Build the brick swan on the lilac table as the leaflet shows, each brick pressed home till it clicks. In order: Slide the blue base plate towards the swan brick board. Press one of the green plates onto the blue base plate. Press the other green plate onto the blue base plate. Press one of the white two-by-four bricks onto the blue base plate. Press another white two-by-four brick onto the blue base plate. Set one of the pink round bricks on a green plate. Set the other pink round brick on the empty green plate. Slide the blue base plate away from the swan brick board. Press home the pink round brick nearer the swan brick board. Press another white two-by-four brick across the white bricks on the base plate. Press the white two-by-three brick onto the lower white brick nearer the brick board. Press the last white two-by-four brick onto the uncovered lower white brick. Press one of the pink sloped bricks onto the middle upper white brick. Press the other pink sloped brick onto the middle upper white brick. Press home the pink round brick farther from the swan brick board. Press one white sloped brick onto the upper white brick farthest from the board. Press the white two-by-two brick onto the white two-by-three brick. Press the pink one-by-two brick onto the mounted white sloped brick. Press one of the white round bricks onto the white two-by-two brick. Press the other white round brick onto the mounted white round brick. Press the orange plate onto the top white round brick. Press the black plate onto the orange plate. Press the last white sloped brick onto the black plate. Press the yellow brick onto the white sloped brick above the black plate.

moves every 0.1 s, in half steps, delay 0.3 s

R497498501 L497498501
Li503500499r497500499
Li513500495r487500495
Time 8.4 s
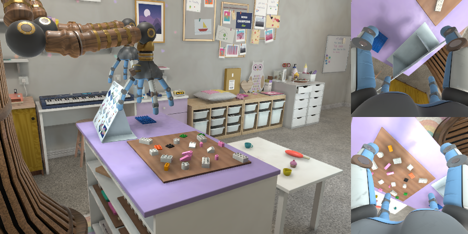C515 R470561526500600500460500592195t500390679i609500679m500609679r391500679e385498466 L437550632500600500540500408195t500610679i610500679m500390679r390500679e351487572

Li523500489r477500489
Li529500483r471500483
Li523500484r477500484
Li513500490r487500490
Li506500495r494500495
hold
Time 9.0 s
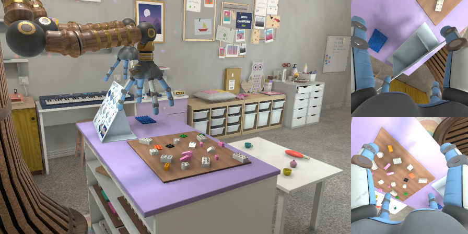C515 R470562526500600500460500592195t500390679i609500679m500609679r391500679e385498466 L437550632500600500540500408195t500610679i637500665m500390679r363500665e351487572

Lm500501500
R492496503 L500498511500504500500t500494500m500506500
R484494507501500498500 L505498526500512500500t500488500m500512500
R473490513503498499500 L510496536498522499500t500488500m500512500
R460484521505496498500 L511496539498530499500t500491500m500511500
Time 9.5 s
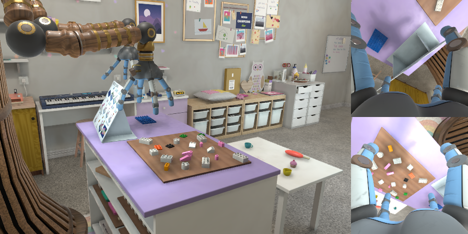C515 R470561526500600500460500592195t500390679i609500679m500609679r391500679e385498466 L437550632500600500539500408195t500609679i644500659m500391679r356500659e351487572

R450480524507496498500e472498483 L511496539501534498500t500494500m500511500
R445480526507498498500e487478461 L511496539501534498500t500495500m500511500
R442480527507496498500e499464446 L510496540500534500500t500495500m500511500
R440480526509496499500e505456442 L513498539500536500500t500493500m500511500
R440480526509496499500e510450442 L515500540499536497500t500492500m500511500
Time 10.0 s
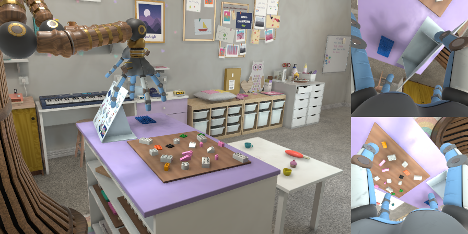C515 R462558530502600504458497591195t500390679i609500679m500609679r391500679e378499464 L440549641500600500518500402167t500594679i644500659m500408679r356500659e356489580

R442478529509496499500e515448446 L512500541499534497500t500492500m500511500
R441478531509496499500e520446450 L510502540501534498500t500492500m500512500
R441478531509496499500e523442453 L510504540501534498500t500492500m500511500
R440478528509496499500e527440457 L513506539500534500500t500492500m500505500
R440480528509494499500e522448466 L513506539500534500500t500492500m500504500
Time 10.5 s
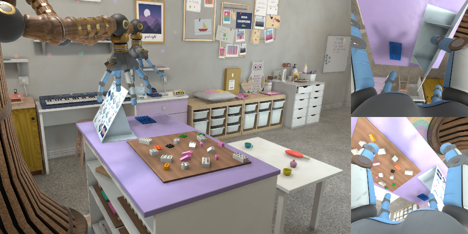C515 R447553538504599511455492589195t500390679i609500679m500609679r391500679e379487448 L444549652500600500483500401139t500583679i644500659m500425679r356500659e361491590

R442480529511494500500e517456472 L511510539501534498500t500492500m500502500
R442478529509496499500e517460479 L511512539499534497500t500501500
R440480528509496499500e506476485 L510514536499534497500t500491498i499500500m500515497r501500500
R440480528509496499500e512472485 L510516536501534498500t500497500i502500498m500500499r498500498
R442480529509496499500e515474489 L510518534501534498500t500495500i502500498m500497500r498500498
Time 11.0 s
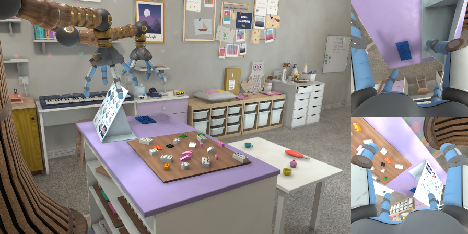C515 R431548546506598519451486586195t500390679i609500679m500609679r391500679e384473438 L448551663499600500451500413117t500571679i644500659m500435679r356500659e366492601

R442478529509496499500e509482493 L511520532501534498500i505500496r495500496
R444480528507496498500e517480494 L509524531501534498500i505500496r495500496
R448482525507496498500e519482496 L507524531501534498500i503500497r497500497
R458486520506496500500 L506526528500530500500
R472490513504498500500 L506528528500522500500i501500499r499500499
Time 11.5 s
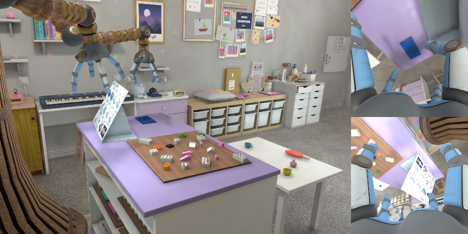C515 R415542554507596527448480583195t500390679i609500679m500609679r391500679e386466434 L452557672499600500424500435110t500565679i643500660m500436678r357500660e369493611

R484494507 L505524526499512497500i503500497r497500497
L504516519
L502510511501500498500
L502506507
L500504506
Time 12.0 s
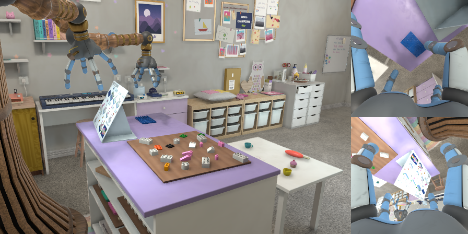C515 R406539558507595531446477581195t500390679i609500679m500609679r391500679e387465434 L455565681499600500410499455110t500565679i644500660m500435679r356500660e371493619

hold
hold
hold
L496498500
R495498502
R493498502
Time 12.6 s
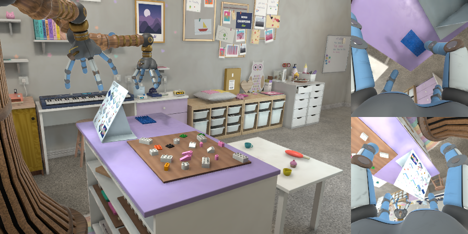C515 R406539558507595532446477581195t500390679i609500679m500609679r391500679e387465434 L456566682500600500411500455110t500565679i644500660m500435679r357500660e372493621

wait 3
L497498503
L493498506 B500499499
L492498510 B500498498
L489498513 B500497497
L487498516500498500500 B500495496
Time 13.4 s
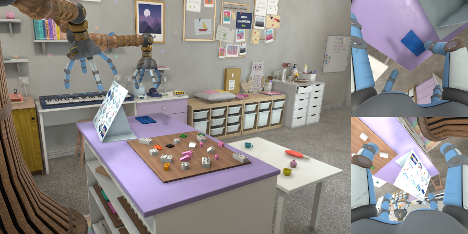C515 R405539558507595532446477581195t500390679i609500679m500609679r391500679e387465434 L456566682500600500411500455110t500565679i644500660m500435679r357500660e372493621

L484500519 B501494495
L482500523500498500500 B501494494
L481500527500498500500 B500493494
L477498532500496500500 B500492493
R495498502 L474498535500496500500e502498511 B501491492
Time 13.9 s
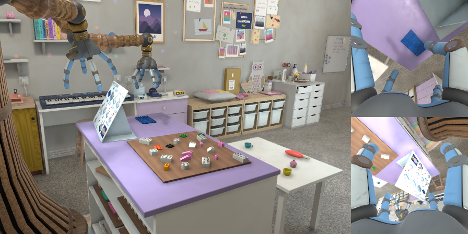C515 R406539555508595531447477582195t500390679i609500679m500609679r391500679e386465431 L456566682500600500410500456110t500565679i644500660m500435679r357500660e372494619

L473498537500496500500e502498511 B501490491
L471498540500496500500e501500515 B500489490
L470498544500496500500 B500488489
L467498545500496500500 B501488489
L464500548500496500500 B501487488
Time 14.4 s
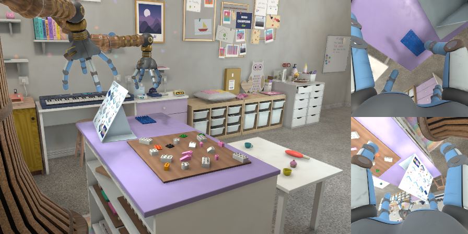C515 R408539549508595531450477583195t500390679i609500679m500609679r391500679e384465424 L456566683500600500410500455110t500565679i644500660m500435679r357500660e375494616

L465500553500494500500 B501486487
L464500555502494501500 B501486487
L462498554502494501500 B500486487
L461498556500494500500 B500485486
L458498559500494500500e504498523 B501484486
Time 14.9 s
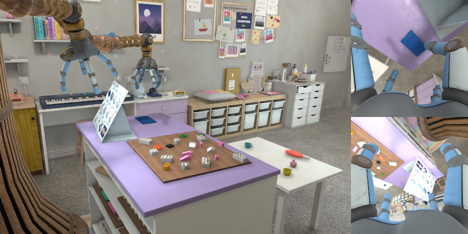C515 R410539538510595531453477585195t500390679i609500679m500609679r391500679e380465414 L456566682500600499410500456110t500565679i644500660m500435679r357500660e379496612

L458498559500494500500 B501484486
L462498560500494500500 B501484485
L459500561500494500500 B501484485
L456500562500494500500 B501483485
L456500562500494500500 B501483485
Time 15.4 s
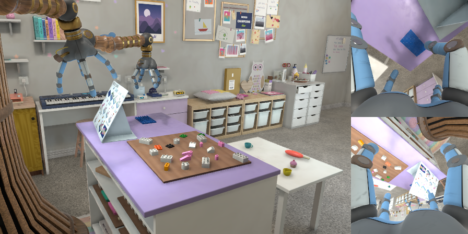C515 R412539524512595530458477588195t500390679i609500679m500609679r391500679e375465403 L455566682500600500411500455110t500565679i644500660m500435679r357500660e384497606

L457498561503494499500e503498527 B501483485
L457498561503494499500e504496527 B500484485
L457500561500494500500e505496532 B500484485
L456500562500494500500e504498534 B501484485
L459500561500494500500e505498532 B501484485
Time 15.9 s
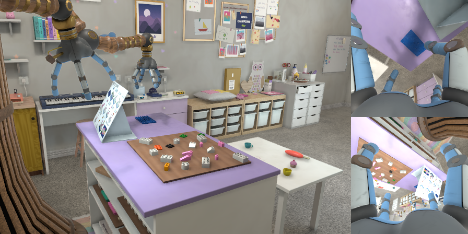C515 R413539510513595530463477590195t500390679i609500679m500609679r391500679e369465390 L456566682500600499410500455110t500565679i644500660m500435679r357500660e390498601

L462500558500494500500e505496532 B501484486
L461498556502494501500e503494531 B501484486
L462498554502494501500 B501485487
L465498553500496500500 B501486487
L465500553500496500500 B501486487
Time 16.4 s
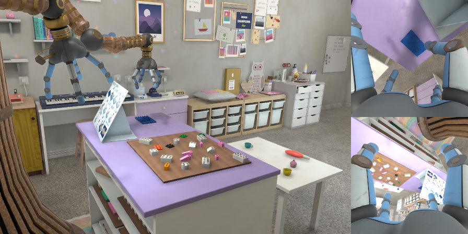C515 R413539495515595529469477592195t500390679i609500679m500609679r391500679e363465378 L456566682500600499410500456110t500565679i644500660m500435679r357500660e397497597

L465500551501494498500 B500487488
L467500547501494498500 B500488489
L468498543502496501500 B501488489
L473498541502496501500 B501489490
L475500537500496500500 B501490491
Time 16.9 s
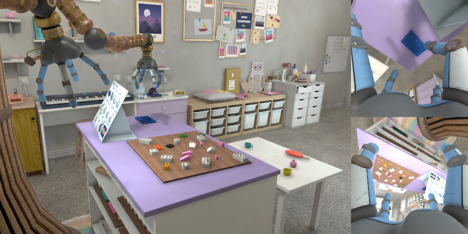C515 R413539482516595528474477594195t500390679i609500679m500609679r391500679e356465368 L456566682500600500410500456110t500565679i644500660m500435679r357500660e402496593

L475500536 B500490492
L477500532500496500500 B500491492
L478498528e508492514 B500493493
L482498523 B501494494
L486500520500498500500 B501494495
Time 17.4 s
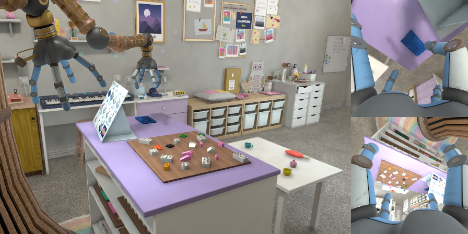C515 R412539473517595527477477595195t500390679i609500679m500609679r391500679e352465361 L456566682500600500410500456110t500565679i643500660m500435679r357500660e406495591

L488500519 B500495496
L490498513 B500497497
L493498508 B500498498
L493500506
L494500504500498500500 B500499499
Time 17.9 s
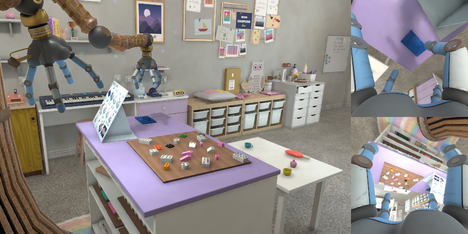C515 R411539467518595527479477595195t500390679i609500679m500609679r391500679e348465357 L456566682500600500410500456110t500565679i643500660m500435679r357500660e409494590

L492498503
L492498505 B501499498
L488500508 B502498498
L485500511 B503497497
L480498512500498500500 B504497496
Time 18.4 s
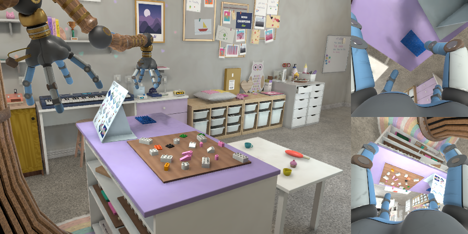C515 R411539466518595527480477595195t500390679i609500679m500609679r391500679e348465356 L456566682500600500410500455110t500565679i643500660m500435679r357500660e409494589

L477498515 B505496495
L473498520500498500500 B505496494
L470498523500496500500 B506495493
L467498524 B506494492
L464498527502496501500 B507494492
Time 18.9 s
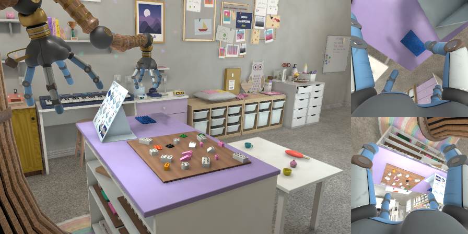C515 R412539463519595526481477595195t500390679i609500679m500609679r391500679e348465354 L455566682500600500410500456110t500565679i644500660m500435679r357500660e411495589

R498500499 L461498530 B508494491
L458498531501496498500 B508493490
L455500534500496500500e497498518 B508492490
L450500534500496500500 B509491490
L449498536500494500500 B510491488
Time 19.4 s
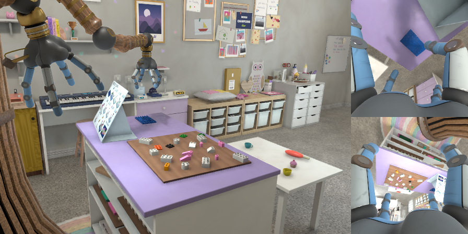C515 R414539457519595526484477596195t500390679i609500679m500609679r391500679e347465351 L455566683500600500410500456110t500565679i643500660m500435679r357500660e415496587

L447498537500494500500 B511491488
L446498539500494500500 B511491487
L445500543 B511490487
L442498544502496501500 B511490487
L440498545502494501500 B512489487
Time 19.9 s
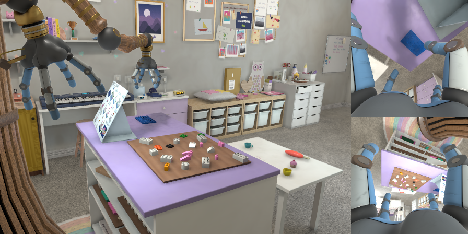C515 R417539449521595525488477597195t500390679i609500679m500609679r391500679e345465345 L455566682500600500411500455110t500565679i643500660m500435679r357500660e421496584

L438498544500494500500e495494530 B512489486
L438498544500494500500 B512489485
L440498545502494501500 B512489485
L437498546502494501500 B512489485
L437498546500494500500 B512489486
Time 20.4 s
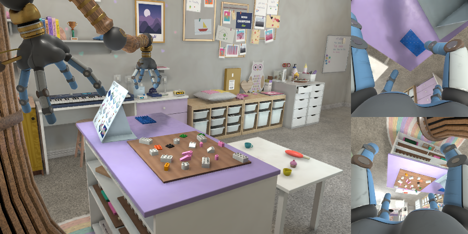C515 R420539438522595524493477597195t500390679i609500679m500609679r391500679e343465338 L455566683500600499410500456110t500565679i643500660m500435679r357500660e429495582

L436498548500494500500 B513489486
L436498548500494500500 B513489485
L438498544502494501500e491490535 B512489485
L438498544502494501500e491490535 B512489486
L438496544503494499500e487492538 B512489486
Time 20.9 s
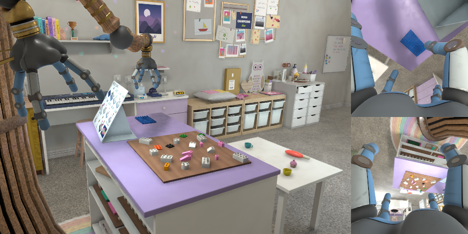C515 R423539428523595523498477597195t500390679i609500679m500609679r391500679e340465331 L455566683500600499410500456110t500565679i643500660m500435679r357500660e437494581

L440496545502494501500 B512489486
L440498543500494500500 B511490486
L441498541500494500500 B511490486
L445498541502494501500 B511490487
L449498538502494501500 B511491488
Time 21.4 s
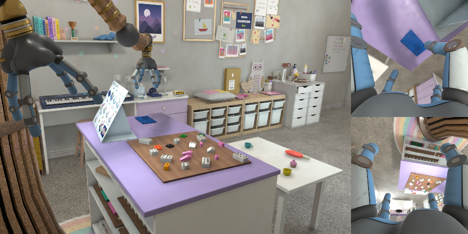C515 R425539415524595521504477597195t500390679i609500679m500609679r391500679e336465324 L455566683500600500410500456110t500565679i643500660m500435679r357500660e444491580

L449498536 B510491488
L449498536501496498500 B510491488
L450498534501494498500 B509492489
L455496532e490488531 B508493490
L459496529502496501500e494486528 B508493491
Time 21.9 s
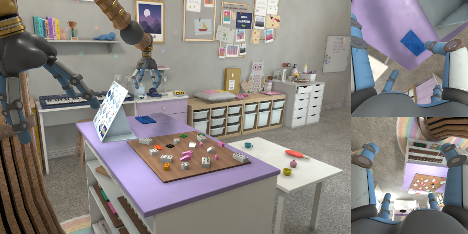C515 R426539406525595520509477597195t500390679i609500679m500609679r391500679e333465319 L456566682500600500411500455110t500565679i643500660m500435679r357500660e449489579

L461498528e488490525 B508493492
L465500523500498500500 B507494492
L468496522500496500500 B506495492
L471496519 B505495493
L474498518 B505495495
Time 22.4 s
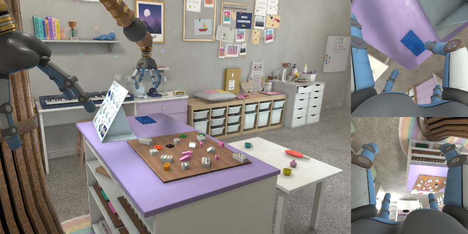C515 R427539397526595519513477596195t500390679i609500679m500609679r391500679e331465314 L455566682500600500410500456110t500565679i643500660m500435679r357500660e452485579

L477498515502498501500 B504496496
L483498511 B503497496
L486498508500498500500 B503498496
L487498506
L492498503
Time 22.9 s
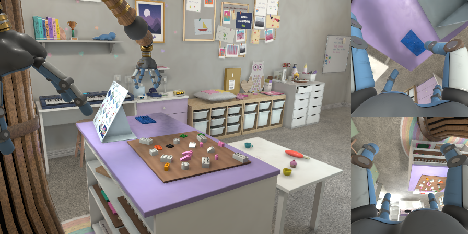C515 R427539391527595518515477596195t500390679i609500679m500609679r391500679e329465311 L456566682500600500410500456110t500565679i643500660m500435679r357500660e453484579

B500500500
hold
hold
hold
hold
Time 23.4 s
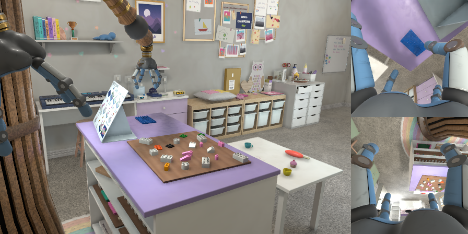C515 R427539390527595518516477596195t500390679i609500679m500609679r391500679e328465311 L456566682500600500410500456110t500565679i643500660m500435679r357500660e454483580

R498504499 L498502499
R498512499e502514501 L498510499e500512500
R496522500e500526500 L496522499e500526500
R496534499e500536500 L496532499e500536500
R496542499e502540501 L496540499e499540502
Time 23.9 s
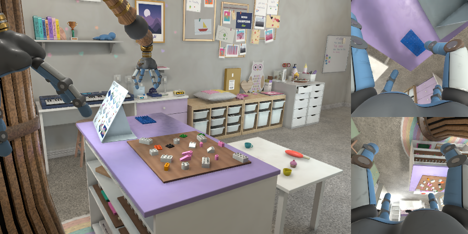C515 R427539390527595518516477596195t500390679i609500679m500609679r391500679e328465311 L456567682500600500410500456110t500565679i643500660m500435679r357500660e454483580

R496548499e502542501 L496546499e497542501
R496546499e502542501 L498546499e497540501
R498542499e502542501 L498540499e500540500
R498538499e502540501 L496536499e500540500
R496536499e503538499 L496534499e500538500
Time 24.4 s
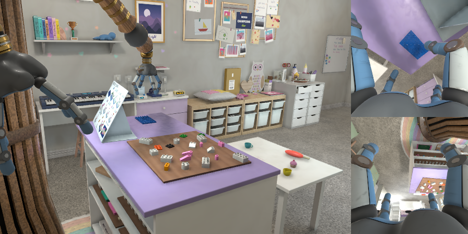C515 R427550390527595518516477596195t500390679i609500679m500609679r391500679e328475311 L456577682500600500410500456110t500565679i643500660m500435679r357500660e453493580

R496536499e501538498 L498534499e502538501
R498540499e502542501 L498538499e502540501
R498540499e502542501 L496538499e500540500
R496536499e502540501 L496534499e500538500
R496536499e500538500 L498534499e500538500
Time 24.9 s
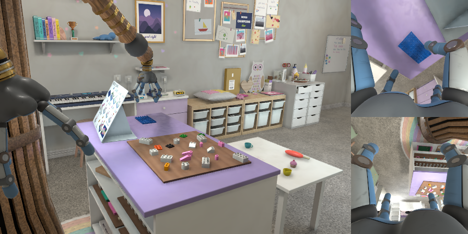C515 R427561390527595518516477596195t500390679i609500679m500609679r391500679e328486311 L456589682500600500410500456110t500565679i643500660m500435679r357500660e453504580

R496538499e503538499 L498536499e500538500
R498536499e503538499 L496536499e500538500
R499536497e502538501 L498534499e500538500
R499538497e500540500 L498536499e500538500
R496538499e502540501 L496536499e502538501
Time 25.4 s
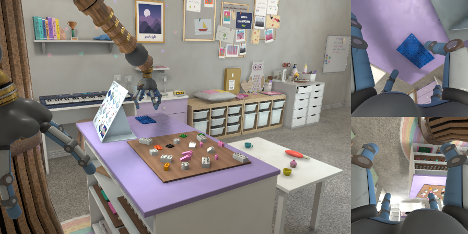C515 R427571390527595518516477596195t500390679i609500679m500609679r391500679e328497311 L456598682500600500410500456110t500565679i643500660m500435679r357500660e453515580

R496534500e503538499 L498532499e503538499
R496526499e503536497 L498524499e504538500
R499516497e503526499 L498514499e503526499
hold
hold
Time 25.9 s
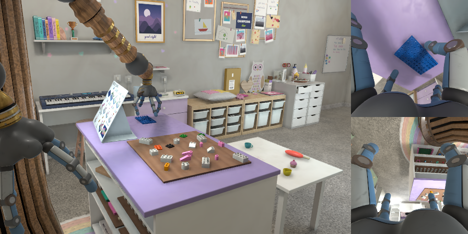C515 R427582390527595518516477596195t500390679i609500679m500609679r391500679e328507311 L456610682500600500410500456110t500565679i643500660m500435679r357500660e453525580

hold
hold
L500518494
L504538491
L500538494
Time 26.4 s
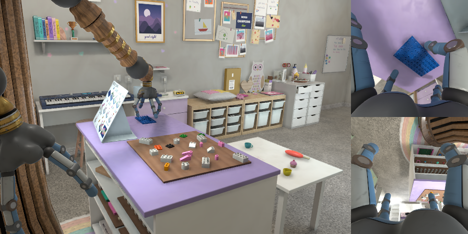C515 R427584390527595518516477596195t500390679i609500679m500609679r391500679e328511311 L456612683500600500410500456110t500565679i643500660m500435679r357500660e454529580

L499528497
L498520499
L498514499t500497500i502500498m500503500r497500498
R496500499 L496506499t500495500m500505500
L498502499t500495500
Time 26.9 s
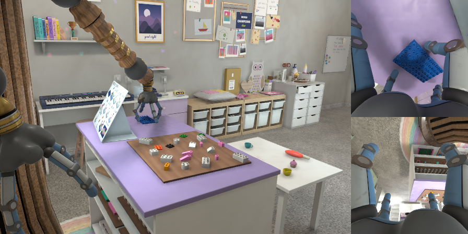C515 R427584390527595518516477596195t500390679i609500679m500609679r391500679e328511311 L456620681500600500410499456110t500565679i643500660m500435679r357500660e452530580

Lt500495500i503500497m500505500
Lt500495500
Lt500495500m500505500
L500502496t500495500
L507502483t500495500m500505500
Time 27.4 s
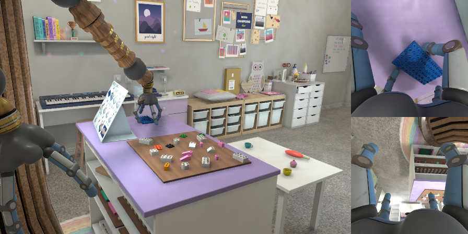C515 R427584390527595518516477596195t500390679i609500679m500609679r391500679e328511311 L456622682500600500410500456102t500560679i642500661m500439679r354500658e451530580

L516502470t500494500
L524502460t500498500m501504501
L527502453t500498499m501503499r501500501
L526502450t500495498i501500499m501508498r505500504
L526502450i499500501r507500506e518518453
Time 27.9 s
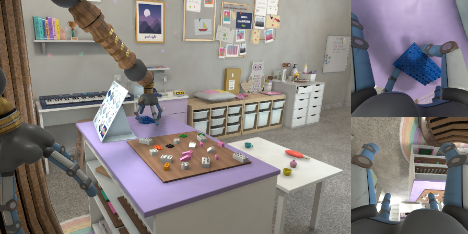C515 R427584390527595518516477596195t500390679i609500679m500609679r391500679e328511311 L457622680500600500410500456091t500554679i642500661m499443678r354500657e452532577

L528502451t500494499i497500502m501507499r508500506
L527502453i498500502r508500506
L527502453i498500502r508500505
L528502451i496500503r506500504
L528502451i498500501r505500504
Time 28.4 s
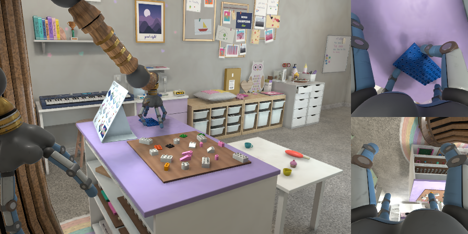C515 R427585390527595518516477596195t500390679i609500679m500609679r391500679e328511311 L466622666500600501410500456088t500552678i640500663m499445678r360500663e457538563

L527502453
L527502453
L527502453
L527502453e507510460
L528502451
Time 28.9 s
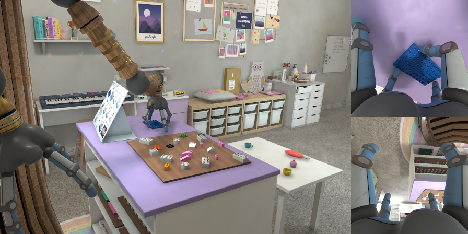C515 R427585390527595518516477596195t500390679i609500679m500609679r391500679e328511311 L474622653500600501410500456088t500552679i632500669m499444678r369500669e458543551

L530502451
L527502453
L526502454
L525502458
L519502469
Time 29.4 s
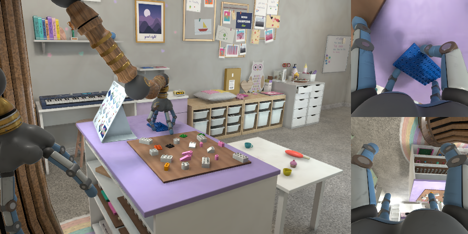C515 R427585390527595518516477596195t500390679i609500679m500609679r391500679e328511311 L481622642500600501410500456088t500552679i631500670m499444678r370500670e458546539

L511502478
L506502485
L504502491t500497499i505500497m502506499r501500500
Lt500499500i502500499m501502500r501500500
Lt500501500i499500500m500499500r499500500
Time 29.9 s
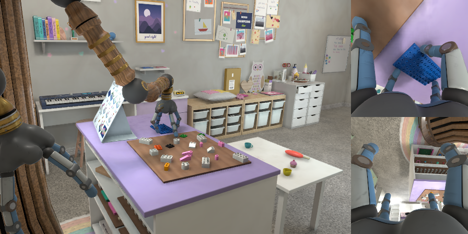C515 R427585390527595518516477596195t500390679i609500679m500609679r391500679e328511311 L488622631500600501410500456088t500552679i631500670m499444678r370500670e457549532

Lt500501500i498500502m500498500r499500500
Lt500502500i498500502m500498500
Lt500503500i501500500m501497500
Lt500508500i502500499m501493500r497500498
Lt500513500i508500494m502488501r491500493
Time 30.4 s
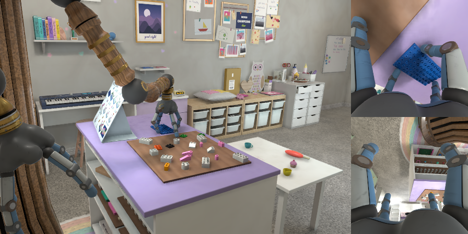C515 R427585390527595518516477596195t500390679i609500679m500609679r391500679e328511311 L488622630500600500410500456090t500553679i631500669m498443678r370500670e457549531

Lt500513500m502488501r488500491
Lt500510500m502489501r489500491
Lt500501500i506500495m501491501r492500494
Lt500497500i505500495r495500496
Li505500495
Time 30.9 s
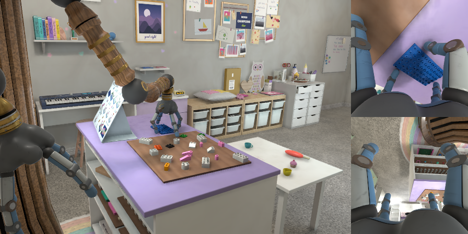C515 R427585390527595518516477596195t500390679i609500679m500609679r391500679e328511311 L488622630500600500410500456110t500565679i637500665m500436678r363500665e457549531

L500500500i505500496
L500496500t500499500
L500486500m500498500
L498476499i505500496m500503500
L498466499m500507500e512492496
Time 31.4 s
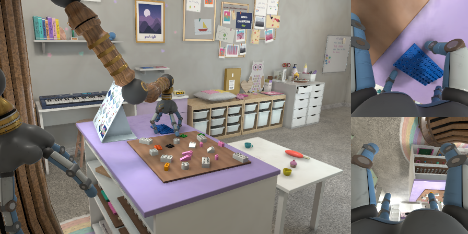C515 R427585390527595518516477596195t500390679i609500679m500609679r391500679e328511311 L488622630500600500410500456116t500566679i640500663m500430679r354500658e457549531

L498462499i502500498
L498464499
L497470501
L499482502
hold
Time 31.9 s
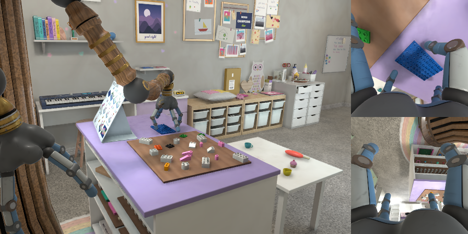C515 R427584390527595518516477596195t500390679i609500679m500609679r391500679e328511311 L488616630500600500410500456114t500565679i646500658m500432679r354500658e459548530

hold
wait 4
L496498499
hold
hold
hold
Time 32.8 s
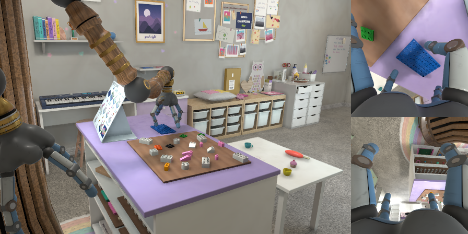C515 R427585390527595518516477596195t500390679i609500679m500609679r391500679e328511311 L488611630500600500410500456111t500565679i646500658m500434679r354500658e460547531

L513498494500506500500t500495500m500506499
L530496488500516500500t500489500m500512499
L538496485500524500500t500488500m500512500
L539496483500530500500t500488500m500511500
L540496481500534500500t500488497m500511499
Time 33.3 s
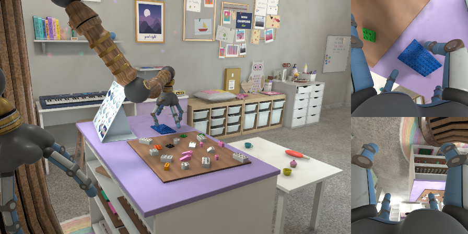C515 R427585390527595518516477596195t500390679i609500679m500609679r391500679e328511311 L489611629500600500410500457109t500564679i646500658m500436679r354500658e460547530

L541496482501534498500t500488493m500512494
L541496484501534498500t500490491m500511492e508494495
L541496484498534499500t500491489m500511488
L541496482498532499500t500495493m500506493
L540498481500532500500t500497495m500504493
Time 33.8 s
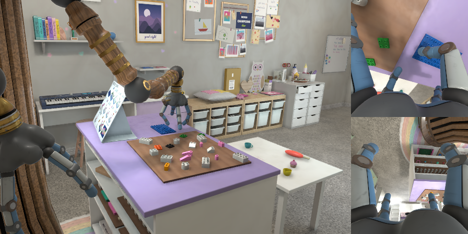C515 R427585390527595518516477596195t500390679i609500679m500609679r391500679e328511311 L501610625500600500401500485070t500544676i646500658m500454677r354500658e460547529

L540496481501534498500m500504496
L539496483501534498500t500499499
L539498483500532500500t500498499
L541496484500532500500t500497499
L541496482501534498500t500498500i498500501m500506497r501500501
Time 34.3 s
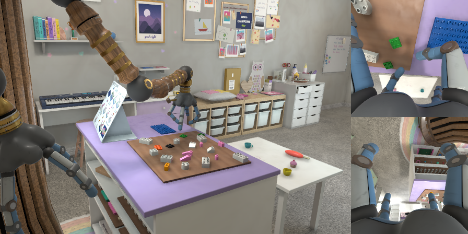C515 R427585390527595518516477596195t500390679i609500679m500609679r391500679e328511311 L514609619500600500402500521049t500535664i646500658m500466663r354500658e462545529

L541498482499532497500t500501501i500500499m500501500r500500499
L541498482498532499500t500499499i499500501m500504498r501500500
L541498484500532500500t500494495i497500503m500509495r503500503
L539500483501526498500t500499499i501500500m500498501r497500497e518488498
L536502484501518498500
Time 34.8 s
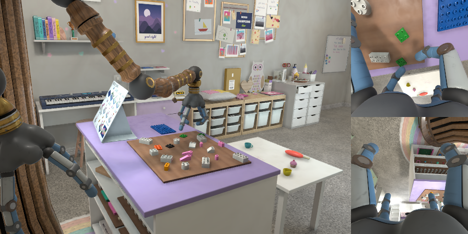C515 R427585390527595518516477596195t500390679i609500679m500609679r391500679e328511311 L525609615500600500413500549042t500533664i644500659m500471661r355500659e465544530

L527506487501510498500
L514510492
L505508498r499500499
L500504500
L497502501
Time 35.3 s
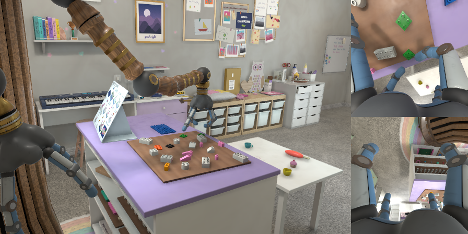C515 R427585390527595518516477596195t500390679i609500679m500609679r391500679e328511311 L536610610500600500425500566042t500531662i646500658m500469662r355500658e469541531

hold
hold
hold
Le512490492
Le524482483
Le529480481
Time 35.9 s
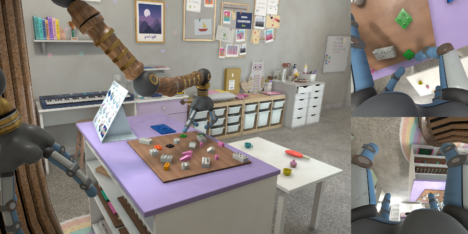C515 R427585390527595518516477596195t500390679i609500679m500609679r391500679e328511311 L537612610500600500425500566043t500532662i646500658m500469663r354500657e469541531

Le529480481
Le528478483
Le527474485
Le525476486
hold
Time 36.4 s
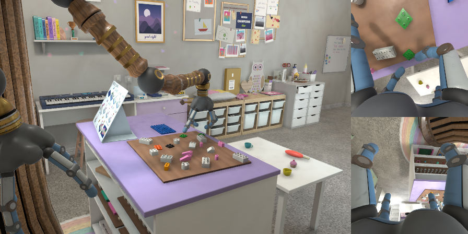C515 R427585390527595518516477596195t500390679i609500679m500609679r391500679e328511311 L537612610500600500425500566043t500532662i646500658m500469663r354500657e474537527

L498498499
hold
hold
L501516498
L501534496
L501542496
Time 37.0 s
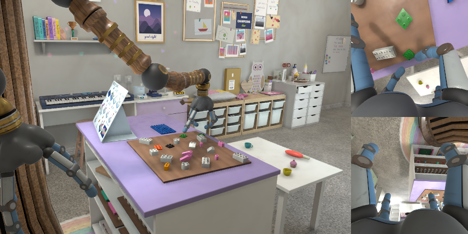C515 R427585390527595518516477596195t500390679i609500679m500609679r391500679e328511311 L537612610500600500425500566043t500532662i646500658m500469663r354500657e478533524

L501540498500500500500
L498532499
L498522499
L498512499
L497506501
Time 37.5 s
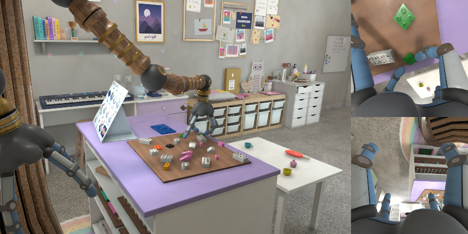C515 R427585390527595518516477596195t500390679i609500679m500609679r391500679e328511311 L537621609499600500425500566043t500532662i646500658m500469663r354500657e477534526

hold
Lm499499501
Lt500500501
hold
Lt500502502m499498502
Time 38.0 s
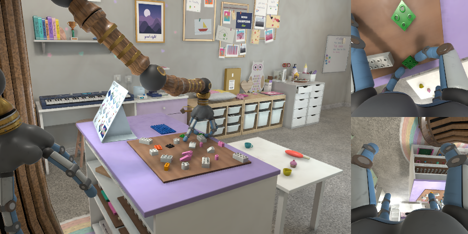C515 R427585390527595518516477596195t500390679i609500679m500609679r391500679e328511311 L537624609500600500425500566043t500531662i646500658m501469662r354500657e476534528

L498498499
L498492499t500503502m499497502
hold
Lt500501500m500499500
Lt500499499m500501499
Lt500497499m500502499
Lt500496499m500504499
Lm500505500
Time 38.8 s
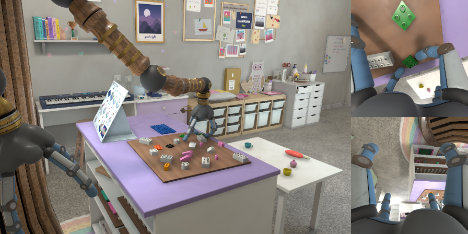C515 R427585390527595518516477596195t500390679i609500679m500609679r391500679e328511311 L537623609500600500425500566048t500534664i646500658m500466664r354500657e476534527

Lm500505500
Lm500505500
Lt500497500m500505500
Lt500495500m500505500
Lt500495500m500505500
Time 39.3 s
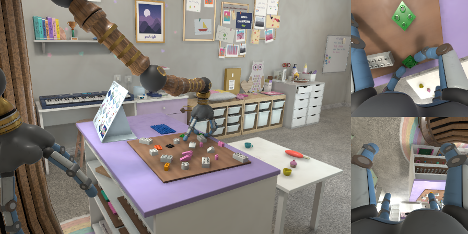C515 R427585390527595518516477596195t500390679i609500679m500609679r391500679e328511311 L537623609500600500425500566039t500530663i646500658m500471663r354500657e476534527

Lt500495500m500505500
Lt500496500m500505499
Lt500501500m500501499
Lt500499498i499500501m500504497r502500502
Lt500497497i496500504m500505496r506500505
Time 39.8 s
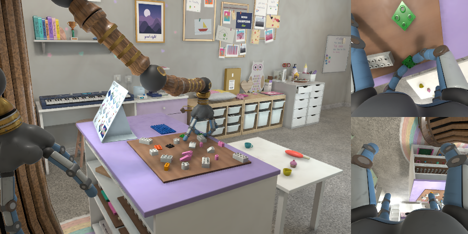C515 R427585390527595518516477596195t500390679i609500679m500609679r391500679e328511311 L537623609500600500425500566027t500524663i646500658m500478663r354500657e476534527

L497500501t500497498i494500505r507500506
Lt500497498i493500506r508500506
Lt500496498i493500506m500505497r508500506
Li492500506m500506497r508500506
L498496499t500495497m500507496r508500505
L498490499i495500504r508500505
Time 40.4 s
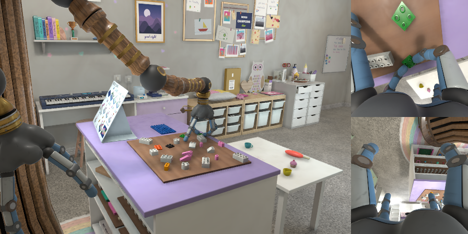C515 R427585390527595518516477596195t500390679i609500679m500609679r391500679e328511311 L537623609500600500425500566025t500524662i641500662m500479662r361500663e476534527

L498476499i493500505r508500505e510492491
L495464502i494500504r508500505
L483454511500502500500i497500502r509500505
L463454522500506500500
L439464536500510500500i499500500r505500502
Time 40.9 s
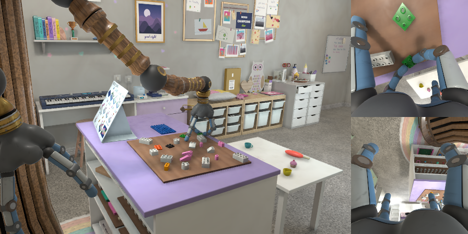C515 R427585390527595518516477596195t500390679i609500679m500609679r391500679e328511311 L537621609500600500425500566025t500524662i631500669m500479663r373500671e477534526

L418476550500512500500e482518514
L407490556498512499500i498500501r503500501e479518522
L407498558498512499500i495500502e474518529
L405502557499512502500e471520532
L407502558501512503500i495500502e472518534
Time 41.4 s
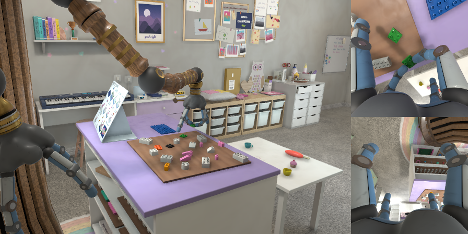C515 R427585390527595518516477596195t500390679i609500679m500609679r391500679e328511311 L524611617500600501430500571025t500524662i626500672m500479663r383500676e474536526

L407502556500512500500i494500503e472516534
L407504556500512500500e471514536
L405504557502512501500e472512539
L406506556500514500500e472508539
L410510555500514500500e473508541
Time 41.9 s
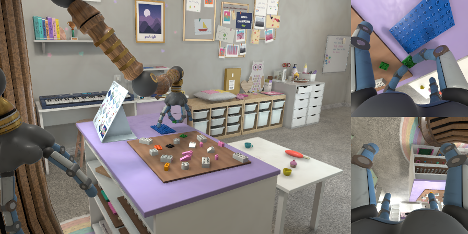C515 R427585390527595518516477596195t500390679i609500679m500609679r391500679e328511311 L499611633500600500439500579025t500524662i620500675m500479663r384500677e466542535

L416516551502512501500e474506539
L434524539502508501500
L453528527502506501500
L475528514
L492522503
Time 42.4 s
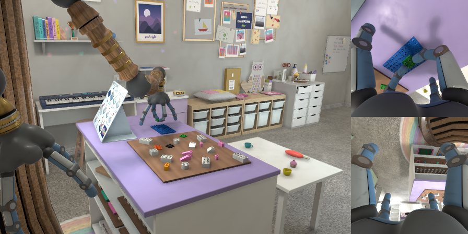C515 R427585390527595518516477596195t500390679i609500679m500609679r391500679e328511311 L474614649500600499450500587025t500524662i616500677m500479663r384500677e459544547

L501514498
L501506498
L498502499
hold
hold
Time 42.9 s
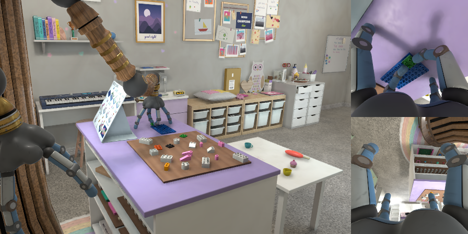C515 R427585390527595518516477596195t500390679i609500679m500609679r391500679e328511311 L468621653500600500453500588025t500524662i616500677m500479663r384500677e455545550

hold
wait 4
L501500498i499500500m500505497
L501500496500502500500t500497498i500500499m500504498r499500500
L499500497i503500498m500503498r496500498
L498502499t500498499i507500497m500503499r493500497
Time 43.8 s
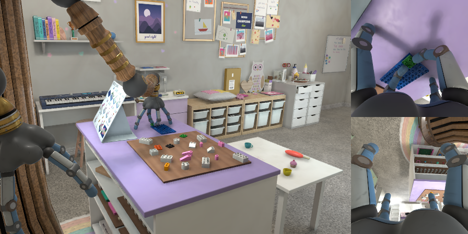C515 R427585390527595518516477596195t500390679i609500679m500609679r391500679e328511311 L468622653500600500452500588025t500524662i616500677m500479663r384500677e455545550

L498504499i509500496m500502499r491500496
L498504499i509500495r491500495
L498504499t500499499i508500495r492500495
L498506499i507500496r493500496
Li506500496r494500496
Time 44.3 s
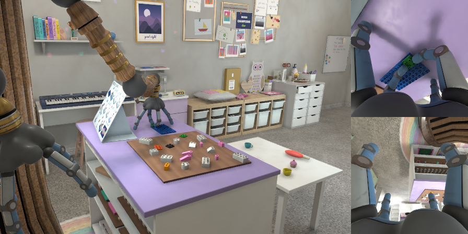C515 R427585390527595518516477596195t500390679i609500679m500609679r391500679e328511311 L468623652499600500453500588025t500523662i622500674m500479663r378500674e455545550

Li505500497m500501500r496500497
Li504500498r497500498
Li503500498
Lr498500499
Li501500499r499500499
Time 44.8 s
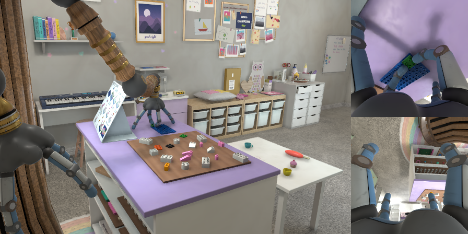C515 R427585390527595518516477596195t500390679i609500679m500609679r391500679e328511311 L468623652500600500453499588025t500524662i633500667m500479662r367500668e454545550

hold
L496500499r499500499
L496496499
L498494499
L498492499t500499500
L498492499
hold
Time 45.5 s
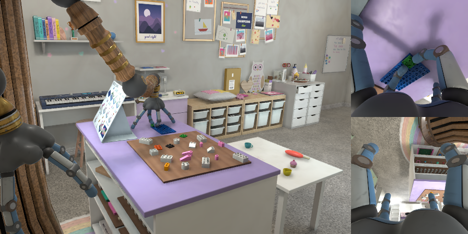C515 R427585390527595518516477596195t500390679i609500679m500609679r391500679e328511311 L468623652500600500453500588025t500524662i636500666m500479663r364500666e454546549

L497496501
hold
Lm500502499
hold
hold
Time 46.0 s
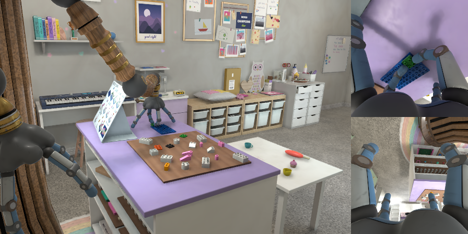C515 R427585390527595518516477596195t500390679i609500679m500609679r391500679e328511311 L468622652499600500453500588025t500523662i636500666m500479663r364500666e455545549

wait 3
L498500499497500497500
L497504501493500495500
L497506501
L498504499
L498504499
L496504499
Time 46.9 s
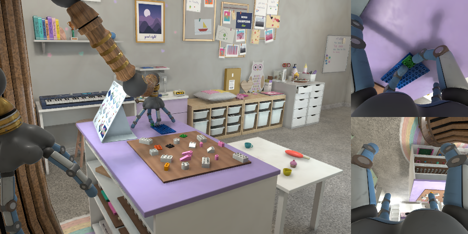C515 R427585390527595518516477596195t500390679i609500679m500609679r391500679e328511311 L468622652501600499453502588025t500523662i636500666m500479663r364500666e455545551

L496504499
hold
L498504499
hold
hold
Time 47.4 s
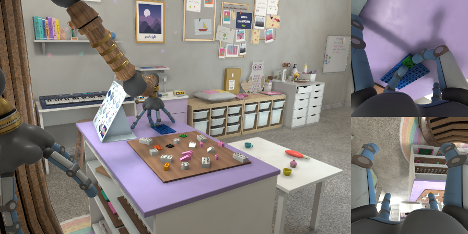C515 R427585390527595518516477596195t500390679i609500679m500609679r391500679e328511311 L468623652502600497453503588025t500524662i636500666m499479663r364500666e455545552

Lm500501500
L498502499t500499500m500501500
L498500499t500501500m500499500
Lt500502500m500498500
Lt500503500m500497500
L498498499t500504500m500496500
L498490499i502500498m500495500r498500498
L498482499t500501500i506500495r494500495
L498486499t500500501i508500494r492500494
Li507500495r493500495
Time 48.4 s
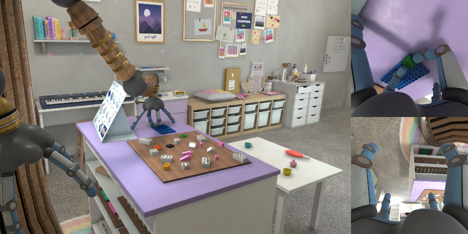C515 R427585390527595518516477596195t500390679i609500679m500609679r391500679e328511311 L468623652501600497453503588031t500527662i636500666m499476663r364500666e455545552

Li505500496r496500497
Lm501500500r498500498
Lt500497500m501502500
Lt500492500m500508500
Lt500488500m500512500
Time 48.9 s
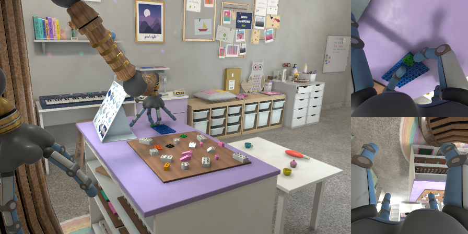C515 R427585390527595518516477596195t500390679i609500679m500609679r391500679e328511311 L468621652501600497453503588036t500528663i645500659m499472663r355500659e455545551

Lt500498500m500502500
Lt500496497i497500502m500507496r503500503
Lt500496497i495500504m500506496r505500504
Li494500505m500507497r506500505
Lt500501502i503500498m500499503r498500498
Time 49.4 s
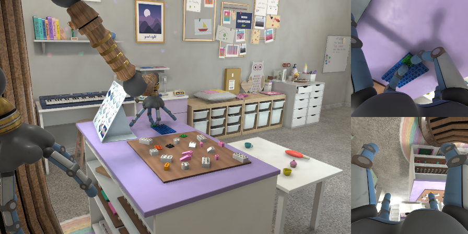C515 R427585390527595518516477596195t500390679i609500679m500609679r391500679e328511311 L468621652501600497453503588020t500520663i646500658m500480663r354500657e455545551

Lt500501501m500499501
Lt500493495i499500501m500511492r501500501
Lt500499501i501500499m500501501r498500498
Lt500498499i500500499m500504498r500500501
Lt500494496i497500502m500510494r505500504
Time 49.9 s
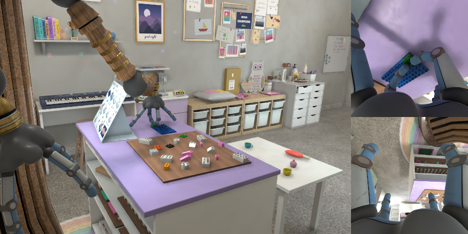C515 R427585390527595518516477596195t500390679i609500679m500609679r391500679e328511311 L468621652501600497453503588013t500517662i645500659m500484662r356500659e455545551

Lt500500501i501500499m500500501r499500499
Lt500497499i496500503m500504498r504500503
Lt500504504i504500497m500491506r495500496
Lm500493505
L496500499t500504503
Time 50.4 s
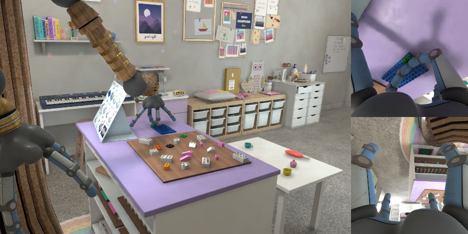C515 R427585390527595518516477596195t500390679i609500679m500609679r391500679e328511311 L468621652501600497453503588000t500511659i643500660m500493657r358500661e455545551

hold
hold
L498500499
L498504499
L498508499e506496502
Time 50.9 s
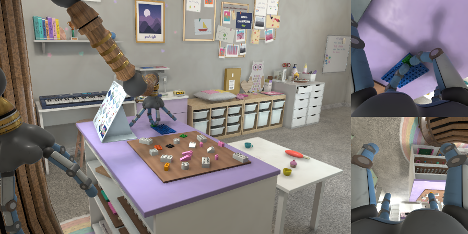C515 R427585390527595518516477596195t500390679i609500679m500609679r391500679e328511311 L468621652501600497453503588009t500514662i647500657m500486662r354500657e455545551

L498514499m500499501
L499518497t500501502
L497520497
L497520497t500502504m500497503
Lt500503505
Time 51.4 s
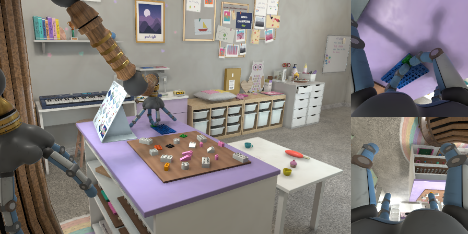C515 R427585390527595518516477596195t500390679i609500679m500609679r391500679e328510311 L468622652502600497453503588007t500514661i647500657m500487661r354500657e455544551

L496520499t500502502i499500501m500499501r501500501
Lt500500501i496500503m500503499r504500503
Lt500498499i492500507m500506497r508500507
Lt500497499i492500506m500508496r508500506
Lt500497500i492500506r508500506
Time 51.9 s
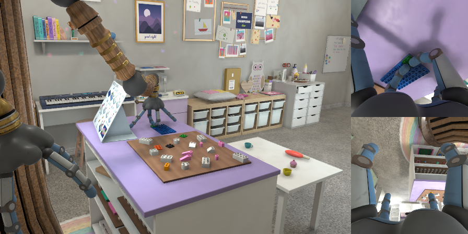C515 R427585390527595518516477596195t500390679i609500679m500609679r391500679e328511311 L468623652502600498453502588005t500512660i646500657m500487660r354500657e455544551

L498512495t500499501i494500505r506500505
L500498496t500501503i500500501m500500501r500500501
L499484497t500504505i506500495m500495504r494500495
L501466498502500501500t500506505i508500493m500491505r493500494
L505452493506498502500t500507504i509500492m500491505
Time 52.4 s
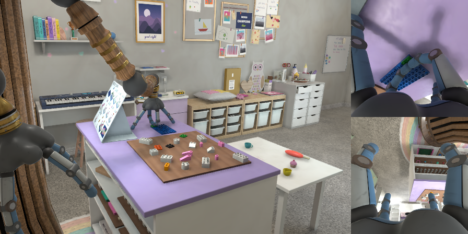C515 R427585390527595518516477596195t500390679i609500679m500609679r391500679e328511311 L468624652502600498453503588000t500509656i636500666m500493657r364500666e455545551

L521452474503494503500t500510502m500488503r495500496
L539458455501490503500t500513501m500486502e521502457
R498500499 L556468438500486500500t500514500m500485500r495500496e524502445
L568478425498482499500r495500496e521502440
L573488423498480499500m500494500r496500496e518500438
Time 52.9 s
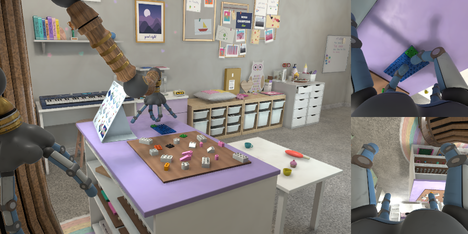C515 R427584390527595518516477596195t500390679i609500679m500609679r391500679e328511311 L470615650500600500451500587015t500518663i645500658m500483662r361500664e456545547

L573492421498480499500r497500497e517500440
L572494421497480501500e516498442
L571496422497480501500e518494443
L570496424498480499500e519490445
L569496428498480499500e518488449
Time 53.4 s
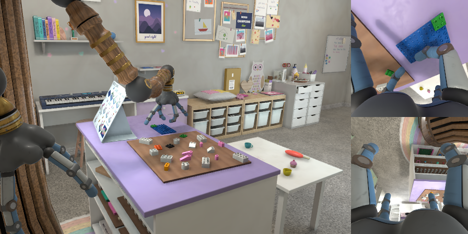C515 R427585390527595518516477596195t500390679i609500679m500609679r391500679e328511311 L491609628500600501435500576044t500532663i646500657m500468663r355500658e461546530

L556500438498484499500e513490460
L542504452498490499500e510492469
L527508470500494500500
L514510486
L504510495
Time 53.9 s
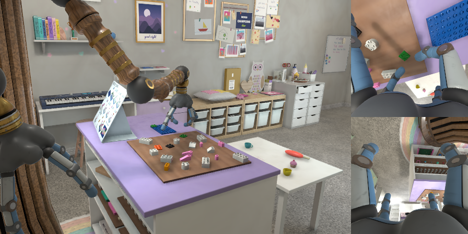C515 R427585390527595518516477596195t500390679i609500679m500609679r391500679e328511311 L509609608500600500423500563044t500532663i646500657m500468663r354500658e465544515

L500508500
hold
hold
hold
L498516499498500499500
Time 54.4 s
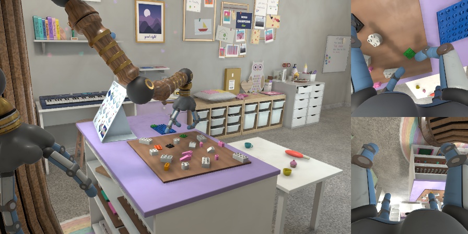C515 R427585390527595518516477596195t500390679i609500679m500609679r391500679e328511311 L512612605500600501422500562044t500532663i646500657m500468663r354500658e465544512

L496534499
L496540499
L498540499
L497530501
L497518501
L498510499e503498499
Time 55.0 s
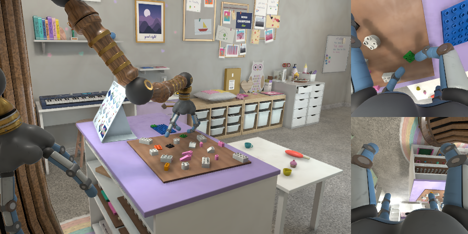C515 R427585390527595518516477596195t500390679i609500679m500609679r391500679e328511311 L512618605500600500422500562044t500532663i646500657m500468663r354500658e464545513

L500508500
hold
hold
Lt500497500m500503500
Lt500495500m500505500
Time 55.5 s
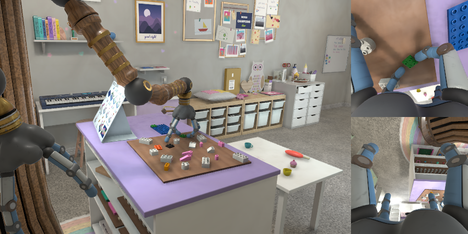C515 R427585390527595518516477596195t500390679i609500679m500609679r391500679e328511311 L512623605500600500422500562044t500532663i646500657m500468663r354500658e463546514

Lt500495500
Lt500495500m500505500
Lt500495500m500505500
Lt500496500m500505500
Lt500496500m500505500
Lt500495500m500502500
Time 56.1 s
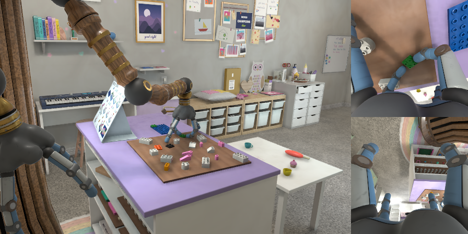C515 R427585390527595518516477596195t500390679i609500679m500609679r391500679e328511311 L512623605500600500422500562034t500526663i646500657m500473663r354500658e463546514

Lt500499499i499500501m500503498r501500501
Lt500498497i495500504m500505496r505500505
Li493500506r508500506
L497496501t500497498i493500506m500506497r508500506
L497490501i493500505r507500505
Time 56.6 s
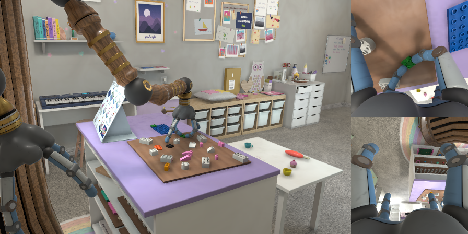C515 R427585390527595518516477596195t500390679i609500679m500609679r391500679e328511311 L512623605500600500422500562026t500521663i646500658m500476664r354500658e463546514

L498478499t500496498i492500506m500506497r507500505
L497464501500502500500i492500506m500507496r508500505
L490452513500508500500t500495497i492500505m500508495r508500505
L482450530500516500500t500494497i492500505r508500505e512492518
L468466556500524500500i492500505r508500505e509494538
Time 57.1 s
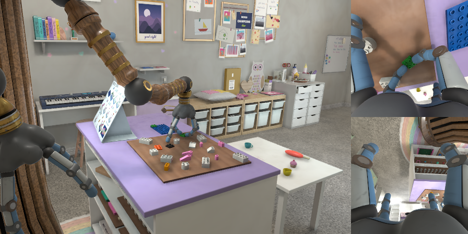C515 R427585390527595518516477596195t500390679i609500679m500609679r391500679e328511311 L512622605500600500422500562025t500522662i636500665m500478663r364500665e463546513

L455488577500530500500i491500505r508500505e501498558
L449506587500534500500r508500504e496500567
L452518584500534500500
L462530565500526500500i496500502r504500502
L475538542503518499500
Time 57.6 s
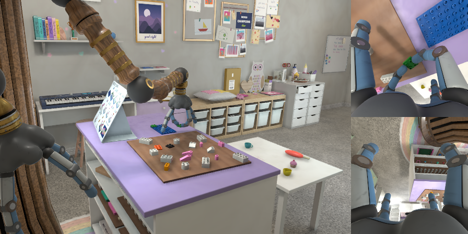C515 R427585390527595518516477596195t500390679i609500679m500609679r391500679e328511311 L506611616500600500434500575025t500522663i623500674m500478663r377500674e464545521

L488534519503510499500
L497524503
L499514497
L499508497
hold
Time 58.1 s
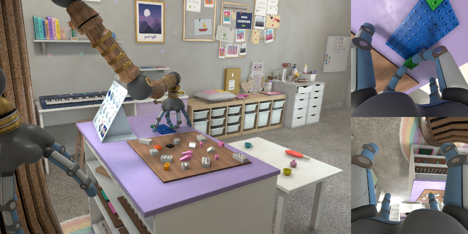C515 R427584390527595518516477596195t500390679i609500679m500609679r391500679e328511311 L497619631500600499452501588025t500522663i617500677m500478663r383500677e462545535

hold
hold
hold
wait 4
L493498497504500501500
L487498495506498502500
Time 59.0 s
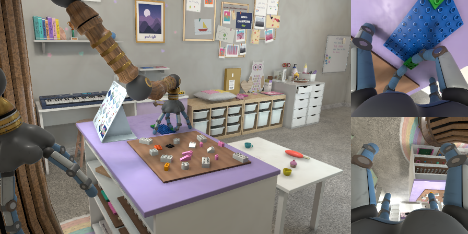C515 R427585390527595518516477596195t500390679i609500679m500609679r391500679e328511311 L497622631500600500453500588025t500522663i617500677m500478663r384500677e461546535

L489498496
hold
hold
hold
hold
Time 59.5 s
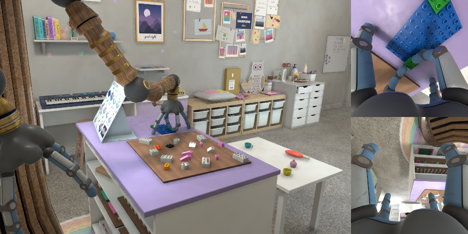C515 R427585390527595518516477596195t500390679i609500679m500609679r391500679e328511311 L496622631499600502452497588025t500522663i617500677m500478663r384500677e459547532

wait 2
L497500501t500495496i499500500m500506497r501500500
L497502501500502500500m500504498r500500499
L499502502t500496497i503500498r497500498
L500502500t500497498i507500497m500504498r493500497
L498504499i509500495m500503498r491500496
L498506499t500498498i509500495r491500495
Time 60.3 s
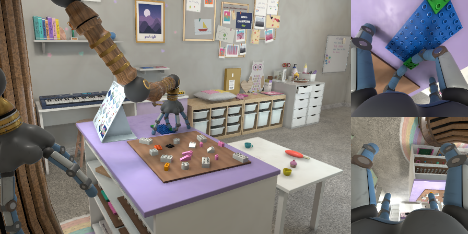C515 R427585390527595518516477596195t500390679i609500679m500609679r391500679e328511311 L496622631499600502452497588025t500522663i616500677m500477663r385500677e459547533

Lt500498499i508500495r492500495
L498504499i507500496m500503499r493500496
Lt500498499i506500496r494500496
Li505500497r495500497
Li504500498
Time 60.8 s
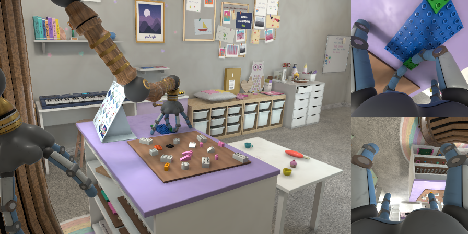C515 R427585390527595518516477596195t500390679i609500679m500609679r391500679e328511311 L496623631499600502453497588025t500522662i627500671m500477663r373500671e459547533

Li503500498r497500498
Lt500499499m500502499r499500499
L498502499t500499500i499500500m500501500r501500500
L498500499t500501500i499500501m500499500r501500501
Li499500501m500498500r501500501
Lt500503500m500497500
L498498499t500503500m500497500
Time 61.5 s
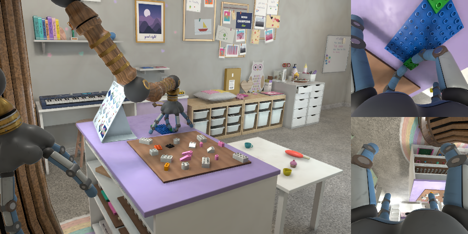C515 R427585390527595518516477596195t500390679i609500679m500609679r391500679e328511311 L496623631499600502453497588025t500522662i634500667m500477663r366500667e459547533

L497496501t500504500m500497500r499500500
L497490501t500503500i506500495r494500495e508496497
L498484499i509500493r491500493e508494495
Li510500493m500499500r491500493
Li507500495r493500494
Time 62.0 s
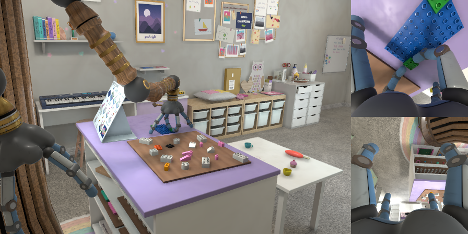C515 R427585390527595518516477596195t500390679i609500679m500609679r391500679e328511311 L496623631499600502453497588032t500525662i634500667m500474663r366500667e459547533

Li504500497
L497498501r499500499
Lr497500497
Lr497500497
L500498500t500495500m500505500r496500496
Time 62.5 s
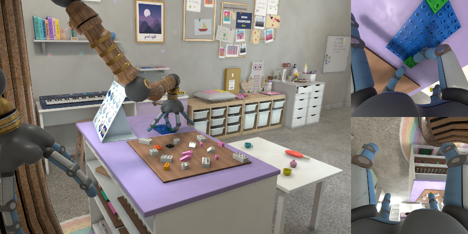C515 R427585390527595518516477596195t500390679i609500679m500609679r391500679e328511311 L496621631499600502453497588035t500527662i645500658m500472663r359500662e460546532

L504498501t500489500m500511500
L506498502t500489500m500512500
L506500502t500498499m500504498r495500496
L504500501t500492494i497500502m500514490r498500498
Lt500499500i500500499m500502499r496500496
Lt500492496i499500501m500511494r500500499
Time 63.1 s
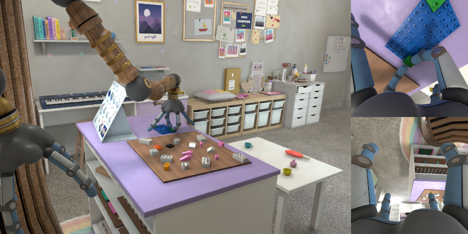C515 R427585390527595518516477596195t500390679i609500679m500609679r391500679e328511311 L497621631499600502453497588018t500518663i646500658m500481663r359500662e461546533

Lt500489492i493500505m500516488r507500505
L498502499t500501503i501500499m500497504r498500498
L498506499r496500497
L498510499i506500495r495500496
L496514499t500503503
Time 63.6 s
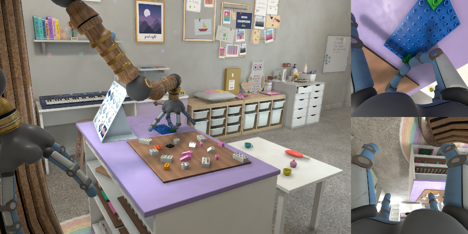C515 R427585390527595518516477596195t500390679i609500679m500609679r391500679e328511311 L497621632499600502453497588000t500509657i643500660m500494655r358500660e461546533

L496518499t500504503m500495503
L496520499t500504504m500495504
L496520499t500505505m500494505r499500500
Lm500493506
Lt500503503i499500501m500497503r501500501
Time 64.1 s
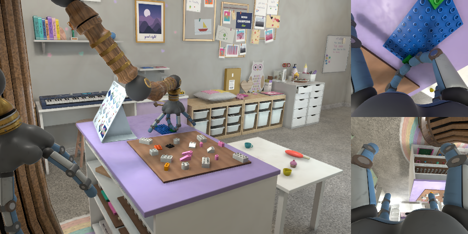C515 R427585390527595518516477596195t500390679i609500679m500609679r391500679e328511311 L497623631499600503453497588003t500512660i646500657m500489659r355500658e461546533

Lt500500501i494500505m500501500r506500505
Lt500498500i492500506m500505498r507500506
Lt500496499i492500506m500507497r508500506
Li492500506m500506497r508500506
L497508501i496500503m500503499r504500503
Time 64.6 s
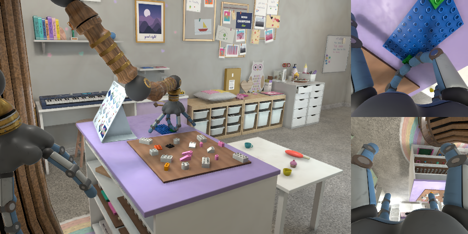C515 R427585390527595518516477596195t500390679i609500679m500609679r391500679e328511311 L497623631499600503453497588002t500512658i643500660m500490658r357500660e460546533

L497494501t500503503i502500499m500497502r497500498
L497480501t500506506i509500494m500492506r491500493
L497470501t500507505i509500493m500491506r490500492
L498466499i507500494
L498468499m500496502e512492496
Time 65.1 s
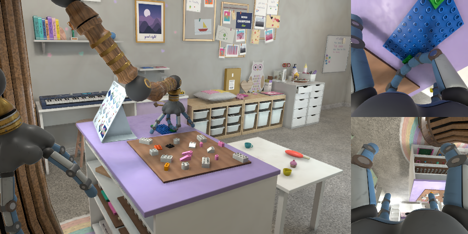C515 R427585390527595518516477596195t500390679i609500679m500609679r391500679e328511311 L497623631499600502453497588000t500510658i636500665m500493657r364500665e460546533

L498472499
L500476500
L500484500
hold
hold
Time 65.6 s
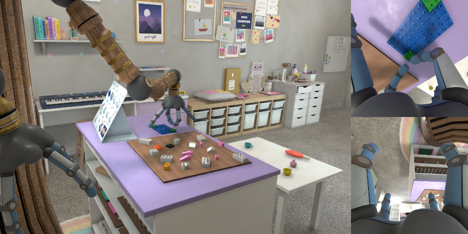C515 R427584390527595518516477596195t500390679i609500679m500609679r391500679e328511311 L497615631499600502453497588013t500517663i646500658m500484663r354500657e462545532

hold
Lt500504503m500496503
Lt500524514m500476514
Lt500552520m500442521
Lt500572514m500421513
Lt500562502m500436502
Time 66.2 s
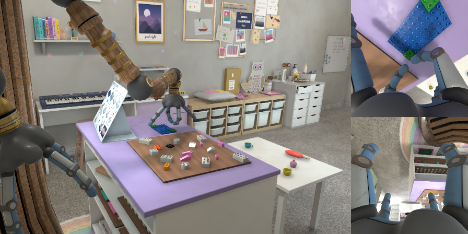C515 R427584390527595518516477596195t500390679i609500679m500609679r391500679e328511311 L497613631499600502453497588015t500518664i646500657m500483663r354500657e462545532

Lt500542495m500459494
hold
hold
hold
hold
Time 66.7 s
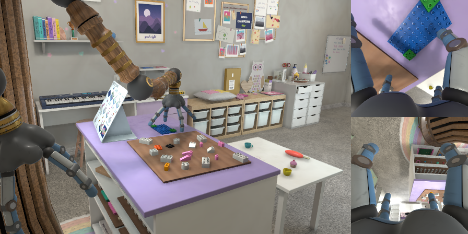C515 R427585390527595518516477596195t500390679i609500679m500609679r391500679e328511311 L498613631499600502453497588190t500606680i646500657m500395680r354500657e462545533

Lm500499500
L500498489498498499500t500490500m500506500
L506496472496494499500t500487500m500512500
L513494456497490497500t500489500m500512500
L517492440498486499500t500493500m500512500
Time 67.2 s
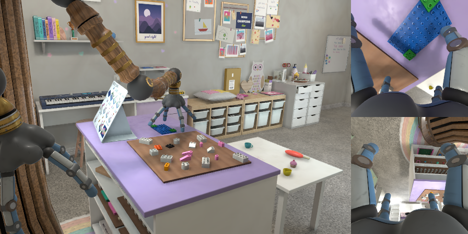C515 R427585390527595518516477596195t500390679i609500679m500609679r391500679e328511311 L498613631499600502452498588195t500609679i646500657m500391679r354500657e462545533

L517494429498484499500t500495500m500512500e495510447
L519494428498482499500t500495500m500512500e494508444
L520494431499482502500t500494500m500512500e492506448
L520494431499484502500t500493500m500512500e492504450
L519494430498484499500t500492500m500512500e492504450
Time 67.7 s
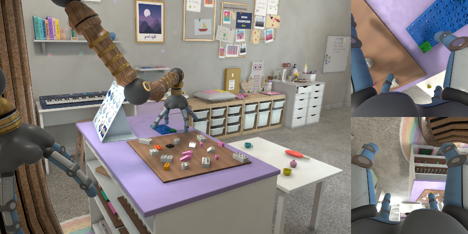C515 R427585390527595518516477596195t500390679i609500679m500609679r391500679e328511311 L502612616500600500442500581163t500593679i646500657m500411679r354500657e461547522

L519494430498484499500t500492500m500512500
L520494431497482501500t500492500m500512500
L520494431497482501500t500492500m500512500
L520494431497484501500t500492500m500512500e495494451
L519494430497484501500t500491500m500512500e498492450
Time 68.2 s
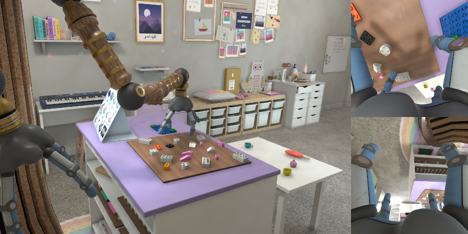C515 R427585390527595518516477596195t500390679i609500679m500609679r391500679e328511311 L508611596500600501429500570133t500582679i646500657m500429679r354500657e457549507

L520492431500484500500t500491500m500512500e495492451
L520494433500484500500t500489500m500512500e495492451
L520494431497484501500t500488500m500512500e499488452
L520494431497482501500t500488500m500512500e498486454
L520494433499482502500t500487500m500512500e497484454
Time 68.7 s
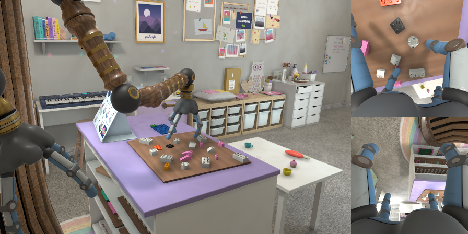C515 R427585390527595518516477596195t500390679i609500679m500609679r391500679e328511311 L514609576500600501418500557102t500568679i646500657m500447679r354500657e454549493

L520494431498484499500t500487500m500512500e497484452
L520494433498484499500t500487500m500506500e497482454
L520492431499484502500t500487500m500506500e498480454
L520494431499484502500t500487500e498480454
L520494433498482499500t500496498i499500501m500507497r501500501e498480456
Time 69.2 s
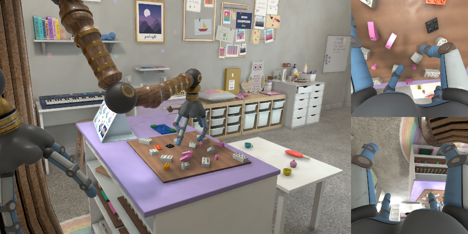C515 R427585390527595518516477596195t500390679i609500679m500609679r391500679e328511311 L520607556501600500409500542064t500548679i646500657m500464679r354500657e452545479

L520494433500482500500t500487494i494500505m500520491r503500503e498478456
L520494431500484500500t500497499i500500501m500502499r501500500e497476458
L520496433499484502500t500490497i497500503m500510496r502500502e498476461
L520496433497484501500t500486494i493500505m500517491r505500504e500476461
L518498436498486499500t500504502i502500498m500492503r498500498e497478464
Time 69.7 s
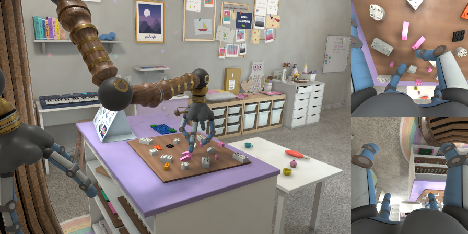C515 R427585390527595518516477596195t500390679i609500679m500609679r391500679e328511311 L525606539500600501404500527040t500534677i645500659m500474676r355500658e451540466

L519500441500488500500t500508505m500485507
L513504456500492500500
L508508473m500492503
L502510488
L501510498
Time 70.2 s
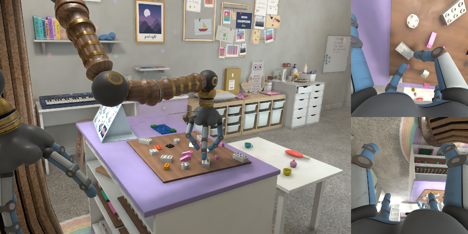C515 R427585390527595518516477596195t500390679i609500679m500609679r391500679e328511311 L531605518500600500401500512038t500530678i644500659m500473677r355500658e449534456

hold
L499502504
hold
hold
hold
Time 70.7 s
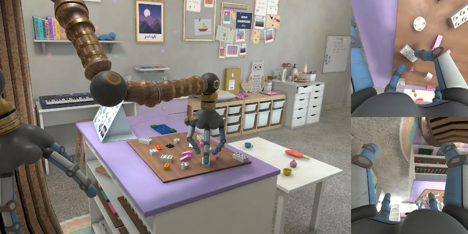C515 R427585390527595518516477596195t500390679i609500679m500609679r391500679e328511311 L532608516500600500401500512044t500532679i646500658m500469679r354500657e448533455

hold
hold
L500500504
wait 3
L499514504
L500528504
L500534504
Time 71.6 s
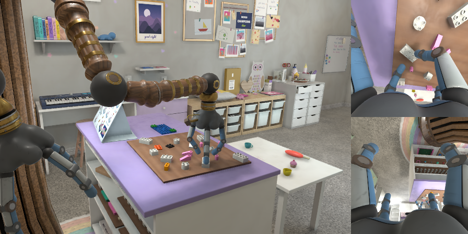C515 R427585390527595518516477596195t500390679i609500679m500609679r391500679e328511311 L532608516500600500401500512044t500532679i646500658m500468679r354500657e448534455

L499534502
L499526502e502502505
L499518502t500497500m500503500e504498501
Lt500494500m500505500
L497504503m500505500
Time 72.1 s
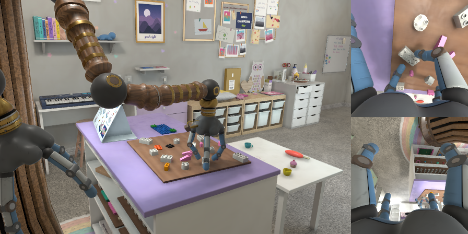C515 R427585390527595518516477596195t500390679i609500679m500609679r391500679e328511311 L533614516500600500401500512044t500532679i646500658m500468679r354500657e448536457

Lt500494500m500505500
L499500502t500495500m500505500
Lt500494500m500505500
L499496502t500498499m500502499
L499480504t500488493i497500503m500519490r504500503
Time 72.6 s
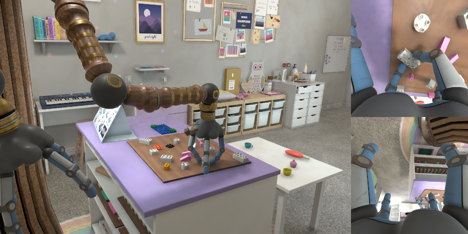C515 R427585390527595518516477596195t500390679i609500679m500609679r391500679e328511311 L533618516500600500401500512032t500525679i646500658m500473679r354500657e448536457

L497462507t500477484i493500506m500535476r507500506
L491454522500496500500t500469478i492500506m500544466r508500506
L481456544500494500500t500471480i492500506m500543467r508500506
L473466571500490500500i492500506r508500506
L465480590499486502500i492500505r508500505e527502525
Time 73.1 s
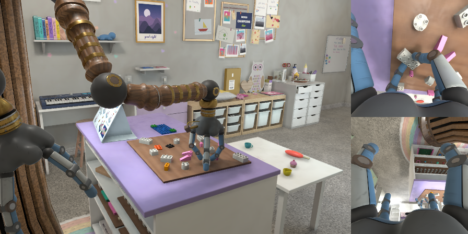C515 R427585390527595518516477596195t500390679i609500679m500609679r391500679e328511311 L533615517500600500401500512026t500522679i645500659m500476679r356500659e448535457

L462492599499486502500i492500505r508500505e530504533
L461496601500486500500i492500505r508500505
L459500600500486500500i492500505r507500504
L459502600500486500500i491500505r507500504
L461502601500484500500i491500504r507500504e528508549
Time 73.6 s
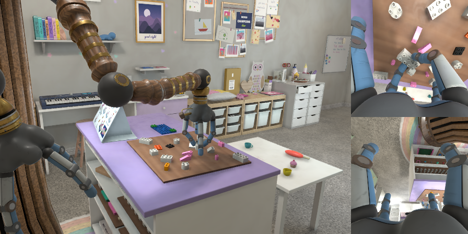C515 R427585390527595518516477596195t500390679i609500679m500609679r391500679e328511311 L526606533500600500400500503024t500520677i631500668m500476678r369500668e453535462

L462502599500484500500t500472481i493500504r506500503e529506552
L460504598502486501500r506500503e526506555
L459504600502486501500e524506559
L460502598501486498500e527506564
L460502598501486498500e526504566
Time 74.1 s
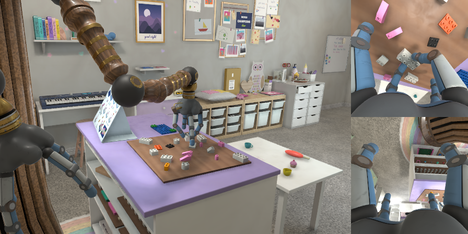C515 R427585390527595518516477596195t500390679i609500679m500609679r391500679e328511311 L515606561500600499401500488024t500520677i619500675m500476678r379500674e460539476

L462502599502486501500e525502570
L462502599502486501500e523498573
L459502600503486499500e520496574
L460502598503486499500e520494576
L460502598503486499500e519492578
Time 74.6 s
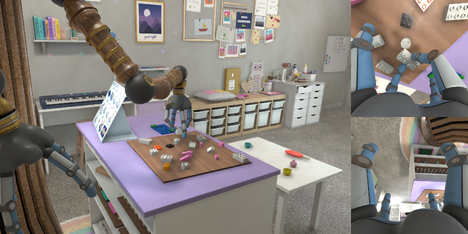C515 R427585390527595518516477596195t500390679i609500679m500609679r391500679e328511311 L503607591499600499404499474024t500520677i616500677m500477678r384500676e468540495

L461504596503484499500
L462510593503484499500
L467516586503486499500
L472522566503490499500
L482528542503492499500
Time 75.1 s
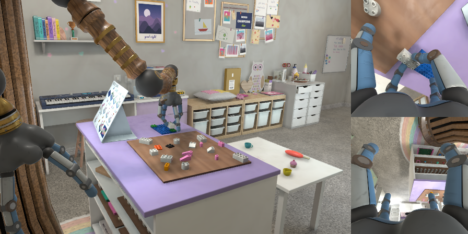C515 R427585390527595518516477596195t500390679i609500679m500609679r391500679e328511311 L492608619500600499408499460024t500520677i616500677m500477678r384500676e474537518

L492526521
L499520504
L501512498e503498499
L499506497500500500500e504496500
L498502499
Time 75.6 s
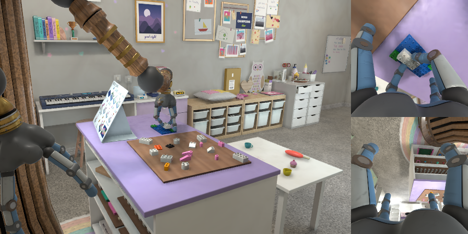C515 R427584390527595518516477596195t500390679i609500679m500609679r391500679e328511311 L486614635500600500412500452024t500520677i616500677m500477678r384500676e473536533

hold
Lt500472482m501544467r501500501
hold
hold
hold
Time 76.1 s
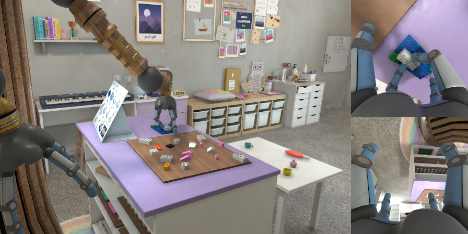C515 R427585390527595518516477596195t500390679i609500679m500609679r391500679e328511311 L486617635500600500412500452024t500520677i616500677m500477678r384500676e473536533

hold
L497498497
hold
hold
hold
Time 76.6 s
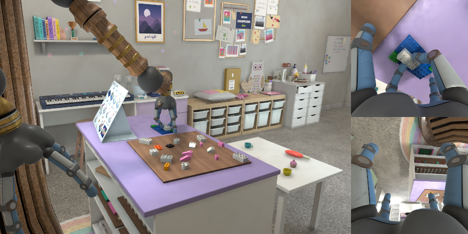C515 R427585390527595518516477596195t500390679i609500679m500609679r391500679e328511311 L486617635500600500412500452024t500521678i616500677m500477678r385500677e473536533

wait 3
L497500501
L497500503500498500500
L497500503
L497500501
L497502501
L498504499
L498506499m499544466
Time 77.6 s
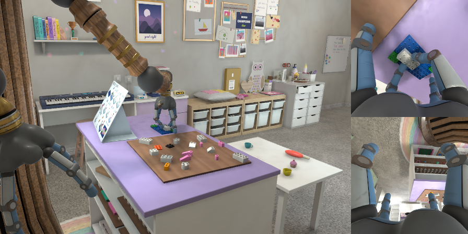C515 R427585390527595518516477596195t500390679i609500679m500609679r391500679e328511311 L486617635500600500413500451024t500521678i616500677m500477678r385500677e473536533

L498508499
L496512499
L496518499
L496526499
L496530499t500471480m500542469
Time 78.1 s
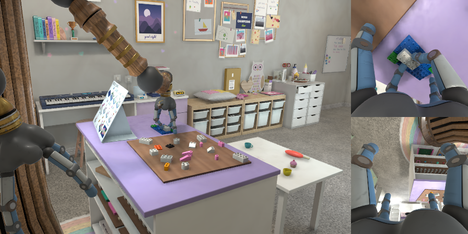C515 R427585390527595518516477596195t500390679i609500679m500609679r391500679e328511311 L486618635500600500413500451024t500521678i616500677m500477678r385500677e473537533

L496530499
L494532498
L496534499
hold
hold
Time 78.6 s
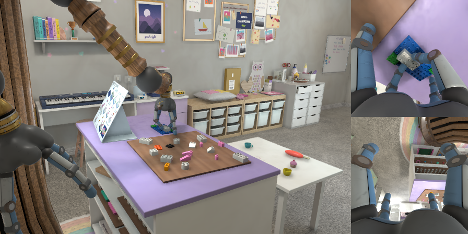C515 R427585389527595518516477596195t500390679i609500679m500609679r391500679e328511311 L486620635500600501413500451024t500520677i616500677m500477677r385500677e472537533

L496520499t500485492m500524488
L498508499t500499500m500501500
L498504499t500501500m500499500
L498500499t500501499m500499500
Lt500501499m500499500
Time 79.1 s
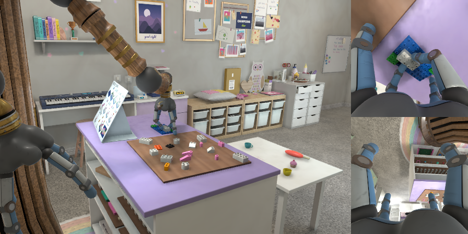C515 R427585390527595518516477596195t500390679i609500679m500609679r391500679e328511311 L486620635500600501413500451024t500520677i616500677m500476677r385500677e472537533

L497494501t500501499m500499500
L498476499e512490496
L505458493t500502500m500498500
L521454474t500505501i513500493m500497500r486500493
L535460454500498500500t500506502i517500490m500496501r481500489
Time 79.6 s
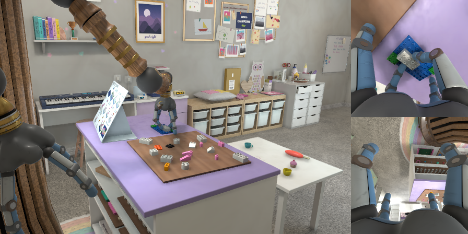C515 R427584390527595518516477596195t500390679i609500679m500609679r391500679e328511311 L486618635500600500413500451031t500524677i616500677m500473678r385500677e472537533

L551470434t500505502i517500490r477500486
L562480423t500503501i516500489m500497501r484500489e515490433
L566488418i514500490r489500491e513488432
L567494416t500501500i510500492r494500495e508490435
L566496418498498499500i505500495r495500496e507490438
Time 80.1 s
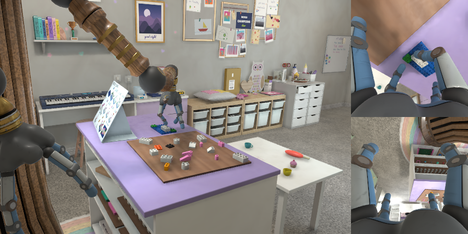C515 R427584390527595518516477596195t500390679i609500679m500609679r391500679e328511311 L494609626500600501413500450040t500530678i631500669m500470678r367500668e476535523

L566496418e505488442
L566496418i502500498e505486444
L566496418i503500497r499500499e505484448
L566496418499498502500i503500497e506482451
L568496419i505500496e505482453
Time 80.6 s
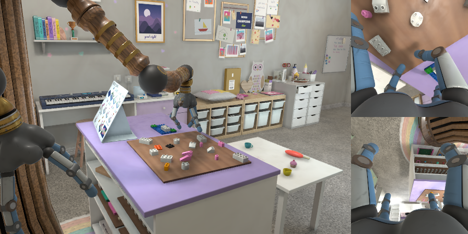C515 R427584390527595518516477596195t500390679i609500679m500609679r391500679e328511311 L515607600500600501414501450043t500531679i641500662m500468679r355500658e478532504

L568496419i505500496e504482457
L566496418498500499500e505480459
L566496418i503500497e506478462
L566496418498498499500e507478466
L568494419e507476471
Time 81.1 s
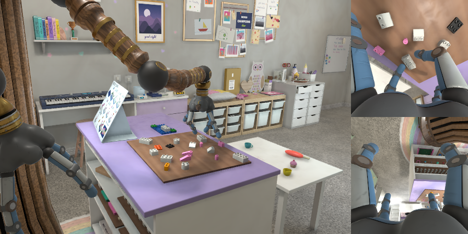C515 R427585390527595518516477596195t500390679i609500679m500609679r391500679e328511311 L534606577499600501414500449043t500531679i644500659m500468679r354500658e479528490

L565496420e508476473
L566496418e509476476
L566496418501498498500e512476481
L565496422e513476488
L561500427e515476495
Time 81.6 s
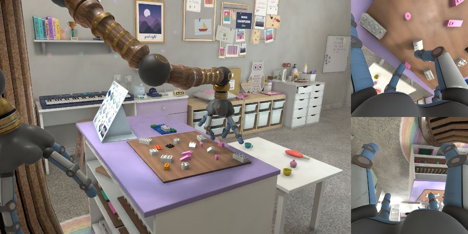C515 R427585390527595518516477596195t500390679i609500679m500609679r391500679e328511311 L553605553499600500415499447043t500531679i646500658m500468679r354500658e481522481

L552502439
L540504453
L524508471
L512510485
L504510495
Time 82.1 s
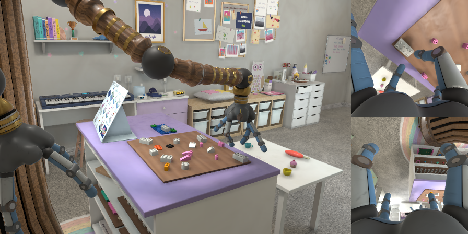C515 R427585390527595518516477596195t500390679i609500679m500609679r391500679e328510311 L570605533499600501415500447043t500531679i646500658m500468679r354500658e484515477

L500508500498500499500
hold
hold
hold
hold
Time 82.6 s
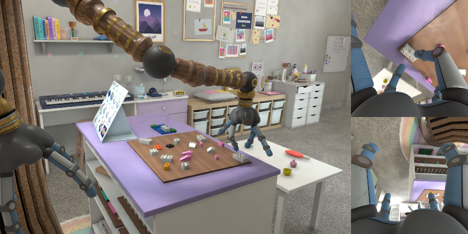C515 R427585390527595518516477596195t500390679i609500679m500609679r391500679e328510311 L573608530500600500415500447043t500531679i646500658m500468679r354500658e485515479

L497500503
hold
hold
L499498504
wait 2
L497514501
L497530501
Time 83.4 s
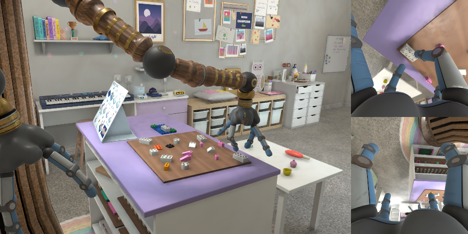C515 R427585390527595518516477596195t500390679i609500679m500609679r391500679e328510311 L573608530500600500415500447043t500531679i646500658m500468679r354500658e485515479

L497536503
L497534503
L497526501
L497516501t500498500m500503500
L499508502t500496500m500505500
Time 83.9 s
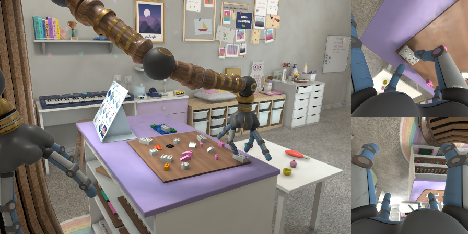C515 R427585390527595518516477596195t500390679i609500679m500609679r391500679e328510311 L573612530500600500415500447043t500531679i646500658m500468679r354500658e485517481

Lt500496500
L497500501t500496500m500505500
Lt500496500m500505500
Lt500496500m500505500
L497496501t500496500m500505500
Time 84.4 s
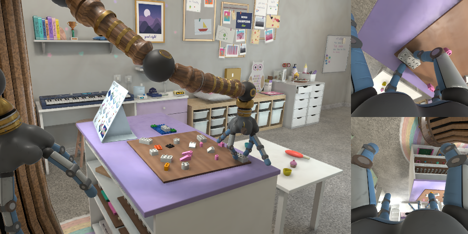C515 R427585390527595518516477596195t500390679i609500679m500609679r391500679e328510311 L573618530500600500415500447038t500529679i646500658m500471679r354500658e484518483

L497478501t500495498i499500501m500508496r501500501e505488491
L496460505t500484490i494500505m500525484r505500504
L486452520t500473482i492500506m500539471r507500506
L470454540t500470479i492500506m500542468r508500506
L453464559i492500506m500541469r508500506
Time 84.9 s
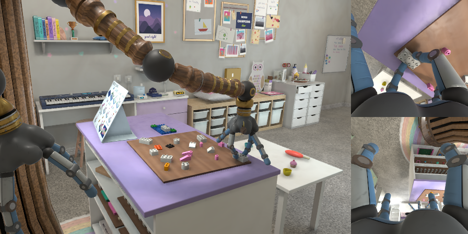C515 R427585390527595518516477596195t500390679i609500679m500609679r391500679e328510311 L572616530500600500415500447028t500524679i646500658m500476680r354500658e484517482

L441476576500502500500i492500506r508500506e493510502
L435486584t500471481i492500505r508500505e496514511
L433494585i492500505r508500505e495518519
L433498585i492500505r508500505e496520526
L433498585i492500505r508500505e497520529
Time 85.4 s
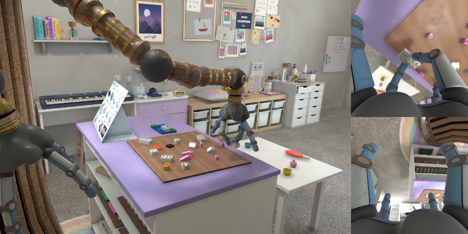C515 R427585390527595518516477596195t500390679i609500679m500609679r391500679e328510311 L565606540501600500415501447024t500522677i635500666m500478678r364500666e482518478

L433500584499502502500i491500505r509500505e498520533
L433500584i492500504e498518538
L435498584e498516538
L433498585i496500501r504500501e499516540
L433498585502502501500e499516542
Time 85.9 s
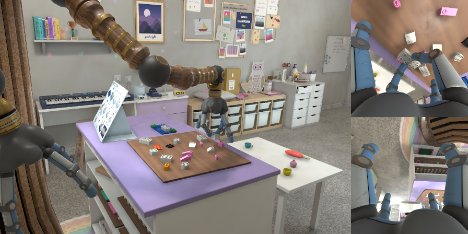C515 R427585390527595518516477596195t500390679i609500679m500609679r391500679e328511311 L546604563501600500415500448024t500522677i623500673m500478678r376500673e481524485

L433498584e499516547
L433500584e499514551
L433500584e501512554
L433498584500502500500e499510558
L433498584e498510559
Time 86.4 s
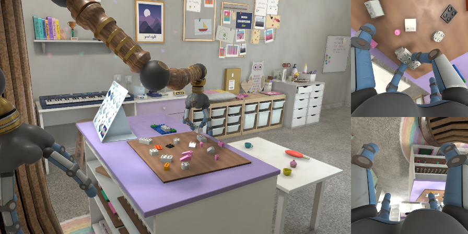C515 R427585390527595518516477596195t500390679i609500679m500609679r391500679e328511311 L526604589500600500414500449024t500522677i615500677m500478678r384500676e480528496

L433498584e498508561
L433498584e497506563
L433498584502500501500e494504564
L433498584e494502566
L434498582503502499500e492500570
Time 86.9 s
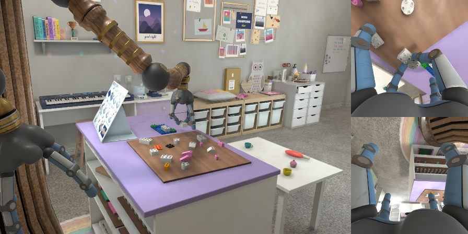C515 R427585390527595518516477596195t500390679i609500679m500609679r391500679e328511311 L508604613500600499413500450024t500522677i615500677m500478678r384500676e480531513

L434500582e490500571
L435506578e488498570
L440512571
L455518555502502501500
L468526537
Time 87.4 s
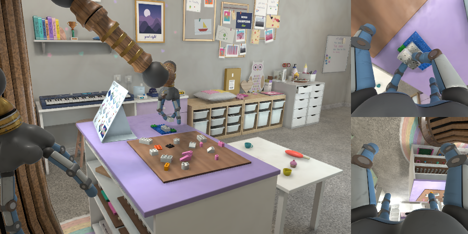C515 R427585390527595518516477596195t500390679i609500679m500609679r391500679e328511311 L490604636500600500413500451024t500522677i615500677m500478678r384500676e478531533

L485526518
L495520502501500498500
L499512497
L498506499
L498502499
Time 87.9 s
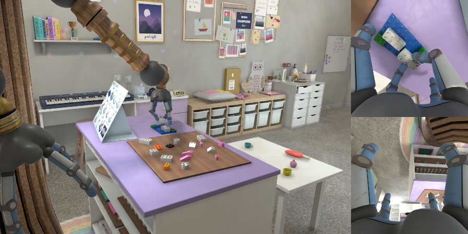C515 R427584390527595518516477596195t500390679i609500679m500609679r391500679e328511311 L479610650499600500412499452024t500522677i615500677m500478678r384500676e474532547

hold
hold
hold
hold
hold
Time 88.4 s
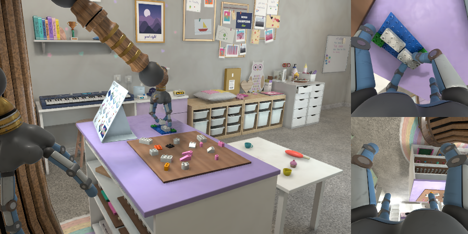C515 R427585390527595518516477596195t500390679i609500679m500609679r391500679e328511311 L479613650500600500412500452024t500522677i615500677m500478678r384500676e473532547

hold
L497496497
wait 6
L497506501
L497514501
L497516501
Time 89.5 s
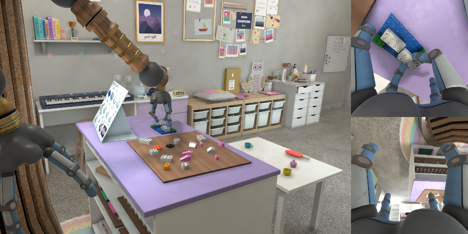C515 R427585390527595518516477596195t500390679i609500679m500609679r391500679e328511311 L479612649500600500412500452024t500522677i615500677m500478678r384500676e473533546

L498514499
L499510497
L499506497
hold
hold
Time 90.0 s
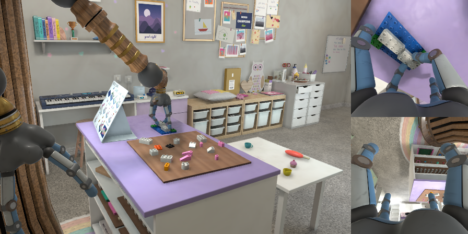C515 R427585390527595518516477596195t500390679i609500679m500609679r391500679e328511311 L479616650500600500412500452024t500522677i615500677m500478678r384500676e472533547

hold
L496502499
L497506497500502500500
L499506497
L498504499
L498506499
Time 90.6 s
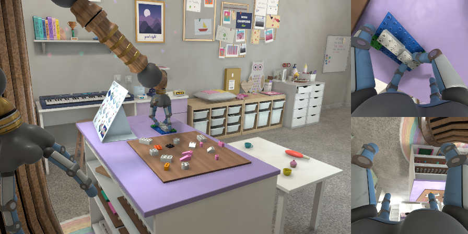C515 R427585390527595518516477596195t500390679i609500679m500609679r391500679e328511311 L479618649500600500412500452024t500522677i615500677m500478678r384500676e471534547

L498510499
L498516499
L498522499e500500500
L497528497
L497532497
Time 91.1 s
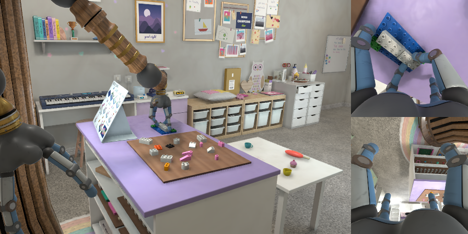C515 R427585390527595518516477596195t500390679i609500679m500609679r391500679e328511311 L479618649500600500412500453024t500522677i615500677m500478677r384500676e471534547

L497532497
L497536497
hold
hold
hold
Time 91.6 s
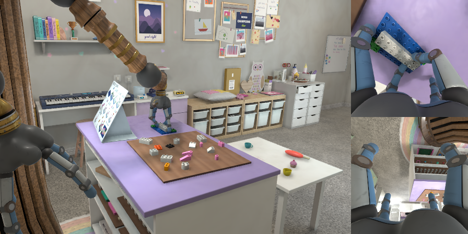C515 R427585389527595518516477596195t500390679i609500679m500609679r391500679e328511311 L479620649500600501412501453024t500521676i615500677m500478677r384500676e471534547

L498522499t500486492m500523487
L498512499t500499500m500501500
L500506500t500501500m500499500
L498504499t500501500m500499500
L498502499t500501499m500499500
L498496499i502500499m500498500r498500499
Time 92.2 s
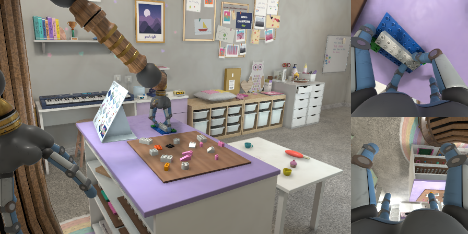C515 R427585390527595518516477596195t500390679i609500679m500609679r391500679e328511311 L479619649500600500412500453026t500522677i615500677m500477677r384500676e471534547

L501478498t500501500i504500498r496500498
L503460493i530500482m500504498r471500482
L513454471500498500500t500488494i524500486m500522489r477500487e521492467
L527458446t500477486i509500495m500536476r491500495e523496447
L542468424500498500500t500502503i507500493m500495504r492500493e517502427
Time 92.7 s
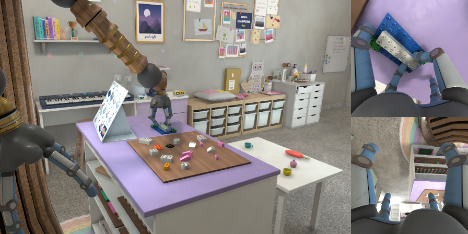C515 R427584390527595518516477596195t500390679i609500679m500609679r391500679e328511311 L479618649500600500412500453031t500525676i616500676m500474677r383500676e471534546

L547480411500496500500t500504504i507500494m500494505r496500497e513504417
L550488406497496501500t500513508i513500489m500480512r492500493e510504414
L551494406497496501500t500506503i511500491e507502417
L551496406497496501500e504500418
L551496406497496501500i504500496e501498419
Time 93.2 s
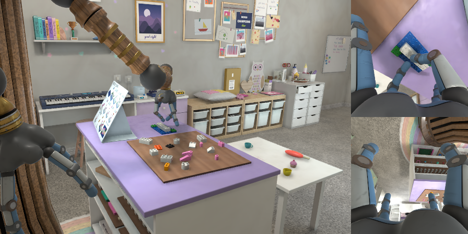C515 R427584390527595518516477596195t500390679i609500679m500609679r391500679e328511311 L488608633500600501413501451012t500518675i637500665m500487673r358500661e476534529

L551498406498496499500t500501500e501494421
L551496406498496499500
L551496406497496501500
L551496406497496501500
L551496408498496499500e497482430
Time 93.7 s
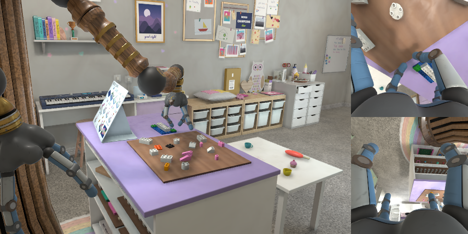C515 R427585390527595518516477596195t500390679i609500679m500609679r391500679e328511311 L503607607500600501415501447029t500524679i646500657m499476678r355500658e476534506

L551496408500496500500e498478433
L551496408499496502500
L553496407497496501500
L553496409498496499500
L551498408e493476446
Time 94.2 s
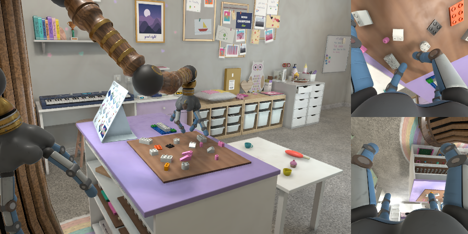C515 R427585390527595518516477596195t500390679i609500679m500609679r391500679e328511311 L517606580500600501417501444029t500525679i646500657m499476678r354500658e475531485

L551498408498496499500
L553496407
L552498411500496500500
L548500416500496500500
L538502429e499480474
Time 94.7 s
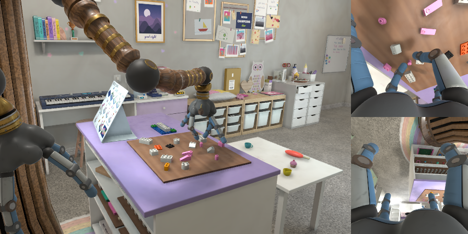C515 R427585390527595518516477596195t500390679i609500679m500609679r391500679e328511311 L532605554500600500420500440029t500525679i646500657m499476678r354500658e472525470

L530504445498498499500
L519508467
L510512485
L504510495
L500506500
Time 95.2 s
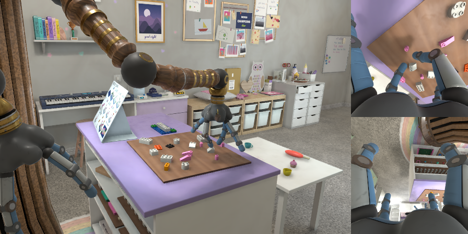C515 R427585390527595518516477596195t500390679i609500679m500609679r391500679e328511311 L545605532500600500422500438029t500525679i646500657m499476678r354500658e470520461

L497504501
hold
hold
L499500504
hold
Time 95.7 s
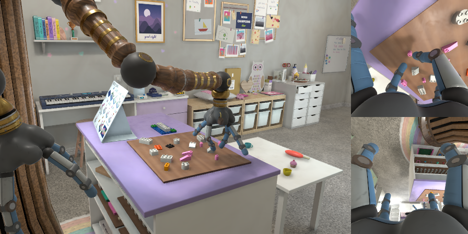C515 R427585390527595518516477596195t500390679i609500679m500609679r391500679e328511311 L546608529500600500422500438029t500525679i646500657m499476678r354500658e470520461

hold
hold
hold
L499500504
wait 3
L499514504t500499499i500500501m501502499
L499530504t500495498i496500504m501507497r503500503
L499536502t500498499i499500501m500502499r500500501
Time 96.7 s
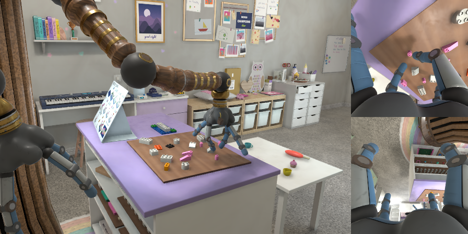C515 R427585390527595518516477596195t500390679i609500679m500609679r391500679e328511311 L546608529500600500422500438029t500525679i646500657m499476678r354500658e470520461

L499534502t500494497i497500502m500508496r504500504
L497526503t500491495i495500504m500513493r507500506
L497518503t500502502i503500497m500497503r499500499
L499510502t500503504m500496505r496500496
Lt500503502m500495503r495500496
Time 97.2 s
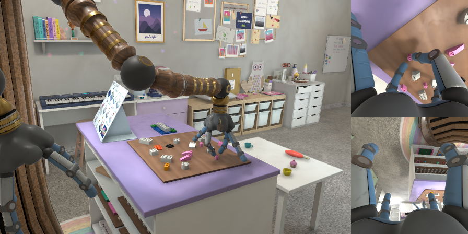C515 R427585390527595518516477596195t500390679i609500679m500609679r391500679e328511311 L546615529500600500422500438021t500521677i643500661m500480676r355500659e469523463

Lt500497499i504500497m500504498r501500501
Lt500495497i501500499m500508496r505500504
Lt500498502i504500496m500500503r499500499
L499496502t500499500m500501500r498500498
L499480504t500487492i498500502m500517488r502500501e507488492
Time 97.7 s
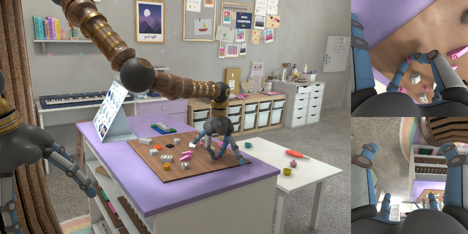C515 R427585390527595518516477596195t500390679i609500679m500609679r391500679e328511311 L546618530500600500422500438018t500519677i641500662m500482677r355500658e469524464

L495462507t500477483i492500506m500533473r508500506
L486454518500498500500t500475481i492500506m500535470
L475456537500494500500t500475482i492500506m500535472r508500506
L461466562500492500500i492500505m500534473r508500505
L450478579499490502500i492500505r508500505e514500520
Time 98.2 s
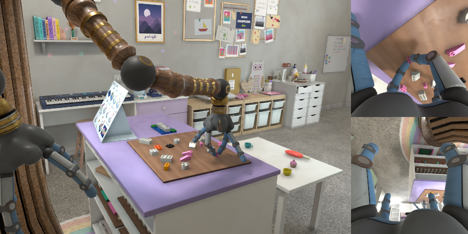C515 R427585390527595518516477596195t500390679i609500679m500609679r391500679e328511311 L546615530500600500422500438010t500516676i643500660m500486675r358500661e470522463

L444488588499488502500i492500505r508500505
L443494587500488500500i492500505r508500505
L440500588500488500500i492500505r508500505
L440500588499488502500i491500504r509500504e516512543
L442500589502486501500i493500504r508500504e517510545
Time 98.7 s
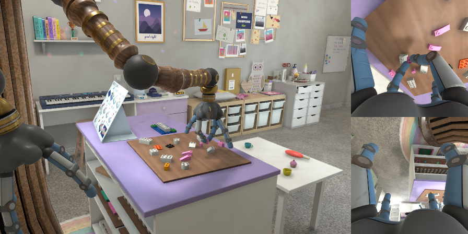C515 R427585390527595518516477596195t500390679i609500679m500609679r391500679e328511311 L536606545500600500426500432008t500515676i630500669m500487674r370500669e472522466

L444500588502488501500i494500503e515512549
L442502589500488500500e515512555
L440502588500488500500e514512557
L440500588502488501500
L443500587502488501500
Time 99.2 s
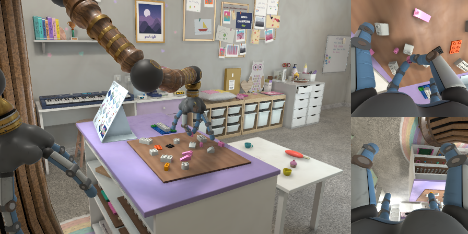C515 R427585390527595518516477596195t500390679i609500679m500609679r391500679e328511311 L520605569500600500435500424008t500515676i618500676m500487674r383500676e475526478

L443500587500488500500
L443500587500488500500e514504570
L443500587502488501500e511502571
L443500587502488501500e506504573
L441500586501488498500e505504577
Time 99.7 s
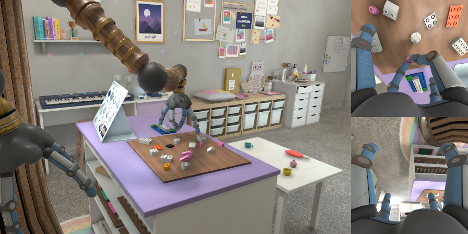C515 R427585390527595518516477596195t500390679i609500679m500609679r391500679e328511311 L503606596500600500445500416008t500515676i616500677m500487674r384500677e479530496

L441500586501488498500e503500576
L441500586502488501500e499498579
L443500587502488501500e497496580
L443502587503488499500e494496581
L441502585503488499500e490494582
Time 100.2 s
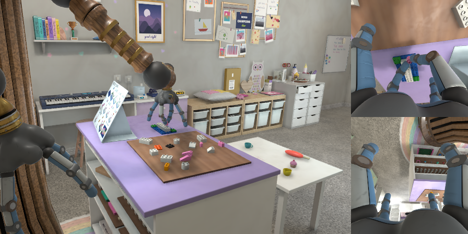C515 R427585390527595518516477596195t500390679i609500679m500609679r391500679e328511311 L487606620500600499455499410008t500515676i616500677m500487674r384500677e481530518

L445506582503488499500e486494580
L450514573503488499500e484494573
L462522554502490501500
L474526535502494501500
L487524516
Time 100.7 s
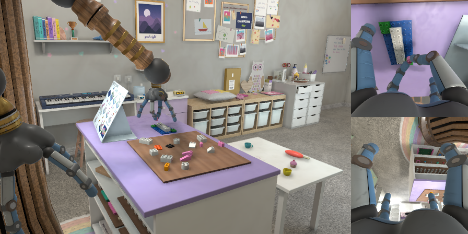C515 R427584390527595518516477596195t500390679i609500679m500609679r391500679e328511311 L473607642500600499465499406008t500515676i616500677m500487674r384500677e479528542

L495520502
L499512497
L499506497
hold
L498500499
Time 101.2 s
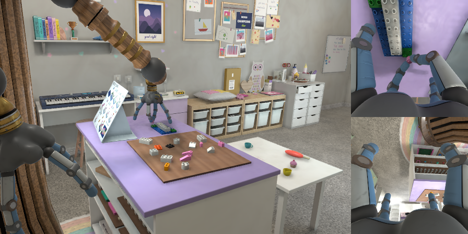C515 R427584390527595518516477596195t500390679i609500679m500609679r391500679e328511311 L465614653499600499471499404008t500515676i616500677m500487674r384500677e475529552

hold
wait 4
L497496497
hold
hold
hold
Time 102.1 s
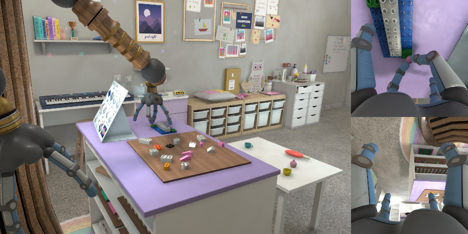C515 R427585390527595518516477596195t500390679i609500679m500609679r391500679e328511311 L465616653500600500471500404008t500515676i616500677m500487674r384500677e474529551

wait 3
L498502499
L498506499
L498506499
L498506499
L498508499
L496510499
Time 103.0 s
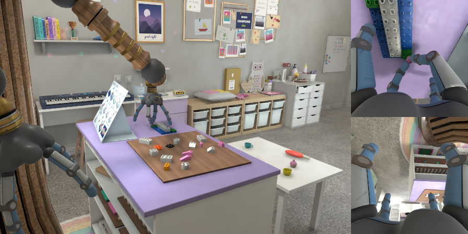C515 R427585390527595518516477596195t500390679i609500679m500609679r391500679e328511311 L465616653500600500471500404008t500515676i616500677m500487674r384500677e474530551

L496512499
L496514500
hold
hold
hold
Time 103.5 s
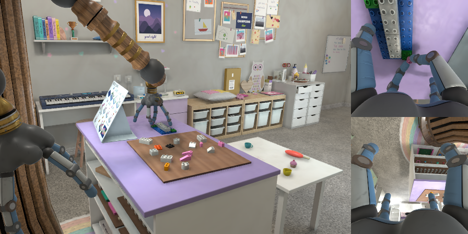C515 R427585390527595518516477596195t500390679i609500679m500609679r391500679e328511311 L465617653500600500471500404008t500515676i616500677m500487674r384500677e474530551

L496502499
L498498499
L497494501
L497492501
L496492499
L496494499
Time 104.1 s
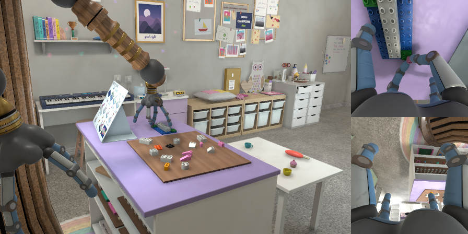C515 R427585390527595518516477596195t500390679i609500679m500609679r391500679e328511311 L465618653500600500471500404008t500515675i616500677m500487674r384500677e474530551

L498496499
hold
hold
hold
L499490497
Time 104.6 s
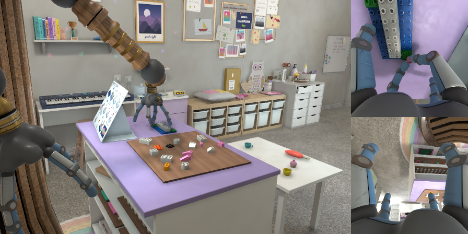C515 R427584390527595518516477596195t500390679i609500679m500609679r391500679e328511311 L465617653500600500471500404008t500515675i616500677m500487674r384500677e474530551

L499486497
hold
L496500499
L496506499e502496501
L498510499
L498508499
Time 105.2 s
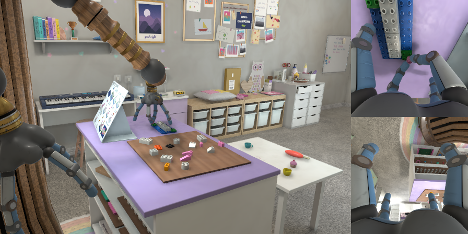C515 R427585390527595518516477596195t500390679i609500679m500609679r391500679e328511311 L465615653500600500471500404008t500515675i616500677m500487674r384500677e474530551

L498506499
hold
hold
hold
L496494499t500487492m500519488
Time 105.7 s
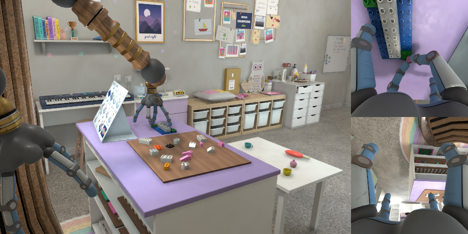C515 R427585390527595518516477596195t500390679i609500679m500609679r391500679e328511311 L465618653500600500471500404008t500515675i616500677m500487674r384500677e474530551

L496492499t500501500m500501500
L498494499t500499500
L500496500t500499499
Lm500502499
L498494499
L499476497t500497499
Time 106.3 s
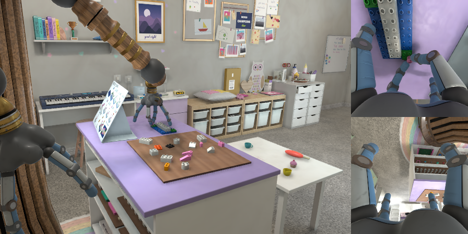C515 R427585390527595518516477596195t500390679i609500679m500609679r391500679e328511311 L465617653500600500471500404012t500517677i616500677m500486676r384500677e474529551

L503458493t500499499m500500499
L516454474500498500500m500500498
L532460457t500499498
L550470438498496499500e531490437
L559480424498494499500e532490424
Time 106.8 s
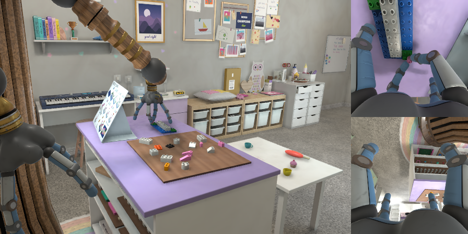C515 R427584390527595518516477596195t500390679i609500679m500609679r391500679e328511311 L466612652500600500471500404013t500517677i616500677m500485676r384500677e476529550

L564488418500496500500e524494417
L562494417500496500500e518494419
L562498419497494501500m501502499
L562498419497494501500t500502501i510500495m501498501r490500495
L563498419498496499500t500505503i517500491m500495503r483500491
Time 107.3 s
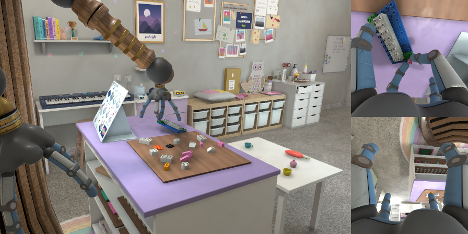C515 R427585390527595518516477596195t500390679i609500679m500609679r391500679e328511311 L478605637500600501474501403014t500517675i616500677m499484675r384500677e483527531

L563498419498496499500t500506503i517500490m500493504r483500490e510484429
L563498419498496499500i516500489m500494503r484500489e510480431
L565498420498496499500t500503501i514500489m500496502r486500489e505480431
L562498419499494502500i511500491r489500492e502482434
L563498419500494500500t500501501i507500494r493500495e501480436
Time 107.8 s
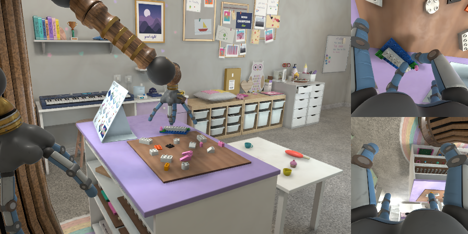C515 R427585390527595518516477596195t500390679i609500679m500609679r391500679e328511311 L498605611500600501480500402020t500521677i630500670m500481676r370500669e486525509

L565498420498496499500i504500497m500499501
L563500419498496499500
L561500421498496499500
L556500427500496500500r499500499
L547504441500496500500e500482466
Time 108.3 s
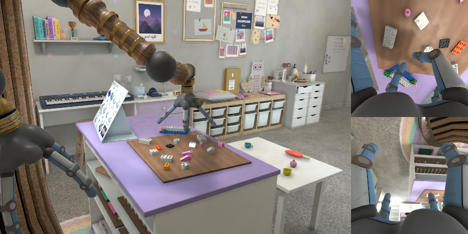C515 R427585390527595518516477596195t500390679i609500679m500609679r391500679e328511311 L516605589500600500485500401027t500524679i645500658m500477679r354500658e486519490

L537506454
L523508473r498500498
L510510487
L501510496
L500508500
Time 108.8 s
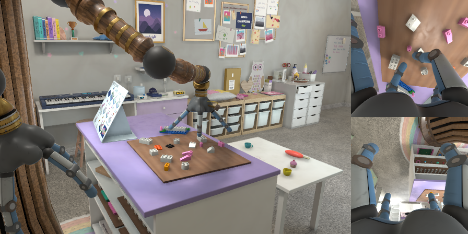C515 R427585390527595518516477596195t500390679i609500679m500609679r391500679e328511311 L531606570500600501488501401028t500524679i646500657m500476679r356500659e485515479

L499504502r497500497
hold
hold
hold
hold
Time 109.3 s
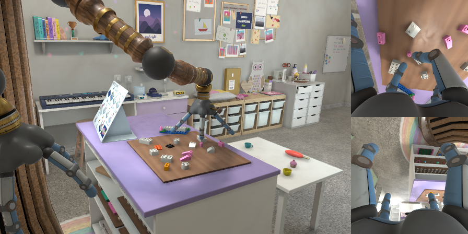C515 R427585390527595518516477596195t500390679i609500679m500609679r391500679e328511311 L533608568500600500488500401028t500524679i646500658m500476679r356500660e484516479

L499500504
hold
L499500504
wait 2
L497514501500498500500
L497530503
L497536503
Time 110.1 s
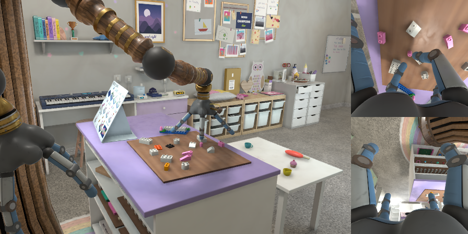C515 R427585390527595518516477596195t500390679i609500679m500609679r391500679e328511311 L533608568500600500488500401028t500524679i646500658m500476679r356500660e484516479

L497534501
L497526501
L497518501t500497500m500503500r498500498
L499508502t500495500m500506500
L499502502t500495500
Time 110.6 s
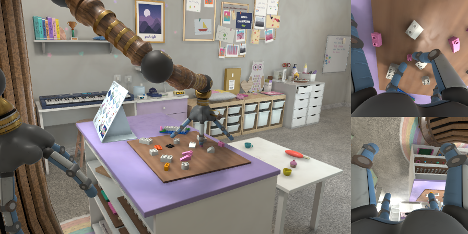C515 R427585390527595518516477596195t500390679i609500679m500609679r391500679e328511311 L532616569499600500489500401028t500524679i646500658m500476679r356500660e483519481

Lt500495500m500506500r497500497
Lt500495500m500506500
Lt500495500m500506500
L497496501t500499499m500503498
L497480501t500488493i497500503m500519488r498500498e508488497
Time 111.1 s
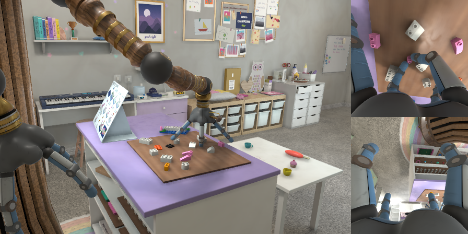C515 R427585390527595518516477596195t500390679i609500679m500609679r391500679e328511311 L533618569500600500489500401015t500517679i646500658m500483680r358500661e483520482

L498462506t500477484i494500506m500534474r502500501e513480494
L496454522500496500500t500469477i493500506m500543464r505500504
L490458543500488500500i492500506r507500505
L485468571498482499500i492500506r505500504
L482478592498476499500t500471479i492500506r503500502
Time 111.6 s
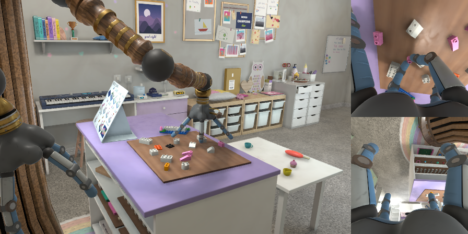C515 R427585390527595518516477596195t500390679i609500679m500609679r391500679e328511311 L532612569500600500489500401009t500515678i642500661m500486678r362500664e484518481

L480488602500474500500i492500505m499542465e531488581
L479496603500476500500i492500505r500500499e528488584
L479500603500476500500i492500505r499500499e522490588
L480500602502474501500i492500505e515492589
L480502602503474499500e510492592
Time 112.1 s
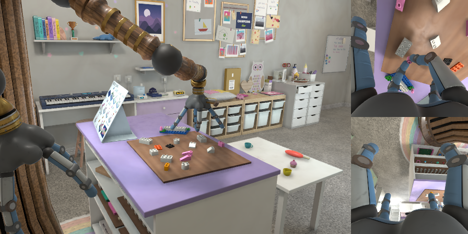C515 R427585390527595518516477596195t500390679i609500679m500609679r391500679e328511311 L528606592500600500510500400008t500514678i630500670m500486678r372500672e491514495

L478504601501474498500e503492591
L478508595501474498500e499494592
L481514587503476499500e493496583
L485522565503482499500e489500567
L490528541501486498500
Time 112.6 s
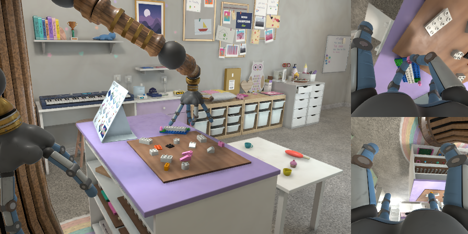C515 R427585390527595518516477596195t500390679i609500679m500609679r391500679e328511311 L523607618500600499532499405008t500514678i621500675m500486678r376500674e495511522

L495526518
L497520503
L499510497503500499500
L499504497
L499504497
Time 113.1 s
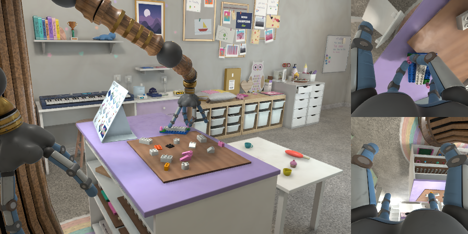C515 R427584390527595518516477596195t500390679i609500679m500609679r391500679e328510311 L520614634500600499547499412008t500514678i621500675m500486678r376500674e492511539

hold
hold
hold
hold
hold
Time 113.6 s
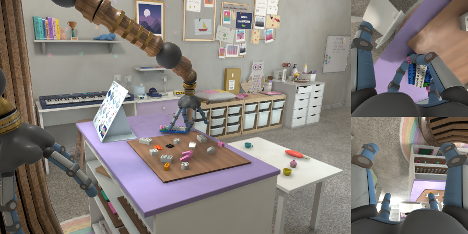C515 R427585390527595518516477596195t500390679i609500679m500609679r391500679e328510311 L520616634500600500547500412008t500514678i621500675m500486678r376500674e492512539

L498496499t500478485m499533476r496500498
Lt500492495m500512493r499500499
Lt500501500m500499500r501500500
Lt500501500m500499500r501500501
Lt500501500m500499500r504500502
Lt500502499m500499499
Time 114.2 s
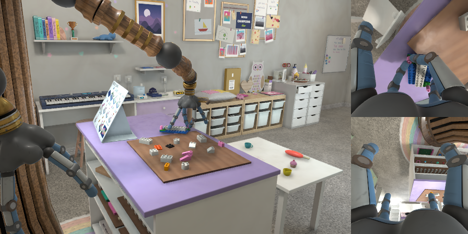C515 R427585390527595518516477596195t500390679i609500679m500609679r391500679e328511311 L520615634500600500547500412009t500514678i621500675m500486678r374500673e492512539

Lt500506500i507500496m500494500r494500497
Lt500509500i514500491m500490500r485500490
Lt500507501i514500491m500492500r484500489
Lt500503501i513500491r486500490
Li513500490m500499501r489500491
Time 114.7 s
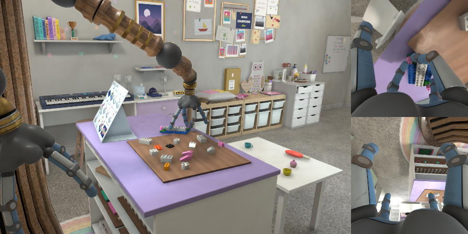C515 R427585390527595518516477596195t500390679i609500679m500609679r391500679e328511311 L521615634500600500547500411017t500519678i622500675m500482678r378500675e492512539

Li510500492r492500494
hold
Li503500497r496500496
L496496499r498500498
hold
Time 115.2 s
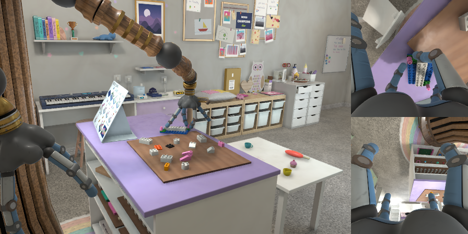C515 R427585390527595518516477596195t500390679i609500679m500609679r391500679e328510311 L521615634500600500547500412031t500525679i642500662m500475679r358500661e492512539

Li503500497
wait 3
Li504500496
L499498497
hold
Li503500497
hold
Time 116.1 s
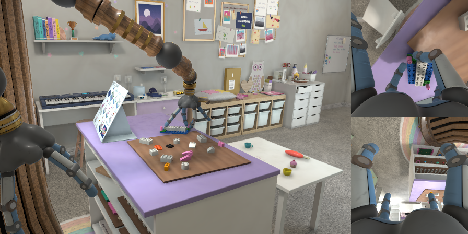C515 R427585390527595518516477596195t500390679i609500679m500609679r391500679e328510311 L520615633500600500547500412031t500525679i643500660m500475679r354500658e492512539

Li503500497
L498494499t500502500m500498500
L498486499t500507500m500493500
L496476499i503500497
L496472499
L496472499500502500500t500501500
L490472498500508500500i503500497
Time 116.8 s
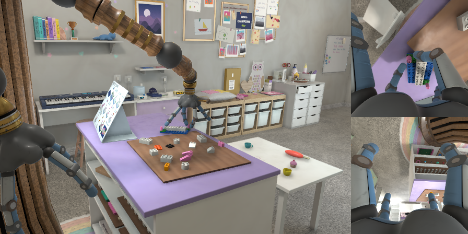C515 R427585390527595518516477596195t500390679i609500679m500609679r391500679e328510311 L521613633500600500547500412038t500529679i642500661m500471679r354500658e492512538

L486474497500514500500
L482480497500522500500i503500497e504498491
L477484498499530502500i503500497e502502490
L474488496499532502500i503500497e498508489
L472494494500532500500i503500497
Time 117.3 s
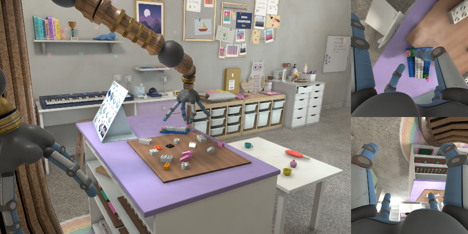C515 R427585390527595518516477596195t500390679i609500679m500609679r391500679e328511311 L518606633500600500539500408044t500532679i640500663m500468679r354500658e494510535

L472498494500534500500
L472498495500534500500i505500496
L474500496500532500500
L472502495500532500500
L472502495500532500500i505500496e492514493
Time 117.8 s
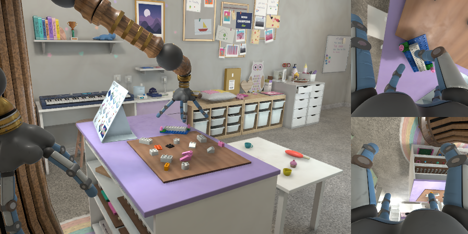C515 R427585390527595518516477596195t500390679i609500679m500609679r391500679e328511311 L512605632500600500508500400044t500532679i637500665m500468679r354500658e493513532

L472504494500530500500i505500496
L472506494500524500500
L474508496499518502500
L480510496i502500498
L488514498498502499500
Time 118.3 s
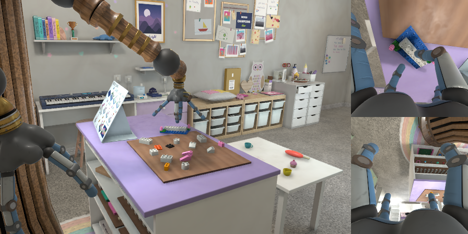C515 R427585390527595518516477596195t500390679i609500679m500609679r391500679e328511311 L504606630500600501477501403044t500532679i645500659m500468679r354500658e490518529

L494510500
L497506501500500500500
L498502499
hold
hold
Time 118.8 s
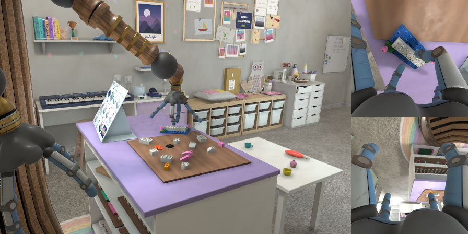C515 R427585390527595518516477596195t500390679i609500679m500609679r391500679e328511311 L501609630500600500471500404044t500532679i644500659m500468679r354500658e487522529

hold
L498514499495500496500
L498528499490500494500
L497530501491500496500
L500526500
L499518497
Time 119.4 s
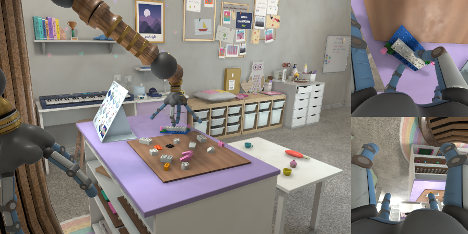C515 R427585390527595518516477596195t500390679i609500679m500609679r391500679e328511311 L501612629501600497471498404044t500532679i644500659m500468679r354500658e487522530

L499510497t500497500i502500498m500504500
L499506497t500495500m500506500
Lt500495500m500506500
Lt500495500m500501499
L497500501t500494497i502500498m500510495r501500501
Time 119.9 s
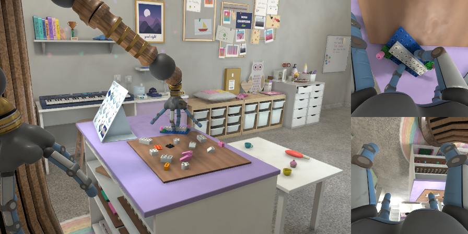C515 R427585390527595518516477596195t500390679i609500679m500609679r391500679e328511311 L501617629502600494471495404041t500530679i644500660m500470679r354500658e485523533

Li500500499r503500503
L497498501i499500500r505500504
L495490502503506499500m500511495e504496495
L492480505504516500500i502500498
L482480514504524501500t500496499m500506498r503500502
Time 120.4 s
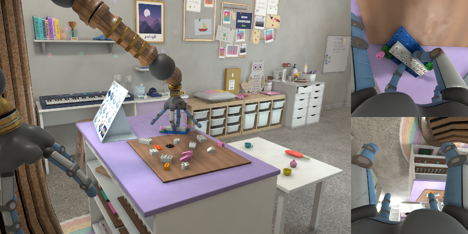C515 R427585390527595518516477596195t500390679i609500679m500609679r391500679e328511311 L501618629502600494471495404035t500527678i641500662m500472679r355500659e485524534

L469486524504530501500t500495498i504500497m500507497r503500503
L465492529504532500500t500494497i503500497m500508497r504500503
L465498529504532500500t500493497m500509496
L465502529504532501500t500492496i501500499m499511495
L466502526504532501500i495500503m499512494r502500501e483514515
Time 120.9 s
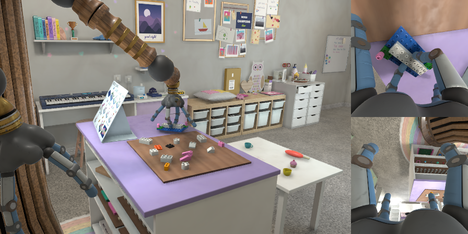C515 R427585390527595518516477596195t500390679i609500679m500609679r391500679e328511311 L496614634501600497452498412028t500524678i638500664m500477677r361500663e484525534

L469508524504526501500t500491496i494500504m500513494r502500502e485512516
L472514523503518499500t500490495i494500504m500514493r502500502e486510520
L482516514i497500502m500515492r502500502e488508515
L492514505500502500500t500489494i498500502m500517491r502500501e493506506
L498510499
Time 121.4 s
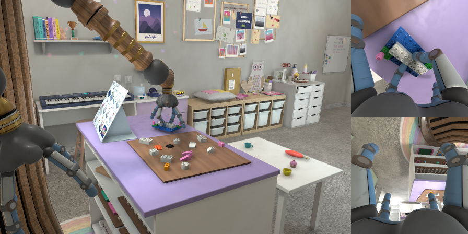C515 R427585390527595518516477596195t500390679i609500679m500609679r391500679e328511311 L488616641500600500429500430026t500523678i635500666m500477677r365500666e479529539

L498506499t500491495i499500501m500514493
Lt500497499i499500500m500505498r499500500
L498500499t500501500i501500499m500499500
Lt500502500i501500499m500499500
Lt500502500m500498500
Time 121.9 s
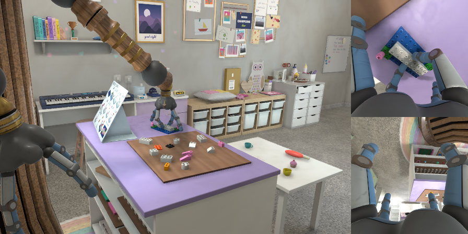C515 R427585390527595518516477596195t500390679i609500679m500609679r391500679e328511311 L486619643500600500427500431026t500523677i633500668m500478677r368500668e477531541

Lt500502500m500498500
Lt500502500m500498500
Lt500502500m500498500
Lt500502500m500498500
hold
L498498499
L498496499t500499500
L498494499i501500499r499500499
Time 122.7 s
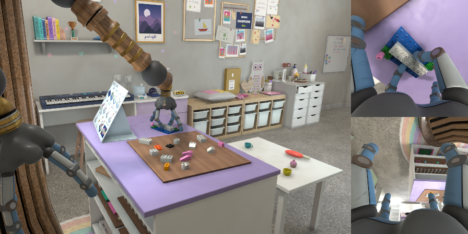C515 R427585390527595518516477596195t500390679i609500679m500609679r391500679e328511311 L486620643500600500427500431035t500528677i633500667m500474677r367500668e477531541

L498482499t500501501i507500495m500499501r494500495
L498470499i510500493m500498501r492500494
L503466499500494500500t500502501i509500493m500498501r490500492
L505468498500486500500t500499501i507500494m500501501r492500493
L510472495500478500500t500496501m500504501
L517474494500470500500
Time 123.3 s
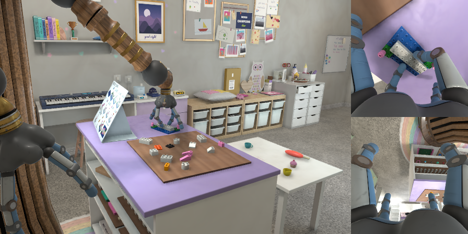C515 R427585390527595518516477596195t500390679i609500679m500609679r391500679e328511311 L486616643500600500427500431036t500528678i639500663m500472678r362500664e477530540

L524480492500468500500t500496498i501500500m500506497r499500499e526472495
L527488491500470500500t500488494i496500504m500517491r505500504
L530494490500470500500t500499500i501500500m500501500r499500500
L530496490500470500500i501500499m500496503
L530498490500470500500
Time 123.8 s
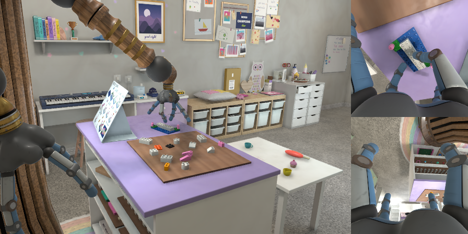C515 R427585390527595518516477596195t500390679i609500679m500609679r391500679e328511311 L491609641500600500445500416029t500524679i646500658m500476679r354500658e483525539

L527500491500470500500
L527500491500476500500i503500497
L530500490498484499500
L524504492500492500500
L515506495
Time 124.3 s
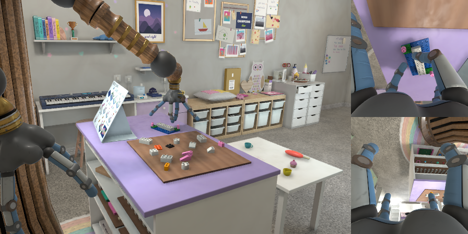C515 R427585390527595518516477596195t500390679i609500679m500609679r391500679e328511311 L499609639500600500472500404027t500523679i644500660m500477679r354500658e486521537

L508506497501500498500
L501504498
hold
hold
hold
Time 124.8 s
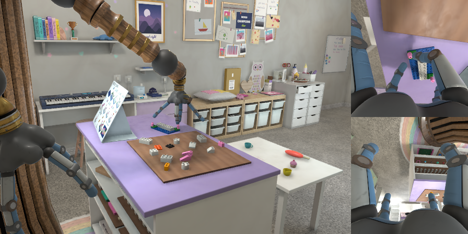C515 R427585390527595518516477596195t500390679i609500679m500609679r391500679e328511311 L505610637500600500480500402027t500523679i644500660m500477679r354500658e488519537

L496512499e500498504
L494524500
L494524500
L496520499
L498512499
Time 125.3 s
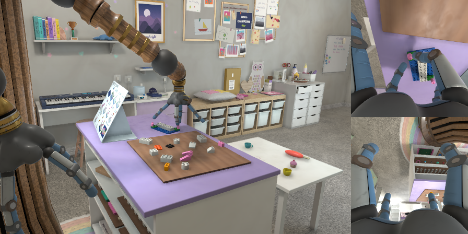C515 R427584390527595518516477596195t500390679i609500679m500609679r391500679e328511311 L505613637500600500480500402027t500523679i644500660m500477679r354500658e487519537

L497506501
L498502499
L498500499
Lt500497500i502500498m500503500
Lt500495500m500505500
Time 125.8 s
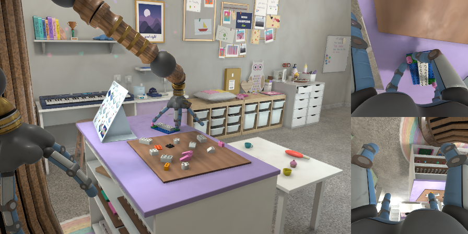C515 R427585390527595518516477596195t500390679i609500679m500609679r391500679e328511311 L505617637500600500480500402027t500523679i644500660m500477679r354500658e486521538

Lm500505500
Lt500495500i503500497m500505500
Lt500495500m500506500
Lt500495500m500506500
Lt500500499m500503500
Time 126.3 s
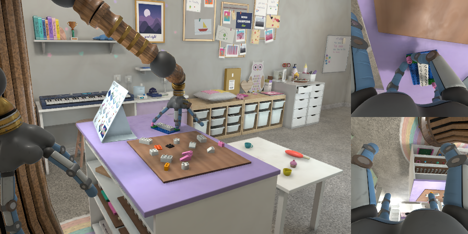C515 R427585390527595518516477596195t500390679i609500679m500609679r391500679e328511311 L505617637500600500480500402018t500519679i642500661m500481679r354500658e486521538

Lt500489493i502500498m500518489r503500503
Lt500477484i499500501m500533475r507500506
Lt500469478i495500504m500543463r508500506
Li493500505m500541465r508500506
L498498499i492500506r508500506
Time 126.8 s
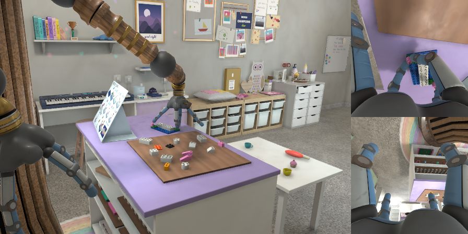C515 R427585390527595518516477596195t500390679i609500679m500609679r391500679e328511311 L505617637500600500480500402010t500515678i641500662m500486679r355500659e486521538

L498500499i492500506m500541465r508500505
L499500502i492500505r508500505
L499502502i495500503r508500505
L498506499r508500505
L498510499i496500502r509500505
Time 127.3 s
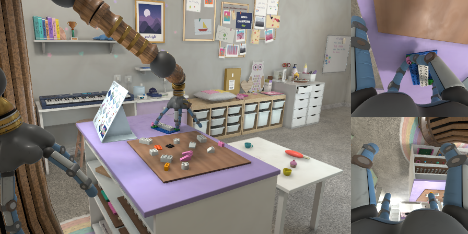C515 R427585390527595518516477596195t500390679i609500679m500609679r391500679e328511311 L505618637500600500480500402008t500514678i631500669m500486678r369500669e486521538

L498512499r509500504
L498514499i495500503r507500503
Lt500472480i495500502
hold
hold
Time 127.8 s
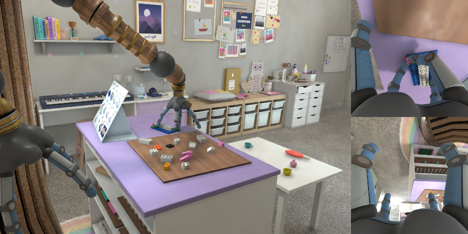C515 R427585390527595518516477596195t500390679i609500679m500609679r391500679e328510311 L505618637500600500480500402008t500513677i625500673m500486678r380500675e485521539

L498508499t500485491i501500500m500524484
L500504500t500499500i502500499m500501500r499500500
L500500500t500501500m500499500
L500498500500500500500t500502500i501500500
L497496501t500502500m500500499r501500500
L497494501t500503500m500499499r501500500
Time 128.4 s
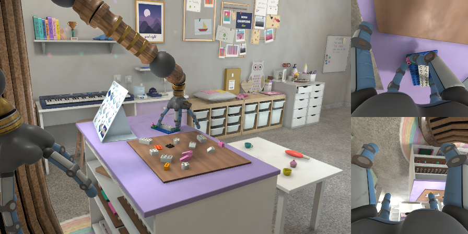C515 R427585390527595518516477596195t500390679i609500679m500609679r391500679e328511311 L505618637500600500480500402011t500514677i621500675m500483680r383500676e485522539

L498494499m500498499
L498494499
Lt500499500m500499500
L498496499t500500501i524500483m500502500r470500481
Lt500498501m500504500
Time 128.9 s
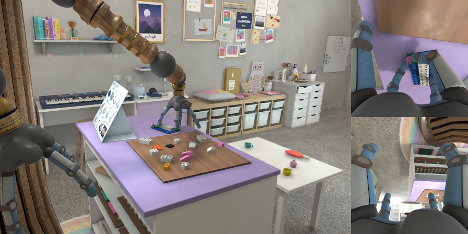C515 R427584390527595518516477596195t500390679i609500679m500609679r391500679e328511311 L505617637500600500480500402017t500518677i622500675m500481679r384500676e485521539

Lt500497501m500505500
Lt500496501m500505500r493500494
Lt500500499m500502499
Lt500489493i499500500m500518489r502500501
Lt500478484i496500504m500534475r505500505
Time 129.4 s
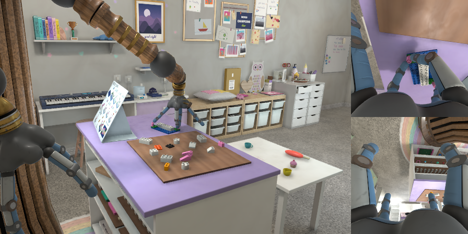C515 R427584390527595518516477596195t500390679i609500679m500609679r391500679e328511311 L505617637500600500480500402013t500516679i644500659m500483679r355500658e486521539

Lt500470478i492500506m500542465r508500506
Li492500506r508500506
L498498499i492500506r508500506
L498500499i492500505r508500506
L498504499i492500505r508500505
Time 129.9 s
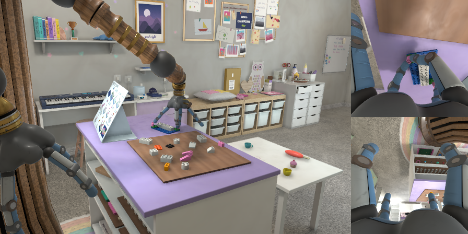C515 R427585390527595518516477596195t500390679i609500679m500609679r391500679e328511311 L505617637500600500480500402008t500514677i638500664m500486678r361500663e486521539

L498506499i493500505r508500505
L496508499t500472480i492500505r508500505
L496508499i495500503m500540467r508500505
L498508499i501500499r508500504
Li500500499
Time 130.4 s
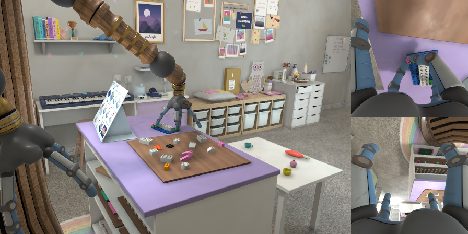C515 R427585390527595518516477596195t500390679i609500679m500609679r391500679e328510311 L505618637500600500480500402008t500514677i627500672m500486677r373500671e485521539

hold
Li496500502r504500501
Li494500503r503500501
hold
Lt500478485i497500501m500531477
L497504501t500492496i502500499m500512494
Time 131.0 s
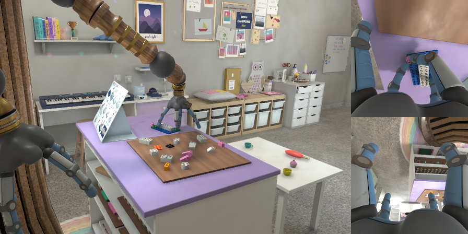C515 R427585390527595518516477596195t500390679i609500679m500609679r391500679e328511311 L505618637500600500480500402008t500514677i622500674m500486677r384500676e485522539

L497502501t500501500i504500498m500499500r499500500
L498502499t500501500
L498500499t500501499m500498499
Lt500502499m500498499
Lt500503499m500496500
Lt500503500
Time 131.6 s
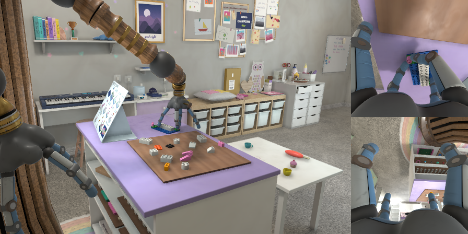C515 R427585390527595518516477596195t500390679i609500679m500609679r391500679e328511311 L505618637500600500480500402013t500517678i621500675m500484677r383500677e485522539

L498492499i505500497m500497501r495500497
L499474497t500502501i515500491m500497501r483500491e511488494
L502458494t500505501i518500488m500495501r480500489e518484488
L509458482500508500500t500510501i516500489m500489501r481500488e516488476
L517464468500516500500t500510501i511500491m500490501r489500491
L524472460500524500500i507500494r493500494
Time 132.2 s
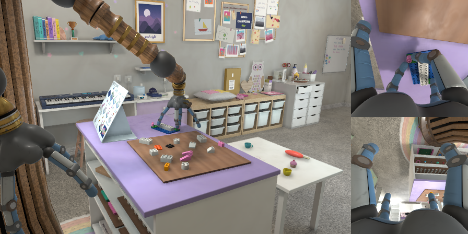C515 R427584390527595518516477596195t500390679i609500679m500609679r391500679e328511311 L505616637500600500480500402021t500520677i626500672m500480678r377500674e486521538

L526482454499532502500i504500496r495500496
L526488454499536502500i503500498r495500496
L526490454498536499500m500499500r495500496
L529492453498536499500r497500497
L529494453500534500500e497506463
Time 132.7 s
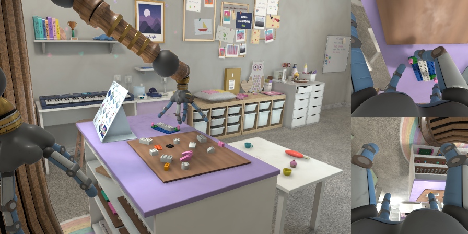C515 R427585390527595518516477596195t500390679i609500679m500609679r391500679e328511311 L511607628500600500462500407043t500532679i644500659m500469679r360500663e489520528

L529496453500534500500e497504463
L527496453500536500500
L526496454500536500500
L528496455498534499500
L529498453498534499500
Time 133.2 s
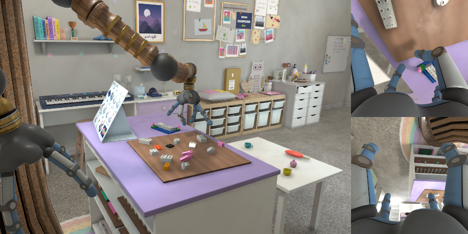C515 R427584390527595518516477596195t500390679i609500679m500609679r391500679e328511311 L518605617500600500436500424044t500532679i646500657m500468679r355500658e487523517

L529500453500534500500
L529500453500536500500e494506472
L527500453498534499500
L526502456498526499500
L523504462500518500500
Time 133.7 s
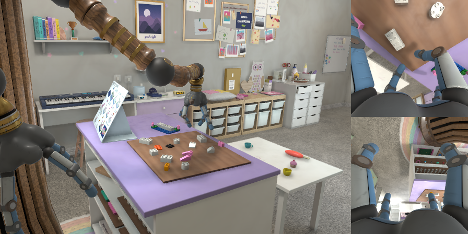C515 R427585390527595518516477596195t500390679i609500679m500609679r391500679e328511311 L528605602500600501412500453044t500532679i646500657m500468679r354500657e484526508

L517508472500510500500
L508510486
L502508494
L500506500
hold
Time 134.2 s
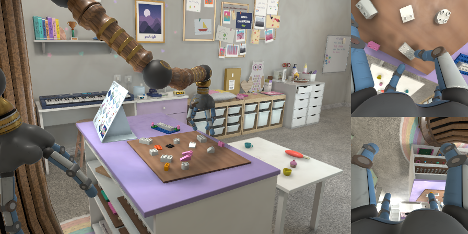C515 R427585390527595518516477596195t500390679i609500679m500609679r391500679e328511311 L535606591500600501403500474044t500532679i646500658m500468679r354500657e482528502

hold
hold
L498514499
L498530499
L497536501
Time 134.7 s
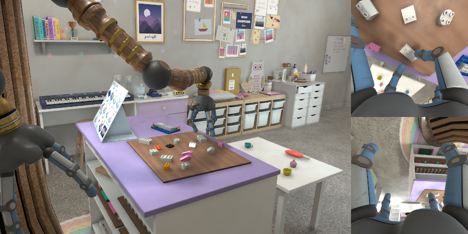C515 R427585390527595518516477596195t500390679i609500679m500609679r391500679e328511311 L535608590500600500403500474044t500532679i646500658m500468679r354500657e482528502

L497534501e497504507
L497526501
L498516499t500497500m500503500
L498510499t500495500m500505500
Lt500495500m500505500
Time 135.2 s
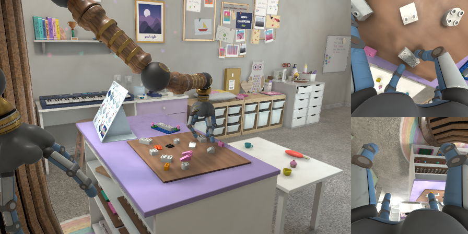C515 R427585390527595518516477596195t500390679i609500679m500609679r391500679e328511311 L535616590500600500403500474044t500532679i646500658m500468679r354500657e480530503

L497500501t500495500m500506500
Lt500495500m500506500
Lt500495500m500506500
L499494502t500499499m500502499
L499478502t500488494i498500502m500518490r503500503
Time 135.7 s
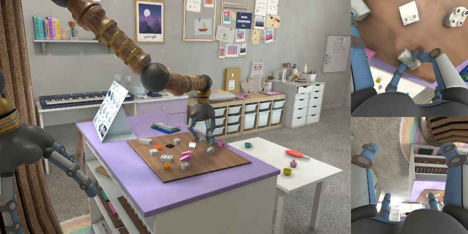C515 R427585390527595518516477596195t500390679i609500679m500609679r391500679e328511311 L535618590500600500403500474031t500525679i646500658m500474679r354500657e480530504

L496462505500502500500t500477485i494500505m500534477r507500506
L483454515500508500500t500469479i491500508m500543467r507500506
L469454531500516500500i492500507r508500506
L455464545498524499500i492500506r508500506e500504522
L447476554498530499500i492500506r508500506e497508531
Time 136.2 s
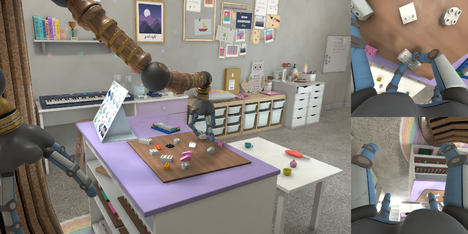C515 R427585390527595518516477596195t500390679i609500679m500609679r391500679e328511311 L535614591500600500403500475026t500523678i644500659m500478678r356500660e480530503

L445484558500534500500t500472481i494500504r508500505e490514537
L445490560500534500500r508500505
L443494559499534502500r508500505
L443496559500534500500i502500499r508500505
L443496559500534500500e484516541
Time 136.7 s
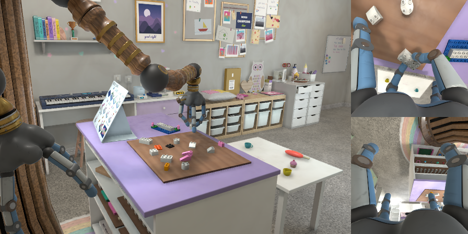C515 R427584390527595518516477596195t500390679i609500679m500609679r391500679e328511311 L522604605501600500400501503024t500521677i629500671m500478678r370500670e479532509

L443496559502534501500e486512542
L443498557500532500500
L443498557501532498500
L443500559501534498500
L443502559502534501500
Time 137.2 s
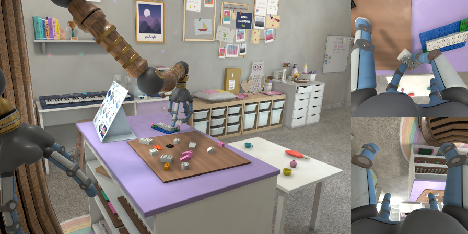C515 R427584390527595518516477596195t500390679i609500679m500609679r391500679e328511311 L506604621499600500407500536024t500521677i628500672m500478678r379500675e474537522

L443504557502534501500e482506547
L447510554501532498500e483504545
L457520544501526498500e482506536
L469526531502518501500
L483524515502508501500
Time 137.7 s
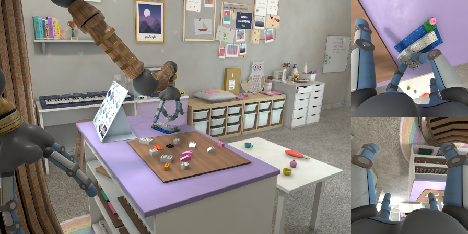C515 R427584390527595518516477596195t500390679i609500679m500609679r391500679e328511311 L492604636499600500421500562024t500521677i628500672m500478678r379500675e468540536

L492518503
L499512497
L501506498
hold
hold
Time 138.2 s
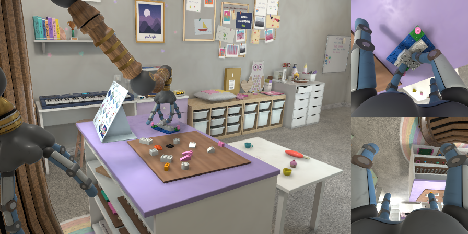C515 R427585390527595518516477596195t500390679i609500679m500609679r391500679e328511311 L485611643500600500431500573024t500521677i628500672m500478678r379500675e464541542

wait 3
L498502499500502500500
L496506499500504500500
L496506499
L498506499
L498506499
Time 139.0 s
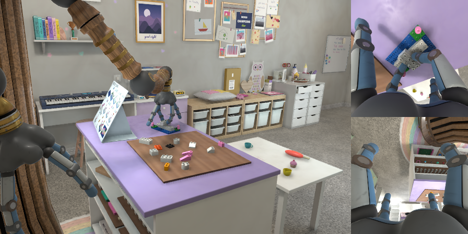C515 R427585390527595518516477596195t500390679i609500679m500609679r391500679e328511311 L486612643500600500432500573024t500521677i628500672m500478678r379500675e464542542

L498508499
L497512497
L497514497
L497518497
L497518497
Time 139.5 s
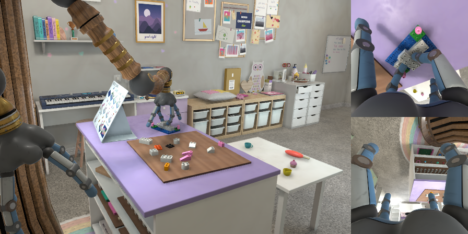C515 R427585390527595518516477596195t500390679i609500679m500609679r391500679e328511311 L486614643500600500432500574024t500521677i628500672m499478678r379500675e463542542

hold
hold
L497516497
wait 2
L497510497t500484492i501500500m501523487
L498504499t500499500m500501500
L498502499t500501500m500499500
L498502499t500501500i500500501m500499500
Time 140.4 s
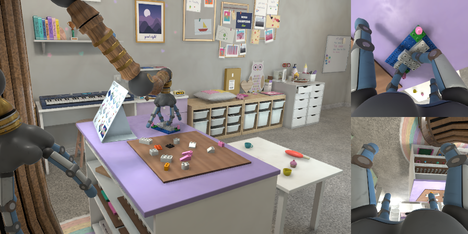C515 R427585390527595518516477596195t500390679i609500679m500609679r391500679e328511311 L486615643500600501432499574024t500522677i628500672m499478677r379500675e463543542

L498500499t500501499i498500502m500499499
L498496499t500502499i499500501m500498499
L499478497t500502499
L498458493500498500500t500502500m500498500e513494490
L499456474500492500500t500504501i508500494m500495501r489500493e513498473
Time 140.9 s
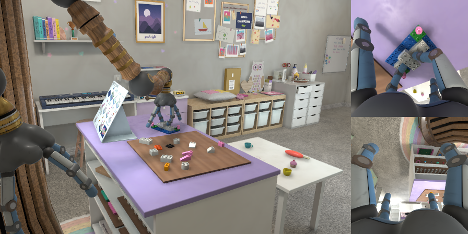C515 R427585390527595518516477596195t500390679i609500679m500609679r391500679e328511311 L486614643500600500432499574029t500524678i629500671m499476678r379500675e463543542

L499464452498484499500t500504501i507500495m501495501r482500488e504506457
L500476440500474500500i513500490r481500487e499510446
L501486436500466500500t500502501m501497501r486500489e502510441
L502490434498462499500r491500493
L500494434497462501500i506500495
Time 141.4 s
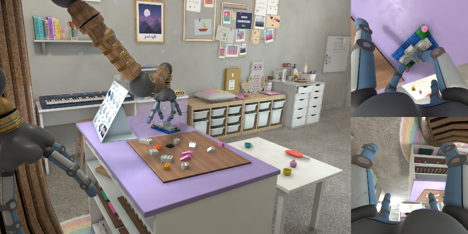C515 R427584390527595518516477596195t500390679i609500679m500609679r391500679e328511311 L486606637500600500428500569039t500529678i629500671m499471678r370500670e464543536

L499498435497464501500i506500495r497500497
L502500434497464501500i513500489e502500441
L502500434497462501500r499500499e505494438
L503500432497462501500i510500491r497500497e503492437
L500500434497462501500i504500496r497500497e503492437
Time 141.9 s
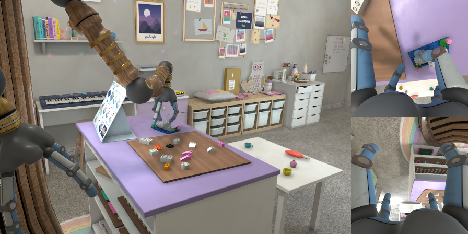C515 R427585390527595518516477596195t500390679i609500679m500609679r391500679e328511311 L486603619500600501408500540043t500531679i635500667m500469679r355500658e463546519

L502500434498462499500r495500496e506488436
L502500434498464499500i504500497r497500497e508482435
L502500434497464501500
L502502434497462501500i503500497r496500496
L504502435499462502500r497500497
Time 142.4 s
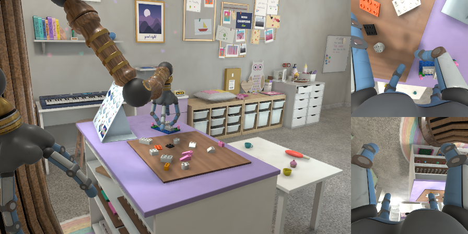C515 R427585390527595518516477596195t500390679i609500679m500609679r391500679e328511311 L487603601501600501400501504043t500531679i643500660m500468679r358500661e463544500

L501500436499464502500r497500497
L501500436497464501500r497500497e512462436
L502500434497464501500r497500497e514458437
L504500435499464502500r497500497e509458437
L503500437499464502500r497500497
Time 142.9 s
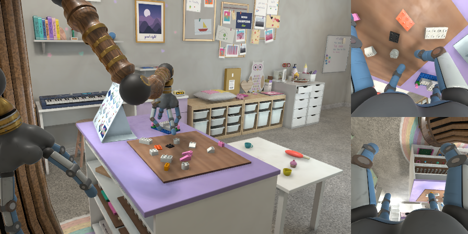C515 R427585390527595518516477596195t500390679i609500679m500609679r391500679e328511311 L488604584501600501404501472043t500531679i646500657m500468679r359500662e464538481

L503500437497464501500r497500497
L503500437498464499500r496500497
L501500436500464500500
L501500436499464502500
L503500437499464502500r495500496
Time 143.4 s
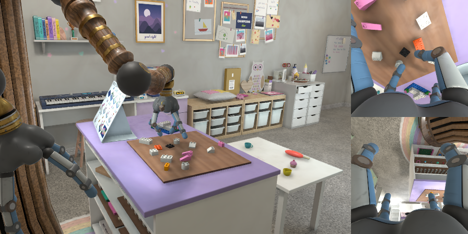C515 R427585390527595518516477596195t500390679i609500679m500609679r391500679e328511311 L489604564500600500423500437043t500531679i646500657m500468679r362500665e466526463

L503502437499464502500r495500496e501442449
L501502436498462499500r496500496
L501502436498462499500
L502502439499466502500r497500497
L503504441499472502500r497500497
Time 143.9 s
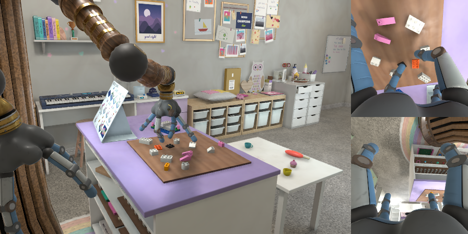C515 R427585390527595518516477596195t500390679i609500679m500609679r391500679e328511311 L490604545500600501450500413043t500531679i646500657m500468679r356500660e465512447

L501508447500480500500
L502510462500490500500
L500512478
L498512493r497500497
L499508502
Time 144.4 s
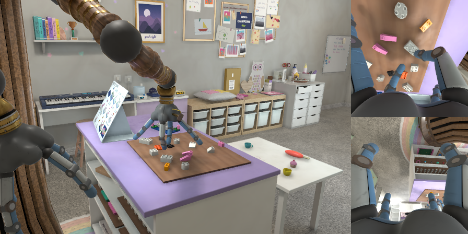C515 R427585390527595518516477596195t500390679i609500679m500609679r391500679e328511311 L490605528500600500478500402043t500531679i646500657m500468679r358500661e462498435

hold
L499500504r497500497
hold
Lr497500497
Lr497500497
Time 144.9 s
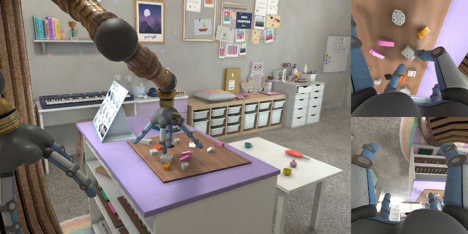C515 R427585390527595518516477596195t500390679i609500679m500609679r391500679e328511311 L491608525500600500479500402043t500531679i646500657m500468679r359500662e460498434

Lr497500497
hold
hold
L500502504
hold
Lr494500495
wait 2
L499514502r495500496
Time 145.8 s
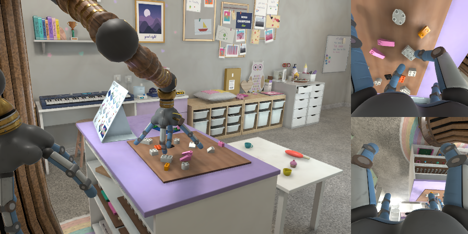C515 R427585390527595518516477596195t500390679i609500679m500609679r391500679e328511311 L491608525500600500479500402043t500531679i646500657m500468679r363500665e461499434

L499530502r495500496
L499536502r495500496
L499534502r496500496
L499526502
L499516502t500497500m500502500
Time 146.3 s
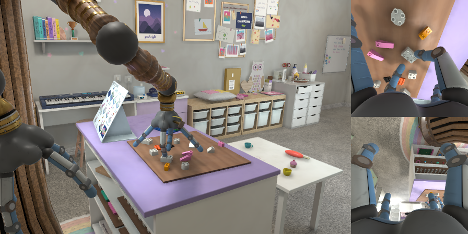C515 R427585390527595518516477596195t500390679i609500679m500609679r391500679e328511311 L491612525500600500479500402043t500531679i646500657m500468679r357500660e460500435

L497510501t500495500m500505500
Lt500495500
L499502502t500495500m500505500
Lt500495500m500505500e506496502
L499500504t500495500m500505500
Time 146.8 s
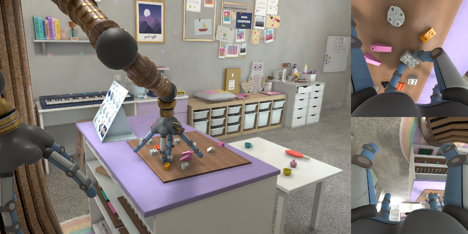C515 R427585390527595518516477596195t500390679i609500679m500609679r391500679e328511311 L491618525500600500479500402037t500528679i646500657m500471679r358500661e460504436

L499496504t500497500m500502500
L499480504t500489494i496500503m500517491r498500498
L498462506t500478485i493500506m500533478r501500501
L500454522498504499500t500470478i492500506m500544466r505500504
L502452546500508500500t500471480i492500506m500542468r507500505
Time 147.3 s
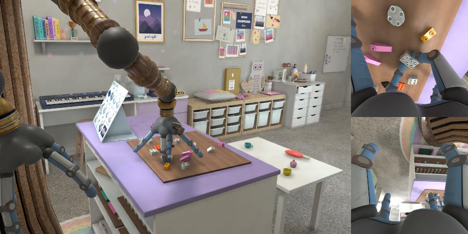C515 R427585390527595518516477596195t500390679i609500679m500609679r391500679e328511311 L491617525500600500479500402028t500523680i646500657m500475680r358500661e460503437

L500462573500512500500i492500506m500543468r508500506
L501472592500514500500i492500505r508500506e543530560
L501482603500514500500i492500505r508500505
L500488605498514499500i492500505r504500503
L500492605500516500500i492500505
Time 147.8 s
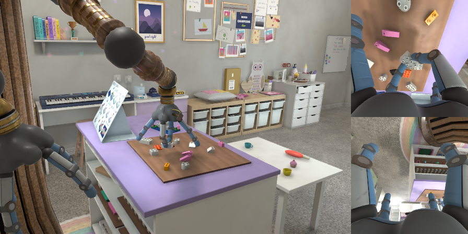C515 R427585390527595518516477596195t500390679i609500679m500609679r391500679e328511311 L491606537500600500472500404024t500520677i635500666m500477678r367500668e464503440

L500494605500516500500i492500504r502500501e536540585
L499496603500514500500i492500504r500500499e534534588
L498494604501514498500i493500504e529532591
L500494605501516498500e525530591
L501496603501516498500e520526592
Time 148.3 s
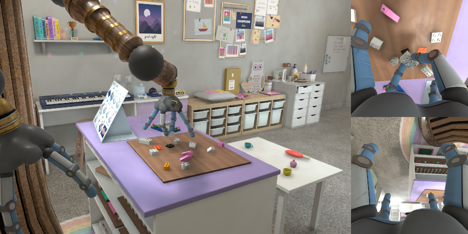C515 R427585390527595518516477596195t500390679i609500679m500609679r391500679e328511311 L492603563499600500459500409024t500520677i624500673m500477678r372500672e476515463

L501494603501514498500e518522593
L501494603501514498500e517516595
L499494603503514499500e513512593
L501494603503516499500e511508594
L501496603501516498500e508504595
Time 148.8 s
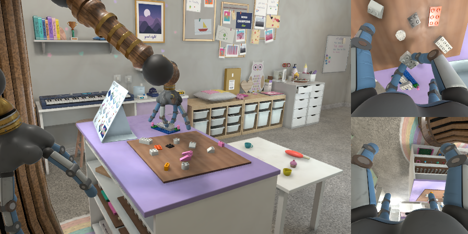C515 R427585390527595518516477596195t500390679i609500679m500609679r391500679e328511311 L492601595499600499445499416024t500520677i617500677m500477678r377500675e483522490

L501498601501514498500e504498594
L502502595503514497500e500496588
L501508586503514497500e497496578
L501516565503512497500
L501522541503508497500
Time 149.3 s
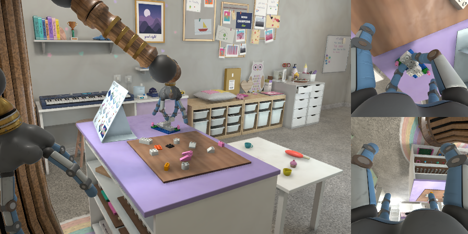C515 R427584390527595518516477596195t500390679i609500679m500609679r391500679e328511311 L492601623499600499433498426024t500520677i617500677m500477678r377500675e486524518

L502524518503504499500
L501520503
L501512498
L499506497
hold
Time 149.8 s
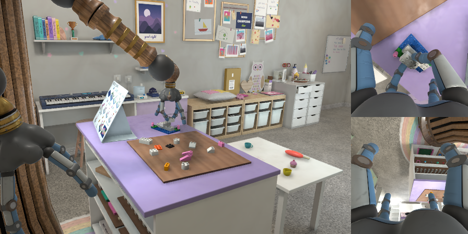C515 R427584390527595518516477596195t500390679i609500679m500609679r391500679e328511311 L493606636499600499427499431024t500520677i617500677m500477678r377500675e484524534

hold
hold
hold
Lt500473482i499500500m499543467r494500496
hold
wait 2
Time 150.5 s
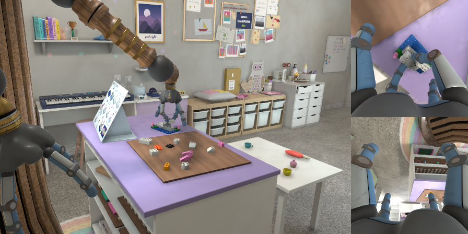C515 R427585390527595518516477596195t500390679i609500679m500609679r391500679e328511311 L493608636500600500427500431024t500520677i617500677m500477678r377500675e484525534

hold
L497498497
hold
hold
hold
hold
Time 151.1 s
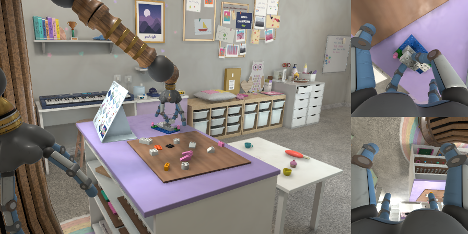C515 R427585390527595518516477596195t500390679i609500679m500609679r391500679e328511311 L493608636500600500427500431024t500521677i615500677m500477678r376500674e484525533

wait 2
L496504499501502498500
L497510497501502496500
L496514499m501543466
L496514500503500499500
L497512501
L498506499
L498502499
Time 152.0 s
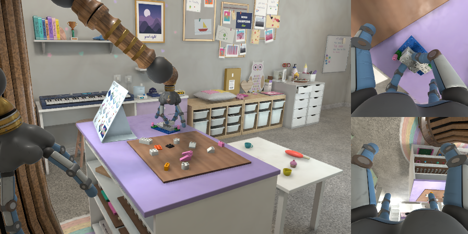C515 R427585390527595518516477596195t500390679i609500679m500609679r391500679e328511311 L493610635501600501427501432024t500521677i615500677m500477678r376500674e483527532

hold
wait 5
L496500500500498500500
L496500500500496500500
L497502501
hold
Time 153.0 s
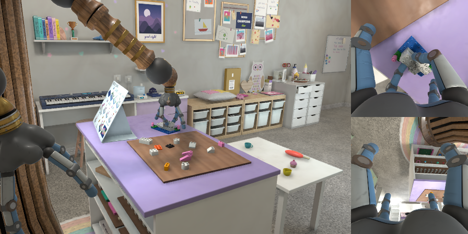C515 R427585390527595518516477596195t500390679i609500679m500609679r391500679e328511311 L493612635501600502427502432024t500521677i615500677m501477678r376500674e482528532

L498502499
L498504499
L498506499
L496506499
L496512499m499543467
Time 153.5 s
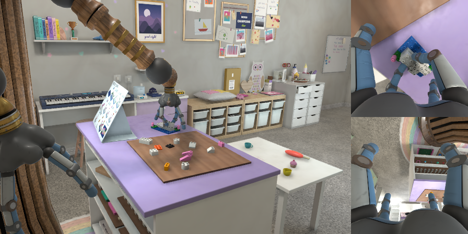C515 R427585390527595518516477596195t500390679i609500679m500609679r391500679e328511311 L492613636501600502428502431024t500521677i615500677m501477678r376500674e482528532

L496516499e501498503
L496520499e500500504
L496524499
L496524499
L496526499t500471481m500542470
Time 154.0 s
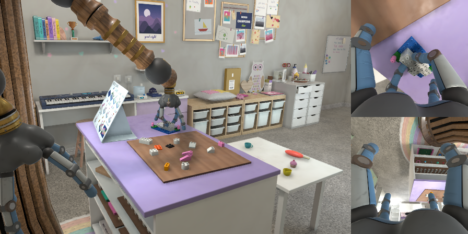C515 R427585390527595518516477596195t500390679i609500679m500609679r391500679e328511311 L492614636501600502428503431024t500521677i615500677m500477677r376500674e482527533

hold
L496526499
hold
hold
L496516500t500485492m500524487r497500498
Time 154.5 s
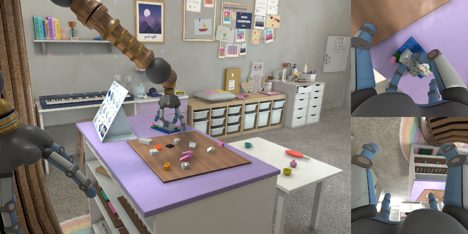C515 R427585390527595518516477596195t500390679i609500679m500609679r391500679e328511311 L492615635501600502428503431024t500520677i615500677m500476677r376500674e482528533

L497506501t500499500m500501500r499500500
L497504501t500501500m500499500
L497502501t500501500
L497500501t500501499m500499500
L497496501t500503500i502500499m500498500
L498474499497496501500t500503500i506500497r497500498
L498448499497494503500t500503500m500498500
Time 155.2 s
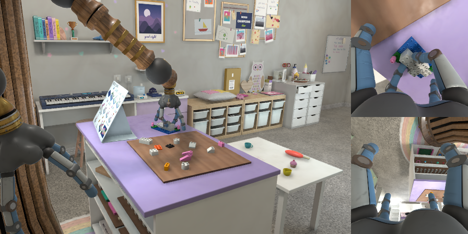C515 R427585390527595518516477596195t500390679i609500679m500609679r391500679e328511311 L492615636501600502428502431028t500522677i615500677m500474678r376500674e482528533

L501422498497492501500t500502500i508500496r493500496e527468497
L505406493498492499500t500503501i514500492m500498501r488500491e532460489
L514404480500490500500t500503501i515500491r487500491e532462478
L525414464499490502500t500503501i515500490r488500491e529466464
L541436445499490502500i512500492r491500493e527472448
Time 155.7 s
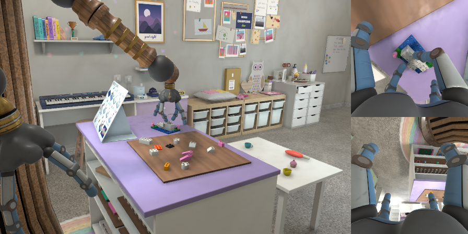C515 R427584390527595518516477596195t500390679i609500679m500609679r391500679e328511311 L492607636500600500430500428034t500526677i620500674m501472678r373500672e485524532

L553460428499490502500i509500493r494500495e521478435
L562484419499490502500i506500495e513486428
L564500418498488499500m499499500r498500498e507488428
L565510416498490499500e501490430
L565516416498490499500i501500499e499492431
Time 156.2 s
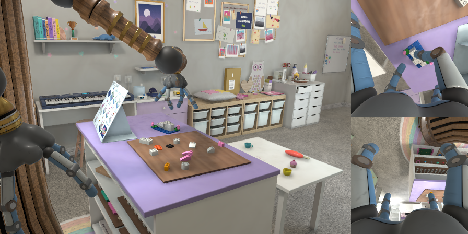C515 R427585390527595518516477596195t500390679i609500679m500609679r391500679e328511311 L502585624500600501438501421039t500530678i642500661m501471679r356500660e493515520

L563520415500490500500r497500497e496494434
L559518415500490500500e493492435
L541520417498490499500
L517522423498490499500
L482522437500490500500
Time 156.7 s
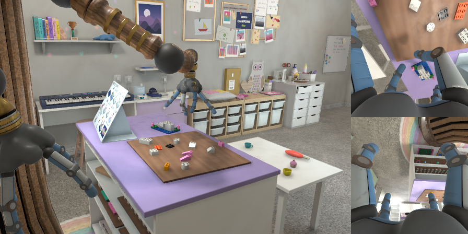C515 R427585390527595518516477596195t500390679i609500679m500609679r391500679e328511311 L520588600500600501447500415040t500530679i645500658m500470679r357500660e493513500

L452522453500490500500
L424524470498490499500e474516458
L401522485498490499500e474518466
L393520495498490499500e473522477
L393518499499490502500e472524483
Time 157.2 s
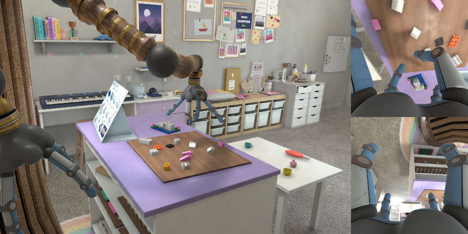C515 R427585390527595518516477596195t500390679i609500679m500609679r391500679e328511311 L521594580500600501456501410040t500530679i646500658m500470679r356500660e486515483

L393518499499490502500e475524488
L393520499499490502500e476522491
L395520500499490502500
L399520501499490502500
L414520501497490501500
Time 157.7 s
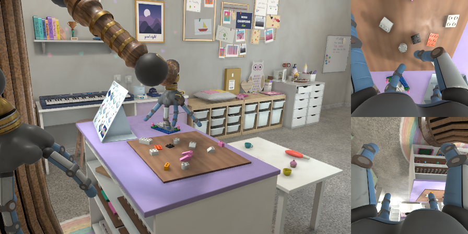C515 R427585390527595518516477596195t500390679i609500679m500609679r391500679e328511311 L492599578501600501465501406040t500530679i646500658m500470679r356500660e478522475

L435518501
L459518501499498502500
L478516500
L491512501
L497508501
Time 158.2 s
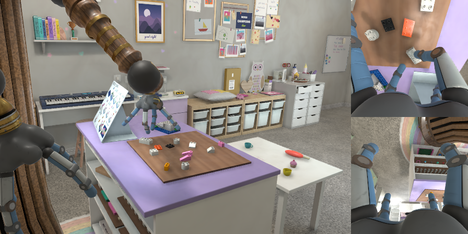C515 R427585390527595518516477596195t500390679i609500679m500609679r391500679e328511311 L467605578501600500473500404040t500530679i646500658m500470679r356500660e473527475

L499504502
hold
hold
hold
hold
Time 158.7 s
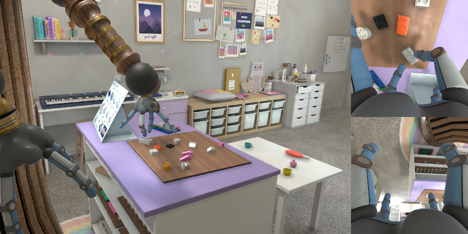C515 R427585390527595518516477596195t500390679i609500679m500609679r391500679e328511311 L465608578500600500473500404040t500530679i646500658m500470679r356500660e471529475

L499502504
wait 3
L499516502
L499530502
L499536502
L499536502
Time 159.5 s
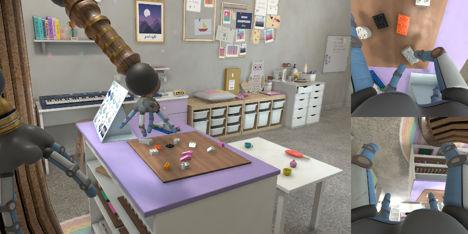C515 R427585390527595518516477596195t500390679i609500679m500609679r391500679e328511311 L465608578500600500473500404040t500530679i646500658m500470679r356500660e471529475

L499528502
L499518502t500498500m500503500r498500498
L499508502t500496500m500505500
L499504502t500496500
Lt500496500m500505500r497500497
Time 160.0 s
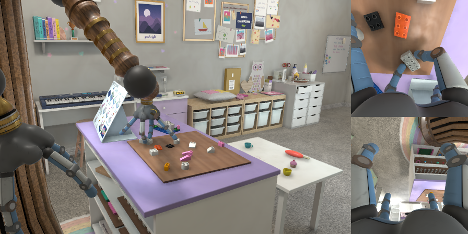C515 R427585390527595518516477596195t500390679i609500679m500609679r391500679e328511311 L465617578500600500473500404040t500530679i646500658m500470679r356500660e469531476

L497496501t500496500m500505500
L499480502t500496500m500502500
L503462503t500490495i497500503m500517491r498500498e516484498
L521452508t500479487i493500506m500533478r501500501
L543454517500504500500t500471479i492500506m501544466r505500504
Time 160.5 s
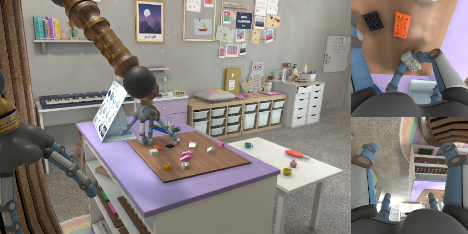C515 R427585390527595518516477596195t500390679i609500679m500609679r391500679e328511311 L465618578500600500473500404030t500525679i646500658m500475680r358500661e469531476

L567464526500506500500i492500506m502542468r507500506
L586474531500506500500t500472481i492500506m503543468r508500506
L595482532500508500500i492500505r507500505
L596490535500508500500i492500505r505500503
L596494535500508500500i492500505e533482541
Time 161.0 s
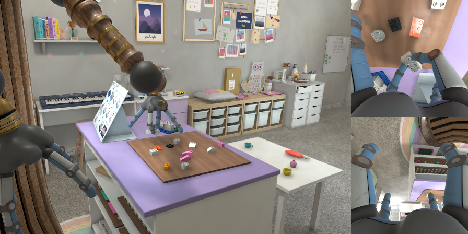C515 R427585390527595518516477596195t500390679i609500679m500609679r391500679e328511311 L477606582500600500470500404025t500522677i637500665m498477678r363500666e474527478

L596494535501508498500i492500505r499500499e535478543
L598494536501508496500i491500505e529480546
L595494537501508496500i491500504e528480549
L586494544501508498500e529480558
L573494554501508498500i496500502e528480567
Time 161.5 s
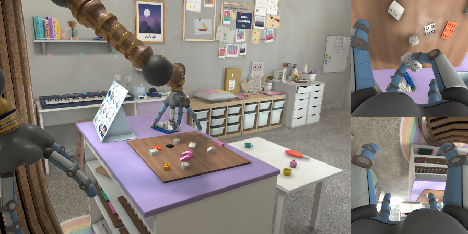C515 R427585390527595518516477596195t500390679i609500679m500609679r391500679e328511311 L502604590499600500464499407025t500522677i626500672m498477678r376500674e483523490

L544494564501508496500e521486568
L511494571501508496500e511492565
L473494575501508498500e504500562
L446494578501506498500e497506557
L429494573501506498500e491512552
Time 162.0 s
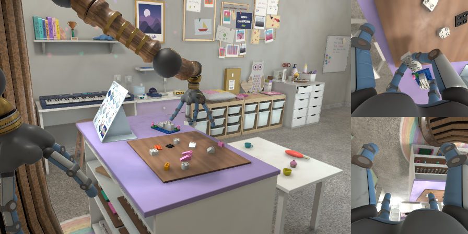C515 R427585390527595518516477596195t500390679i609500679m500609679r391500679e328511311 L523602606499600500456499410025t500522677i616500677m498477678r376500674e491517507

L422494568501508498500e488512549
L420494568501508498500e487512551
L418494567501508498500i499500500m504543467e486512553
L418496567502508501500e485510556
L419498565502506501500
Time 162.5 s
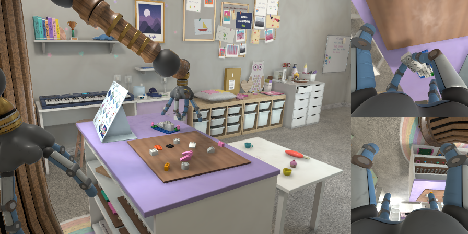C515 R427584390527595518516477596195t500390679i609500679m500609679r391500679e328511311 L509601625500600500450500413025t500522677i616500677m498477678r376500674e490519524

L422504562500506500500
L428510558500508500500
L447518544
L466524527503504499500e485506527
L482522512
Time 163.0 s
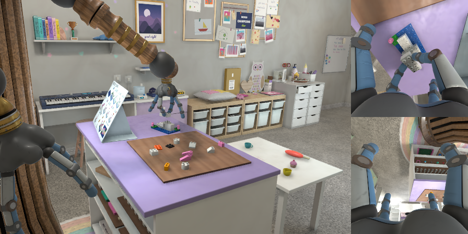C515 R427585390527595518516477596195t500390679i609500679m500609679r391500679e328511311 L487601643500600500444500417025t500522677i615500677m499477678r376500674e485522540

L495518502
L499514497
L496506499
L496502500
hold
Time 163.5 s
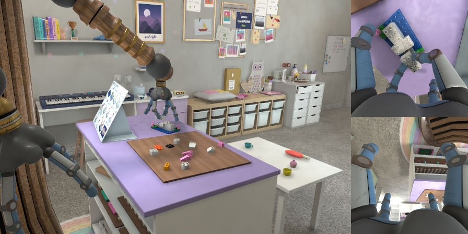C515 R427585390527595518516477596195t500390679i609500679m500609679r391500679e328511311 L479607651500600500441500419025t500522677i615500677m499477678r376500674e480524548

hold
hold
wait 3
L497496497
Lt499473482m504543467
hold
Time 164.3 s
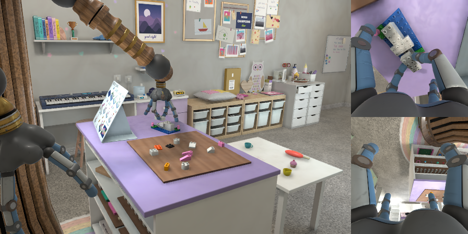C515 R427585390527595518516477596195t500390679i609500679m500609679r391500679e328511311 L479608651500600501441500419025t500522677i615500677m499477678r376500674e480525547

hold
hold
hold
hold
L498506499500502500500
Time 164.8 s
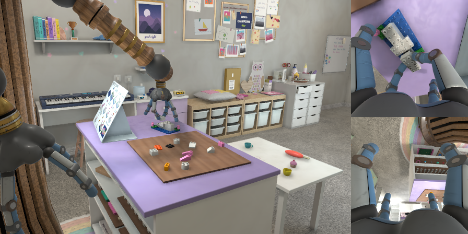C515 R427585390527595518516477596195t500390679i609500679m500609679r391500679e328511311 L479608650500600501441501419025t500522677i615500677m501477678r376500674e480525547

L498514499500504500500t499473483m500543467
L496516499500504500500
L498514499
L498510499
L498506499
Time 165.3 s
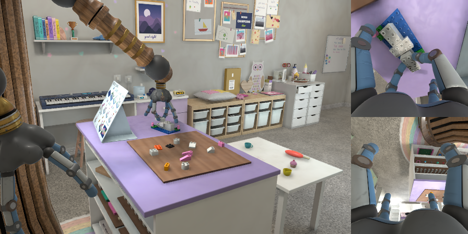C515 R427585390527595518516477596195t500390679i609500679m500609679r391500679e328511311 L479610650500600500440500420025t500522677i615500677m502477678r376500674e479525547

hold
hold
hold
L498502499500496500500
L498506499500492500500
L498504499m499543467
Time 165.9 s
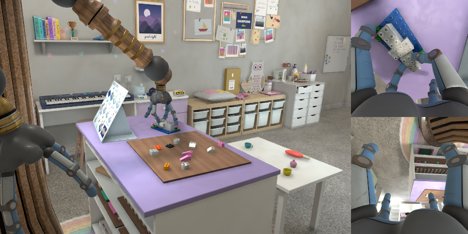C515 R427585390527595518516477596195t500390679i609500679m500609679r391500679e328511311 L479613650500600500439500421025t500522677i615500677m501477678r376500674e478526548

L498504499
L498506499
L496508499
L496514499
L496518499
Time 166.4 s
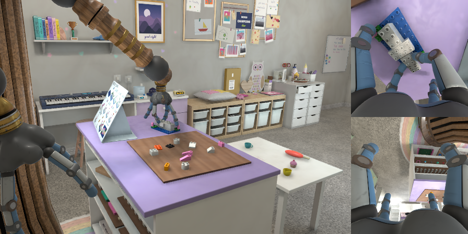C515 R427585390527595518516477596195t500390679i609500679m500609679r391500679e328511311 L479614650500600500442500419025t500522677i615500677m501477678r376500674e478526548

L496522499
L496526499t500472481m499542469
L496526499
L494528498
hold
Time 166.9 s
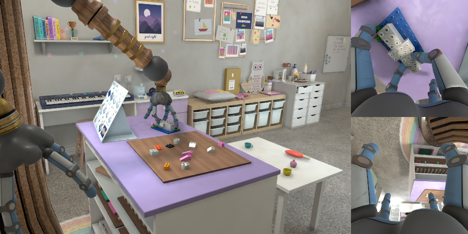C515 R427585390527595518516477596195t500390679i609500679m500609679r391500679e328511311 L479615650500600501442501419025t500522677i615500677m501478677r376500674e478527548

L496528499
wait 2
L496518499t500485492m499524487r497500498
L496508499t500500501m500501500r499500500e506496502
L497506501t500501500m500499500
L497504501t500501500
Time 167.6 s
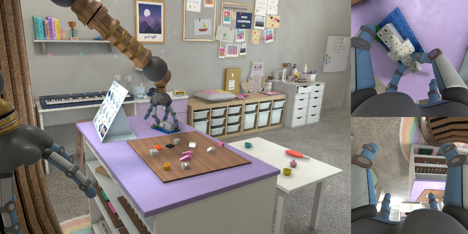C515 R427585389527595518516477596195t500390679i609500679m500609679r391500679e328511311 L479615650500600501442501419025t500521676i615500677m501477677r376500674e477527548

L498502499t500501499m500499500
L498496499t500501499i502500499m500499500
L498476499t500502500i506500497m500498500r497500498
L500454496t500499500i530500481m499505498r481500486
L503444482500494500500t500487494i523500486m499523488r485500489
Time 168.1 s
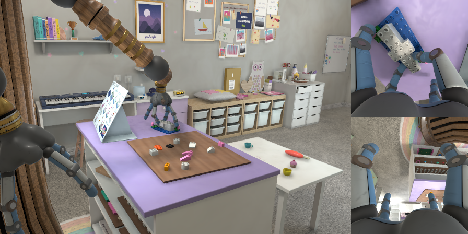C515 R427584390527595518516477596195t500390679i609500679m500609679r391500679e328511311 L479615650500600500442500419030t500524677i615500677m501475678r376500674e478526548

L508446462498490499500t500476486i509500495m499537476r493500495
L516456436498484499500t500505503i509500493m500494504r491500493e528488438
L522470414500480500500t500509506i507500495m500488508r494500495e529492415
L527484403499478502500t500499501i501500499m500500502r500500499e521496403
L526494399497478501500t500504503i503500497m500490505r497500497e514496403
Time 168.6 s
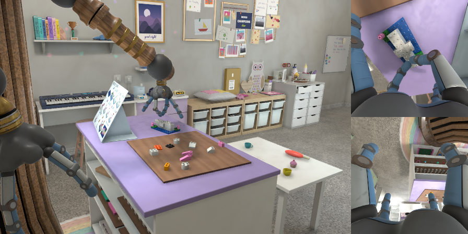C515 R427584390527595518516477596195t500390679i609500679m500609679r391500679e328511311 L481603644500600500447501415000t500511670i637500664m500496666r362500664e482524543

L526500399497478501500i502500498e510494403
L526504401497478501500e507490404
L526506399497478501500e505486405
L526506399497478501500t500501500e501482404
L528504401497478501500e498478407
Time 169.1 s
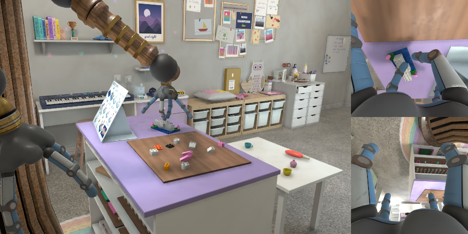C515 R427585390527595518516477596195t500390679i609500679m500609679r391500679e328511311 L488600617500600501466501406025t500523679i645500658m500478678r355500658e487523516

L528504401497478501500e497474409
L528504399497478501500e492472409
L528504401500478500500e489468412
L527504403500478500500
L528504401497478501500
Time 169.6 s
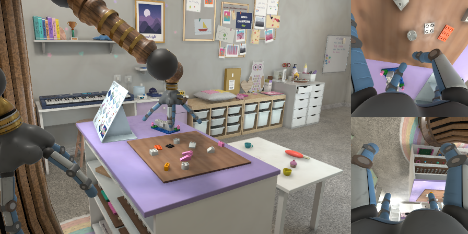C515 R427585390527595518516477596195t500390679i609500679m500609679r391500679e328511311 L496601589500600501487501401029t500524679i646500658m500476679r355500658e487518489

L527502403497478501500
L527504403498478499500
L528504401498480499500e479456427
L527504403499480502500e479452432
L525506407499478502500
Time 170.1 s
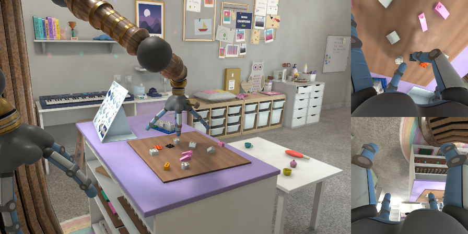C515 R427585390527595518516477596195t500390679i609500679m500609679r391500679e328511311 L504602561500600500510500400029t500524679i646500658m500476679r355500658e482508465

L525508413500478500500
L521508429500484500500
L517508446498488499500
L508512469
L503512486
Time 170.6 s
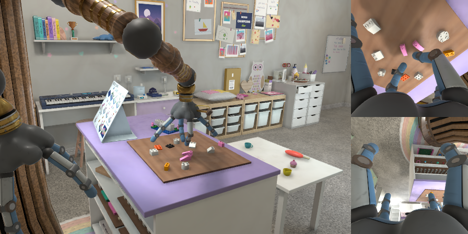C515 R427585390527595518516477596195t500390679i609500679m500609679r391500679e328511311 L511604537500600501528501404029t500524679i646500658m500476679r355500658e475497446

L501510496
L500508500
hold
hold
hold
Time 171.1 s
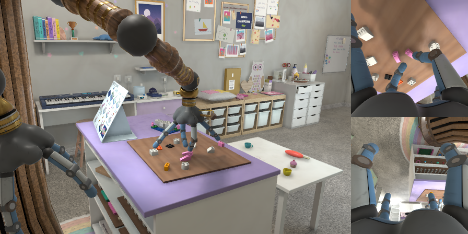C515 R427585390527595518516477596195t500390679i609500679m500609679r391500679e328511311 L514607528500600500534500406029t500524679i646500658m500476679r355500658e472495442

hold
hold
L500502506
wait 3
L499514502m500501500
L499530504
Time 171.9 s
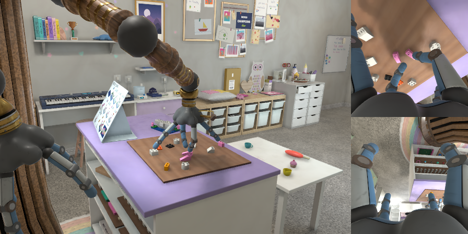C515 R427585390527595518516477596195t500390679i609500679m500609679r391500679e328511311 L514608528500600500533500406029t500524679i646500658m500476679r355500658e472496443

L499536504
L499536502
L499526504
L499516504t500497500m500503500e504504506
L499508502t500495500m500505500
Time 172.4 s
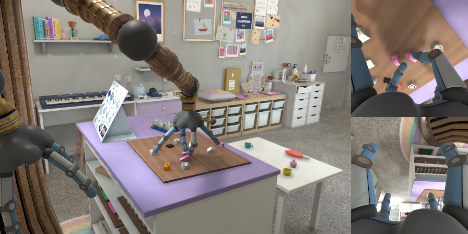C515 R427585390527595518516477596195t500390679i609500679m500609679r391500679e328511311 L514613528500600500533500406028t500524679i646500658m500476679r355500658e472499444

L499504502t500495500
Lt500495500m500505500
Lt500495500m500505500
Lt500495500m500505500
L497496503t500495500m500506500
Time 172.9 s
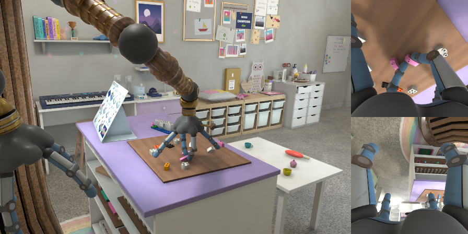C515 R427585390527595518516477596195t500390679i609500679m500609679r391500679e328511311 L514618528500600500533500406020t500520679i646500658m500480679r355500658e472501446

L497480503t500494497i499500501m500509495r501500501
L498462506t500483488i494500505m500527481r505500504
L492452525500506500500t500472479i492500506m500540466r508500506
L486452548500514500500t500470477i492500506m500542464r508500506
L478462573500522500500t500470478i492500506r508500506
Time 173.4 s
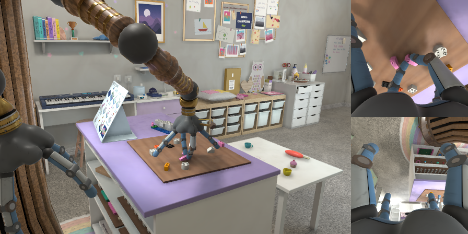C515 R427585390527595518516477596195t500390679i609500679m500609679r391500679e328511311 L514617529500600500533500406012t500515680i646500658m500483681r355500658e472500445

L475472593499526502500i492500505m499541466r508500505e528526549
L471482602499528502500i492500505r508500505e531534564
L471490602498530499500i492500505r508500505e525540568
L469494602500530500500i492500505r506500504e521544573
L467494603500528500500i492500504r506500504
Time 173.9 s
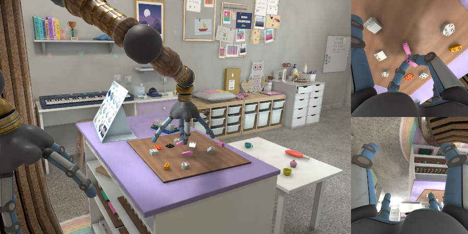C515 R427585390527595518516477596195t500390679i609500679m500609679r391500679e328511311 L509605544500600501518501402008t500514678i634500667m501486678r366500666e477501451

L469494602501528498500i492500504r506500504
L469494602501528498500i493500504r507500504
L469494602500528500500r507500504
L468494604500530500500i496500502r507500503e511532588
L468494604501530498500e510528590
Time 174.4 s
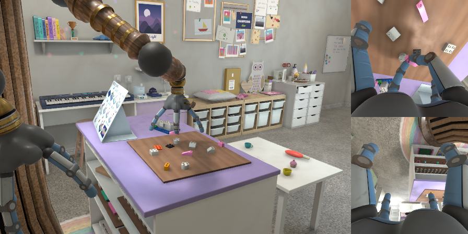C515 R427585390527595518516477596195t500390679i609500679m500609679r391500679e328511311 L502602569500600500492500400008t500514678i623500673m500486678r375500672e483514472

L469494602501528498500e504528589
L469492602503528499500e499526592
L469492602503530499500e496520593
L468496599501530498500e494516594
L470498600501528498500e491512595
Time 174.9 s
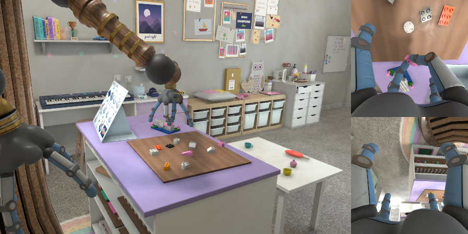C515 R427585390527595518516477596195t500390679i609500679m500609679r391500679e328511311 L494601598500600499464499407008t500514678i616500677m500486678r385500677e485523498

L471502596503528499500e487512589
L472508588503528499500e484508580
L478516567503522499500
L485524544503516499500
L493524519
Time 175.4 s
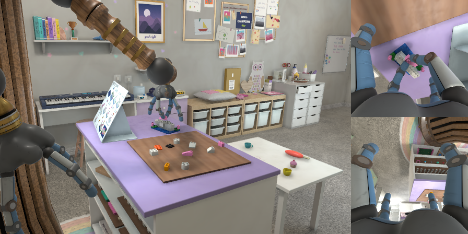C515 R427585390527595518516477596195t500390679i609500679m500609679r391500679e328511311 L485600628500600499437499423008t500514678i616500677m500486678r385500677e483527525

L499520504503502499500
L501512498
L499506497
L498502499
hold
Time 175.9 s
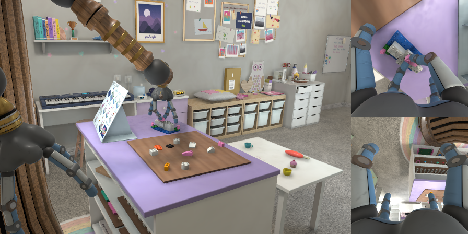C515 R427584390527595518516477596195t500390679i609500679m500609679r391500679e328511311 L481606639500600500427499432008t500514678i616500677m500486678r385500677e479529536

hold
L498500499
hold
hold
hold
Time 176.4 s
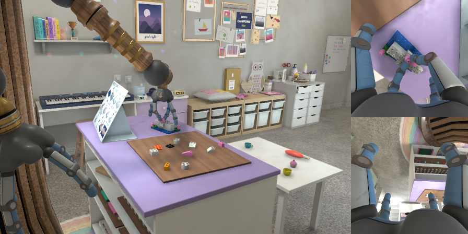C515 R427585390527595518516477596195t500390679i609500679m500609679r391500679e328511311 L482607639500600500427500432008t500514678i616500677m500486678r385500677e479530536

hold
hold
L497496497
hold
hold
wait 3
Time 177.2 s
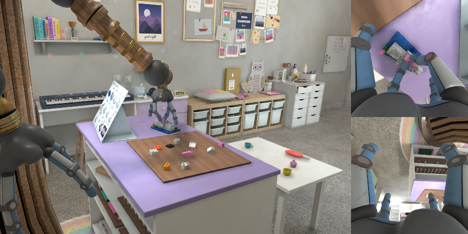C515 R427585390527595518516477596195t500390679i609500679m500609679r391500679e328511311 L481607639500600500427500432008t500514678i616500677m500486678r385500677e479530535

hold
L500500500
L501500498500498500500
L499500497
L498502499
L498504499
L498504499
L498508499
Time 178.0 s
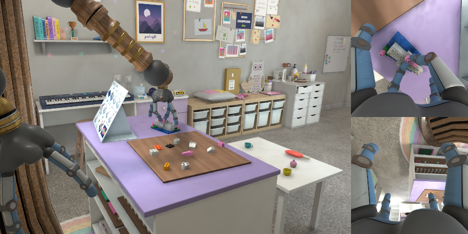C515 R427585390527595518516477596195t500390679i609500679m500609679r391500679e328511311 L482608638500600500428500431008t500514678i616500677m500486678r385500677e479530535

L499510502
L499510502
L500508500
L500510500
hold
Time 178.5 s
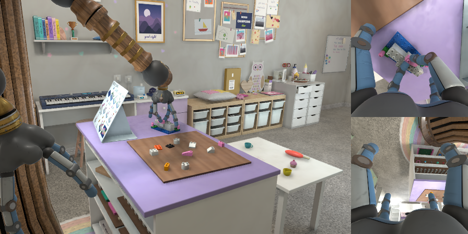C515 R427585390527595518516477596195t500390679i609500679m500609679r391500679e328511311 L482609639500600500428500431008t500514678i616500677m500486678r385500677e478530535

hold
L497506501t500484490m500523485
L497502501t500499500m500501500
Lt500501500m500499500
L498502499t500501500m500499500
L498500499t500502499m500499499
Lt500502499i502500499m500498499r498500499
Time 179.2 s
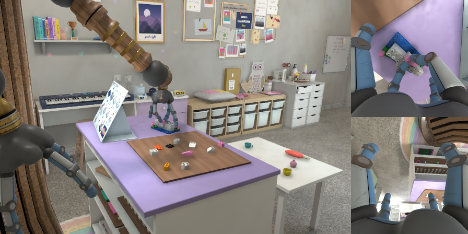C515 R427585390527595518516477596195t500390679i609500679m500609679r391500679e328511311 L482609639500600500428500431010t500515678i616500677m500485678r385500677e478531535

Lt500506500i513500493m500494500r487500493
L498494499t500506501i521500489m500493501r483500491
L497474497t500504501i518500490m500495501r479500487e512490496
L502456490t500502501i515500489m500497501
L510456468500496500500t500501500i507500494r489500492
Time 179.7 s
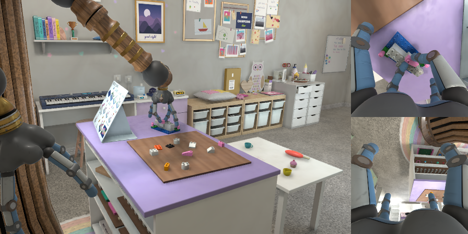C515 R427585390527595518516477596195t500390679i609500679m500609679r391500679e328511311 L482610639500600500428500431020t500520678i623500673m500481678r378500674e478531535

L519464441500492500500i511500490r493500495
L527478418500488500500r495500496e514494420
L532490401497484501500i509500492r496500497e512492408
L534498395497482501500i508500493e506494402
L534504395497482501500i505500496r498500498e500492401
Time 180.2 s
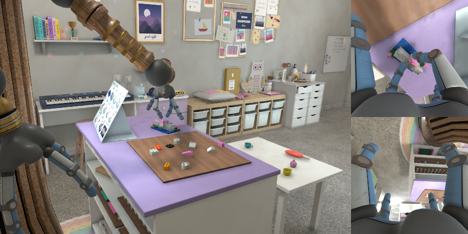C515 R427584390527595518516477596195t500390679i609500679m500609679r391500679e328511311 L485600629500600501431501428027t500523679i639500664m500477679r358500660e482529527

L536506396497482501500i504500496e497488402
L536506396498482499500i501500499e496482404
L535506398498484499500e493478407
L535506398497484501500e490476410
L535506398497482501500e487474411
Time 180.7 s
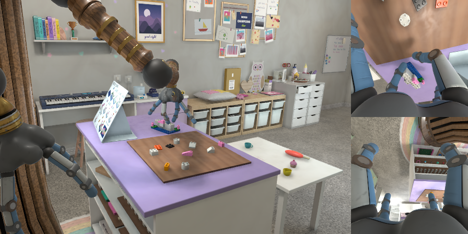C515 R427585390527595518516477596195t500390679i609500679m500609679r391500679e328511311 L495600600500600501444501417027t500524679i646500658m500477679r355500658e482527500

L535506398497482501500e486470415
L535506398499484502500e482466418
L535506398499484502500
L535508400498482499500
L532510405498484499500
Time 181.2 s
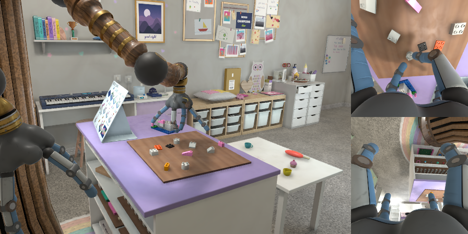C515 R427585390527595518516477596195t500390679i609500679m500609679r391500679e328511311 L506602571500600500459500409027t500524679i647500657m500477679r354500657e479520474

L529510419498488499500
L522510438500490500500
L514512463
L507514481e500494494
L502512494
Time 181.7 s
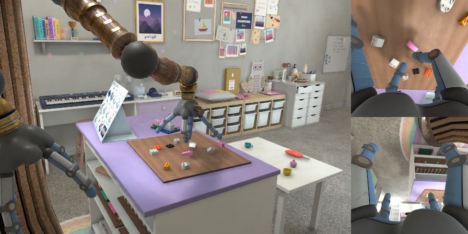C515 R427585390527595518516477596195t500390679i609500679m500609679r391500679e328511311 L514604547500600500472500404027t500524679i647500657m500477679r354500657e472512454

L500508500498500499500
hold
hold
hold
hold
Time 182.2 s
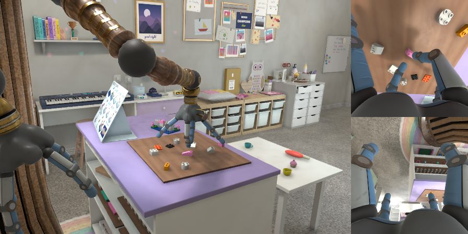C515 R427585390527595518516477596195t500390679i609500679m500609679r391500679e328511311 L516608541500600500475500403027t500524679i647500657m500477679r354500657e471510451

hold
L500502504
hold
L499500504
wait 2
L497514501
L497530501500502500500
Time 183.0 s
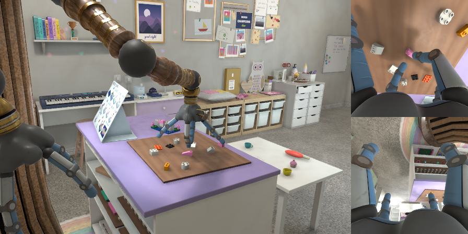C515 R427585390527595518516477596195t500390679i609500679m500609679r391500679e328511311 L516608541500600500475500403027t500524679i647500657m500477679r354500657e471511452

L497536501
L497536501
L497528501
L499516502t500498500m500503500
L499508502t500495500m500505500
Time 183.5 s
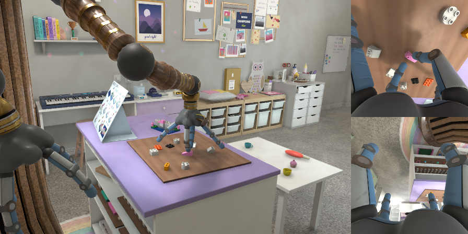C515 R427585390527595518516477596195t500390679i609500679m500609679r391500679e328511311 L516614541500600500474500404027t500524679i647500657m500477679r354500657e470513453

L499504502m500505500
Lt500495500m500506500
L499500504t500495500m500506500
Lt500495500m500506499
L499496502t500499500m500504499
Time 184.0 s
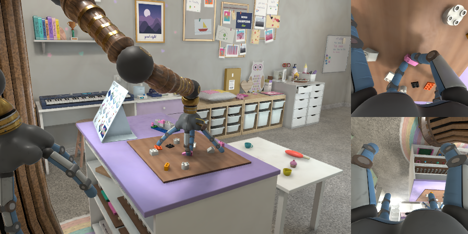C515 R427585390527595518516477596195t500390679i609500679m500609679r391500679e328511311 L516618540500600500474500404019t500519679i647500657m500481679r354500657e469515454

L499478502t500489493i497500503m500518489r501500502
L497460507t500478484i494500505m500534475r504500504
L491452529500504500500t500469477i493500506m500543463r508500506e519484507
L485452554499508502500t500471478i492500506m499542464r508500506
L482460581497510501500t500471479i492500506m499542465r508500506
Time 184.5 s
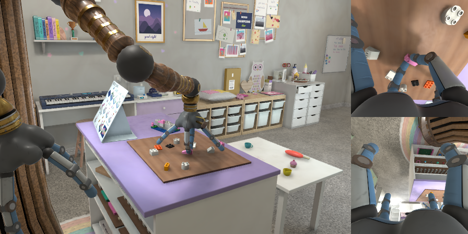C515 R427585390527595518516477596195t500390679i609500679m500609679r391500679e328511311 L516616541500600500474500404011t500516679i646500657m500485679r354500657e469515453

L476474600498514499500i492500506r508500506
L473484609500516500500i492500505r508500505
L473488608500514500500i492500505r508500505e527526579
L471492607500514500500i492500505r508500505e526522581
L471494607501516498500i492500505r508500505e522524586
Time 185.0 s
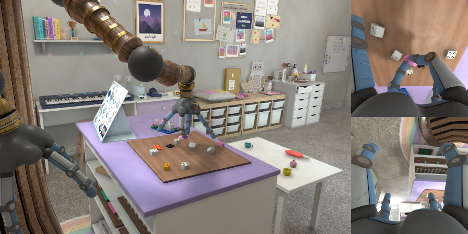C515 R427585390527595518516477596195t500390679i609500679m500609679r391500679e328511311 L512604557500600500466500406008t500514677i634500667m501486678r365500666e476515463

L471494607501516498500i492500504r509500505e519524589
L473492608501514498500r509500504e517518590
L473492608502514501500e513514593
L471492607502516501500i496500502r504500502e511512594
L471494607501516498500e508508595
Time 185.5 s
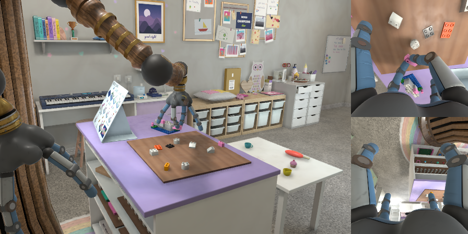C515 R427585390527595518516477596195t500390679i609500679m500609679r391500679e328511311 L505602587500600499452499412008t500514677i622500674m501486678r378500674e483522487

L471492607501514498500e505504597
L471492607503514499500e501500597
L472496605503516499500e497496595
L475500602503516499500
L476504596503514499500
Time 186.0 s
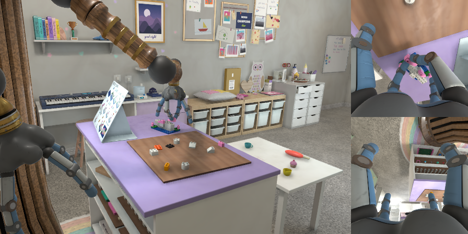C515 R427585390527595518516477596195t500390679i609500679m500609679r391500679e328511311 L497600620499600499438499422008t500514677i616500677m501486678r385500677e486525515

L481514576503510499500
L486522553503508497500
L494524526
L499522504
L499514497
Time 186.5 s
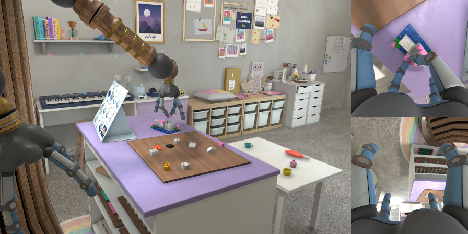C515 R427584390527595518516477596195t500390679i609500679m500609679r391500679e328511311 L491602644499600499429498430008t500514677i616500677m501486678r385500677e483523542

L499506497
L499502497500500500500
L498500499
hold
hold
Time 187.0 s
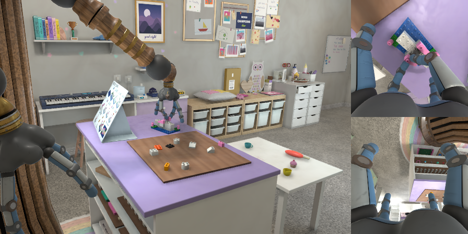C515 R427585390527595518516477596195t500390679i609500679m500609679r391500679e328511311 L490607647500600500428500431008t500514677i616500677m501486678r385500677e481525545

hold
hold
hold
L497496497
L498496495e506494496
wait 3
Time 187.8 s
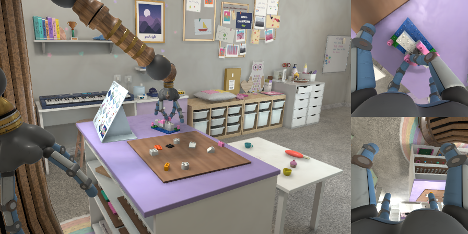C515 R427585390527595518516477596195t500390679i609500679m500609679r391500679e328511311 L490607647500600500428500431008t500514677i616500677m501486678r385500677e481525545

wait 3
L498502499503500499500
L497504501503498497500
L496504500501498496500
L496504499
L496506499
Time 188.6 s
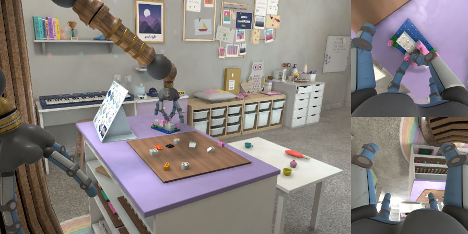C515 R427585390527595518516477596195t500390679i609500679m500609679r391500679e328511311 L490607647500600501428500431008t500514677i616500677m501486678r385500677e481525544

L497510497
L495510496
L495510496
L495508496500500500500
hold
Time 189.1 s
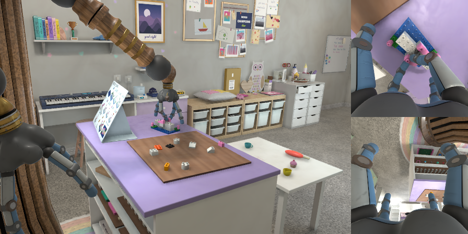C515 R427585390527595518516477596195t500390679i609500679m500609679r391500679e328511311 L490609647502600501428502431008t500514677i616500677m500486678r385500677e481525544

Lt500473480m499543464
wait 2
L496504499t500486491m499524484
L498500499t500500501m500501500
L498500499t500501500m500499500
L498500499t500501500m500499500
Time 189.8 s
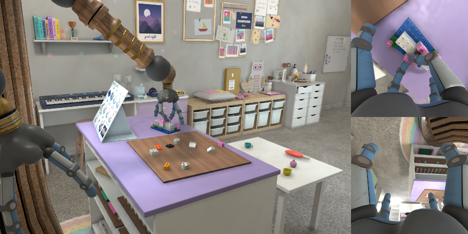C515 R427585390527595518516477596195t500390679i609500679m500609679r391500679e328511311 L490610647502600502428503431008t500514677i616500677m500486678r385500677e480526543

L500500500t500501499m500499499
Lt500502499m500498499
L498498499t500506500i512500493m500493500r487500494
L498492499t500508501i517500491r483500491
L498474499497500501500t500505501i517500490r483500490
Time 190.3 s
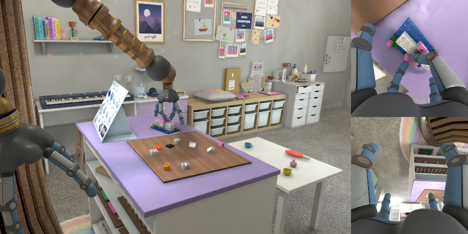C515 R427585390527595518516477596195t500390679i609500679m500609679r391500679e328511311 L490609647501600502428502431014t500517678i616500677m500483678r385500677e481526543

L494458500497500503500t500499501i521500485m500502501r480500485
L480456503t500496500m500504500r484500488
L462462504499502502500t500496500m500505500e506494502
L438478504500504500500t500499500m500502499e496504505
L422496506500504500500t500493497i498500502m500512494r502500501e484516507
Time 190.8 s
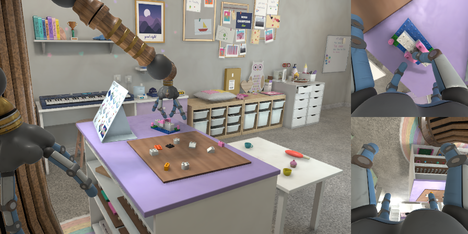C515 R427584390527595518516477596195t500390679i609500679m500609679r391500679e328511311 L489603647500600500428500431025t500522679i640500663m500478679r361500663e482524544

L418514507500504500500t500499500i500500499m500501500r501500500e477524510
L425524505500504500500t500496498i499500501m500507497r501500501e475524510
L449532504t500489494i497500503m500516491r505500504
L473534503500502500500t500501500i503500497m499500500r499500499
L489528500t500496498i500500499m500506497r503500502
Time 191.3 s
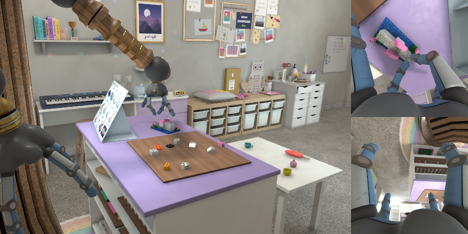C515 R427584390527595518516477596195t500390679i609500679m500609679r391500679e328511311 L471602649500600500426500433011t500517677i644500659m500486677r356500659e479527545

L496518499t500506504i503500497m500489506r496500496
L498510499m500491505
L498506499
hold
Lr499500500
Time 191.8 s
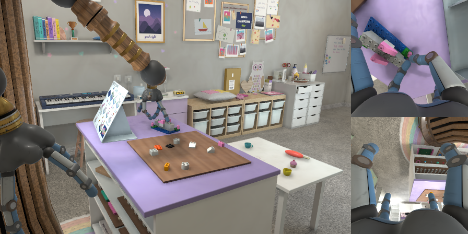C515 R427585390527595518516477596195t500390679i609500679m500609679r391500679e328511311 L466609649500600500425500434005t500514677i644500659m500489676r357500659e475531546

hold
hold
L496500499t500496500m500505500
L496502500
L497504501t500496500m500505500
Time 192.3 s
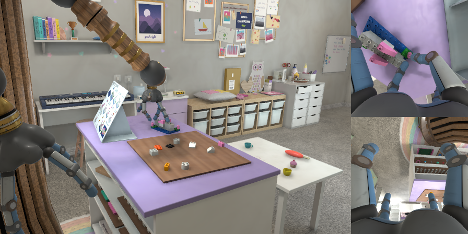C515 R427585390527595518516477596195t500390679i609500679m500609679r391500679e328511311 L466610649500600500425500434015t500517678i646500658m500483679r353500657e474531546

L498504499t500496500m500506499
L498506499t500496501m500505500
L498508499t500496500m500505500
L498508499t500495500m500504500
L496506499t500495497i499500501m500507496r501500501
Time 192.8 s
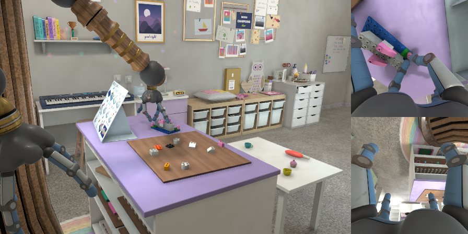C515 R427585390527595518516477596195t500390679i609500679m500609679r391500679e328511311 L466611649500600500425500434003t500512679i646500658m500490679r354500657e474532546

L496506499t500485491i495500505m500522486r504500503
L498508499t500490494i492500506m500516491r509500508
L496508499t500481488i492500506m500529480
L496510499t500470478i492500506m500542464r508500506
L496512499t500468476i492500506m500544460r508500506
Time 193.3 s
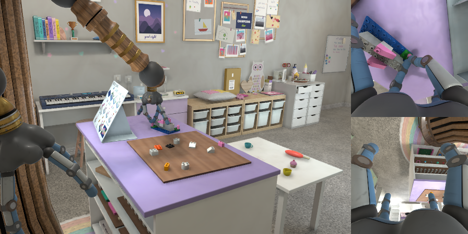C515 R427585390527595518516477596195t500390679i609500679m500609679r391500679e328511311 L466614649500600500425500434000t500508678i643500660m500494679r357500660e473532546

Lt500469476i492500505r506500504
Li492500505r502500501
Li492500505
Li492500505
Li491500505r496500497
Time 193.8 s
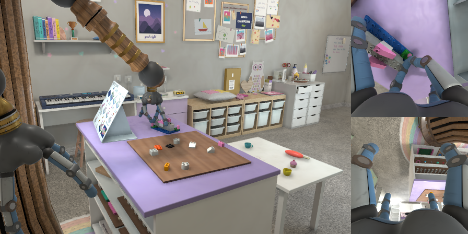C515 R427585390527595518516477596195t500390679i609500679m500609679r391500679e328511311 L466614650501600501425501434000t500506678i631500669m500494679r371500671e473532546

hold
L497504497r495500497
L497494497i497500501
L499472497499506502500e511490500
L501450496499512502500t500471477m500543461
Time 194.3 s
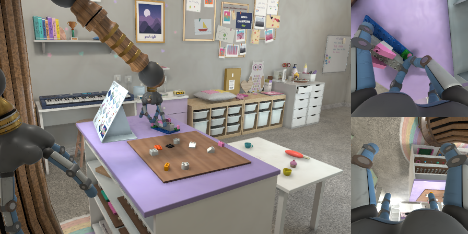C515 R427585390527595518516477596195t500390679i609500679m500609679r391500679e328511311 L466614649501600501425501434000t500506678i619500676m500494679r377500674e473532546

L512440481500520500500t500482485i507500496m500529474r495500496
L523444462500526500500t500506497i517500491m500500493r495500496
L539460438500526500500t500518500i522500487m500477500r488500490
L551476419498526499500t500522502i519500487m500474502r486500490e509512422
L559490409498528499500t500519503i514500489e505512414
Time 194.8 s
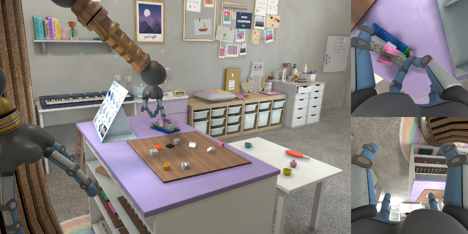C515 R427584390527595518516477596195t500390679i609500679m500609679r391500679e328511311 L468603646500600501417500444000t500507677i620500675m500494678r371500671e475531544

L561500408497528501500e497514413
L560506407497526501500i505500496m500496501r493500494e489516417
L559508409498526499500e486514420
L561508410498528499500e485510423
L561508410498528499500e483508427
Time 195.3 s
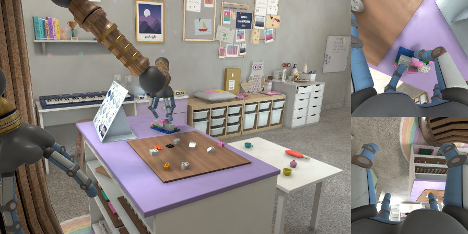C515 R427585390527595518516477596195t500390679i609500679m500609679r391500679e328511311 L483599623500600501406500467043t500531678i645500659m500469678r358500661e476535522

L559508409498526499500e482508431
L559508409497526501500e480506436
L561508410497526501500e480502441
L560508412498528499500e480500445
L557508413498528499500e481500450
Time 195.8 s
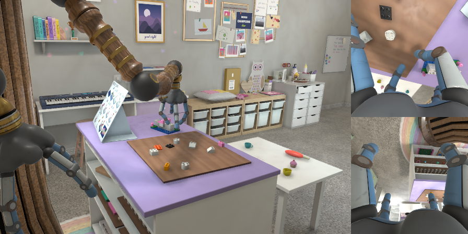C515 R427585390527595518516477596195t500390679i609500679m500609679r391500679e328511311 L500602598500600501400500492044t500532679i646500657m500468679r354500658e471539500

L556510417498526499500e482498457
L549510429498520499500
L536512445498514499500
L521514467498508499500
L510512485
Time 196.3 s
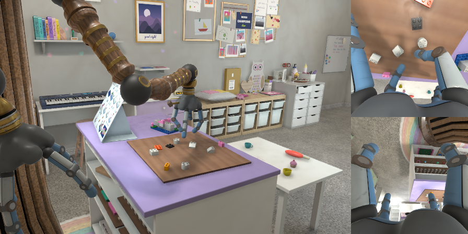C515 R427585390527595518516477596195t500390679i609500679m500609679r391500679e328511311 L516604575500600501401500516044t500532679i646500657m500468679r354500658e464539485

L504510495
L500508500
L497506501
hold
hold
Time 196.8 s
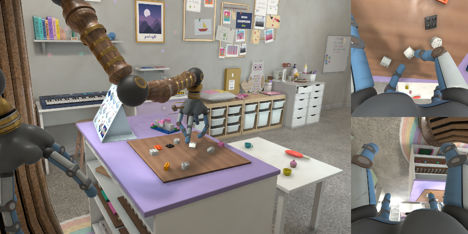C515 R427585390527595518516477596195t500390679i609500679m500609679r391500679e328511311 L522607566500600500403500523044t500532679i646500657m500468679r354500658e462539481

L499498502
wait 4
L499500504
L499502504
hold
hold
hold
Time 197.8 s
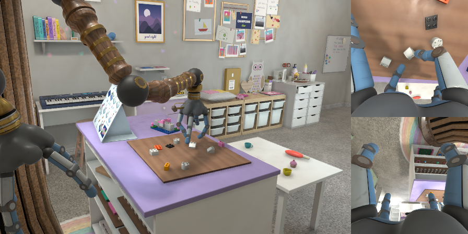C515 R427585390527595518516477596195t500390679i609500679m500609679r391500679e328511311 L522608566500600500403500523044t500532679i646500657m500468679r354500658e462540482

L497514503
L497528503
L499534504e497504503
L499534502e497502501
L500526500
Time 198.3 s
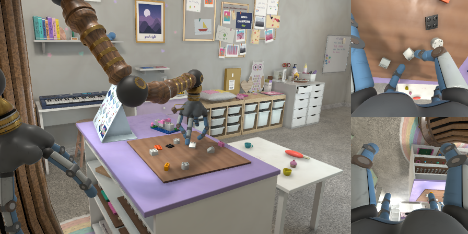C515 R427585390527595518516477596195t500390679i609500679m500609679r391500679e328511311 L521610567500600500403500523044t500532679i646500658m500468679r354500658e462540482

L498518499t500498500m500502500
L497508501t500496500m500505500
L499504502t500496500
Lt500496500m500505500
Lt500496500m500505500
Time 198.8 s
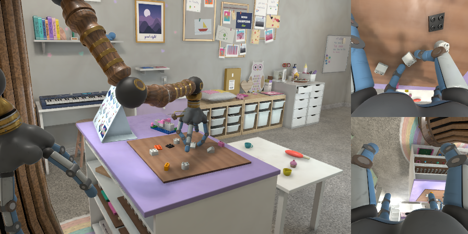C515 R427585390527595518516477596195t500390679i609500679m500609679r391500679e328511311 L522618567500600500403500523042t500531679i646500658m500469679r354500658e461541483

Lt500496500m500505500
L497496501t500496500m500505500
L497478501t500500499m500501499
L496460505500498500500t500489494i498500502m500518490r502500502
L488452521500494500500t500477486i494500505m500534477r506500505
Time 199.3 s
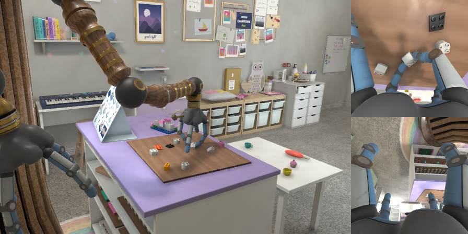C515 R427585390527595518516477596195t500390679i609500679m500609679r391500679e328511311 L522618567500600500403500523029t500525679i646500658m500476679r354500658e461541483

L477452543500488500500t500470480i491500508m500542468r509500508e525488512
L466462566500480500500i492500507m500541469r508500507e533486526
L457472582500474500500i492500506r508500506
L452480591500472500500i492500506r508500506
L449486592500472500500i494500504r506500504
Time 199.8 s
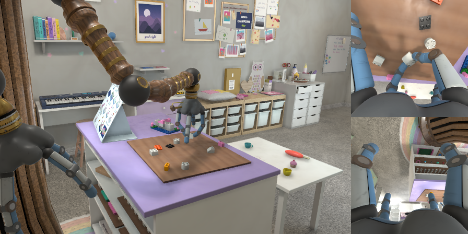C515 R427585390527595518516477596195t500390679i609500679m500609679r391500679e328511311 L518607573500600500401500516025t500522677i640500663m500478677r361500663e463540484

L449492592500472500500e529490558
L450494590500472500500e530486561
L450492590502472501500e526488566
L449492592502472501500e523488569
L450492590502472501500e519486572
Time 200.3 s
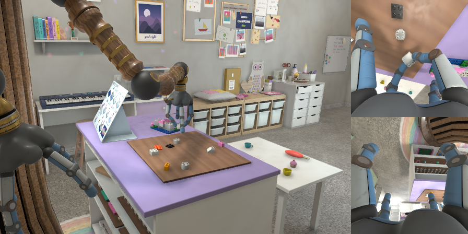C515 R427585390527595518516477596195t500390679i609500679m500609679r391500679e328511311 L506603595500600500400500491024t500522677i627500672m500478678r373500672e472537498

L448492589502472501500e517484573
L450492590503472499500e515482577
L450492590503472499500e512480580
L450494590502472501500e507480582
L450496590502472501500e502478584
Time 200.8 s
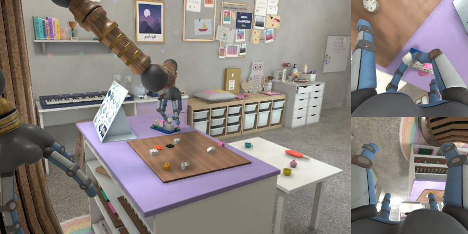C515 R427584390527595518516477596195t500390679i609500679m500609679r391500679e328511311 L492601621499600499406499465024t500522677i625500674m500478678r375500674e478533519

L452502584503474499500e497480580
L458506576503474499500e493482572
L468516556502478501500e492488555
L477522536503484499500
L490522515
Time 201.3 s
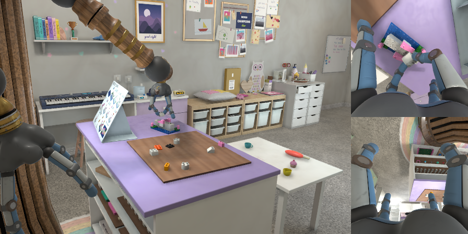C515 R427584390527595518516477596195t500390679i609500679m500609679r391500679e328510311 L479601646500600499419499441024t500522677i625500674m500478678r375500674e480527543

L497520501
L499512497
L499506497
L498502499500500500500
hold
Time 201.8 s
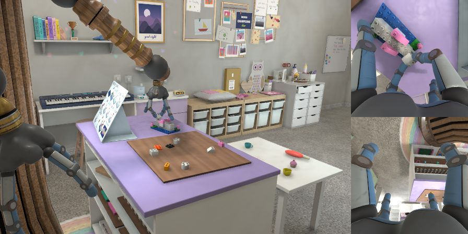C515 R427584390527595518516477596195t500390679i609500679m500609679r391500679e328511311 L474606655500600500427500431024t500522677i625500674m500478678r375500674e477525552

hold
hold
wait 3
L497496497
hold
hold
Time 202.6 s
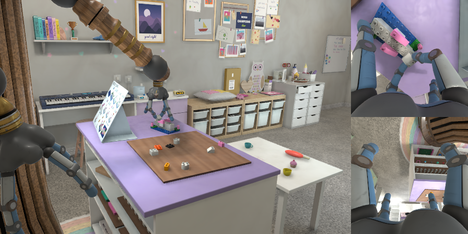C515 R427585390527595518516477596195t500390679i609500679m500609679r391500679e328511311 L474608655500600500427500431024t500522677i625500674m500478678r375500674e477526552

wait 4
L497500497500498500500
L495500496
L496502499
L498502499
L498504499
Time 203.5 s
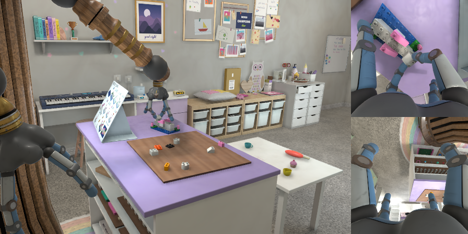C515 R427585390527595518516477596195t500390679i609500679m500609679r391500679e328511311 L474608655500600500428500431024t500522677i625500674m500478678r375500674e477526552

L498504499
L496506499
L496506499
L497510497
L498514495
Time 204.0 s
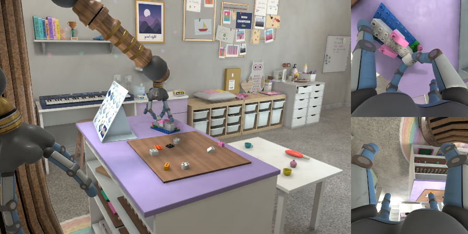C515 R427585390527595518516477596195t500390679i609500679m500609679r391500679e328511311 L474609655500600500428500431024t500522677i625500674m500478678r375500674e477527552

L498516495
L498514495
L498514495
hold
hold
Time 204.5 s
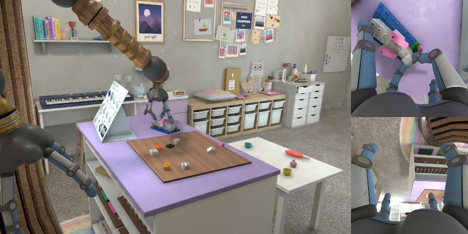C515 R427585390527595518516477596195t500390679i609500679m500609679r391500679e328511311 L474610655500600500428500431024t500522677i625500674m499478677r375500674e476527552

L497508497t500486492i502500499m501523487r498500499
L496502499t500501500i501500500m500501500r499500500
L498502499m500499500
L498500499t500501500m500499500
Lt500501500i499500501m500498500r501500501
L498496499t500501500i501500499m500498500r499500499
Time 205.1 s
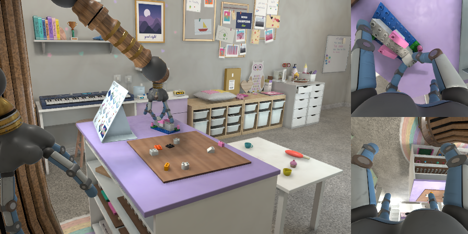C515 R427585390527595518516477596195t500390679i609500679m500609679r391500679e328511311 L474610655500600500428500431026t500523677i625500673m499477678r375500673e476527552

L497476497t500502500i502500499m500497500r498500499
L499458491500498500500t500502500m500497500e518486488
L506456468500492500500t500504500i509500494m500496500r491500494
L512464440500484500500t500504501i513500491m500496501r487500491
L518476415500474500500t500504501
L522486399500468500500i506500495r494500495e527498403
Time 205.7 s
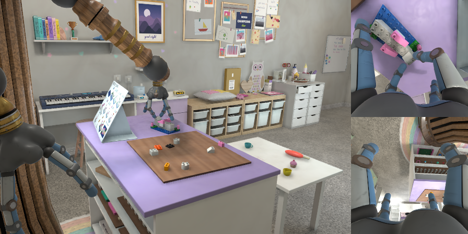C515 R427584390527595518516477596195t500390679i609500679m500609679r391500679e328511311 L474605654500600500428500430034t500526677i628500672m499473678r372500672e478526551

L524496394497464501500i508500493m501499500r492500493e525494398
L524502394497464501500t500501501i507500494r493500494e518492398
L520504394497464501500e514488398
L516504392497464501500m500499500e510484397
L512506391497464501500e508480396
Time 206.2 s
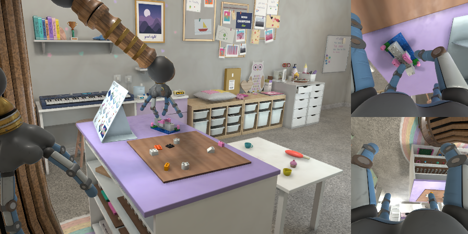C515 R427585390527595518516477596195t500390679i609500679m500609679r391500679e328511311 L480600631501600501448501414042t500531678i640500663m500469679r360500663e484526527

L508506391497466501500e504474396
L501504391497466501500e500468399
L495504391497464501500e496464400
L491506391497464501500e493460401
L486506394497464501500e490456404
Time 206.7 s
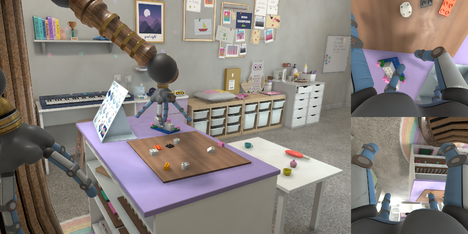C515 R427585390527595518516477596195t500390679i609500679m500609679r391500679e328511311 L484601601500600501480501402044t500532679i645500658m500468679r355500658e486521497

L481506394497466501500e487452405
L478506395497466501500e484446408
L478506397497464501500e482444414
L480508402499466502500e481442422
L482510418499474502500
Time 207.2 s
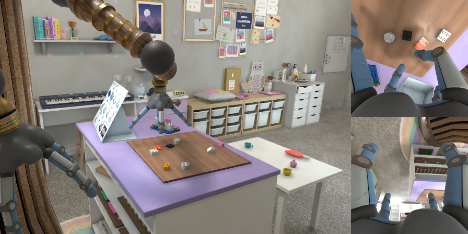C515 R427585390527595518516477596195t500390679i609500679m500609679r391500679e328511311 L482602573500600501512501401044t500532679i645500658m500468679r355500658e484510469

L485510439497482501500
L490512464497490501500
L496514481
L498512493
L498508499
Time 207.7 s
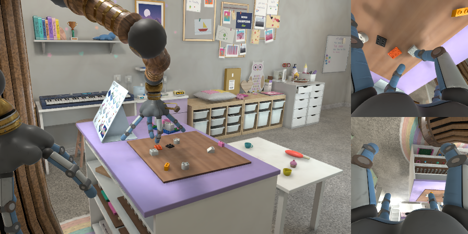C515 R427585389527595518516477596195t500390679i609500679m500609679r391500679e328511311 L476605545500600500542500409044t500532679i645500658m500468679r355500658e478496449

L499504502
L499502504
hold
hold
hold
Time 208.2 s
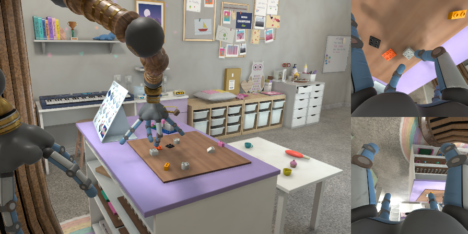C515 R427585390527595518516477596195t500390679i609500679m500609679r391500679e328511311 L476608542500600500543500410044t500532679i645500658m500468679r355500658e477496448

L499500502
hold
L500502504
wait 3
L500514504501500498500
L500530504
L500536504
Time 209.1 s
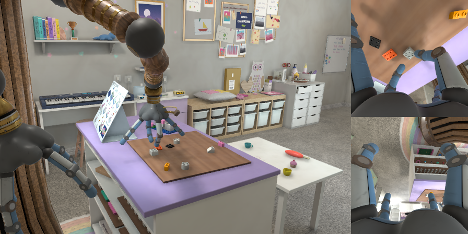C515 R427585390527595518516477596195t500390679i609500679m500609679r391500679e328511311 L476608543500600500543500410044t500532679i645500658m500468679r355500658e477497448

L499536504
L499528502
L499516502t500497500m500502500
L499508502t500494500m500505500
L499504504
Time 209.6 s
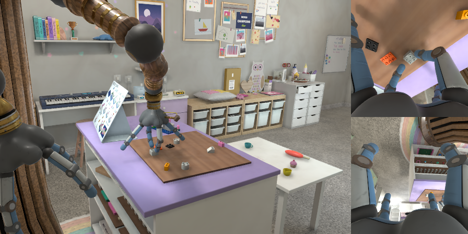C515 R427585390527595518516477596195t500390679i609500679m500609679r391500679e328511311 L476615543500600500543500410044t500532679i645500658m500468679r355500658e476501450

L499502504t500494500m500505500
Lt500494500m500505500
Lt500494500m500505500
L499496502t500499500m500501500
L499480502t500488493i497500502m500518490r503500502
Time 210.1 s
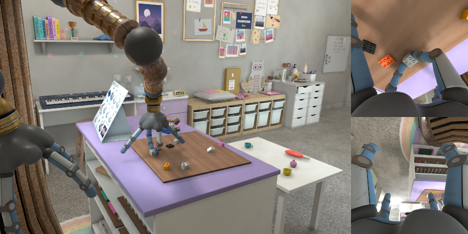C515 R427585390527595518516477596195t500390679i609500679m500609679r391500679e328511311 L476618543500600500543500410033t500525679i645500658m500473679r355500658e476502450

L500462506t500477485i493500506m500534478r507500506
L503452527500498500500t500469478i492500506m500544467r508500506
L506452550499496502500i492500506m500543468r508500506
L515460577497492501500t500471480i492500506r508500506
L518472597498490499500t500472481i492500505r508500505e554506583
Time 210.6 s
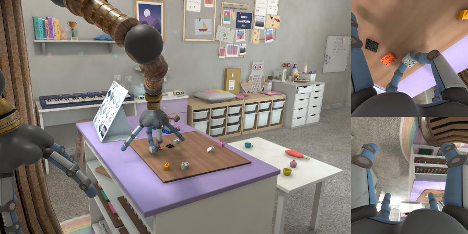C515 R427585390527595518516477596195t500390679i609500679m500609679r391500679e328511311 L476613544500600500543500410025t500521678i642500660m500476678r358500660e476500450

L517482605500490500500i492500505m500544467r508500505e549510590
L517488605500490500500i492500505r508500505e543512589
L517490605500490500500i492500505r508500505e537514594
L520492604501490498500i491500505r509500505e532510594
L520492604501490498500i492500504r509500504e528506594
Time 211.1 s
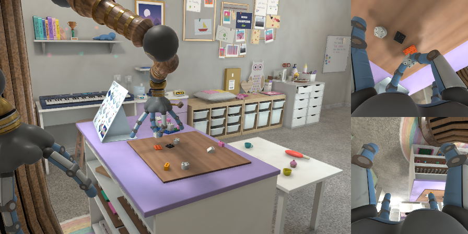C515 R427585390527595518516477596195t500390679i609500679m500609679r391500679e328511311 L480604565500600500550500413024t500520678i630500669m500476678r370500669e488501468

L517492605503490499500e523506595
L517492605503490499500i496500502r504500502e520502593
L520492604501490498500
L520492604501490498500
L518494603503490499500
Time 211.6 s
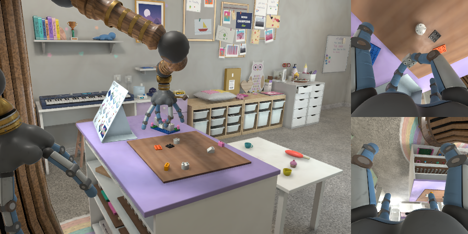C515 R427585390527595518516477596195t500390679i609500679m500609679r391500679e328511311 L486601594499600499558500419024t500520678i618500676m500476678r383500676e497503496

L517500599503490499500e499494590
L517506590503490499500e496492587
L512514569503492499500
L509524544503494499500
L505524519
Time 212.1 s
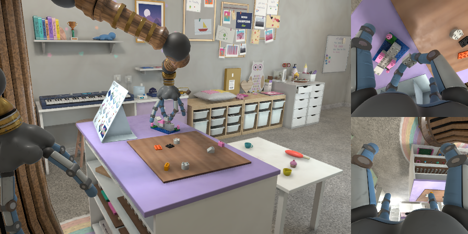C515 R427584390527595518516477596195t500390679i609500679m500609679r391500679e328511311 L491600623499600499566500425024t500520678i616500677m500476678r384500677e499503524

L501520503
L499514497
L498506499501500498500
L498502499
hold
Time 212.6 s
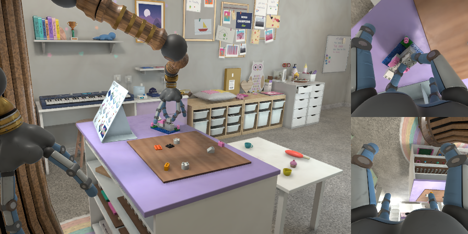C515 R427584390527595518516477596195t500390679i609500679m500609679r391500679e328511311 L494606635499600500569500428024t500520678i616500677m500476678r384500677e497505536

hold
hold
hold
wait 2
L497496497
hold
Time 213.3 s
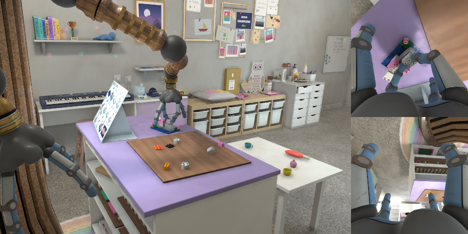C515 R427585390527595518516477596195t500390679i609500679m500609679r391500679e328511311 L494608634500600500569500428024t500520678i616500677m500476678r384500677e496505536

hold
hold
Lt500473482m500545466
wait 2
L500500500
L502500501
L502500501
L500500500
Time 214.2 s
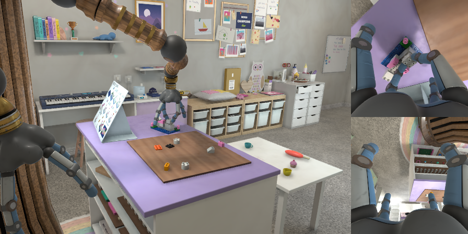C515 R427585390527595518516477596195t500390679i609500679m500609679r391500679e328511311 L494607634500600500569500428024t500520678i616500677m500476678r384500677e497505536

L498502499
L498504499
L498506499
L496508499
L496512499
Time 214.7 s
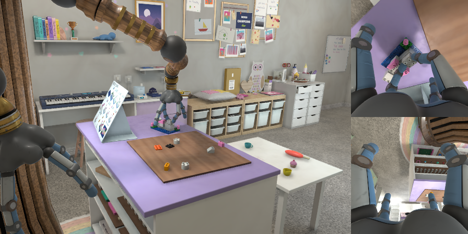C515 R427585390527595518516477596195t500390679i609500679m500609679r391500679e328511311 L494608634500600500569500428024t500520678i616500677m500476678r384500677e496506536

L496516499
L495518496
L495518496
hold
L494518498t500471480m500542469
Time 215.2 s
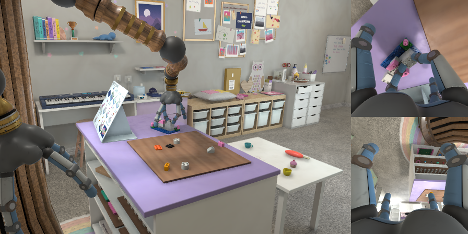C515 R427585390527595518516477596195t500390679i609500679m500609679r391500679e328511311 L494610634500600500569500428024t500520678i616500677m500476678r384500677e496507536

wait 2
L496510499t500485491m500524487
L496504499t500501500m500501500
L498502499t500501500m500499500e504494501
L498500499t500501500
Lt500501500m500499500
L498494499t500502500m500498500
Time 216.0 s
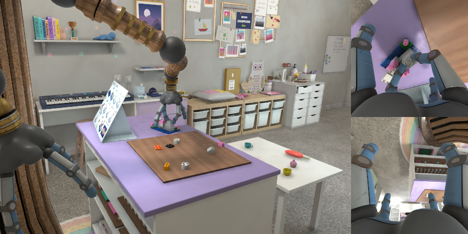C515 R427585390527595518516477596195t500390679i609500679m500609679r391500679e328511311 L494610634500600500570500428026t500521678i616500677m500476678r384500677e496507536

L499476497t500503500m500498500
L505460493t500502499
L522458476500502500500t500506500i514500493m500496500r486500493
L540464458500504500500t500506501i519500489r483500491
L558476439500508500500i519500489r480500487e517480440
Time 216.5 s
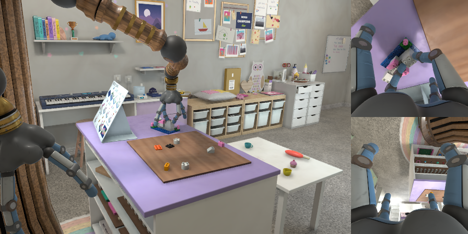C515 R427584390527595518516477596195t500390679i609500679m500609679r391500679e328511311 L494608634500600500569500428032t500524678i616500677m500472678r384500677e497505536

L571488427500510500500i515500489m500499501r485500489e513482432
L575498424500510500500t500501500i512500491r487500490e507490432
L575504424500510500500t500501500i505500496e504494435
L575506424500510500500i507500494r495500496e502496441
L575506422498510499500e498496444
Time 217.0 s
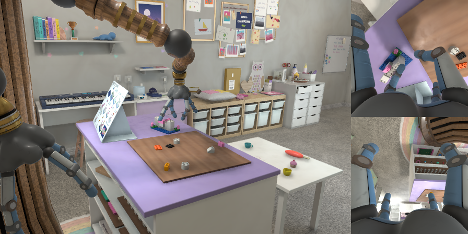C515 R427584390527595518516477596195t500390679i609500679m500609679r391500679e328511311 L508600621500600500565500424043t500531679i638500664m500469678r364500665e501500522

L575506422498512499500e498494450
L575506424500512500500r499500499e497494452
L575506424500510500500e495498457
L574506426498510499500e495496464
L571506427499510497500e496496471
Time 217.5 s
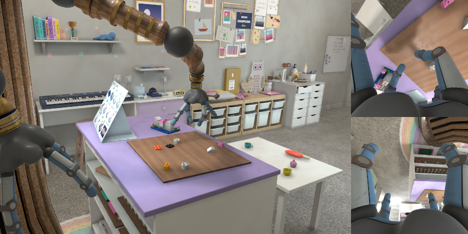C515 R427584390527595518516477596195t500390679i609500679m500609679r391500679e328511311 L529602599500600500557500418043t500532679i645500658m500469679r355500658e501498505

L571508429501510498500e497500475
L557510441500508500500e496502483
L543510455498506499500e497504492
L528512472499504497500e498504499
L514512486
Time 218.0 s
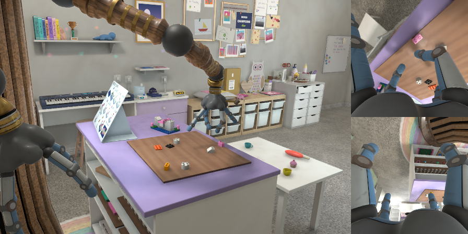C515 R427585390527595518516477596195t500390679i609500679m500609679r391500679e328511311 L550604578500600500549501413043t500532679i646500658m500469679r354500658e500497495

L504510495
L500506500
L499502502
L499500502
hold
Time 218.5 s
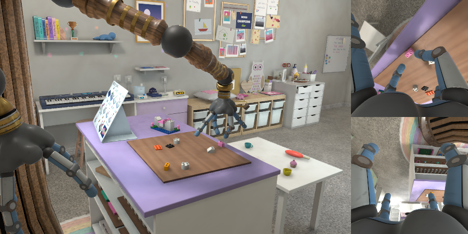C515 R427585390527595518516477596195t500390679i609500679m500609679r391500679e328511311 L558607571500600500546500411043t500532679i646500658m500469679r354500658e499499494

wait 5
L497500501
hold
hold
hold
L499512502
L499528502
L497536501
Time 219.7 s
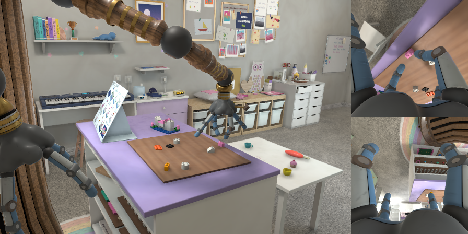C515 R427585390527595518516477596195t500390679i609500679m500609679r391500679e328511311 L558608571500600500546500411043t500532679i646500658m500469679r354500658e499499494

L497534501
L497526501500500500500
L498516499t500498500m500503500
L497508501t500495500m500505500
L497502501m500506500
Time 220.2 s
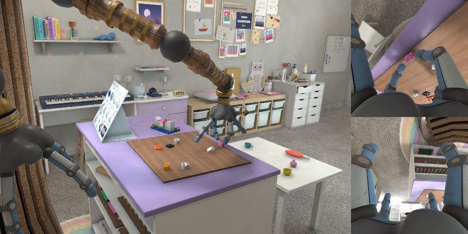C515 R427585390527595518516477596195t500390679i609500679m500609679r391500679e328511311 L558615571500600500546500411043t500532679i646500658m500469679r354500658e498503497

Lt500495500m500506500
Lt500495500m500506500
Lt500495500m500506499
L497496501t500499500m500502499
L497478501t500489494i498500501m500518490r503500503
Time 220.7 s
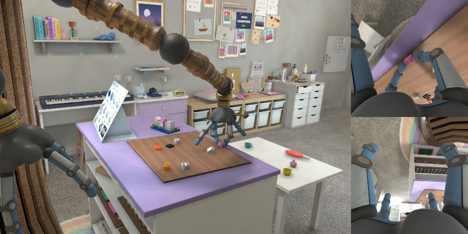C515 R427585390527595518516477596195t500390679i609500679m500609679r391500679e328511311 L558618571500600500546500411034t500527679i646500658m500473679r354500658e497504498

L494458504t500477485i495500504m500534477r507500506e510476487
L479448520500506500500t500469479i492500506m500544467r508500506e511472487
L462448537500514500500t500471480i492500506m500543468r508500506e508480495
L442458555500524500500i492500506r508500506e505490504
L430468569500530500500i492500506r508500505
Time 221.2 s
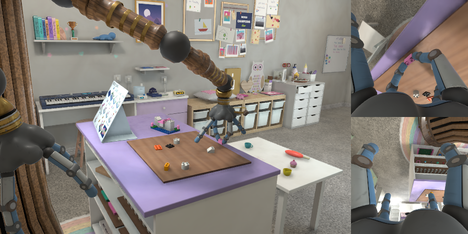C515 R427585390527595518516477596195t500390679i609500679m500609679r391500679e328511311 L558615571500600500546500411026t500523679i644500659m500478679r355500659e498502496

L423478577499532502500i492500505m499543467r508500505
L422484579499534502500i492500505r508500505
L423490577500532500500i492500505r508500505e499514540
L422490575500532500500i492500505r509500505e500514543
L423488577499532502500i491500504r509500504e496518548
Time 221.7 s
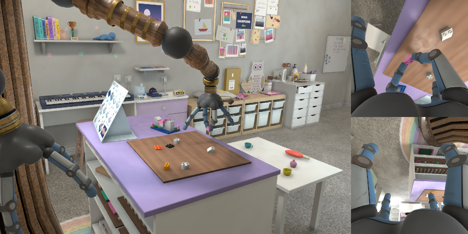C515 R427585390527595518516477596195t500390679i609500679m500609679r391500679e328511311 L542603587500600500524500403024t500522677i631500669m501478678r370500669e499500498

L421490577501532503500e495520552
L421490577502532501500i496500502r504500502e492520553
L421490577500532500500i497500501e489522556
L423488577500532500500e489520562
L421488577500532500500e486518563
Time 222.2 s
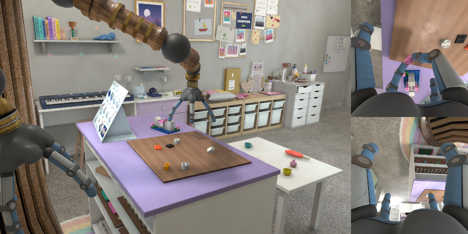C515 R427584390527595518516477596195t500390679i609500679m500609679r391500679e328511311 L520600609500600500492500400024t500522677i618500676m500478678r382500676e499505511

L422488575500532500500e484518564
L422490575502532501500e482518568
L421490577502532501500e480518569
L421490577500532500500e474516572
L424496574500532500500e470516572
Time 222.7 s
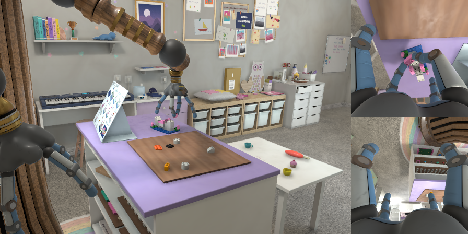C515 R427584390527595518516477596195t500390679i609500679m500609679r391500679e328510311 L499597630500600500461500408024t500522677i615500677m500478678r384500677e495510528

L431502568503532499500e468516565
L444514551503526499500e472516551
L461522534502518501500
L478522517502508501500
L492520503501502498500
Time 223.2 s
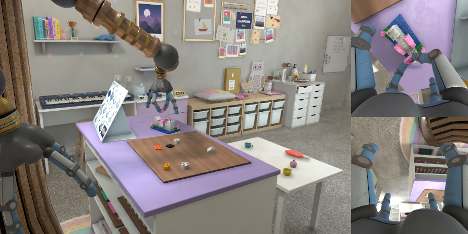C515 R427584390527595518516477596195t500390679i609500679m500609679r391500679e328511311 L480596649500600499437499423024t500522677i615500677m500478678r384500677e488514549

L498514499
L498506499
L498502499
hold
hold
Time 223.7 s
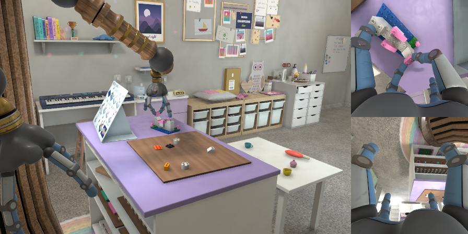C515 R427585390527595518516477596195t500390679i609500679m500609679r391500679e328511311 L473602656500600500428500431024t500522677i615500677m500478678r384500677e483517554

hold
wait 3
L497496497
hold
hold
hold
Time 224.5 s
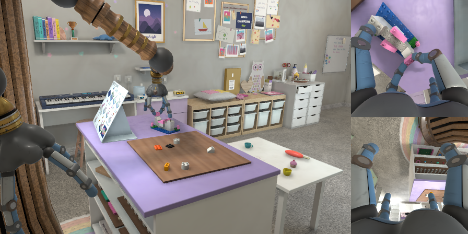C515 R427585390527595518516477596195t500390679i609500679m500609679r391500679e328511311 L473603656500600500428500431024t500522677i615500677m500478678r384500677e483518554

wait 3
L499500497
L499502497
L499504497500498500500
L498504499
L497506497
L497508497
L497510497
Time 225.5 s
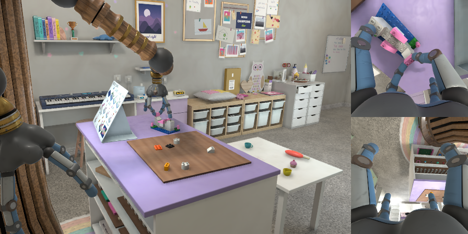C515 R427585390527595518516477596195t500390679i609500679m500609679r391500679e328511311 L473603656500600500428500430024t500522677i615500677m500478678r384500677e483518554

L497512497
hold
L497506497
hold
hold
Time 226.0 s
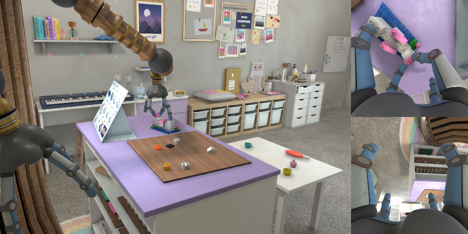C515 R427585390527595518516477596195t500390679i609500679m500609679r391500679e328511311 L473605655500600500429500430024t500522677i615500677m500478678r384500677e482519553

L496502499t500486492m500524486
L496500500t500501500m500501500
L496500500m500499500
L496498499t500501500m500499500
Lt500501499m500498499
L497496501t500502500i502500499m500497500r498500499
L497488501t500503500m500497500
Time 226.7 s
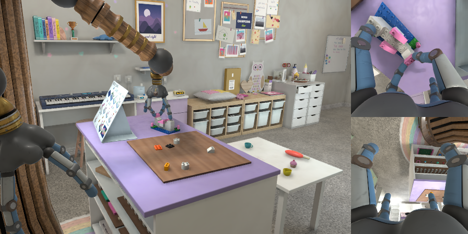C515 R427585390527595518516477596195t500390679i609500679m500609679r391500679e328511311 L473605655500600500429500430028t500524678i615500677m500476679r384500677e482519554

L498480499t500502500m500498500
L499476497t500501500i511500495m500498500r490500495e510488497
L498474499t500501501i516500492r483500491e510486497
L498474499i521500488r483500490e507490498
L496478499t500501501i518500488r484500489e507494498
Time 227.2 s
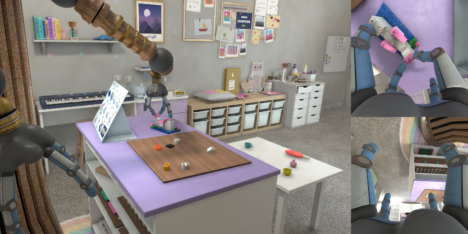C515 R427584390527595518516477596195t500390679i609500679m500609679r391500679e328511311 L473603656500600500429500430035t500527678i616500676m500473678r383500676e483518553

Li513500490m500499500r488500491
L498494499t500501500i507500494r491500492
hold
L498498499i504500497r497500497
L499500497t500498500i503500497m500502500
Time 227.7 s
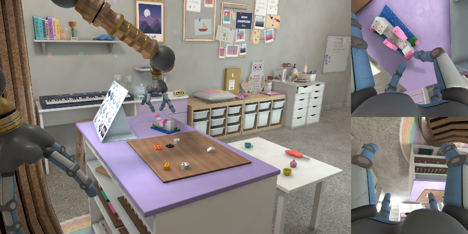C515 R427585390527595518516477596195t500390679i609500679m500609679r391500679e328511311 L473597655500600500429500430038t500528679i643500661m500471679r358500661e485516553

L509498488t500496500m500504500
L519498478t500496500m500504500r496500496
L523498473t500496500m500505500
L520498476t500496500m500505500
L510498485t500496500m500505500
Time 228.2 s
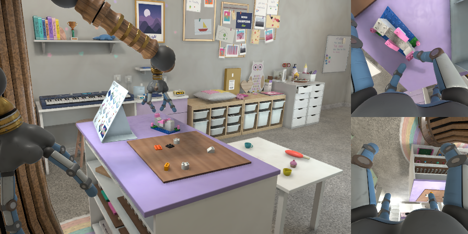C515 R427584390527595518516477596195t500390679i609500679m500609679r391500679e328511311 L475597654500600500429500430034t500526679i646500658m500473679r357500661e485516552

L502500494t500496500m500505500
Lt500496500m500505500
Lt500496500m500505500
L498500499500502500500t500496500m500505500
Lt500496500m500505500
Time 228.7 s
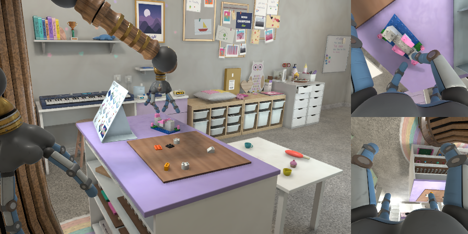C515 R427585390527595518516477596195t500390679i609500679m500609679r391500679e328511311 L479597650500600500429500430021t500520679i646500657m500480679r359500662e487516547

Lt500496500m500505500
L498500499t500498499m500505498
L496508499t500489493i495500504m500518489r498500498
L496520499t500498499i500500501m500504498r495500496
L498524499t500492496i496500504m500512493r498500498e496504500
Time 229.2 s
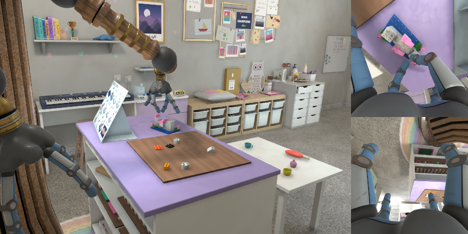C515 R427585390527595518516477596195t500390679i609500679m500609679r391500679e328511311 L479598650500600500428500431008t500514679i646500657m500487679r359500662e487517547

L498524499t500498500i492500506m500503499r507500505e497502501
L498524499t500501501i492500506m500499501r507500506
L498524499i492500506r503500502
L497522501t500502501i509500493m500496502r487500489
L498522499t500501501m500495502r486500488
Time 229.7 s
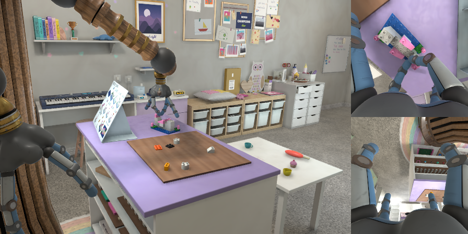C515 R427585390527595518516477596195t500390679i609500679m500609679r391500679e328511311 L478604650500600500428500430000t500510677i639500663m500494676r365500667e486518548

L498516499m500496502r488500490
L496510499t500500501r491500492
L496508499r492500493
L497514497m500499501r495500496
L497518497r496500496
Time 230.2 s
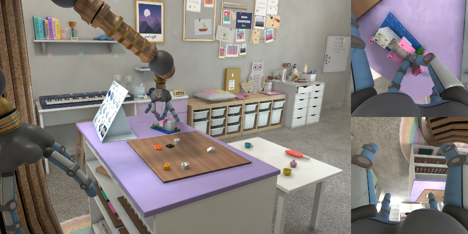C515 R427584390527595518516477596195t500390679i609500679m500609679r391500679e328511311 L479610650500600500428500430003t500512678i645500658m500489678r360500663e483520548

L497524497m500497502r499500499
L496528499m500495503
L498530499m500494504
L498530499m500493505
Lt500502502
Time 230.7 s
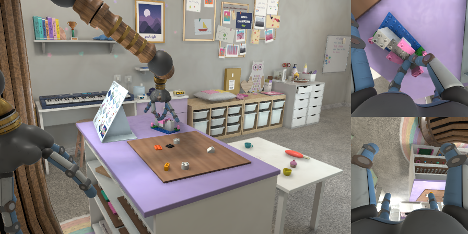C515 R427585390527595518516477596195t500390679i609500679m500609679r391500679e328511311 L478610649500600501428500430000t500510678i646500658m500492676r354500657e483521548

Lm500492506
Lt500503502m500491506
L498532499m500490506
Lm500488507
L498530499t500503502
L498514499m500486507
L498496499e507492498
L500476500t500503502m500485508
L502458494500498500500t500503500m500485506
L503456469500496500500t500506499m500494499
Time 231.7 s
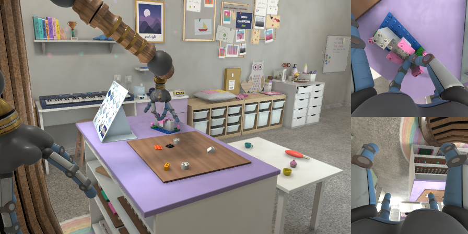C515 R427585390527595518516477596195t500390679i609500679m500609679r391500679e328511311 L478610649500600500428500430000t500511679i646500658m500492677r354500657e483521548

L510460442500492500500t500511498m500495495
L515472416500486500500t500515499m500492495e526492418
L521486403500482500500t500513500m500491498e524490404
L523496397497482501500e518494400
L522500395497482501500m500497500e511494399
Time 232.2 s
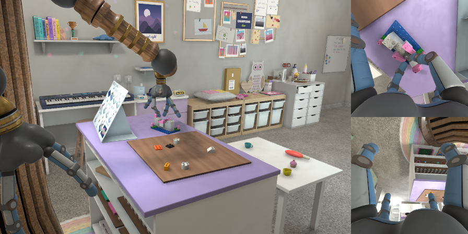C515 R427584390527595518516477596195t500390679i609500679m500609679r391500679e328511311 L480601643500600500431500428023t500519679i646500658m500477681r354500657e487519540

L522504395497480501500e507490398
L522504395497480501500e505486399
L522504395497482501500e502482402
L522504395497482501500e497476402
L523504397497480501500e495472403
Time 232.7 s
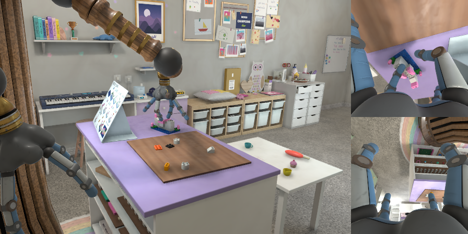C515 R427584390527595518516477596195t500390679i609500679m500609679r391500679e328511311 L486600615500600501445501417044t500532679i646500658m500469679r354500657e491517512

L523504397497480501500e491470406
L523504397498482499500e487468407
L523504397500482500500e483464410
L522504399499482502500
L522504399497482501500
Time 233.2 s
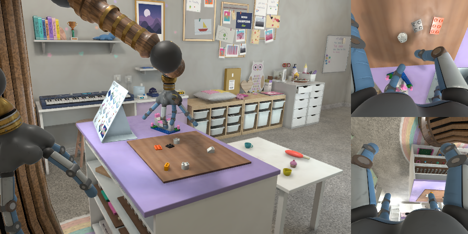C515 R427585390527595518516477596195t500390679i609500679m500609679r391500679e328511311 L493601585500600500462500408044t500532679i646500658m500469679r354500657e490510484

L522504399497480501500
L523504397498480499500e474450423
L522504399500482500500
L522504399500482500500
L522504399498482499500
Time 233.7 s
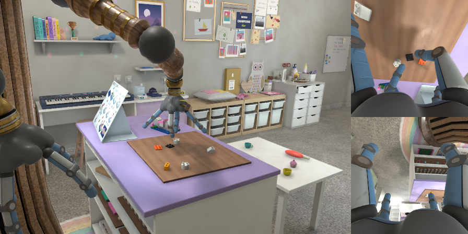C515 R427585390527595518516477596195t500390679i609500679m500609679r391500679e328511311 L499602556500600500480500402044t500532679i646500658m500469679r354500657e483500459

L522504399497482501500
L522506404499482502500e470452450
L523506408500482500500
L517508423498486499500
L512510442498490499500
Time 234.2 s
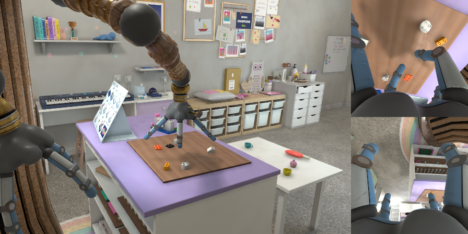C515 R427585390527595518516477596195t500390679i609500679m500609679r391500679e328511311 L506603527500600500498500400044t500532679i646500658m500469679r354500657e474487440

L507512464
L505512482
L502510494
L499508502
L499504504500500500500
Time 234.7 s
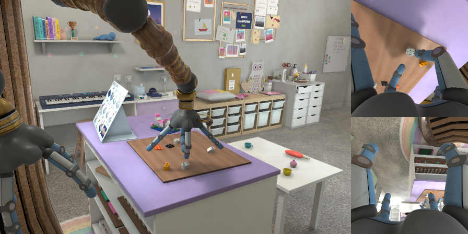C515 R427585390527595518516477596195t500390679i609500679m500609679r391500679e328511311 L510606508500600500510500400044t500532679i646500658m500469679r354500657e467480431

hold
hold
hold
hold
hold
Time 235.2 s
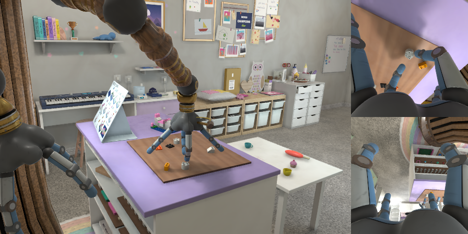C515 R427585390527595518516477596195t500390679i609500679m500609679r391500679e328511311 L511608507500600500510500400044t500532679i646500658m500469679r354500657e467481431

L498502506
L500502506
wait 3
L497514501
L497528501
L499536502
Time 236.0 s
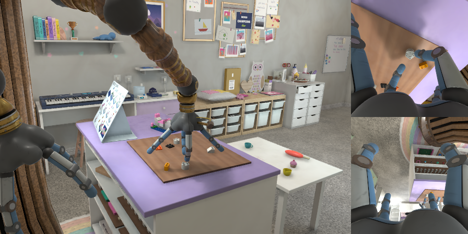C515 R427585390527595518516477596195t500390679i609500679m500609679r391500679e328511311 L511608507500600500510500400044t500532679i646500658m500469679r354500657e467481432

L499534502e506516511
L497526503e505512508
L499516502t500497500m500503500
L499508502t500494500m500505500
L499504502
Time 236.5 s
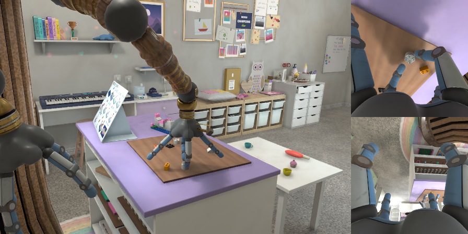C515 R427585390527595518516477596195t500390679i609500679m500609679r391500679e328511311 L510615507500600500510500400044t500532679i646500658m500469679r354500657e467486434

Lt500494500m500505500
Lt500495500m500505500
Lt500495500m500505500
L499496502t500499499m500501499
L497478503t500488493i498500501m500517490r503500502
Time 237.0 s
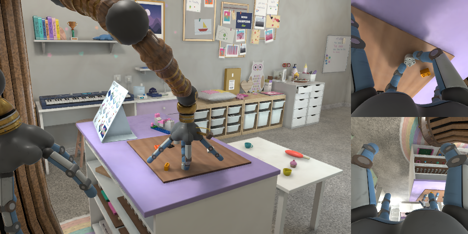C515 R427585390527595518516477596195t500390679i609500679m500609679r391500679e328511311 L511618507500600500510500400033t500526679i646500658m500473679r354500657e467487434

L497460507t500477485i495500504m500534478r506500505
L496450526500496500500t500469479i492500506m500543468r508500506
L493450551500492500500i492500506r508500506
L489460577500490500500i492500506r508500506
L487470596499486502500i492500506r508500505e552498548
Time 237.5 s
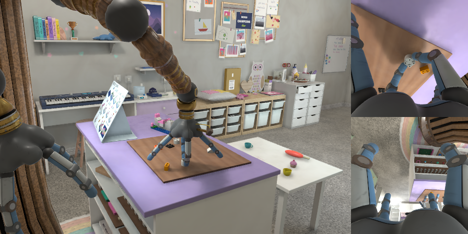C515 R427585390527595518516477596195t500390679i609500679m500609679r391500679e328511311 L510613507500600500510500400025t500522678i643500660m500477678r357500660e467485433

L485480606497484501500i492500505r508500505e560504562
L486486608498484499500i492500505r508500505e556514567
L484488608500484500500i492500505r508500505e550518569
L484490608502484501500t500471481i492500505r508500505e549516573
L485490606502484501500i491500505r509500504
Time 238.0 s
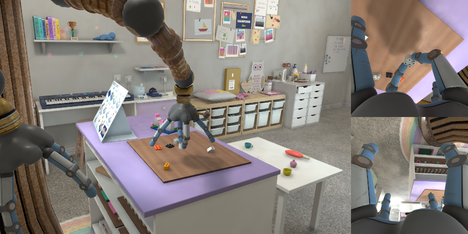C515 R427585390527595518516477596195t500390679i609500679m500609679r391500679e328511311 L508603529500600500521500402024t500521678i631500669m500477678r369500669e479483443

L485490606500484500500r508500504
L484490608501486498500
L484492608501486498500i497500501e538512590
L487490606500484500500e537506594
L485490606502484501500e530510595
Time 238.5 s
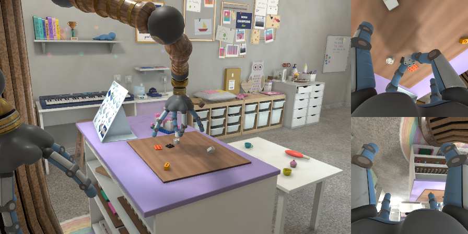C515 R427585390527595518516477596195t500390679i609500679m500609679r391500679e328511311 L504600558500600500536500407024t500521678i619500676m500477678r382500675e492488465

L485490606502484501500e524510593
L485490606501484498500e521508596
L485490606501484498500e516506598
L483490605503486499500e511502599
L483490605503486499500e505504597
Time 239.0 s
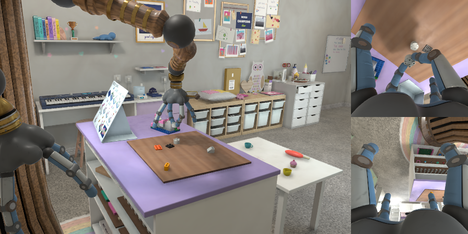C515 R427585390527595518516477596195t500390679i609500679m500609679r391500679e328511311 L500598588499600500550500413024t500521678i616500677m500477678r384500677e502491491

L485492604500484500500e500506601
L485498599500484500500e495506597
L485504593503486499500e490506586
L488514570503488499500
L491522546501490498500
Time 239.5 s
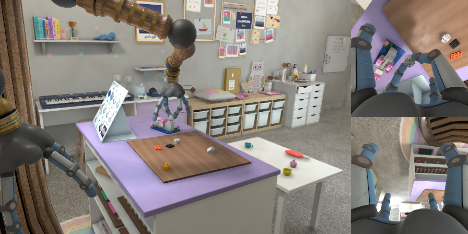C515 R427585390527595518516477596195t500390679i609500679m500609679r391500679e328511311 L496596617499600499562500422024t500521678i616500677m500477678r384500677e504492520

L496524522
L499520504
L499512497
L499506497
L498502499
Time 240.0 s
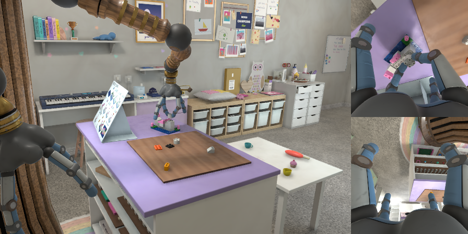C515 R427584390527595518516477596195t500390679i609500679m500609679r391500679e328511311 L494601635500600499570499428024t500521678i616500677m500477678r384500677e501495538

hold
hold
hold
hold
hold
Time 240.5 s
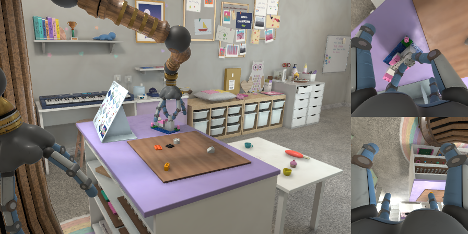C515 R427585390527595518516477596195t500390679i609500679m500609679r391500679e328511311 L494603635500600500570500428024t500521678i616500677m500477678r384500677e500496538

hold
L497496497
L498496495
L497498497
hold
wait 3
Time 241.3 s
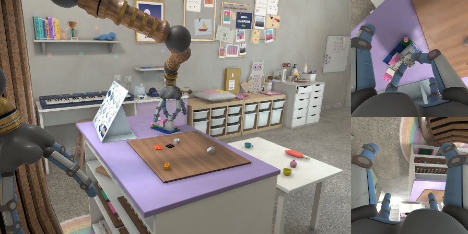C515 R427585390527595518516477596195t500390679i609500679m500609679r391500679e328511311 L494603634500600500570500428024t500521678i616500677m500477678r384500677e501496537

hold
L500500500
hold
L500500500
L500502500
L498502499
L496504499
L496506499
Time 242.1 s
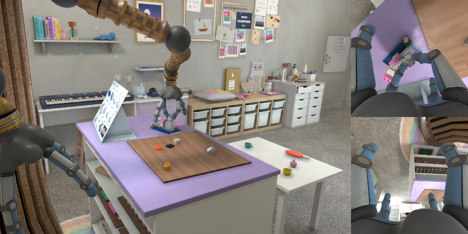C515 R427585390527595518516477596195t500390679i609500679m500609679r391500679e328511311 L494603634500600500570500428024t500521678i616500677m500477678r384500677e500496537

L498508499
L496510499
L496516499500502500500
L496518499
L497516497500500500500
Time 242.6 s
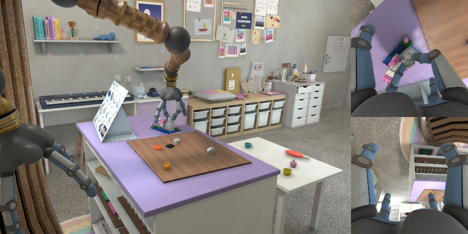C515 R427585390527595518516477596195t500390679i609500679m500609679r391500679e328511311 L494604634500600500570500428024t500521677i616500677m500477677r384500677e500497538

L495518496e499502502
Le499502502
hold
hold
hold
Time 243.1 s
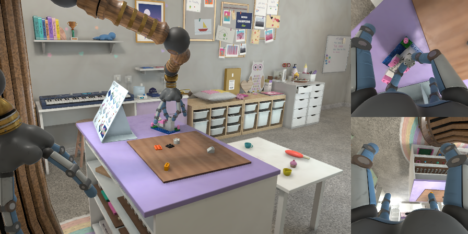C515 R427585390527595518516477596195t500390679i609500679m500609679r391500679e328511311 L494605634500600501569500428024t500521677i616500677m500477677r384500677e500497538

L496510499t500485491m500523487
L498504499t500501500m500501500
L497502501m500499500
L498500499t500501500m500499500
L498498499t500501500m500499500
L498494499t500502500m500498500
L498476499t500502499
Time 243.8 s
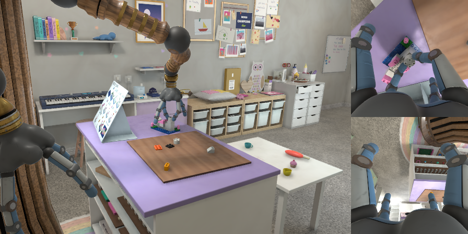C515 R427585390527595518516477596195t500390679i609500679m500609679r391500679e328511311 L494605634500600500569500428028t500523678i616500677m500476678r384500677e500497538

L499456497
L500448483500498500500t500505500i512500494m500496500r488500494
L504454463t500505501i519500489r483500491e518470460
L508470436500496500500i520500488m500496501r483500490e518476438
L510490414t500502501i516500489r484500489e513486417
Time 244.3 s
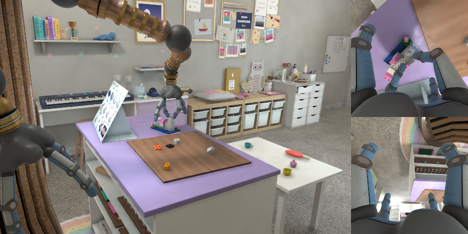C515 R427584390527595518516477596195t500390679i609500679m500609679r391500679e328511311 L494602634500600500569500428032t500525677i616500677m500474678r384500677e501495536

L512508402499496502500i512500491m500498501r486500490e506494406
L514518398499494502500t500501501i508500493r490500492e501498408
L513524400498494499500i505500496r494500495
L512526402498496499500
L512530404499496502500i501500499
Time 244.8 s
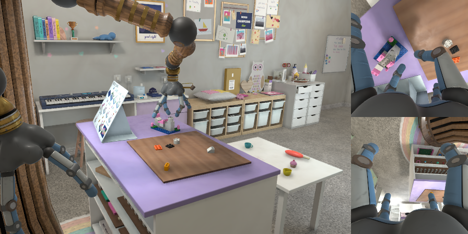C515 R427584390527595518516477596195t500390679i609500679m500609679r391500679e328511311 L497594615500600501572500430042t500531678i641500662m500469679r360500663e505489517

L511530410499496502500e488496427
L509526428498496499500
L508522447498496499500i504500496
L504520467i503500497
L501516486
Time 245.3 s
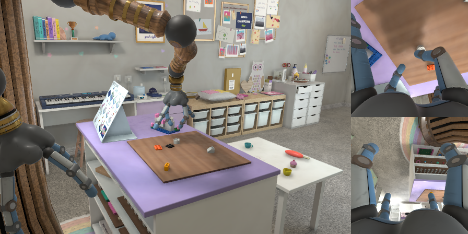C515 R427585390527595518516477596195t500390679i609500679m500609679r391500679e328511311 L501602588500600501575501434043t500531679i644500660m500469679r354500658e503489493

L500512496
L498508499i503500497
L498504499i503500497
Li503500497
Li503500497
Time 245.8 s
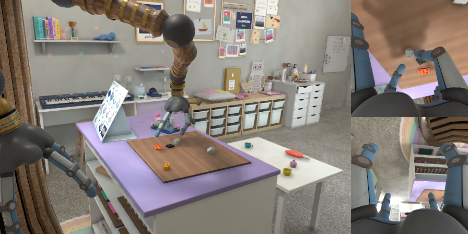C515 R427585390527595518516477596195t500390679i609500679m500609679r391500679e328511311 L502607579500600500576500435043t500531679i641500662m500469679r354500658e501490487

Li503500497
Li503500497
hold
Li505500496
Li506500495
L499500504
Li505500496
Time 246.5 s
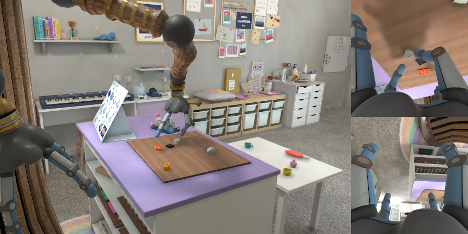C515 R427585390527595518516477596195t500390679i609500679m500609679r391500679e328511311 L502608579500600500576500435043t500531679i637500665m500469679r354500658e500491487

Li505500496
Li505500496
Li503500497
hold
L497508501
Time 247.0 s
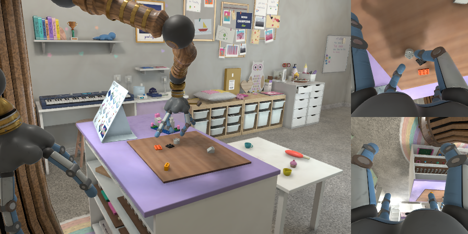C515 R427585390527595518516477596195t500390679i609500679m500609679r391500679e328511311 L502608579500600500576500435043t500531679i643500661m500469679r354500658e501491487

L497522501
L497534501
L499536502
L499532502
L497522501
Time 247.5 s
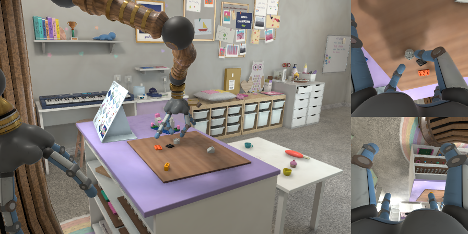C515 R427585390527595518516477596195t500390679i609500679m500609679r391500679e328511311 L502609579500600500576500435043t500531679i645500658m500469679r354500658e500492488

L498512499t500494500m500505500e499502502
L497506501
Lt500494500m500505500
Lt500494500m500505500
Lt500494500m500505500
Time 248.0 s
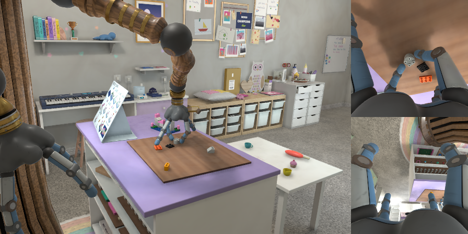C515 R427585390527595518516477596195t500390679i609500679m500609679r391500679e328511311 L502618579500600500576500435041t500530679i646500658m500469679r354500658e499497489

Lt500494500m500506500
L497488501t500489494i497500502m500517491r502500502
L497470501t500478485i492500506m500533478r506500505
L497452514500502500500t500469477i492500506m500545465r508500506
L494440536i492500506m500543467r508500506
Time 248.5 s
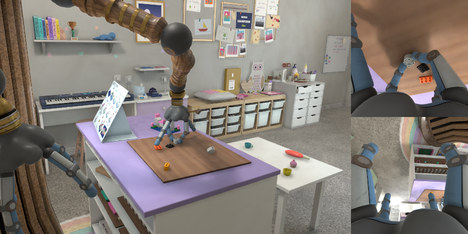C515 R427585390527595518516477596195t500390679i609500679m500609679r391500679e328511311 L502618579500600500576500435028t500522680i646500658m500475680r354500658e499497489

L488440564500502500500t500469479i492500506m500543467r508500506e519476544
L485448584500504500500i492500505r508500506e520484566
L484456597500504500500i492500505r508500505e516494579
L484464601500504500500i492500505r508500505e512500586
L484468601500504500500i493500504r508500505e508500591
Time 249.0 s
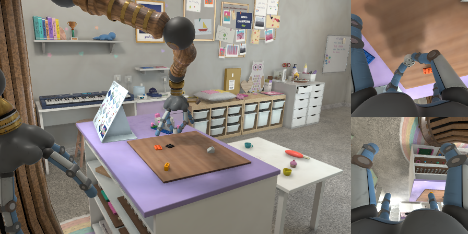C515 R427585390527595518516477596195t500390679i609500679m500609679r391500679e328511311 L501607585500600500575500434024t500521678i636500665m500477679r363500664e502491493

L482470602500504500500i493500504m500544467r508500505e503498591
L482474600500506500500i493500504r508500504e499500592
L483480594e495502586
L485492578501504498500i494500503e490506569
L488506558r504500501e489510551
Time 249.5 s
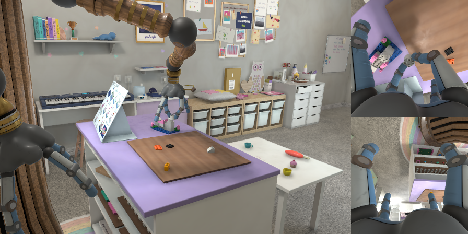C515 R427585390527595518516477596195t500390679i609500679m500609679r391500679e328511311 L497596612500600500573500431024t500520678i624500672m500477679r375500673e505490518

L493516534503502499500e490512531
L496520511
L498518499
L499510497
L498504499
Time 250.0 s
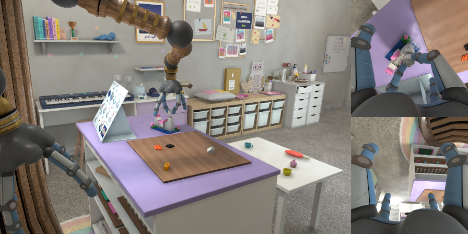C515 R427584390527595518516477596195t500390679i609500679m500609679r391500679e328511311 L494594633500600499570500429024t500520678i616500676m500477679r384500677e502492536

hold
hold
hold
hold
hold
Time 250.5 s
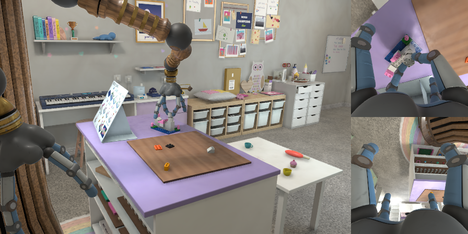C515 R427585390527595518516477596195t500390679i609500679m500609679r391500679e328511311 L494598634500600500570500428024t500521678i616500677m500477679r385500677e502494537

hold
hold
L497498497
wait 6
L500498500500498500500
L501500498500496500500t500470480m500544466
L499500497500496500500
L498500499
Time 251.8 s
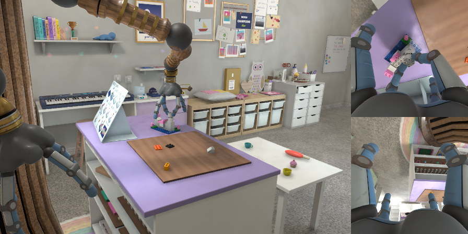C515 R427585390527595518516477596195t500390679i609500679m500609679r391500679e328511311 L494598634500600500570500428024t500521678i616500677m500477679r385500677e502494536

L498502499
L498504499
L496506499
L496508500
L496510499
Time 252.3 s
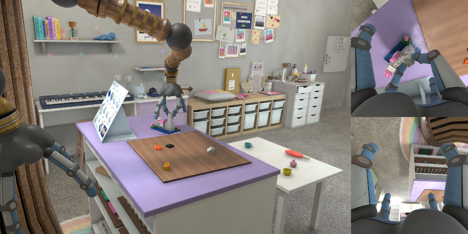C515 R427585390527595518516477596195t500390679i609500679m500609679r391500679e328511311 L494599634500600500571500430024t500521678i616500677m500477679r385500677e502494536

L494514498
L494518498
L496516499
L494514498
hold
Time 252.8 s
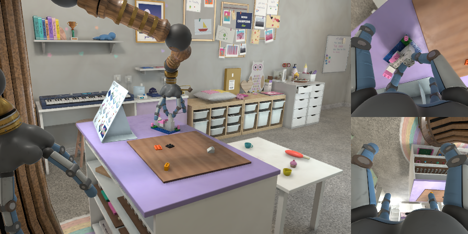C515 R427585390527595518516477596195t500390679i609500679m500609679r391500679e328511311 L494600633500600500571500430024t500521678i616500677m500477678r385500677e501495536

hold
L496508499t500484491m499525486
L498504499t500501500m500501500
L497502501m500499500
L498500499t500501500m500499500
L498498499t500501499m500499499
L497496501t500503500i502500499m500498500r498500499
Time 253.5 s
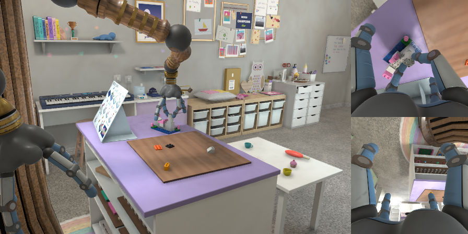C515 R427585390527595518516477596195t500390679i609500679m500609679r391500679e328511311 L494600634500600500571500430026t500522678i616500677m500476679r385500677e501495536

L497486501t500506500i514500493m500496500r487500494
L498472499i517500491m500496500r479500489e508480495
L496468499i517500490m500498500r483500490
L496470499i516500489r484500489
L498474499i513500490r488500491
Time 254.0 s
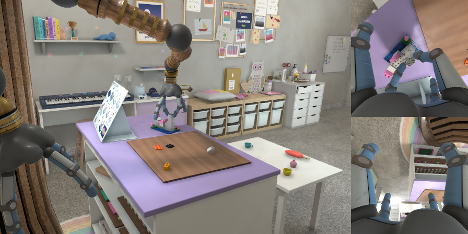C515 R427584390527595518516477596195t500390679i609500679m500609679r391500679e328511311 L494598634500600500571500430036t500528679i624500673m500472679r378500674e501495536

L498480499i509500493r491500493
L498488499r496500496
Li502500498
Li501500499r496500497
Lr495500496
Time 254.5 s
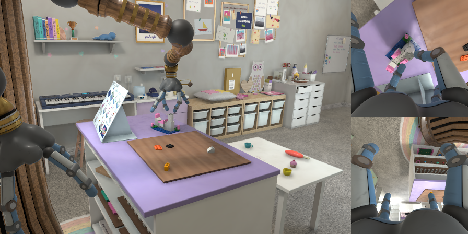C515 R427584390527595518516477596195t500390679i609500679m500609679r391500679e328511311 L494591634500600500571500430039t500529679i644500659m500471678r356500659e503490535

Lm500499501r496500496
Lt500512504m500488504r500500499
Lt500536508m500463508r500500499
Lt500563505m500437504r499500499
Lt500559498m500434496r498500499
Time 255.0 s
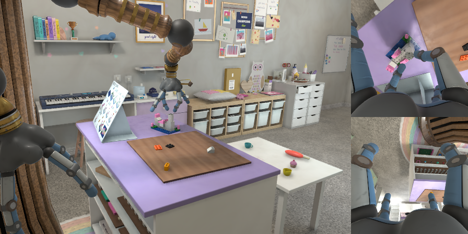C515 R427584390527595518516477596195t500390679i609500679m500609679r391500679e328511311 L494591634500600500571500430040t500530679i646500658m500470679r355500659e503490535

Lt500543492m500454492
Lt500523493
hold
hold
hold
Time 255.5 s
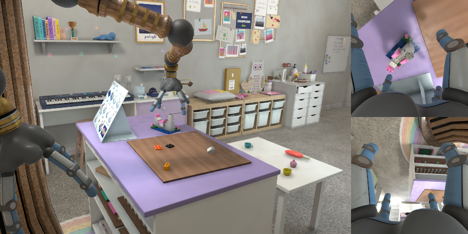C515 R427585390527595518516477596195t500390679i609500679m500609679r391500679e328511311 L494591634500600500571500430189t500604681i646500658m500395681r354500657e503490535

Lt500498500
L497498497t500493501m500502500
L494500483500496500500t500487500m500508500
L491504467500492500500t500488500m500512500
L491504458500490500500t500491500m500511500e507494464
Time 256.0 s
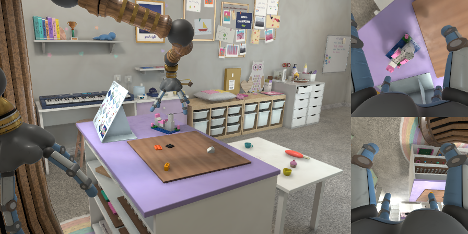C515 R427585390527595518516477596195t500390679i609500679m500609679r391500679e328511311 L494591634500600500571500430195t500611679i646500658m500391679r354500658e503490535

L490504453500486500500t500494500m500511500
L488504453500484500500t500495500m500511500
L488504453500486500500t500495500m500511500
L490504455500486500500t500494500m500511500
L490506455498484499500t500493500m500511500
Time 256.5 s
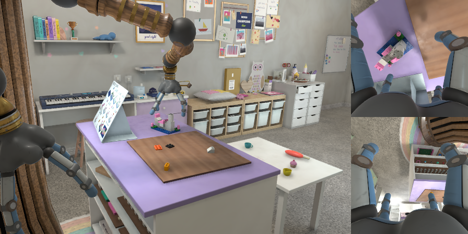C515 R427585390527595518516477596195t500390679i609500679m500609679r391500679e328511311 L492593623500600500578500437167t500594679i646500658m500407679r354500658e505489527

L490506453498484499500t500492500m500511500e504488463
L488504453499486502500t500492500m500511500e503488458
L488504454499486502500t500492500m500511500e502492462
L488506453500486500500t500492500m500512500e501492460
L490504453500486500500t500492500m500512500
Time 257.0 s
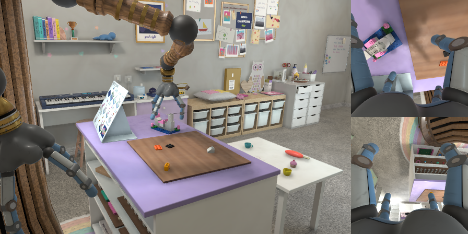C515 R427585390527595518516477596195t500390679i609500679m500609679r391500679e328511311 L490594612501600500586499449142t500585679i646500658m500423679r354500658e505488516

L490506453497484501500t500492500m500512500
L490506455497484501500t500491500m500513500
L490506455500486500500t500489500m500513500
L490504455500486500500t500488500m500513497
L490504455500484500500t500488500m500513491
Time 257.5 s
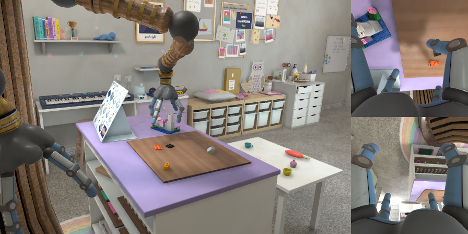C515 R427585390527595518516477596195t500390679i609500679m500609679r391500679e328511311 L487596597500600500593500463109t500571679i646500658m500442679r354500658e506486505

L490506455500484500500t500487500m500512488e499482465
L490506453498486499500t500487498m500511487
L490506455498486499500t500487493m500504494
L490508455499486502500t500488489m500504496
L490508455499484502500t500490488
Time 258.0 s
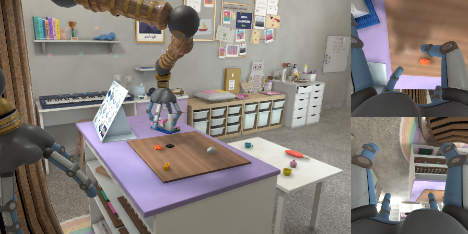C515 R427585390527595518516477596195t500390679i609500679m500609679r391500679e328511311 L485598584500600501597500477069t500551679i646500658m500462669r354500658e505483494

L491508456500484500500t500491494i499500500m500504497
L489510457500486500500t500491498i496500504m500514492r503500502
L491512456498486499500t500501501i501500499m500499500r500500499
L491516458498484499500t500501497i501500499m500496502r499500499
L490520460500486500500t500499497i500500499m499500500r499500500
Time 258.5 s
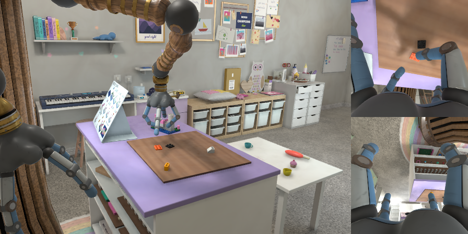C515 R427585390527595518516477596195t500390679i609500679m500609679r391500679e328511311 L482600571500600501600500492045t500533666i645500658m500469662r354500658e503479484

L491526467500490500500t500500498i504500496m500497501r499500499
L493532474499492502500t500500499i503500497m500498501e496504494
L496530488i503500497r498500498
L498524499i503500497
L499516502i503500497r495500496
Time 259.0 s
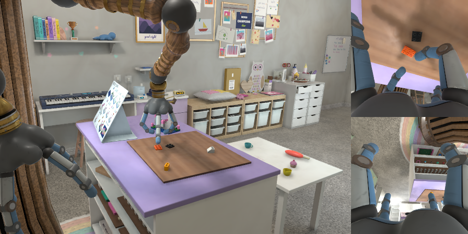C515 R427585390527595518516477596195t500390679i609500679m500609679r391500679e328511311 L480605561500600501600500504041t500532664i641500662m500471661r355500658e501478477

L499508502i503500497r496500496
Lr498500498
Li503500497
L499500502i503500497
hold
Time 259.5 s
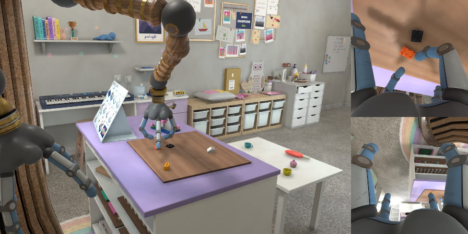C515 R427585390527595518516477596195t500390679i609500679m500609679r391500679e328511311 L480611559499600500600501506045t500532663i639500664m500468663r354500658e500481477

Li505500496
Li506500495
L497500501
Li505500496
Li505500496
L499502504i505500496
Li504500496
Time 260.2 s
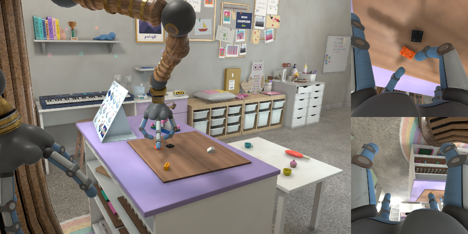C515 R427585390527595518516477596195t500390679i609500679m500609679r391500679e328511311 L480611559499600500600501506045t500532663i640500663m500468663r354500657e500481477

hold
Li503500497
Li503500497
L497508501
L499526502
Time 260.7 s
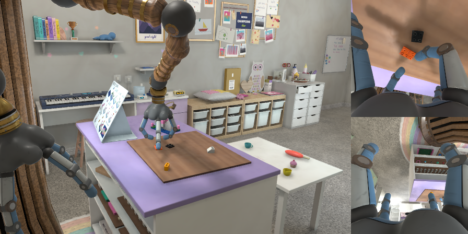C515 R427585390527595518516477596195t500390679i609500679m500609679r391500679e328511311 L480612559499600500600501506045t500532663i642500661m500468663r354500657e500481478

L499538502499498497500i503500497
L499540502
L499534502500500500500i503500497
L497526501i503500497
L497516501i503500497
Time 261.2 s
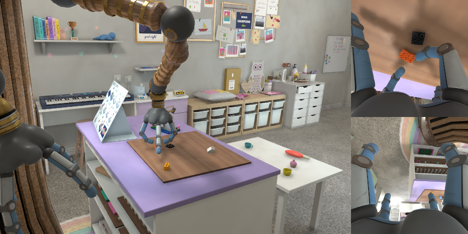C515 R427585390527595518516477596195t500390679i609500679m500609679r391500679e328511311 L480618559500600500600500507045t500532663i641500662m500468663r354500657e500485479

L499510502i506500494
L499506502i507500494
hold
Li504500497
Lt500499500i503500497m500503500
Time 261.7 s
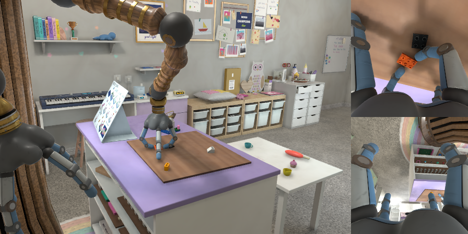C515 R427585390527595518516477596195t500390679i609500679m500609679r391500679e328511311 L480623559500600500600500506045t500532663i639500663m500468663r354500657e499489480

Lt500497500m500505500
hold
Lt500494500m500505500
Lt500494500m500505500
Lt500495500m500505500
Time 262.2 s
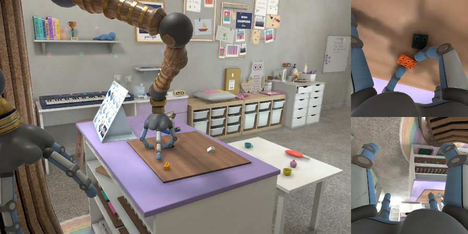C515 R427585390527595518516477596195t500390679i609500679m500609679r391500679e328511311 L480624559500600500600500506040t500531663i646500658m500471663r354500657e499490480

Lt500495500m500505500
Lt500495500m500505500
Lt500499498i499500501m500502498r501500501
Lt500497496i495500505m500506495r505500505
L497500501t500496496i493500506m500507494r507500506
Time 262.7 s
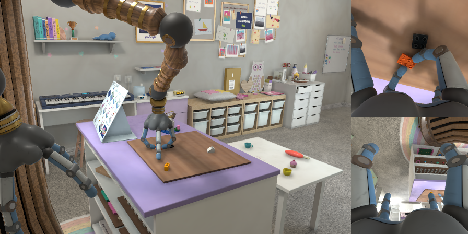C515 R427585390527595518516477596195t500390679i609500679m500609679r391500679e328511311 L480624560500600500600500506028t500524663i646500657m500477663r354500657e499490480

L497496501t500495497i492500506m500507495r508500506
L499492502i492500506r508500506
L499480502i492500506m500507496r508500506
L499470502500502500500i492500505r508500505
L500464506500508500500i492500505r508500505
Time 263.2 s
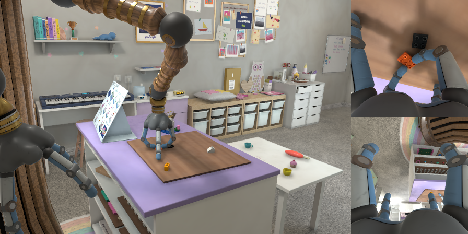C515 R427585390527595518516477596195t500390679i609500679m500609679r391500679e328511311 L480623559500600500600500506025t500523662i638500664m500478662r362500664e499489480

L501462513500516500500i492500505r508500505
L503466520500526500500i492500505r508500505
L503470527500534500500i491500505r509500505
L504474534500536500500
L507478537500536500500i495500502r505500502
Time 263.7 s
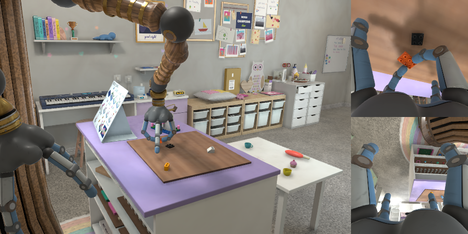C515 R427585390527595518516477596195t500390679i609500679m500609679r391500679e328511311 L480614561500600500600500497025t500523662i627500672m500478662r373500672e499486478

L506482539500536500500i496500502r504500502e500518517
L504484540500536500500
L504484540500536500500
L506484541500536500500
L506486539500536500500
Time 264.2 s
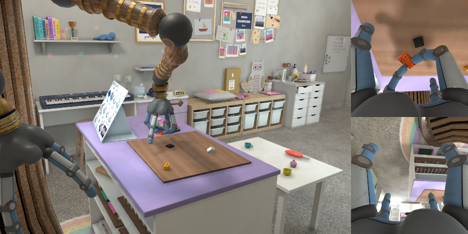C515 R427585390527595518516477596195t500390679i609500679m500609679r391500679e328511311 L482607571500600500593500463025t500523662i617500676m500478662r383500676e498490479

L506488539500536500500
L506488541499536497500
L504488540499534497500
L506488541500534500500
L505488543500536500500e498520527
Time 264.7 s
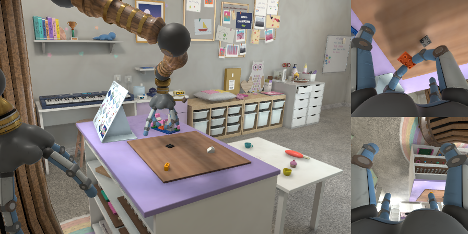C515 R427585390527595518516477596195t500390679i609500679m500609679r391500679e328511311 L484604580499600500576501435025t500523662i616500677m500478662r384500677e497497484

L506488541501536498500e498518527
L506490541501536498500e496520526
L506488539500536500500e495520528
L506488541500536500500e495520528
L506490541501536498500e495520530
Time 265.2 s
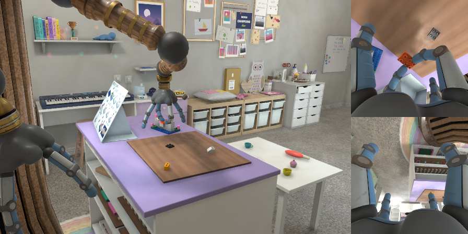C515 R427585390527595518516477596195t500390679i609500679m500609679r391500679e328511311 L486600593500600500546500411025t500523662i616500677m500478662r384500677e496504492

L506490541501536498500
L504488540501534498500
L506488539500536500500
L506488541500536500500
L506488541501536498500
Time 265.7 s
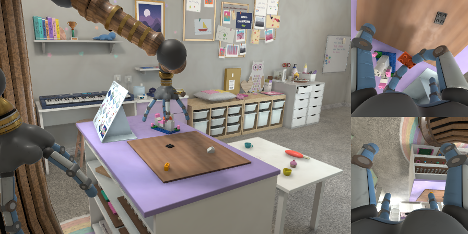C515 R427585390527595518516477596195t500390679i609500679m500609679r391500679e328511311 L488597604500600500511500401025t500523662i616500677m500478662r384500677e495510501

L504490540501536498500e496510533
L506490539501536498500e497508535
L506490541501534498500e495510535
L504490540502534501500e493512536
L504492540502536501500e493510536
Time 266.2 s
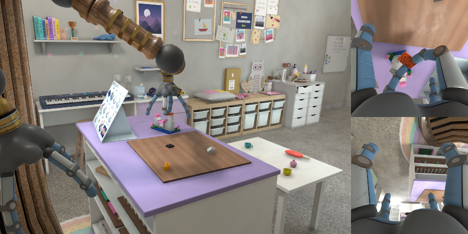C515 R427585390527595518516477596195t500390679i609500679m500609679r391500679e328511311 L490594615500600500476500403025t500523662i616500677m500478662r384500677e493514511

L506492541501536498500t500495497i499500500m499507497r501500500
L506494541501536498500
L506500541500534500500
L505508536501528498500
L504514529501520498500
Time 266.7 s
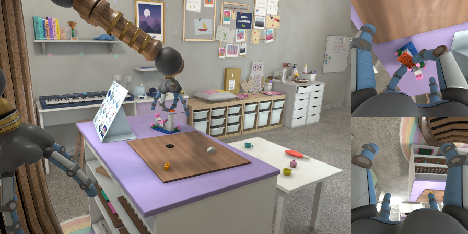C515 R427585390527595518516477596195t500390679i609500679m500609679r391500679e328511311 L492592625500600500447500415025t500523662i616500677m500478662r384500677e491517522

L501518515
L499520504503502499500
L498514499m499508495
L498506499500500500500
L498502499
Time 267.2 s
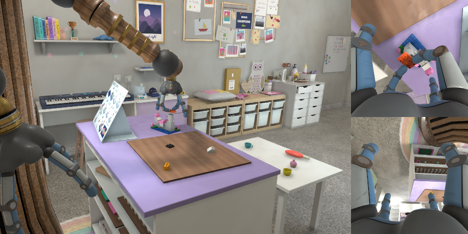C515 R427584390527595518516477596195t500390679i609500679m500609679r391500679e328511311 L494595634500600499429499430025t500522662i615500677m500478663r385500677e489519531

hold
hold
hold
hold
hold
hold
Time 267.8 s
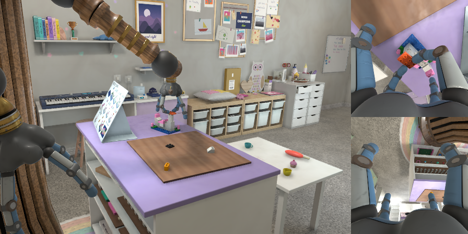C515 R427585390527595518516477596195t500390679i609500679m500609679r391500679e328511311 L494598634500600500429500430025t500522662i615500677m500478663r385500677e488521531

L498496499e505494498
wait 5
Lt500496498m499509494
hold
hold
L499500497503502497500t500490493i505500498m499515489r495500498
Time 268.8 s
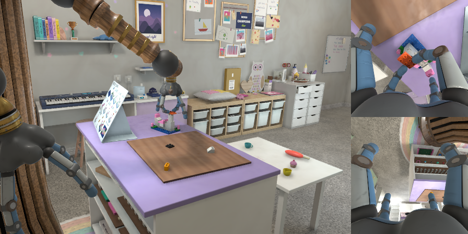C515 R427585390527595518516477596195t500390679i609500679m500609679r391500679e328511311 L494598634500600500429500430025t500522662i615500677m500478663r385500677e488520531

L501500498504502495500t500483487i506500497m499524480r494500497
L498500499t500480484i503500498m499529475r497500499
L497502501i499500500r501500500
L498504499t500479483i497500501m499530475r503500501
L498504499i497500502r503500501
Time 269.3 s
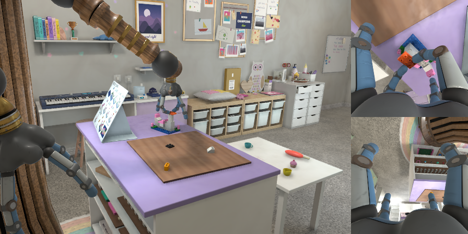C515 R427585390527595518516477596195t500390679i609500679m500609679r391500679e328511311 L494598634501600502428502431025t500523663i619500676m500479662r381500676e488521529

L498506499t500478482r502500501
L498508499
L496512499
L496516499
L496518499
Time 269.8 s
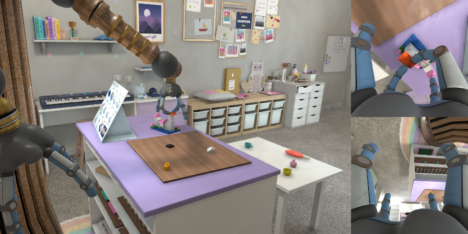C515 R427585390527595518516477596195t500390679i609500679m500609679r391500679e328511311 L494599634502600502428502431024t500523664i617500677m500479662r383500676e488521529

L496520499
hold
L496518499
hold
hold
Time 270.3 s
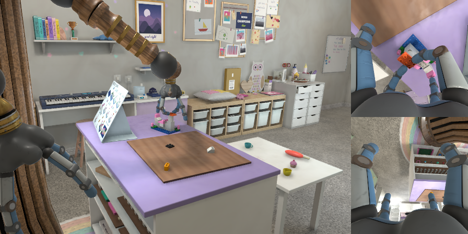C515 R427585390527595518516477596195t500390679i609500679m500609679r391500679e328511311 L494600634502600502428503431025t500522662i616500677m500478663r384500677e487522529

L498512499t500489493m500517489
L497506501t500500501m500501500
L497504501t500501500m500499500
L497502501t500502500m500498500
Lt500503499m500497500
L498496499t500504500m500496500
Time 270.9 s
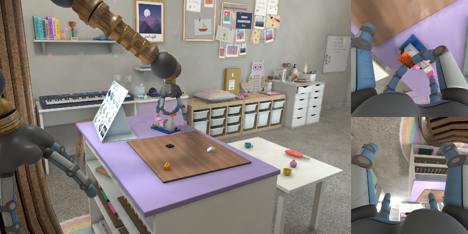C515 R427585390527595518516477596195t500390679i609500679m500609679r391500679e328511311 L494600634502600502428503431025t500522663i616500677m500478663r384500677e487522529

L498478499499500502500t500504500i505500497m500495500r495500497
L498462493497500503500t500502501i517500491m500497500r484500491e514480501
L499464474t500505501i520500489m500494500r483500491
L499474452i519500488r479500487
L498492426i512500491r485500489
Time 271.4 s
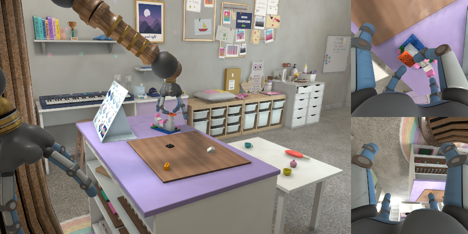C515 R427584390527595518516477596195t500390679i609500679m500609679r391500679e328511311 L494597633501600501428501431035t500527662i618500676m500473663r382500675e488521529

L497506409r489500492e493514414
L497516402499502502500i505500496r494500495e487512407
L498522400i505500496e480512407
L497526402i505500496e476512407
L497528402i503500497e473510408
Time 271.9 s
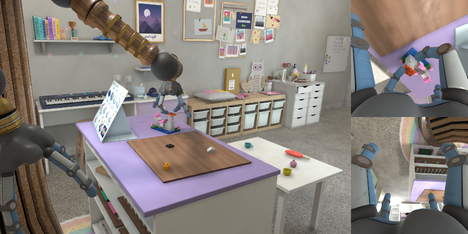C515 R427585390527595518516477596195t500390679i609500679m500609679r391500679e328511311 L494594615501600501428501431044t500531663i640500663m500468663r356500660e488521514

L497528402e470504411
L497528402e469500413
L497528409497502501500e469496419
L498528416e468496428
L499526431e473494442
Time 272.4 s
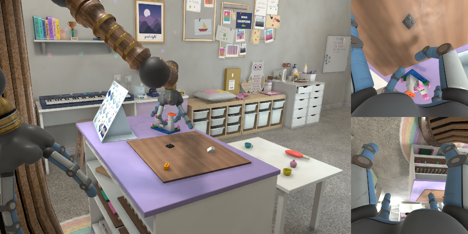C515 R427584390527595518516477596195t500390679i609500679m500609679r391500679e328511311 L494602588500600501428501431044t500532663i645500658m500468663r354500658e481524487

L499524448e480494458
L499518470
L499516487
L499512497
L499508502
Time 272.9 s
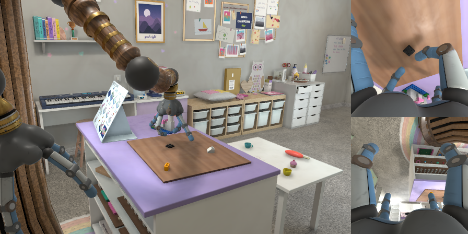C515 R427585390527595518516477596195t500390679i609500679m500609679r391500679e328511311 L494609568500600501427500432044t500532663i646500658m500468663r354500658e472523468

hold
hold
L499500502
hold
L499500502
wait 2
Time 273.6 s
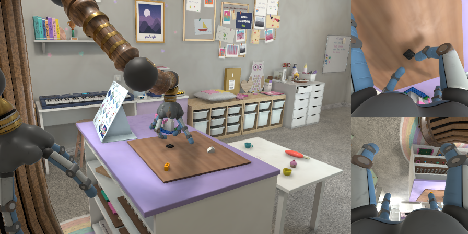C515 R427585390527595518516477596195t500390679i609500679m500609679r391500679e328511311 L494611567500600500427500432044t500532663i646500658m500468663r354500658e471524467

hold
hold
L500502504
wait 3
L497516501
L497534501
L499542502
L499540502
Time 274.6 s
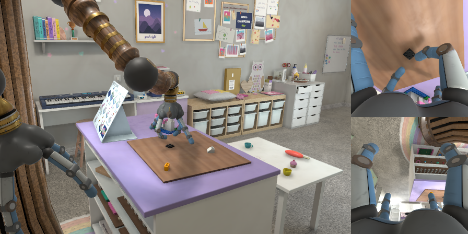C515 R427585390527595518516477596195t500390679i609500679m500609679r391500679e328511311 L494612567500600500427500432044t500532663i646500658m500468663r354500658e471524468

L497532501
L497520501501502498500
L499512502
L499506502
L499504502
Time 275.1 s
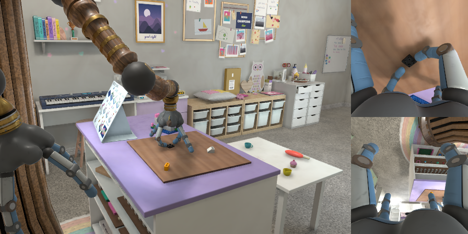C515 R427585390527595518516477596195t500390679i609500679m500609679r391500679e328511311 L494622567499600500427499432044t500532663i646500658m500468663r354500658e469528469

Lt500496500m500503500
Lt500494500m500505500
Lt500494500m500505500
Lt500494500m500505500
Lt500495500m500505500
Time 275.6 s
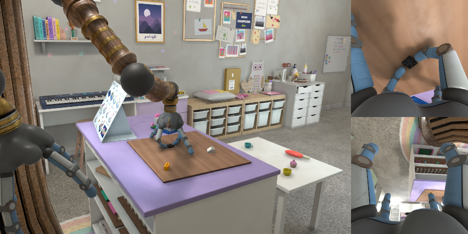C515 R427585390527595518516477596195t500390679i609500679m500609679r391500679e328511311 L494624567500600500426500432041t500530663i646500658m500469663r354500658e468528470

Lt500495500m500505500
Lt500495500m500505500
Lt500499498m500503498
Lt500497497i495500504m500505496r503500502
Li492500506r505500505
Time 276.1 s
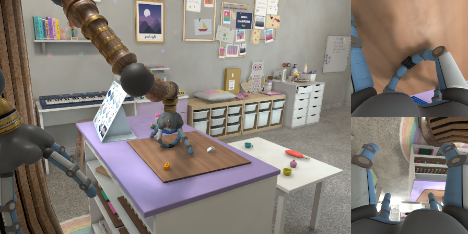C515 R427585390527595518516477596195t500390679i609500679m500609679r391500679e328511311 L494623567500600500426500432026t500522664i646500658m500476664r354500658e468528470

L499500502t500496498i492500506m500506497r508500506
L499496502i493500505r508500506
L497490501i495500504r508500506e509492499
L497478501t500496497i494500504m500507496r508500505
L500464506t500495497i493500505m500508495r508500505
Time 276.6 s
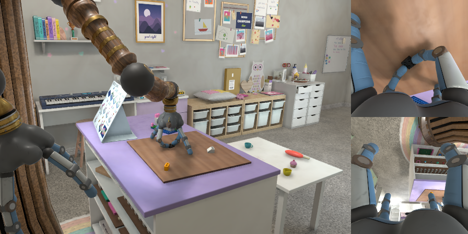C515 R427585390527595518516477596195t500390679i609500679m500609679r391500679e328511311 L494623567500600500426500432025t500521663i638500664m500477663r361500663e468528470

L500448523i492500505r508500505
L498438544t500494496i492500505m500509494r508500505
L499440570499498502500i492500505r508500505e538492556
L499446592i492500504r509500504e545494578
L499456603i492500504r507500503e543498589
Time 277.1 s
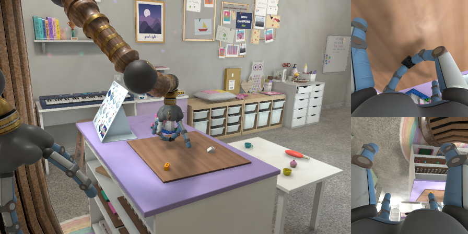C515 R427585390527595518516477596195t500390679i609500679m500609679r391500679e328511311 L494613570500600501426501432025t500521663i628500670m500477663r373500671e471526469

L498462604
L498464604501498498500
L498464604i497500501r502500501
L498466604e531482598
L499468603e529476597
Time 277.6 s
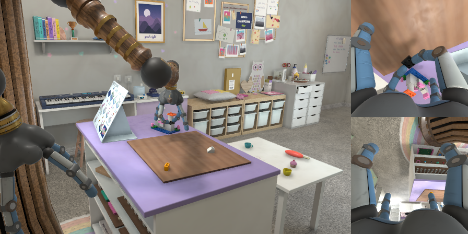C515 R427585390527595518516477596195t500390679i609500679m500609679r391500679e328511311 L494600596499600500427499432025t500521663i618500676m500477663r383500676e482525491

L500472601501498498500e519478595
L501480592e509482587
L500496573503498499500e503488565
L498512551e499496542
L500518523
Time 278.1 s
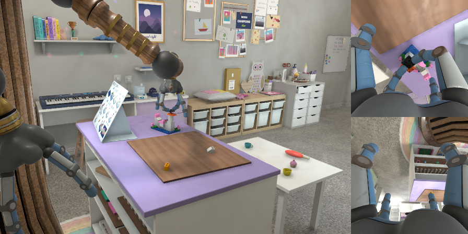C515 R427584390527595518516477596195t500390679i609500679m500609679r391500679e328511311 L494591625500600499428499431025t500521663i615500677m500477663r384500677e489520519

L500520504
L499514497
L497508497
L499504497
hold
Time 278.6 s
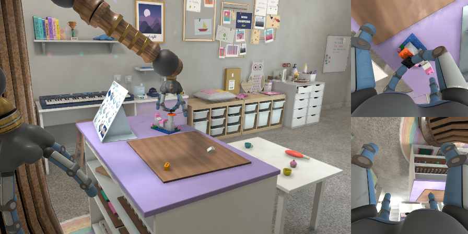C515 R427585390527595518516477596195t500390679i609500679m500609679r391500679e328511311 L494595634500600500428500430025t500521663i615500677m500477663r384500677e489519531

hold
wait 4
L496498499
hold
hold
hold
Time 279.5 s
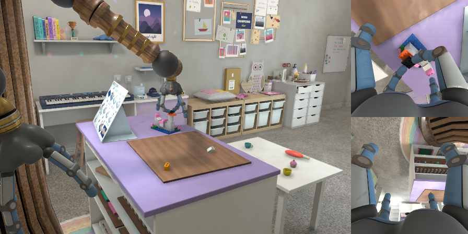C515 R427585390527595518516477596195t500390679i609500679m500609679r391500679e328511311 L494596634500600500428500430025t500521663i615500677m500477663r384500677e488520531

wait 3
L496500499t500490493i505500498m500516489r496500498
Lt500483487i506500498m500526480r494500498
L496502499t500480484i503500499m500530474r497500499
L498504499i499500501r501500501
L498506499t500479483i497500501m500531474r504500501
L498508499i497500501r504500501
L496512499
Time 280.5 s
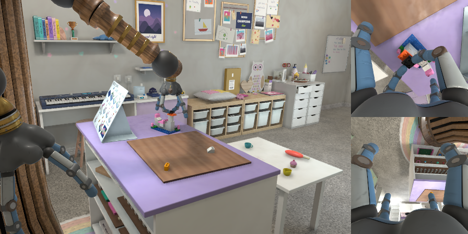C515 R427585390527595518516477596195t500390679i609500679m500609679r391500679e328511311 L494597634500600500428500430024t500521663i620500675m500477663r379500675e488520530

L496516499
L496520499
L496518499
hold
L497518497
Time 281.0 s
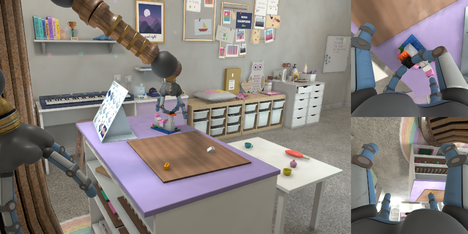C515 R427585390527595518516477596195t500390679i609500679m500609679r391500679e328511311 L494598633500600500428500430025t500521663i616500676m500476663r384500676e488521530

hold
hold
L496512499t500489493m500518489
L498506499t500499500m500501500
L498504499t500501500m500499500
L498502499t500502500m500498500
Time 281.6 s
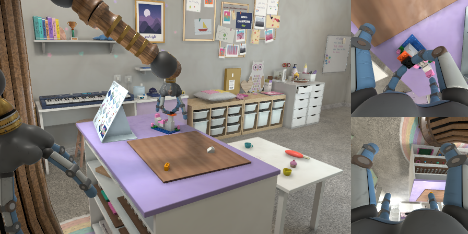C515 R427585390527595518516477596195t500390679i609500679m500609679r391500679e328511311 L494598633500600501428501430025t500520663i616500676m500476663r384500676e487521530

L497500501t500503500m500497500
L497496501t500504500i502500499m500497500r498500499
L498484499t500505500i513500493m500496500r487500494
L498472499i517500491m500498500r483500491
L498468499i517500490r480500488e511484498
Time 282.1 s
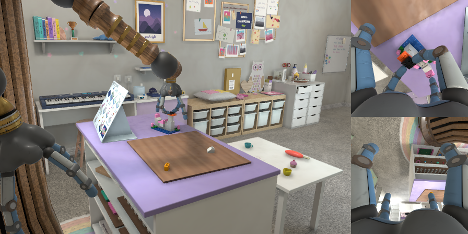C515 R427585390527595518516477596195t500390679i609500679m500609679r391500679e328511311 L494598633500600500428500430029t500523663i616500676m500474663r384500676e487521530

L498470499i515500490r483500488
L498474499i513500490r488500491
L497480501r492500494
L497488501
Li503500498r498500498
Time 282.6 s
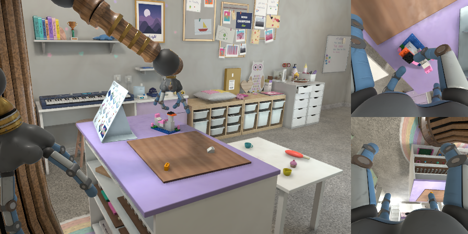C515 R427584390527595518516477596195t500390679i609500679m500609679r391500679e328511311 L494592633500600500429500430036t500527663i636500665m500472663r363500664e489519530

hold
hold
Lt500504503m500497503
Lt500521513m500480513
Lt500550519i502500498m500457518
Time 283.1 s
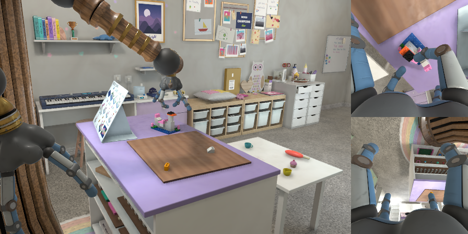C515 R427584390527595518516477596195t500390679i609500679m500609679r391500679e328511311 L494589634500600500428500430036t500527663i645500658m500472663r355500658e490518530

Lt500563514m500430513
Lt500557502m500444504
Lt500535496m500460497
hold
Lm500492498
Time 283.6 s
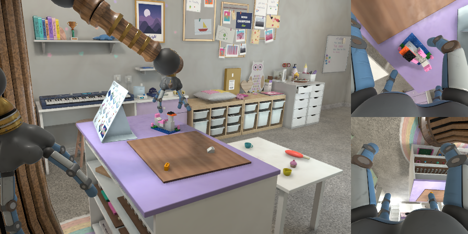C515 R427585390527595518516477596195t500390679i609500679m500609679r391500679e328511311 L494589634500600500428500430149t500585683i644500659m500417683r354500658e490518530

Lt500502500
Lt500501500
hold
L504500491t500490500i502500498m500505500
L512502475500496500500t500487500m500511500
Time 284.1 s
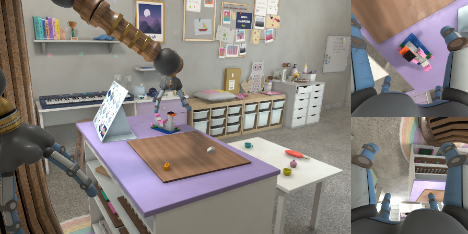C515 R427585390527595518516477596195t500390679i609500679m500609679r391500679e328511311 L494589634500600500428500430195t500610679i644500659m500391679r354500658e490518530

L519506462500492500500t500489500m500511500
L524508454500488500500t500492500m500511500
L526506450500486500500t500495500m500511500e507492453
L528506451500486500500t500495500m500511500e509490454
L528508451500486500500t500495500m500511500
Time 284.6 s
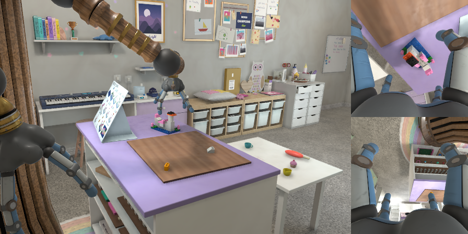C515 R427585390527595518516477596195t500390679i609500679m500609679r391500679e328511311 L497591627500600500432500427176t500597679i643500660m500402679r354500658e490518525

L528508451500486500500t500493500m500511500
L527506453498486499500t500493500m500511500
L527508453498486499500t500492500m500511500
L527508453500486500500t500492500m500511500
L528508451500486500500t500492500m500512500e501488458
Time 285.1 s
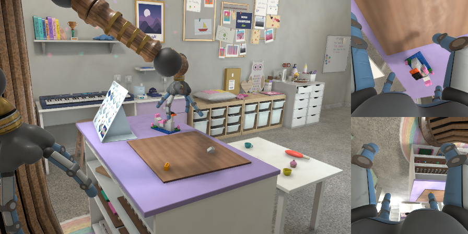C515 R427585390527595518516477596195t500390679i609500679m500609679r391500679e328511311 L506593613500600501443500418149t500587679i643500660m500419679r354500658e491517512

L528506451498486499500t500492500m500512500e503484460
L528508451498486499500t500492500m500512500e500488461
L525508452500486500500t500492500m500512500e498492461
L527508453500486500500t500490500m500512500e498490461
L527506453500486500500t500488500m500513500
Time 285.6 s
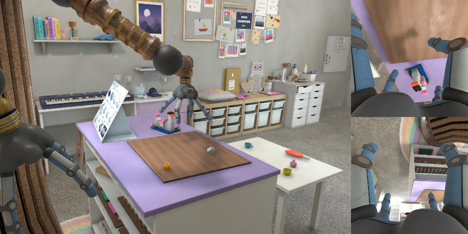C515 R427585390527595518516477596195t500390679i609500679m500609679r391500679e328510311 L514595600500600500455500411119t500575679i643500660m500436679r354500658e491515500

L528506451500486500500t500488500m500513500
L528508451498486499500t500487500m500513500
L527508453498486499500t500487500m500513500
L527508453500486500500t500487499m500512499
L527508453500488500500t500487499m500507499
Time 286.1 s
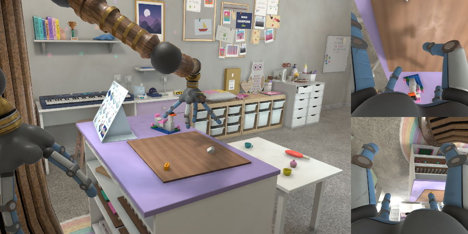C515 R427585390527595518516477596195t500390679i609500679m500609679r391500679e328511311 L522598586500600501468501405084t500558679i643500660m500455679r354500658e490512489

L527508453500488500500t500487500m500504500e500484472
L527508453498486499500t500488500m500502500
L529508453500486500500t500495498i502500498m500512496r502500502
L527508453500486500500t500499500i503500497m500501500r499500500
L528510451498486499500t500499501i504500496
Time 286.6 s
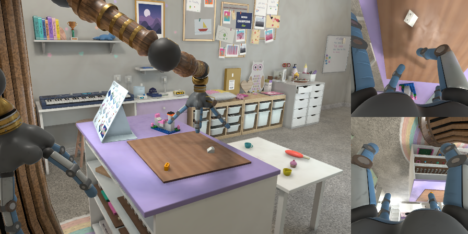C515 R427585390527595518516477596195t500390679i609500679m500609679r391500679e328511311 L530601572500600500481500402050t500537679i643500660m500467679r354500658e489509480

L527510453500486500500t500498501
L526512454500488500500
L526512456500490500500
L519514467
L512514479498498499500e500496496
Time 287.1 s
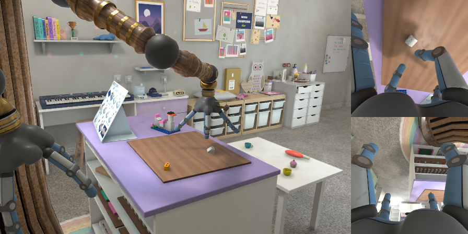C515 R427585390527595518516477596195t500390679i609500679m500609679r391500679e328511311 L538604558500600500495500400043t500532679i643500661m500469679r355500659e488506472

L506514490
L501510498
hold
hold
L499500502
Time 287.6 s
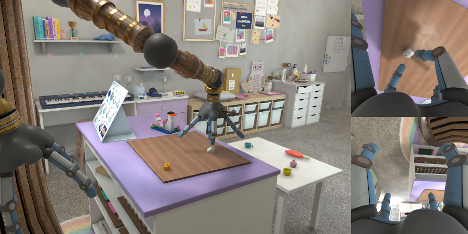C515 R427585390527595518516477596195t500390679i609500679m500609679r391500679e328511311 L542608551500600500499500400043t500532679i643500661m500469679r356500659e487506470

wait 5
L499500504
hold
hold
hold
L499514502
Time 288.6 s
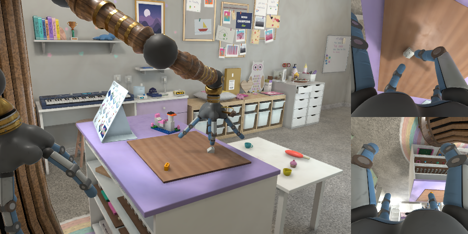C515 R427585390527595518516477596195t500390679i609500679m500609679r391500679e328511311 L542608551500600500499500400043t500532679i643500661m500469679r356500659e486506470

L499530502
L499536504
L499534504
L499526504
L499516502t500497500i503500497m500503500
L497508501t500495500m500505500
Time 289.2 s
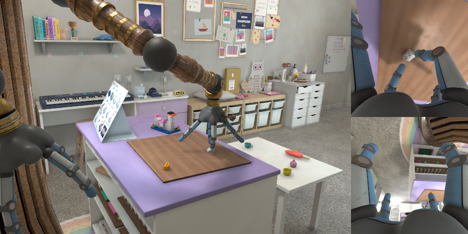C515 R427585390527595518516477596195t500390679i609500679m500609679r391500679e328511311 L542613551500600500499500400043t500532679i643500661m500469679r356500659e486509472

L497504501t500495500m500505500
Lt500495500m500505500
Lt500495500m500506500
Lt500495500m500506500
L499496502t500499500m500502500
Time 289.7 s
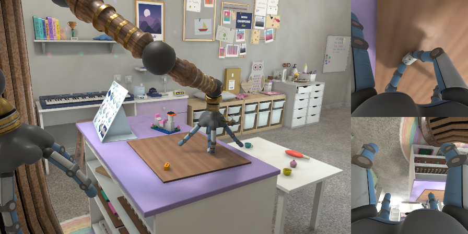C515 R427585390527595518516477596195t500390679i609500679m500609679r391500679e328511311 L542618552500600500499500400035t500527679i642500661m500473679r356500659e485511474

L499480502t500489494i502500498m500518490r501500500e507486494
L497462503500498500500t500477486i499500501m500534477r504500503e509478488
L490454513500492500500t500469479i495500504m500544466r507500506e509478493
L484456524500484500500i493500505m500542467r506500505e511478498
L481462533500474500500i493500505m500543468r505500504
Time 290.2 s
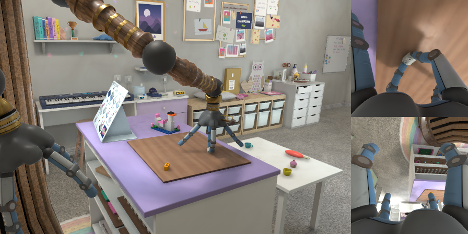C515 R427585390527595518516477596195t500390679i609500679m500609679r391500679e328511311 L543616552500600500499500400027t500524679i641500662m500477679r356500660e486510473

L478468539500466500500t500470480i493500505r505500503
L475472542499462502500i492500505r504500503
L473478543499462502500r503500502
L474480546500462500500i495500503r505500503
L473482547500462500500i495500503r502500501e520480525
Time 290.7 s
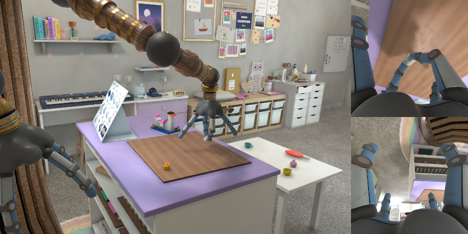C515 R427585390527595518516477596195t500390679i609500679m500609679r391500679e328511311 L539606557501600500515500401024t500522678i633500668m500478678r367500668e489504472

L472484545500464500500i495500503r502500501
L471484547500464500500r503500502
L471484547502464501500
L472486545501464503500
L471486547500462500500
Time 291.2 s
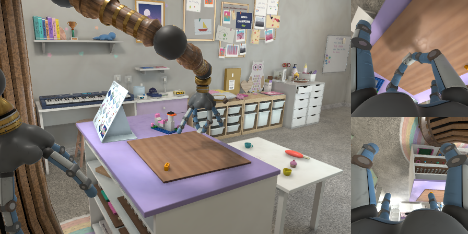C515 R427585390527595518516477596195t500390679i609500679m500609679r391500679e328511311 L531600570500600500553500415024t500522678i623500674m500478678r372500672e494499479

L471486547500462500500r499500499e519482535
L471486547500464500500
L473486547500464500500
L471486547500464500500r502500501
L472486545500464500500
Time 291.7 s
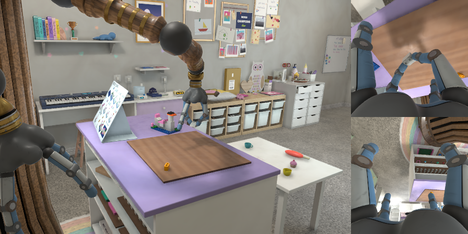C515 R427585390527595518516477596195t500390679i609500679m500609679r391500679e328511311 L524596582500600500578500437024t500522678i622500675m500478678r376500674e499495487

L472486545502462501500r504500502
L472484545502462501500e513482537
L471484547500464500500
L469486546500464500500r503500501
L472486545500462500500
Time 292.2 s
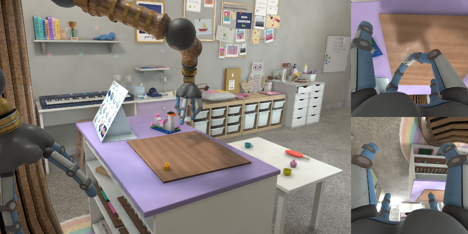C515 R427585390527595518516477596195t500390679i609500679m500609679r391500679e328511311 L516592596500600500596500473024t500522678i622500675m500478678r377500674e503492498

L472486545500462500500
L472486545500464500500r503500501
L469486546502464501500
L471486547502464501500e505484543
L472486545501464498500
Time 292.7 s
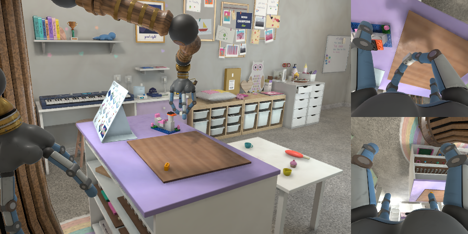C515 R427585390527595518516477596195t500390679i609500679m500609679r391500679e328511311 L509589609500600500600500509024t500522678i622500675m500478678r381500676e505488510

L472486545501462498500
L469490546500462500500
L469492546500464500500
L472496545500466500500
L474506539500472500500
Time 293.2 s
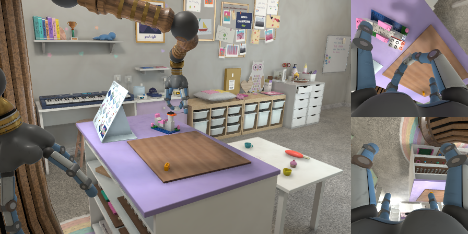C515 R427585390527595518516477596195t500390679i609500679m500609679r391500679e328511311 L501585622500600500590500544024t500522678i622500675m500478678r384500677e507484523

L479516533502480501500
L486520518502488501500e495508519
L494520504e497504507
L496514499e498506499
L497506497
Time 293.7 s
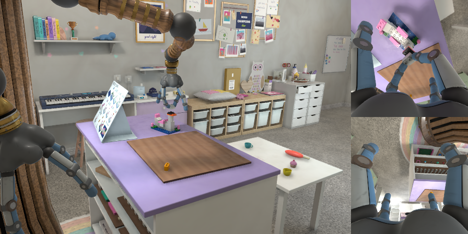C515 R427584390527595518516477596195t500390679i609500679m500609679r391500679e328511311 L494586633500600500573500569024t500522678i622500675m500478678r384500677e505485535

L498502499
hold
hold
hold
hold
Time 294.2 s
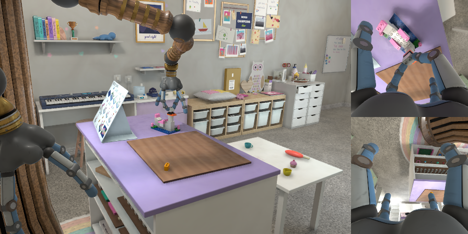C515 R427585390527595518516477596195t500390679i609500679m500609679r391500679e328511311 L494590634499600500572500570024t500522678i622500675m500478678r384500677e504486537

hold
hold
L497496497
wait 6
L499502497
L499506497498502499500
L498506499
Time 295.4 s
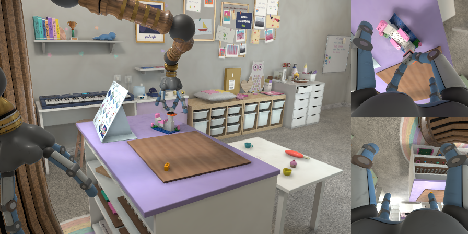C515 R427585390527595518516477596195t500390679i609500679m500609679r391500679e328511311 L494590634499600500572500570024t500522678i622500675m500478678r384500677e504486536

L498504499
L498506499
L499510497
L497514497
L497518497500500500500
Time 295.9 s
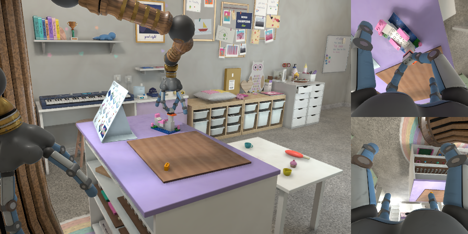C515 R427584390527595518516477596195t500390679i609500679m500609679r391500679e328511311 L494591634500600500572500569024t500522678i622500675m500478678r384500677e504486537

L497518497
L495518496
L495518496
hold
hold
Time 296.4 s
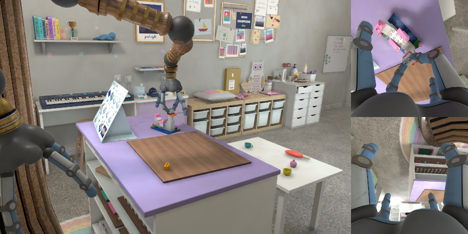C515 R427585390527595518516477596195t500390679i609500679m500609679r391500679e328511311 L494592634500600501572500569024t500522678i622500675m500478678r384500677e504487536

L497512497t500484491m500524486
L498506499t500501500m500501500
L498504499m500499500
L498502499t500501500m500499500
Lt500501500m500499500
L498496499t500502500m500498500
L498476499500504500500t500504499m500497499
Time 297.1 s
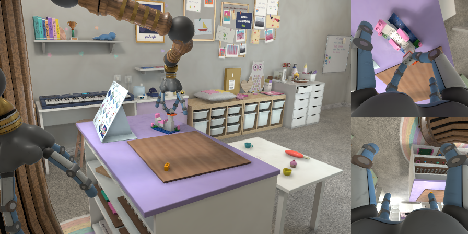C515 R427585390527595518516477596195t500390679i609500679m500609679r391500679e328511311 L494592634500600500572500569028t500524678i622500675m500476679r384500677e504487536

L498454495500510500500t500499499i524500483m500504498r471500481
L497446480500516500500t500490496i520500486m500516493r475500485e513472473
L498452461500520500500t500501501i520500485m500500501r476500484e514472458
L497470430500520500500t500502501i508500493m500498501e512484430
L498486407500520500500t500493497i499500500m500511495r501500500e508496407
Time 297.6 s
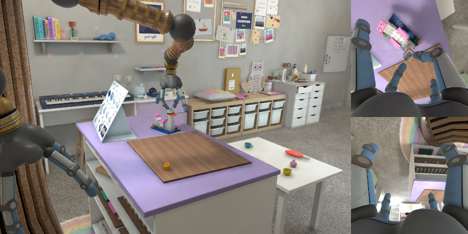C515 R427584390527595518516477596195t500390679i609500679m500609679r391500679e328511311 L494587633500600500575500566033t500527677i626500672m500474678r378500674e505485535

L497502398500522500500t500501502i502500498m500497502r499500499e502502400
L496514395499522502500t500499500i501500499m500503499r499500499e496506400
L496520395497520501500t500505503i503500497m500491504r496500497e491508402
L496522395497520501500e484510402
L495522397497520501500i501500499e480508398
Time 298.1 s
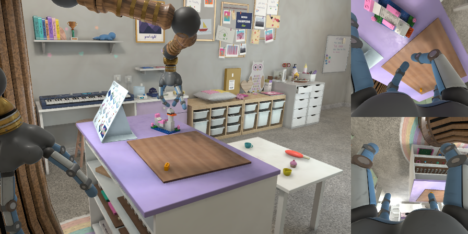C515 R427585390527595518516477596195t500390679i609500679m500609679r391500679e328511311 L494581610501600501588499548019t500521677i644500659m500483676r356500660e507481514

L496522395498520499500e474504400
L497522396498522499500m500499501e470502400
L499522399499522502500e465502403
L497524398499520502500e460500405
L497522396498520499500
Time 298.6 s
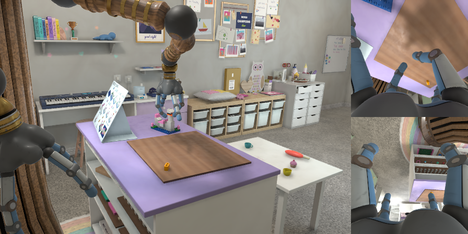C515 R427584390527595518516477596195t500390679i609500679m500609679r391500679e328511311 L493587581501600501595499530028t500524679i646500657m500477678r354500657e502483486

L497522398498520499500
L497522398497520501500
L497522398499522502500
L499524399500522500500
L499524399498520499500
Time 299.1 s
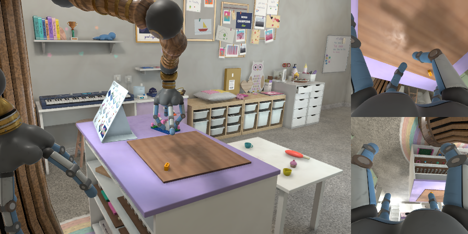C515 R427585390527595518516477596195t500390679i609500679m500609679r391500679e328511311 L492594551500600501600500510028t500524679i646500657m500476679r354500657e490483458

L497522398498520499500
L497524402498520499500
L498524407497520501500
L499522425497516501500
L498520444500512500500
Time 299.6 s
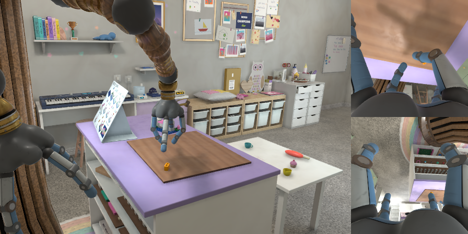C515 R427585390527595518516477596195t500390679i609500679m500609679r391500679e328511311 L492600525500600501600500491028t500524679i646500657m500476679r354500657e471481435

L499518465
L500516483498502499500
L500512496
L497508501
L499504502
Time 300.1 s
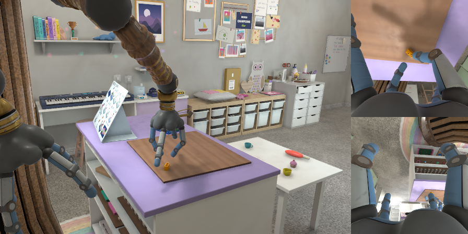C515 R427585390527595518516477596195t500390679i609500679m500609679r391500679e328511311 L492606505500600501598500478028t500524679i646500657m500476679r354500657e458479425

hold
hold
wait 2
L499500504
L498502506
hold
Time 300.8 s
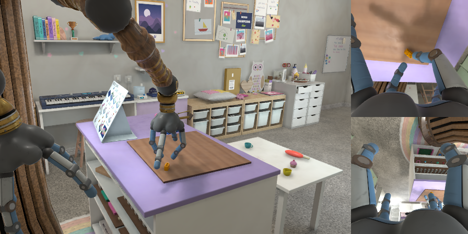C515 R427585390527595518516477596195t500390679i609500679m500609679r391500679e328511311 L492608504500600500597500478028t500524679i646500657m500476679r354500657e458481425

hold
hold
L499514504
L498528506500498500500
L498534506
L499534504
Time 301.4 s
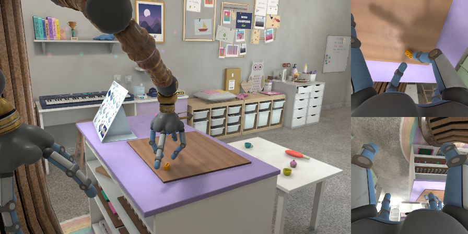C515 R427585390527595518516477596195t500390679i609500679m500609679r391500679e328511311 L492608505500600500597500478028t500524679i646500657m500476679r354500657e458481425

L499526502
L497516503t500498500m500503500
L499508502t500495500m500505500
L499504502m500506500
Lt500495500m500506499
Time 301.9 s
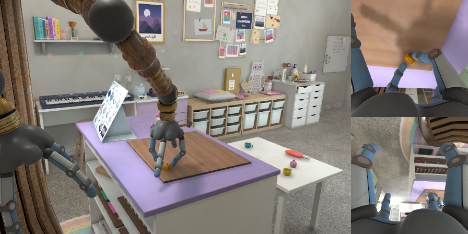C515 R427585390527595518516477596195t500390679i609500679m500609679r391500679e328511311 L492616505500600500598500479028t500524679i646500657m500476679r354500657e459487427

Lt500495500m500506499
Lt500495500m500505500
L499496502t500495500m500505500
L499478504t500490493i497500503m500516490r502500502
L499460508t500479485i494500505m500532476r506500505
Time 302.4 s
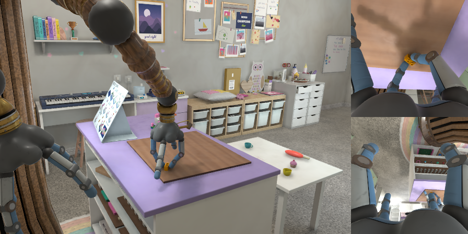C515 R427585390527595518516477596195t500390679i609500679m500609679r391500679e328511311 L492618505500600500598500478014t500518679i646500657m500483679r354500657e459488428

L498448527500504500500t500470477i492500506m500543462r509500508
L499442553500506500500t500471478i492500506m500540465r508500507
L499448579500508500500t500471479i492500506m500540466r508500506
L500458599500512500500i492500505r508500506
L501468608500514500500i492500505r506500504
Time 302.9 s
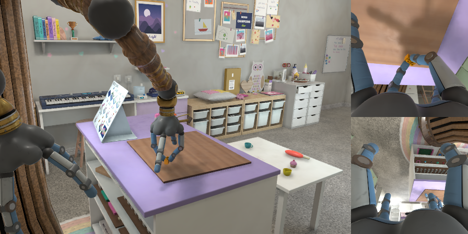C515 R427585390527595518516477596195t500390679i609500679m500609679r391500679e328511311 L491610508500600500597500477009t500515678i640500662m500487678r359500662e459484427

L499472609500514500500i492500505r502500501
L499476607500514500500i493500504
L499476607500514500500i493500504
L499476609500512500500i493500504
L499476609500512500500e551528584
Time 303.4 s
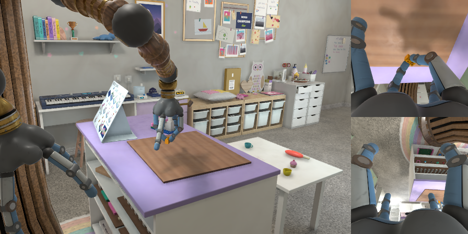C515 R427585390527595518516477596195t500390679i609500679m500609679r391500679e328511311 L492599534500600500594500466008t500515678i629500670m500487677r373500672e472490440

L499478609500514500500i494500503r495500497e548524587
L501478608501514498500
L499476609501512498500
L499476607500512500500
L499476607500514500500
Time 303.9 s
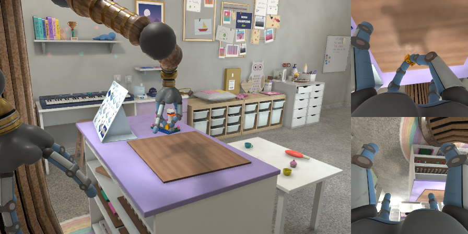C515 R427585390527595518516477596195t500390679i609500679m500609679r391500679e328511311 L492592563499600500589500454008t500515678i619500675m500487677r375500674e486499463

L499476607501514498500
L497476608503512499500e523504597
L499476607503512499500e520498598
L499478607501514498500e515498600
L497480606501514498500e508498600
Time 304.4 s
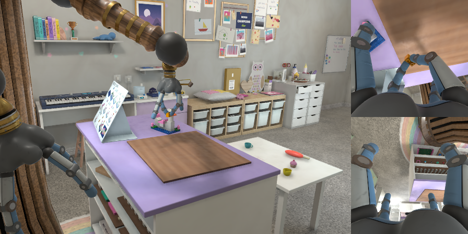C515 R427585390527595518516477596195t500390679i609500679m500609679r391500679e328511311 L492585593499600499582500442008t500515678i617500676m500487677r371500671e495505491

L499484603503514499500e504496596
L500490594503512499500
L500502573503510499500
L498514551503508499500
L499520525
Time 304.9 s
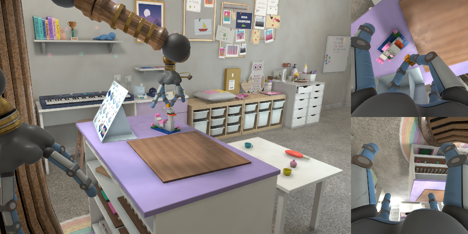C515 R427585390527595518516477596195t500390679i609500679m500609679r391500679e328511311 L492580623499600499573500432008t500515678i617500676m500487677r371500671e499504520

L499520504
L499516497
L499508497501500498500
L498502499
hold
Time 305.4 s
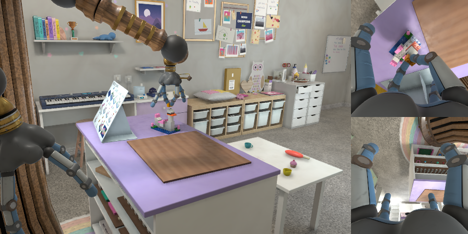C515 R427584390527595518516477596195t500390679i609500679m500609679r391500679e328511311 L492584635499600500569500428008t500515678i617500676m500487677r371500671e497506532

hold
hold
hold
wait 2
L497498497
hold
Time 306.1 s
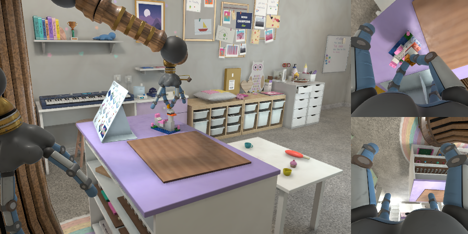C515 R427585390527595518516477596195t500390679i609500679m500609679r391500679e328511311 L493585635500600500569500428008t500515678i617500676m500487677r371500671e497506532

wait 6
L499500502
hold
hold
L498502499
L498504499
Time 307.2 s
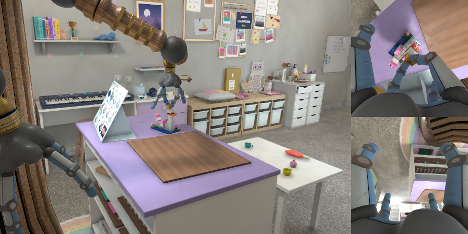C515 R427585390527595518516477596195t500390679i609500679m500609679r391500679e328511311 L493585635500600500569500428008t500515678i617500676m500487677r371500671e497506532

L498508499
L496510499
L496512499
L496512499
hold
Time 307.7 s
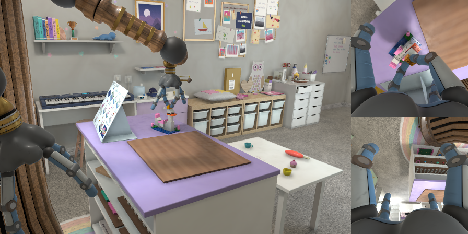C515 R427585390527595518516477596195t500390679i609500679m500609679r391500679e328511311 L493587635500600500569500428008t500515677i617500676m500487677r371500671e496507532

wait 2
L496506499t500485491m500523485
L498502499t500499500m500501500
L498500499t500501500m500499500
Lt500501500m500499500
Lt500502499m500499499
L498500499t500502499m500498499
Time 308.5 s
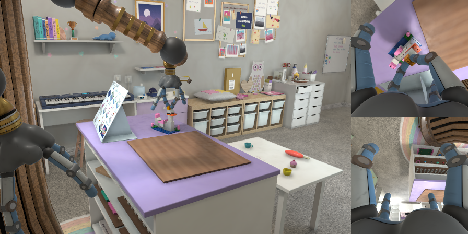C515 R427585390527595518516477596195t500390679i609500679m500609679r391500679e328511311 L493587635500600500569500428011t500516678i617500676m500485678r371500671e496507532

L498498499t500506500i512500494m500494500r493500495
L498492499i517500491m500493501r489500491
L496478500t500503501i517500490r490500492
L496462499t500503501i516500489m500495501r491500493e511480498
L494440493t500508501i513500490m500491501r492500493e516470491
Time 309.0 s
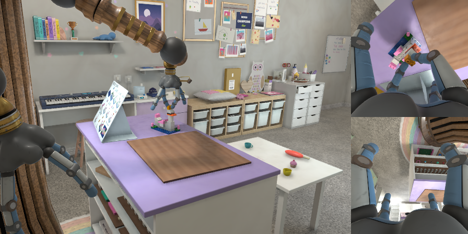C515 R427585390527595518516477596195t500390679i609500679m500609679r391500679e328511311 L493587635500600500569500428020t500521678i623500674m500481678r368500669e496507532

L487424484t500514500i510500492m500487500r491500493e517470485
L472424468t500517500m500483500r492500493e514478469
L459434452t500517500m500482500r492500493e512484458
L450446440t500516500m500483500r495500496
L447460437
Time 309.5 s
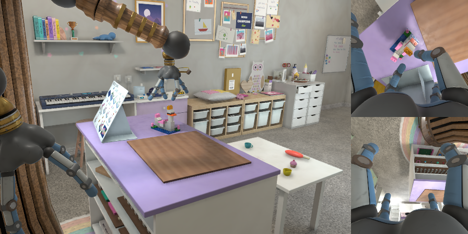C515 R427584390527595518516477596195t500390679i609500679m500609679r391500679e328511311 L491572633500600500569500428045t500533679i644500659m500468679r360500663e499502530

L454474446
L465484458
L476490474
L484494485
L489496489
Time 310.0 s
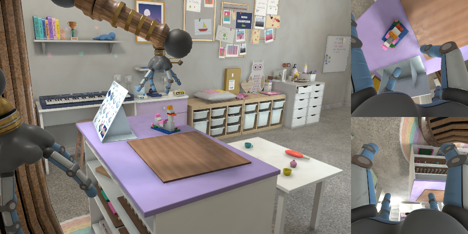C515 R427585390527595518516477596195t500390679i609500679m500609679r391500679e328511311 L479561617501600501569500428083t500552679i645500658m500449679r354500657e501500518

L492498493
hold
hold
L497498501
hold
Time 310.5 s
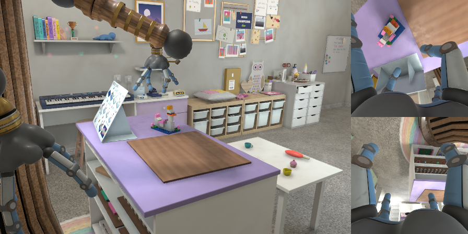C515 R427585390527595518516477596195t500390679i609500679m500609679r391500679e328511311 L476559613500600500569500428084t500552679i645500658m500449679r354500657e501501514

hold
hold
L497500501
hold
L497500501
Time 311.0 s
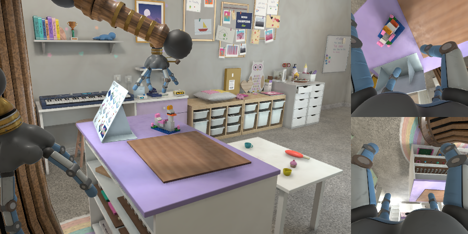C515 R427585390527595518516477596195t500390679i609500679m500609679r391500679e328511311 L476559614500600500569500428084t500552679i645500658m500449679r354500657e501501514

hold
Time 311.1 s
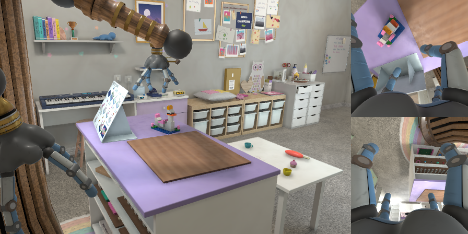C515 R427585390527595518516477596195t500390679i609500679m500609679r391500679e328511311 L476559614500600500569500428084t500552679i645500658m500449679r354500657e501501514

hold
hold
hold
hold
hold
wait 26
done
